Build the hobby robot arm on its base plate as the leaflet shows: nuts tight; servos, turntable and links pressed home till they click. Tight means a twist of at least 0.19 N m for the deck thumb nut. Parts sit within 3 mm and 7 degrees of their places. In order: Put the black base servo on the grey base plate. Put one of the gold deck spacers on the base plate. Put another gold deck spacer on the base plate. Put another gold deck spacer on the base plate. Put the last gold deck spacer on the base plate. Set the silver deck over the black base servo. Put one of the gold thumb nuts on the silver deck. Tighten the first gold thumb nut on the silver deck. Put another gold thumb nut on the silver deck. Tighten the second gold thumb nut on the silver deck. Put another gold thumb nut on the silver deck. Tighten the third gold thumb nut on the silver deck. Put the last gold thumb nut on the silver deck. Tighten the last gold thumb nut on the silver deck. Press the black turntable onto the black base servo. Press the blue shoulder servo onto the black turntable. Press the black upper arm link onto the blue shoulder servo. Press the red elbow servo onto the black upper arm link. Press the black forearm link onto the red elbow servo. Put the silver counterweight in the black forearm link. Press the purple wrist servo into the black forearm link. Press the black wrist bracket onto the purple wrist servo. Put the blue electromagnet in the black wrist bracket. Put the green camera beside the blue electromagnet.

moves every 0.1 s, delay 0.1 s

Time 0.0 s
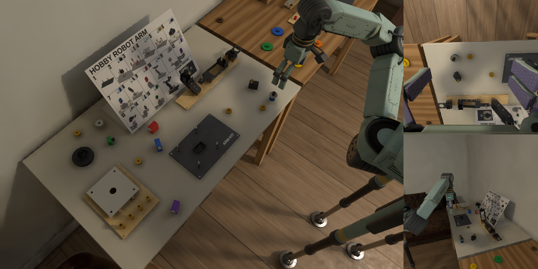C561 R567688411500600500432500427120e645670426

hold
B501502500
B503507501
B507514501
B510521502
B513526502
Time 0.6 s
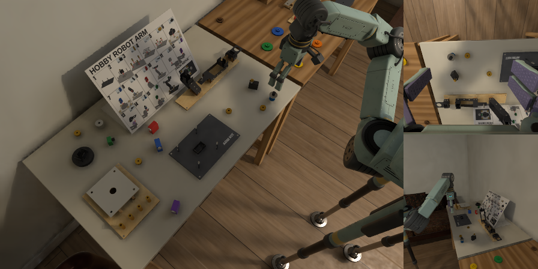C561 R559688407500600500432500426120e639670423

B515532503
B517536503
B518539504
B520540504
B520541504
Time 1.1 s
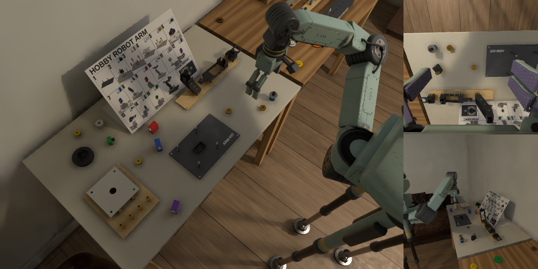C561 R537688398500600500433500425120e617670415

B519540503
B518537503
B516533503
B514529503
B512525502
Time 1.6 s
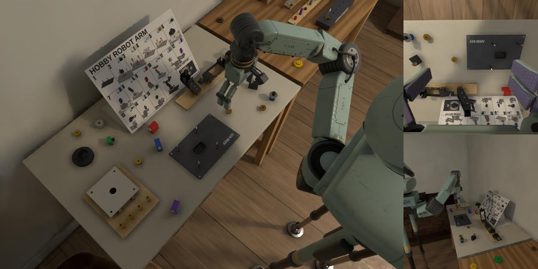C561 R518688389500600500434500425120e596670406

B509518502
B505511501
hold
hold
hold
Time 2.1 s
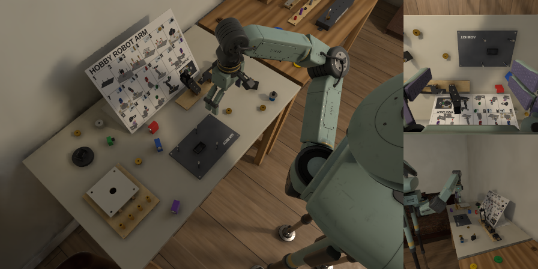C561 R513688387500600500434500425120e590670404

hold
hold
R504503507500504500500e511495495
R509506516500510500460e522490489
R515511524500519500460e528493488
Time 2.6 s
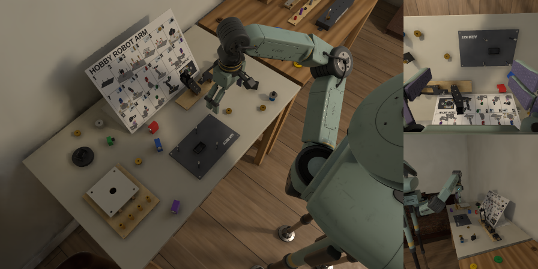C561 R514690390500600500429500429120e595668402

R518515529500527500460
R520519533500534500460
R521520535500539500460
R520519533500541500460
R519519532501542500460e522495486
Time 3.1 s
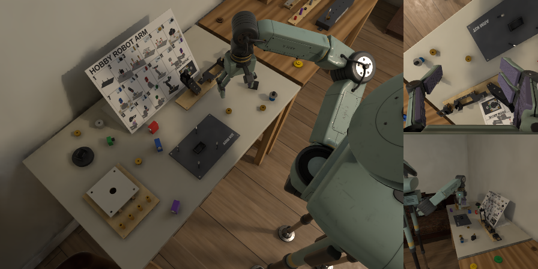C561 R526700409500600499400500494079e609668397

R518518530501541500466
R519518530500543500500
R519518530500543500500e512509497
R518519530501542500500e510512500
R517519529501541500500e509507498
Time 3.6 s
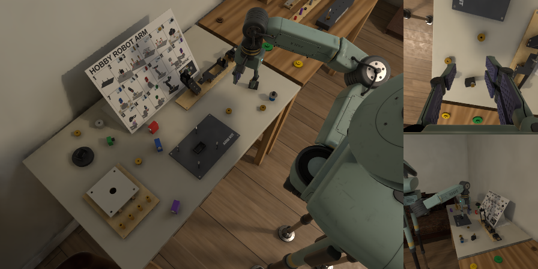C561 R535710425500600500425500567049e617670393

R518519530500542500500e508500495
R519520530500543500500
R518522531501542500500
R518524531501539500500
R518525529501536500500
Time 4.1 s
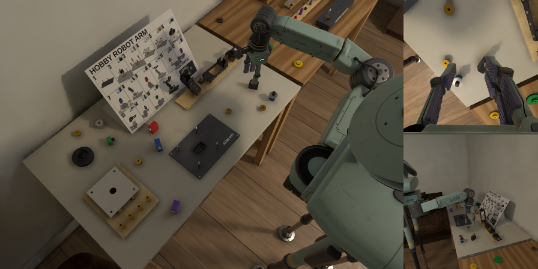C561 R545722442500600499493501600049e619670392

R516525525500530500500
R512523520500523500500
R507520512501514500500
R503516506501507500500
R501509502
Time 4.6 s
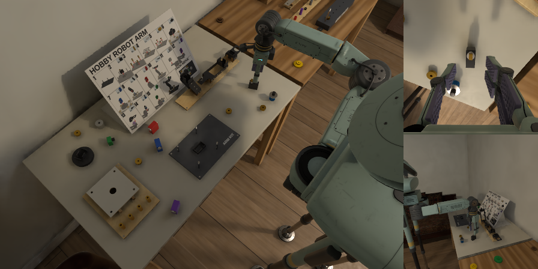C561 R550733449500600500523500597049e620674393

hold
hold
hold
R499506499500501499483
R497514498
R497521498500501500500
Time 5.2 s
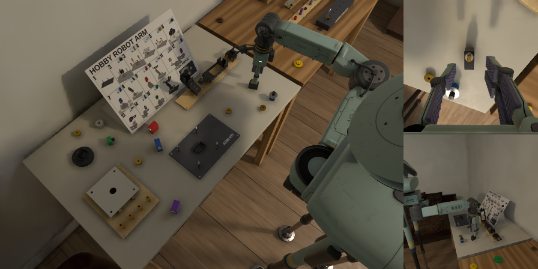C561 R549735449500600500525500597045e620675393

R498524498
R499520499
R500515500
R500507500
hold
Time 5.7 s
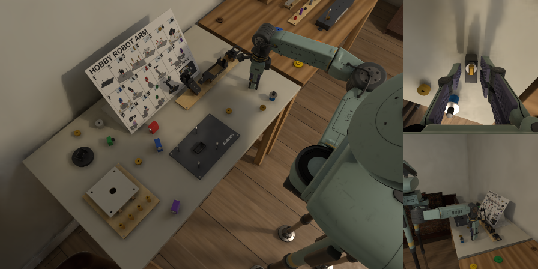C561 R549745449500600500525500597032e621679394

hold
R500500500500501500476
hold
hold
hold
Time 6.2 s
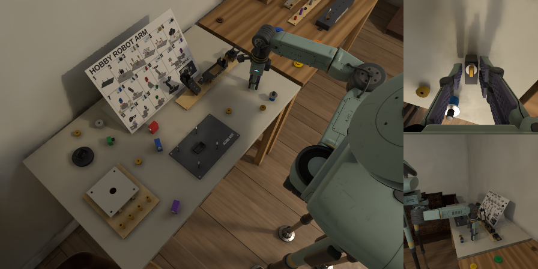C561 R549745449500600500526500597020e621679394

hold
hold
hold
hold
hold
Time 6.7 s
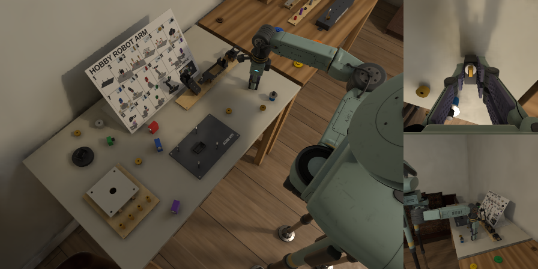C561 R549745449500600500526500597019e621679394

hold
R498493497500499500500
R494486492500497500500
R485482481500493500500
R477484471500490500500
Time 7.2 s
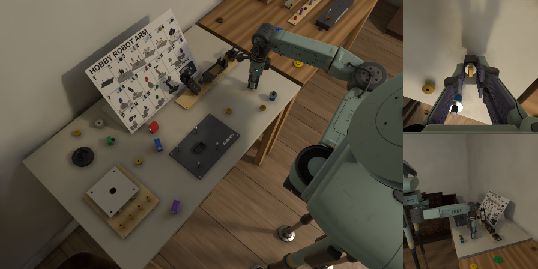C561 R546740445500600500521500598019e620677394

R469487461500485500500
R464490455500481500500
R462493452499479500500
R463495453499478500500e483506513
R462496452499476500500e481514517
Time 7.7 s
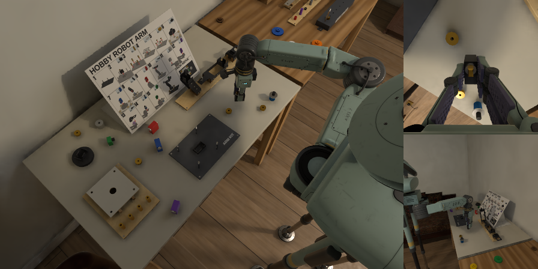C561 R525735418500600501482499598019e614674397

R462497452499476500500e475510517
R463498454499477500500
R462498453499476500500
R463499453500477500500
R463500452500479501500
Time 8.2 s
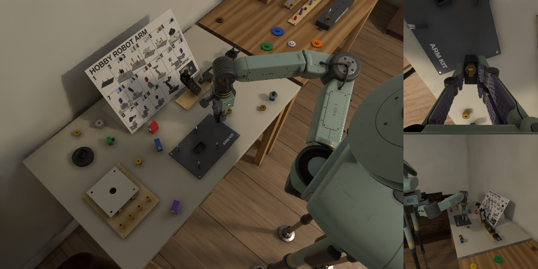C561 R507734395501600501445500584019e597675405

R464501455499482501500
R468503460499485500500
R473505466499488500500
R480506475500492501500
R488508485500495501500
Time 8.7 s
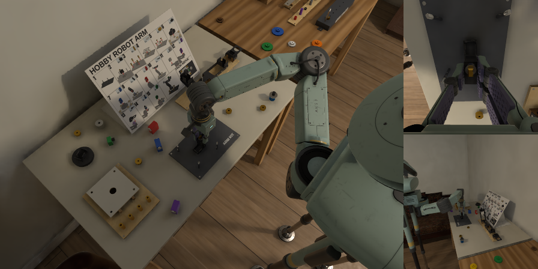C561 R491737374500600501425500566019e575675408

R494510493
R498507498
hold
hold
hold
hold
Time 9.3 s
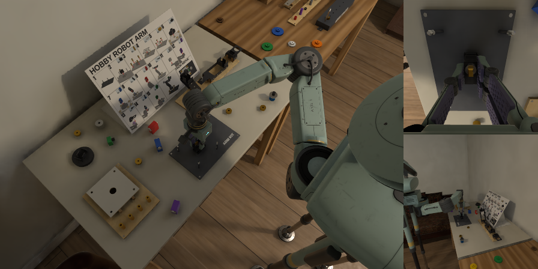C561 R490739373500600500424500565019e573676408

hold
R501501501
R502502502
R502503502
R501503502
R501504501
R500504500
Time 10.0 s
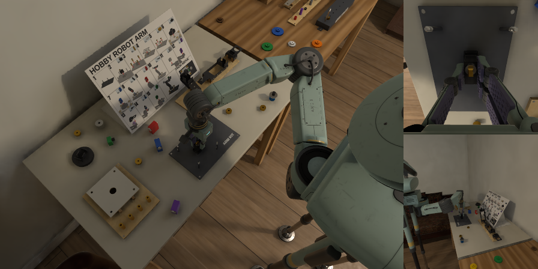C561 R491741374500600500424500565019e574677409

R500505500
R500505500
R500505500
R500505500
R500505500
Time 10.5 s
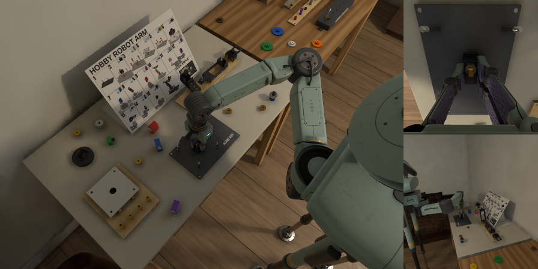C561 R491743374500600500424500565019e574678409

R500505500
R501506500
R500500500
hold
hold
hold
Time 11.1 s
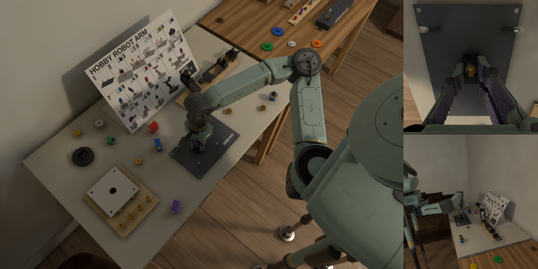C561 R491744374500600500424500565019e574678409

hold
hold
R501499501
hold
hold
R500500500
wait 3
R500500500500500500515
R501499500500500500514
hold
R501499501
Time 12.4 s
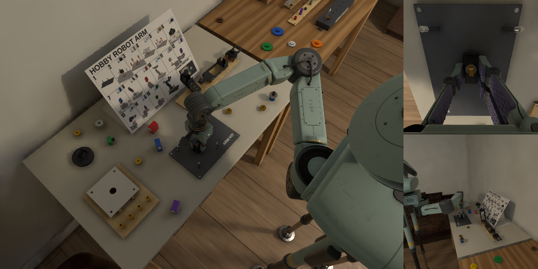C561 R491743374500600500424500565030e574678409

hold
R500500500
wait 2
R500491500
R500481500
R499473499
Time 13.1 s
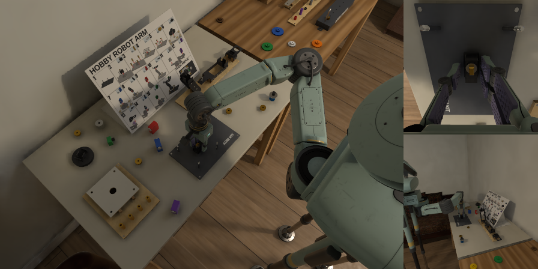C561 R491741374500600500424500565033e575676408

R496472495500500500505
R488476487
R480482478e469498499
R472488468e455507500
R465492460
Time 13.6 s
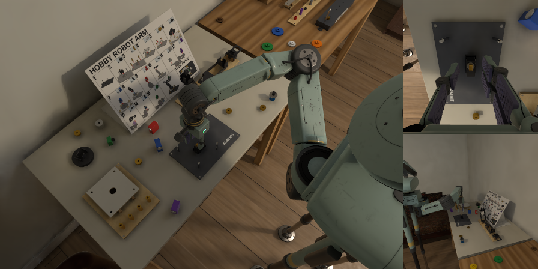C561 R485728367500600500424500565038e563673407

R461495455
R459497452e439500484
R459500453e439510482
R460503454e444508478
R461504455
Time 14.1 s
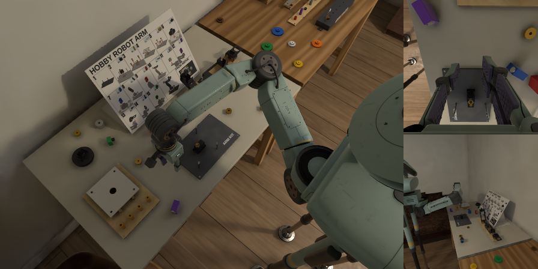C561 R464727342501600500424500565038e531674397

R464506458
R469511466
R477514475
R486515485
R494514493
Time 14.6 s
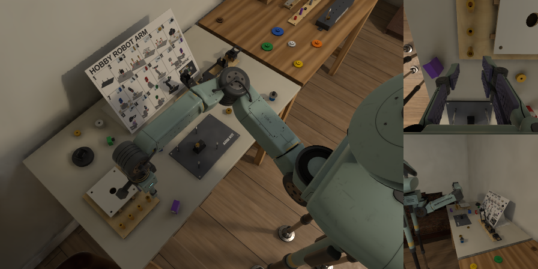C561 R448732323501600500424500565038e513676385

R498509499
hold
hold
hold
R500509500499500500489
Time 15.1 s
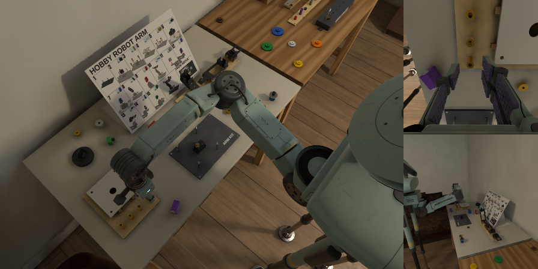C561 R447735322500600500424500565038e512677385

R501517499
R501520499
R500516500
R500509500
R500503500
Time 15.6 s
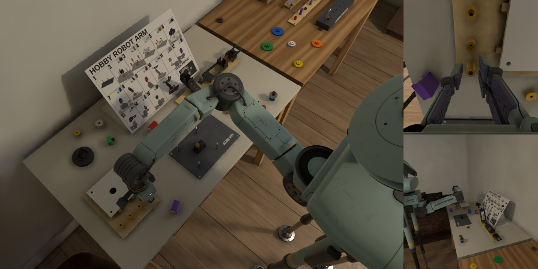C561 R447743322500600499424501565027e512681386

hold
R500500500500500500473
hold
hold
hold
hold
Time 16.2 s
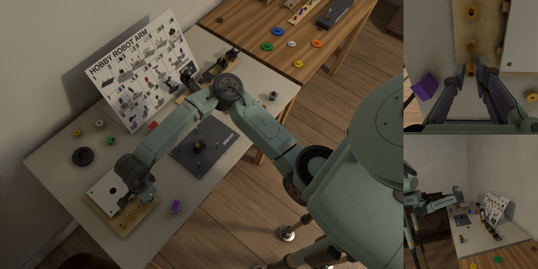C561 R447743322500600499424501565012e512681386

hold
hold
hold
hold
hold
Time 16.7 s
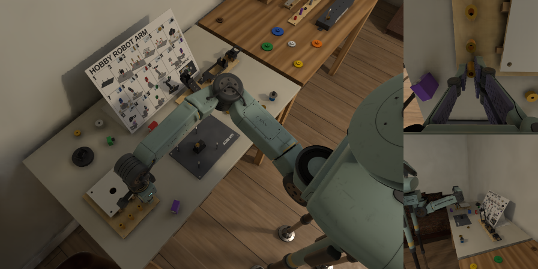C561 R447743322500600499424501565011e512681386

R500491500
R502482502500501500500
R509477507500503500500
R517477514500506500500
R529479524500510500500
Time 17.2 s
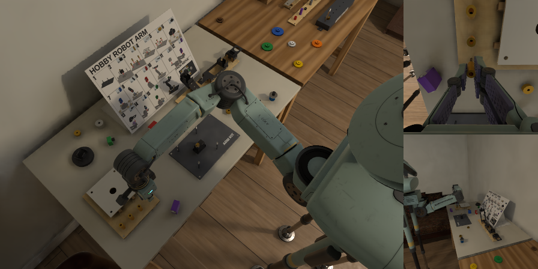C561 R450735324500600500426500568011e517676388

R538482532500513500500
R545484537500517499500
R548486540500519499500
R550488541500520499500
R550490541500521499500
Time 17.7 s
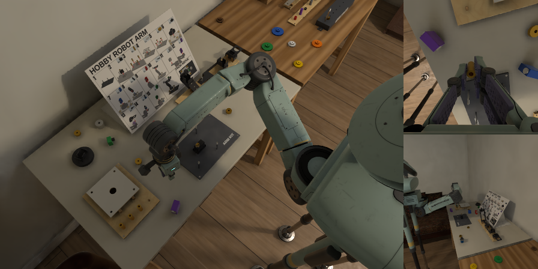C561 R472726343498600500448499586011e546670402

R549492540500521498500
R549493540500520498500
R546496538500518499500
R545499537500516499500
R537504530500512499500e548512499
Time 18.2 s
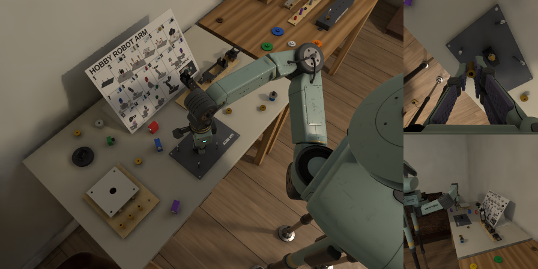C561 R500723366499600500485500599011e581670406

R528508523500508499500
R516512514500504499500
R507513507500502500500
R502509502
hold
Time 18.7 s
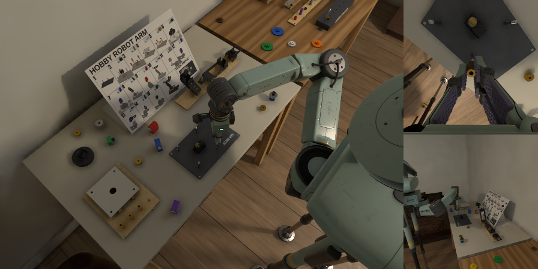C561 R508728373499600499493500600010e592676406

hold
hold
R500501500
R500503501
R500505501
R499505500
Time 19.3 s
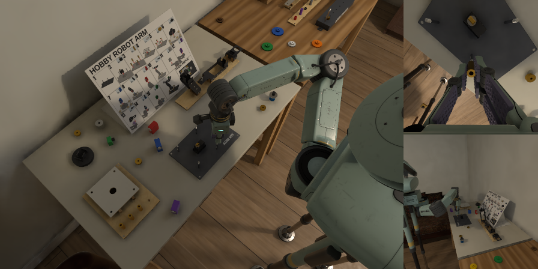C561 R508729373499600500493500600010e592676406

R499505500
R500505500
hold
R500501500
hold
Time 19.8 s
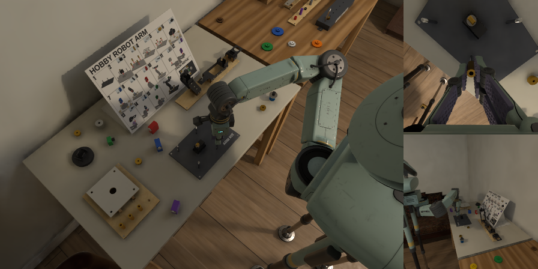C561 R508731373499600500493500600010e592677406

hold
R500508500
R500516500
R500520500
R500521500
R501519499
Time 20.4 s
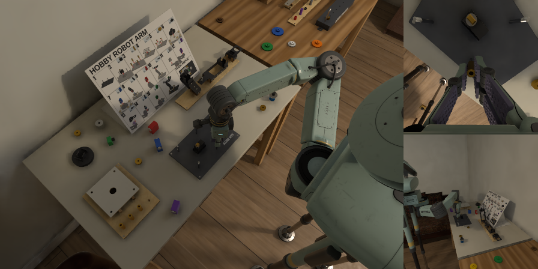C561 R508738373500600500493500600010e592680407

R501515499
R500508500
R500503500
hold
hold
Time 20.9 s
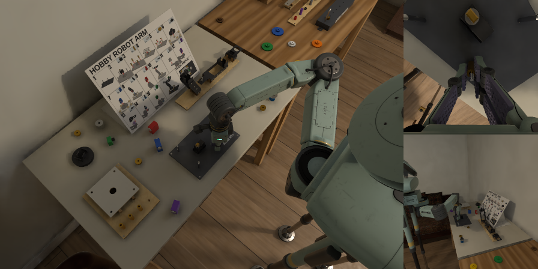C561 R508743373499600500493500600010e592682408

R500500500500500500517
hold
hold
hold
hold
hold
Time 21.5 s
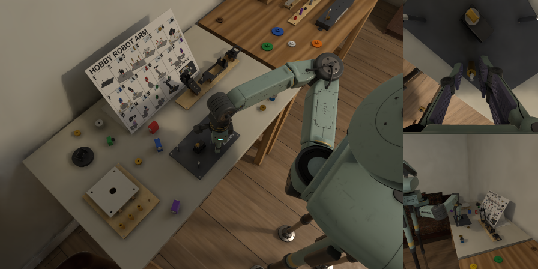C561 R508743373499600500493500600027e592682408

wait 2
R500489500
R500479500
R497473497500499500500
R492474493500497499511
R482477485500495499500
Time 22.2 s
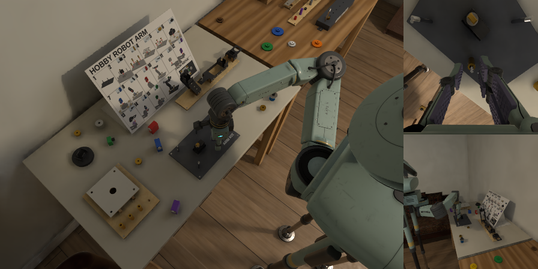C561 R507734372499600500492500600027e590677407

R472483476500492500500
R462488468500489500500
R455491462500486500500
R451494459500483500500
R451497458500482500500
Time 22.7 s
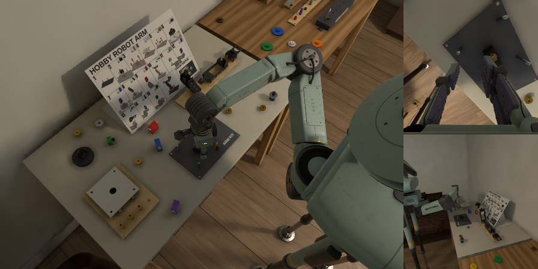C561 R488727356500600500472500596038e560670405

R452499458499481501500
R451500458499481501500
R450502458500481501500
R451503458500482501500
R452505459500484501500
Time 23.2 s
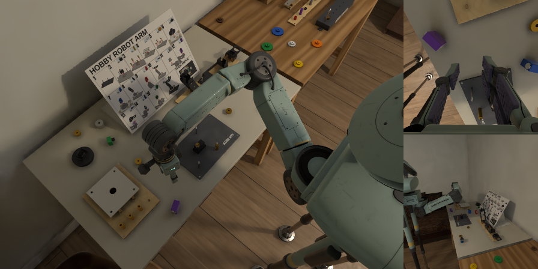C561 R462726333501600500441501581038e525670392

R455508461500486501500
R461511468500488501500
R469513475500491501500
R481515485500495501500
R491514494
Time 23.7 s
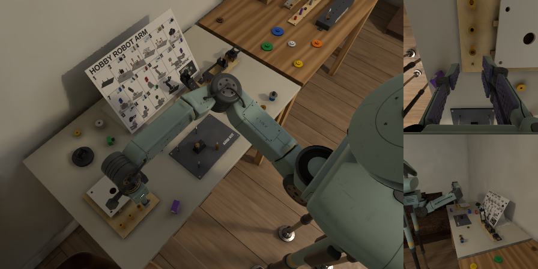C561 R442732315502600501424501566038e506675377

R497509499
R499504500499500501500
hold
hold
R500509500500500500489
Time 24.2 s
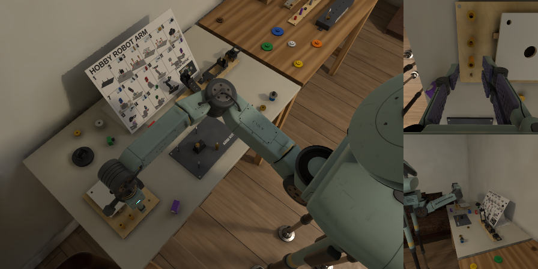C561 R441734314501600500424501565038e506677377

R500518500
R500520501
R500516501500500501500
R500509500
hold
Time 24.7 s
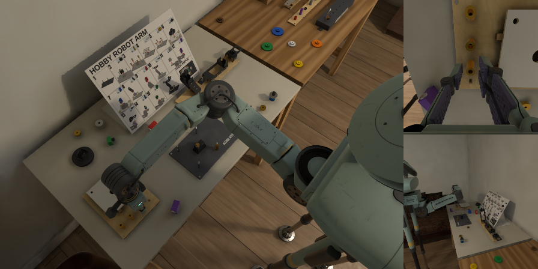C561 R441743314500600500424500565027e505680378

hold
R500500500500500500473
hold
hold
hold
hold
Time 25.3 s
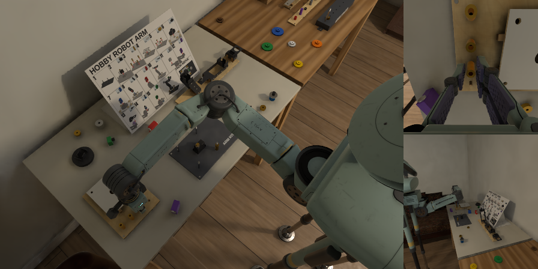C561 R441743314500600500424500565012e505680378

hold
hold
hold
hold
hold
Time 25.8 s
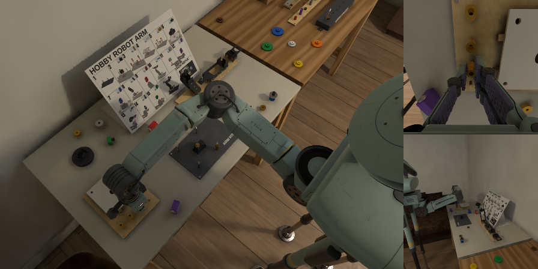C561 R441743314500600500424500565011e505680378

R500491500
R501483502
R506479509500501500500
R511480518500503500500
R519481531500505500500
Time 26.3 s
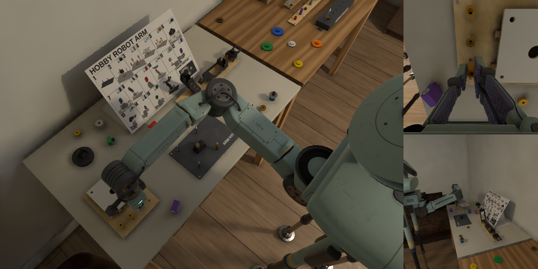C561 R443736317500600500425500566011e509676381

R526483541500507499500
R531486549500510499500e542495532
R533489551500511499500
R533492551500511499500
R533492553500512499500
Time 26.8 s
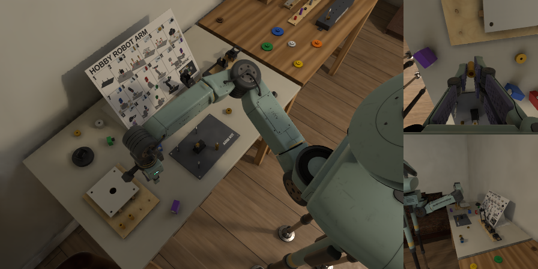C561 R459728344499600500438500579011e532673397

R534493553500513499500
R534494552500512499500
R533495552501511499500
R532496552501511499500
R531498550500510500500
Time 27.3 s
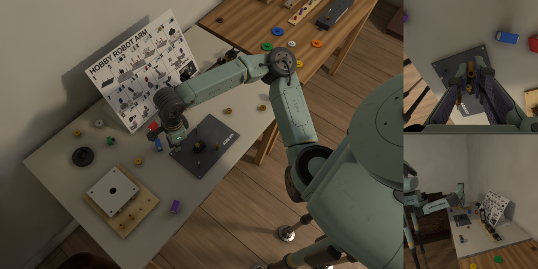C561 R475725369500600500455500589010e560673407

R528499544500508500500
R524501537500506499500
R517504527501504499500
R510509516
R505510507500501500500
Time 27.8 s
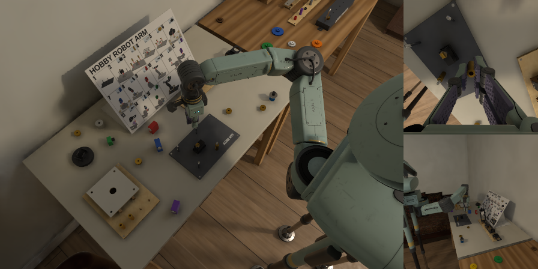C561 R488726390500600500466500594010e575676408

R501506502
R500502501
hold
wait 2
R499501499
R499503499
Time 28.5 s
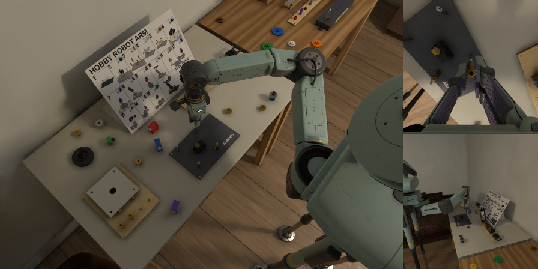C561 R488728390500600500467500594010e576677409

R500505500
R500505500
R500505500
R500505500
R500504500
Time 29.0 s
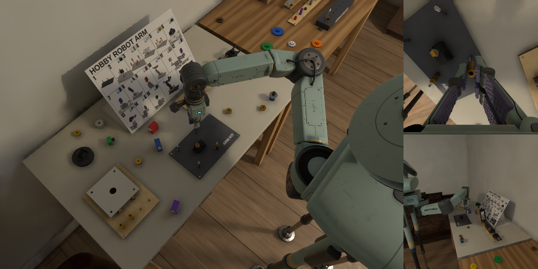C561 R488731390500600500467500594010e576678409

hold
hold
R500501500
R500507500
R500515500
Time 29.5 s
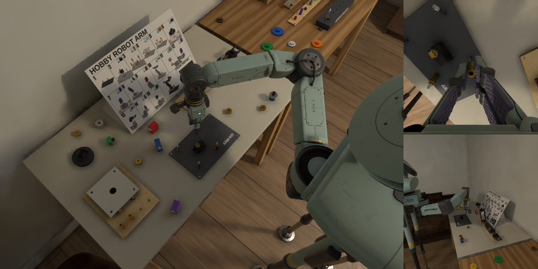C561 R488733390500600500467500594010e576679409

R500520500
R500527500
R500534500
R499526500
R500506499
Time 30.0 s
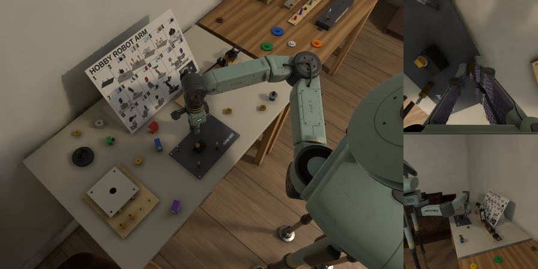C561 R488743390500600500467500594010e576684411

R500501500
hold
hold
R500499500500500500516
hold
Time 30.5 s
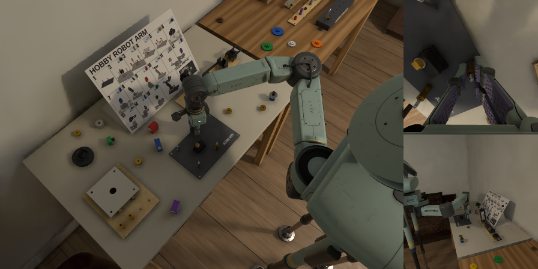C561 R488743390500600500467500594011e576684411

hold
hold
hold
hold
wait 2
R500490500
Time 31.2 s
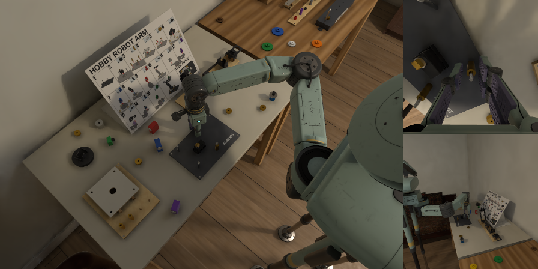C561 R488743390500600500467500594026e576684411

R499481500
R498475497
R494474492500498500511
R488478481500497500500
R480483470500496500500
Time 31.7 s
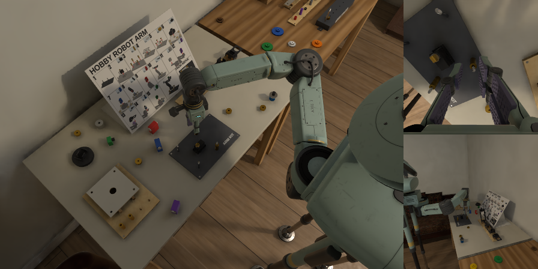C561 R484730384500600500464500593036e573678409

R472487459500493500500
R468490452500491500500
R466493448500491500500
R467497449500490500500
R466498448500489500500
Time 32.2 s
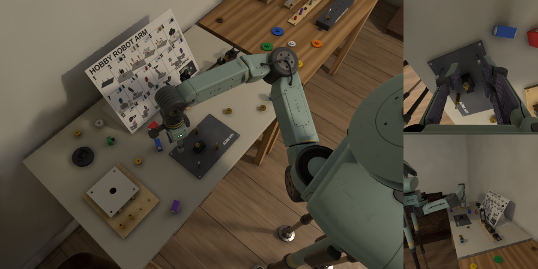C561 R467726358500600500448500586037e548672404

R466499449500489500500
R466500449500490501500
R465501447500489501500
R466503448500490501500
R465504448499490501500
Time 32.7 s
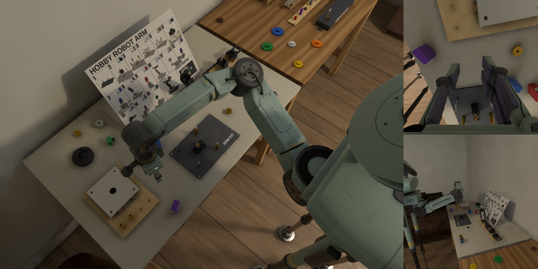C561 R451727332501600501434500575037e520672389

R467505450499491501500
R469507453500492501500
R474510462500494501500
R479513470500496501500
R487514482499498501500
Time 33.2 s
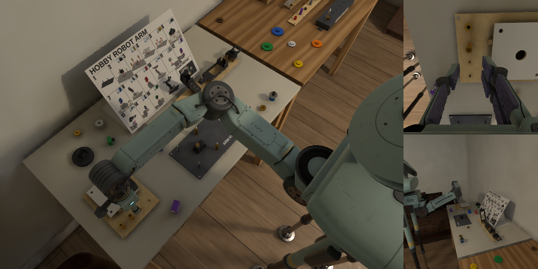C561 R435732308501600501425500566037e501675371

R494513492499499501500
R498508499
hold
R500500501500500500500
R500500500
R500502500500500500489
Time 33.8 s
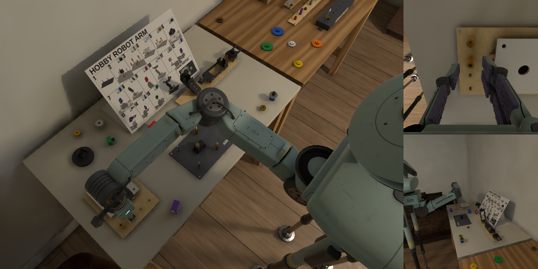C561 R434734307500600500424500565037e499677369

R500509500
R501517500
R501519500
R501516500
R500509500
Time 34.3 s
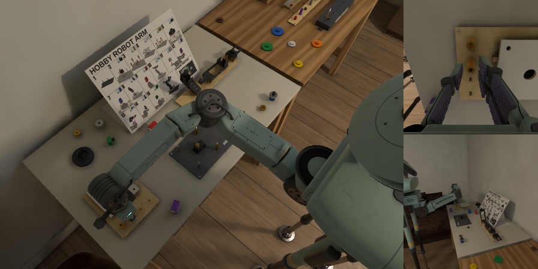C561 R435742307500600500424500565026e499680370

hold
hold
R500500500500500500473
hold
hold
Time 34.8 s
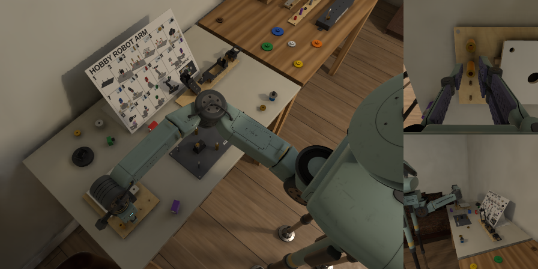C561 R434743307500600500424500565022e499681370

hold
hold
hold
hold
hold
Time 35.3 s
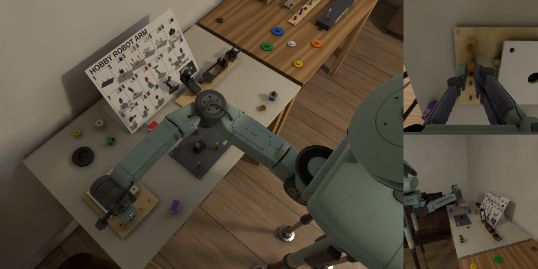C561 R434743307500600500424500565011e499681370

hold
hold
R500490500
R502480502
R511476509
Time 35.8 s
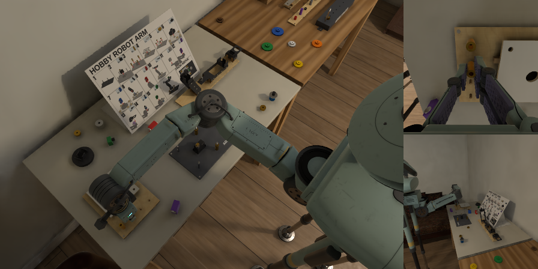C561 R435738307500600500424500565011e499679370

R522477517
R534479528e529490531
R545482536
R550486541
R553488543
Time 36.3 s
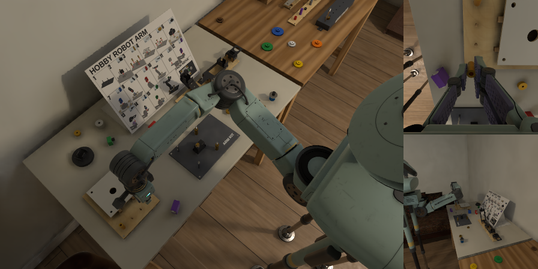C561 R454728323499600500424499565011e517673387

R554491544
R553493543
R552494542
R548496539
R541500534
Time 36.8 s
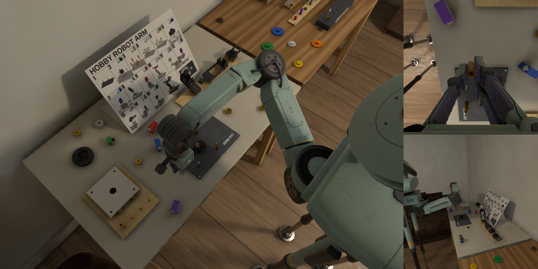C561 R481724346499600500424499565011e549674405

R532504526
R519508515
R509511507
R503508502
R501503501
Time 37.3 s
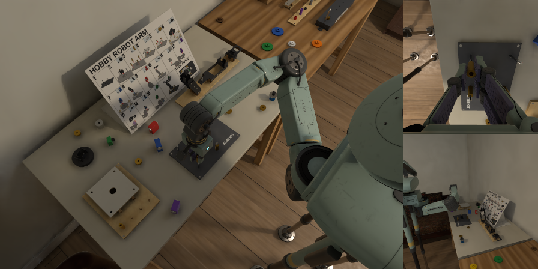C561 R491728353500600500424500565011e561677408

hold
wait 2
R500502499
R500504499
R500505499
R500505500
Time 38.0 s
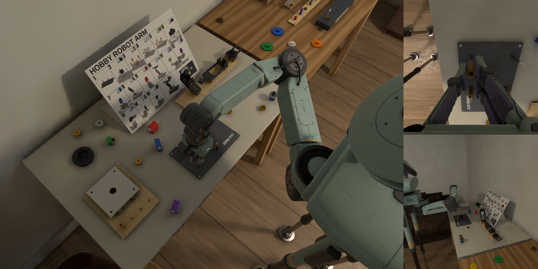C561 R491729353500600500424500565011e561678408

R500505500
R500504500
hold
R500501500
hold
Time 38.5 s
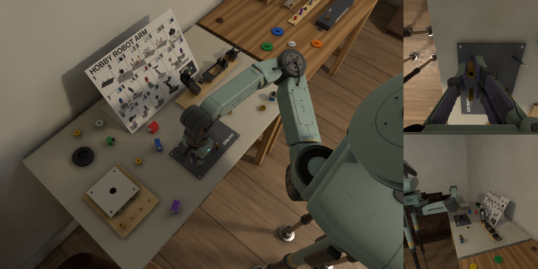C561 R491731353500600500424500565011e561679409

hold
R500507500
R500515500
R500520500
R500522500
R500519500
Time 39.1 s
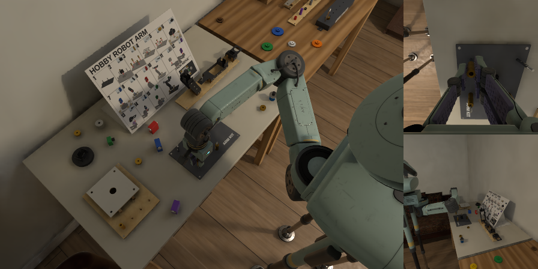C561 R491739353500600500424500565011e561682410

R500514500
R500508499
hold
R500500500
hold
R500500500500500500516
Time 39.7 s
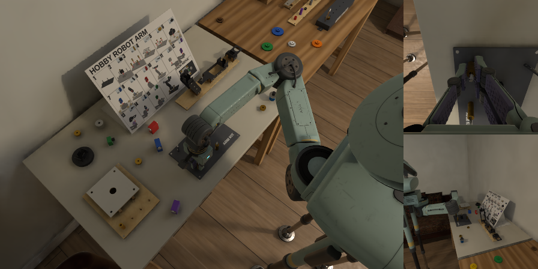C561 R491743353500600500424500565011e561684410

hold
hold
hold
hold
hold
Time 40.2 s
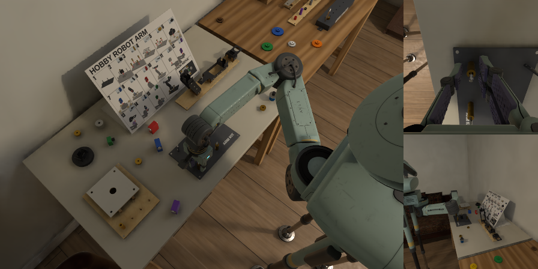C561 R491743353500600500424500565027e561684410

R500490500
R499481499500500500511
R492478493
R483480486e476491494
R471484476
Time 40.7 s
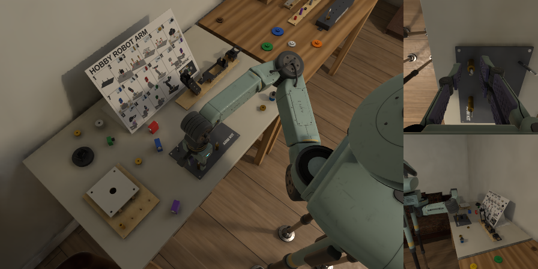C561 R488736351500600500424500565037e556680408

R461487467
R454491461
R452494459
R451496458
R449497456
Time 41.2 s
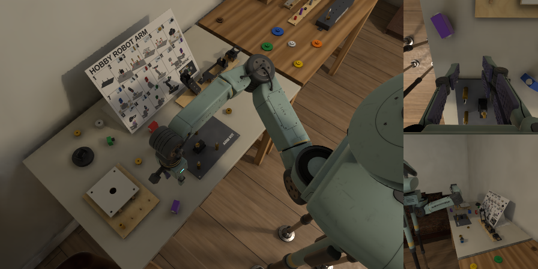C561 R466730332501600500424501565038e526674394

R450499458
R451500459
R452501459
R454503462
R461505467
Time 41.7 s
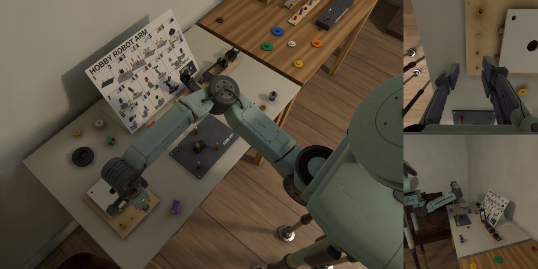C561 R440730309501600500424501565038e501675371

R469507475
R480510485
R489511492
R495508498
R498503500
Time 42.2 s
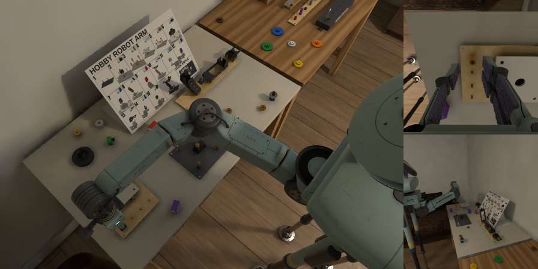C561 R428734299501600500424500565038e494679360

hold
hold
R500509500500500500489
R500518501
R499520501
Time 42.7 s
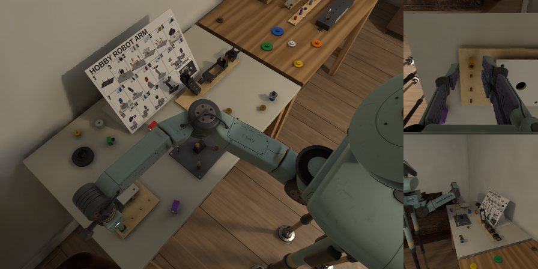C561 R428738299500600500424500565034e494680361

R499517500
R500509500
R501504500
hold
hold
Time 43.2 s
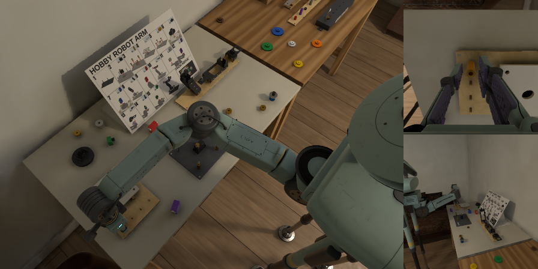C561 R428743299500600500424500565027e493683361

R500500500500500500473
hold
hold
hold
hold
hold
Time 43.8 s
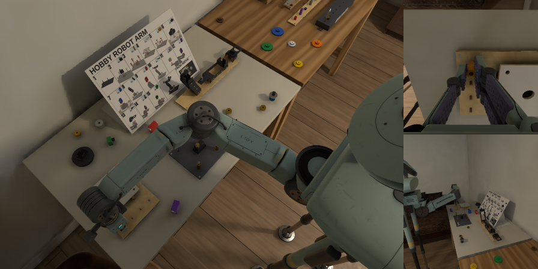C561 R428743299500600500424500565012e493683362

hold
hold
hold
hold
R500490500
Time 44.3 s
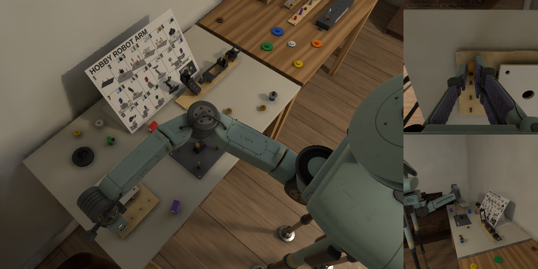C561 R428743299500600500424500565011e493683362

R501481502
R506478510500501501500
R513478521500502500500
R521480535500503500500
R528483546500504499500
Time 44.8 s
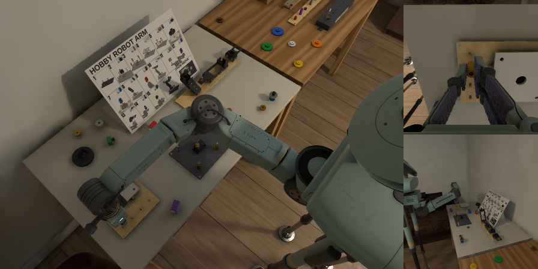C561 R432733305499600500425500567011e500676369

R533486552500506499500
R534489554500507499500
R534491556500507499500
R535493557500507499500
R535494557500507499500e549501533
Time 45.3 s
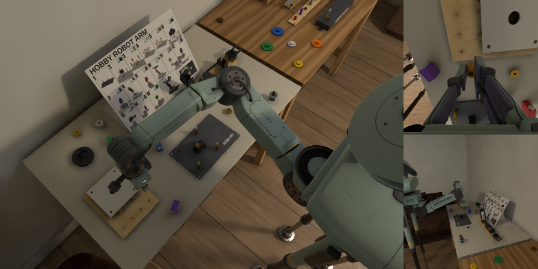C561 R451726337499600500434499576011e523672392

R535494557500507499500e550503530
R533496553500506499500
R531498550500505499500
R527502543500504499500
R520504532
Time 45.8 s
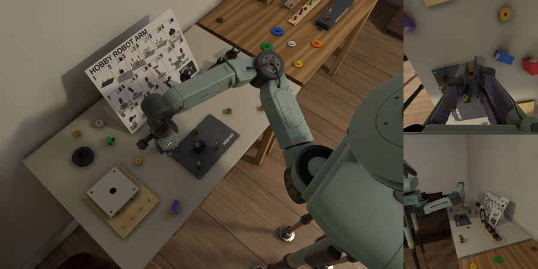C561 R468724365499600499443500582011e548674405

R512508520501501499500
R505510509
R501508503
hold
hold
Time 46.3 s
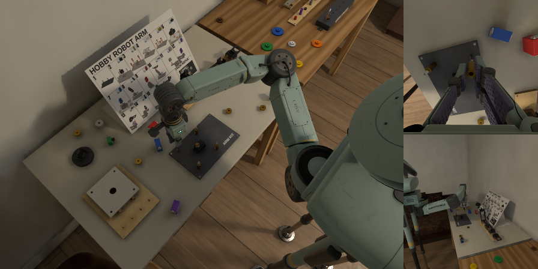C561 R471728370500600500443500583011e553676406

hold
R500501500
R500503500
R499504500
R499505500
R500505500
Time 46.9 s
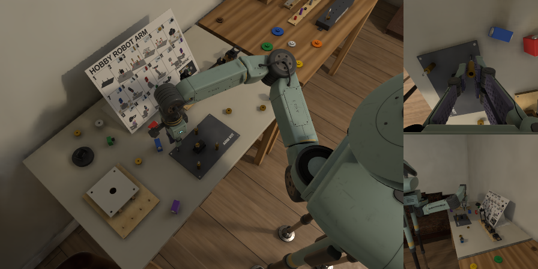C561 R471729370500600500443500582011e553677407

R500505500
R500504500
hold
hold
hold
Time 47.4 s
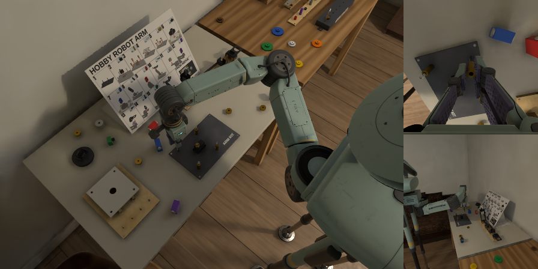C561 R471731370500600500443500582011e553678407

R500507500
R500515500
R500521500
R500522500
R500520500
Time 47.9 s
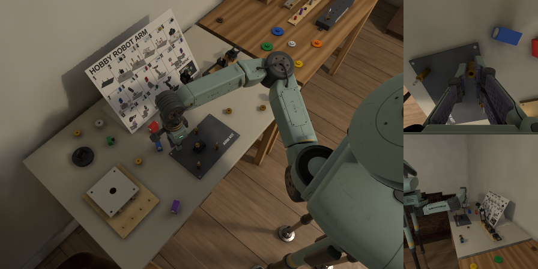C561 R471740370500600500443500582011e553681408

R500515500
R500508500
hold
hold
R500500500500500500516
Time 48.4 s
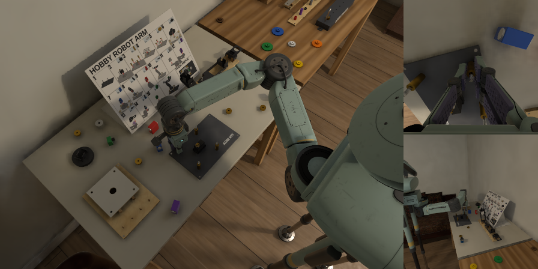C561 R471743370500600500443500582011e553683408

hold
hold
hold
hold
hold
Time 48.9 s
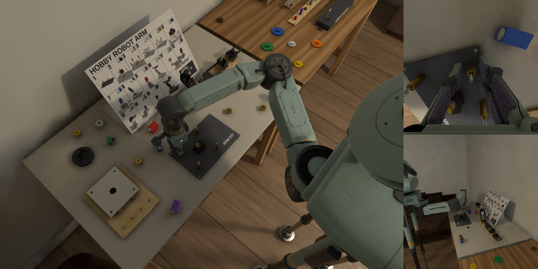C561 R471743370500600500443500582027e553683408

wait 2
R500490500
R498480499500501500535
R492477494500506500500
R483479488500512500500
R471485481500520500500
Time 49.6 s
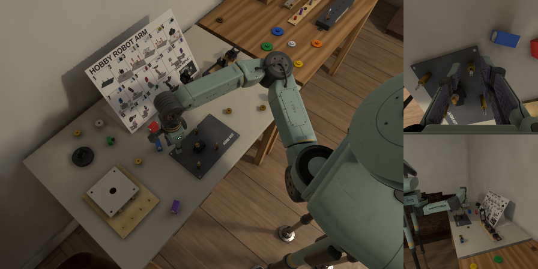C561 R467734368500600500451500587041e549678406

R462490475500527500500
R457494471500533500500
R455497470500536500500
R455500470500538501500
R455502471500538501500
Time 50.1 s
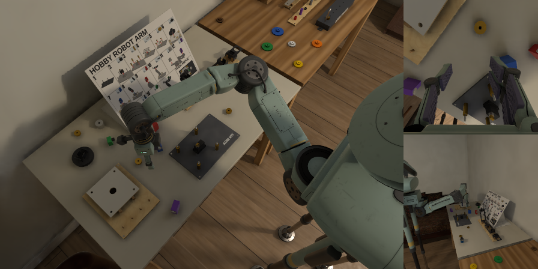C561 R442732351501600500517500598062e525672393

R456503471500537501500
R457504472500533501500
R463506476500526501500
R469509480500520501500
R481512488501512501500
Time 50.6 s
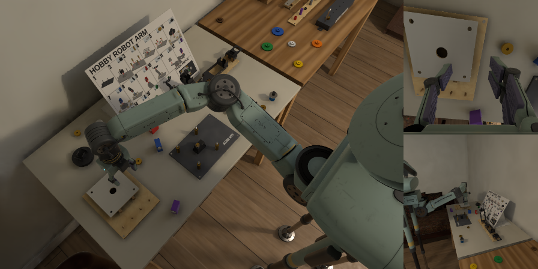C561 R424734338501600499561500579062e506674376

R490512494501505501500
R496508498500501501500
hold
hold
hold
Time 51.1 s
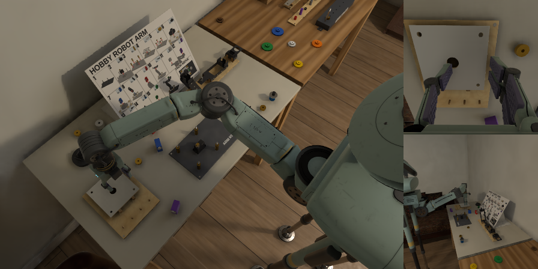C561 R421737337500600500565500576062e503675374

R500507501
R500513501
R500515501
R500512501
R501507501
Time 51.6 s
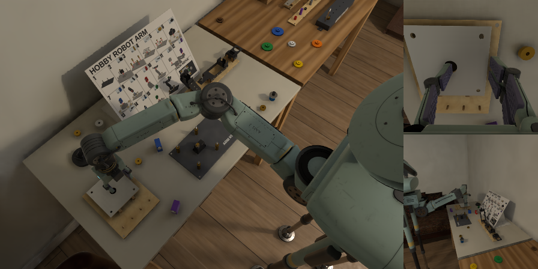C561 R421743337500600500565500576062e503678375

R501503500500501500500
hold
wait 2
R500500500500500500483
hold
hold
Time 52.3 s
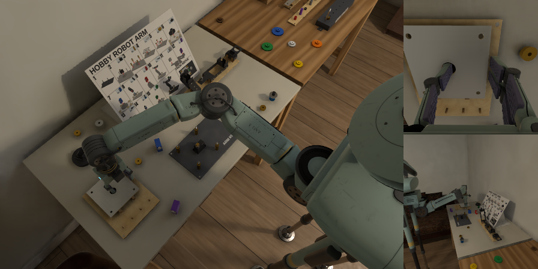C561 R422744337500600500565500576058e503678375

hold
hold
hold
hold
hold
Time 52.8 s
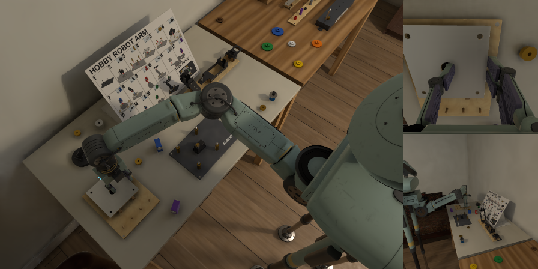C561 R422744337500600500565500576053e503678375

hold
hold
R503492502
R508484505
R521479512
R534479519e530493528
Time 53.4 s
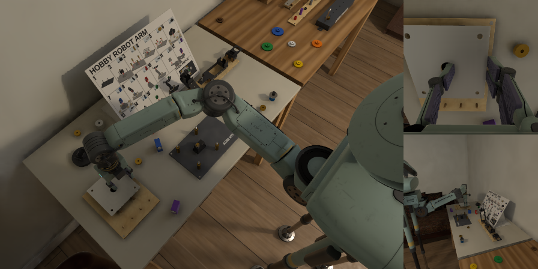C561 R426738339500600500565500576053e507674379

R544480525e539499536
R550483528e546496536
R554486530e549502536
R555488531e551507534
R554490531e553504528
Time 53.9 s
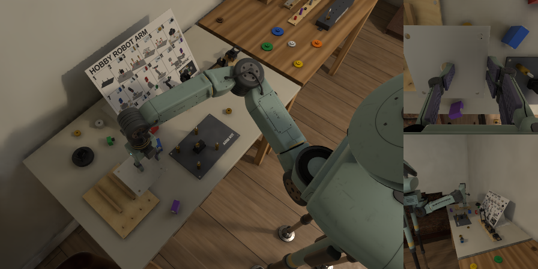C561 R455730356499600500565501576053e532675398

R556491531
R556492531
R555493531
R553496530
R550499527
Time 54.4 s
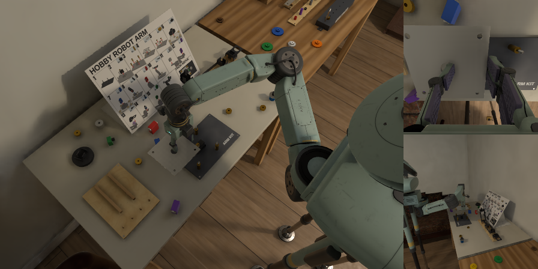C561 R481727371499600500565500576053e564675408

R540504522
R531508518
R518511511e523504500
R508512504e512501500
R502507501500499500500e503500500
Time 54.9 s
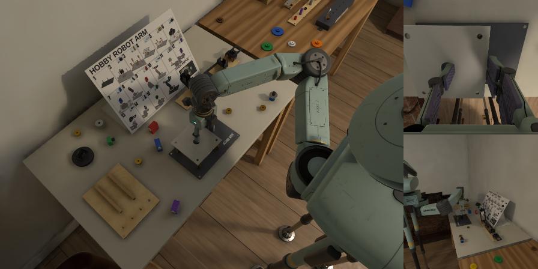C561 R495732379500600500565500576053e580677408

hold
hold
R500500500
R502501499
R503501498
R504501498
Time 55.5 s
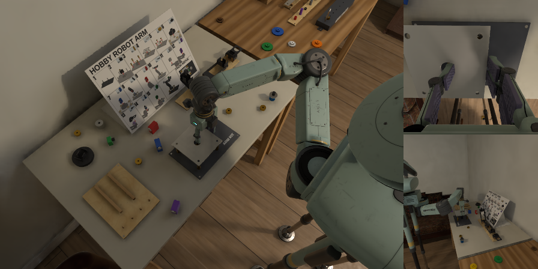C561 R496732379500600500565500576053e581678408

R504502498499500500500
R502503498
R501503499
R500503500
R500499500
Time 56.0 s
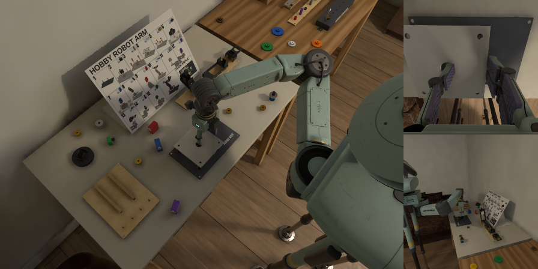C561 R497734378500600500565500576053e582678409

hold
hold
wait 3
R500498500
R500497500
R500497500
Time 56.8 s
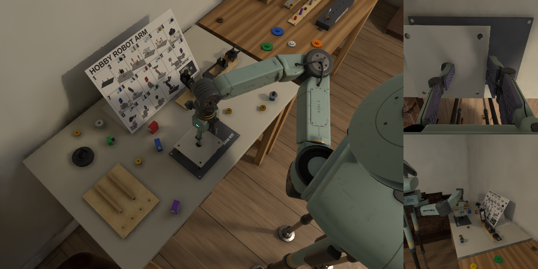C561 R497733378500600500565500576053e582678409

hold
hold
hold
R499500501
R498500502
R498500502
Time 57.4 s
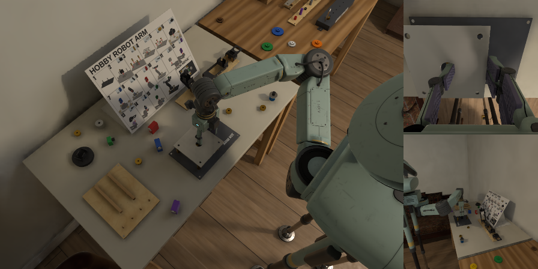C561 R497733379500600500565500576053e582678409

R497500502
R498500502500501500500
R499502501
R500503500
R500503500
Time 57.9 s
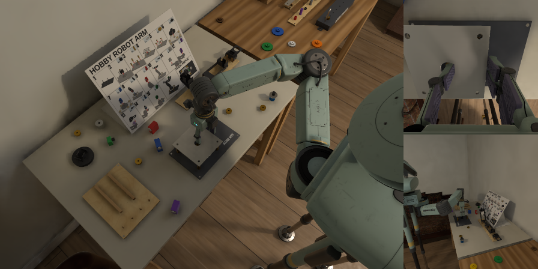C561 R496734379500600500565500576053e581678409

hold
hold
R500500500
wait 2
R500500500500500500514
R500500500500500500507
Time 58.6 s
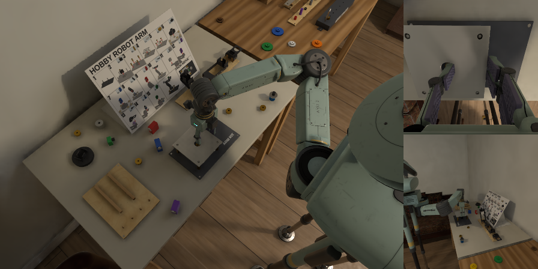C561 R496735379500600500565500576055e581679409

hold
hold
hold
hold
R501491500
R503483502500498500491
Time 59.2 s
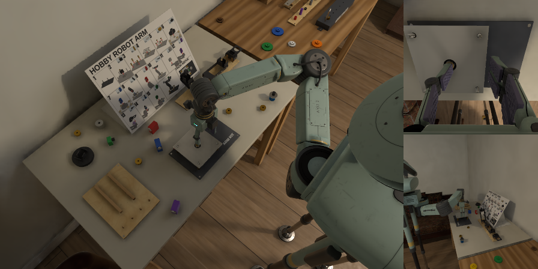C561 R496732379500600500565500576060e581678409

R512482508500493500500
R523486515500487500500
R535492524500478500500
R542497529500471500500e548515492
R545502531500467500500e551508485
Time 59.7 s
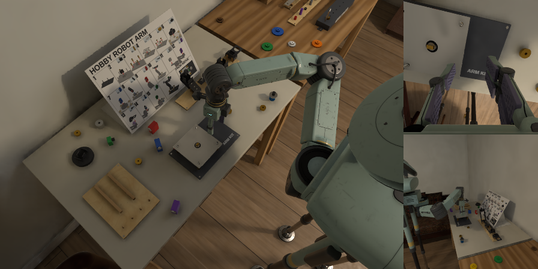C561 R510727389500600500539500592051e597681406

R547504532500464500500e552501479
R545506530500463500500e547503478
R545508530501462499500e543504477
R544509530501462499500e538509478
R544509530500463500500e535507476
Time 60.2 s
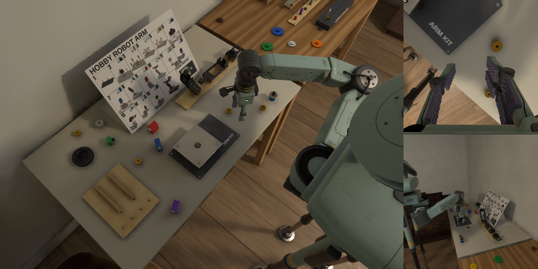C561 R534731406500600500472500596051e623685395

R544511530500465500500e532512477
R543514529501468499500e528510478
R537516525501474499500e522503480
R528517519500481500500e516505485
R517517512500488500500
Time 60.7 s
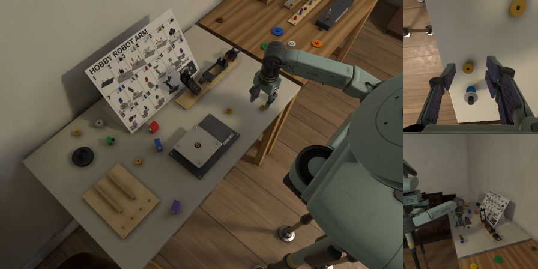C561 R556739421499600499426500567051e637689384

R508515506501494500500
R502509502501498499500
R500502500
hold
hold
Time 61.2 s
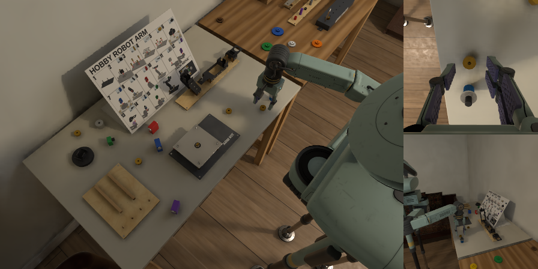C561 R557742422500600500424500565051e638692383

R500506498500500500486
R500513497
R500515497
R500512498
R500507499
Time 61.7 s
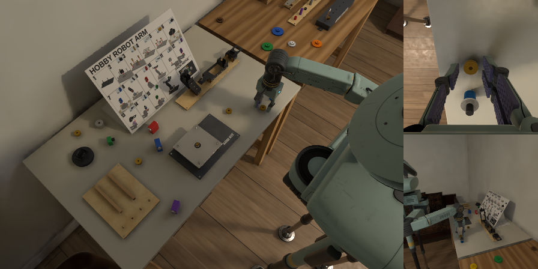C561 R557748421500600500424500565037e638694383

hold
hold
R500500500500500500475
hold
hold
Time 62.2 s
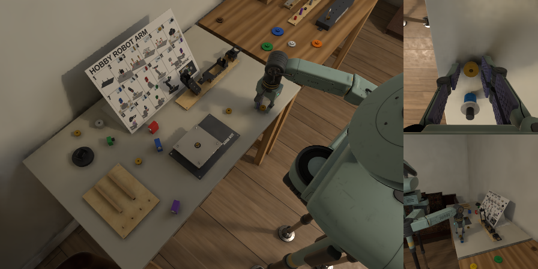C561 R557748420500600500424500565026e639695383

hold
hold
hold
hold
hold
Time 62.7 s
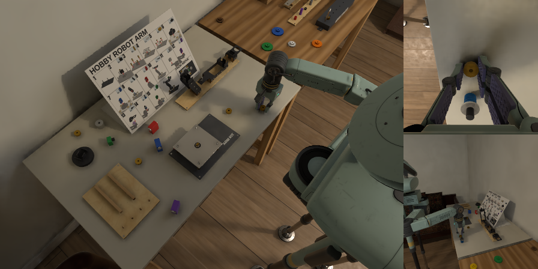C561 R557748420500600500424500565023e639695383

hold
hold
R497491498500497500500
R492482493500492500500
R483477484500481500500
R475477476500471500500
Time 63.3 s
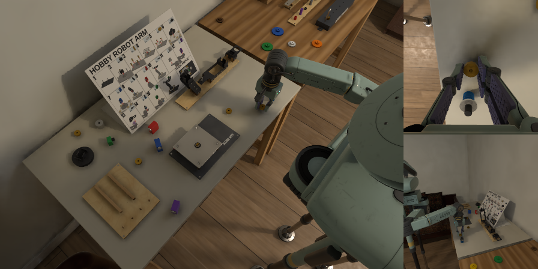C561 R553742417500600500415500553023e637692384

R469481472500463500500
R467484469500458500500
R468487470500457500500e478486516
R467489469499455500500e475481516
R468490470499456500500
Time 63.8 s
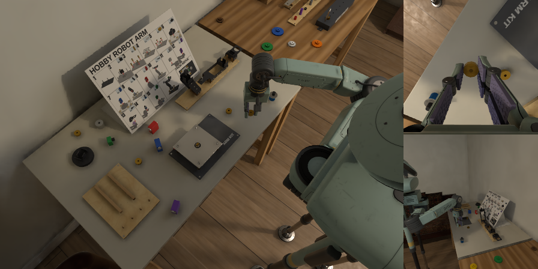C561 R538734403500600501401500488023e625686393

R468491471500456500500
R468492470500456501500
R466492468499455500500e463486517
R466493469499458500500e461479513
R467494470500463500500e459491515
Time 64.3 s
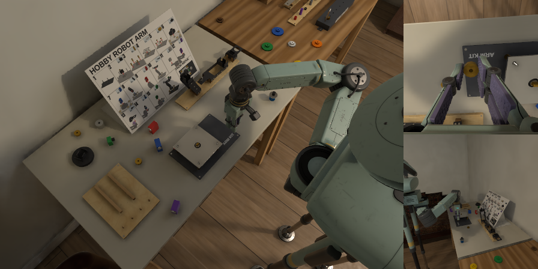C561 R520729386501600501442501419023e606681403

R470497472500470501500e460499514
R476501478499479501500
R485506486499487500500
R492510493500494500500
R497507497
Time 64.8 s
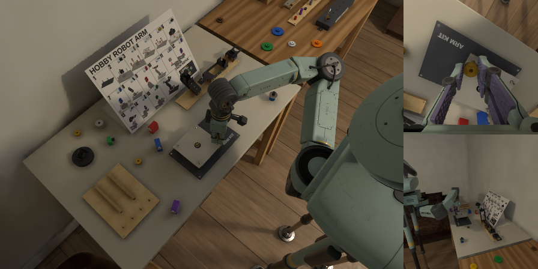C561 R508731374500600500482500402023e590682408

hold
hold
hold
R501501501
R501503501
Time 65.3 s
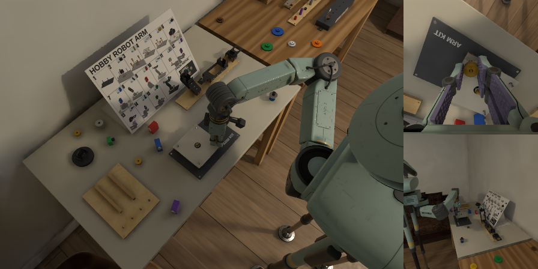C561 R508732374500600500482500402023e590682408

R501504501
R501505500
R501505500
R500506500
R500506500
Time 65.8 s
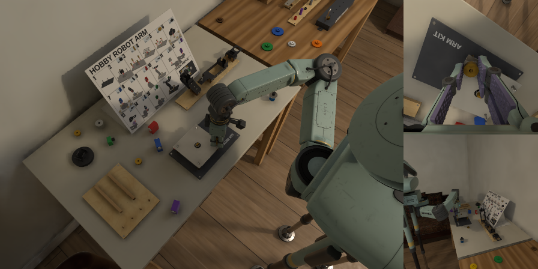C561 R508734374500600500482500402023e591684409

R500506500
R500505500
hold
R500500500
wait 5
R501500501500524500504
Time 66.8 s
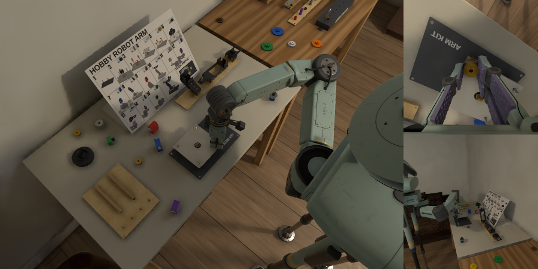C561 R508736374500600500482500402023e590684409

R501500501500548500500
R501500501500557500500
R501500501500557500500
R501500501500558500500e503488495
R500500501500557500500e502492497
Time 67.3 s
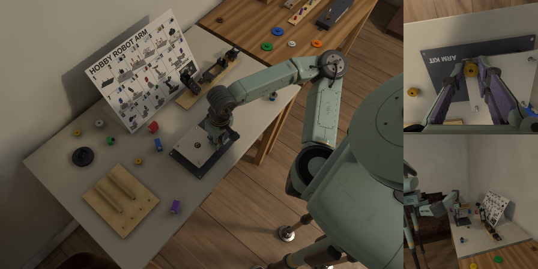C561 R508736373500600500413500451023e593675406

R500500501500558500500e500500500
R500500501500558500500e500500500
R500500502500558500500e500501500
R501500502500559500500e502497498
R501500502500558500500e500500499
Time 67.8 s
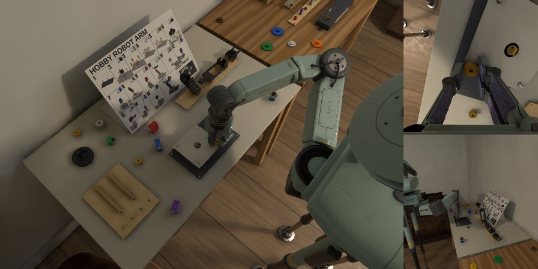C561 R508736373499600500421500562023e593674405

R501499502500558499500e499502501
R501499502500557499500e499499500
R501499502500559499500e499498499
R501499502501559499500e499497499
R501499502500558499500e499502501
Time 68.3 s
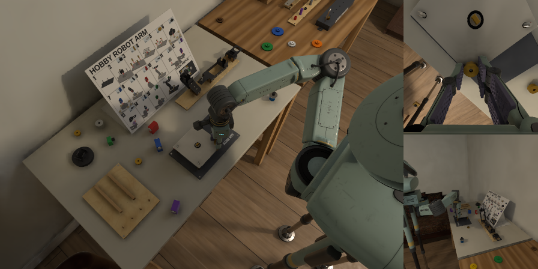C561 R508736373499600500506500600023e593674405

R501499502500557500500e500497498
R501499502501557500500e500499499
R501499502501559499500e499497499
R501499502500558499500e500501501
R501499502500559500500e501496498
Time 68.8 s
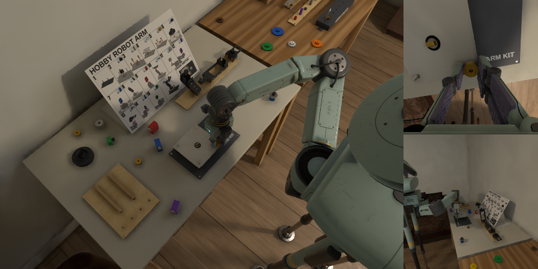C561 R508736373500600500591500542023e593674405

R501499501500558499500e501499500
R501499501500557499500e501492497
R501499501500553499515e501488495
R501499501501534499508e500494498
R501500501
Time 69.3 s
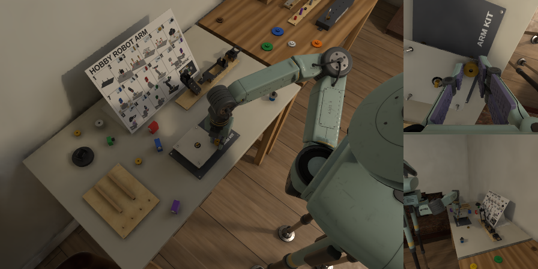C561 R508736374500600500584500446025e593671404

R500501500500502500500
R500500500500496500500
R501500500500475500500
R500500500500453500500
R500500500500442500500
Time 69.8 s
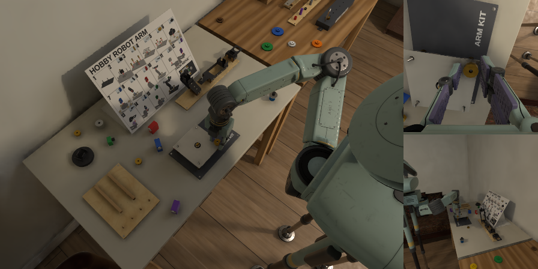C561 R508736374500600500596500474032e593676406

R500500500500440500500e494529510
R500500500500439500500
R500500500500440500500
R500500500501439500500e495515504
R500501500501440500500e497504501
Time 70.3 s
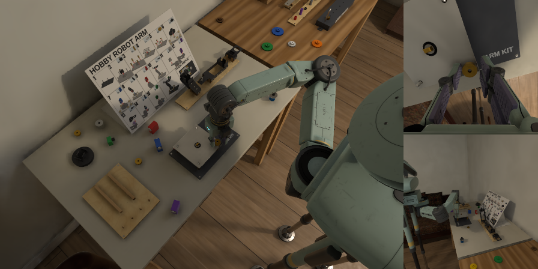C561 R508736374500600500574500568031e590689410

R500500500500440500500e500500500
R500500500500440500500e500497499
R500500500500439500500
R500500500500439500500e499500500
R500500500500440500500e500500500
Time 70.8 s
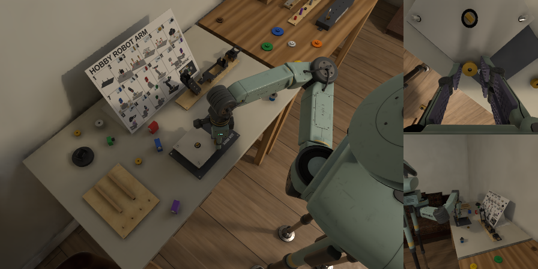C561 R508736374500600500471500596031e590689410

R500500500500440500500e501495499
R500500500500440500500e500500500
R500500501500440500500e501497499
R500500500500439500500
R500500500500440500500e500499500
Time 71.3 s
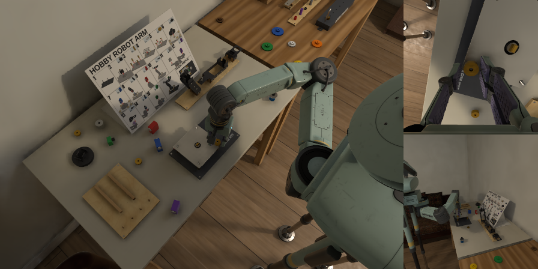C561 R508736374500600500400500505031e589690410

R500500500500439500500e500499500
R500500500500440500500e502494499
R500500500500441500500e500503501
R500500500500440500500e501499500
R500500500500439500500e500500500
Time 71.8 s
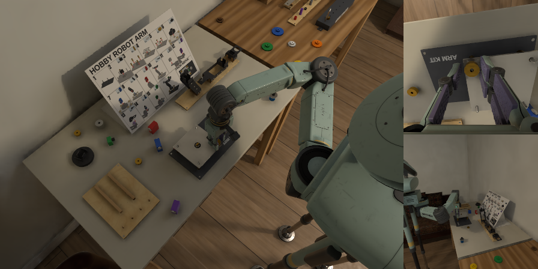C561 R508736374500600500452500412031e590689410

R500500500500444500485
R500500500500466500500
R500500500500488500500
R500500500
hold
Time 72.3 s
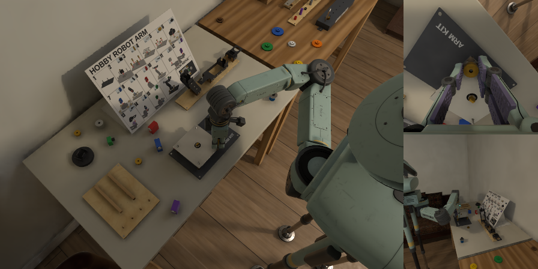C561 R508736374500600500505500400024e589692411

hold
R500500501500504500500
R500500501500525500504
R500500501500548500500
R500500501500559500500
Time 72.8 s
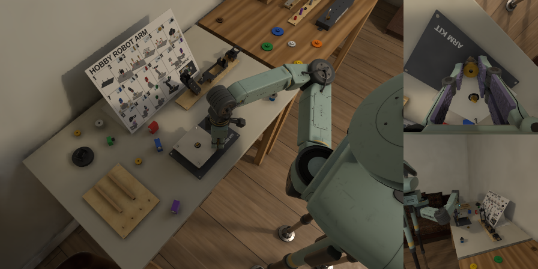C561 R508736373500600500470500405023e590688410

R500500501500560500500
R500500501501560500500e506471491
R500500502501563500500
R500500502500563500500
R500500502500562500500e503489496
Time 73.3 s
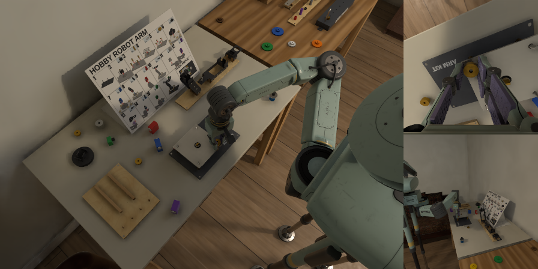C561 R508736373500600500401500485023e593675405

R500500502501562499500e500497500
R500500502500562499500e500499500
R501500502500562500500e500502500
R501500502501562500500e501497499
R501500502501562499500e500498500
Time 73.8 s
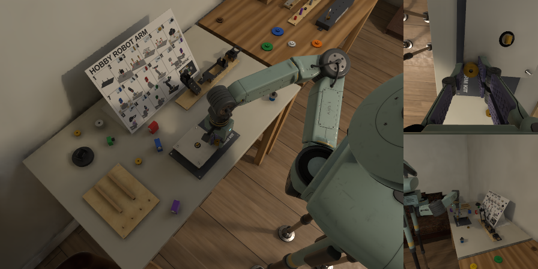C561 R508736373499600500444500583023e593674405

R501500502500560499500e500496498
R501500502500561499500e500500500
R502499502500562499500e500500500
R502499502500561499500e500500500
R502499501500561499500e500501500
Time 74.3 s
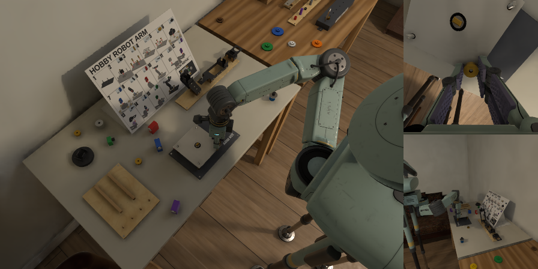C561 R508736373499600500539501592023e593674405

R502499501500562499500e500498499
R502499501500561499500e500502501
R502499501500562499500e501496499
R502499501500562499500e500498499
R502499501500562499500e501493497
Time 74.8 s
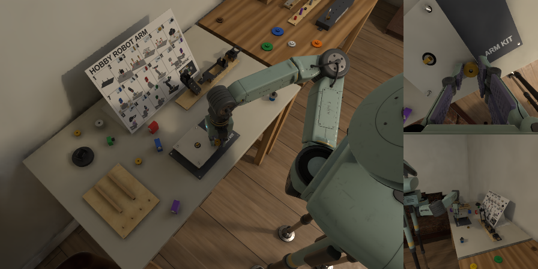C561 R508736374499600500600501504023e593674405

R501499501500557499515
R501499501500537499508
R501500500500515500500
hold
R500500500
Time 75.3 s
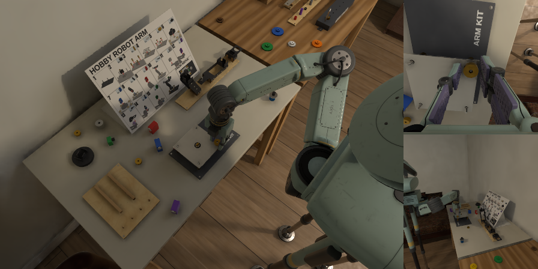C561 R508736374499600500581501442032e594669403

hold
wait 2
R500500500500475499500
R500500500500450500500e497526511
R500500500500441500500
R500501500500441500500
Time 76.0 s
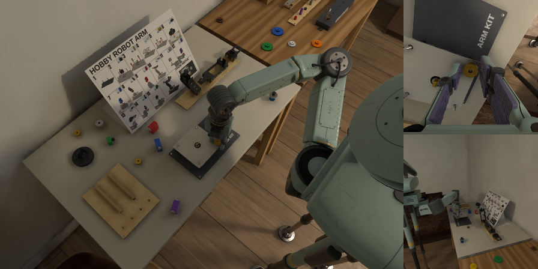C561 R508736374500600500600500496032e593677406

R499500500501439500500
R500500500501439500500e493527508
R500500500500441500500
R500501499500441500500e497508502
R500500500500440500500
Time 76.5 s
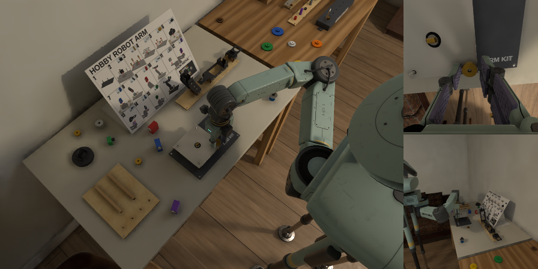C561 R508736374500600500557500582032e590688410

R501500500500440500500e501500500
R500500500500441500500e500500500
R500500500501441500500e500496499
R500500500500441500500e501499500
R500500500500440500500e499504501
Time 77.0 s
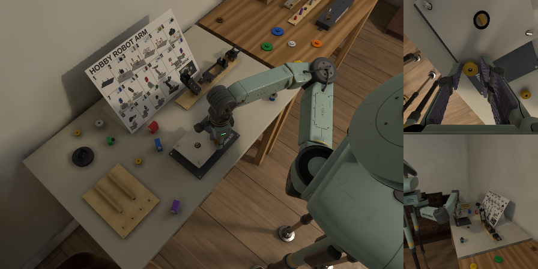C561 R508736374500600500441500581032e590688410

R500500500500440500500e499500500
R500500500500439500500e500500500
R500500500500440500500e501499500
R500500500500440500500e500500500
R500500500500440500500e500496499
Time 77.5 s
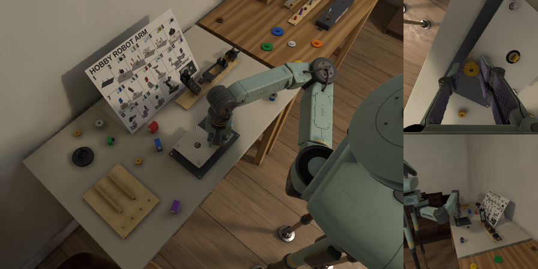C561 R508736374500600500402500482032e590689410

R500500500500440500500
R500500501500440500500e500499500
R500500500500441500500
R500499500501441500500e501498500
R500500500500443500485e501499500
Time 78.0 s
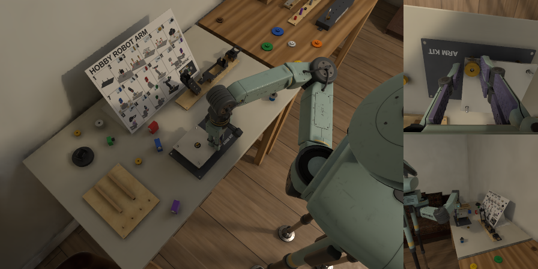C561 R508736374500600500473500404032e589690410

R500500500500465500500
R500501500500487500500
R500501500
hold
hold
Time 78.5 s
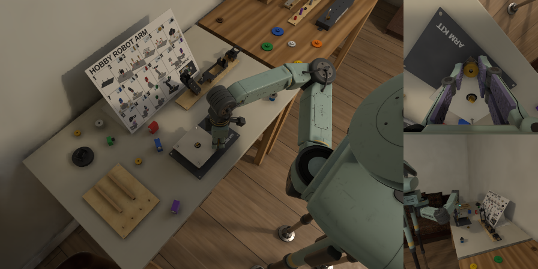C561 R508736374500600500505500400024e589690410

R500501501500505500500
R500501501500525500504
R500501501500548500500
R500501501500558500500e508475493
R500501501500562500500
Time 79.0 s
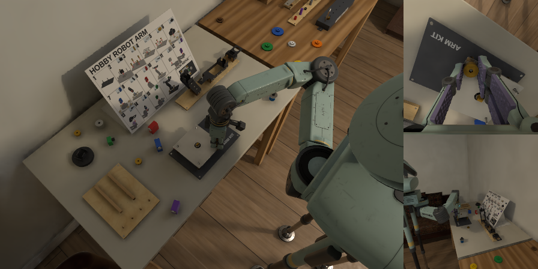C561 R508736373500600500461500408023e591684409

R500501501500563500500
R500501502501561500500
R500501502501562499500e501485495
R500501502500561499500e501491497
R500500502500562500500e501498499
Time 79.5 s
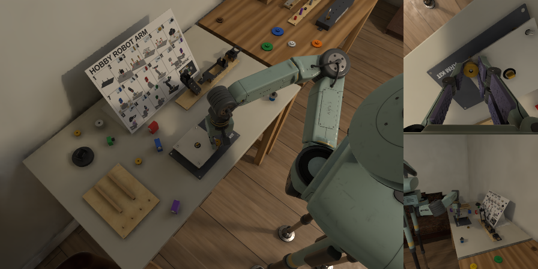C561 R508736373500600500400500497023e593674405

R501500502501561500500e501499499
R501500502501562499500e500500500
R501500502501561499500e501502502
R501500502500561500500e500499499
R501500502500562500500e500501500
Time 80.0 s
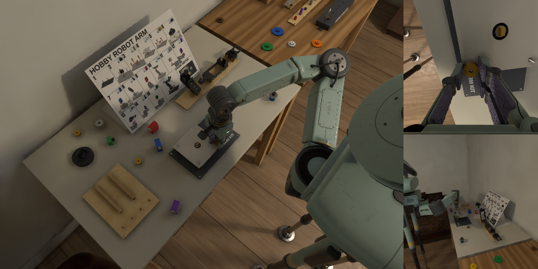C561 R508736373499600500453500588023e593674405

R501500502500561499500e501499500
R502500502500562499500e499501500
R502500502500561499500e500496498
R502500502500561499500e500498499
R502500501500561499500e500500500
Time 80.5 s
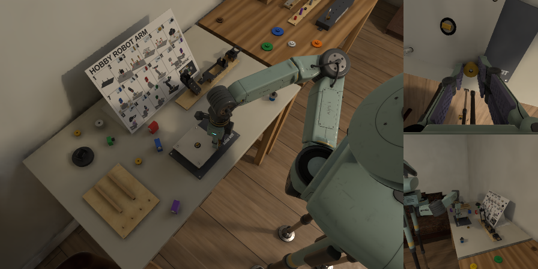C561 R508736373499600500567501574023e593674405

R502500501500562499500e500500500
R502500501500562499500e499502501
R502500501500561499500e500498499
R502500501500561499500e500500500
R501500501500556499515e500497499
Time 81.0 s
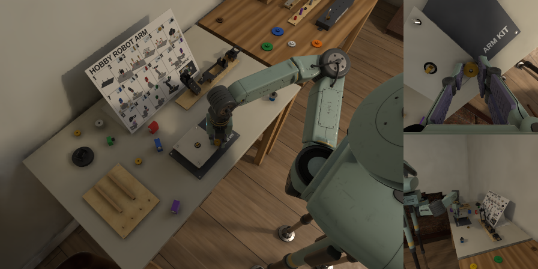C561 R508736374499600500596501471023e593674405

R501500501500536499508
R501500501500514499500
hold
R500500500500497500500
R500500499500476500500
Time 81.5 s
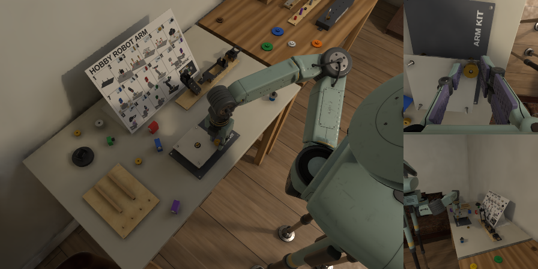C561 R508736374500600500582500443032e593673405

R500500499500453500500
R500501500500442500500e495528510
R500500500500439500500
R500500500500440500500
R500500500500440500500
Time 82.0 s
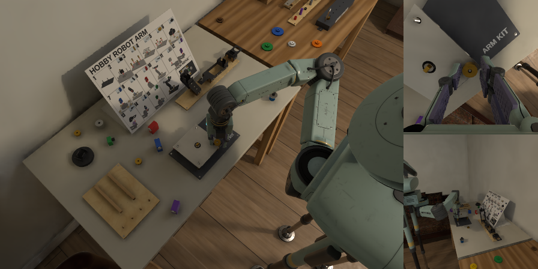C561 R508736374500600500592500539032e591685409

R500501500500439500500e497511503
R499500500500440500500e497506502
R500500500501439500500e500498500
R500500500500440500500e500499500
R500500500500440500500e500500500
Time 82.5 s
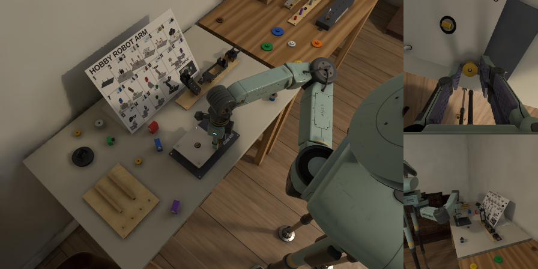C561 R508736374500600500503500600032e590688410

R500500500500441500500e499501500
R500500500500439500500e500499500
R500500500500439500500e501499500
R500500500500440500500e499504501
R500500500500440500500e501499500
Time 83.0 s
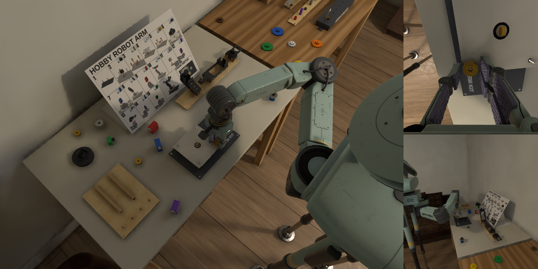C561 R508736374500600500411500546032e589689410

R500500500500441500500e499500500
R501500500500440500500e501497499
R500500500500440500500
R500500500500441500500e501499500
R499500500500440500500e499499500
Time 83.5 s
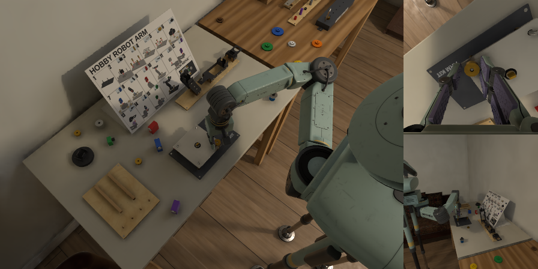C561 R508736374500600500413500450032e589689410

R500500500500440500500e501495499
R500500500500439500500e500503501
R500500500500444500485
R500500500500465500500
R500501500500487500500
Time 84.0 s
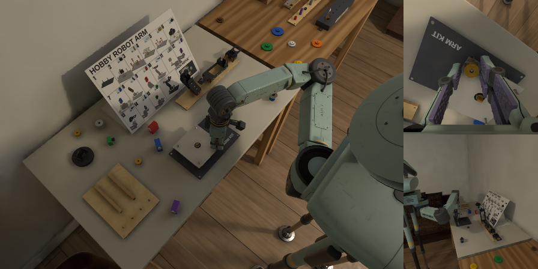C561 R508736374500600500499500400028e589693411

hold
R500500501500500500500
hold
hold
R500500501500500500504
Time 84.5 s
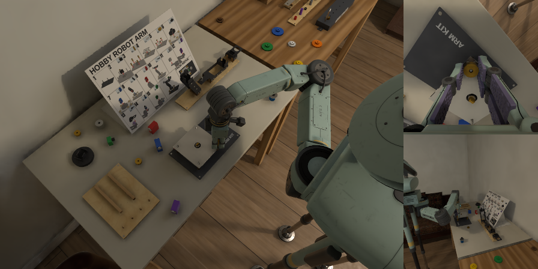C561 R508736374500600500505500400023e588693411

hold
hold
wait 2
R500500501500526500500
R500500501500551500500e507478495
R500500501500560500500
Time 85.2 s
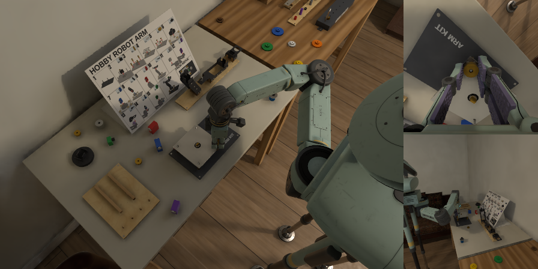C561 R508736374500600500480500402023e590689410

R500500501500560500500
R500500501500561500500
R500500502501561500500
R500500502501562500500
R500500502500562500500e503485494
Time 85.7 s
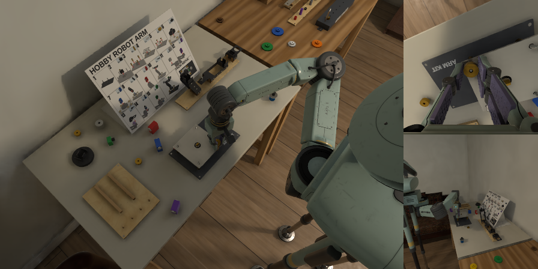C561 R508736373499600500401499485023e593676406

R500500502500561499500e501491497
R500500502500561499500e500498500
R501500502501562499500e501501501
R501500502501562500500e500499499
R501500502501562499500e500502501
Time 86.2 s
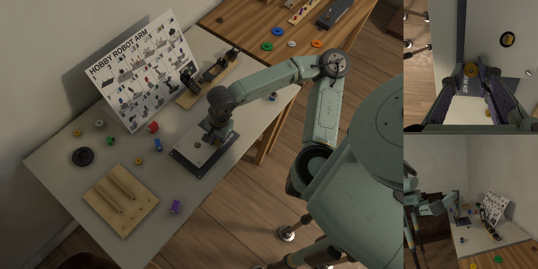C561 R508736373499600500443500582023e593674405

R501500502500562499500e500497499
R501500502500562499500e502498500
R501500502500562499500e501495498
R502500502500561499500e500501500
R502500502501562499500e501501501
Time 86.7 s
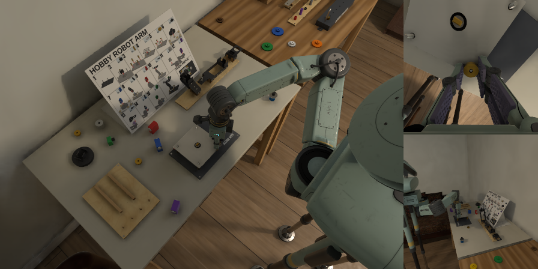C561 R508736373499600500550501587023e593674405

R502500501501561499500e500501501
R502499501500561499500e500501500
R502499501500562499500e500497499
R502499501500561499500e500497499
R502499501500562499500e500495498
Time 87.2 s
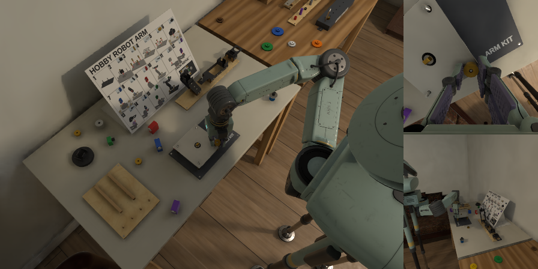C561 R508736374499600500600501504023e593674405

R501499501500557499515
R501500501500536499508
hold
R500500500500503500500
R500500500500497500500
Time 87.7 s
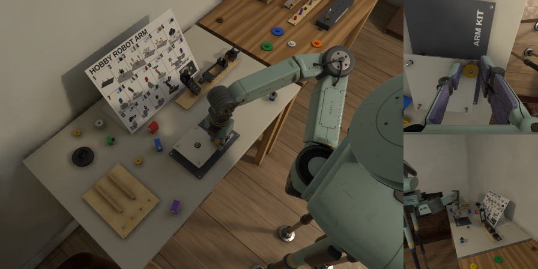C561 R508736374500600500581500442032e593670403

R500500500500475500500e498514506
R500500500500453500500
R500500500500443500500
R500500500500440500500e496528510
R500500499500439500500
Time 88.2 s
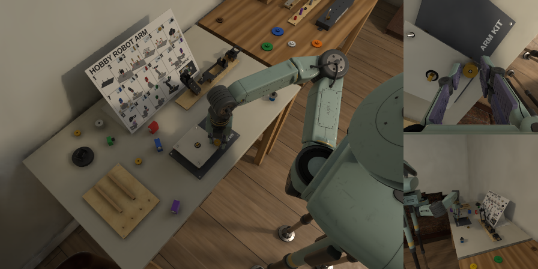C561 R508736374500600500598500518032e592681408

R500501500501439500500
R500500500501441500500
R500500500500441500500e497509502
R500500500500440500500e498505501
R500500500500439500500e500496499
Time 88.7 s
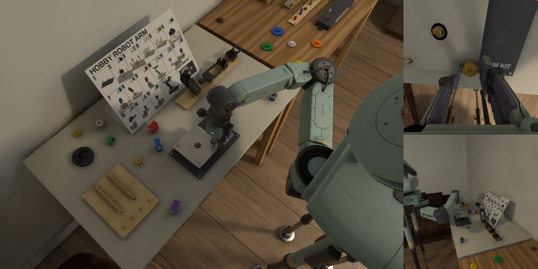C561 R508736374500600500537500593032e590689410

R500500500500440500500
R500500500500440500500e500500500
R500500500500440500500e500499500
R500500500501439500500e500495499
R500500500500439500500e500500500
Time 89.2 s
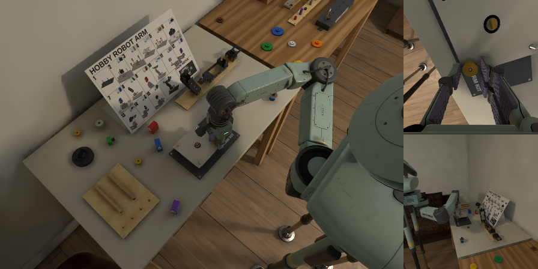C561 R508736374500600500425500566032e590689410

R500500500500439500500e500504501
R500500500500440500500e500500500
R500500500500441500500e500499500
R500500500500441500500e501499500
R500500500500441500500e499504501
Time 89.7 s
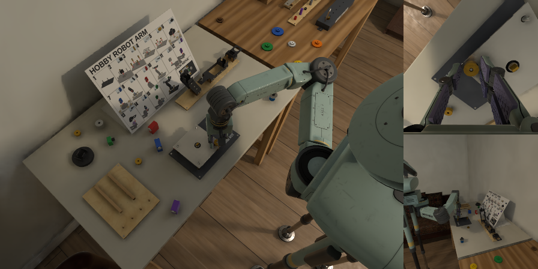C561 R508736374500600500404500472032e590689410

R501500500500439500500e501497499
R500500500500441500500
R500500500500439500500e500499500
R499501500500443500485e500499500
R500500500500465500500
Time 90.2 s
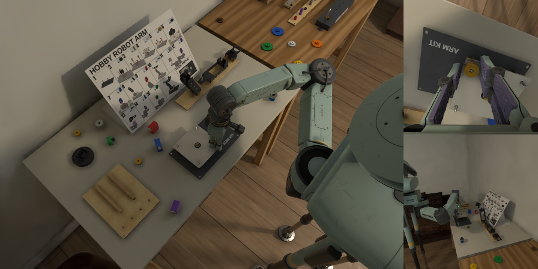C561 R508736374500600500493500400031e590689410

R500500500500487500500
hold
hold
hold
R500500501500505500500
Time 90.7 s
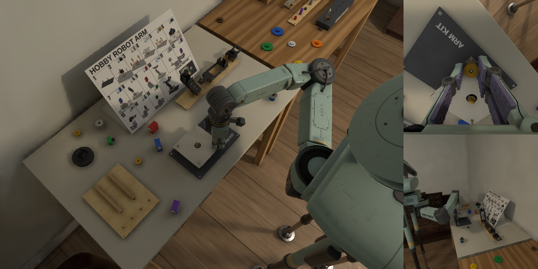C561 R508736374500600500505500400023e589690410

R500500501500523500504
R500500501501542500500
R500500501501553500500
R500500501500555500500
R500500501500555500500e506474492
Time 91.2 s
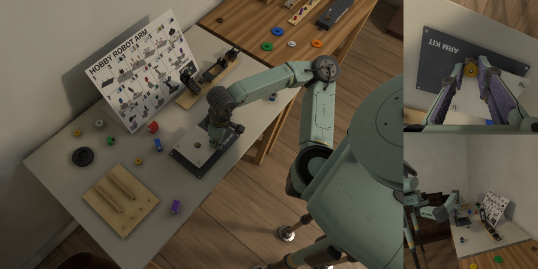C561 R508736373500600500447500415023e591683408

R500500502501555500500
R500500502501556500500
R500500502501554500500e502491496
R500500502500555500500e500495497
R500500502500554500500e500501500
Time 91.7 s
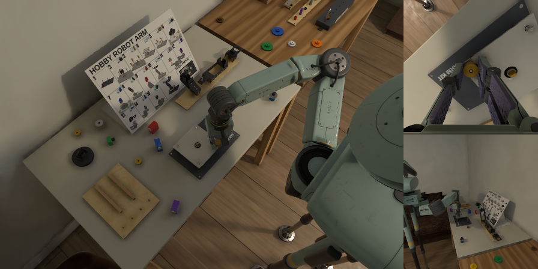C561 R508736373500600500400500499023e593674405

R500500502501555500500e500497499
R501500502501555499500e499502501
R501500502500555499500e500497499
R501500502500555499500e500501501
R501500502500554499500e500497499
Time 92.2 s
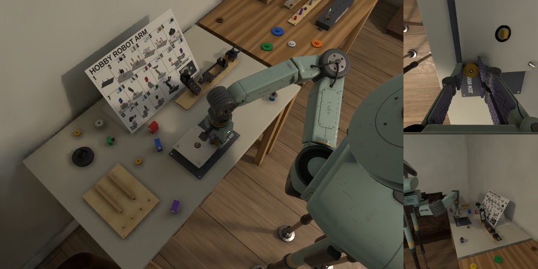C561 R508737373499600500454500589023e593674405

R501500502501551499500e501503502
R501500502501534499500e499507503
hold
hold
hold
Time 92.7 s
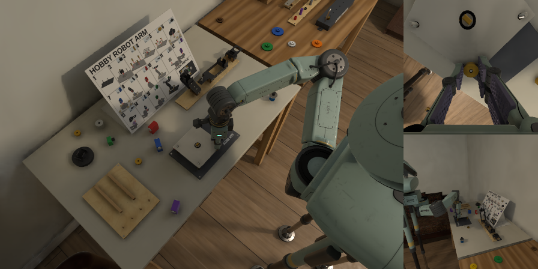C561 R508737373500600500500500600023e592676406

R502499502500512500500
R502499502500523500500
R502499502501526499500e501493498
R502499502501527499500e498504502
R502499502500527499500
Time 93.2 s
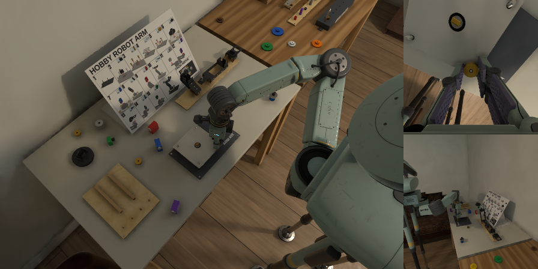C561 R508737373499600500529500596023e593675405

R502499502500527499500
R502499501500527499500e500496498
R502499501500526499500e499508503
R502499501500527499500
R502499501501527499500e501495499
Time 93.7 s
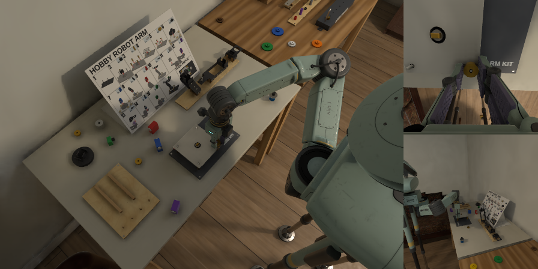C561 R508737373499600500570501571023e593675405

R502499501501527499500e501498500
R502499501500527499500e499505502
R502499501500527499500e500503501
R502499501500527499500
R502499501500527499500
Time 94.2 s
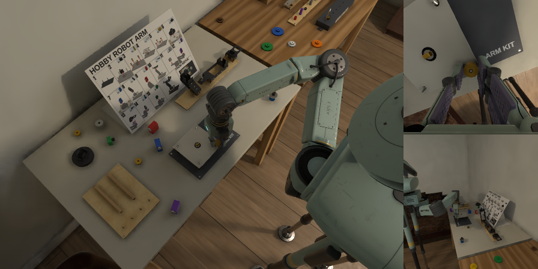C561 R508737374499600500597501525023e593674405

R502499501500527499500e500497499
R502499501500527499500e499506503
R501499501500525500500
R501499501501520500500
R501500501501514499500
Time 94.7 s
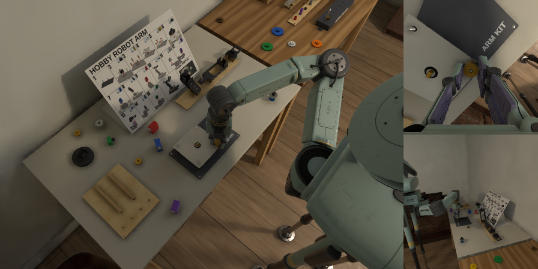C561 R508736374499600500599501485024e593673405

R501500500500511499500
R501500500500510500500e501500499
R501500500500510500500e500504501
R501500500500509500500e499506502
R500500500500500500500e500500500
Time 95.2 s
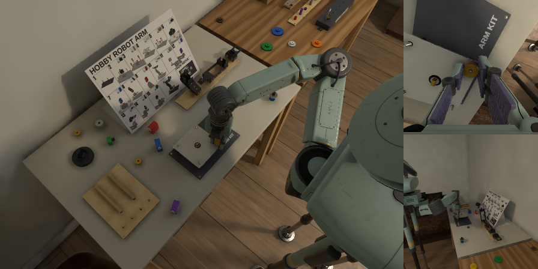C561 R508736374500600500594501467024e593674405

hold
hold
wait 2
R500500500500501500490
R500500500500506500500
R500500500500512500500
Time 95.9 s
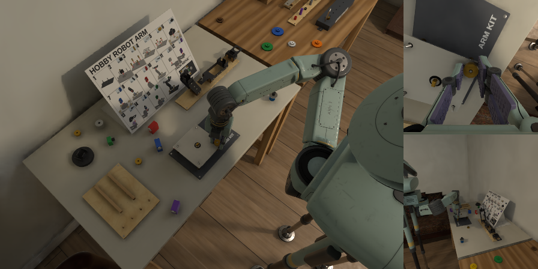C561 R508737374500600500594501467024e593672404

R500500500500516500500
R500500500500516500500
R500500500500511500500
hold
hold
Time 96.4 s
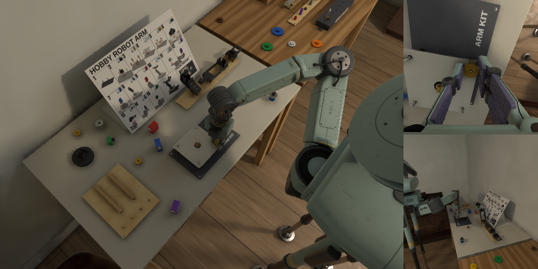C561 R508737374500600500585501448023e593669403

R500500500500507500500e499508504
R500500500500512500500e499514506
R500500500500510500500
hold
hold
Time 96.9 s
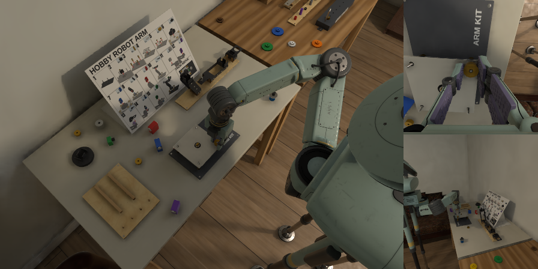C561 R508737374500600501579501438023e593673405

R500500500500501500515
hold
hold
hold
hold
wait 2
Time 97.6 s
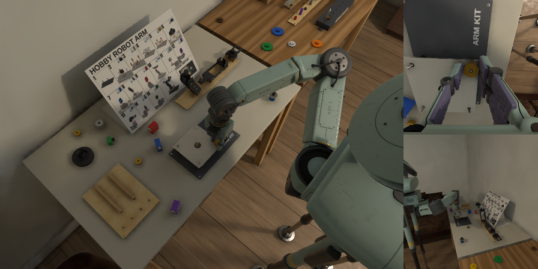C561 R508737374500600501578501438034e593673405

hold
hold
hold
R501490502500497500500
R502482505500493500513
R504482512500481500500e508509502
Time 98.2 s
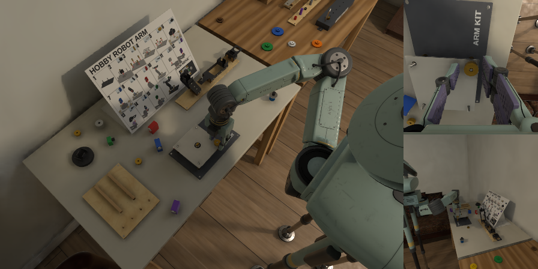C561 R508733375499600501581501441039e594672404

R507487521500469500500e511521505
R509493526500461500500
R509498527500457500500
R508501526500455500500e512514500
R508503526500455500500e511508498
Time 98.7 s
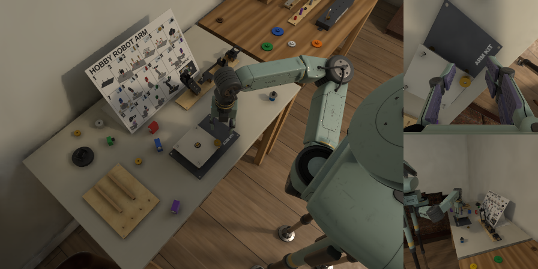C561 R512729388499600499600501508051e600683406

R509504525501454500500e512500495
R508504524501455500500e511502496
R508504524501455500500e509504497
R508505523500454500500e509502497
R508506523500455500500e509506498
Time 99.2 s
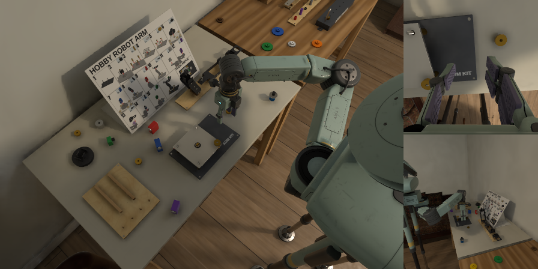C561 R517731401500600499559501580051e606685404

R508507525501455500500e508505498
R508510525501456500500e508503497
R508511524501458500500e506509499
R507513521500463500500e505515501
R506515517500471500500
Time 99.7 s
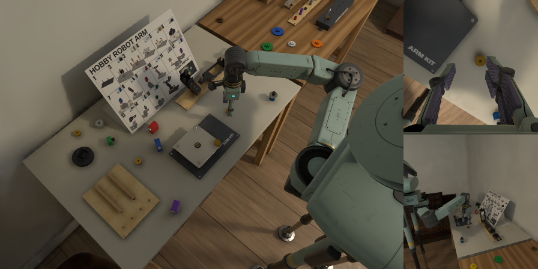C561 R521737414500600499485501599051e609690404

R504515510501481500500
R502514505501490500500
R500508502
hold
hold
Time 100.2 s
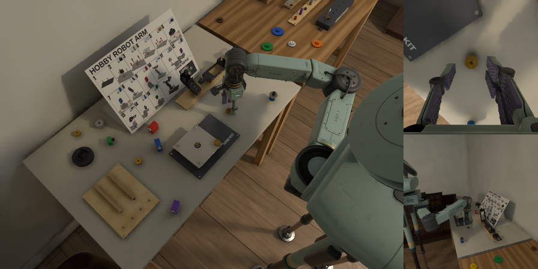C561 R522742417500600500467500595051e610694404

hold
R499507500500500501486
R498513499
R499515499
R499512499
R499507500
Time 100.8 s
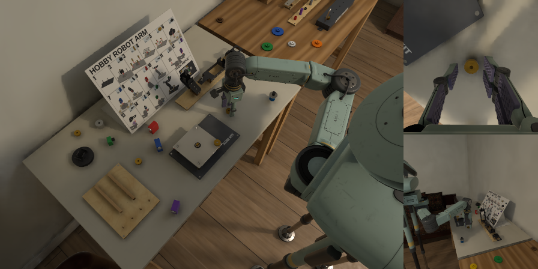C561 R521747416500600500467500595037e610697404

hold
hold
R500500500500500500475
hold
hold
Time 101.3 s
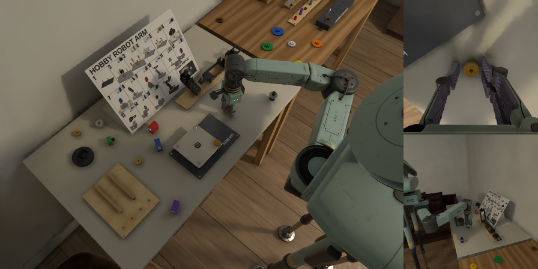C561 R521748416499600500467500595031e610697404

hold
hold
hold
hold
hold
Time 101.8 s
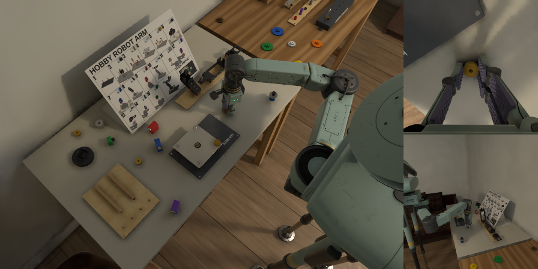C561 R521748416499600500467500595024e610697404

hold
hold
R499492499500495500500
R497484497500489500500
R492480494500478500500
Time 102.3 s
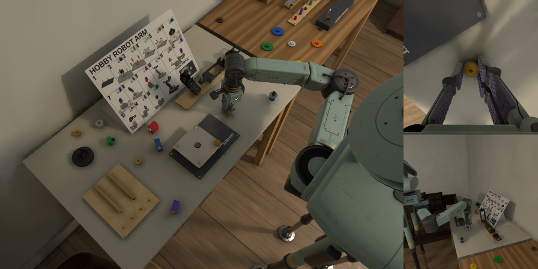C561 R520744416499600500456500590023e610696404

R486480490500467500500
R483482487500459500500e484481504
R481485485500455500500e483481504
R482487486500454500500e481494506
R482489486500453500500e482493505
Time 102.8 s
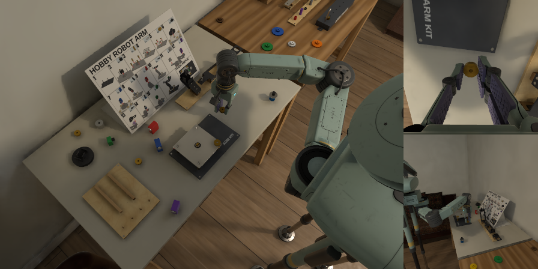C561 R512736409500600500408500540023e601690407

R482491486500454500500e483486503
R482491486500454500500e482491504
R482492487499453500500e480496505
R481493486499453500500e481491503
R481492485500455501500e480491502
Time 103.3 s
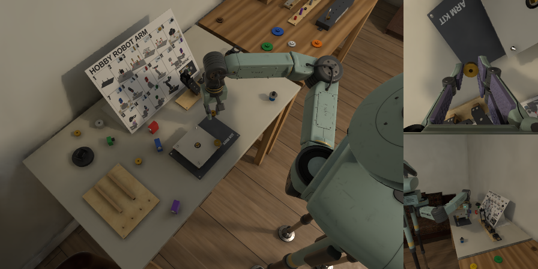C561 R501731401501600499414500448023e591684409

R480492484500455501500
R480493484500455500500e476499504
R480495485500458500500e478490501
R482497486500467500500e480492500
R484501487500475501500e483502502
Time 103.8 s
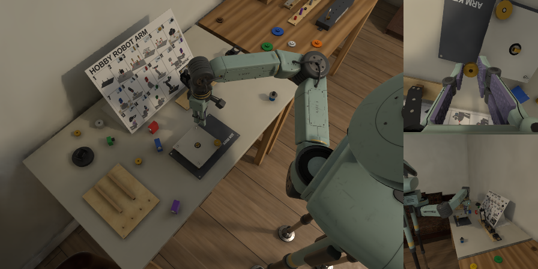C561 R492728393501600500466500406023e579681410

R489506492500484501500e488505502
R494509496500492500500
R498508498
hold
hold
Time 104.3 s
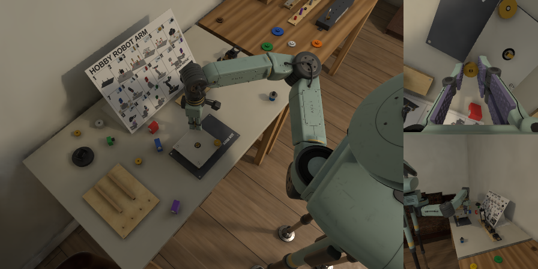C561 R488732390501600500481500402023e575683410

hold
R500501500
R499503500
R499504500
R499505500
R500505500
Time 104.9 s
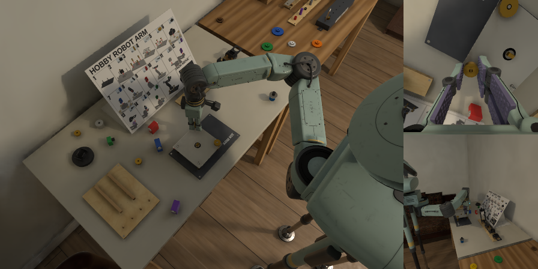C561 R488733391501600500481500402023e575684411

R500506500
R500506500
R500505500
R500503500
hold
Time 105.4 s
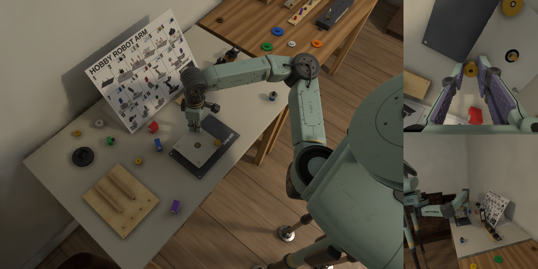C561 R488736390501600500481500402023e575685411

hold
R501502501500524500504
R501501501500549500500
R501501501500559500500
R500501501500560500500
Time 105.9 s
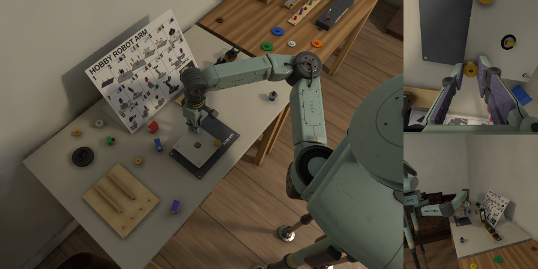C561 R488736390500600500432500427023e576681410

R500501501500561499500
R500501501500560499500
R501501501501559499500e501490497
R501501501501561499500e500494498
R501501501501561499500e500498499
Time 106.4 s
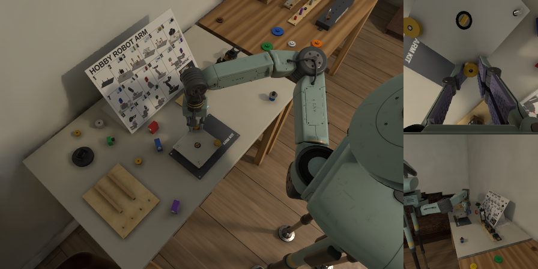C561 R488736390500600500408500539023e577675408

R501501501500561499500e499501500
R501501501500560499500e500497499
R501501501500560499500e499500500
R501501501500561499500
R501501501500559499500e499502501
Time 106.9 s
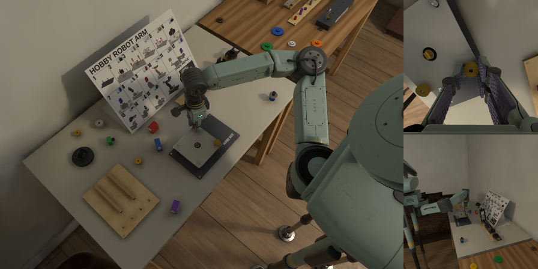C561 R488736390500600500483500598023e577674407

R501501501500560499500e499502501
R501501501500560499500e499506502
R501501501500560499500e500501500
R501501501500561499500e500501500
R501501501500560499500e500500500
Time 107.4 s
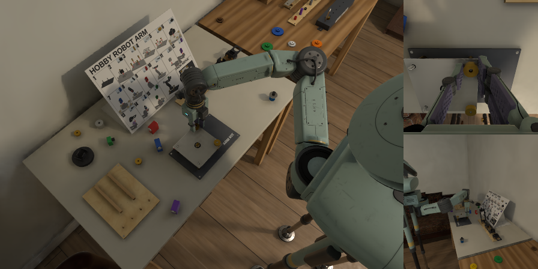C561 R488736390500600500581500559023e577675408

R501501501500560499500e499497499
R501501501500561499500e498500500
R501501501501559499500e499496499
R501501501500560499500e499500500
R501501501500556499515e499500500
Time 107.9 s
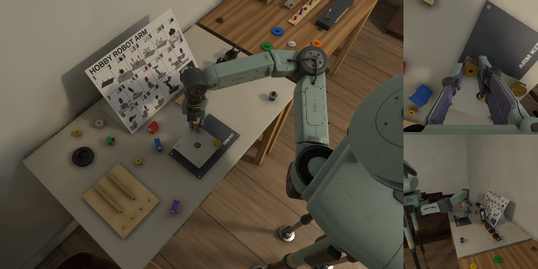C561 R488736390500600500584500445023e577675408

R501501501500536499508
R501501500500513499500
hold
R500500500500496500500
R500500500500475500500
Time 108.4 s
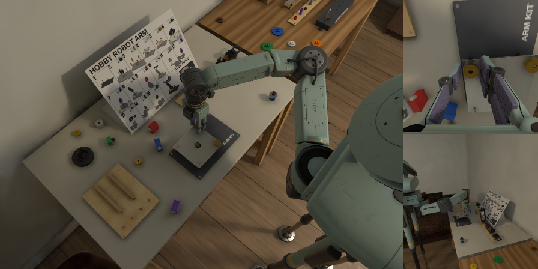C561 R488736391500600500572500431032e577674408

R500500500500453500500
R499500500500442500500e496520506
R499500500500440500500
R500500500499440500500
R500500500500439500500
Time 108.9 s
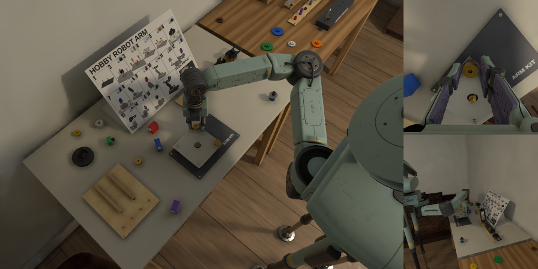C561 R488736391500600500594500535032e576683410

R500500500500439500500
R500500500500441500500e497518504
R500500500499441500500e499509502
R500501500499440500500e501499500
R500500500500440500500
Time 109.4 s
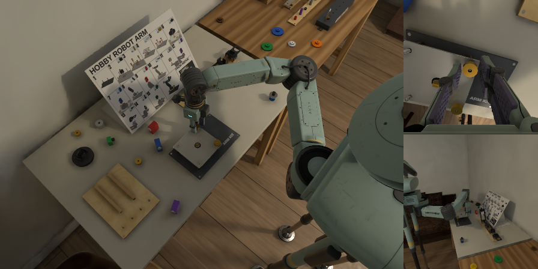C561 R488736391501600500520500598032e575688412

R500500500500441501500e501505501
R500501500500440501500e501496499
R500500500500441500500
R500499500500441500500e500500500
R500500500499440500500e501496499
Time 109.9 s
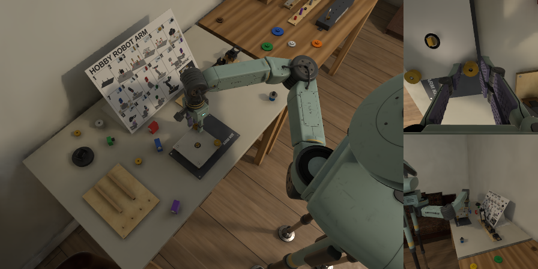C561 R488736391500600500421500562032e575689412

R500500500500440500500
R500500500500439500500e499504501
R500500500499441500500e500495499
R500500500500439500500
R500500500500441500500e499505501
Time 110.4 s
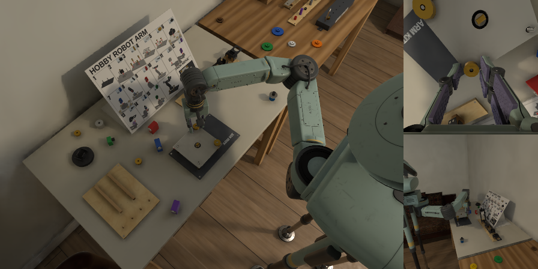C561 R488736390501600500416500446032e575689412

R500501500499440500500e502498500
R500500500500440500500
R500499500500445501485
R500501500500465500500
R500501500500488500500
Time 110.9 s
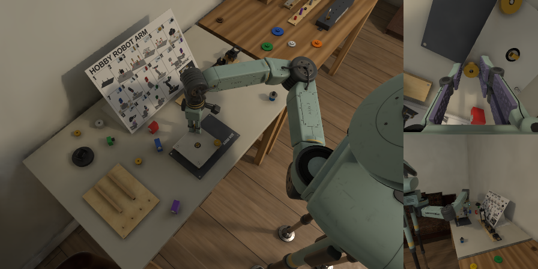C561 R488736390500600500486500401025e574691412

hold
hold
hold
R500500501500504499504
R500500501500525499500
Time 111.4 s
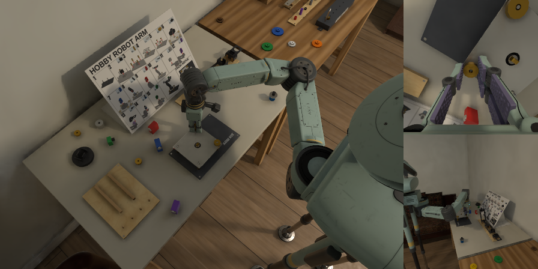C561 R488736390500600500486500401023e574691412

R500500501500548500500
R501500501501559500500e504481496
R501500501501560499500
R501500501501562499500
R501500501501561499500
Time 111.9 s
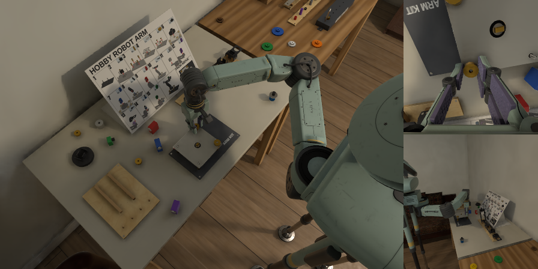C561 R488736390500600499409500459023e576683410

R501500501501561499500
R501500501501561499500
R501500501501560499500
R501500501501562499500e499492497
R501500501500561499500
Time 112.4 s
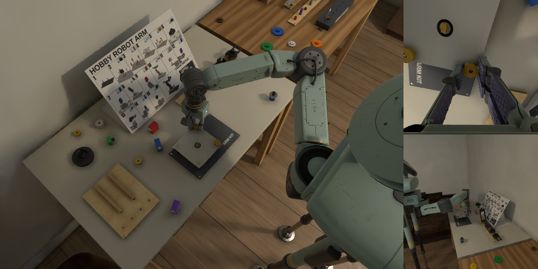C561 R488736390500600500431500573023e577675408

R501500501500562499500e499499500
R501500501500561499500e499501501
R501500501500562499500e500505502
R501500501500560499500e499501500
R501500501500560499500e500497499
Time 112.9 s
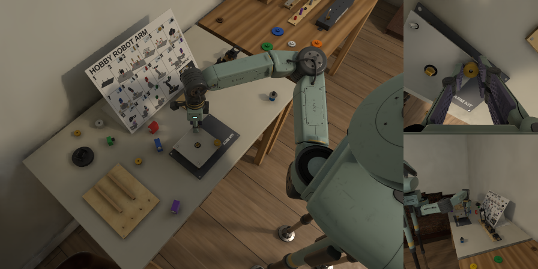C561 R488736390500600500534500594023e577676408

R501500501500562499500e500500500
R501500501500562499500e500497499
R501500501501561499500e499502501
R501500501501561499500
R501500501500560499500e499500500
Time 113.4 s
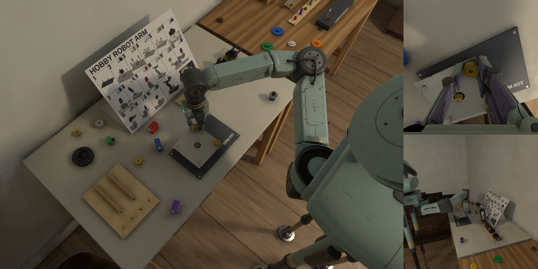C561 R488736390500600500598500521023e577675408

R501500501500562499500e499501500
R501500501500562499500
R501500501500557499515
R501500501500535499508
R501500500500513499500
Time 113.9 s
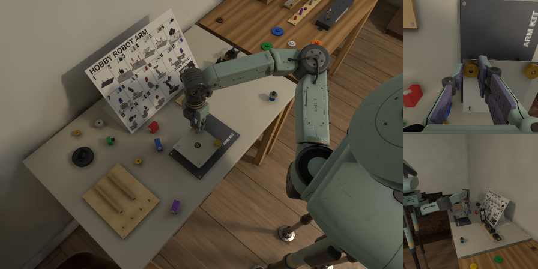C561 R488736391500600500572500431029e577670406

hold
hold
hold
R500500501500475500500
R500500500500450500500e499520508
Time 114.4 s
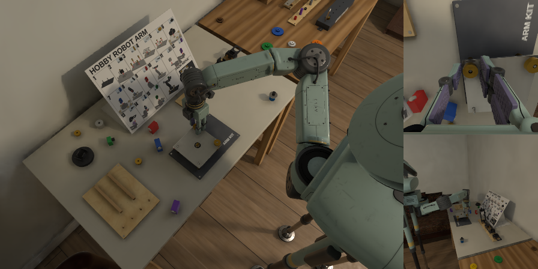C561 R488736391500600500585500448031e577671407

R500500500500441500500
R499500500500439500500
R500500500500441500500
R500500499499441500500
R500500500499439500500
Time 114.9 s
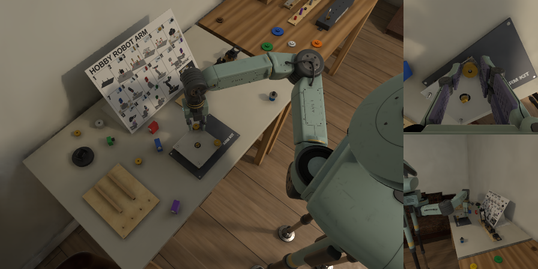C561 R488736391501600500590500544031e576682410

R499500500500439500500e497520505
R500501500500440500500
R500501500500439500500
R500500500500441500500e500500500
R500500500499441500500e501495499
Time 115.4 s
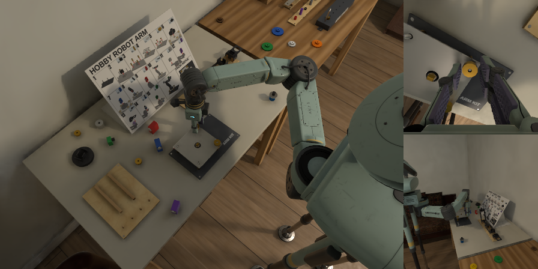C561 R488736391501600500499500600031e575689412

R500500500499440500500
R500500500499441500500e501503501
R500500500500439501500e501496499
R500500500500440501500
R500500500500440500500e500504501
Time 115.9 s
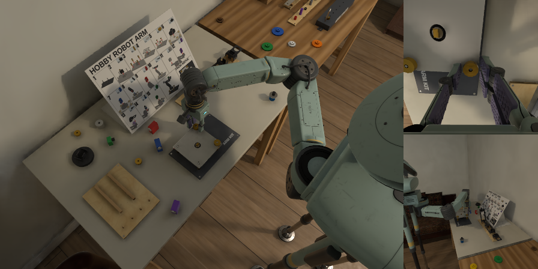C561 R488736390500600500409500541031e575689412

R500500500500441500500e500495499
R500500500500440500500
R500500500499440500500e499505501
R500500500499440500500e500496499
R500500500500440500500
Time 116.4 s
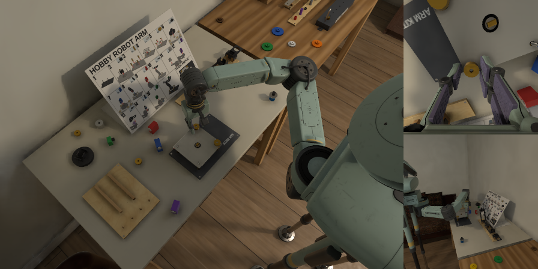C561 R488736391501600500430500429031e575689412

R500500500500439501500
R500500500500443500485
R500500500500465500500
hold
hold
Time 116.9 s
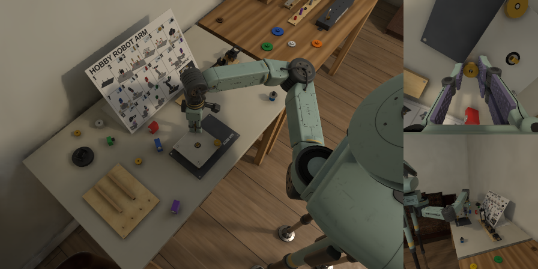C561 R488736390500600500488500401024e574693412

hold
R500501501500500500500
R500501501500504500504
R500501501500525500500
R500501501500547499500
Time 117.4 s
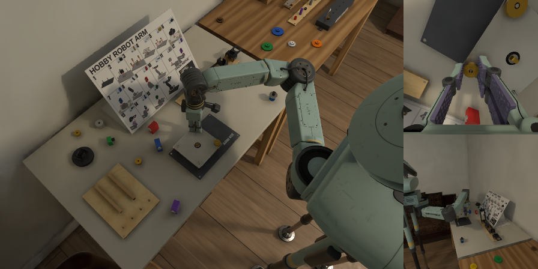C561 R488736390500600499464500407023e574692412

R500501501501558499500
R500500501501561500500
R501500501501562500500
R501500501501561500500
R501500501501562499500
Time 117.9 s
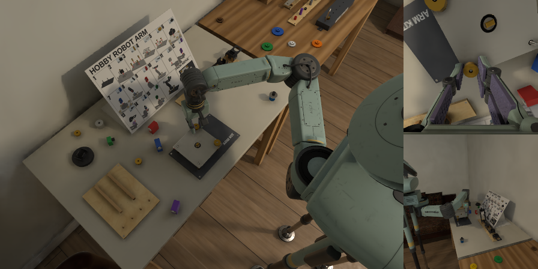C561 R488736390500600500400500492023e576684411

R501500501500560499500
R501500501500560499500
R501500501501561499500
R501500501501560499500e501489497
R501500501501560499500e500494498
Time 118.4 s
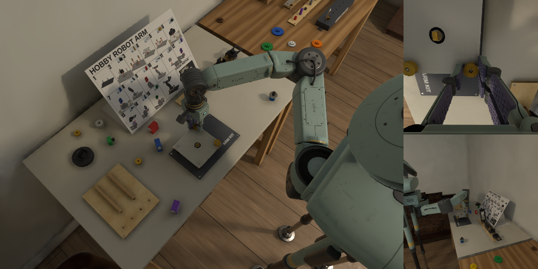C561 R488736390500600500448501586023e576676408

R501500501501562499500e500497499
R501500501501561499500e500500500
R501500501501561499500e501496499
R501500501501561500500e501500500
R501500501501562499500
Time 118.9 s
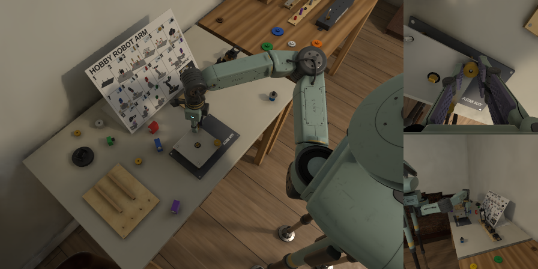C561 R488736390500600500555500583023e577675408

R501500501500561499500e500502501
R501500501500561499500e500502501
R501500501501561499500e500502501
R501500501501562499500e500500500
R501500501500562499500e501497499
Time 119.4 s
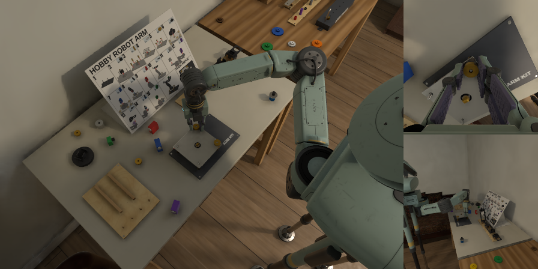C561 R488736390500600500600500498023e577676408

R501500501500560499500e500499500
R501500501500557499515
R501500501500537499508
hold
hold
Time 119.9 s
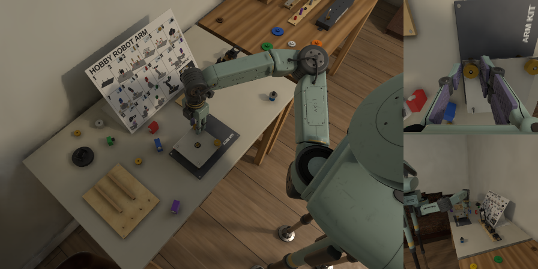C561 R488736391500600500570500429031e577673407

R500500500500496500500
R500500499500475500500e499512504
R500500499500453500500
R500500500500441500500
R500500500500440500500
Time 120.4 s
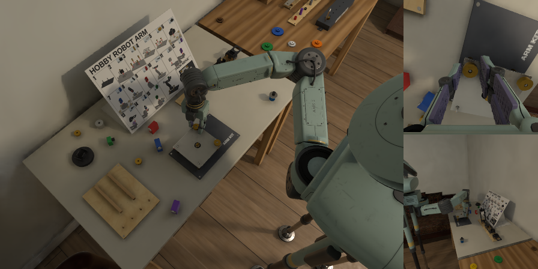C561 R488736391500600500600500490031e576679409

R500500500500439500500
R500501500500440500500
R500500500499440500500e498520505
R500500500499440500500
R500500500500439500500
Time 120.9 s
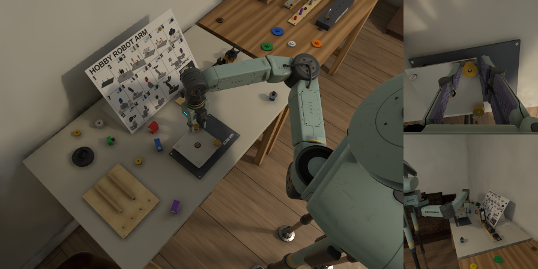C561 R488736391501600500551500586031e575688412

R500501500500440500500e500499500
R500500500500441500500
R500500500500441501500
R499500500499440501500e501497499
R500500500499440500500
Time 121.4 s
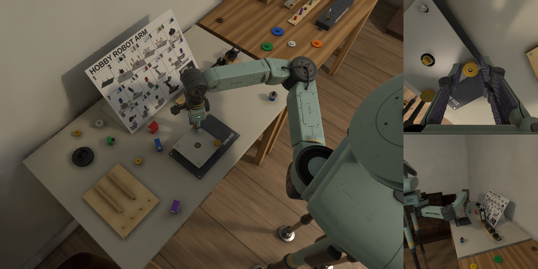C561 R488736391500600500445500584031e575689412

R500499500500441500500e500504501
R500501500500441500500e500499500
R500500500500440500500e501494499
R500499500500440500500
R500500500500440500500e500503501
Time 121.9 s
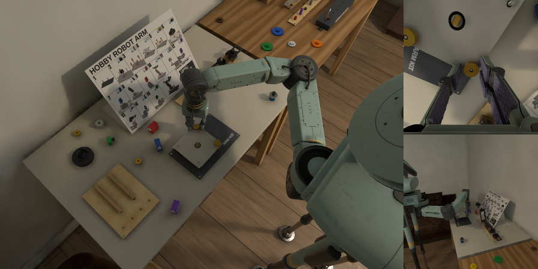C561 R488736391501600500401501488031e575689412

R500501500499439500500e500495499
R500500500499440500500
R500500500500441501500e501506501
R500500500500440501500e500496499
R500500500500445500485
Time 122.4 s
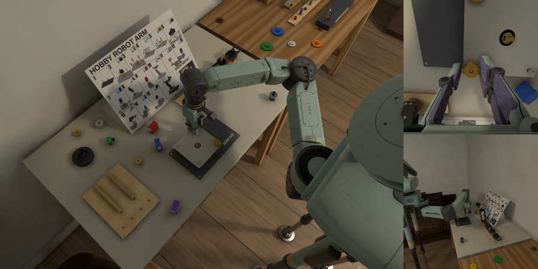C561 R488736391500600500467500406031e575689412

R500500500500464500500
R500501500500487500500
hold
hold
hold
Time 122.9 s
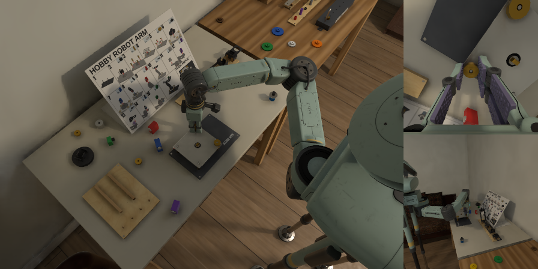C561 R488737390500600500488500401023e575690412

hold
R500500501500501500504
hold
hold
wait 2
R500500501500525500500
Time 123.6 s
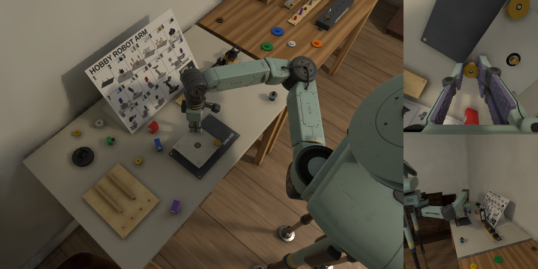C561 R488737390500600500487500401023e575690412

R500500501500550500500
R500500501500559500500
R500500501500560499500e504481496
R500500501501562499500
R500500501501560499500
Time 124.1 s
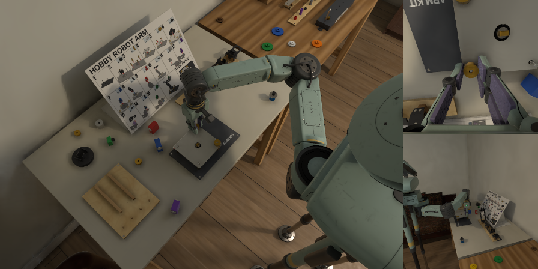C561 R488737390500600499414500448023e576682410

R500500501501562499500
R501500502501561500500
R501500502501561500500e501491497
R501500502501562499500e500496499
R501499501500561499500e499498499
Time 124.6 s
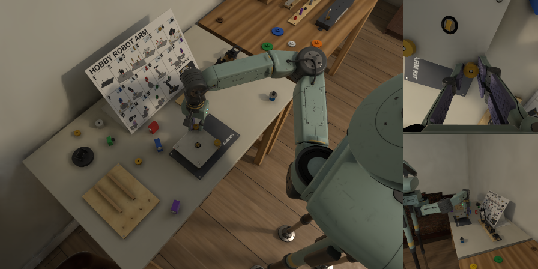C561 R488737390500600500417500555023e577676408

R501499501500560499500e500500500
R501499501501560499500e500497499
R501499501501561499500e500502501
R501499501501561499500
R502499501501560499500e500500500
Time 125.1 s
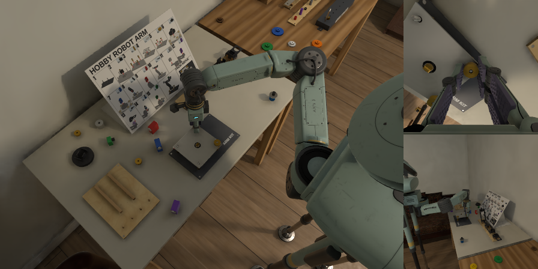C561 R488737390500600499525500597023e577675408

R502499501501560499500
R502499501500562499500e500500500
R502499501500562499500e499501500
R501499501500561499500e499498499
R501499500500560499500e499500500
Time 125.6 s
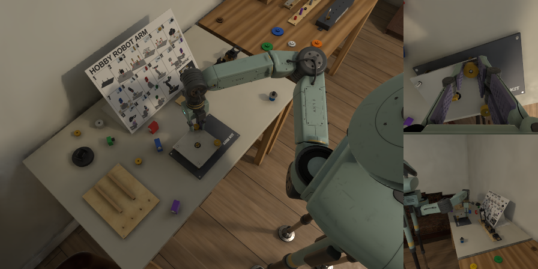C561 R488737390500600499595501531023e577675408

R501499500500561498500e499496499
R501499500500560498500e498501501
R501499500500556499515e499500500
R501499500500536499509
R501499500500512499500
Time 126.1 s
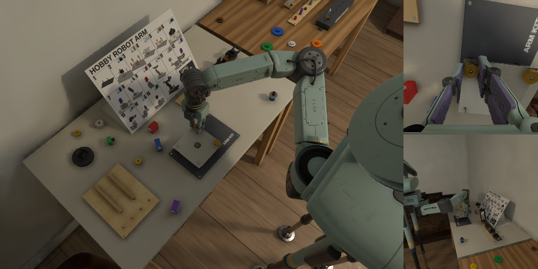C561 R488737391500600500572500430030e577675408

hold
R500500500500496500500
R500500500500475500500
R500500500500453500500
R500501500499442500500
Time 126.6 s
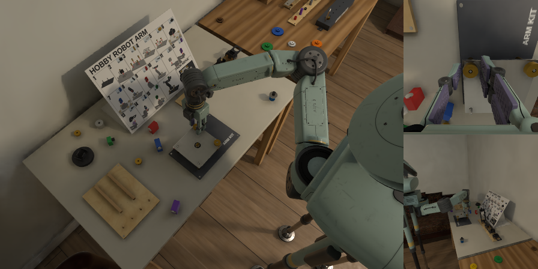C561 R488737390500600500586500449032e577677409

R500500500499440500500e497521506
R499500500500440500500
R499501500500440500500
R500500500500440500500
R501500500500440500500
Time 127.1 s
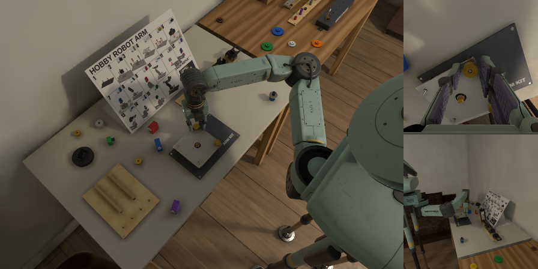C561 R488737390501600500584500555032e575687411

R500500500499441500500
R500500500499440500500e499500500
R500500500500440501500
R500500500500439501500
R500501500500441500500e499496499
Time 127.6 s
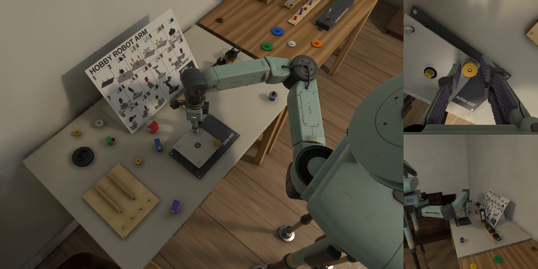C561 R488737391500600500476500597032e575691412

R500500500500440500500
R500499500500439500500
R500500500499439500500e501499500
R500500500499439500500e501494499
R500499500500440500500
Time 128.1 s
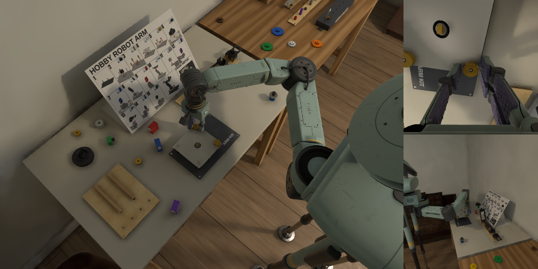C561 R488737391501600500405501532032e575689412

R500501500500440500500e500499500
R500501500500440500500e501495499
R500499500500441500500
R500500500499439500500e500501500
R500501500499439500500e500495499
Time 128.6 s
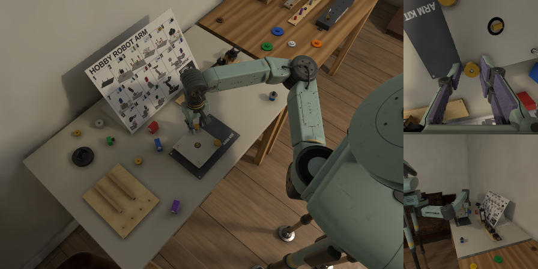C561 R488737390501600500430500428032e575689412

R500500500500445500485
R500500500500466500500
R500501500500487500500
R500500501500498500500
hold
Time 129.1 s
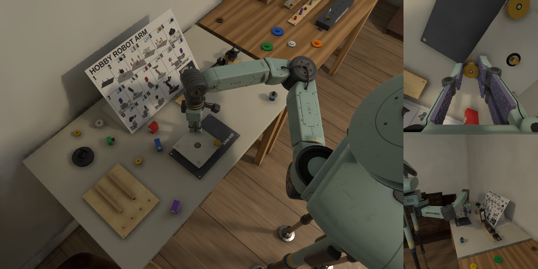C561 R488737390501600500488500401024e574690412

R500500501500501500493
R500500501500504500504
R500500501500522500500
R500500501500543500500
R500500501501553500500
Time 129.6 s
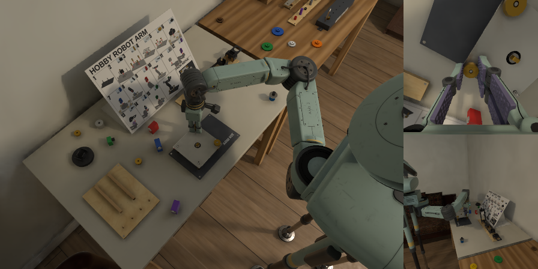C561 R488737390501600499467500406023e575688411

R500500501501554500500
R500500501501555500500
R500500501501555500500
R500500502501555499500
R500500502500554499500
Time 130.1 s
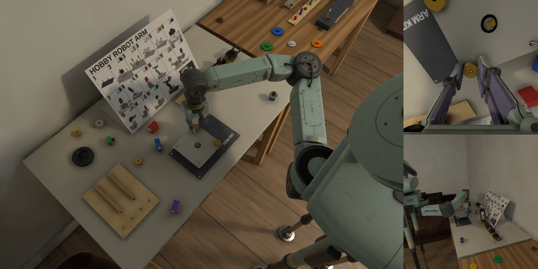C561 R488737390500600500403500477023e576681410

R501500502501554499500
R501499502501556499500
R501499502501555499500e501494498
R501499502501555499500
R501499502501554499500e500499500
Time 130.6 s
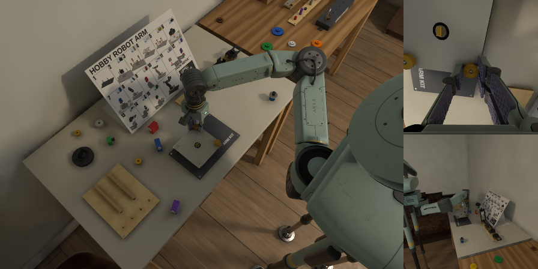C561 R488737390500600499435501576023e576675408

R501499501501555499500e500502501
R501499501501555499500
R502499501501552499500e500500500
R502499501501533499500
Re500505502
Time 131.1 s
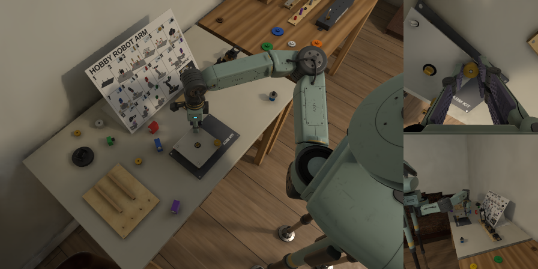C561 R488737390500600499513501599023e577676408

hold
hold
R502499501501512499500
R502499501501523499500
R502499501501526499500
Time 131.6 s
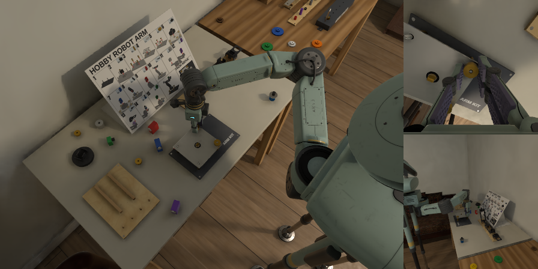C561 R488737390500600499533501595023e577675408

R502499501500526499500e500498499
R502499501500526499500e499507502
R502499501501526499500
R502499501501527499500
R502499501501527499500
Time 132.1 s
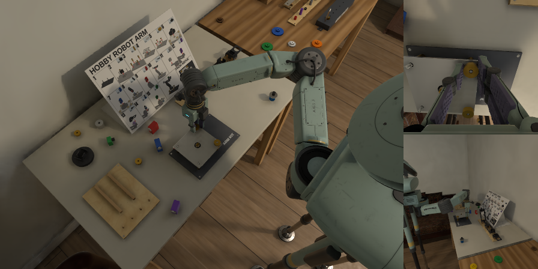C561 R488737390500600500572501569023e577675408

R502499501500527499500e498498499
R502499501500527499500e498509503
R502499500500527499500
R501499500500527499500e498497499
R501499500500527499500
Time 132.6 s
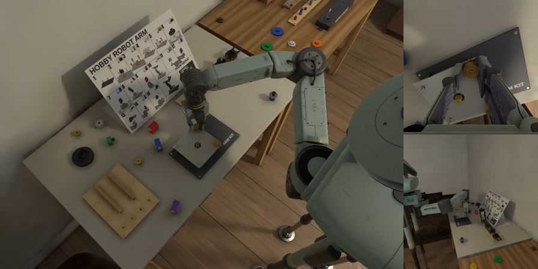C561 R488737390500600499595501532023e577675408

R501499500500526499500e499494498
R501499500500526499500e498505502
R501499500500527499500e498508503
R501499500500527499500
R501499500500525499500
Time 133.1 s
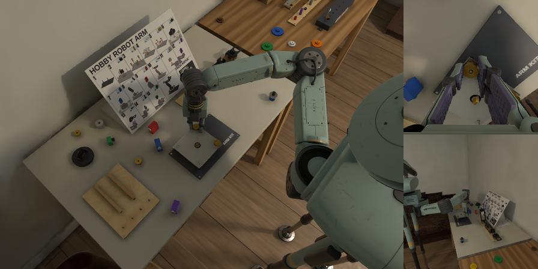C561 R488737390499600500598500480023e577676408

R500500500500496500500
hold
hold
hold
R500499500500499500500
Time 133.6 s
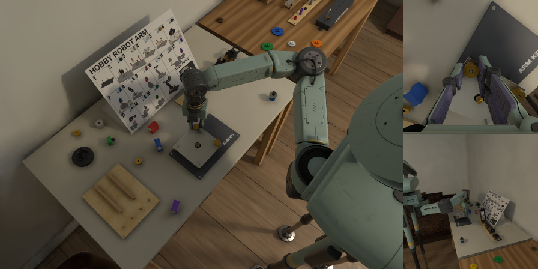C561 R488737390499600500599500483023e577676408

R500499500500500500490
R500499500500506500500
R500499500500513500500
R500499500500516500500
R500499500500516500500
R500499500500511500500
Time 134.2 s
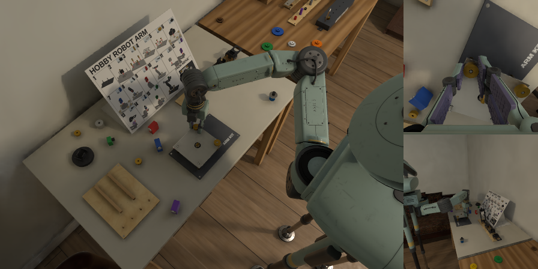C561 R488737390499600500594500465023e577674408

hold
hold
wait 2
R500499500500501500515
hold
hold
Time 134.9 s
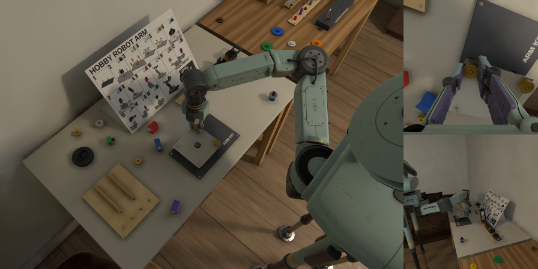C561 R488737391499600500592500461026e577674407

hold
hold
R500500500
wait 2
R499490499500498500500
R497480498500493500514
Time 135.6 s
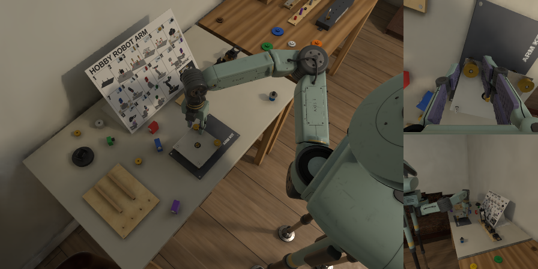C561 R488736390500600500592500462038e577673407

R488477494500484500500
R479481489500474500500
R471488484500464500500e467508503
R467494482500458500500
R465499481500455500500
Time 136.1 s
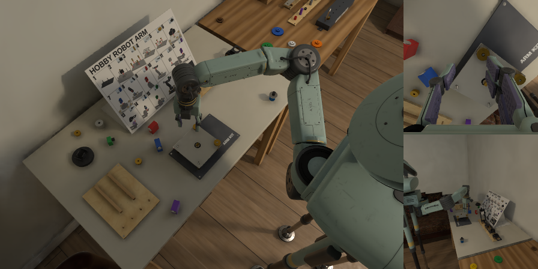C561 R476727384500600499599500514052e563674407

R467502482501455500500
R468504482500453501500
R469505483500453501500
R469506483500453501500
R469507483500454501500
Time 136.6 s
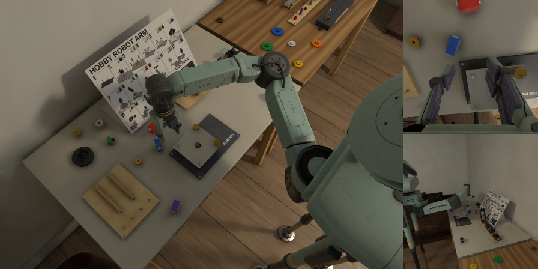C561 R459729374500600499553500585052e543681405

R469508483500454501500
R469509484501455501500
R467511482501454501500
R468513482500457501500
R470516484500463501500
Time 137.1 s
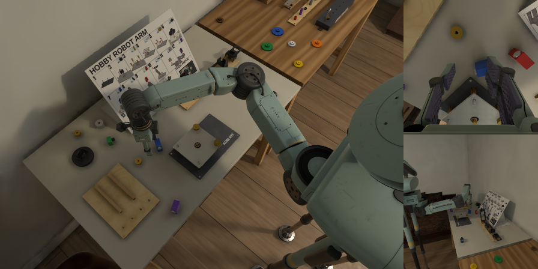C561 R443733366500600500480500598052e525687398

R475517487500471501500
R485517492500482501500
R493515496500490500500
R498509499
hold
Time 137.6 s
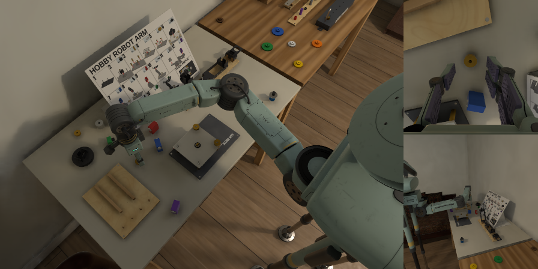C561 R434742360501600500444501583052e517691394

R500500501500500501500
hold
R500501500500500500486
R499507498
R499513498
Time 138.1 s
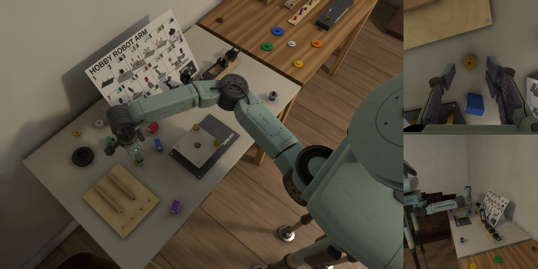C561 R434743361500600500444500583050e517692394

R499514498
R500512499
R500507500
hold
hold
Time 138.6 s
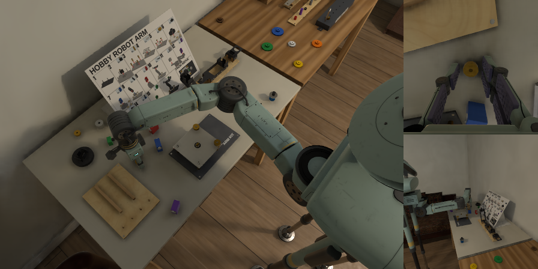C561 R434748360500600500444500583038e517694394

R500500500500500501475
hold
hold
hold
hold
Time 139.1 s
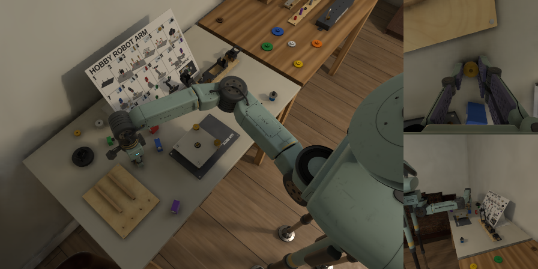C561 R434748360499600500444500583024e518694394

hold
hold
hold
hold
hold
R503491500500495500500
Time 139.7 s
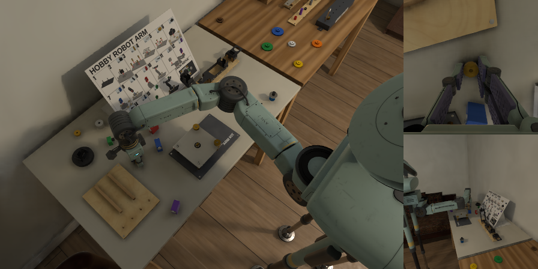C561 R434748360499600500444500583023e518694394

R507483499500489500500
R516478498500478500500e510493506
R526479496500467499500e516496510
R532482496500459499500e521497513
R533485496500455499500e522498513
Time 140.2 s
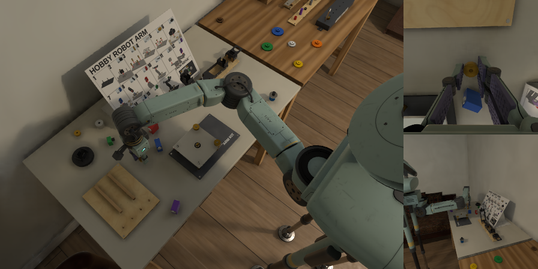C561 R442739359499600500417499555023e524691398

R533487497500453499500e523489511
R532489496500453499500e524487510
R531491496500454499500e521494509
R531492496499453499500e524489508
R531492497499453499500e523489507
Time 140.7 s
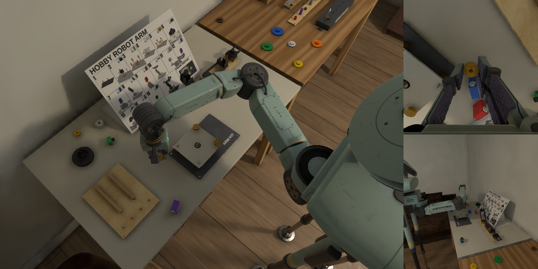C561 R459733357499600500404499472023e537686404

R531492497500453499500e522494507
R532493496500454499500e524491506
R533493496500454499500e525496507
R534493496500456499500e525499507
R534495496499459499500e527494505
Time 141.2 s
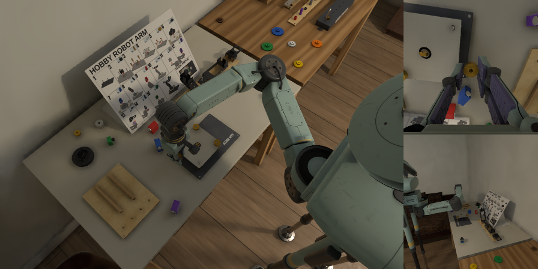C561 R479729355500600500466500406023e550683408

R532498496500465499500e525498505
R527501497500474499500e518505504
R517506498500485499500
R509510499499493499500
R503508499
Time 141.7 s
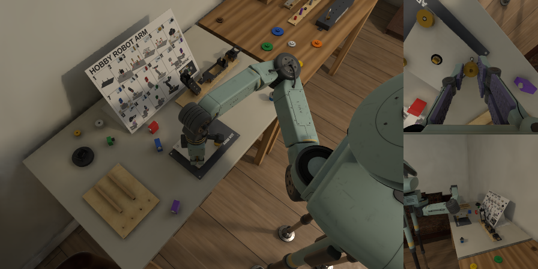C561 R490730354501600500507500400023e559685410

R501503500500500500500
hold
hold
hold
R499502500
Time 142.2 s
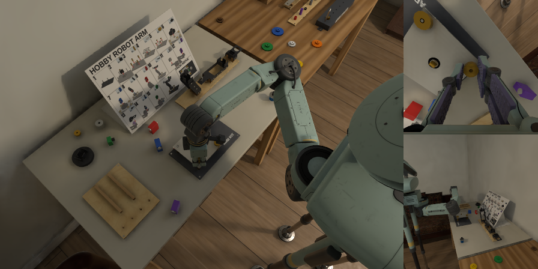C561 R491731354501600500507500400023e560686410

R499504500
R500505500
R500505500
R500505500
R500505500
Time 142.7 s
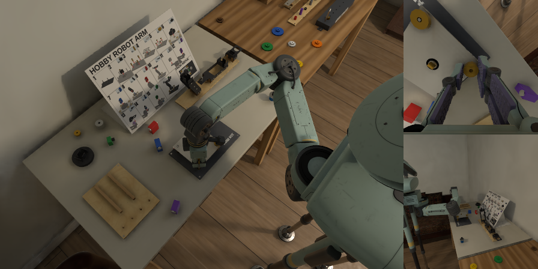C561 R491734354501600500507500400023e559687410

R500506500
R500505500
hold
hold
R500501500500524500504
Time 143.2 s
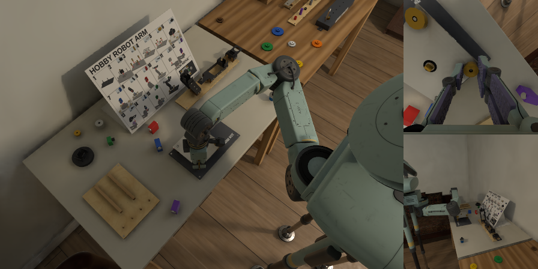C561 R491736354501600500503500400023e559688411

R500501500501547500500
R500501500501556500500
R500501501501557500500
R500500501501557500500
R500500501501557500500
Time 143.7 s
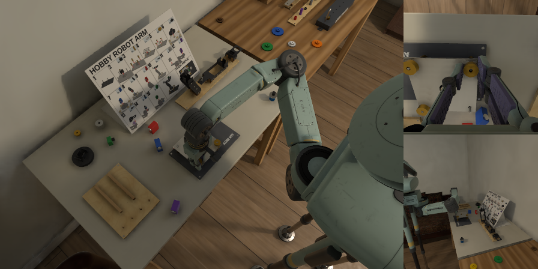C561 R491736354500600500422500438023e563678408

R500500501501558500500e502488496
R500500501501557500500e500496499
R500500501501556499500e497501500
R500500501501557499500e499498499
R500500501501557500500e500500500
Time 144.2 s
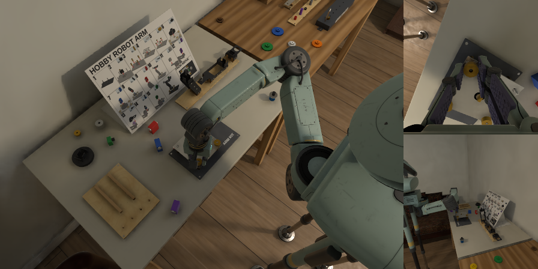C561 R491736354501600500408501538023e563674407

R500500501501558500500e500499500
R500500501501558500500e499500500
R500500501501557500500e500497499
R500500501501558499500e500500501
R501500501501558499500e499498499
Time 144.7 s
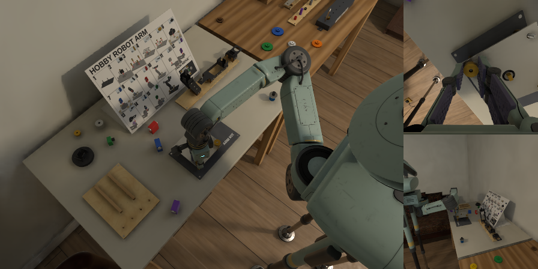C561 R491736354501600500501500600023e563674407

R501500501501557500500e500500500
R501500501501557500500e499503501
R501500501501556499500e499500500
R501500501501557499500e499500500
R501500501501558499500e500497499
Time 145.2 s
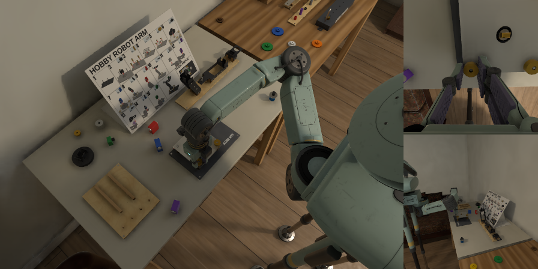C561 R491736354500600500582500558023e563675408

R501500501501558499500e499499500
R501500501501557499500e499498499
R501500500501554499515
R501500500500534499508
hold
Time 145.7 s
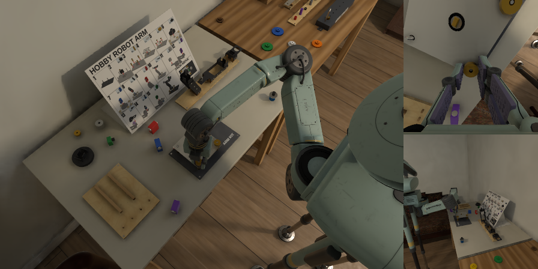C561 R491736354500600500595500469029e564671406

hold
R499500500500496500500
R500500500500475500500
R500500500500453500500e494523508
R500501500500442500500
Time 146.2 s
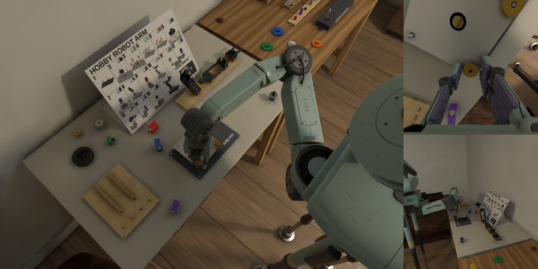C561 R491736354501600500600499503031e563676408

R500501500500441500500
R500500500500439500500
R500500500500439500500e492526505
R500500500500439500500
R500500500499439500500e499506501
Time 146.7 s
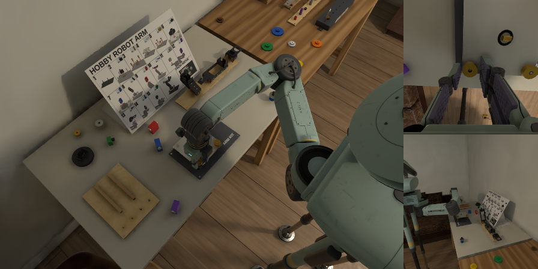C561 R491736354500600500541500591031e559689411

R500500500499441500500
R500500500500440500500e500496499
R499500500500441500500e498498499
R500500500500440500500e501494499
R500500500499440500500e500501500
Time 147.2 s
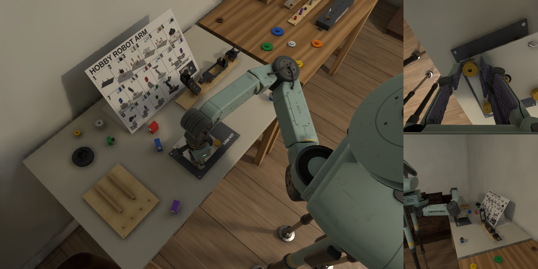C561 R491736354501600500436500577031e559688411

R501500500500440500500e501499500
R500500500499439500500e500501500
R500500500500440500500e499502500
R500500500500441500500e500499500
R500500500500440500500e498503500
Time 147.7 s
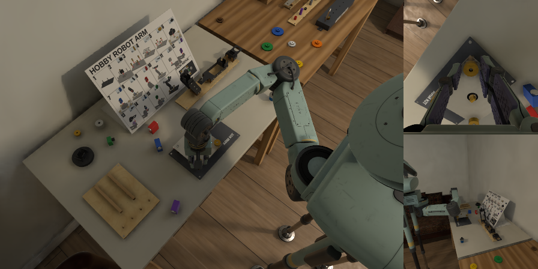C561 R491736354500600501406501465031e559688411

R500500500499440500500e501499500
R500500500499440500500e500502500
R500500500500440500500e500496499
R500500500500439500500e499501500
R500500500500439500500
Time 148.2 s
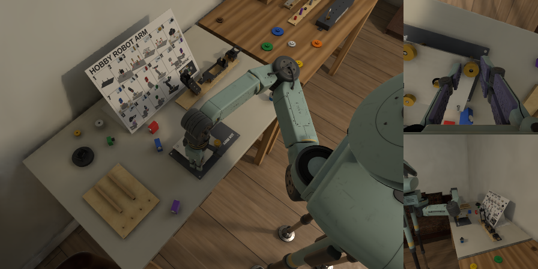C561 R491736354501600500480500402031e559688411

R500500500499444500485
R500501500500464500500
R500501500500488500500
hold
hold
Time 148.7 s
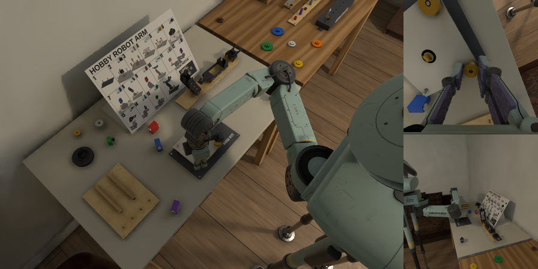C561 R491736354500600500533500406024e558694411

hold
R500500500500505500500
R500500500501525500504
R500500500501547500500
R500500500501558500500e507476497
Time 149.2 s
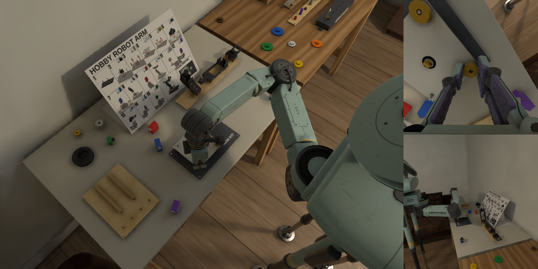C561 R491736354500600500498500400023e559691411

R500500501500561500500
R500500501500561500500
R500500501501561500500
R500500501501560500500
R500500501501560499500
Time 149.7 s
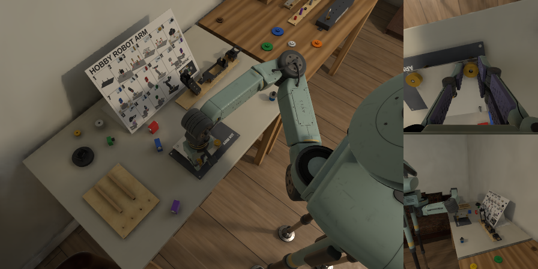C561 R491736354500600500405500469023e563678409

R500500501501560499500e501487496
R500500501501560500500e500495498
R500499501501561500500e499500500
R500499501501560500500e500498499
R500499501501560500500e500499500
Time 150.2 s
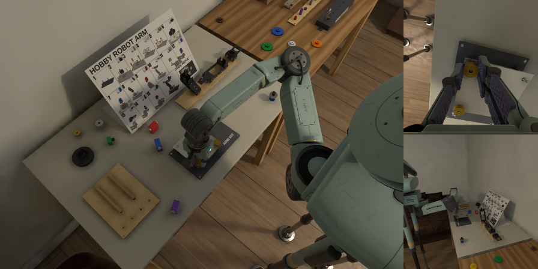C561 R491736353500600500423500564023e563674407

R500499501501560499500e499502501
R501499501501561499500e499499500
R501499501501561500500e501499500
R501499501501559500500e501497499
R501499501501561499500e499503501
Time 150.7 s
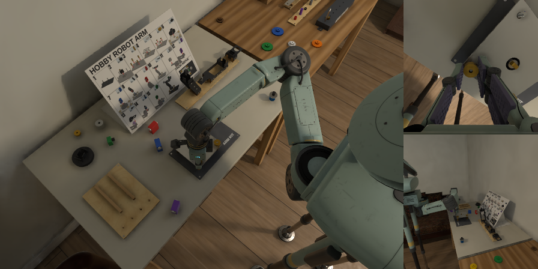C561 R491736354500600500523500597023e563674407

R501499501501561499500e500497499
R501499501501560499500e499499500
R501499501501560499500e499498499
R501499501501560499500e498502500
R501499500501559499500
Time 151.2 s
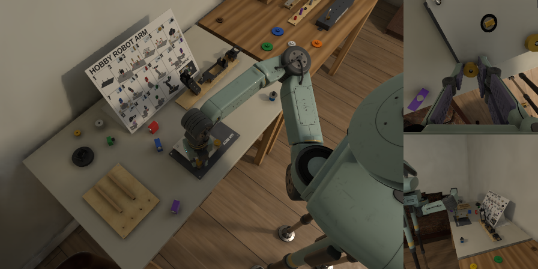C561 R491736354500600500599500510023e563675408

R501499500501556499515e502483494
R501499500500537499508
hold
R499501501500502500500
hold
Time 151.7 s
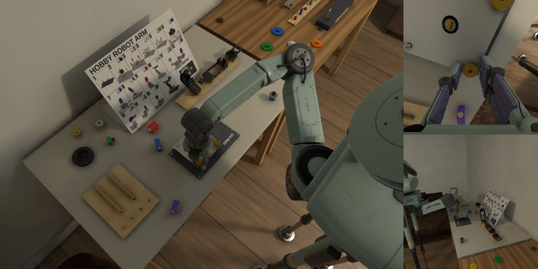C561 R491736354501600500594499467031e564670406

R500500500
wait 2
R500500499500475500500
R500500499500450500500
R500500500500440500500
R500500500500440500500e493527508
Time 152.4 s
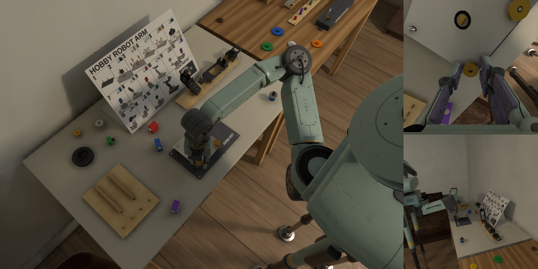C561 R491736354501600500597499525031e563676408

R500500500499440500500
R500501500499439500500
R500500500500441500500
R500500500500440500500e496511502
R500500500500439500500e497504500
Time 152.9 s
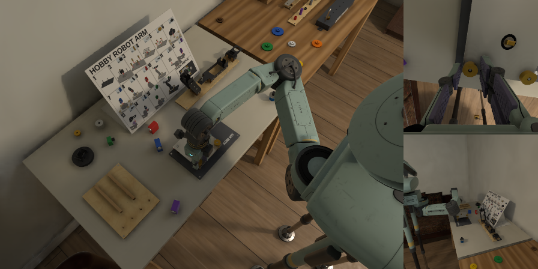C561 R491736354501600500519500598031e560688411

R500500500500441500500e498502500
R500500500500441500500e500499500
R500500500500440500500
R500500500499440500500e500498499
R500500500499439500500
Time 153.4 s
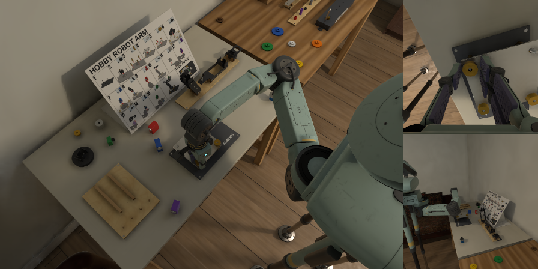C561 R491736354501600500420501561031e559689411

R500500500500440500500e501497500
R500500500500439500500e500499500
R500500500500439500500e502493499
R500500500499440500500e501500500
R500500500499439500500e500501500
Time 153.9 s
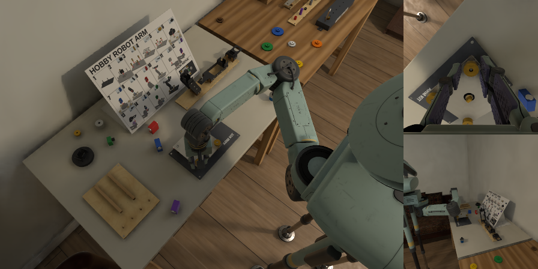C561 R491736354500600500410501456031e560688411

R500500500500439500500e499501500
R500500500500439500500e497504500
R500500500500439500500e501498500
R500500500499440500500
R500500500500445500485e496510501
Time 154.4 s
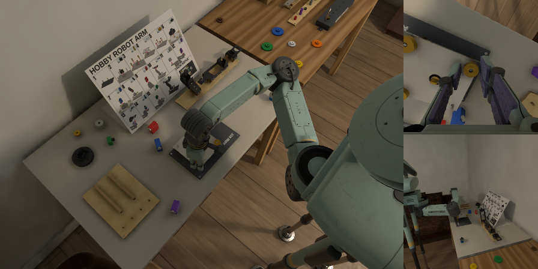C561 R491736354501600500502500400031e559689411

R499501500500465500500
R500501500500488500500
hold
hold
hold
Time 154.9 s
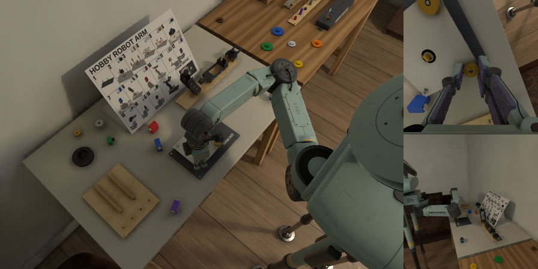C561 R491736354500600500533500406024e558692411

R500500500500504500504
R500500500500525500500
R500500500501547500500
R500500500501559500500
R500500501500560500500
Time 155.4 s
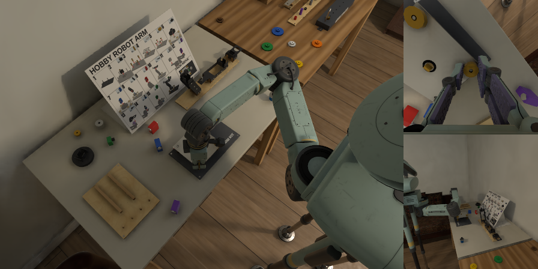C561 R491736354500600500486500401023e560686410

R500500501500559500500
R500500501501561500500
R500500500501560500500
R500500501501561500500e503482494
R500500501501560499500e501490497
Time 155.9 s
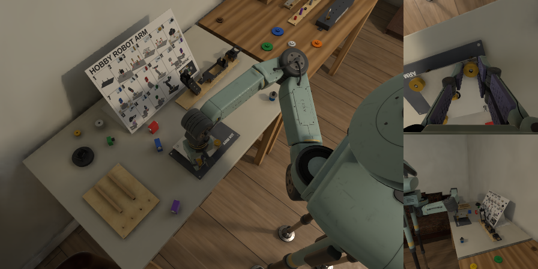C561 R491736354500600500405500468023e563675408

R500500501501561499500e499501501
R500500501501561500500e500497499
R500500501501560500500e500500500
R500500501501560500500e499499499
R500500501501561500500e499502501
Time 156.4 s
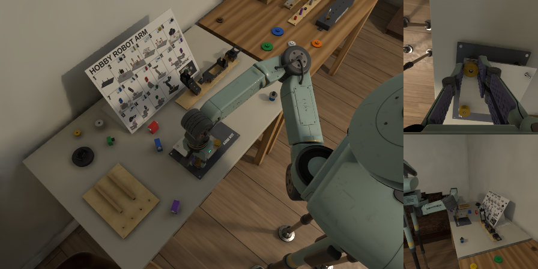C561 R491736354500600500438500579023e563674407

R500500501501561500500e500497499
R500499501501560500500e500499500
R500499501501560500500e499501500
R500499501501560499500e499500500
R501499501501561499500e500498499
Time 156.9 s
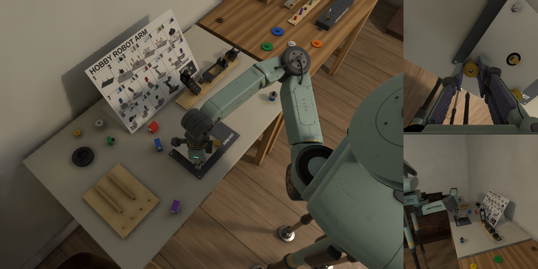C561 R491736354500600500545500589023e563674408

R501499501501560500500e501497499
R501499501501559500500e500502501
R501499501501560499500e499498499
R501499501501560499500e498499499
R501499501501556499515e499498499
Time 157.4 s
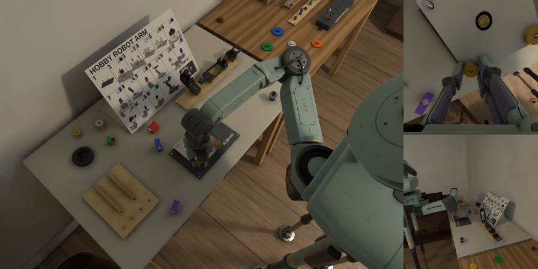C561 R491736354500600500600500498023e564674407

R501499501501534499508
R500500500500514499500
R499501500500502500500
R500500500500496500500
R500500500500475500500
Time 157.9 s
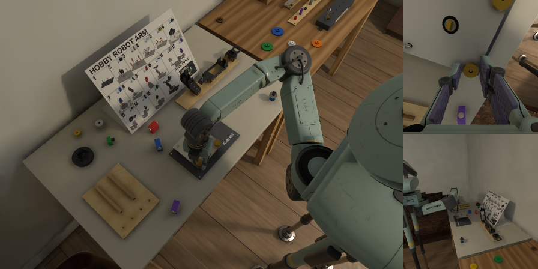C561 R491736354501600500595499468032e564673407

R500500499500452500500
R500500500499442500500e493526507
R500500500499439500500
R500500500500440500500
R500500500500440500500
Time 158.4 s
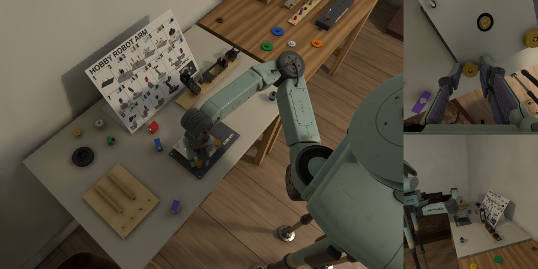C561 R491736354501600500583500555032e560685410

R500500500500440500500e497510502
R500501500500441500500e498506501
R500500500500439500500e499502500
R500500500499439500500e501500500
R500500500499440500500e500501500
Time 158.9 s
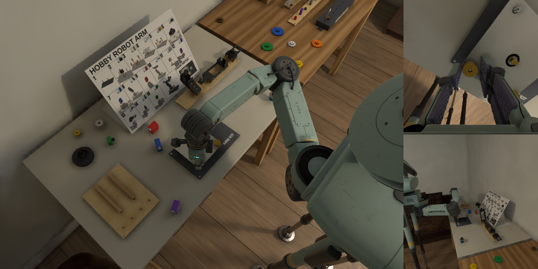C561 R491736354501600500486500599032e559688411

R500500500500441500500e501497500
R500500500500440500500
R501500500500441500500e501499500
R500500500499439500500e500501500
R500500500500439500500e501498500
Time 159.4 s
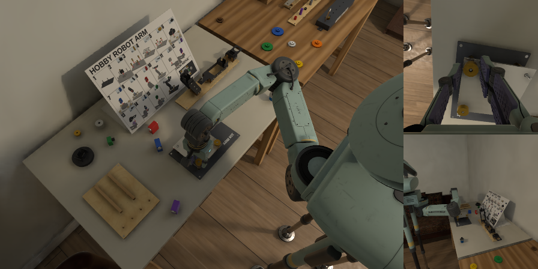C561 R491736354500600500405500532032e559689411

R500500500499440500500e500498499
R500500500500439500500e499501500
R500500500500440500500e500499500
R500500500500440500500e500500500
R500500500499439500500e501496499
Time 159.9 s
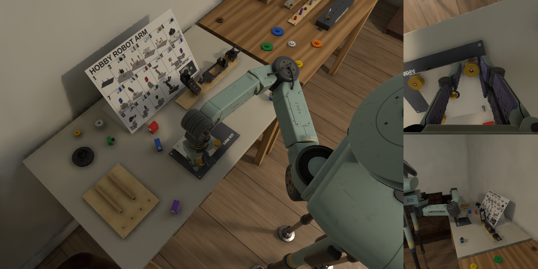C561 R491736354500600500439501421032e559689411

R500500500499439500500
R500500500500440500500
R500500500500444500485
R500500500500465500500
hold
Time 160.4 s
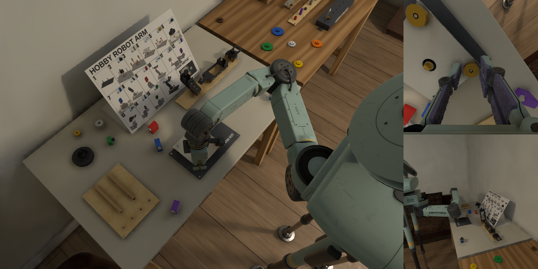C561 R491736354500600500528500404028e558695411

hold
hold
hold
R500500500500500500504
hold
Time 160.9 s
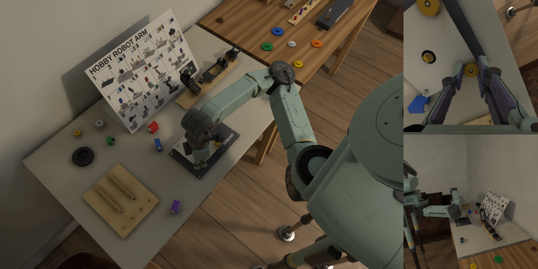C561 R491736354500600500532500405023e558695411

hold
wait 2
R500500500500525500500
R500500500501550500500
R500500500501559500500
R499500500501560500500e506474496
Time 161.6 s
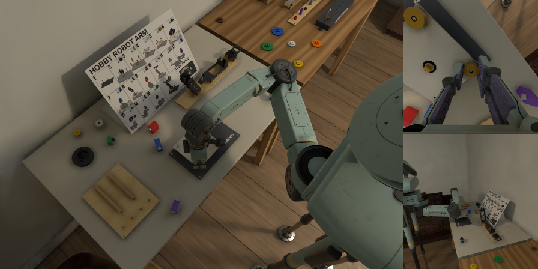C561 R491736354500600500486500401023e559689411

R499500501501559500500
R499500501501561500500
R499500501501561500500
R500500501501561500500
R500500501501560500500e503487496
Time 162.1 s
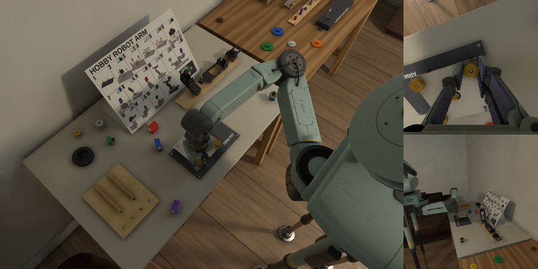C561 R491736353501600500402500479023e563676408

R500500501501561500500e502492497
R500500502501560500500e500499499
R500500502501561500500e501496499
R500500502501561499500e499499500
R500500502501561499500e500496499
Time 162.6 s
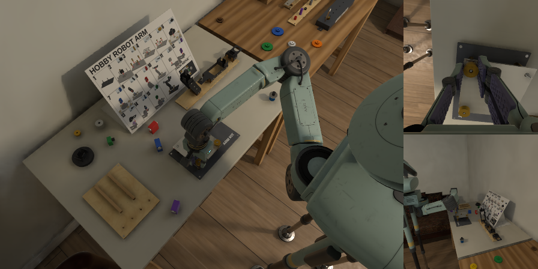C561 R491736353500600500439501580023e563674407

R501500502501560500500e499503500
R501500501501560500500e502498500
R501500501501561499500e498501500
R501500501501560499500e499500500
R501500501501561499500e499502501
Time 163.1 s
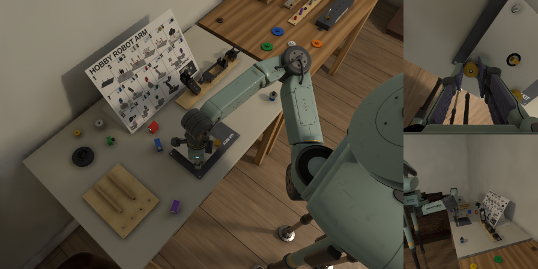C561 R491736354500600500534500594023e563674408

R501500501501561499500e500498500
R501500501501559499500e500499500
R501500500501560499500e499502501
R501500500501559499500e499499500
R501500500501555499514
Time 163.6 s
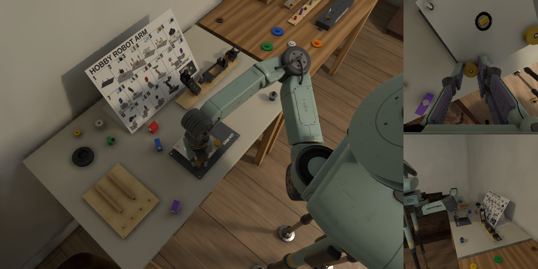C561 R491736354500600500600500509023e563674408

R501500500500534499508
R500500500500513500500
hold
R500500500500496500500
R500499500500475500500e497514505
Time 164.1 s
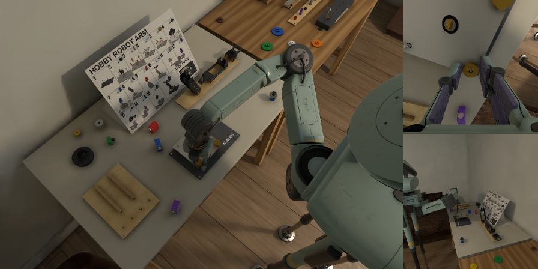C561 R491737354500600500595500467032e564671406

R500500500500452500500
R500501500499441500500
R500500500499441500500
R500500500500439500500e492524505
R500500500500440500500
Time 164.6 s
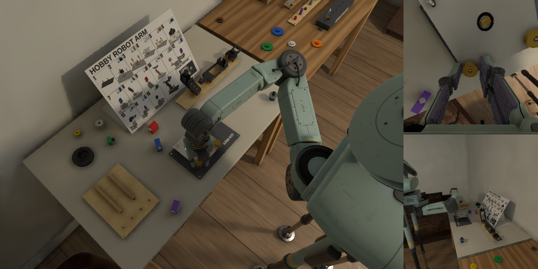C561 R491736354500600500576500565032e561684410

R500500500500440500500
R500500500500441500500e497507501
R500501500500440500500e498503500
R500500500500440500500e500499500
R500500500500439500500e500499500
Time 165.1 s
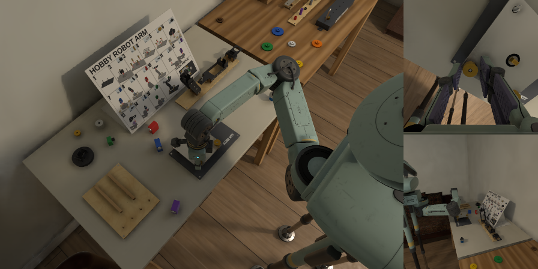C561 R491737354501600500486500599032e559689411

R500500500500440500500e499501500
R500500500499440500500e499500499
R500500500499440500500
R500500500500441500500e501498500
R500500500500439500500e500499500
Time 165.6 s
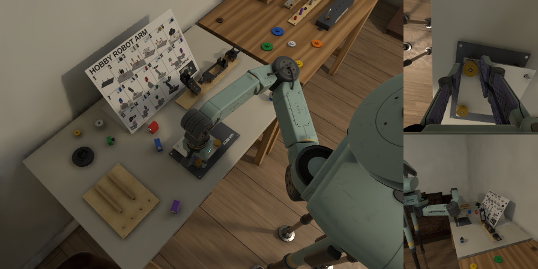C561 R491737354500600500402500521032e559689411

R500500500500439500500e501497500
R500500500499441500500e501499500
R500500500500440500500e500499500
R500500500500440500500e500500500
R500500500500440500500e499502500
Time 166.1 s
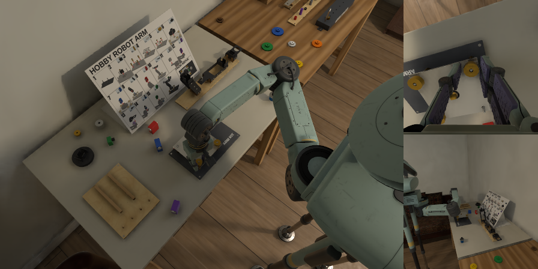C561 R491736354500600500439500420032e559689411

R500500501499440500500e502499500
R500500500499441500500
R500500500500445500485
R499500500500465500500
R500501500
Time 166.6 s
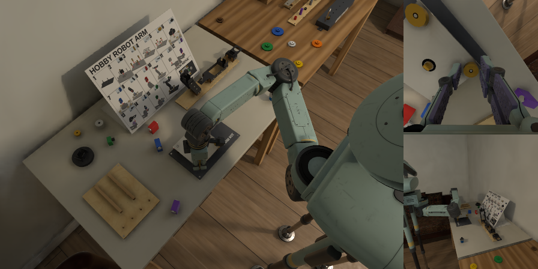C561 R491736354500600500528500404029e558693411

hold
hold
hold
R500500500500504500500
R500500500501522500504e503488499
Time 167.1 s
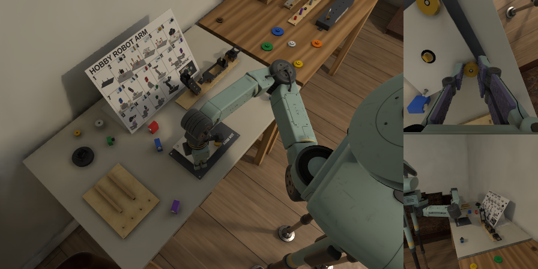C561 R491736354500600500532500405023e558693411

R500500500501542500500
R500500500501551500500
R500500500500553500500
R500500500500554500500
R500500500501555500500
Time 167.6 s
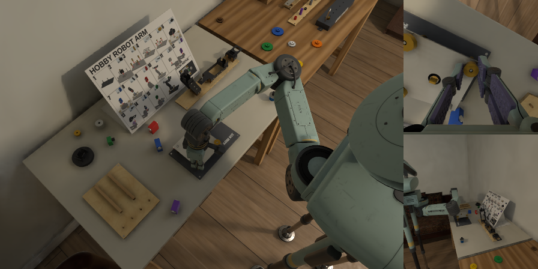C561 R491736354500600500453500412023e561683410

R500500500501553499500
R500500501500554500500
R500500501501554500500
R500500501501553500500e501491497
R500500501501552500500e499499499
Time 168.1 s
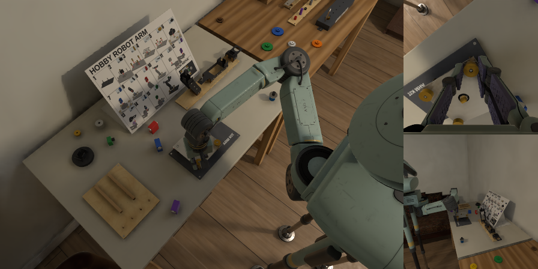C561 R491737354500600500400500501023e563674407

R500500501501553500500e499503501
R500500501501554500500e499500500
R500500501501554500500e499502501
R500500501501555500500
R500500501501551500500e499501500
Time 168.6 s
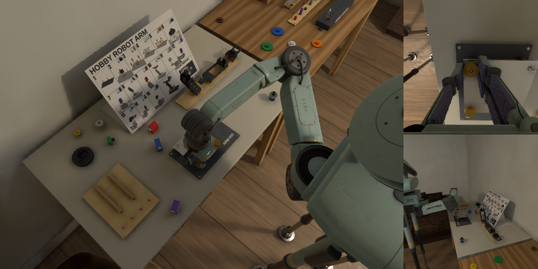C561 R491737354500600500439500579023e563673407

R500500501501531500500e498508503
R500500501500512500500
hold
hold
R500500501500510499500
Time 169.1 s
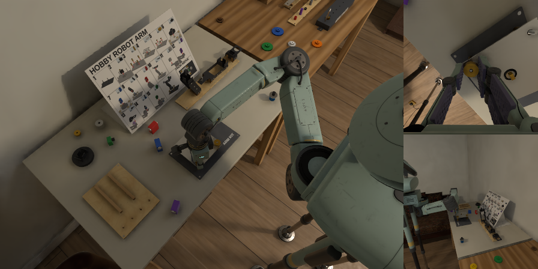C561 R491737354500600500473500596023e563676408

R500500501500521499500
R500500501501524500500e500496498
R500500501501525500500e499507502
R500500501501525500500
R500500501501526500500
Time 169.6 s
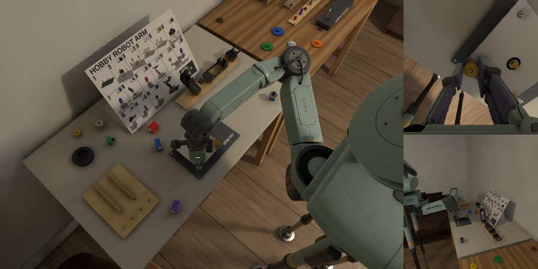C561 R491737354501600500511500599023e563675407

R501500501501526500500e501498500
R501500501501526500500e498509503
R501500501500525499500
R500500501500526499500
R501500501501526500500e501492497
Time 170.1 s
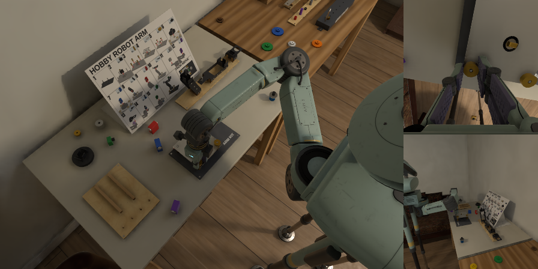C561 R491737354501600500556500583023e563674407

R501500501501526500500e499501500
R501500501501525499500e497508503
R501500501500525499500
R501500501500526499500
R501500501501526499500e500492497
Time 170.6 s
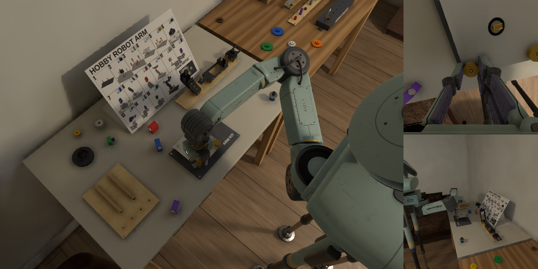C561 R491737354500600500590500543023e564674407

R501500501501526499500e498504501
R501500501501526499500e497506502
R501500501500525500500
R501500501500525500500
R501500500500519499500
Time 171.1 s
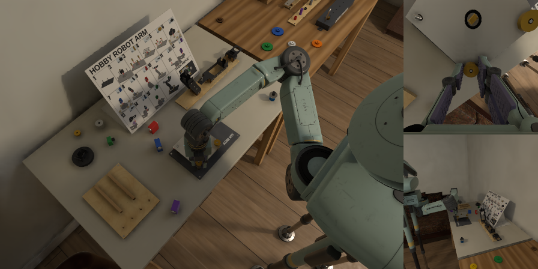C561 R491737354500600500600500497024e564673407

R500500501501513499500
R500500500501509500500
R501500500500509500500
R501500501500509500500
R500500500500500500500
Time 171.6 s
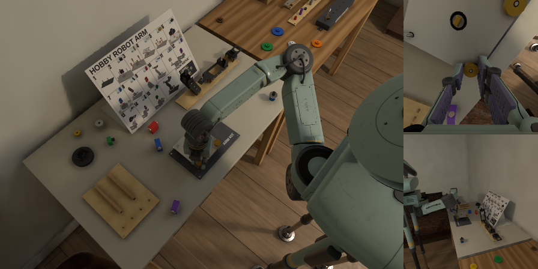C561 R491737354500600500598500480023e564670406

hold
hold
hold
hold
R500500500500506500490e498508503
R500500500500512500500e497513505
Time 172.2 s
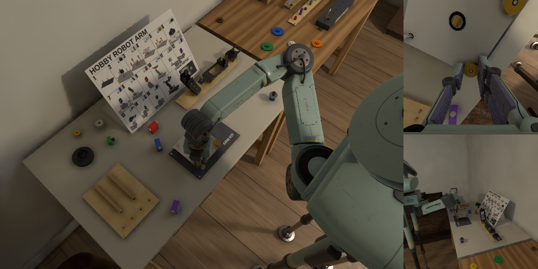C561 R491737354500600500598500480023e564672407

R500500500500516500500
R500500500500516500500
R500500500500511500500e500498499
hold
hold
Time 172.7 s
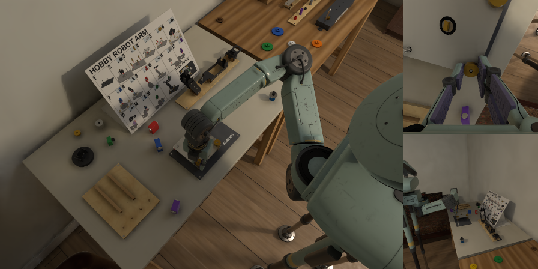C561 R491737354500600500592500460023e564673407

R500500500500501500515
hold
hold
hold
hold
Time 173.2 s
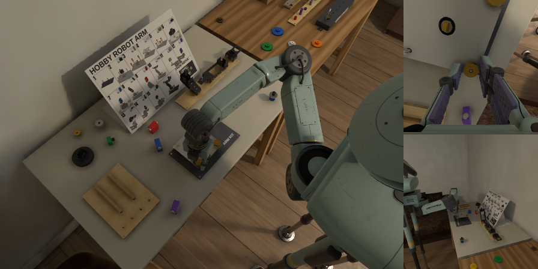C561 R491737354500600500591500459038e564673407

hold
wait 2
R500490501500498500500
R498481504500496500513
R493478513500489500500
R488479523500480500500
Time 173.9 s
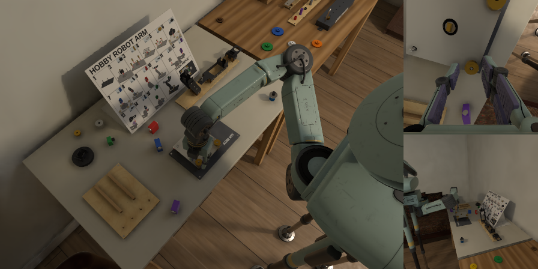C561 R490731355500600500593500463039e564671407

R482484533500470500500
R479491540500463500500
R478496543500460500500e491525507
R478499542500460500500e489522505
R478502542501460500500e491508501
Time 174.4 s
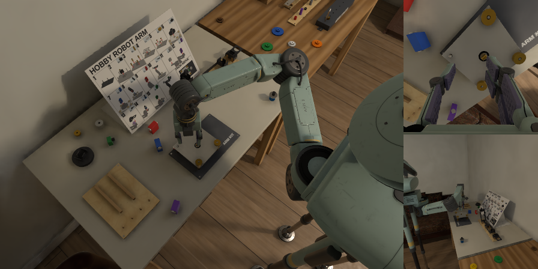C561 R480725375500600499597500524051e561681409

R479504540501463501500e494499499
R481505537501469501500
R483507531501476501500
R488509521501485501500
R493510513501491500500
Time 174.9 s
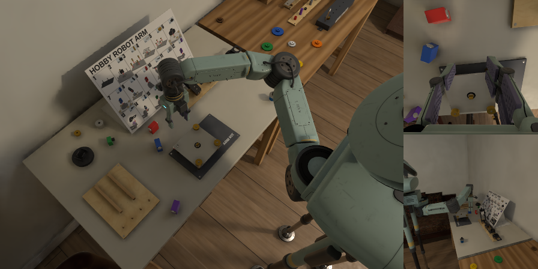C561 R470728394500600499568500573051e557684409

R497506506
hold
hold
hold
B503502504
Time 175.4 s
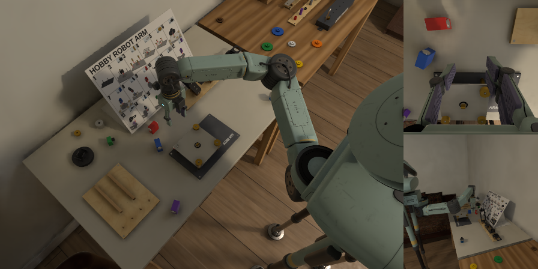C561 R468730396500600500565500576051e556685409

B513507514
B526514529
R497503500500500500500 B538521542
B546527551
B550529555
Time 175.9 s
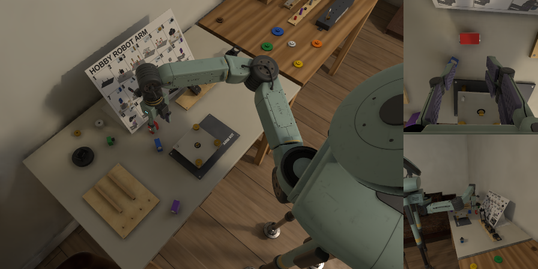C561 R445730384500600500557500582051e525685405

B548528553
B542524547
B532518536
B520511524
B507504509
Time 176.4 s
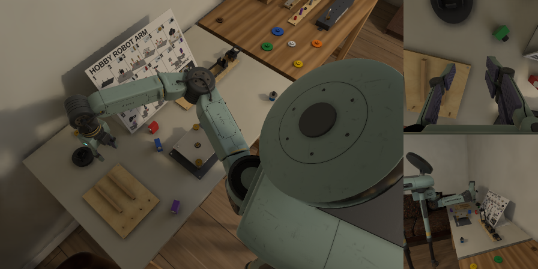C561 R405730357500600500542500591051e484685393

hold
hold
hold
hold
hold
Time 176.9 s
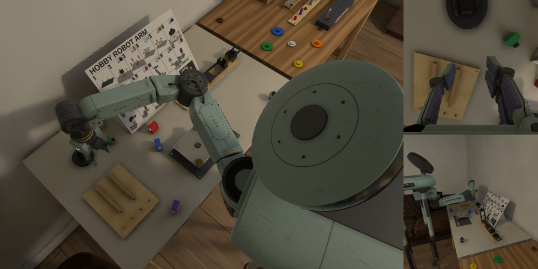C561 R404730356500600500542500591051e485685393

R497493503500497500500
R492487508500492500500
R483489517500484500500
R474496526500476500500e487496492
R468503532500468500500e483494489
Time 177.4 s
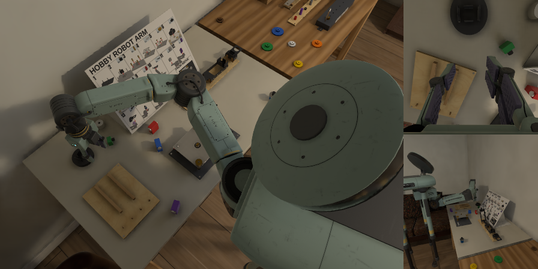C561 R399726361500600500525500597051e481683391

R467506534500463501500
R467510534501461501500
R467513533501461501500
R468516532501461501500
R469518531501464501500
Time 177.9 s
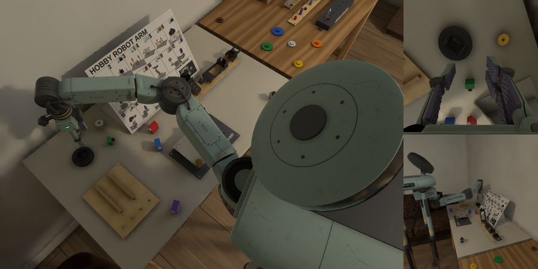C561 R379731381500600499451501587051e468687383

R474520526501471501500
R480521520501478501500
R488520512501487501500
R494517506501494501500
R498509502
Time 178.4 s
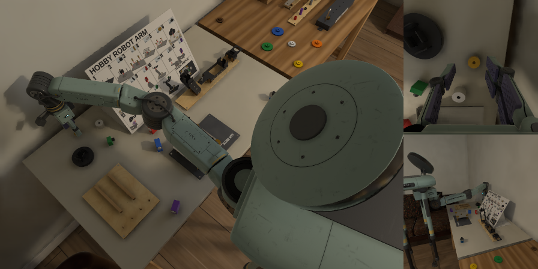C561 R370741390500600499425501566051e458692375

R499503500501499500500
hold
hold
R500506500500500500487
R499512500
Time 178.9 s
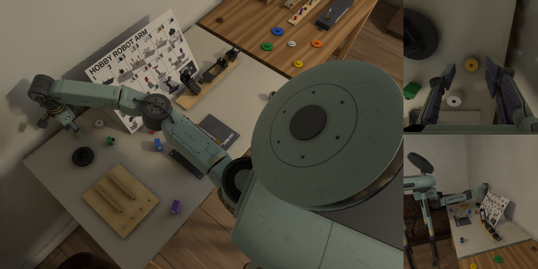C561 R370743390500600500424500565051e458693375

R499515500
R499512500
R500506500
hold
hold
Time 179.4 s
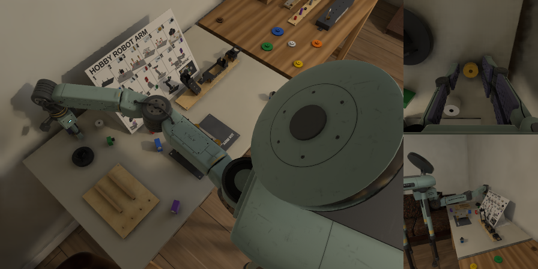C561 R369748390500600500424500565038e458695376

hold
R500500501500501500474
hold
R500501500
hold
hold
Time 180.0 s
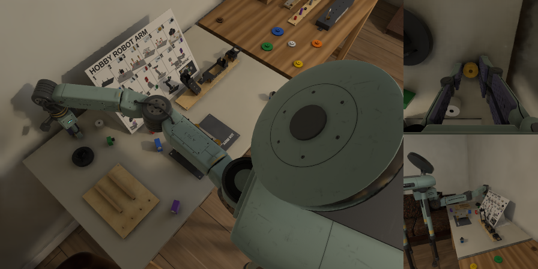C561 R369748390500600500424500565025e458695376

R500500500
hold
hold
hold
hold
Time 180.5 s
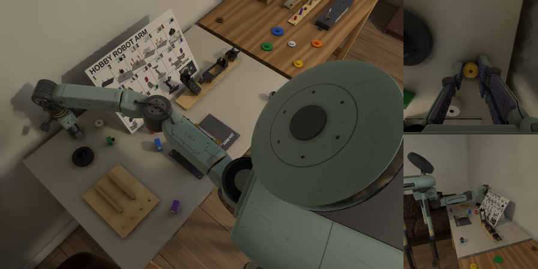C561 R369748390500600500424500565024e458695376

R504492499500497500500
R511484498500494500500
R524480496500489501500
R537480493500482500500
R549482490499474499500
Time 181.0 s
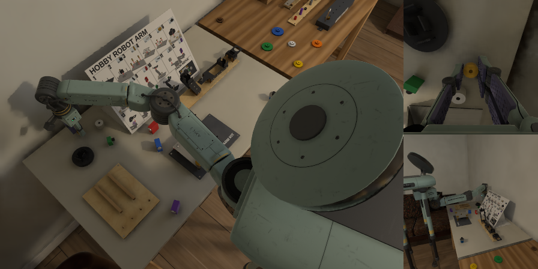C561 R382740388499600501412499547024e469691385

R555485489499469499500
R556487489499466499500
R555489489499465499500
R554490489499463498500
R555491489499462498500e547490512
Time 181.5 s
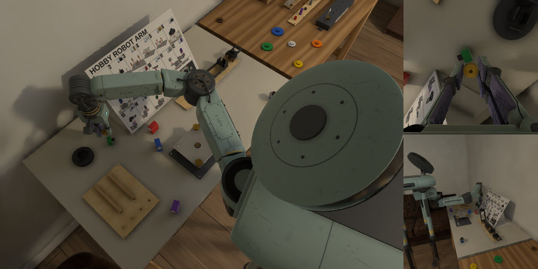C561 R408734382499600501400499491024e497689399

R553492489499463498500e547490509
R553493489499462499500e547495507
R553493489499462499500e549490503
R554493489500464499500e549492500
R556493489500464499500e552496498
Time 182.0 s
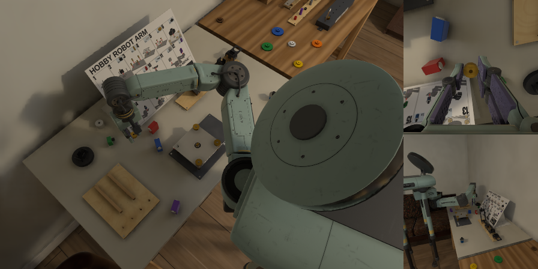C561 R437730377499600501429500430024e523684402

R556494489499465499500e553495494
R554496489499468499500e551499492
R550497490499473499500
R542500491499480498500
R534503493500485499500e532504490
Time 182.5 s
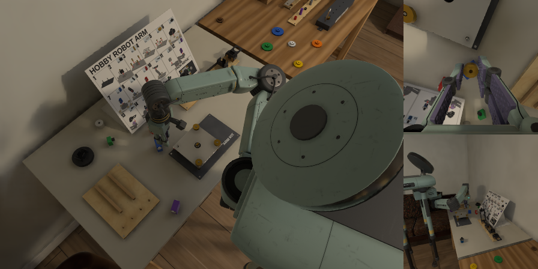C561 R465728372499600500474500403024e549687398

R521506496500491499500e523494490
R510508498e513495494
R503507499e505498498
Re502498499
hold
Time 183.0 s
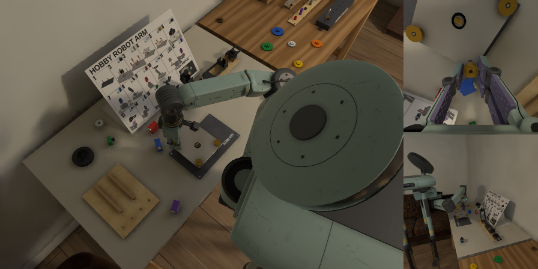C561 R471731370500600500482500402024e556685396

hold
hold
R501501501
R502502501
R502503500
R502503500
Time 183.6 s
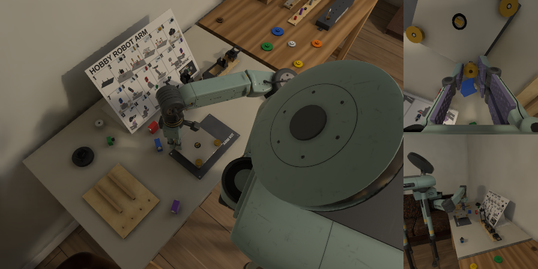C561 R471732371500600500482500402024e557686395

R501503500
R501504500
R500506500
R500506500
R500505500
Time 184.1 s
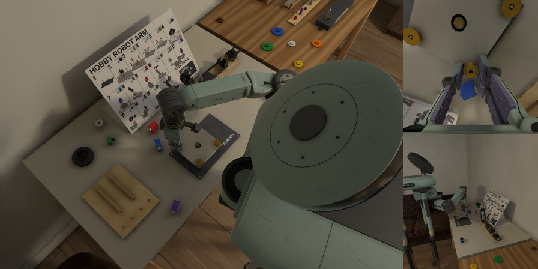C561 R472735371500600500482500402024e558687396

R500505500
hold
R500500500
hold
hold
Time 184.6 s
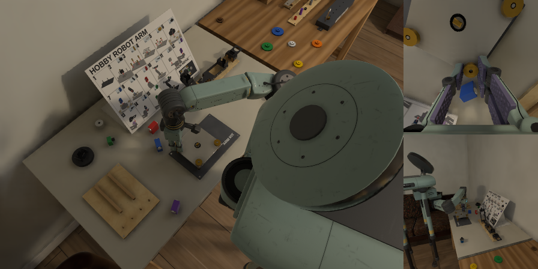C561 R472735370500600500482500402024e558687396

hold
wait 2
R501500501500524500504
R501500501500549500500
R501500501500558500500e506471489
R501500501500559500500
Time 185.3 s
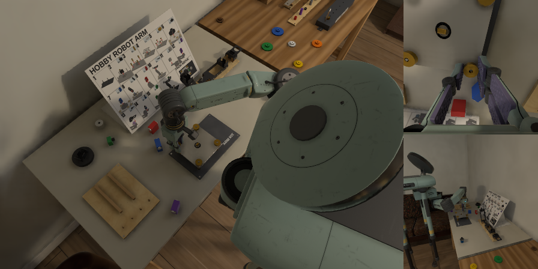C561 R471735370499600500432500427024e559680393

R501500502500559500500
R501500502500559500500e502489495
R502500502500560499500e500500500
R502500502500559499500e500498499
R502500502500559499500e501500500
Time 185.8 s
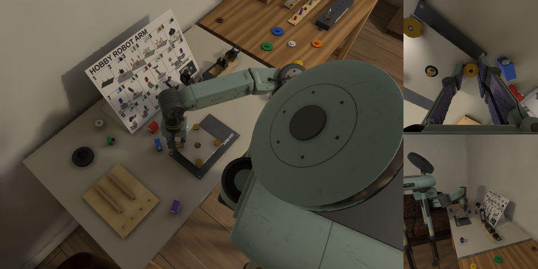C561 R471735370499600500407499537024e560674390

R502500502500560499500e501497499
R502500501500560499500e500500500
R503500501500560499500e501497498
R503499501500559499500e501498499
R503499501500559499500e500500500
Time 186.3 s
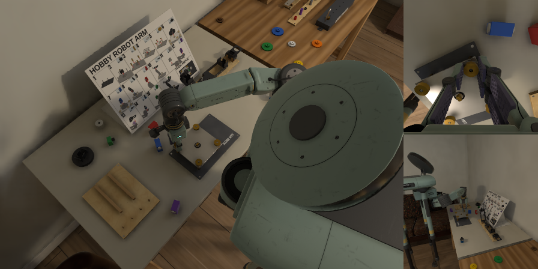C561 R471735370498600500481500598023e560674390

R503499501500558499500e500498499
R503499501500559499500e499500500
R503499501499560499500e500497498
R503499501499559499500e500499499
R503499501499559499500e500500500
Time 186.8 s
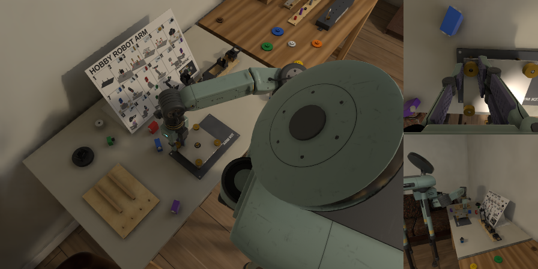C561 R471735371498600500577501563023e560674390

R503499501500561499500e500498499
R503499501500560499500e500500500
R503499500499559499500e500501500
R503499500499559499500e500501501
R503499500499555499515
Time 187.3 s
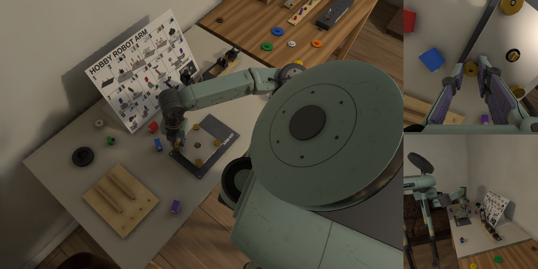C561 R471736371499600500587501450023e560674390

R503499500500535499508
R503499500500514499500e500495497
R500500500
R499501500500496499500
R500500500500475499500
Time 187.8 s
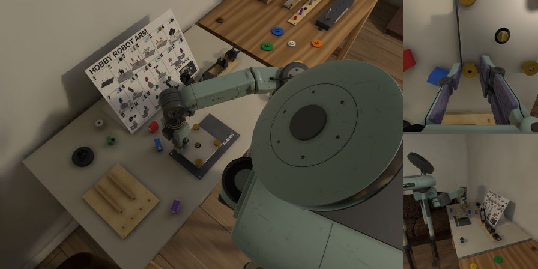C561 R472735371500600500578500437032e560671389

R500500500500453500500
R500500500500441500500
R500500500500440500500e495531512
R500500500500440500500
R500500500500439500500
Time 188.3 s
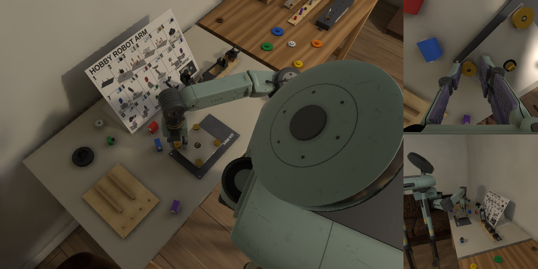C561 R472735371499600500596501528032e559686395

R500500500501440500500e497508503
R500501500501441500500e499503501
R500500500501439500500e500497499
R500500500500439500500e499504501
R500500500500440500500e501500500
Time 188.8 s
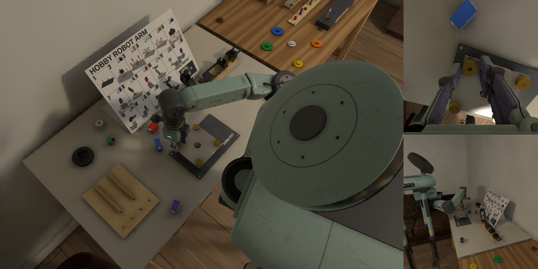C561 R472735371500600500516500599032e557689396

R500500500500440500500e500500500
R500500500500439500500e501497499
R500500500500441500500e500500500
R500500500500440500500e500499500
R500500500501439500500e500502501
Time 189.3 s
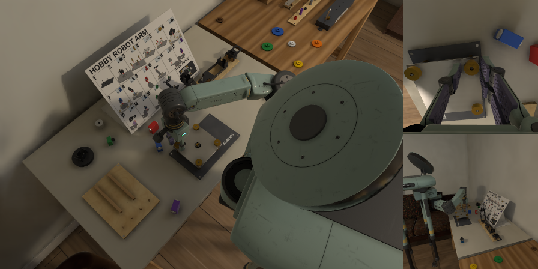C561 R472735371500600500418500557032e558689396

R500500500501441500500e500500500
R500500500500440500500e502497499
R500500500500439500500e501498499
R500500500500439500500e500499500
R500500500500439500500e499503501
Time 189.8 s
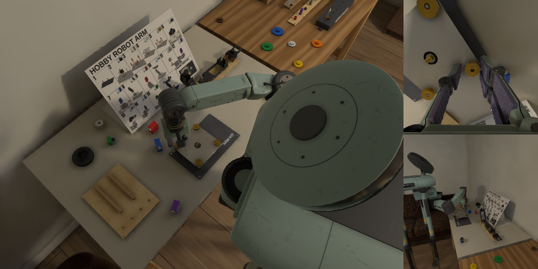C561 R472735371499600500413499451032e558689396

R500500500501440500500e500500500
R500500500501440500500e499500500
R500500500500445500485
R500500500500465500500
hold
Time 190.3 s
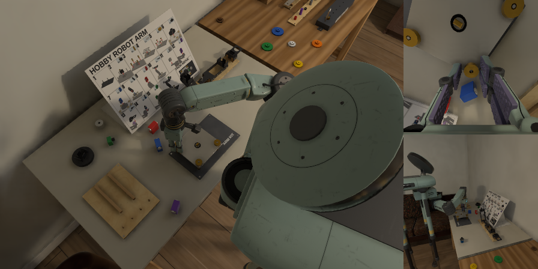C561 R472735371499600500493500400025e557692397

hold
R500500500500500500500
hold
R500500500500504500500
R500500501500525500500
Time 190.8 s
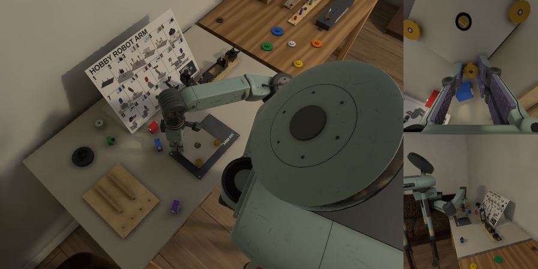C561 R472735371499600500486500401024e557692397

R500500501500547500504e506476493
R500500501500558500500
R500500501500561500500
R501500501500560500500
R501500502500561500500
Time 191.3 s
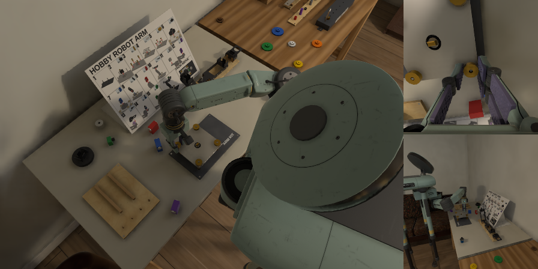C561 R471735370499600500407499463024e559679393

R501500502500561499500e503482493
R502500502500562499500e501487494
R502500502500562499500e501498499
R502500502500561499500e501500500
R502500502500561499500e501498499
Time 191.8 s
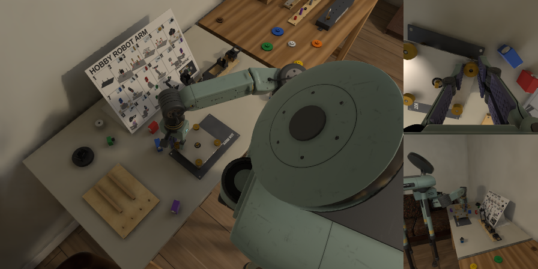C561 R471736370499600499428500569023e560674391

R503500501500561499500e501499499
R503500501500560499500e501496498
R503500501500562499500e500499500
R503500501500561499500e500498499
R503500501499562499500e500499499
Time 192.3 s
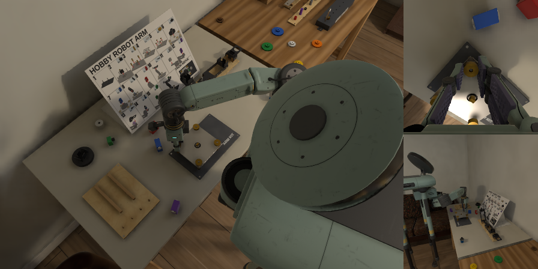C561 R471736370498600500530500595023e560674390

R503500501499561499500e500504501
R503500501499560499500e500499499
R503500501499560499500e500501500
R503500500499560499500e500499499
R503500500499561499500e500499499
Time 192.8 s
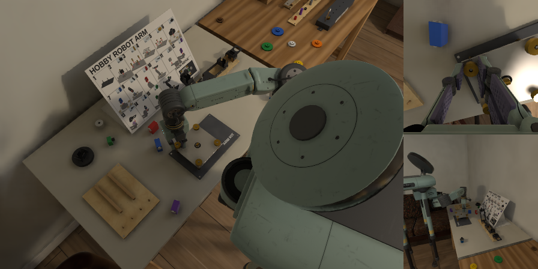C561 R471736371499600500597501525023e560674390

R503499500499560499500e500501500
R503499500499560499500e500498499
R503499500499556499515
R503500500500537499508
hold
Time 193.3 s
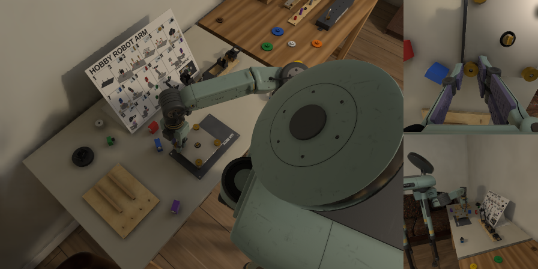C561 R472736371499600501574501433030e561670388

hold
hold
hold
R500500500500476500500
R500500500500451500500e497527512
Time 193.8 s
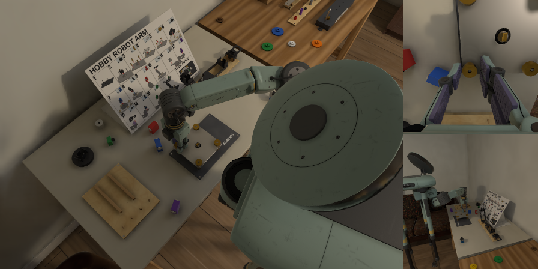C561 R472736371499600500583501444032e561671389

R499500500500441500500
R499500500500440500500
R500500500501440500500
R500500500501441500500
R500500500501440500500e495518506
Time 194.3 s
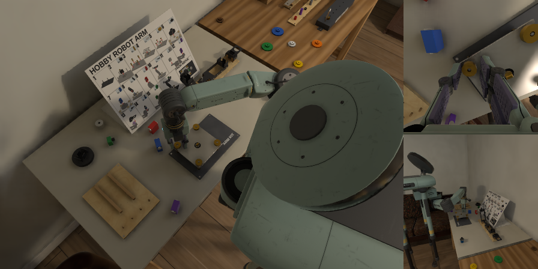C561 R472735371499600500581501559032e559686395

R500501500501439500500e497510503
R500501500500441499500e499503502
R501500500500440499500e499501501
R500500500500440500500e500500500
R500500500500440500500e500500500
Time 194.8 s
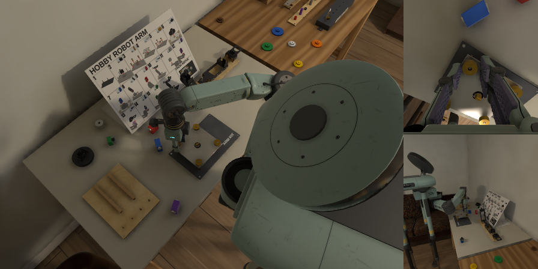C561 R472736371500600500494500600032e558689396

R500500500500439500500e501496499
R500499500500440500500e501499500
R500500500501439500500e501499500
R500500500500440500500e500503501
R500500500500440500500e501500500
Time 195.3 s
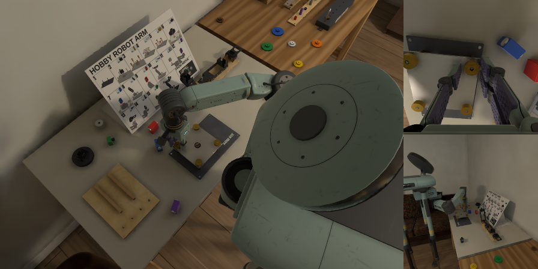C561 R472736371500600500407500537032e557689396

R500500500500440500500e500503501
R500500500500440500500e501499500
R500500500500440500500e500500500
R500500500501440500500e501498500
R500500500500440500500e500502501
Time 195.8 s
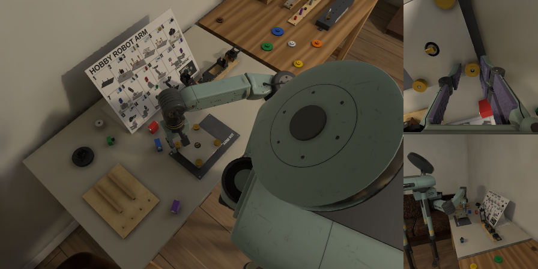C561 R472736371500600500426500433032e557689396

R500500500500440500500
R500500500500444500485
R500500500500464500500
R500501500
hold
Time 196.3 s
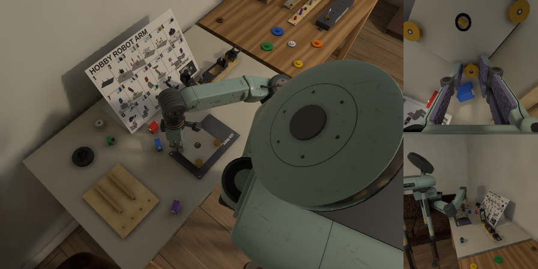C561 R472736371500600500493500400025e556696398

hold
hold
R500500500500504500500
R500500500500525500500
R500500501500547500500e507478494
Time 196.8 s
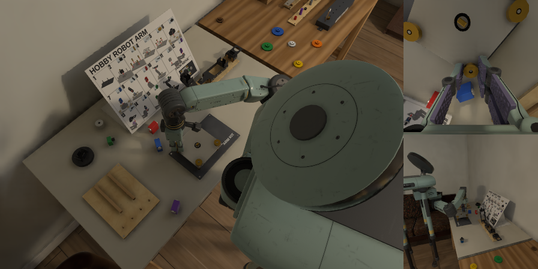C561 R472736370500600500478500402024e556694397

R500500501500558500500
R500500501500561500500
R500500502500561500500
R501500502500562499504
R501500502500560499500e505469488
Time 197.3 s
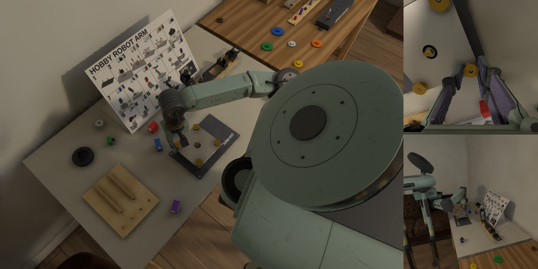C561 R471736370499600499401499485024e559681393

R502500502501562499500e504473489
R502500502501562499500e502486494
R502500502500561499500e501498499
R503500502500562499500e501496498
R503500502500560499500e500499499
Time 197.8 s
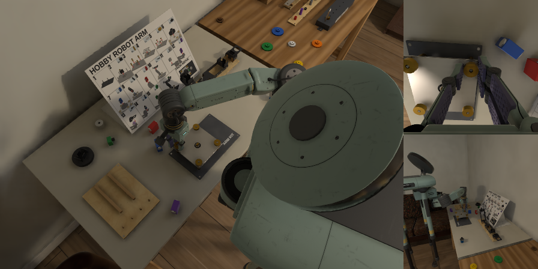C561 R471736370499600500436499577024e560674390

R503500501500560499500e500496498
R503500501500561499500e500498499
R503500501500562498500e499503502
R503500501499562498500e500501501
R503500501499560499500e500500500
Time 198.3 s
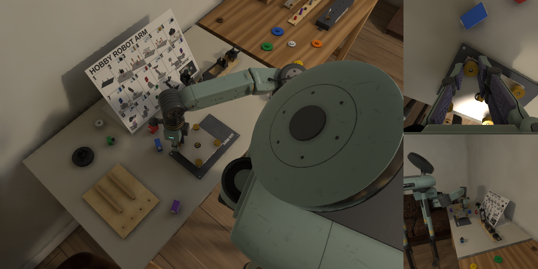C561 R471736371499600500542501591024e560674390

R503500501500560499500e501498499
R503500501500560499500e500498499
R503500500500561499500e500500500
R503500500499561499500e500497498
R503500500499560499500e500500500
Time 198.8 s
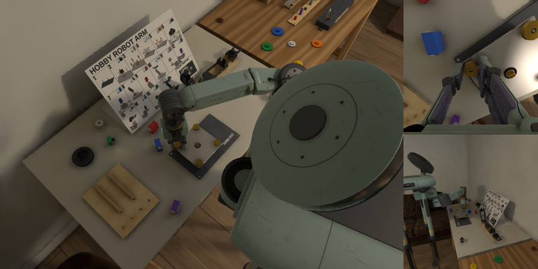C561 R471736371499600500600501502024e560673390

R503500500499560499500e501494497
R503499500500556499514e501490495
R503500500500536499508
hold
R500500500
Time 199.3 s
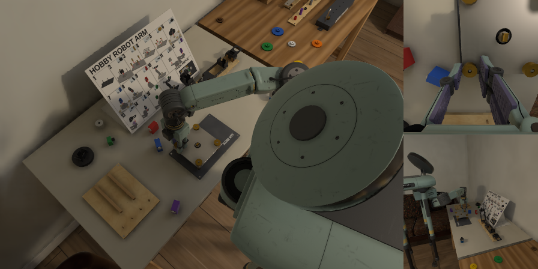C561 R472736371499600500574501433032e561671389

R499500500500496499500
R500500500500476500500e498515507
R500500500500453500500
R500500500500441500500
R500500500500440500500
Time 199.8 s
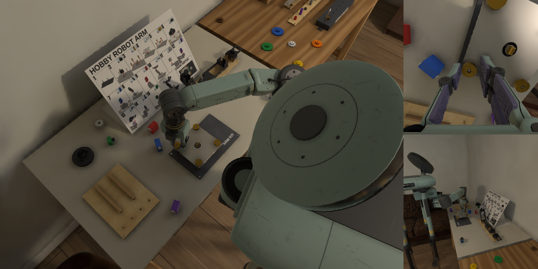C561 R472736371499600500599501485032e560679393

R500500500500441500500
R500500500501441500500e493529510
R500500500501439500500e496514505
R500501500500439500500e498507502
R500500500500441500500e500497499
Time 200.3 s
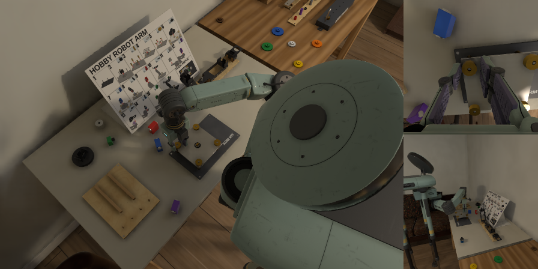C561 R472736371500600500558500582032e558689396

R500500500500439500500e499500500
R500500500501441500500e500496499
R500500500501440500500e499502501
R500500500500440500500e501499500
R500500500500441500500e500501500
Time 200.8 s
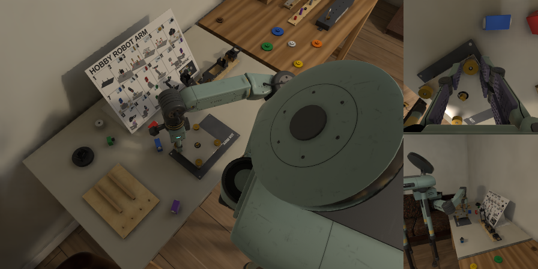C561 R472736371500600500451500587032e558689396

R500500500500440500500e501497499
R500500500500439500500e499504501
R500500500500441500500e500499500
R500500500500440500500e499503501
R500500500501440500500e501498500
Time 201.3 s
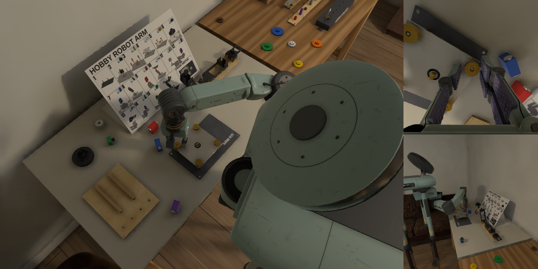C561 R472736371500600500401500483032e557690396

R500500500501440500500e501499500
R500500500500439500500e501496499
R500500500500439500500e500501500
R500500500500441500500e500500500
R500500500500444500485e498507502
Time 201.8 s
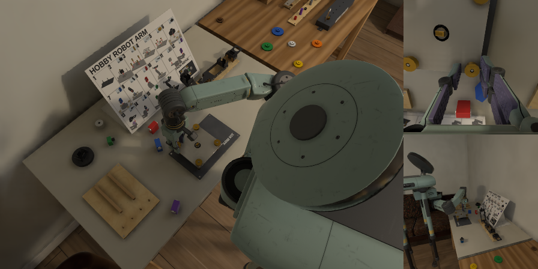C561 R472736371500600500462500408032e558689396

R500500500500464500500
hold
R500501500501498500500
hold
hold
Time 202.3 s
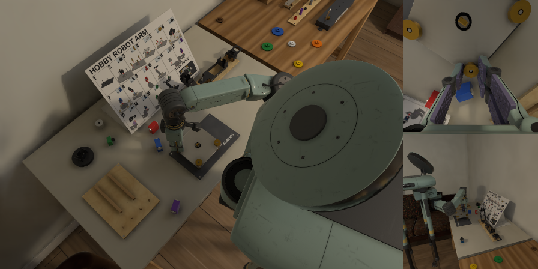C561 R472736371499600500493500400024e557691397

R500500501500500500504
hold
hold
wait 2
R500500500500525500500
R500500500500550500500e506476493
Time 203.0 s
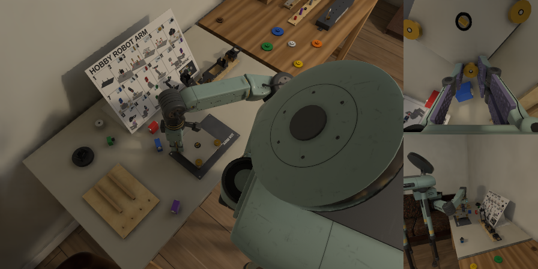C561 R472736370499600500480500402024e557690396

R500500501500560500500
R500500501500560500500
R501500502500561500500
R501500502500561500500
R501500502500562500500e503485493
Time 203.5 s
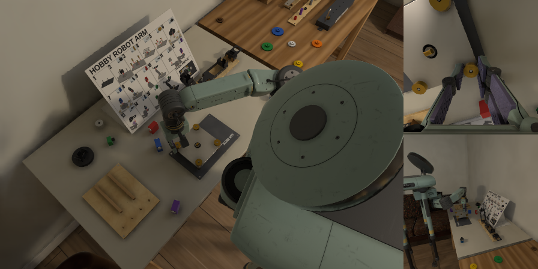C561 R471736370499600500401499486024e560676391

R502500503500561499500e502493497
R502500503500561499500e501497499
R502500503500562499500e501500500
R503500502500561499500e501497498
R503500502500562499500e501499499
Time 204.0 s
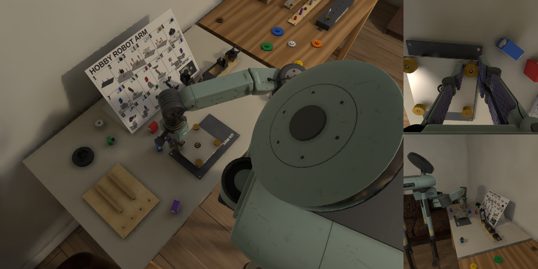C561 R471736370498600499444500583024e560674391

R504500502500562498500e501496498
R504500502500561498500e500498499
R504500501500561498500e500499500
R504500501500560498500e500497499
R504500500500561498500e500501501
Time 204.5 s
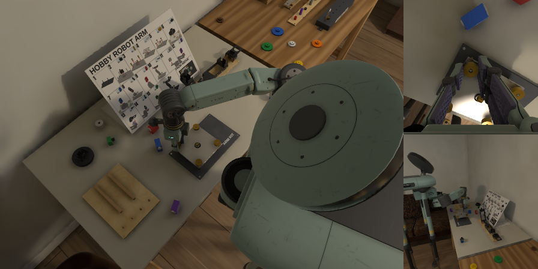C561 R471736371498600500550501587024e560674390

R504500500499562499500e501496497
R504500500499561499500e501498499
R503500500499560499500e500498499
R503500500499561499500e500498499
R503500500499561499500e500505502
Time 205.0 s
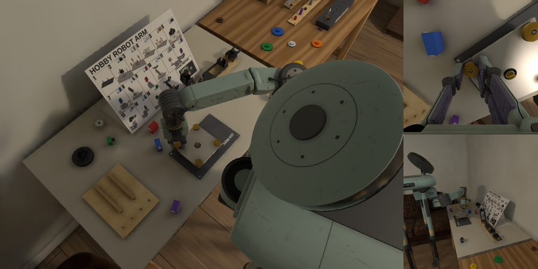C561 R471736371499600500600501504024e560673390

R503500499499561499500e500498499
R502499499499557499515
R502500499499536499508
R502500500499514499500
hold
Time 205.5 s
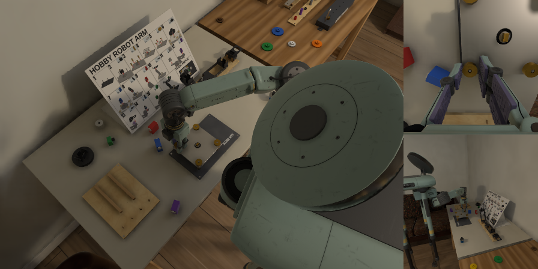C561 R472736371499600500574500433032e561669388

R500500500500497500500
R500500499500476500500
R500500500500453500500e498526512
R500500501501442500500
R500500500501440500500
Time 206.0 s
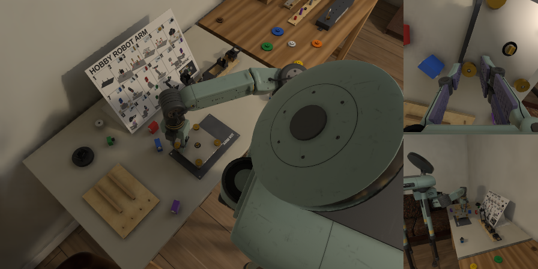C561 R472736371499600500600501496032e560678392

R499500499500440500500
R499501500500440500500
R500501500500440500500
R500500500501440500500e497509503
R500500500501439500500e498503501
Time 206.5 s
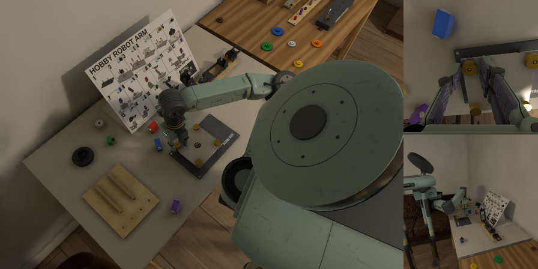C561 R472736371499600500547500588032e558689396

R501500500501439500500e500498499
R500500500500440500500e499503501
R500500500500440500500e500500500
R500500500500440500500e499501500
R501500500500440500500e500498499
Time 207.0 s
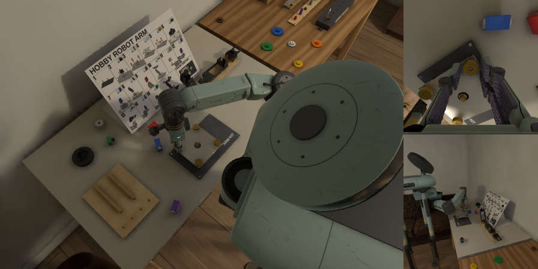C561 R472736371499600500451500587032e558690396

R500500500500440500500e499503501
R500500500501440500500e500499500
R500500500501440500500e501496499
R500500500500440500500e501497499
R500500500500441500500e500500500
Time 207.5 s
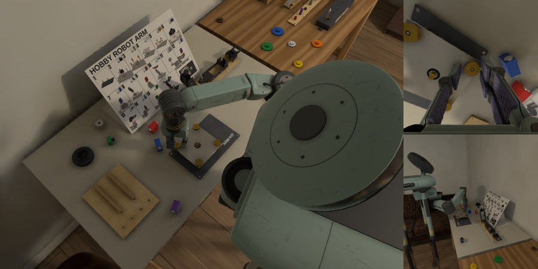C561 R472736371499600500400499493032e558689396

R500500500500441500500e500500500
R500500500500439500500e500500500
R500500500500440500500e499500500
R500500500501440500500
R500500500501444500485
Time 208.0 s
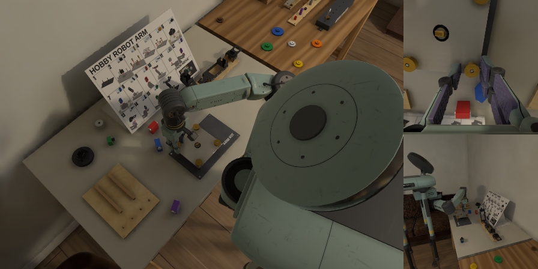C561 R472736371500600500463500407032e557691396

R500500500500466500500
R500500500500488500500
hold
hold
hold
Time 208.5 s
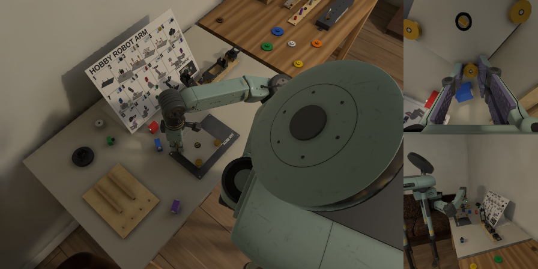C561 R472736371499600500493500400024e556695397

R500500501500504500504
R500500501500523500500e504488497
R500500501500543500500
R500500501500553500500
R500500501500554500500
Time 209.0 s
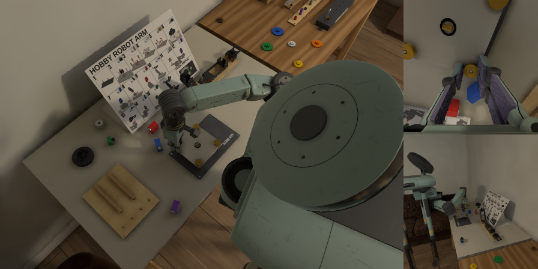C561 R472736370499600500445500417024e558689396

R500500502500554500500e505474491
R501500502500554500500
R501500502500555499500
R501500503500555499500
R502500503500554499500e503483493
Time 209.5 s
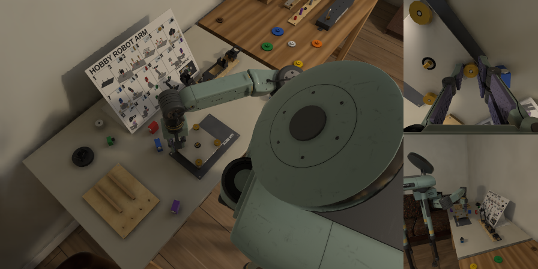C561 R471736370499600499400499501024e560676391

R502500503501555499500e502490496
R503500503501555499500e501496498
R503500503501555499500e501496498
R504500502500554498500e500503501
R504500502500555498500e500496498
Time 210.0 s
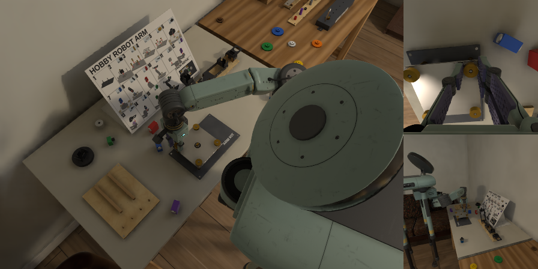C561 R471736370498600500447499585024e560675391

R504500502500555498500e500500500
R504500501500550498500e500495498
R504500501500532498500e501493497
hold
hold
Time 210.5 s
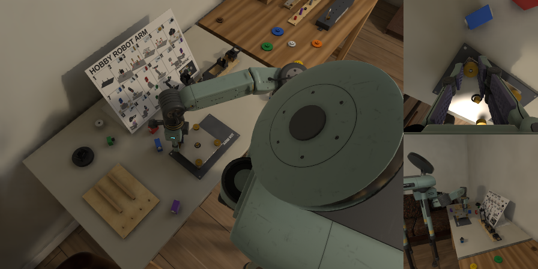C561 R471736371498600500512500599024e560673390

hold
R504500501500512499500e500499499
R504500500500523499500e500505502
R504500500500526498500e500503502
R504500500500526498500e500496499
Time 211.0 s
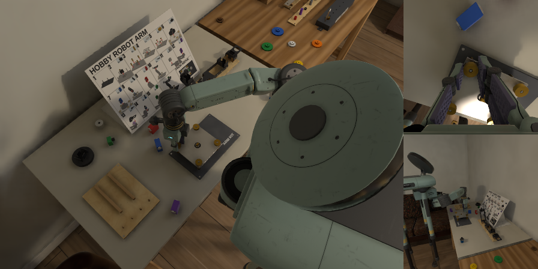C561 R471736371498600500541500591024e560674390

R504500500500527498500e500502501
R504500500500528499500e500505502
R504500500499527499500
R503500500499527499500
R503500500499527498500e500501501
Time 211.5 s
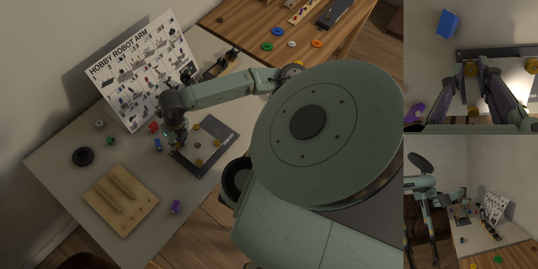C561 R471736371498600500579501561024e560673390

R503500500500527499500e499506502
R503500500500526499500
R503500500500527499500e501491496
R503500500499527499500e500503501
R503500500499527499500e500505502
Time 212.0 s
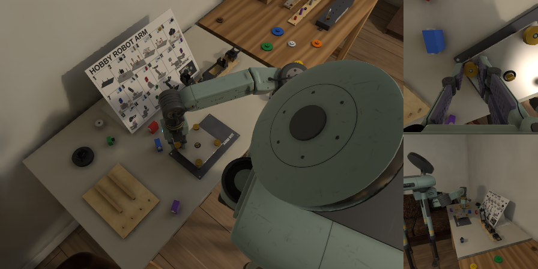C561 R471736371499600500599501516024e560674390

R503500500499527499500
R503500499500527499500e501492496
R503500499500527499500e500503501
R502500500500527499500e499506503
R502500500499527499500
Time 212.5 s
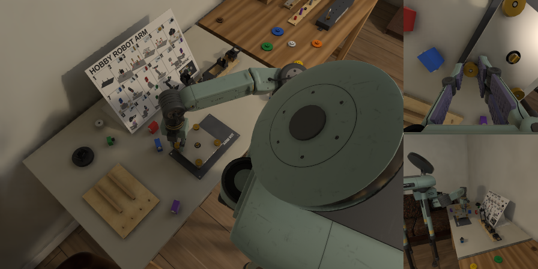C561 R471736371499600501595501469024e560674391

R502500500499527499500
R502500500500521499500e501493497
R502500499500514499500e500503502
R500500500500496500500e500500500
Re501496498
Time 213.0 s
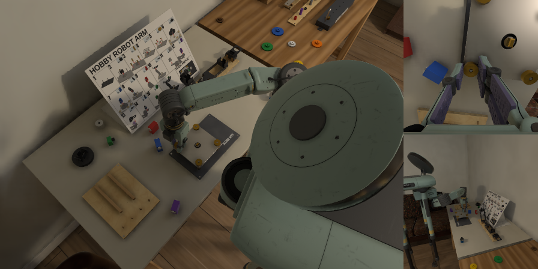C561 R471736371499600500588501453024e560672390

hold
hold
hold
R501500501500506500490
R501500501500512500500e500503501
R501500501500516500500e499511505
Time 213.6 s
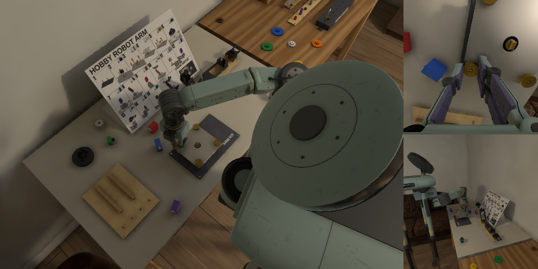C561 R471736371499600500586501449024e560672390

R501500500500516500500
R500500500500510500500
hold
R500500500500502500500
hold
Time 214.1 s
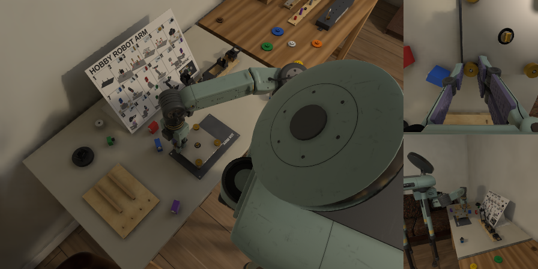C561 R471736371499600500576501435023e560673390

hold
R501500500500507500500
R501500500500513500500
R501500501500510499500
hold
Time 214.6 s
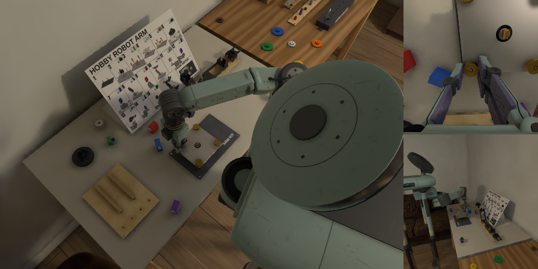C561 R471736371499600500568501427023e560672389

hold
R500500500500500500500
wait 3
R500500500500500500514
R501500501
R501499501500501500500
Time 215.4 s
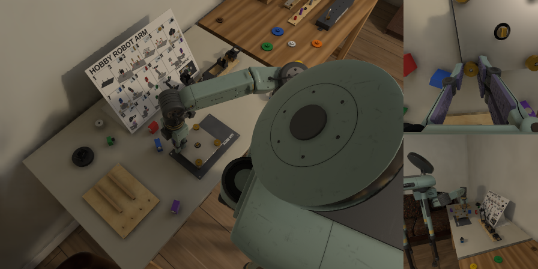C561 R471736371499600500568501427031e560672389

hold
hold
hold
R498492500500499500500
R494484499500497500532
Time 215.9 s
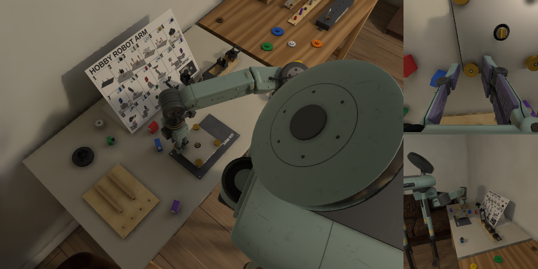C561 R471735371499600500568501426037e560671389

R481482498500491500500
R467485499500483500500
R454490498500474500500
R446494497500467500500
R443496497500463500500
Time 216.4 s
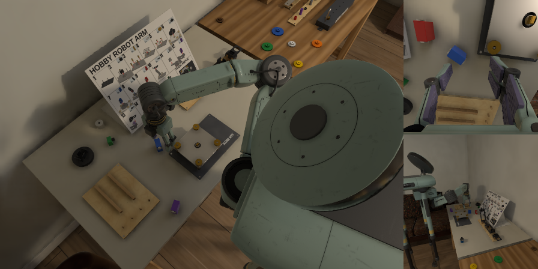C561 R452728370499600499590500456069e539669396

R443498498500461500500e437514512
R446500498501460501500
R447502497501459501500
R447502497501459501500
R446503497500459501500
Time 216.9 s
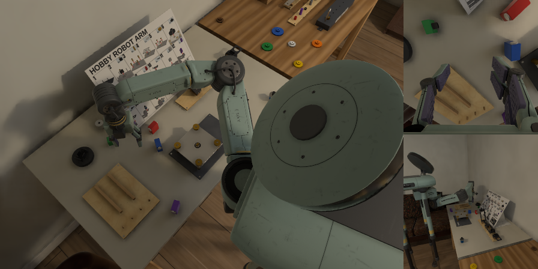C561 R422727368501600499595500530069e507676398

R446504498500460501500
R445505498501461501500
R444506498501462501500
R445508498501465501500
R451511498500471502500
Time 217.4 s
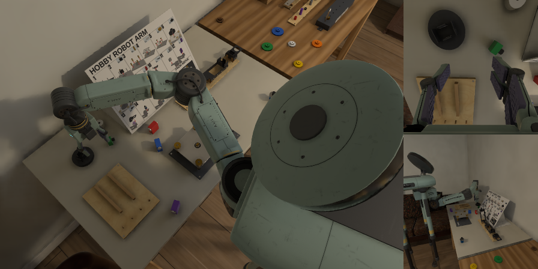C561 R393730366502600499553500585069e478683389

R461514499501478502500
R476515500501487502500
R488514501501494501500
R495509501500498501500
hold
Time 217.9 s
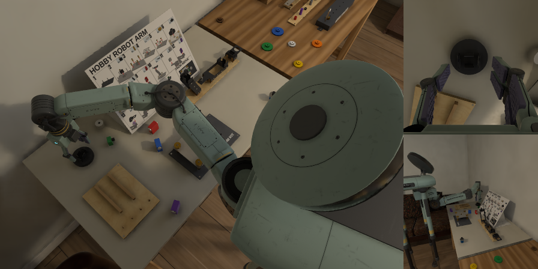C561 R381737365501600500532500595069e468687383

R500501501
hold
hold
hold
R499508499500500500487
R498517499
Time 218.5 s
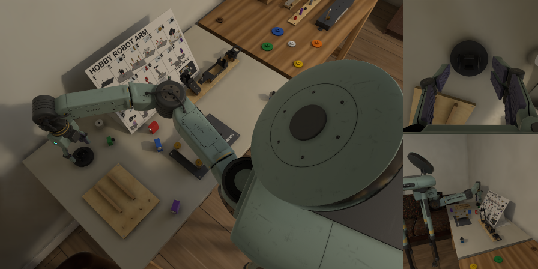C561 R381737366500600500532500595069e468688384

R498520499
R499516500
R500509500
hold
hold
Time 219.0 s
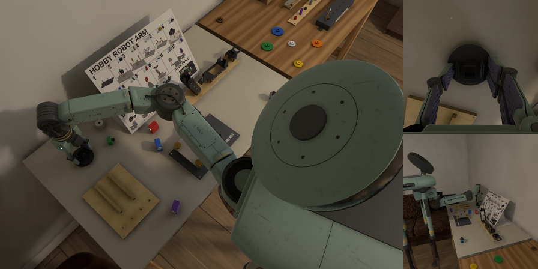C561 R380745365500600500532500595056e468691384

R500500500500501500475
hold
hold
hold
hold
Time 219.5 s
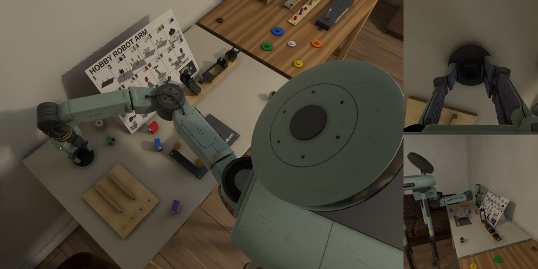C561 R380745365500600500533500595043e468691384

hold
hold
hold
hold
hold
R502491500501497500500
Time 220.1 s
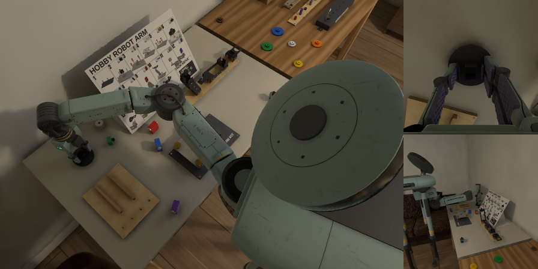C561 R380745365500600500533500595042e468691384

R505482500501492500500
R514474500500482500500
R524473499499473500500
R533474499499465500500
R538478499500461499500
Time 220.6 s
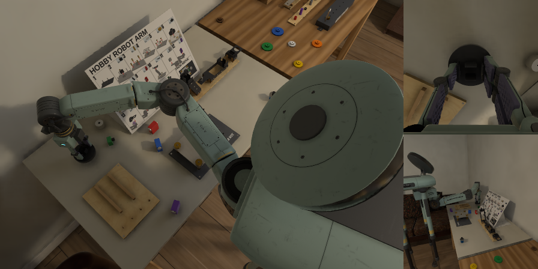C561 R388734365499600500501500600042e476685389

R538482499500461499500
R538485499500462499500e532489513
R535489499500468499500e529489510
R531493498499475499500e525495509
R522500499499484499500
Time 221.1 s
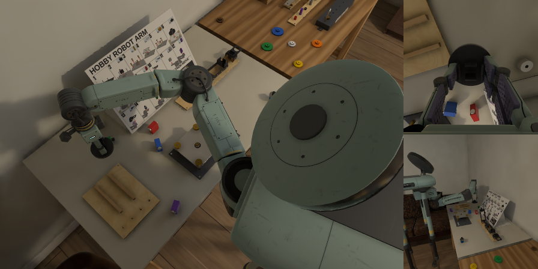C561 R407726365499600501440499580042e492681396

R514505500500491499500
R507505500500496499500
hold
hold
hold
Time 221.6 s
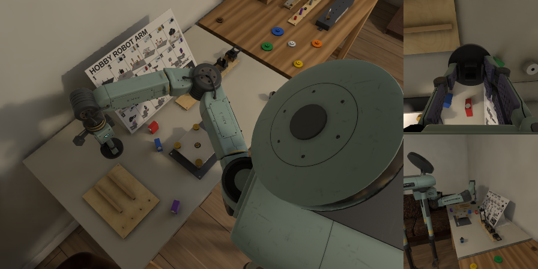C561 R413727365500600501430500572042e495682397

B497500496
B490500483
B479500465
B470500450
B464500442
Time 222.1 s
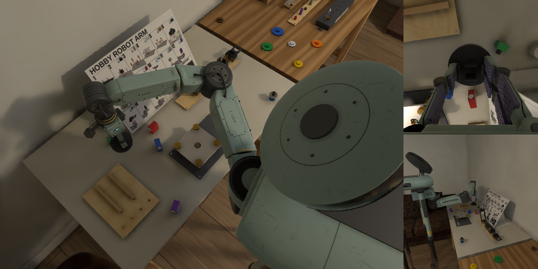C561 R427727376500600501437500578042e512682400

B463500440
R500500499 B467501445
B474501456
B484500473
hold
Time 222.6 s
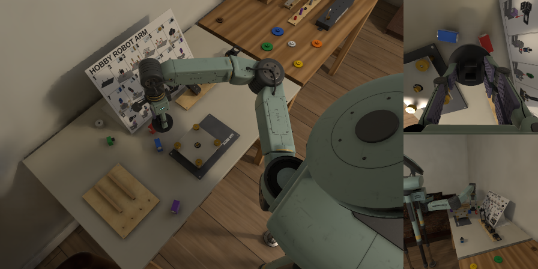C561 R459727393500600500452499588042e548682402

hold
hold
hold
hold
hold
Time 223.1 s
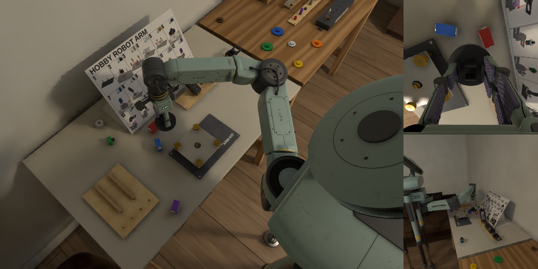C561 R459727393500600501452500588042e547682402

hold
R504491497500498500500
R511482492500496500500
R525481483500492500500
R538485474500488500500e534487495
R547493468499484500500e544485492
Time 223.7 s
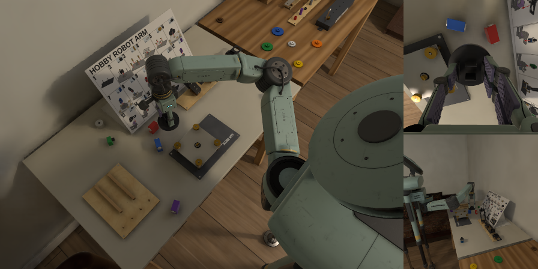C561 R467721388500600501445499583042e556678401

R551500465499482499500
R545509470499485499500
R535516477499489499500
R521519486499493498500
R509518493499497499500
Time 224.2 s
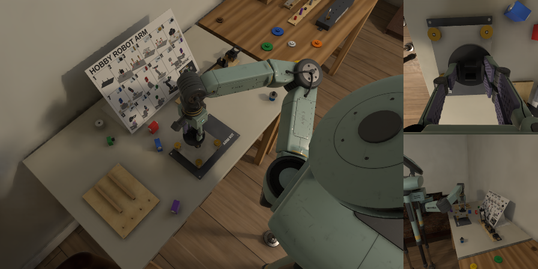C561 R489724373499600501425499566042e574681399

R502512498
hold
hold
hold
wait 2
R499501499500499500500
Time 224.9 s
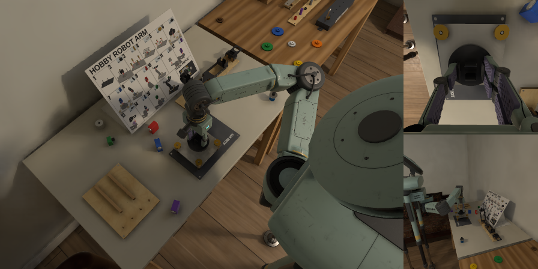C561 R490728372500600500424500565042e575682399

R498502499
R498502499500500499500
R498502499500500499500
R499503499
R500505499
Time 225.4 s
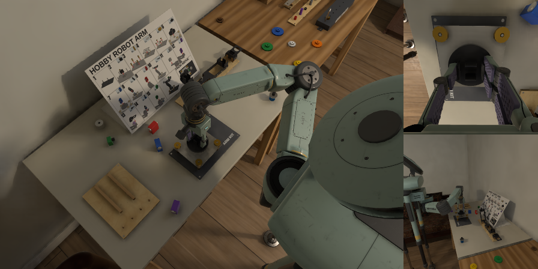C561 R489730372501600500424501565042e573682400

R500505500
R500505500
R500505500
R500505500
R500505500
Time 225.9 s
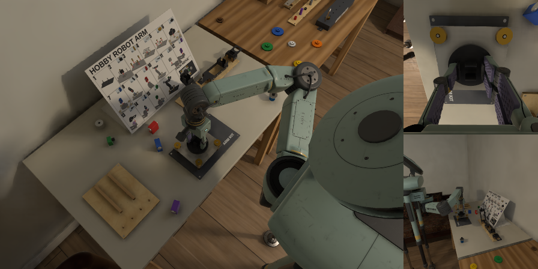C561 R489733372501600500424501565042e573684400

R500505500
R500506500
R500500500500500500500
hold
hold
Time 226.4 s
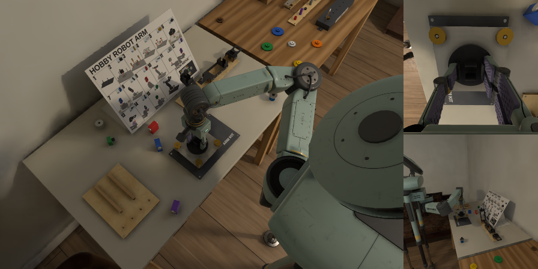C561 R489733372501600501424500565042e574684400

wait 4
R500499501
hold
hold
hold
R500498500
hold
hold
hold
R500500500
hold
hold
hold
R500499500500500500515
R500499500500500500514
R500498500
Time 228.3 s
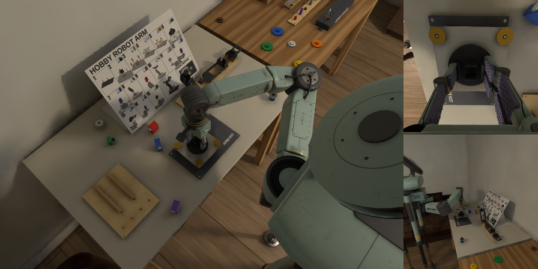C561 R489733372501600500424500565046e574684400

hold
hold
hold
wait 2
R500491500
R498481501500499500493
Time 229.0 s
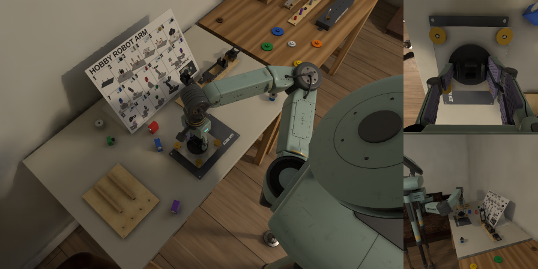C561 R489731372501600500424500565057e574683400

R491477501500493500500
R481479502500486500500
R469486503500478499500e468488503
R459492504500470500500e461486502
R454499505500465500500e458497504
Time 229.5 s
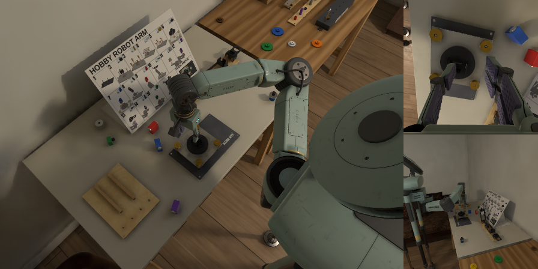C561 R477722373501600500407501538049e560677400

R452504506500463501500
R455511505500465501500
R460515504500468501500
R469521503500473501500
R479525503500479501500
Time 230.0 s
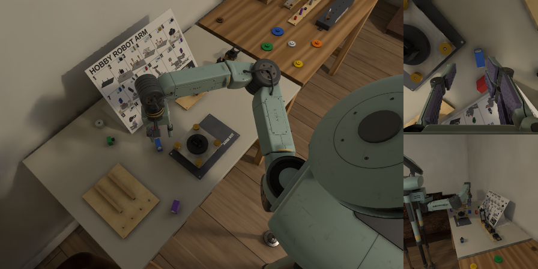C561 R453729375501600499404501474050e538684402

R490522502500488501500
R496517500500494501500
R499509500
hold
R500501500
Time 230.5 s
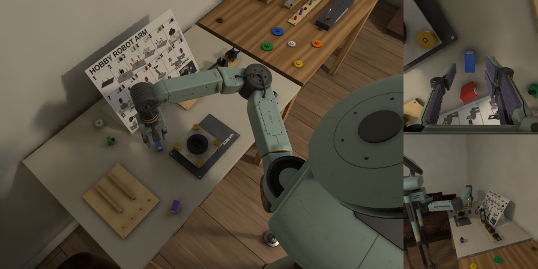C561 R451735376500600500406500465050e536689402

hold
R500502500500500500483
R501508500
R502516499
R502519499
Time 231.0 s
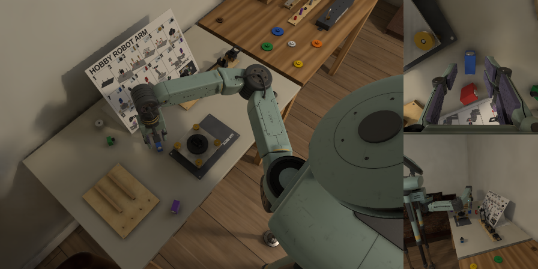C561 R452740375500600500406500465034e537690403

R501516499
R501509500
R500503500
hold
R500500500501500500476
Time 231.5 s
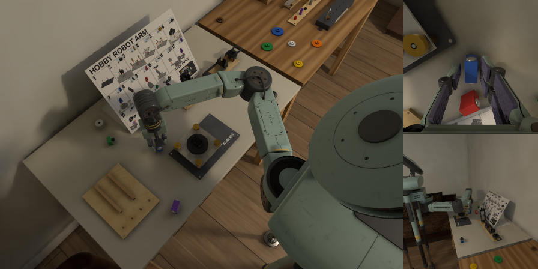C561 R452743375500600500406500465032e537693403

hold
R500500500500500500500
hold
hold
hold
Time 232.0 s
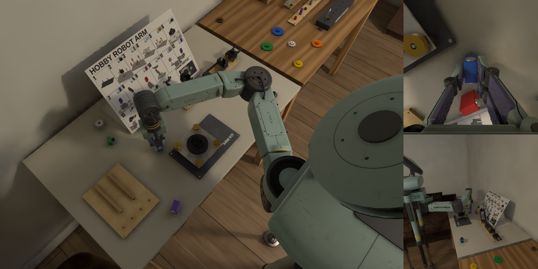C561 R452743375500600500406500466019e537692403

hold
hold
hold
hold
R501490500500499500500
R502478500500497500500
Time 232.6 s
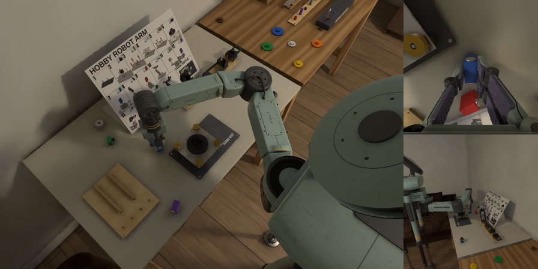C561 R452742375500600500406500465019e538692403

R505465499500493500500
R510458499500490500500e510468495
R518458499500488500500e517466494
R526463497500487500500e522478496
R533472497500486499500
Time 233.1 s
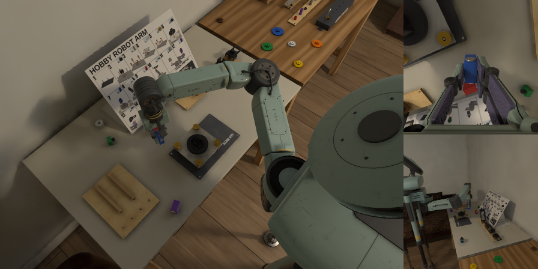C561 R458723375499600500413500451019e545679401

R540479497500485499500e536487497
R548485496500484499500e547487495
R552492494499485499500e550497495
R546502495499488499500e544504495
R534509497499491499500e537498492
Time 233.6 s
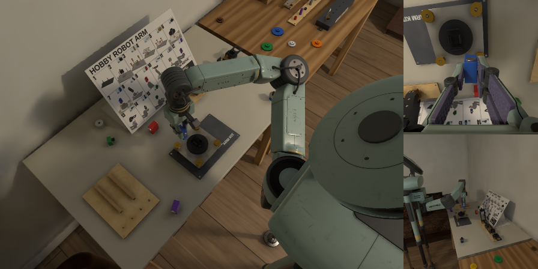C561 R484715372499600501431500428019e568676399

R520514498499495499500e524496493
R508515499500498499500
R502511500500499500500
hold
hold
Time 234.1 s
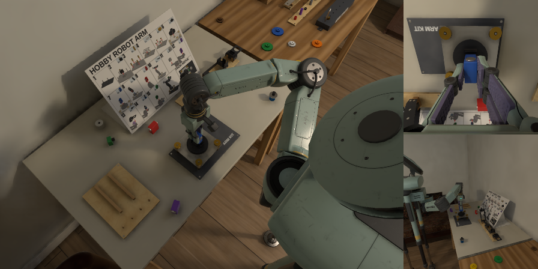C561 R489721372500600500435500424019e574676398

hold
hold
R501502500
R501504500
R501505501
R500505500
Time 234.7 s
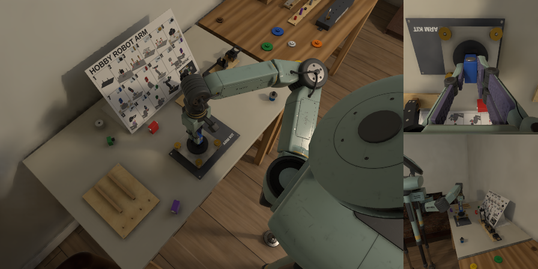C561 R490722372500600500435500424019e575677398

R500505500
R500505500
R500505500
R500505500
R500505500
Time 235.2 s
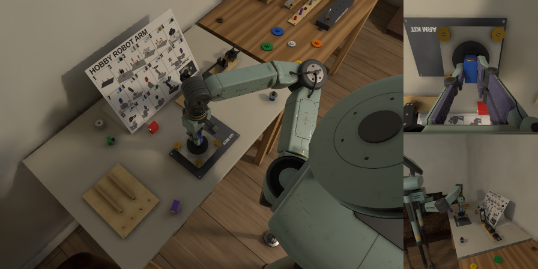C561 R490725372500600500435500424019e575678398

R500505500
R500505500
R500505500
R500504500
R500504500
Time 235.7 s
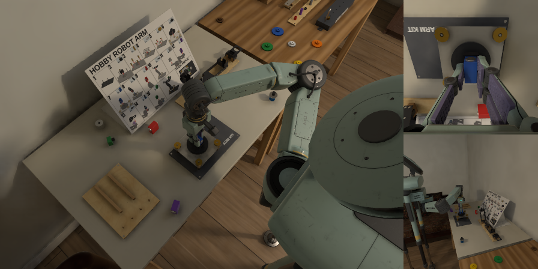C561 R490727372500600500435500424019e575680398

R500505500
R500506501
R500500500
hold
hold
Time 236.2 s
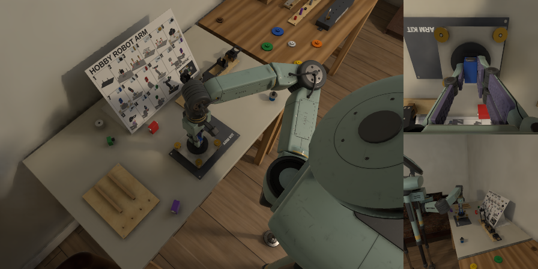C561 R490728372500600500435500424019e575680398

hold
hold
hold
R500500501
R500499501
hold
hold
hold
hold
R500498501
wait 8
R500497501
hold
R500497501501501500500
hold
hold
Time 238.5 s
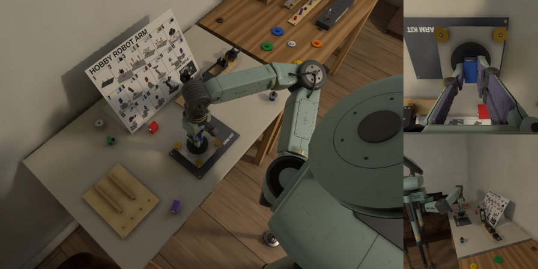C561 R490728372500600500435500424019e575680398

R500500500500500500500
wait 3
R500500500500500500514
R500499500
R500497501
hold
hold
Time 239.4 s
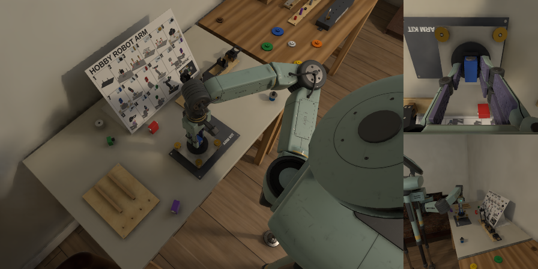C561 R490727372500600500435500424033e575679398

hold
R500490500
R500480502500501500540
R499475510501506500540
R499474520500512500540
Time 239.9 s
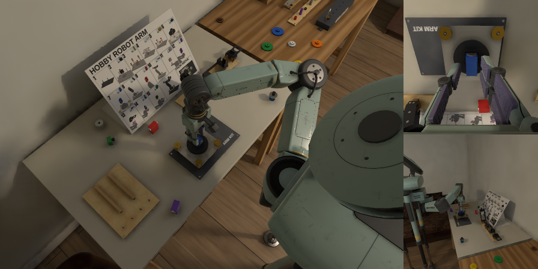C561 R489720374500600501432500427037e575676397

R498474535500520500540
R497475546500527500537
R497478552501532500500
R497481554502535500500e498480492
R498484554502536500500
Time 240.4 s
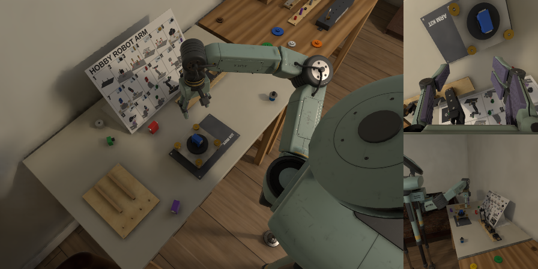C561 R488707398500600501405500469080e575668394

R497485554501537500500
R497489554501536500500
R497493551502534500500
R498499546502529500500
R498505541502525499500
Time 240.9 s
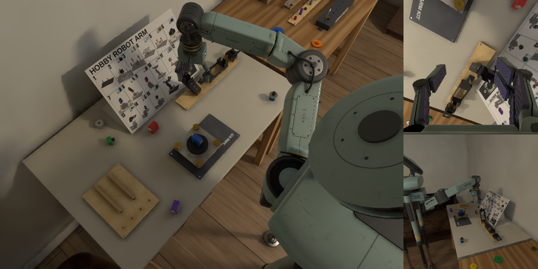C561 R486702425501600501405501531082e568663393

R498513535502522499500
R498520530502520500500
R498527520501516500500
R499530513501514500500
R499526507501509500500
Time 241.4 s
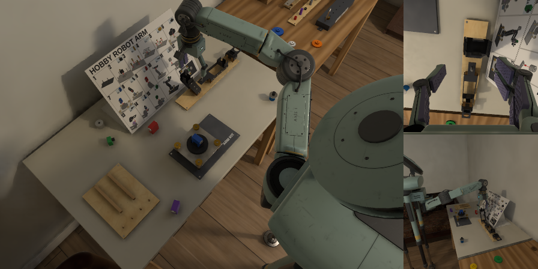C561 R485713439503600502421501562082e562667396

R500520503501505500500
R500511500
hold
hold
R499508499500500501479
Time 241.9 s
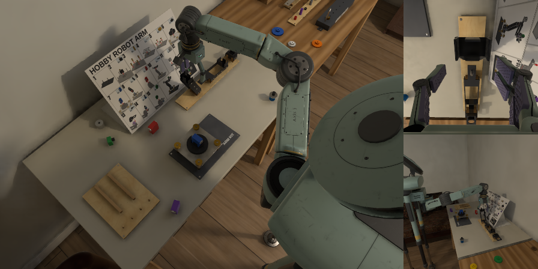C561 R485719439503600502424501565082e563669397

R498518499
R498526499
R498530499
R499526500
R500517500
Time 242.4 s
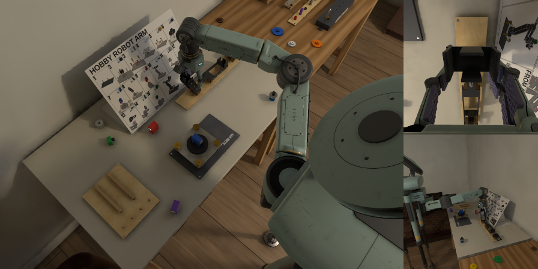C561 R484732439502600502424500565061e565675399

R501509500
hold
R500500500
R500499500500500500475
R500500500
hold
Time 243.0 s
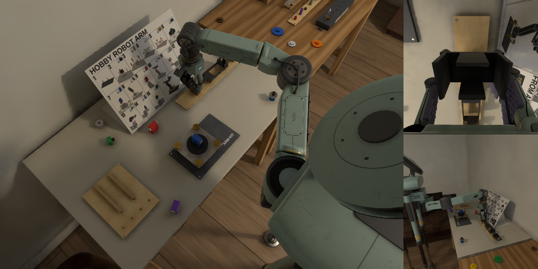C561 R485733439502600502424500565059e565676399

hold
hold
hold
hold
hold
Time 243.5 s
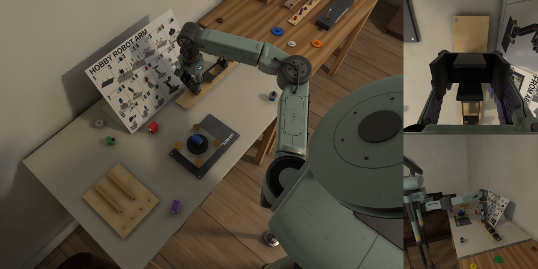C561 R484733439502600502424500565047e565676399

hold
hold
R500490499
R500479497
R501472487
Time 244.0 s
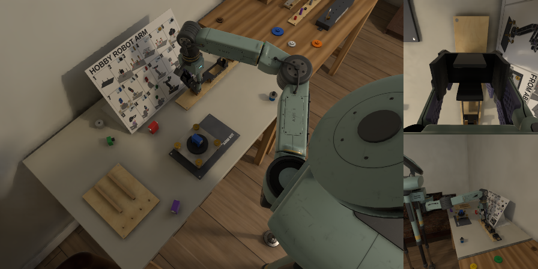C561 R484729439502600502424500565047e565674399

R501472475e507480491
R502472460e513488493
R502474448499500500500e516494494
R503476440498500501500
R503478435e515489491
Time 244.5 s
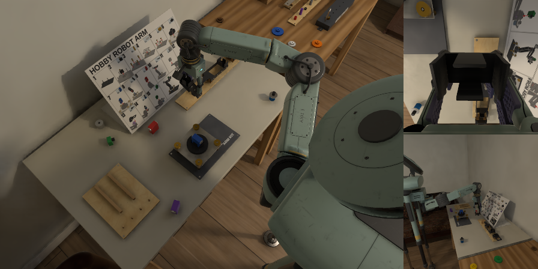C561 R486715416501600502424499565047e572667395

R503480434e510498496
R503483435498500500500e506499498
R503487438
R503490440498500500500
R502496449e499496498
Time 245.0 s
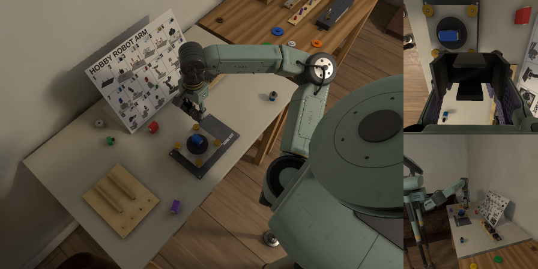C561 R488707379500600502424499565047e576663392

R501503461e494510507
R500509477e495515510
R500512490
R500509497
R500503499499500501500
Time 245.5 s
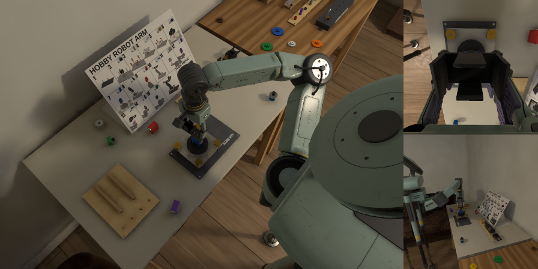C561 R489711371501600500424500565047e574667394

hold
hold
hold
R499501500
R498502500
R498503500
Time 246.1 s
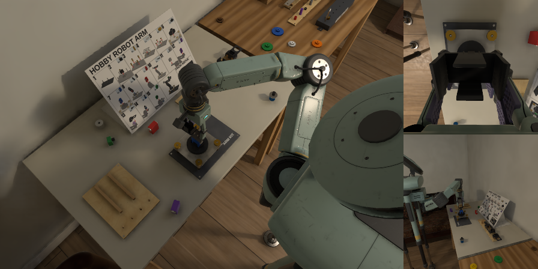C561 R488711371500600500424500565047e574667394

R499503499
R499504499
R500505500
R500505500
R500505500
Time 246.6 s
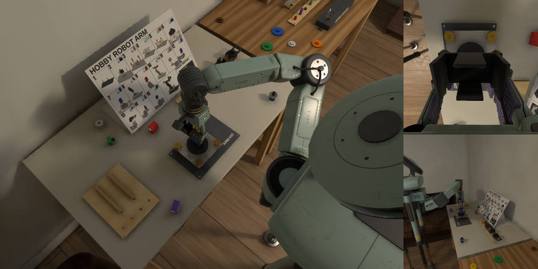C561 R488713370500600500424500565047e574668395

R500508500
R500500500
hold
hold
hold
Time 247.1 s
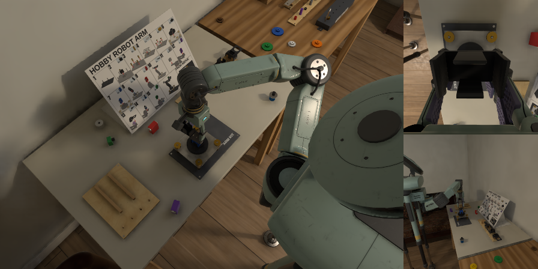C561 R488713370500600500424500565047e574668395

hold
hold
hold
R500499500
hold
R500499500
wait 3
R501500501500501500500
R502501501499501500500
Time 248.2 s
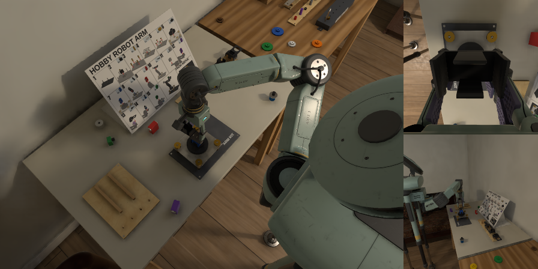C561 R488713370500600500424500565047e574668394

R501503500
R500505500
R500505500
R500505500
R500506500
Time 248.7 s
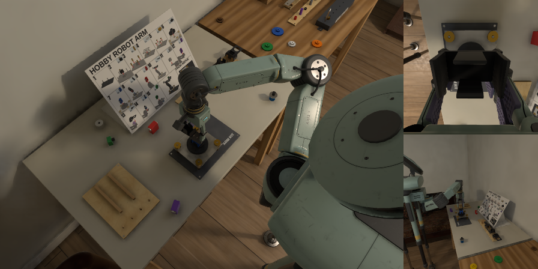C561 R488715371500600499425500566047e574669395

R500506500
R500505500
R500505500
R500504500
R501505500
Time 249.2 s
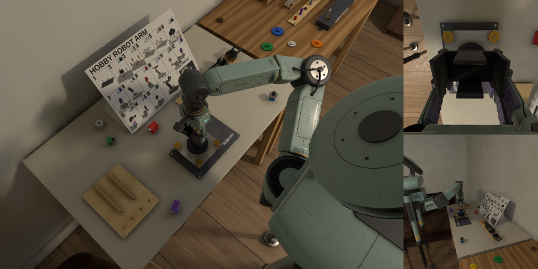C561 R488717371499600499425500566047e574670395

R501505500
R500500500
hold
hold
hold
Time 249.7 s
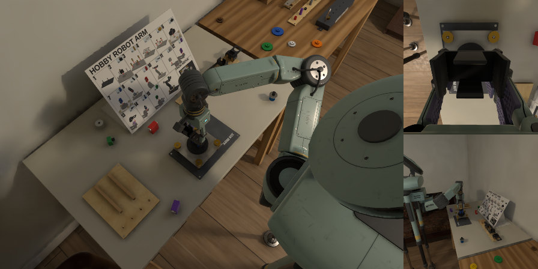C561 R488717371500600499425500566047e575670395

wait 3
R501499500
hold
hold
R500499500500500500515
R500499500500500500514
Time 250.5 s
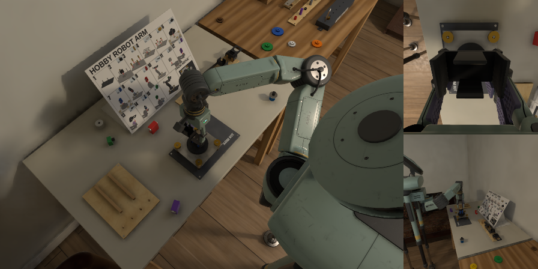C561 R488717371499600499425500566048e575670395

hold
hold
R500500500
hold
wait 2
R500490500
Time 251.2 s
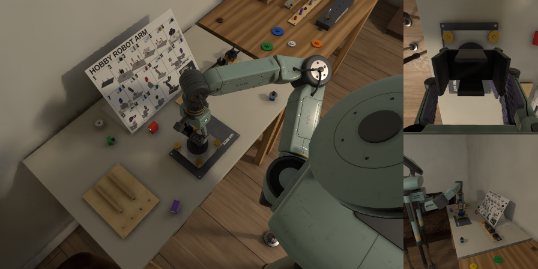C561 R488716371499600499425500566061e575670395

R500478500
R500466500
R500459501500500499488
R498463505
R495473511
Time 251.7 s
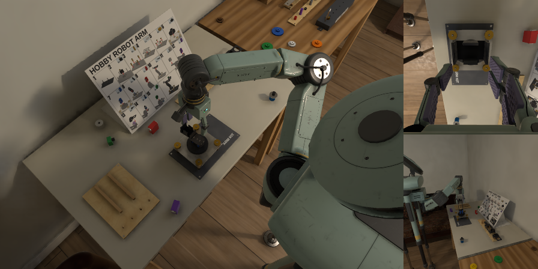C561 R488698372500600499425501566055e573663393

R490488522500499500500
R485502531
R481517538501499500500
R478527540501498500500
R473532536501498500500
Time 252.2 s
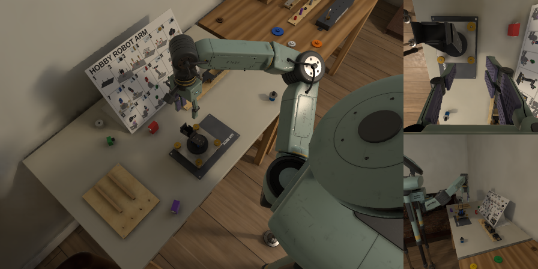C561 R480702388500600499423501564049e566667396

R467533529501498500500
R461532518501498500500
R457532509501498500500
R453534502502498501500
R453536498502498501500
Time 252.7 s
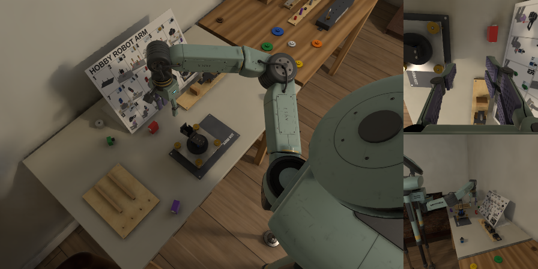C561 R456721396501600499421501561049e547675400

R461536496
R472533497501499501500
R485526498
R493519499
R498510499
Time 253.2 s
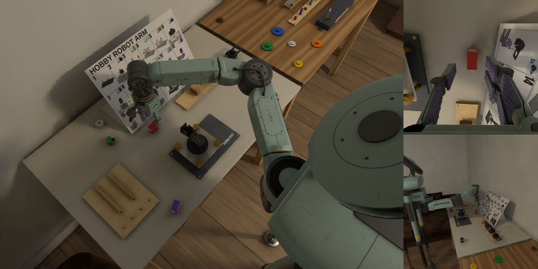C561 R446735395501600500420500560049e535682401

hold
R500500500
hold
R500502500500500500483
R500509500
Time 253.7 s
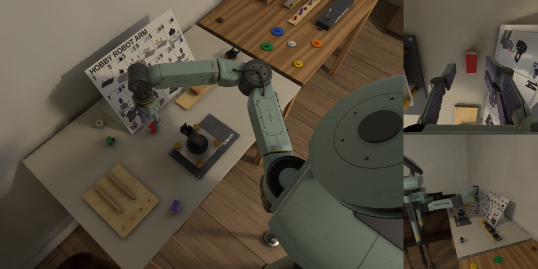C561 R446736395500600500420500560046e535682401

R499516500500499500500
R499519500
R500516499
R500510500
hold
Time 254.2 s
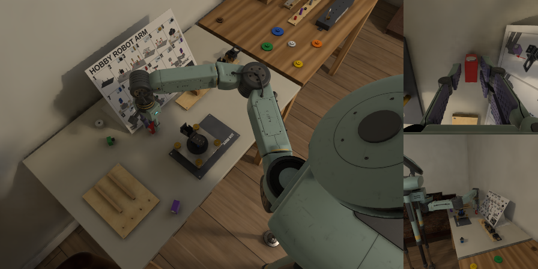C561 R445744395500600500420500559032e535686402

hold
R500500500500500500476
hold
hold
hold
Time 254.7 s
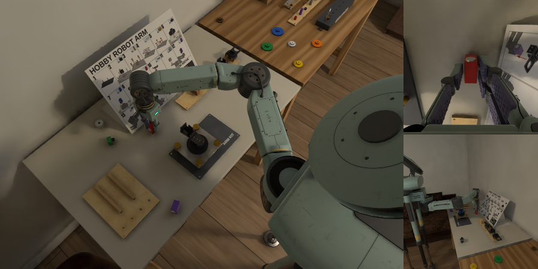C561 R445744395500600500420500559019e535686402

hold
hold
hold
hold
hold
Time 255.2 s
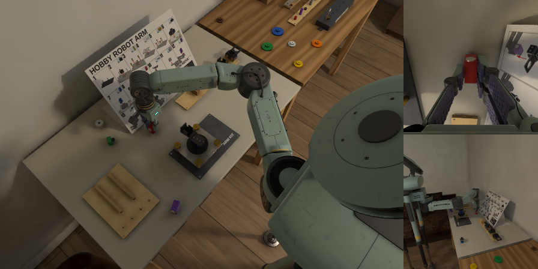C561 R445744395500600500420500559019e535686402

hold
R500489500500498500500
R501477499500495500500
R501462499500489500500
R502452498500482500500
R504444496500476500500
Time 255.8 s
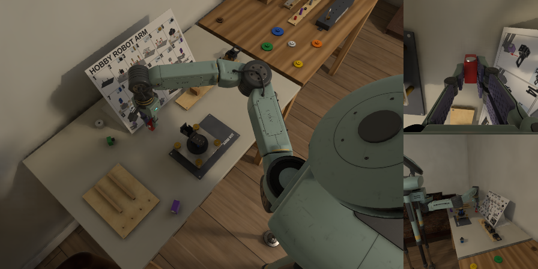C561 R446732395500600500413500549019e535680400

R507441494500472500500
R510444492500470499500
R513447490500469499500
R516454487500471499500
R519459484500473499500
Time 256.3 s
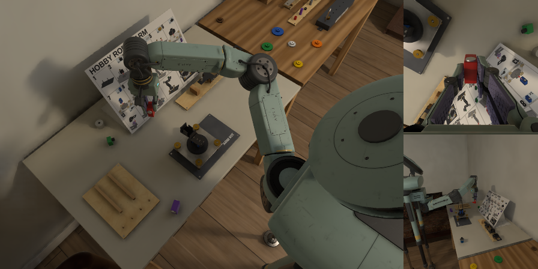C561 R451702390500600500400500498019e537669397

R521466482500475499500
R524472480499476500500
R529477475499475500500e518493499
R535481471500474499500e527486496
R538486468500475499500e528489496
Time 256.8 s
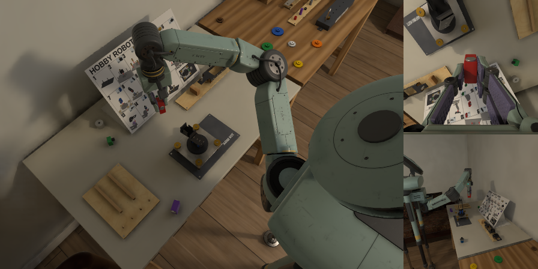C561 R467685378499600501415500448019e546663395

R539490467499477499500e524499500
R534497472499482499500e518505502
R526504478499487499500e519501500
R515511487499493499500e519496497
R507514494499497499500e513498498
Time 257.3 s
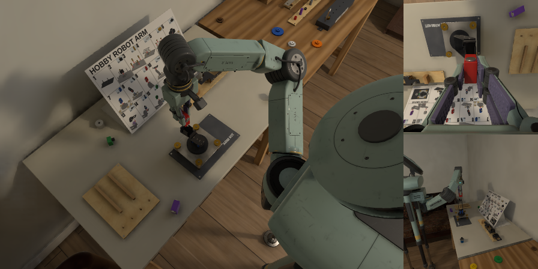C561 R482683365499600501434500425019e558662395

R502510499e505502500
R500504500
hold
hold
R500501500
R500503500500500501500
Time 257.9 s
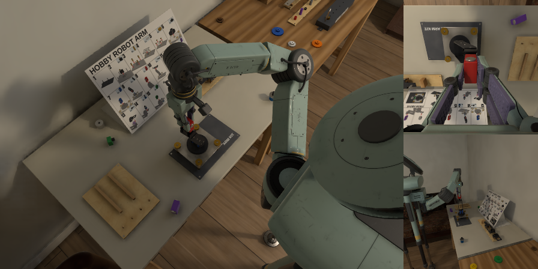C561 R483687364500600500435500424019e559663395

R500505500
R500505500
R500505500
R500505500
R500505500
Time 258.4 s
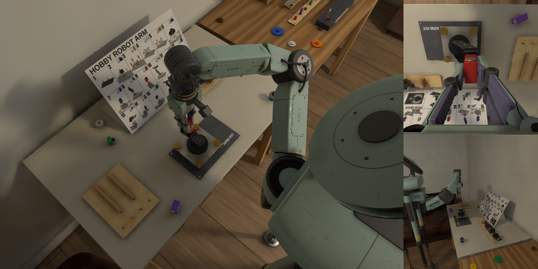C561 R483689364499600500435500424019e560664395

R500505500
R500506500
R500506500
R500505500
R500505500
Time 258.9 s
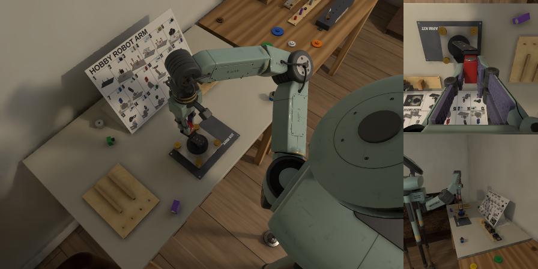C561 R483692364499600500435500424019e560666396

R500505500
R500505500
R500505500
R500505500
R500500500
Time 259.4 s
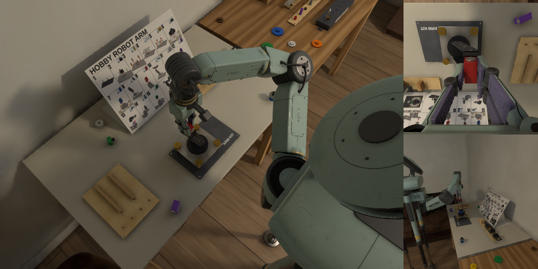C561 R483694364500600500434500424019e560667396

hold
hold
hold
hold
hold
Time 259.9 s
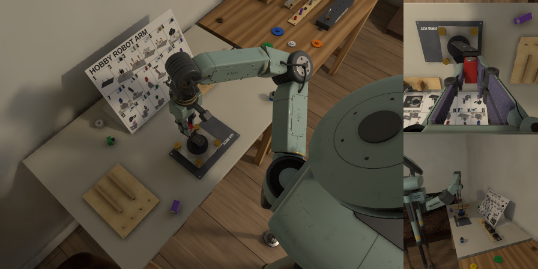C561 R483694364500600500435500424019e560667396

hold
R500499500
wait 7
R500498500
hold
hold
hold
hold
R500500500
hold
hold
hold
R500499500500500500515
R500498500500500500513
hold
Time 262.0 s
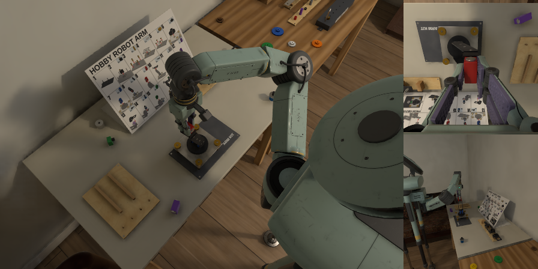C561 R483693364499600500435500424026e560667396

hold
R500500500
hold
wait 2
R500491500
R499481501501500500540
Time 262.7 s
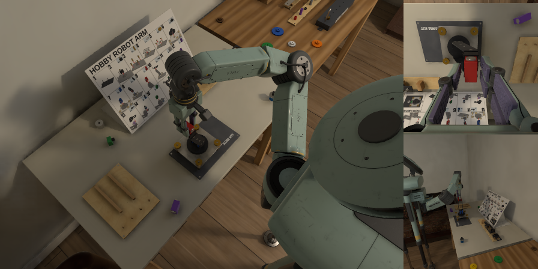C561 R483690364499600500435500424032e560666396

R499477506501503500540
R498479513500506500540
R496488527499510500540
R494500538500513500500
R493511549500517500500e506504501
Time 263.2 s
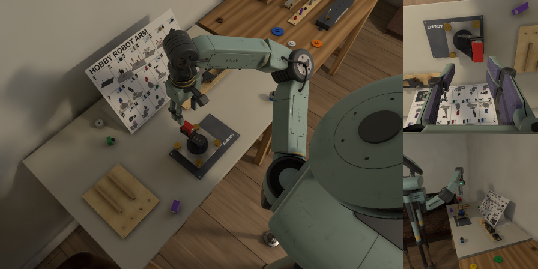C561 R481684377500600500423500436067e560663395

R493518554500521500500
R494523557500525500500
R496526555500526500500
R500528556501527500500
R504527554501527500500
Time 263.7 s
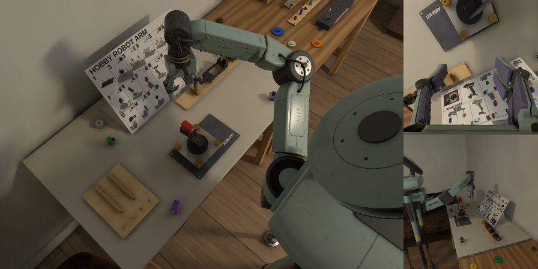C561 R478696404500600499404500473078e562668397

R509527554500528500500
R513527552500528500500
R518527552501528500500
R522527550501528500500
R525527548500526500500
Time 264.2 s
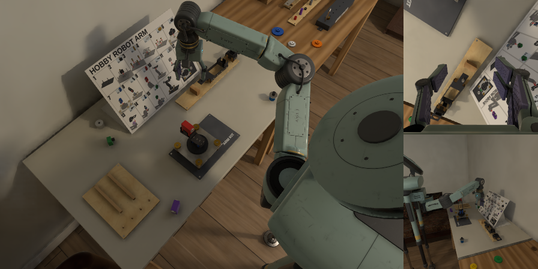C561 R486710432500600498403501525078e565674399

R527527547500525501500
R528529546501523501500
R526530542501520500500
R520529532501516500500
R515527524501512500500
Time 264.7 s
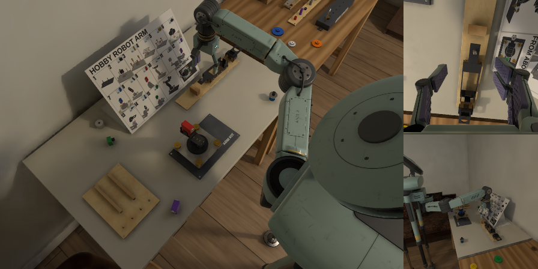C561 R499725455498600497420500560078e569682400

R509523514501507500500
R503517506500503500500
R501509502
hold
R500500500501500500500
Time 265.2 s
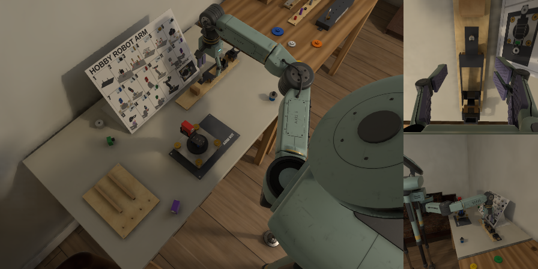C561 R501733459498600497424501565078e569685401

hold
hold
R499506500500500500483
R499512500
R499518500
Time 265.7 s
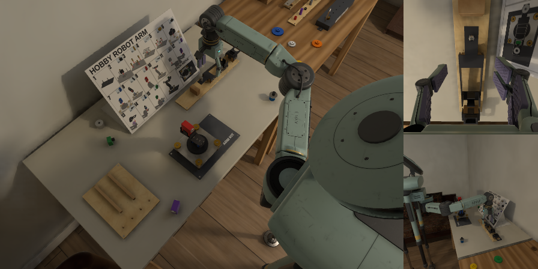C561 R501735459498600498424500565073e570687401

R500520500
R500518500
R500512500
R500506500
hold
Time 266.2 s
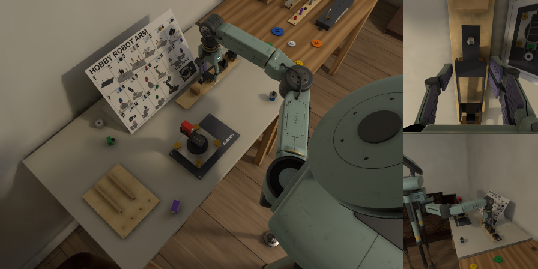C561 R501743459498600498424500565061e571690402

hold
R500500500500500500475
hold
hold
hold
hold
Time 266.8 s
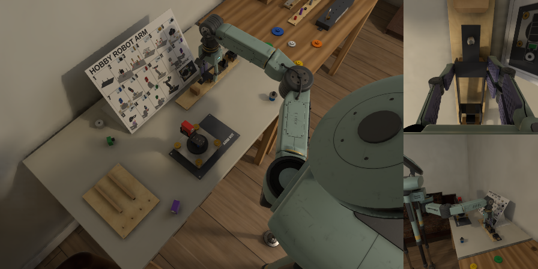C561 R501743459498600498424500565048e571690402

hold
hold
hold
hold
hold
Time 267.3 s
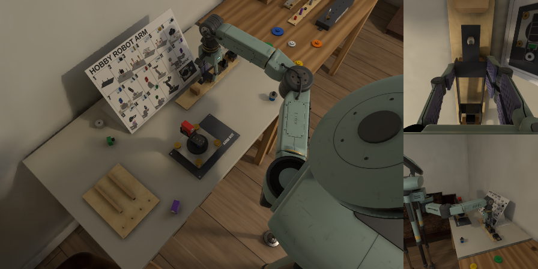C561 R501743459498600498424500565048e571690402

R500490500
R500479499
R499468496
R498464492
R497463486
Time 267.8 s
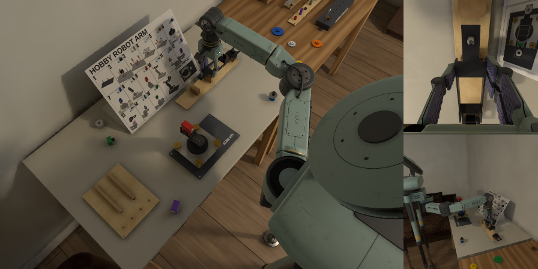C561 R501731457498600498424500565048e570684401

R496464480
R495465472
R494464465
R492464458500500500500
R490466452
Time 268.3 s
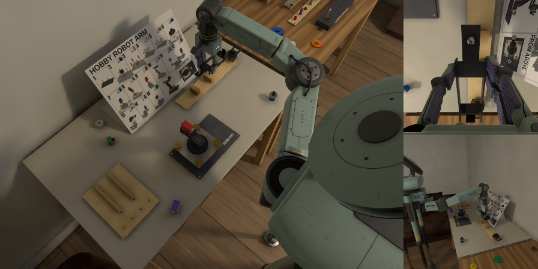C561 R498712441498600499424499565048e574674397

R490469447500500499500
R490471445e506477488
R489472443
R489474442
R489476441
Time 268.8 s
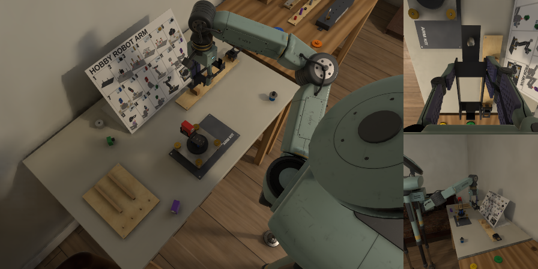C561 R493696411499600500424499565048e577662391

R488478441e493488495
R488479442e488493500
R488480442499500499500e486489498
R489482443e485485495
R490486447e481494501
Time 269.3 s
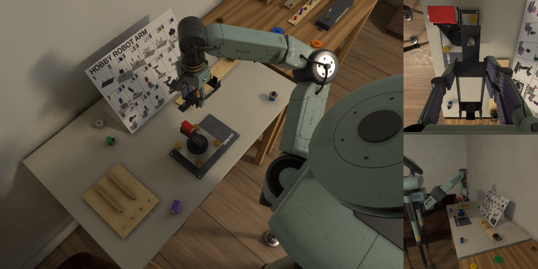C561 R487685380500600501424500565048e571655388

R491493457e482499504
R493500469
R496506481
R498509491
R499508497
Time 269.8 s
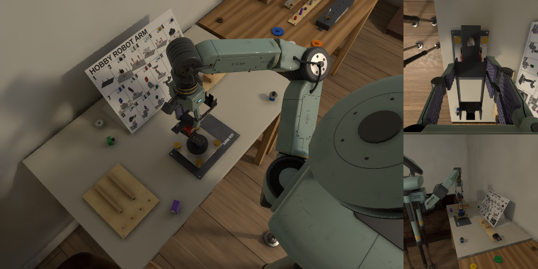C561 R484686365500600500424500565048e566654389

hold
hold
hold
R499500501501500500500
R498502500503500499500e493502502
R498504500503500499500e490505505
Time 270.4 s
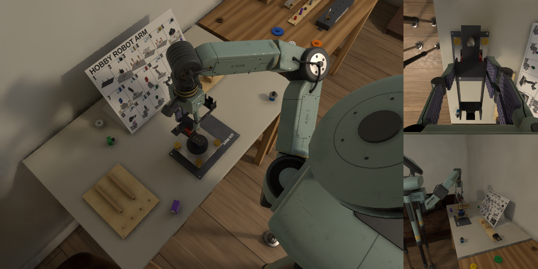C561 R484687365500600501424499565048e565655389

R498505500502500499500e492508507
R500505500e495508506
R500505500
R500504500
R500504500
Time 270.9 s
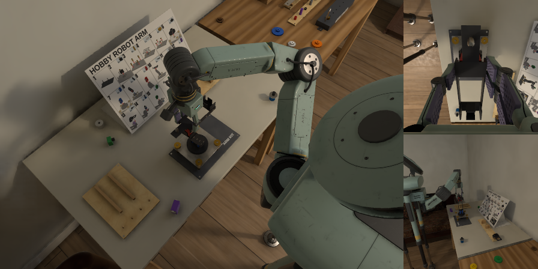C561 R483689365501600503424499565048e563658392

R500505500
R500505500
R500505500
R500505500
R500505500
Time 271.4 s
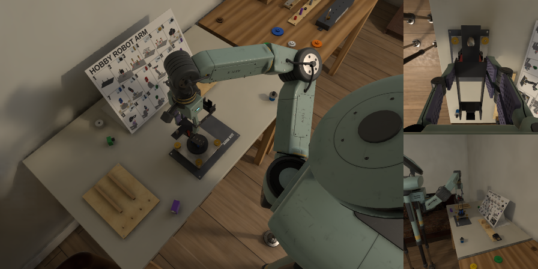C561 R483692365502600503424499565048e563659392

R499505500
R500500500500500500500
hold
R500500500499500501500
hold
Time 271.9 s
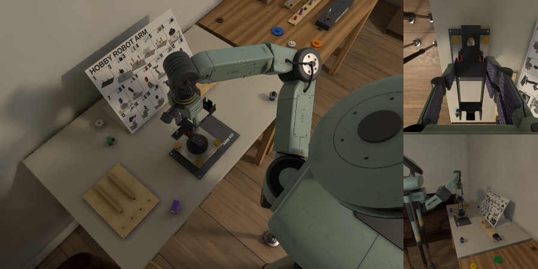C561 R484692365502600504424499565048e563659392

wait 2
R499500500
R499499500
hold
R499499499499500502500
hold
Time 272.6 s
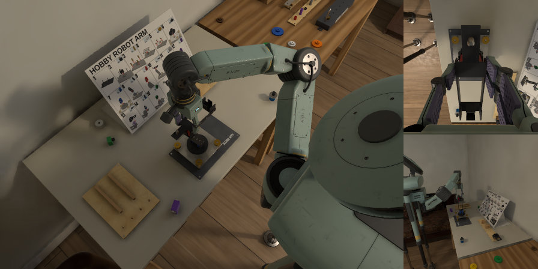C561 R483692365502600504424499565048e563659392

hold
R499499500499500501515
R499499500499500501513
R500499500
hold
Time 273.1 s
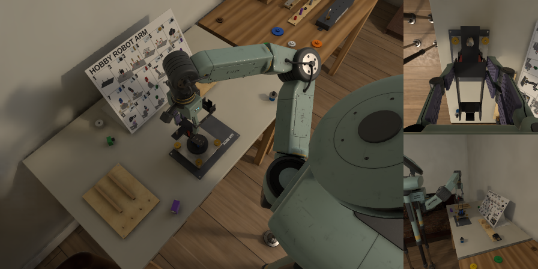C561 R483692365502600503424499565061e563659392

hold
hold
R500491500
R499481500
R495474500501498500500
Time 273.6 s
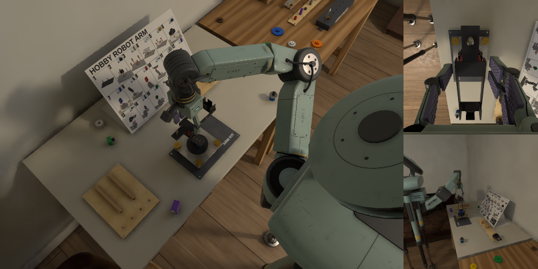C561 R483689365501600503424499565061e562658392

R489472501501496500486
R478477502501493499500
R467484503501491498500
R455492504502489498500
R446499505503486499500
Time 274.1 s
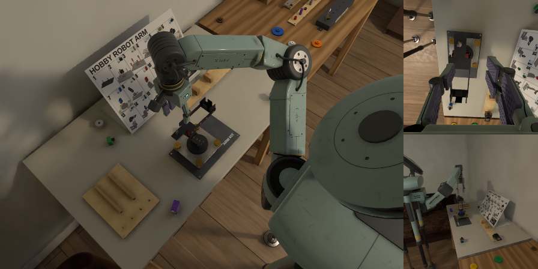C561 R472677366503600504417500556047e546652389

R443505505503485499500
R446510505503486500500
R455514504503489500500
R465517503503491501500
R478517502502494501500
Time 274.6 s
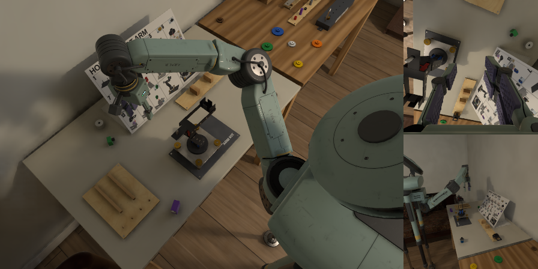C561 R445681368504600509406500535047e522655384

R490514501
R497509501
hold
hold
hold
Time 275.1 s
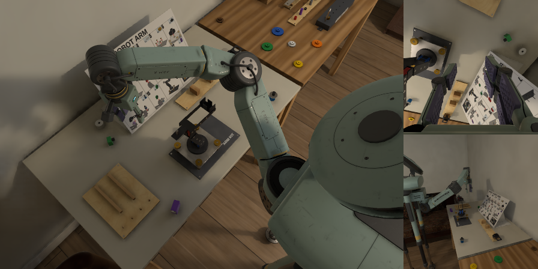C561 R441686368503599510405499532047e520657385

B501498500
B504494500
B508487500
B513480500
B517473500
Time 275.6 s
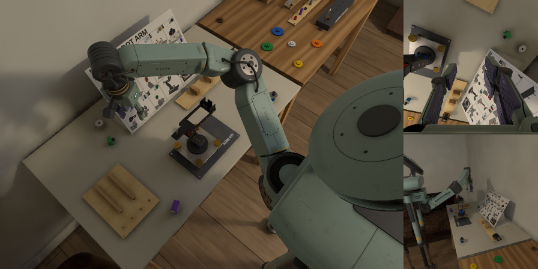C561 R442686376503599511405499532047e521657391

B519468500
B521465500
B524462500
B525461500
B525460500
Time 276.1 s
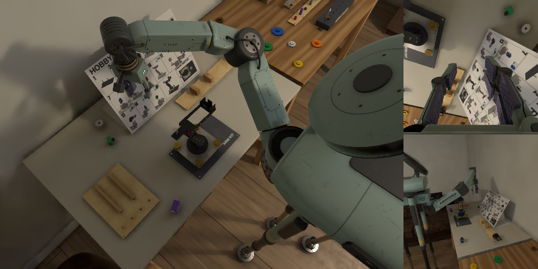C561 R445686397503599510405499532047e525657413

B524460500
B523463500
B520467500
B518471500
B515476500
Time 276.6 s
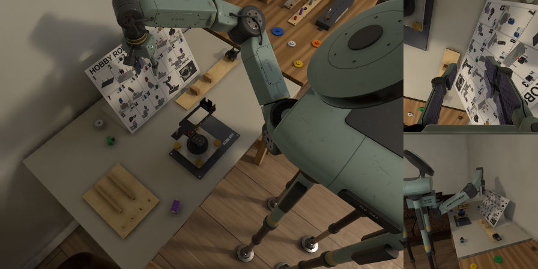C561 R449686421503599510405499532047e529657436

B511482500
B506489500
hold
hold
R499500499
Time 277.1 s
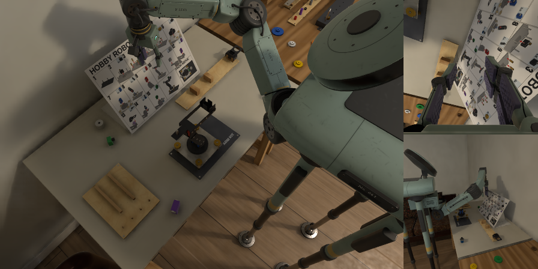C561 R450686425503599510405499532047e530657442

hold
hold
hold
R500499499
R498491497500498500500
R495483493501496500500
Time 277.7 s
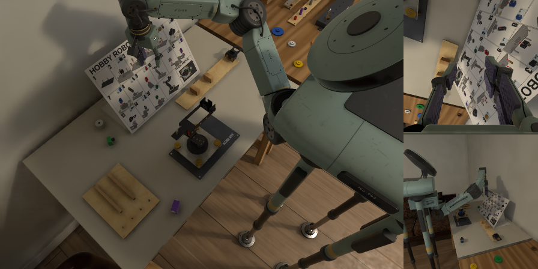C561 R449686425503599510405499531047e529656441

R487481483502492499500
R479484473502487499500
R471490464503482499500
R466495459504479500500
R462499462505478500500
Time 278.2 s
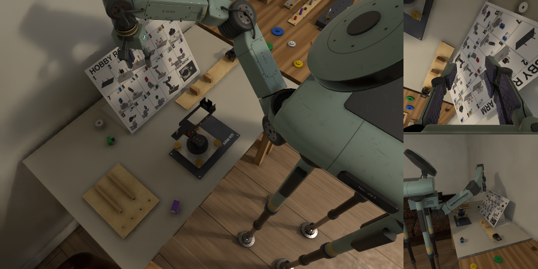C561 R439678412501599514400500509047e514653429

R458500468505477501500
R455500478504478501500
R452500486504477501500
R454502494504478502500
R459504500504481503500
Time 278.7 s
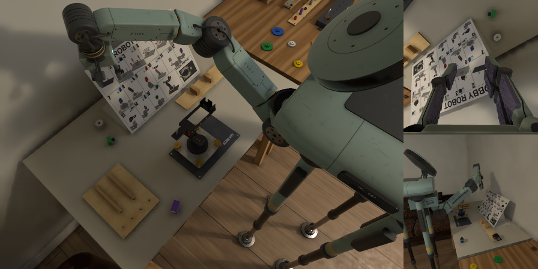C561 R414677398492597521407501464047e496655411

R465510504504484503500
R471517504503485503500
R475527504503484502500
R478535503503484502500
R482544503502483503500
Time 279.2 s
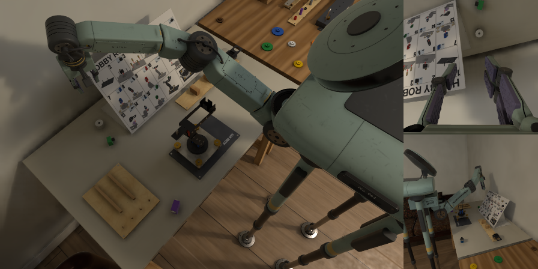C561 R399686399484596523420501440047e490662408

R486551503502484503500
R489557503502488502500
R491562501501493501500
R494560501500497501500
R497558501
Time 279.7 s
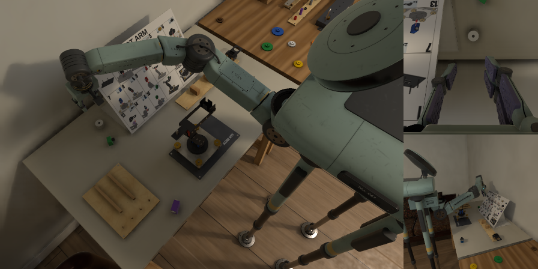C561 R392719399476595522434501425047e490676419

R499551501
R499541500
R500528499
R500518500
R500509500
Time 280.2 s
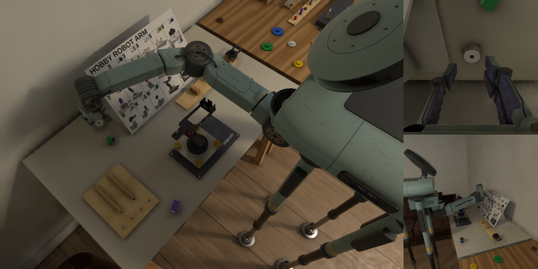C561 R392738399476595522434501425047e489684423

hold
hold
hold
R500509500
R500517499
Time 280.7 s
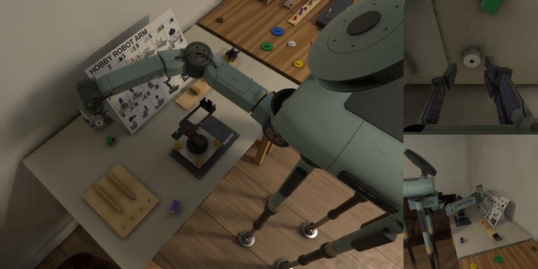C561 R392741400476594522434500425047e489685423

R500519499
R499516499
R500509499
R500503500
hold
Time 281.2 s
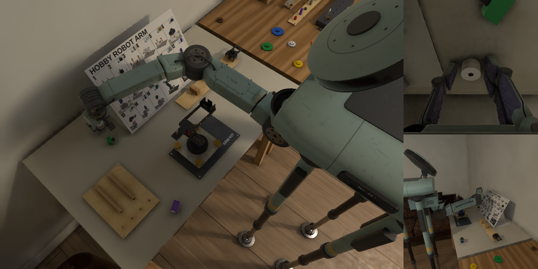C561 R392747399476595522434500425047e489689423

R500500500499500500472
hold
hold
hold
hold
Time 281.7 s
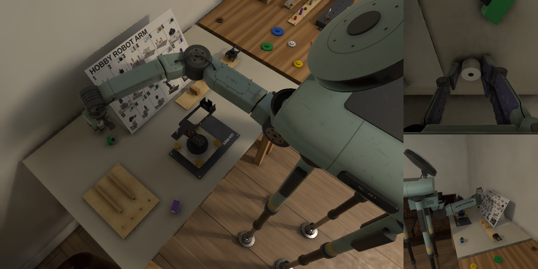C561 R392747399476595521434500425031e489689424

hold
hold
hold
hold
hold
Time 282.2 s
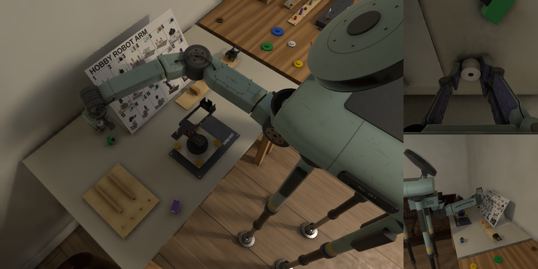C561 R392747399476595521434500425031e489689424

R500491500
R501480500
R503465498500499500500
R505456496500498500500
R509448493500497500500
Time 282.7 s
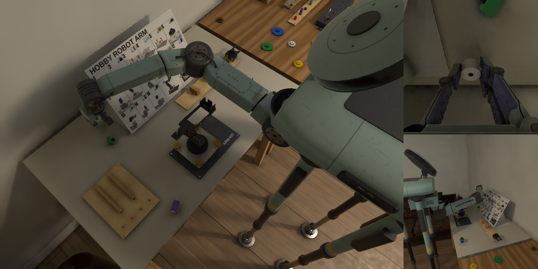C561 R393734398475595521435500424030e490682423

R513443490500497500500
R518444487500497500500
R521445485500496500500
R524447483501496500500
R527449482500497499500
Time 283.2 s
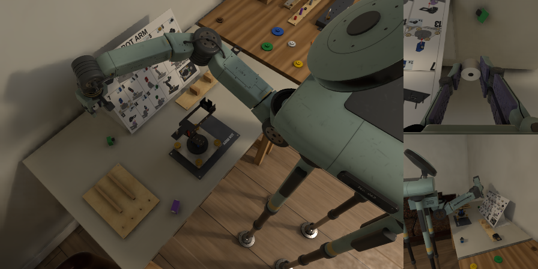C561 R405702390473594519441500419030e497667423

R527453481500497499500
R526456482500497499500
R523462484e505488496
R518470487500499499500e499499497
R513479490e498500497
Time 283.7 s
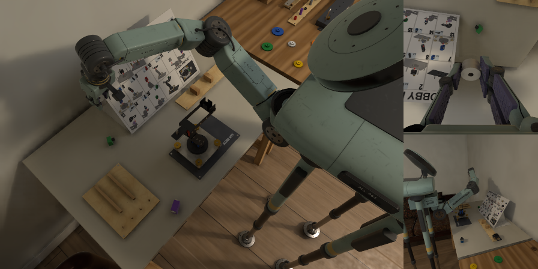C561 R416683383473595518445500417030e501658421

R509486494500500500500
R505493497
R501498499
hold
hold
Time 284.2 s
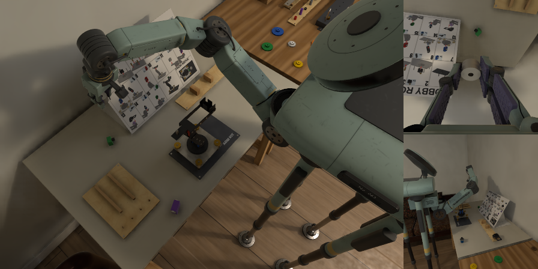C561 R419679381473595518445500417030e501657420

B499500499
B493498495
B482493488
B470488479
B459484472
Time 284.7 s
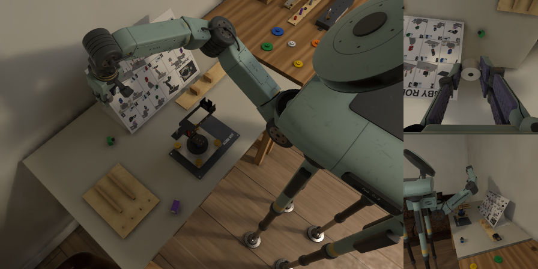C561 R427679385474595519442500419030e511657421

B450481466
B444479462
B442478461
B442478460
B446480463
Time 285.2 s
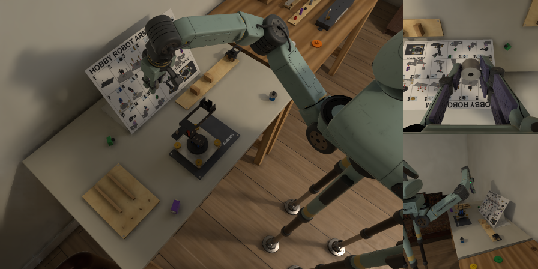C561 R465679397476595522431500428030e553657421

B452483467
B462486474
B473489481
B486494490
hold
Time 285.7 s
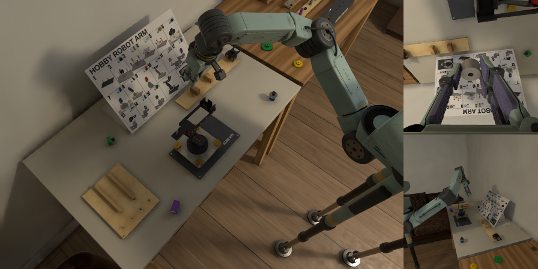C561 R490679402478594524425500434030e580657418

hold
hold
hold
hold
hold
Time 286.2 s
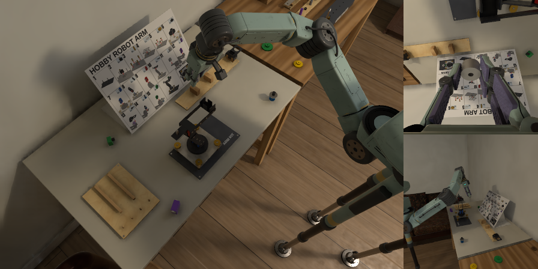C561 R489679402478595524425500434030e579657418

hold
R499491496500499500500
R497482489500497500500
R493479474500494500500
R489483460500491500500
R486490448500487500500
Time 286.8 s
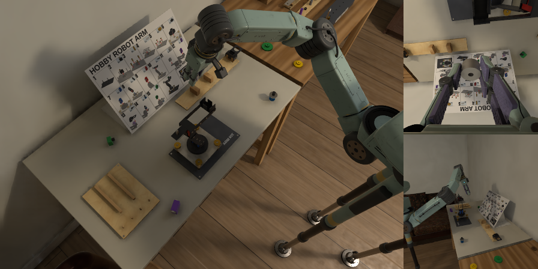C561 R487672394477595522429500429030e575654412

R484495440500484500500
R483500439500485500500
R484505441500485500500
R487511453500489501500
R491515465500492501500
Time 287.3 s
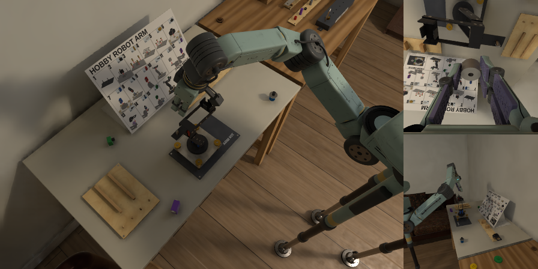C561 R479672363473595516451501413030e563654398

R495517481499495500500
R498515492
R500509499
hold
R500500500
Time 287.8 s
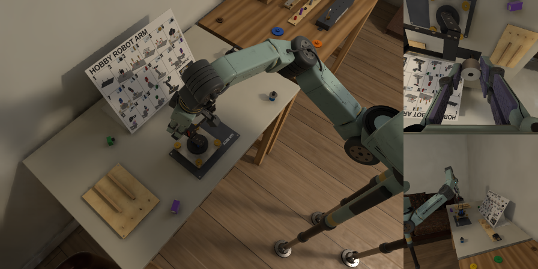C561 R477679356471595514456500410030e561656398

hold
hold
R499501499
R498503498
R498504499
R500505499
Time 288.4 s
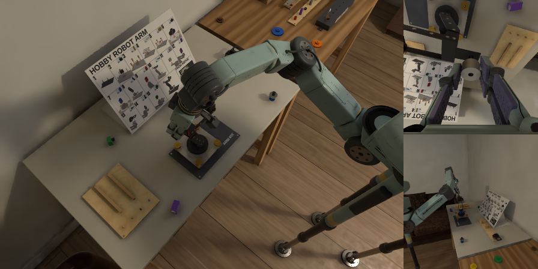C561 R477681355472595514456500410030e560657398

R501505500
R500505500
R500505500
R500505500
R500505500
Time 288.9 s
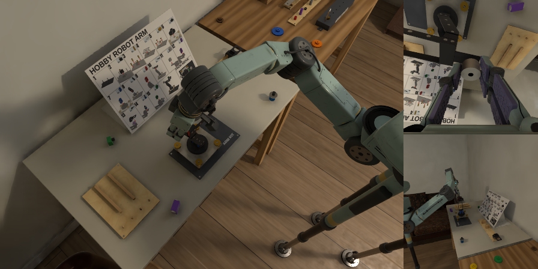C561 R477683355471595514456500410030e560658399

R500505501
R500505501
R500505500
R500505499
R500504500
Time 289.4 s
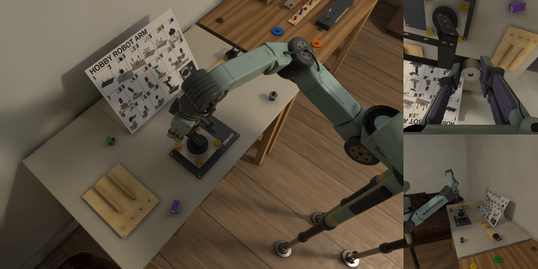C561 R477686355471595514456500410030e560659400

R500502500
hold
R500500500
R500500501
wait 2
R500500500
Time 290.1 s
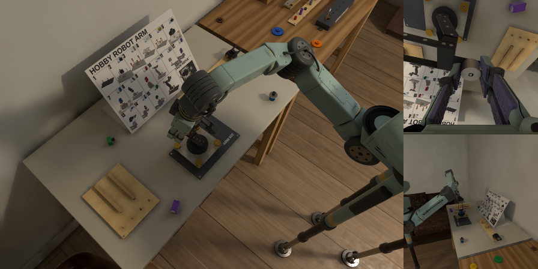C561 R477686355471595514456500410030e560659400

hold
R500500500500500500515
R500500500500500500514
hold
hold
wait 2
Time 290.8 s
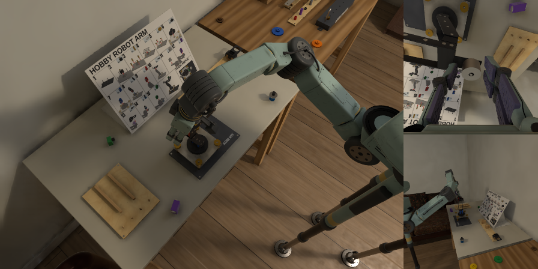C561 R477686355471595514456500410045e560659400

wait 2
R500490500
R500479499500501500505
R499474492500504499500
R498476485499509498500
R495487472499514498500
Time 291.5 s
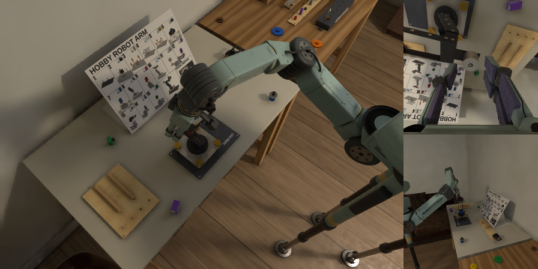C561 R476677352474595515450500413050e558655393

R493498462498517497500
R493510455497521496500
R493518453496525496500
R494525460496525497500
R495531468496525497500
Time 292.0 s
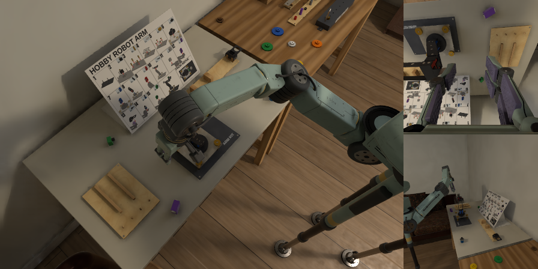C561 R473682330487598517420500441050e548657369

R496539475495526497500
R496547477494529498500
R497552482493530499500
R498556486492530499500
R499556491492529500500
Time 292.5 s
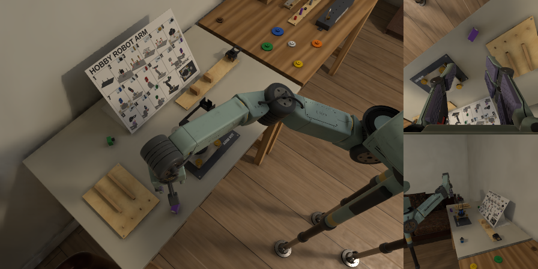C561 R472708318499600509401500490050e541670366

R499557493493527501500
R499550496495522501500
R499540498496516501500
R500530500497510501500
R500521501498505500500
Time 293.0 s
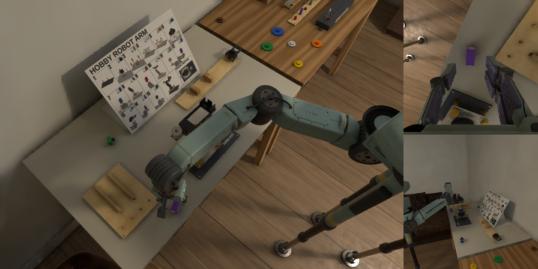C561 R471733316500600501403499526050e539682375

R500510500
hold
hold
R500500500
hold
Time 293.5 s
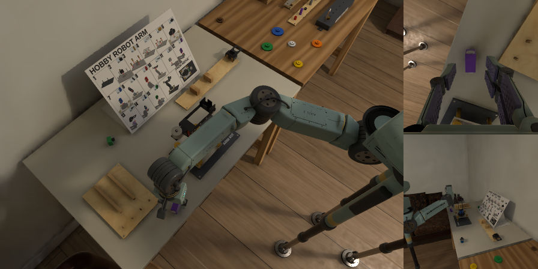C561 R471735316500600500404500527050e539683375

R500505499500500500483
R500513498500501500500
R500518498
R500518499
R500513500
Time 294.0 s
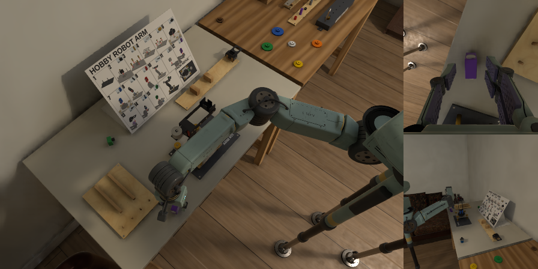C561 R471743316500600500404500528050e538686376

hold
R500501500
R500500500500500500465
hold
hold
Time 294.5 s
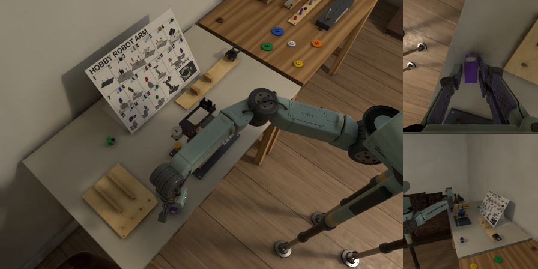C561 R471743316500600500404500528020e538687376

hold
hold
hold
hold
hold
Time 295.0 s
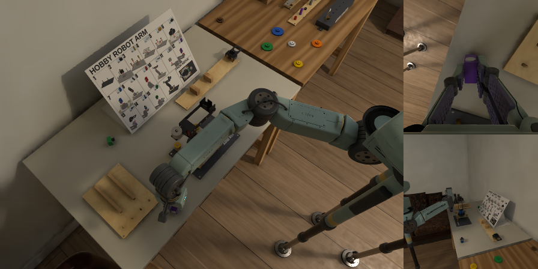C561 R471743316500600500404500528019e538687376

R500490500500499500500
R501477501500497500500
R501460501500494500500
R502449502500490500500
R504441503500486500500
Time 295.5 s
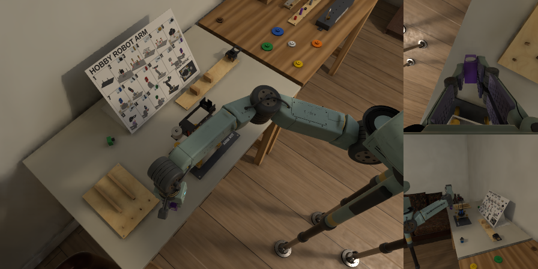C561 R472728316500600500402500519019e539680375

R507438506500484500500
R510441508501483500500
R513447511501484500500
R516453514500484500500
R519460517500485499500
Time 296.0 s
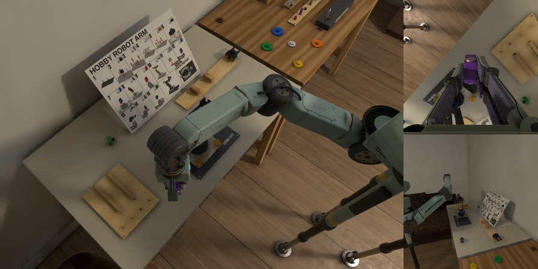C561 R477698321499600500401499489019e545666375

R522468520500486499500
R525476523500487500500
R531480532500484499500
R535481540500482499500
R532481548500481499500
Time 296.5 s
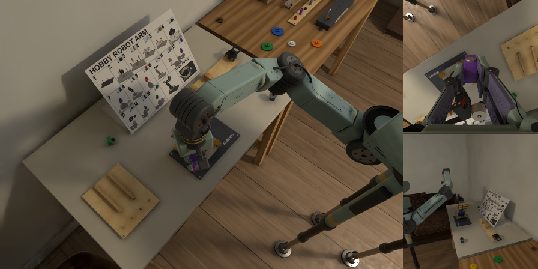C561 R492684336499600500408499461019e554660392

R525480554501480499500
R515481556501482499500e527492529
R507482557500483499500e529486522
R502484557500485499500e526485516
R499488555501487500500e522488512
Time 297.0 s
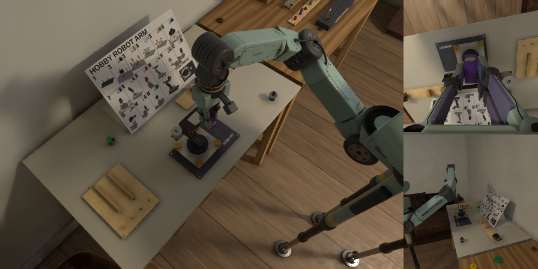C561 R500674367500600500426499433019e569655407

R498497545501490500500e515496511
R498505534501493500500e509503511
R498512521500495500500
R499514509
R500509502
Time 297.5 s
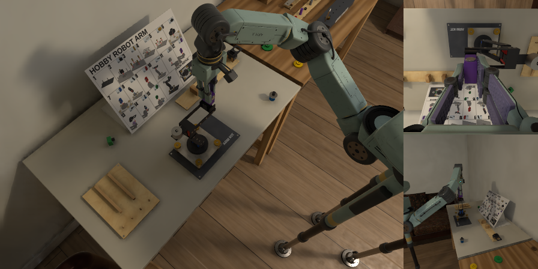C561 R499677382500600500435500424019e574656413

R500503500
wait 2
R499501500
R499502500
R499504500
R499505500
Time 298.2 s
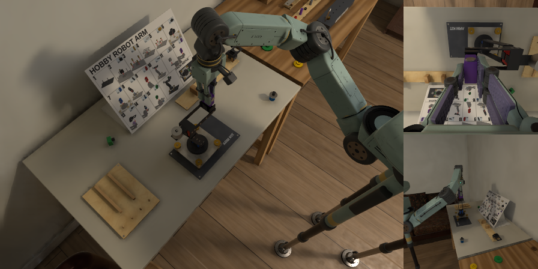C561 R498678382499600500435500424019e574657414

R499505500
R500505500
R500505500
R500505500
R500504500
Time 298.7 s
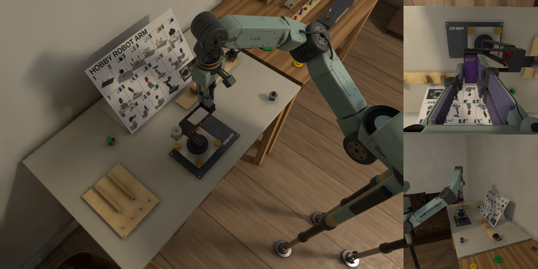C561 R498681382499600500435500424019e574658415

R500504500
R500505500
R500505500
R500505500
R500505500
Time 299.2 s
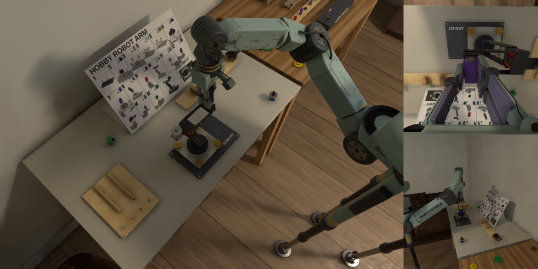C561 R498684382499600500435500424019e574659416

R500505500
R499505500
R499500500
hold
hold
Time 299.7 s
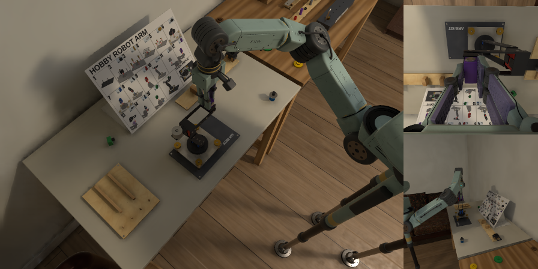C561 R498684382500600500435500424019e574659416

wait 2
R500501500500500500500
hold
R499500500
R499499500
hold
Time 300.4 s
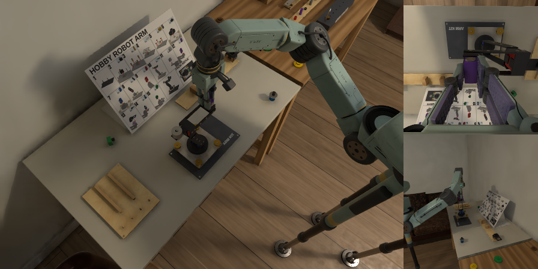C561 R498684382500600500435500424019e574659415

hold
R500499500
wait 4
R500499500500500500514
hold
hold
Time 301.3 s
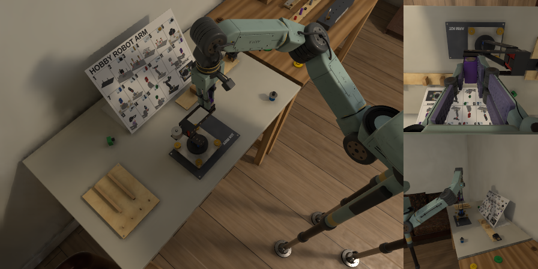C561 R498684382500600500435501424023e574659415

hold
R500500500
hold
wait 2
R500490500
R500480502500501500540
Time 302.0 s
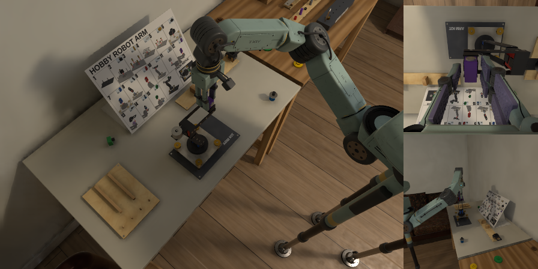C561 R498682382500600500435500424033e573659415

R500476508500503500540
R500480517500505500540
R499489529500508500538e507492500
R499500540500511500500e510497506
R499510551500515500500
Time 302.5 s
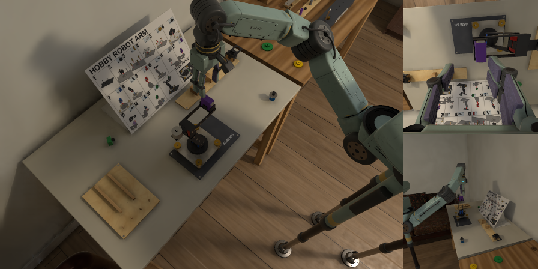C561 R498674394500600500426500433066e576654413

R499517558500519500500
R499522562501522500500
R501525561501523500500
R504525558501523501500
R508525559500525501500
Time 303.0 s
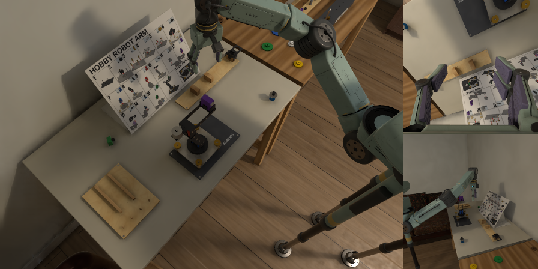C561 R498686426500600500406500467078e580661422

R512525558500525500500
R516526556501525500500
R520526555501526500500
R525525555501526500500
R528524552501524500500
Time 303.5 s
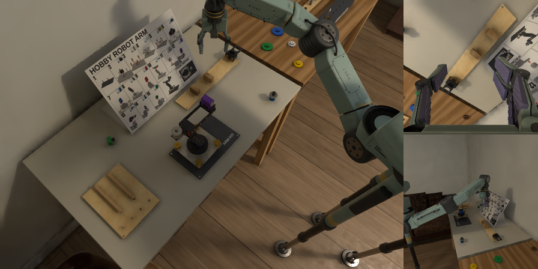C561 R509701459500600500402500518078e588667430

R531526551500524500500
R530528549500523501500
R530531546501521500500
R526534539501518500500
R522537534500516500500
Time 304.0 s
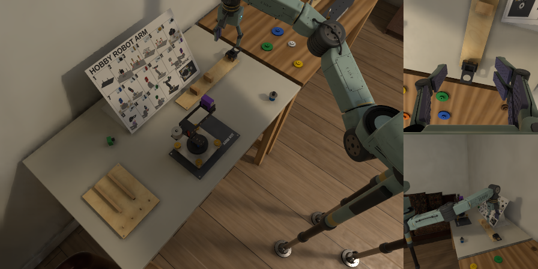C561 R523716482500600500415500552078e598676437

R515536524500513500500
R510535516501510500500
R505527507501506500500
R502519503
R500510501
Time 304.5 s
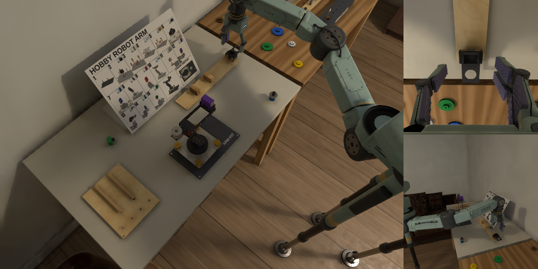C561 R528732490500600500424500565078e602683440

hold
R500500499
hold
R500501499500500500483
R499505498
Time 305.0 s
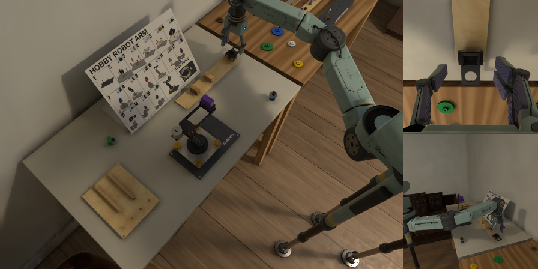C561 R528733490500600500424500565076e603684441

R497511496
R497517496
R498520496500500499500
R499517498
R499512499
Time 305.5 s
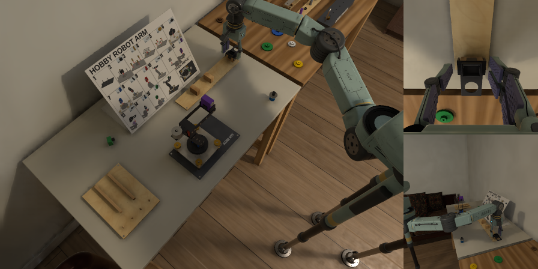C561 R526741488501600500424501565061e603687441

R500506500
hold
hold
R500500500500500500475
hold
hold
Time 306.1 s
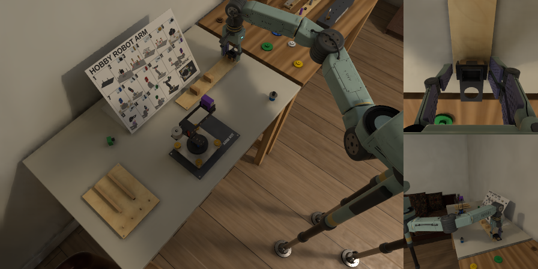C561 R526743488501600500424501565056e603688442

hold
hold
hold
hold
R501500500
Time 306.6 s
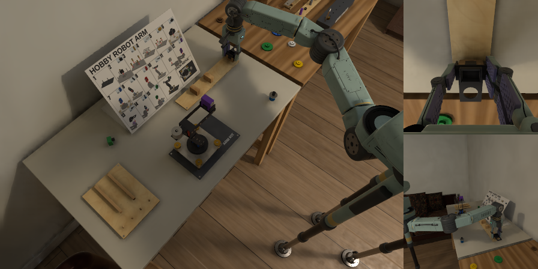C561 R526743488501600501424500565048e603688442

hold
hold
R501490500
R501479499
R500469495
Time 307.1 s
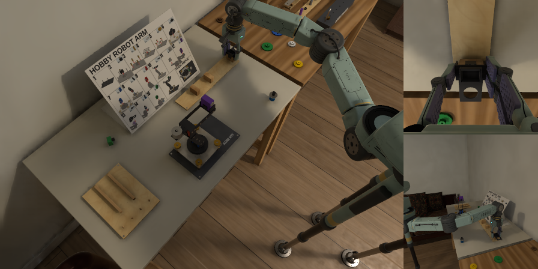C561 R526739488501600500424500565047e603686441

R498464491
R495461484
R493460476
R491462469
R490463464
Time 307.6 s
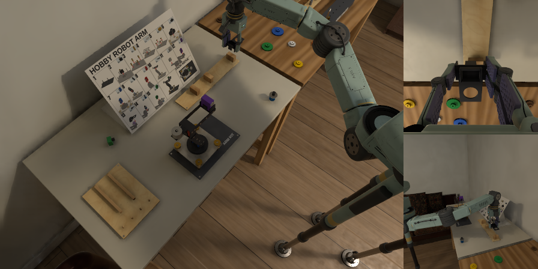C561 R523716476501600501424500565047e603676438

R489465458499500500500
R486465452
R485466447
R485468446
R485471446
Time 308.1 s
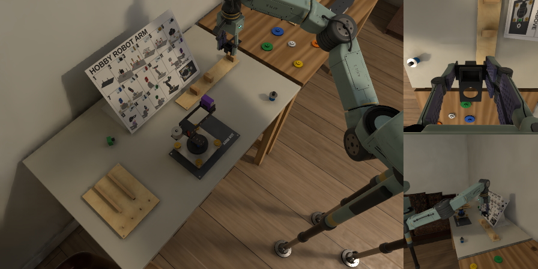C561 R516698449501600501424500565047e601665434

R484472444
R484473443e487480484
R484474443
R485476444
R484476443e477494485
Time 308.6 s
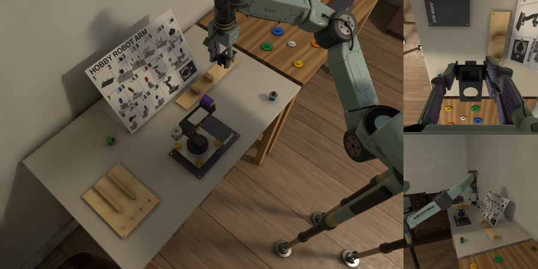C561 R508684418501600501424500565047e593655425

R484477443e474496484
R484479443e474492479
R485481445e476491478
R486484450500500501500e476495480
R488491459e480499484
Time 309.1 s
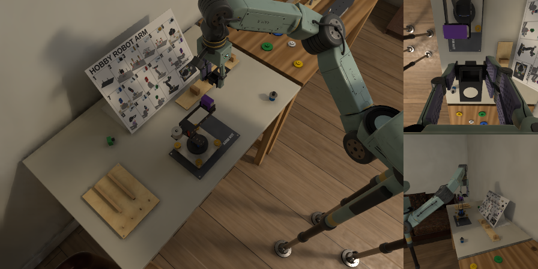C561 R501675392500600501424500565047e580652414

R491498469e485501488
R495505482
R498509492
R500508498
hold
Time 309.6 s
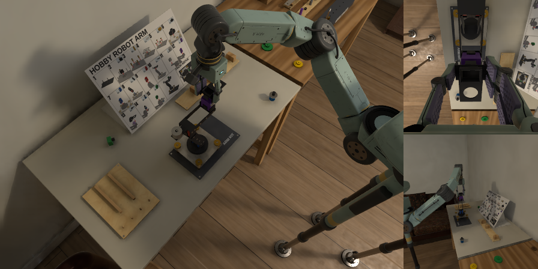C561 R499677383500600500424500565047e576653412

hold
hold
R499500500
R498502499
R498503498501500499500
R498503498
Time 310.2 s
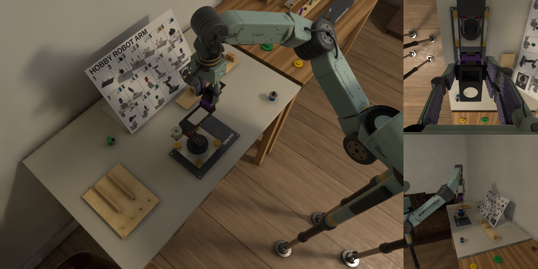C561 R498677382500600501424500565047e575653411

R499503499
R499504500
R500504500
R500505500
R500506500
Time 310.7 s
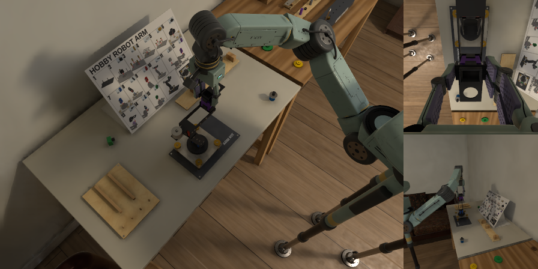C561 R498680382501600501424500565047e575654412

R500506500
R500505500
R500504500
R500505500
R499505500
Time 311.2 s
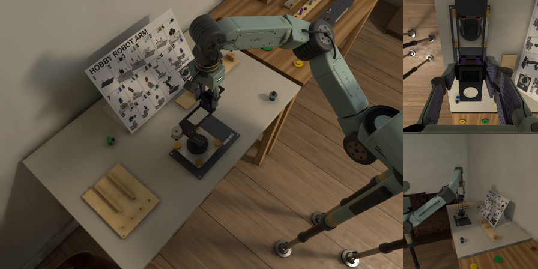C561 R498682382501600501424500565047e575655413

R499505500
R499505499
R499500500
hold
hold
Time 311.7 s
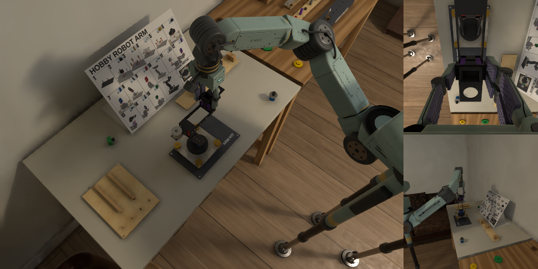C561 R498682382501600501424500565047e575655413

R500501499
hold
hold
R500500499
R500499499
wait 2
R499499500500500500515
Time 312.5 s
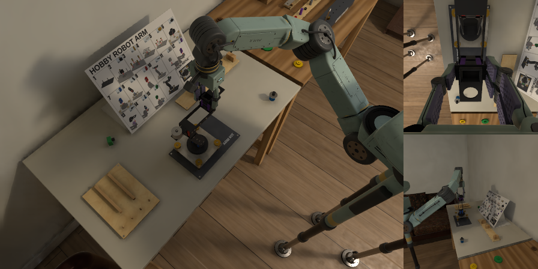C561 R498682382501600502424499565047e575655413

R499499500500500500513
hold
hold
hold
hold
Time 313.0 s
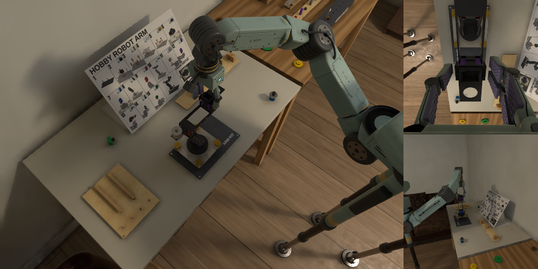C561 R498682382501600502424499565061e575655413

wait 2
R500491500
R501484501
R505484506500503500500
R510489514500507499481
R517495526500514499500
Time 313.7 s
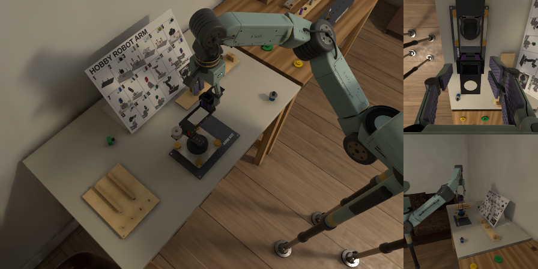C561 R500676385501600502427500569060e576652412

R523499536501522499500
R528503543501529498500e530500520
R530505545501534498500e532502520
R532506545501537497500e534501518
R534506540500538497500e534500516
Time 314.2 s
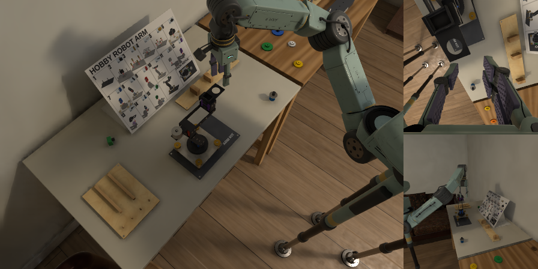C561 R514678407505600501474500597042e593652422

R537506536500539497500e537500514
R539506533500540497500e539500512
R541505528500540497500e540499509
R542505523499540497500e542499507
R543505518498540497500e544500504
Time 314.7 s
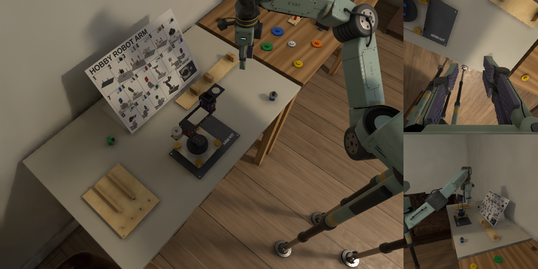C561 R533680423508600496540500592042e615651429

R544506515498540497500e543508507
R541508512498536498500e542510506
R536512509498533498500e540507502
R531518507498531498500e536514504
R528525507498532498500e536517503
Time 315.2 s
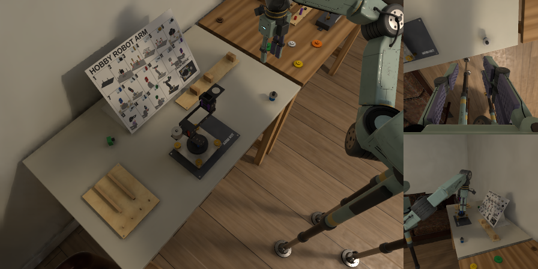C561 R555685430506599488589500545042e638656431

R525533507497533499500e538514498
R522539505497535499500e538513496
R518545504498537500500e535524501
R513550503498537500500e532525500
R509551502498534500500e528521497
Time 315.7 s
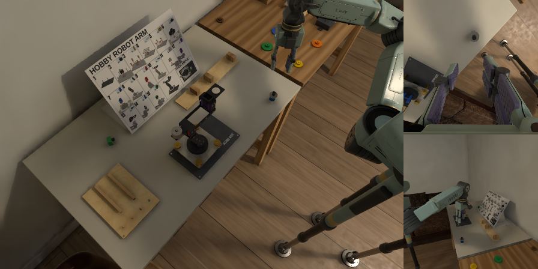C561 R567706433497598483598500482042e657667431

R507552502498533500500e524529501
R504547501498527501500e519528502
R502539501499520501500e514519500
R501528500500512501500
R500519500500506501500
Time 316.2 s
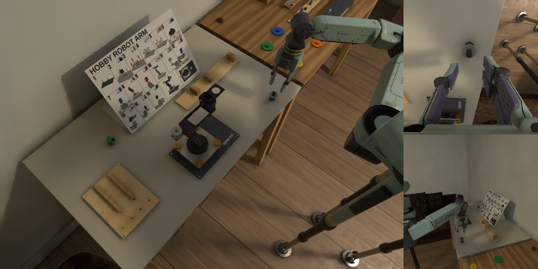C561 R569732433487598484577500437042e666678431

R500509500500502500500
hold
R500500500
hold
R500501500500500500485
R499507501
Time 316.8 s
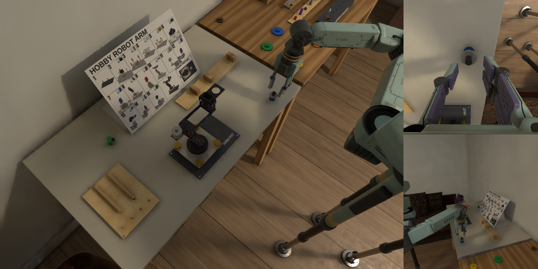C561 R569734433487598484576500435041e667679431

R498514502
R498516502
R499513500
R500507500
R500502500
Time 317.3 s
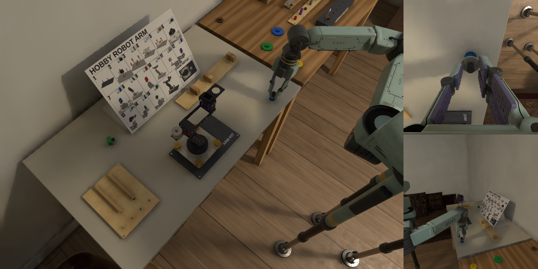C561 R568741434487598484576500435027e666681432

hold
R500500500500500500473
hold
hold
hold
hold
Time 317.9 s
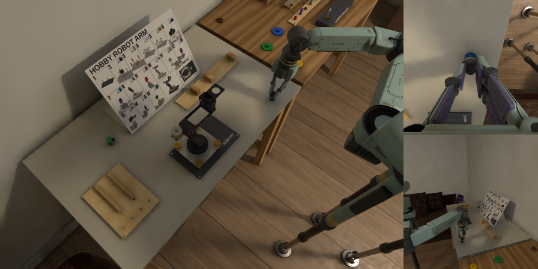C561 R568741434487598484576500435012e666681432

hold
hold
hold
hold
hold
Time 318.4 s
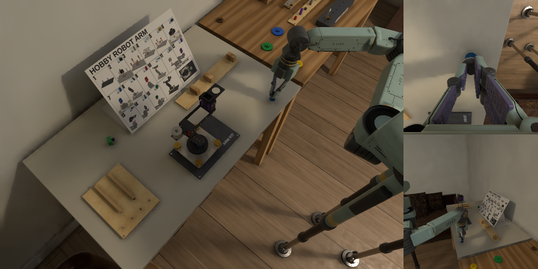C561 R568741434487598484576500435012e666681432

R500491500
R500479500
R500465500
R500454500
R500445501e496478494
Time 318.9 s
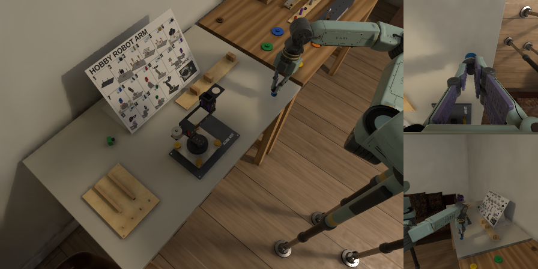C561 R568727434486598484576500435011e666675430

R500441500500500500500e494478494
R500437500e492475493
R500437499e489474493
R499437499e486479496
R500440500e482488502
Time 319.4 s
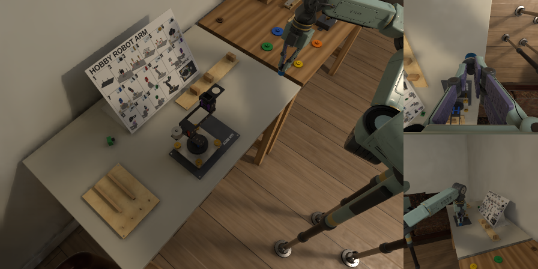C561 R569691434486598484576500435011e661662427

R500444501e482487501
R500451501e483482497
R500460500
R499472500
R499484500
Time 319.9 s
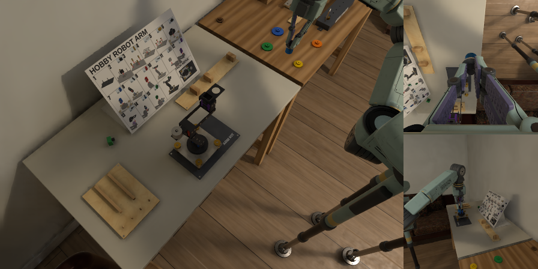C561 R568669434486598484576500435011e653654425

R500495500
hold
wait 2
B501500500
B509501500
B521502501
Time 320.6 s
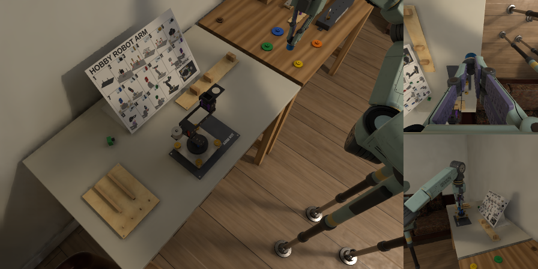C561 R568668434486598484576500435011e652654426

B530502501
B526502501
hold
hold
hold
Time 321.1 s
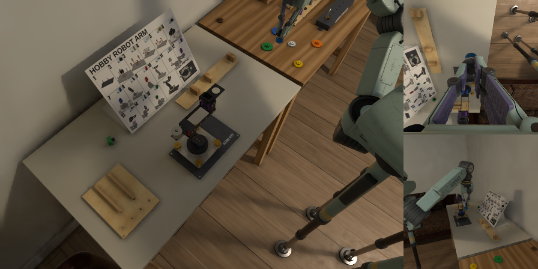C561 R561669443487598484576499435011e646654434

hold
hold
hold
R499499499
R494496495
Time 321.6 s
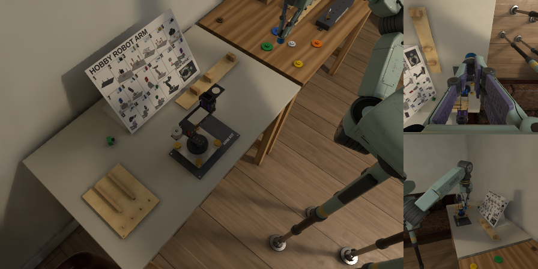C561 R561668442486598484576500435011e646654433

R487492488500499500500
R475491477500497500500e475500509
R465492468500495500500e465500511
R457496463500493500500e458497509
R455497459500492500500e453499508
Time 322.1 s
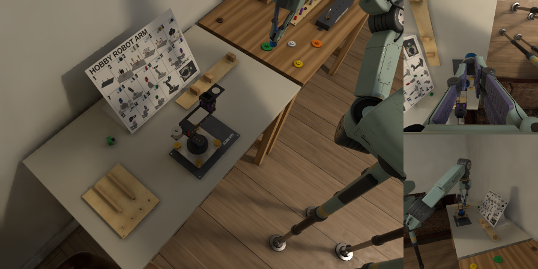C561 R547665428488598483581500441011e631652436

R454499458500492501500e451497503
R452500458500492501500e447500501
R453500458500492501500e444502499
R452501457500491501500e445499493
R456502461500493501500e454495487
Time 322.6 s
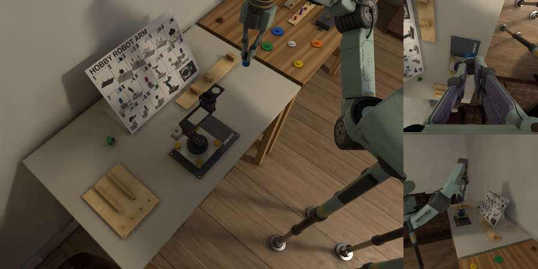C561 R524664408491598482588500453011e602651435

R460502463499494501500e457497486
R467503471499496501500e465500488
R475504479500497501500e473501490
R485507487e483505496
R493509494e491509503
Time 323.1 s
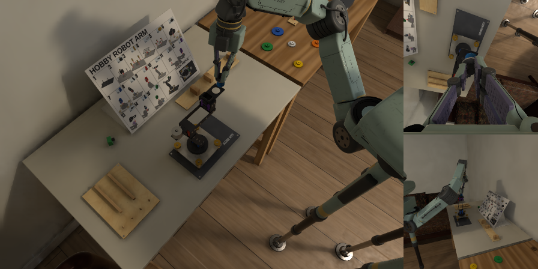C561 R506666391492598481592500461011e585651429

hold
hold
R500500500
hold
hold
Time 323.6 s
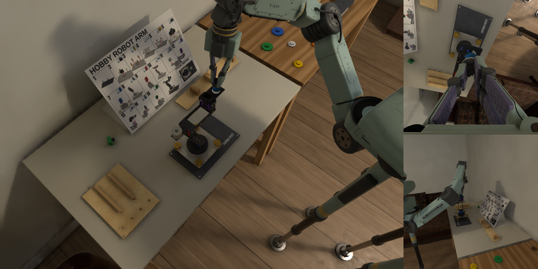C561 R505668390492598481592500461011e584653430

R500501501
R500503502
R499505502
R499506501
R500505500
R501505500
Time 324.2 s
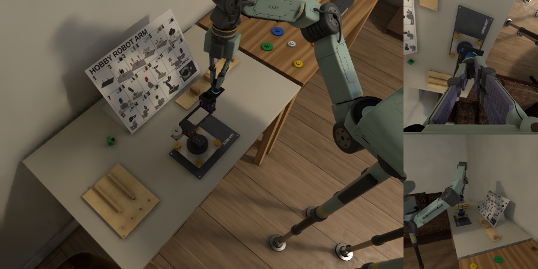C561 R505671391492598481592500461011e584654431

R500505500
R500506500
R500506500
R500505500
R500505500
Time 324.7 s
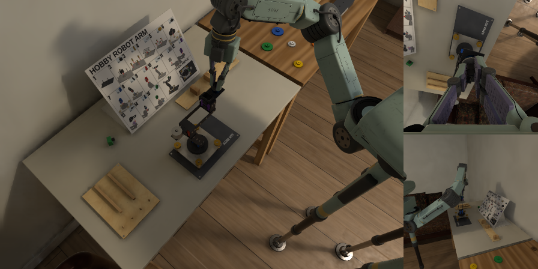C561 R505674391492598481592500461011e585655432

R500505500
R500505500
R500505500
R500505500
R500505500
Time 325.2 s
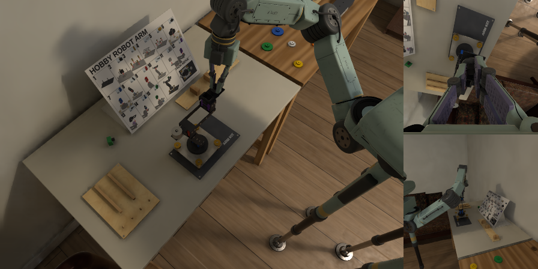C561 R505677391492598481592500461011e585656433

hold
R500500500
hold
hold
hold
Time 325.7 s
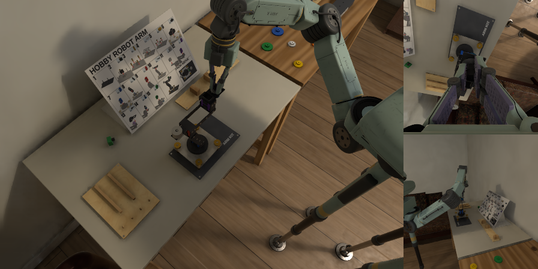C561 R505677391492598481592500461011e586657433

hold
hold
R500499500500500500514
hold
hold
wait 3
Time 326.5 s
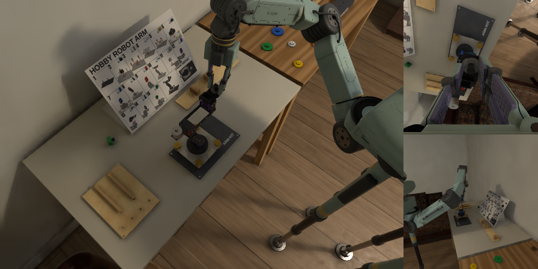C561 R505677391492598481592500461026e586656433

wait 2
R499489500
R497478501500500500528
R487473503
R474476506
R464486509
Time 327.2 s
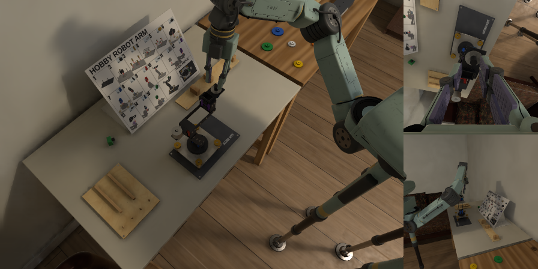C561 R499667392492598481592500461041e579652427

R461495510
R469503508
R480507505
R490506503
hold
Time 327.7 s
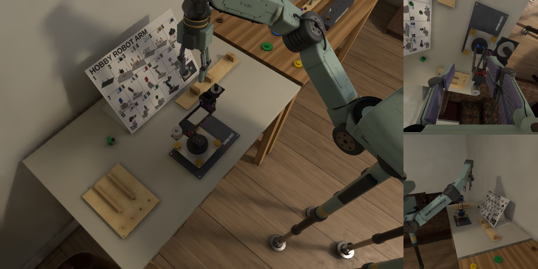C561 R486667396492598481592500461054e568653419

hold
R500500500500500500500
hold
hold
B501500501
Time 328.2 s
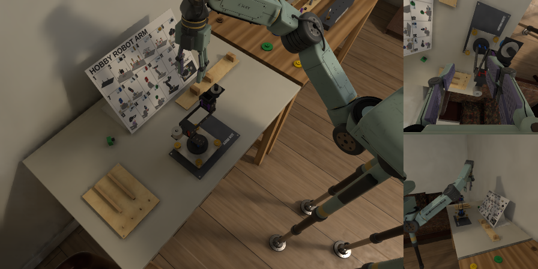C561 R486667396492598481592500461054e568653419

B508501506
B521502516
B535503527
R498502502 B547505537
B555506543
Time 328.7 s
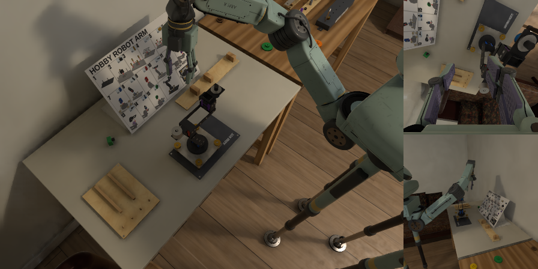C561 R472667394493598480595500468054e552653423

B559506546
B558506545
B554506543
B545505537
B533504527
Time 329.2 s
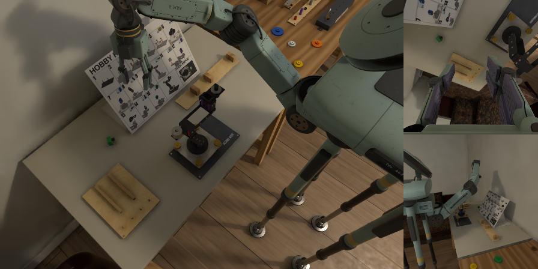C561 R441668386497598479599500484054e515653428

B518502514
hold
hold
hold
hold
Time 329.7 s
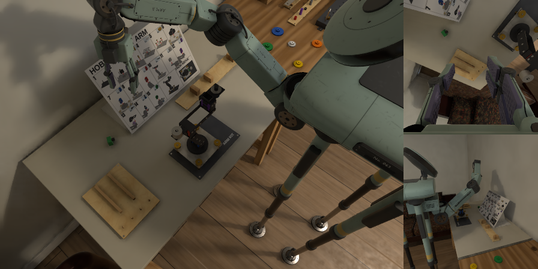C561 R437667384497598479599500486054e510653428

hold
hold
hold
R495509500501496500500
R490519499502490500500
R485531498504481500500
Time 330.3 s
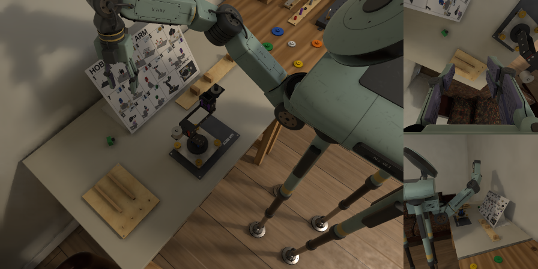C561 R435671384499598481600500493054e508655427

R482538498506472500500
R481543498507465501500
R480545498508461503500
R480544499508459504500
R481541499507458505500
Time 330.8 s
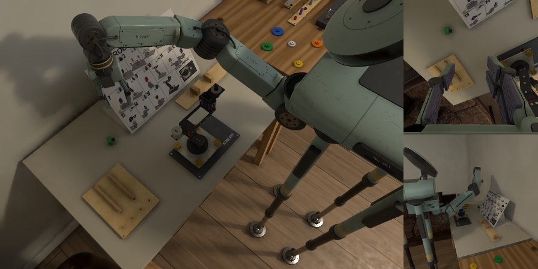C561 R425691383504600493588500548054e498665422

R482540499506458507500
R482540499505458508500
R481542499504457508500
R480542498503459509500
R480543498501460509500
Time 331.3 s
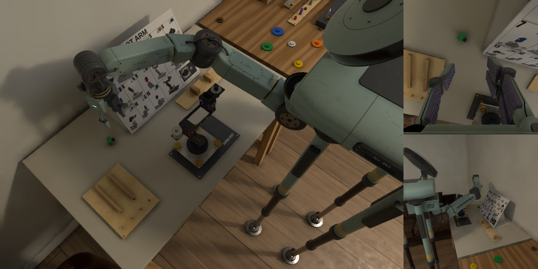C561 R414716382491600502521500598054e495676425

R480543498500462508500
R482539498499469507500
R485535497499476506500
R490525498499486504500
R494517500499493502500
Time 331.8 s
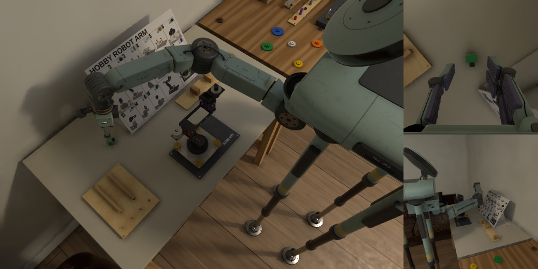C561 R406736381481598494469500595054e494689430

R497509500
hold
hold
hold
hold
hold
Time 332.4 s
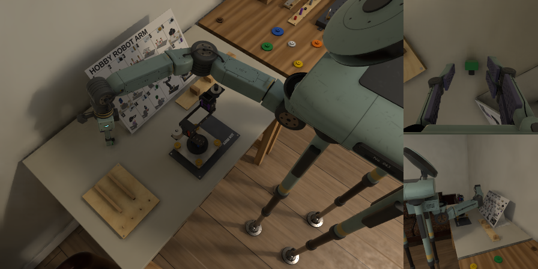C561 R405738381480598493467500594054e494690430

R500508501500500500485
R499516501
R499518501
R500515500
R501509500
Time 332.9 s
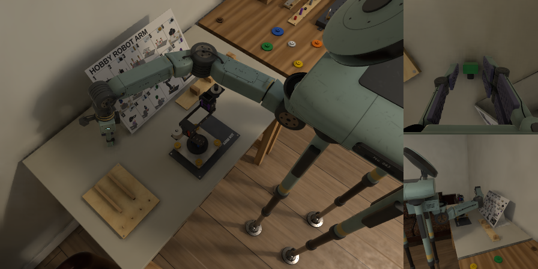C561 R405745381480598493467500594039e494693431

hold
hold
R499500500500500500475
hold
hold
hold
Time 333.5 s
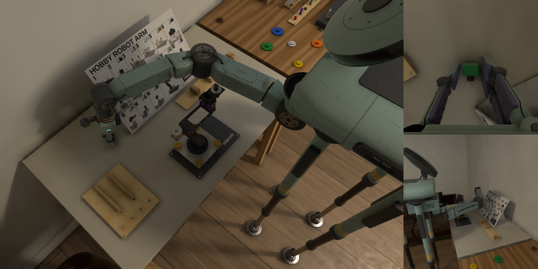C561 R404745381480598493467500594028e494694431

hold
hold
hold
hold
hold
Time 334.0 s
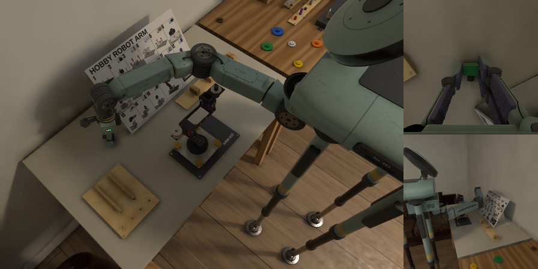C561 R404745381480598493467500594025e494694431

hold
R501490500
R501477499500499500500
R501460499500497500500
R502448499500496500500
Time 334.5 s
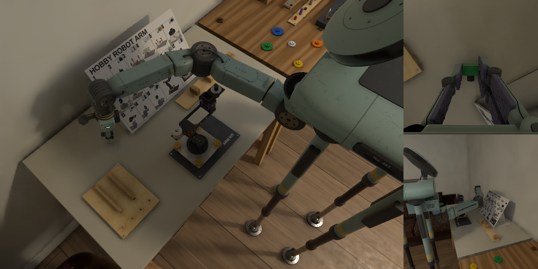C561 R405736381480598493465500594025e494689430

R504438499500495500500
R507436497500494500500
R510436496501494500500
R513438495501493499500
R515446494500494499500
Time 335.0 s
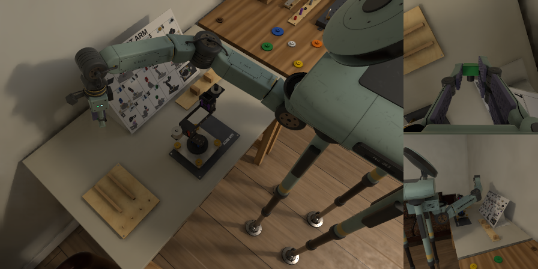C561 R409702379481598491455500589025e496673424

R518453493500494500500
R522461492500494500500
R525467491500495500500e507487502
R528474490500495499500
R531481490500495499500
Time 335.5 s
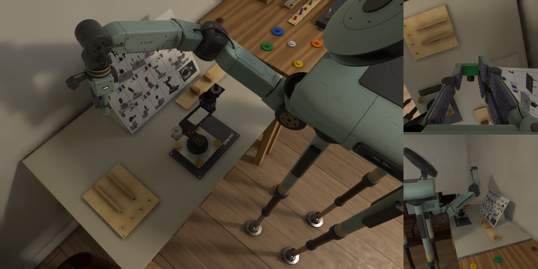C561 R423681374482598489445500584025e501664424

R539485488500495499500
R547488486500494499500
R556489488499493499500
R561489493499492499500
R564489499500492499500
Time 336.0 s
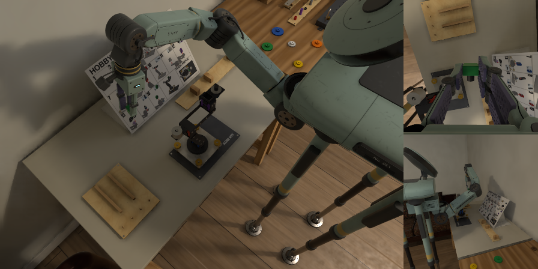C561 R448674369483598487437499577025e511660436

R564488505500492499500
R564488513500493498500e526503528
R562489519500493498500e526506527
R559491521500494498500e527507526
R555493521500495498500e528507524
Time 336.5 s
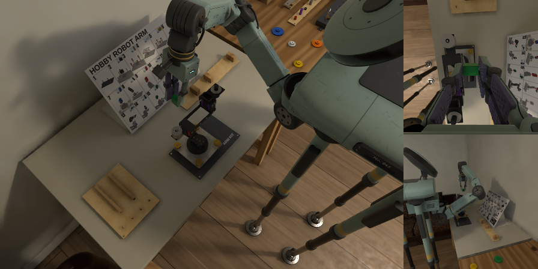C561 R485668377484598485427499568025e525661451

R546497518500496498500e534500521
R535503514500497498500e532499518
R522508508
R510511504
R503508502
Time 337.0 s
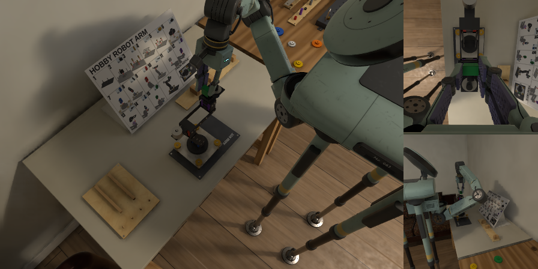C561 R498670383486598485424500565025e537663459

hold
hold
hold
R500501499
R501503499
R501505499
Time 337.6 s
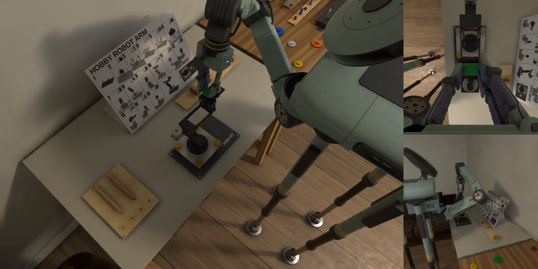C561 R498672383487598485424500565025e537663460

R500506500
R500506500499499500500
R500505500
R500505500
R500505500
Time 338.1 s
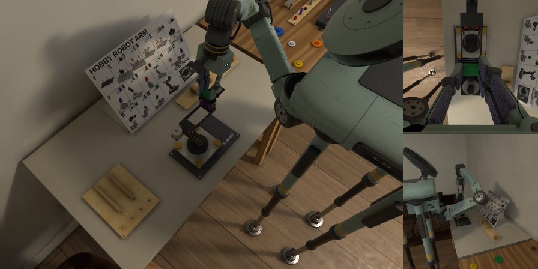C561 R498675383487598484424501564025e537666461

R500504500
R500500500
hold
hold
hold
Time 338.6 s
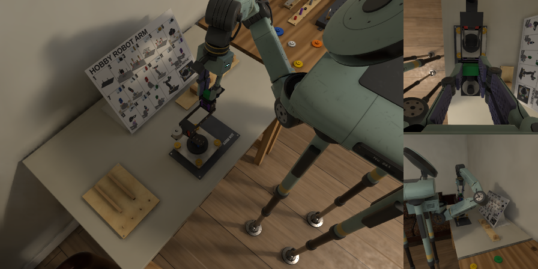C561 R499675383487598484424500564025e538666461

hold
hold
R500500500500500500515
R500500500500500500514
hold
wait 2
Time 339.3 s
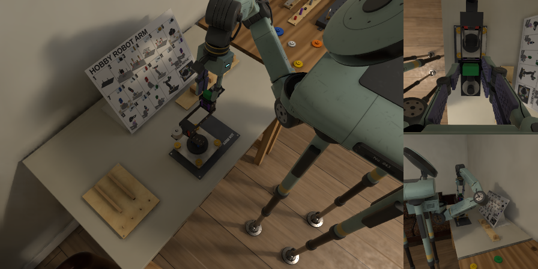C561 R499675383487598484424500564039e538665461

hold
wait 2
R500491499
R502483498500500500540
R507481493500500500540
R514484487500500500540
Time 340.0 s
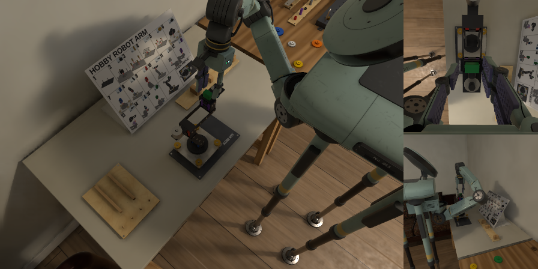C561 R501668381487598484424500565046e538662459

R525487477500500500537
R533492468
R538497463
R537500465500500500500
R533502469
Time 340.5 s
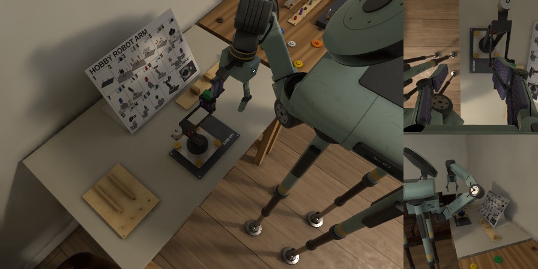C561 R517665366486598484424499565080e540650452

R527504474e497488488
R518506483e492496492
R511506490e492500495
R505504495e495501498
Re498501500
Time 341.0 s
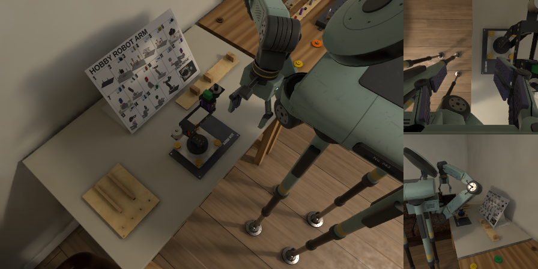C561 R526668357486598484424500565080e538647448

R500500500
hold
hold
hold
hold
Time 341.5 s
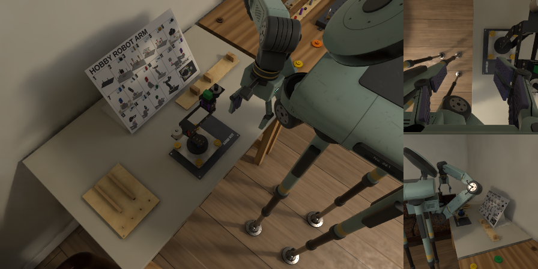C561 R526668357486598484424500565080e538647448

hold
hold
hold
hold
hold
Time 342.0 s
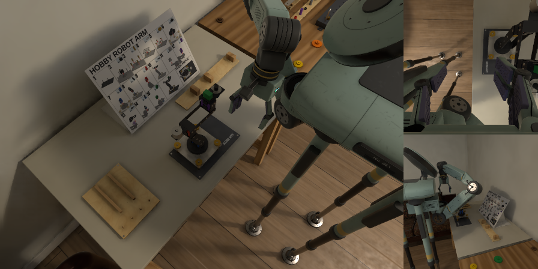C561 R526668357486598484424500565080e538647448

done
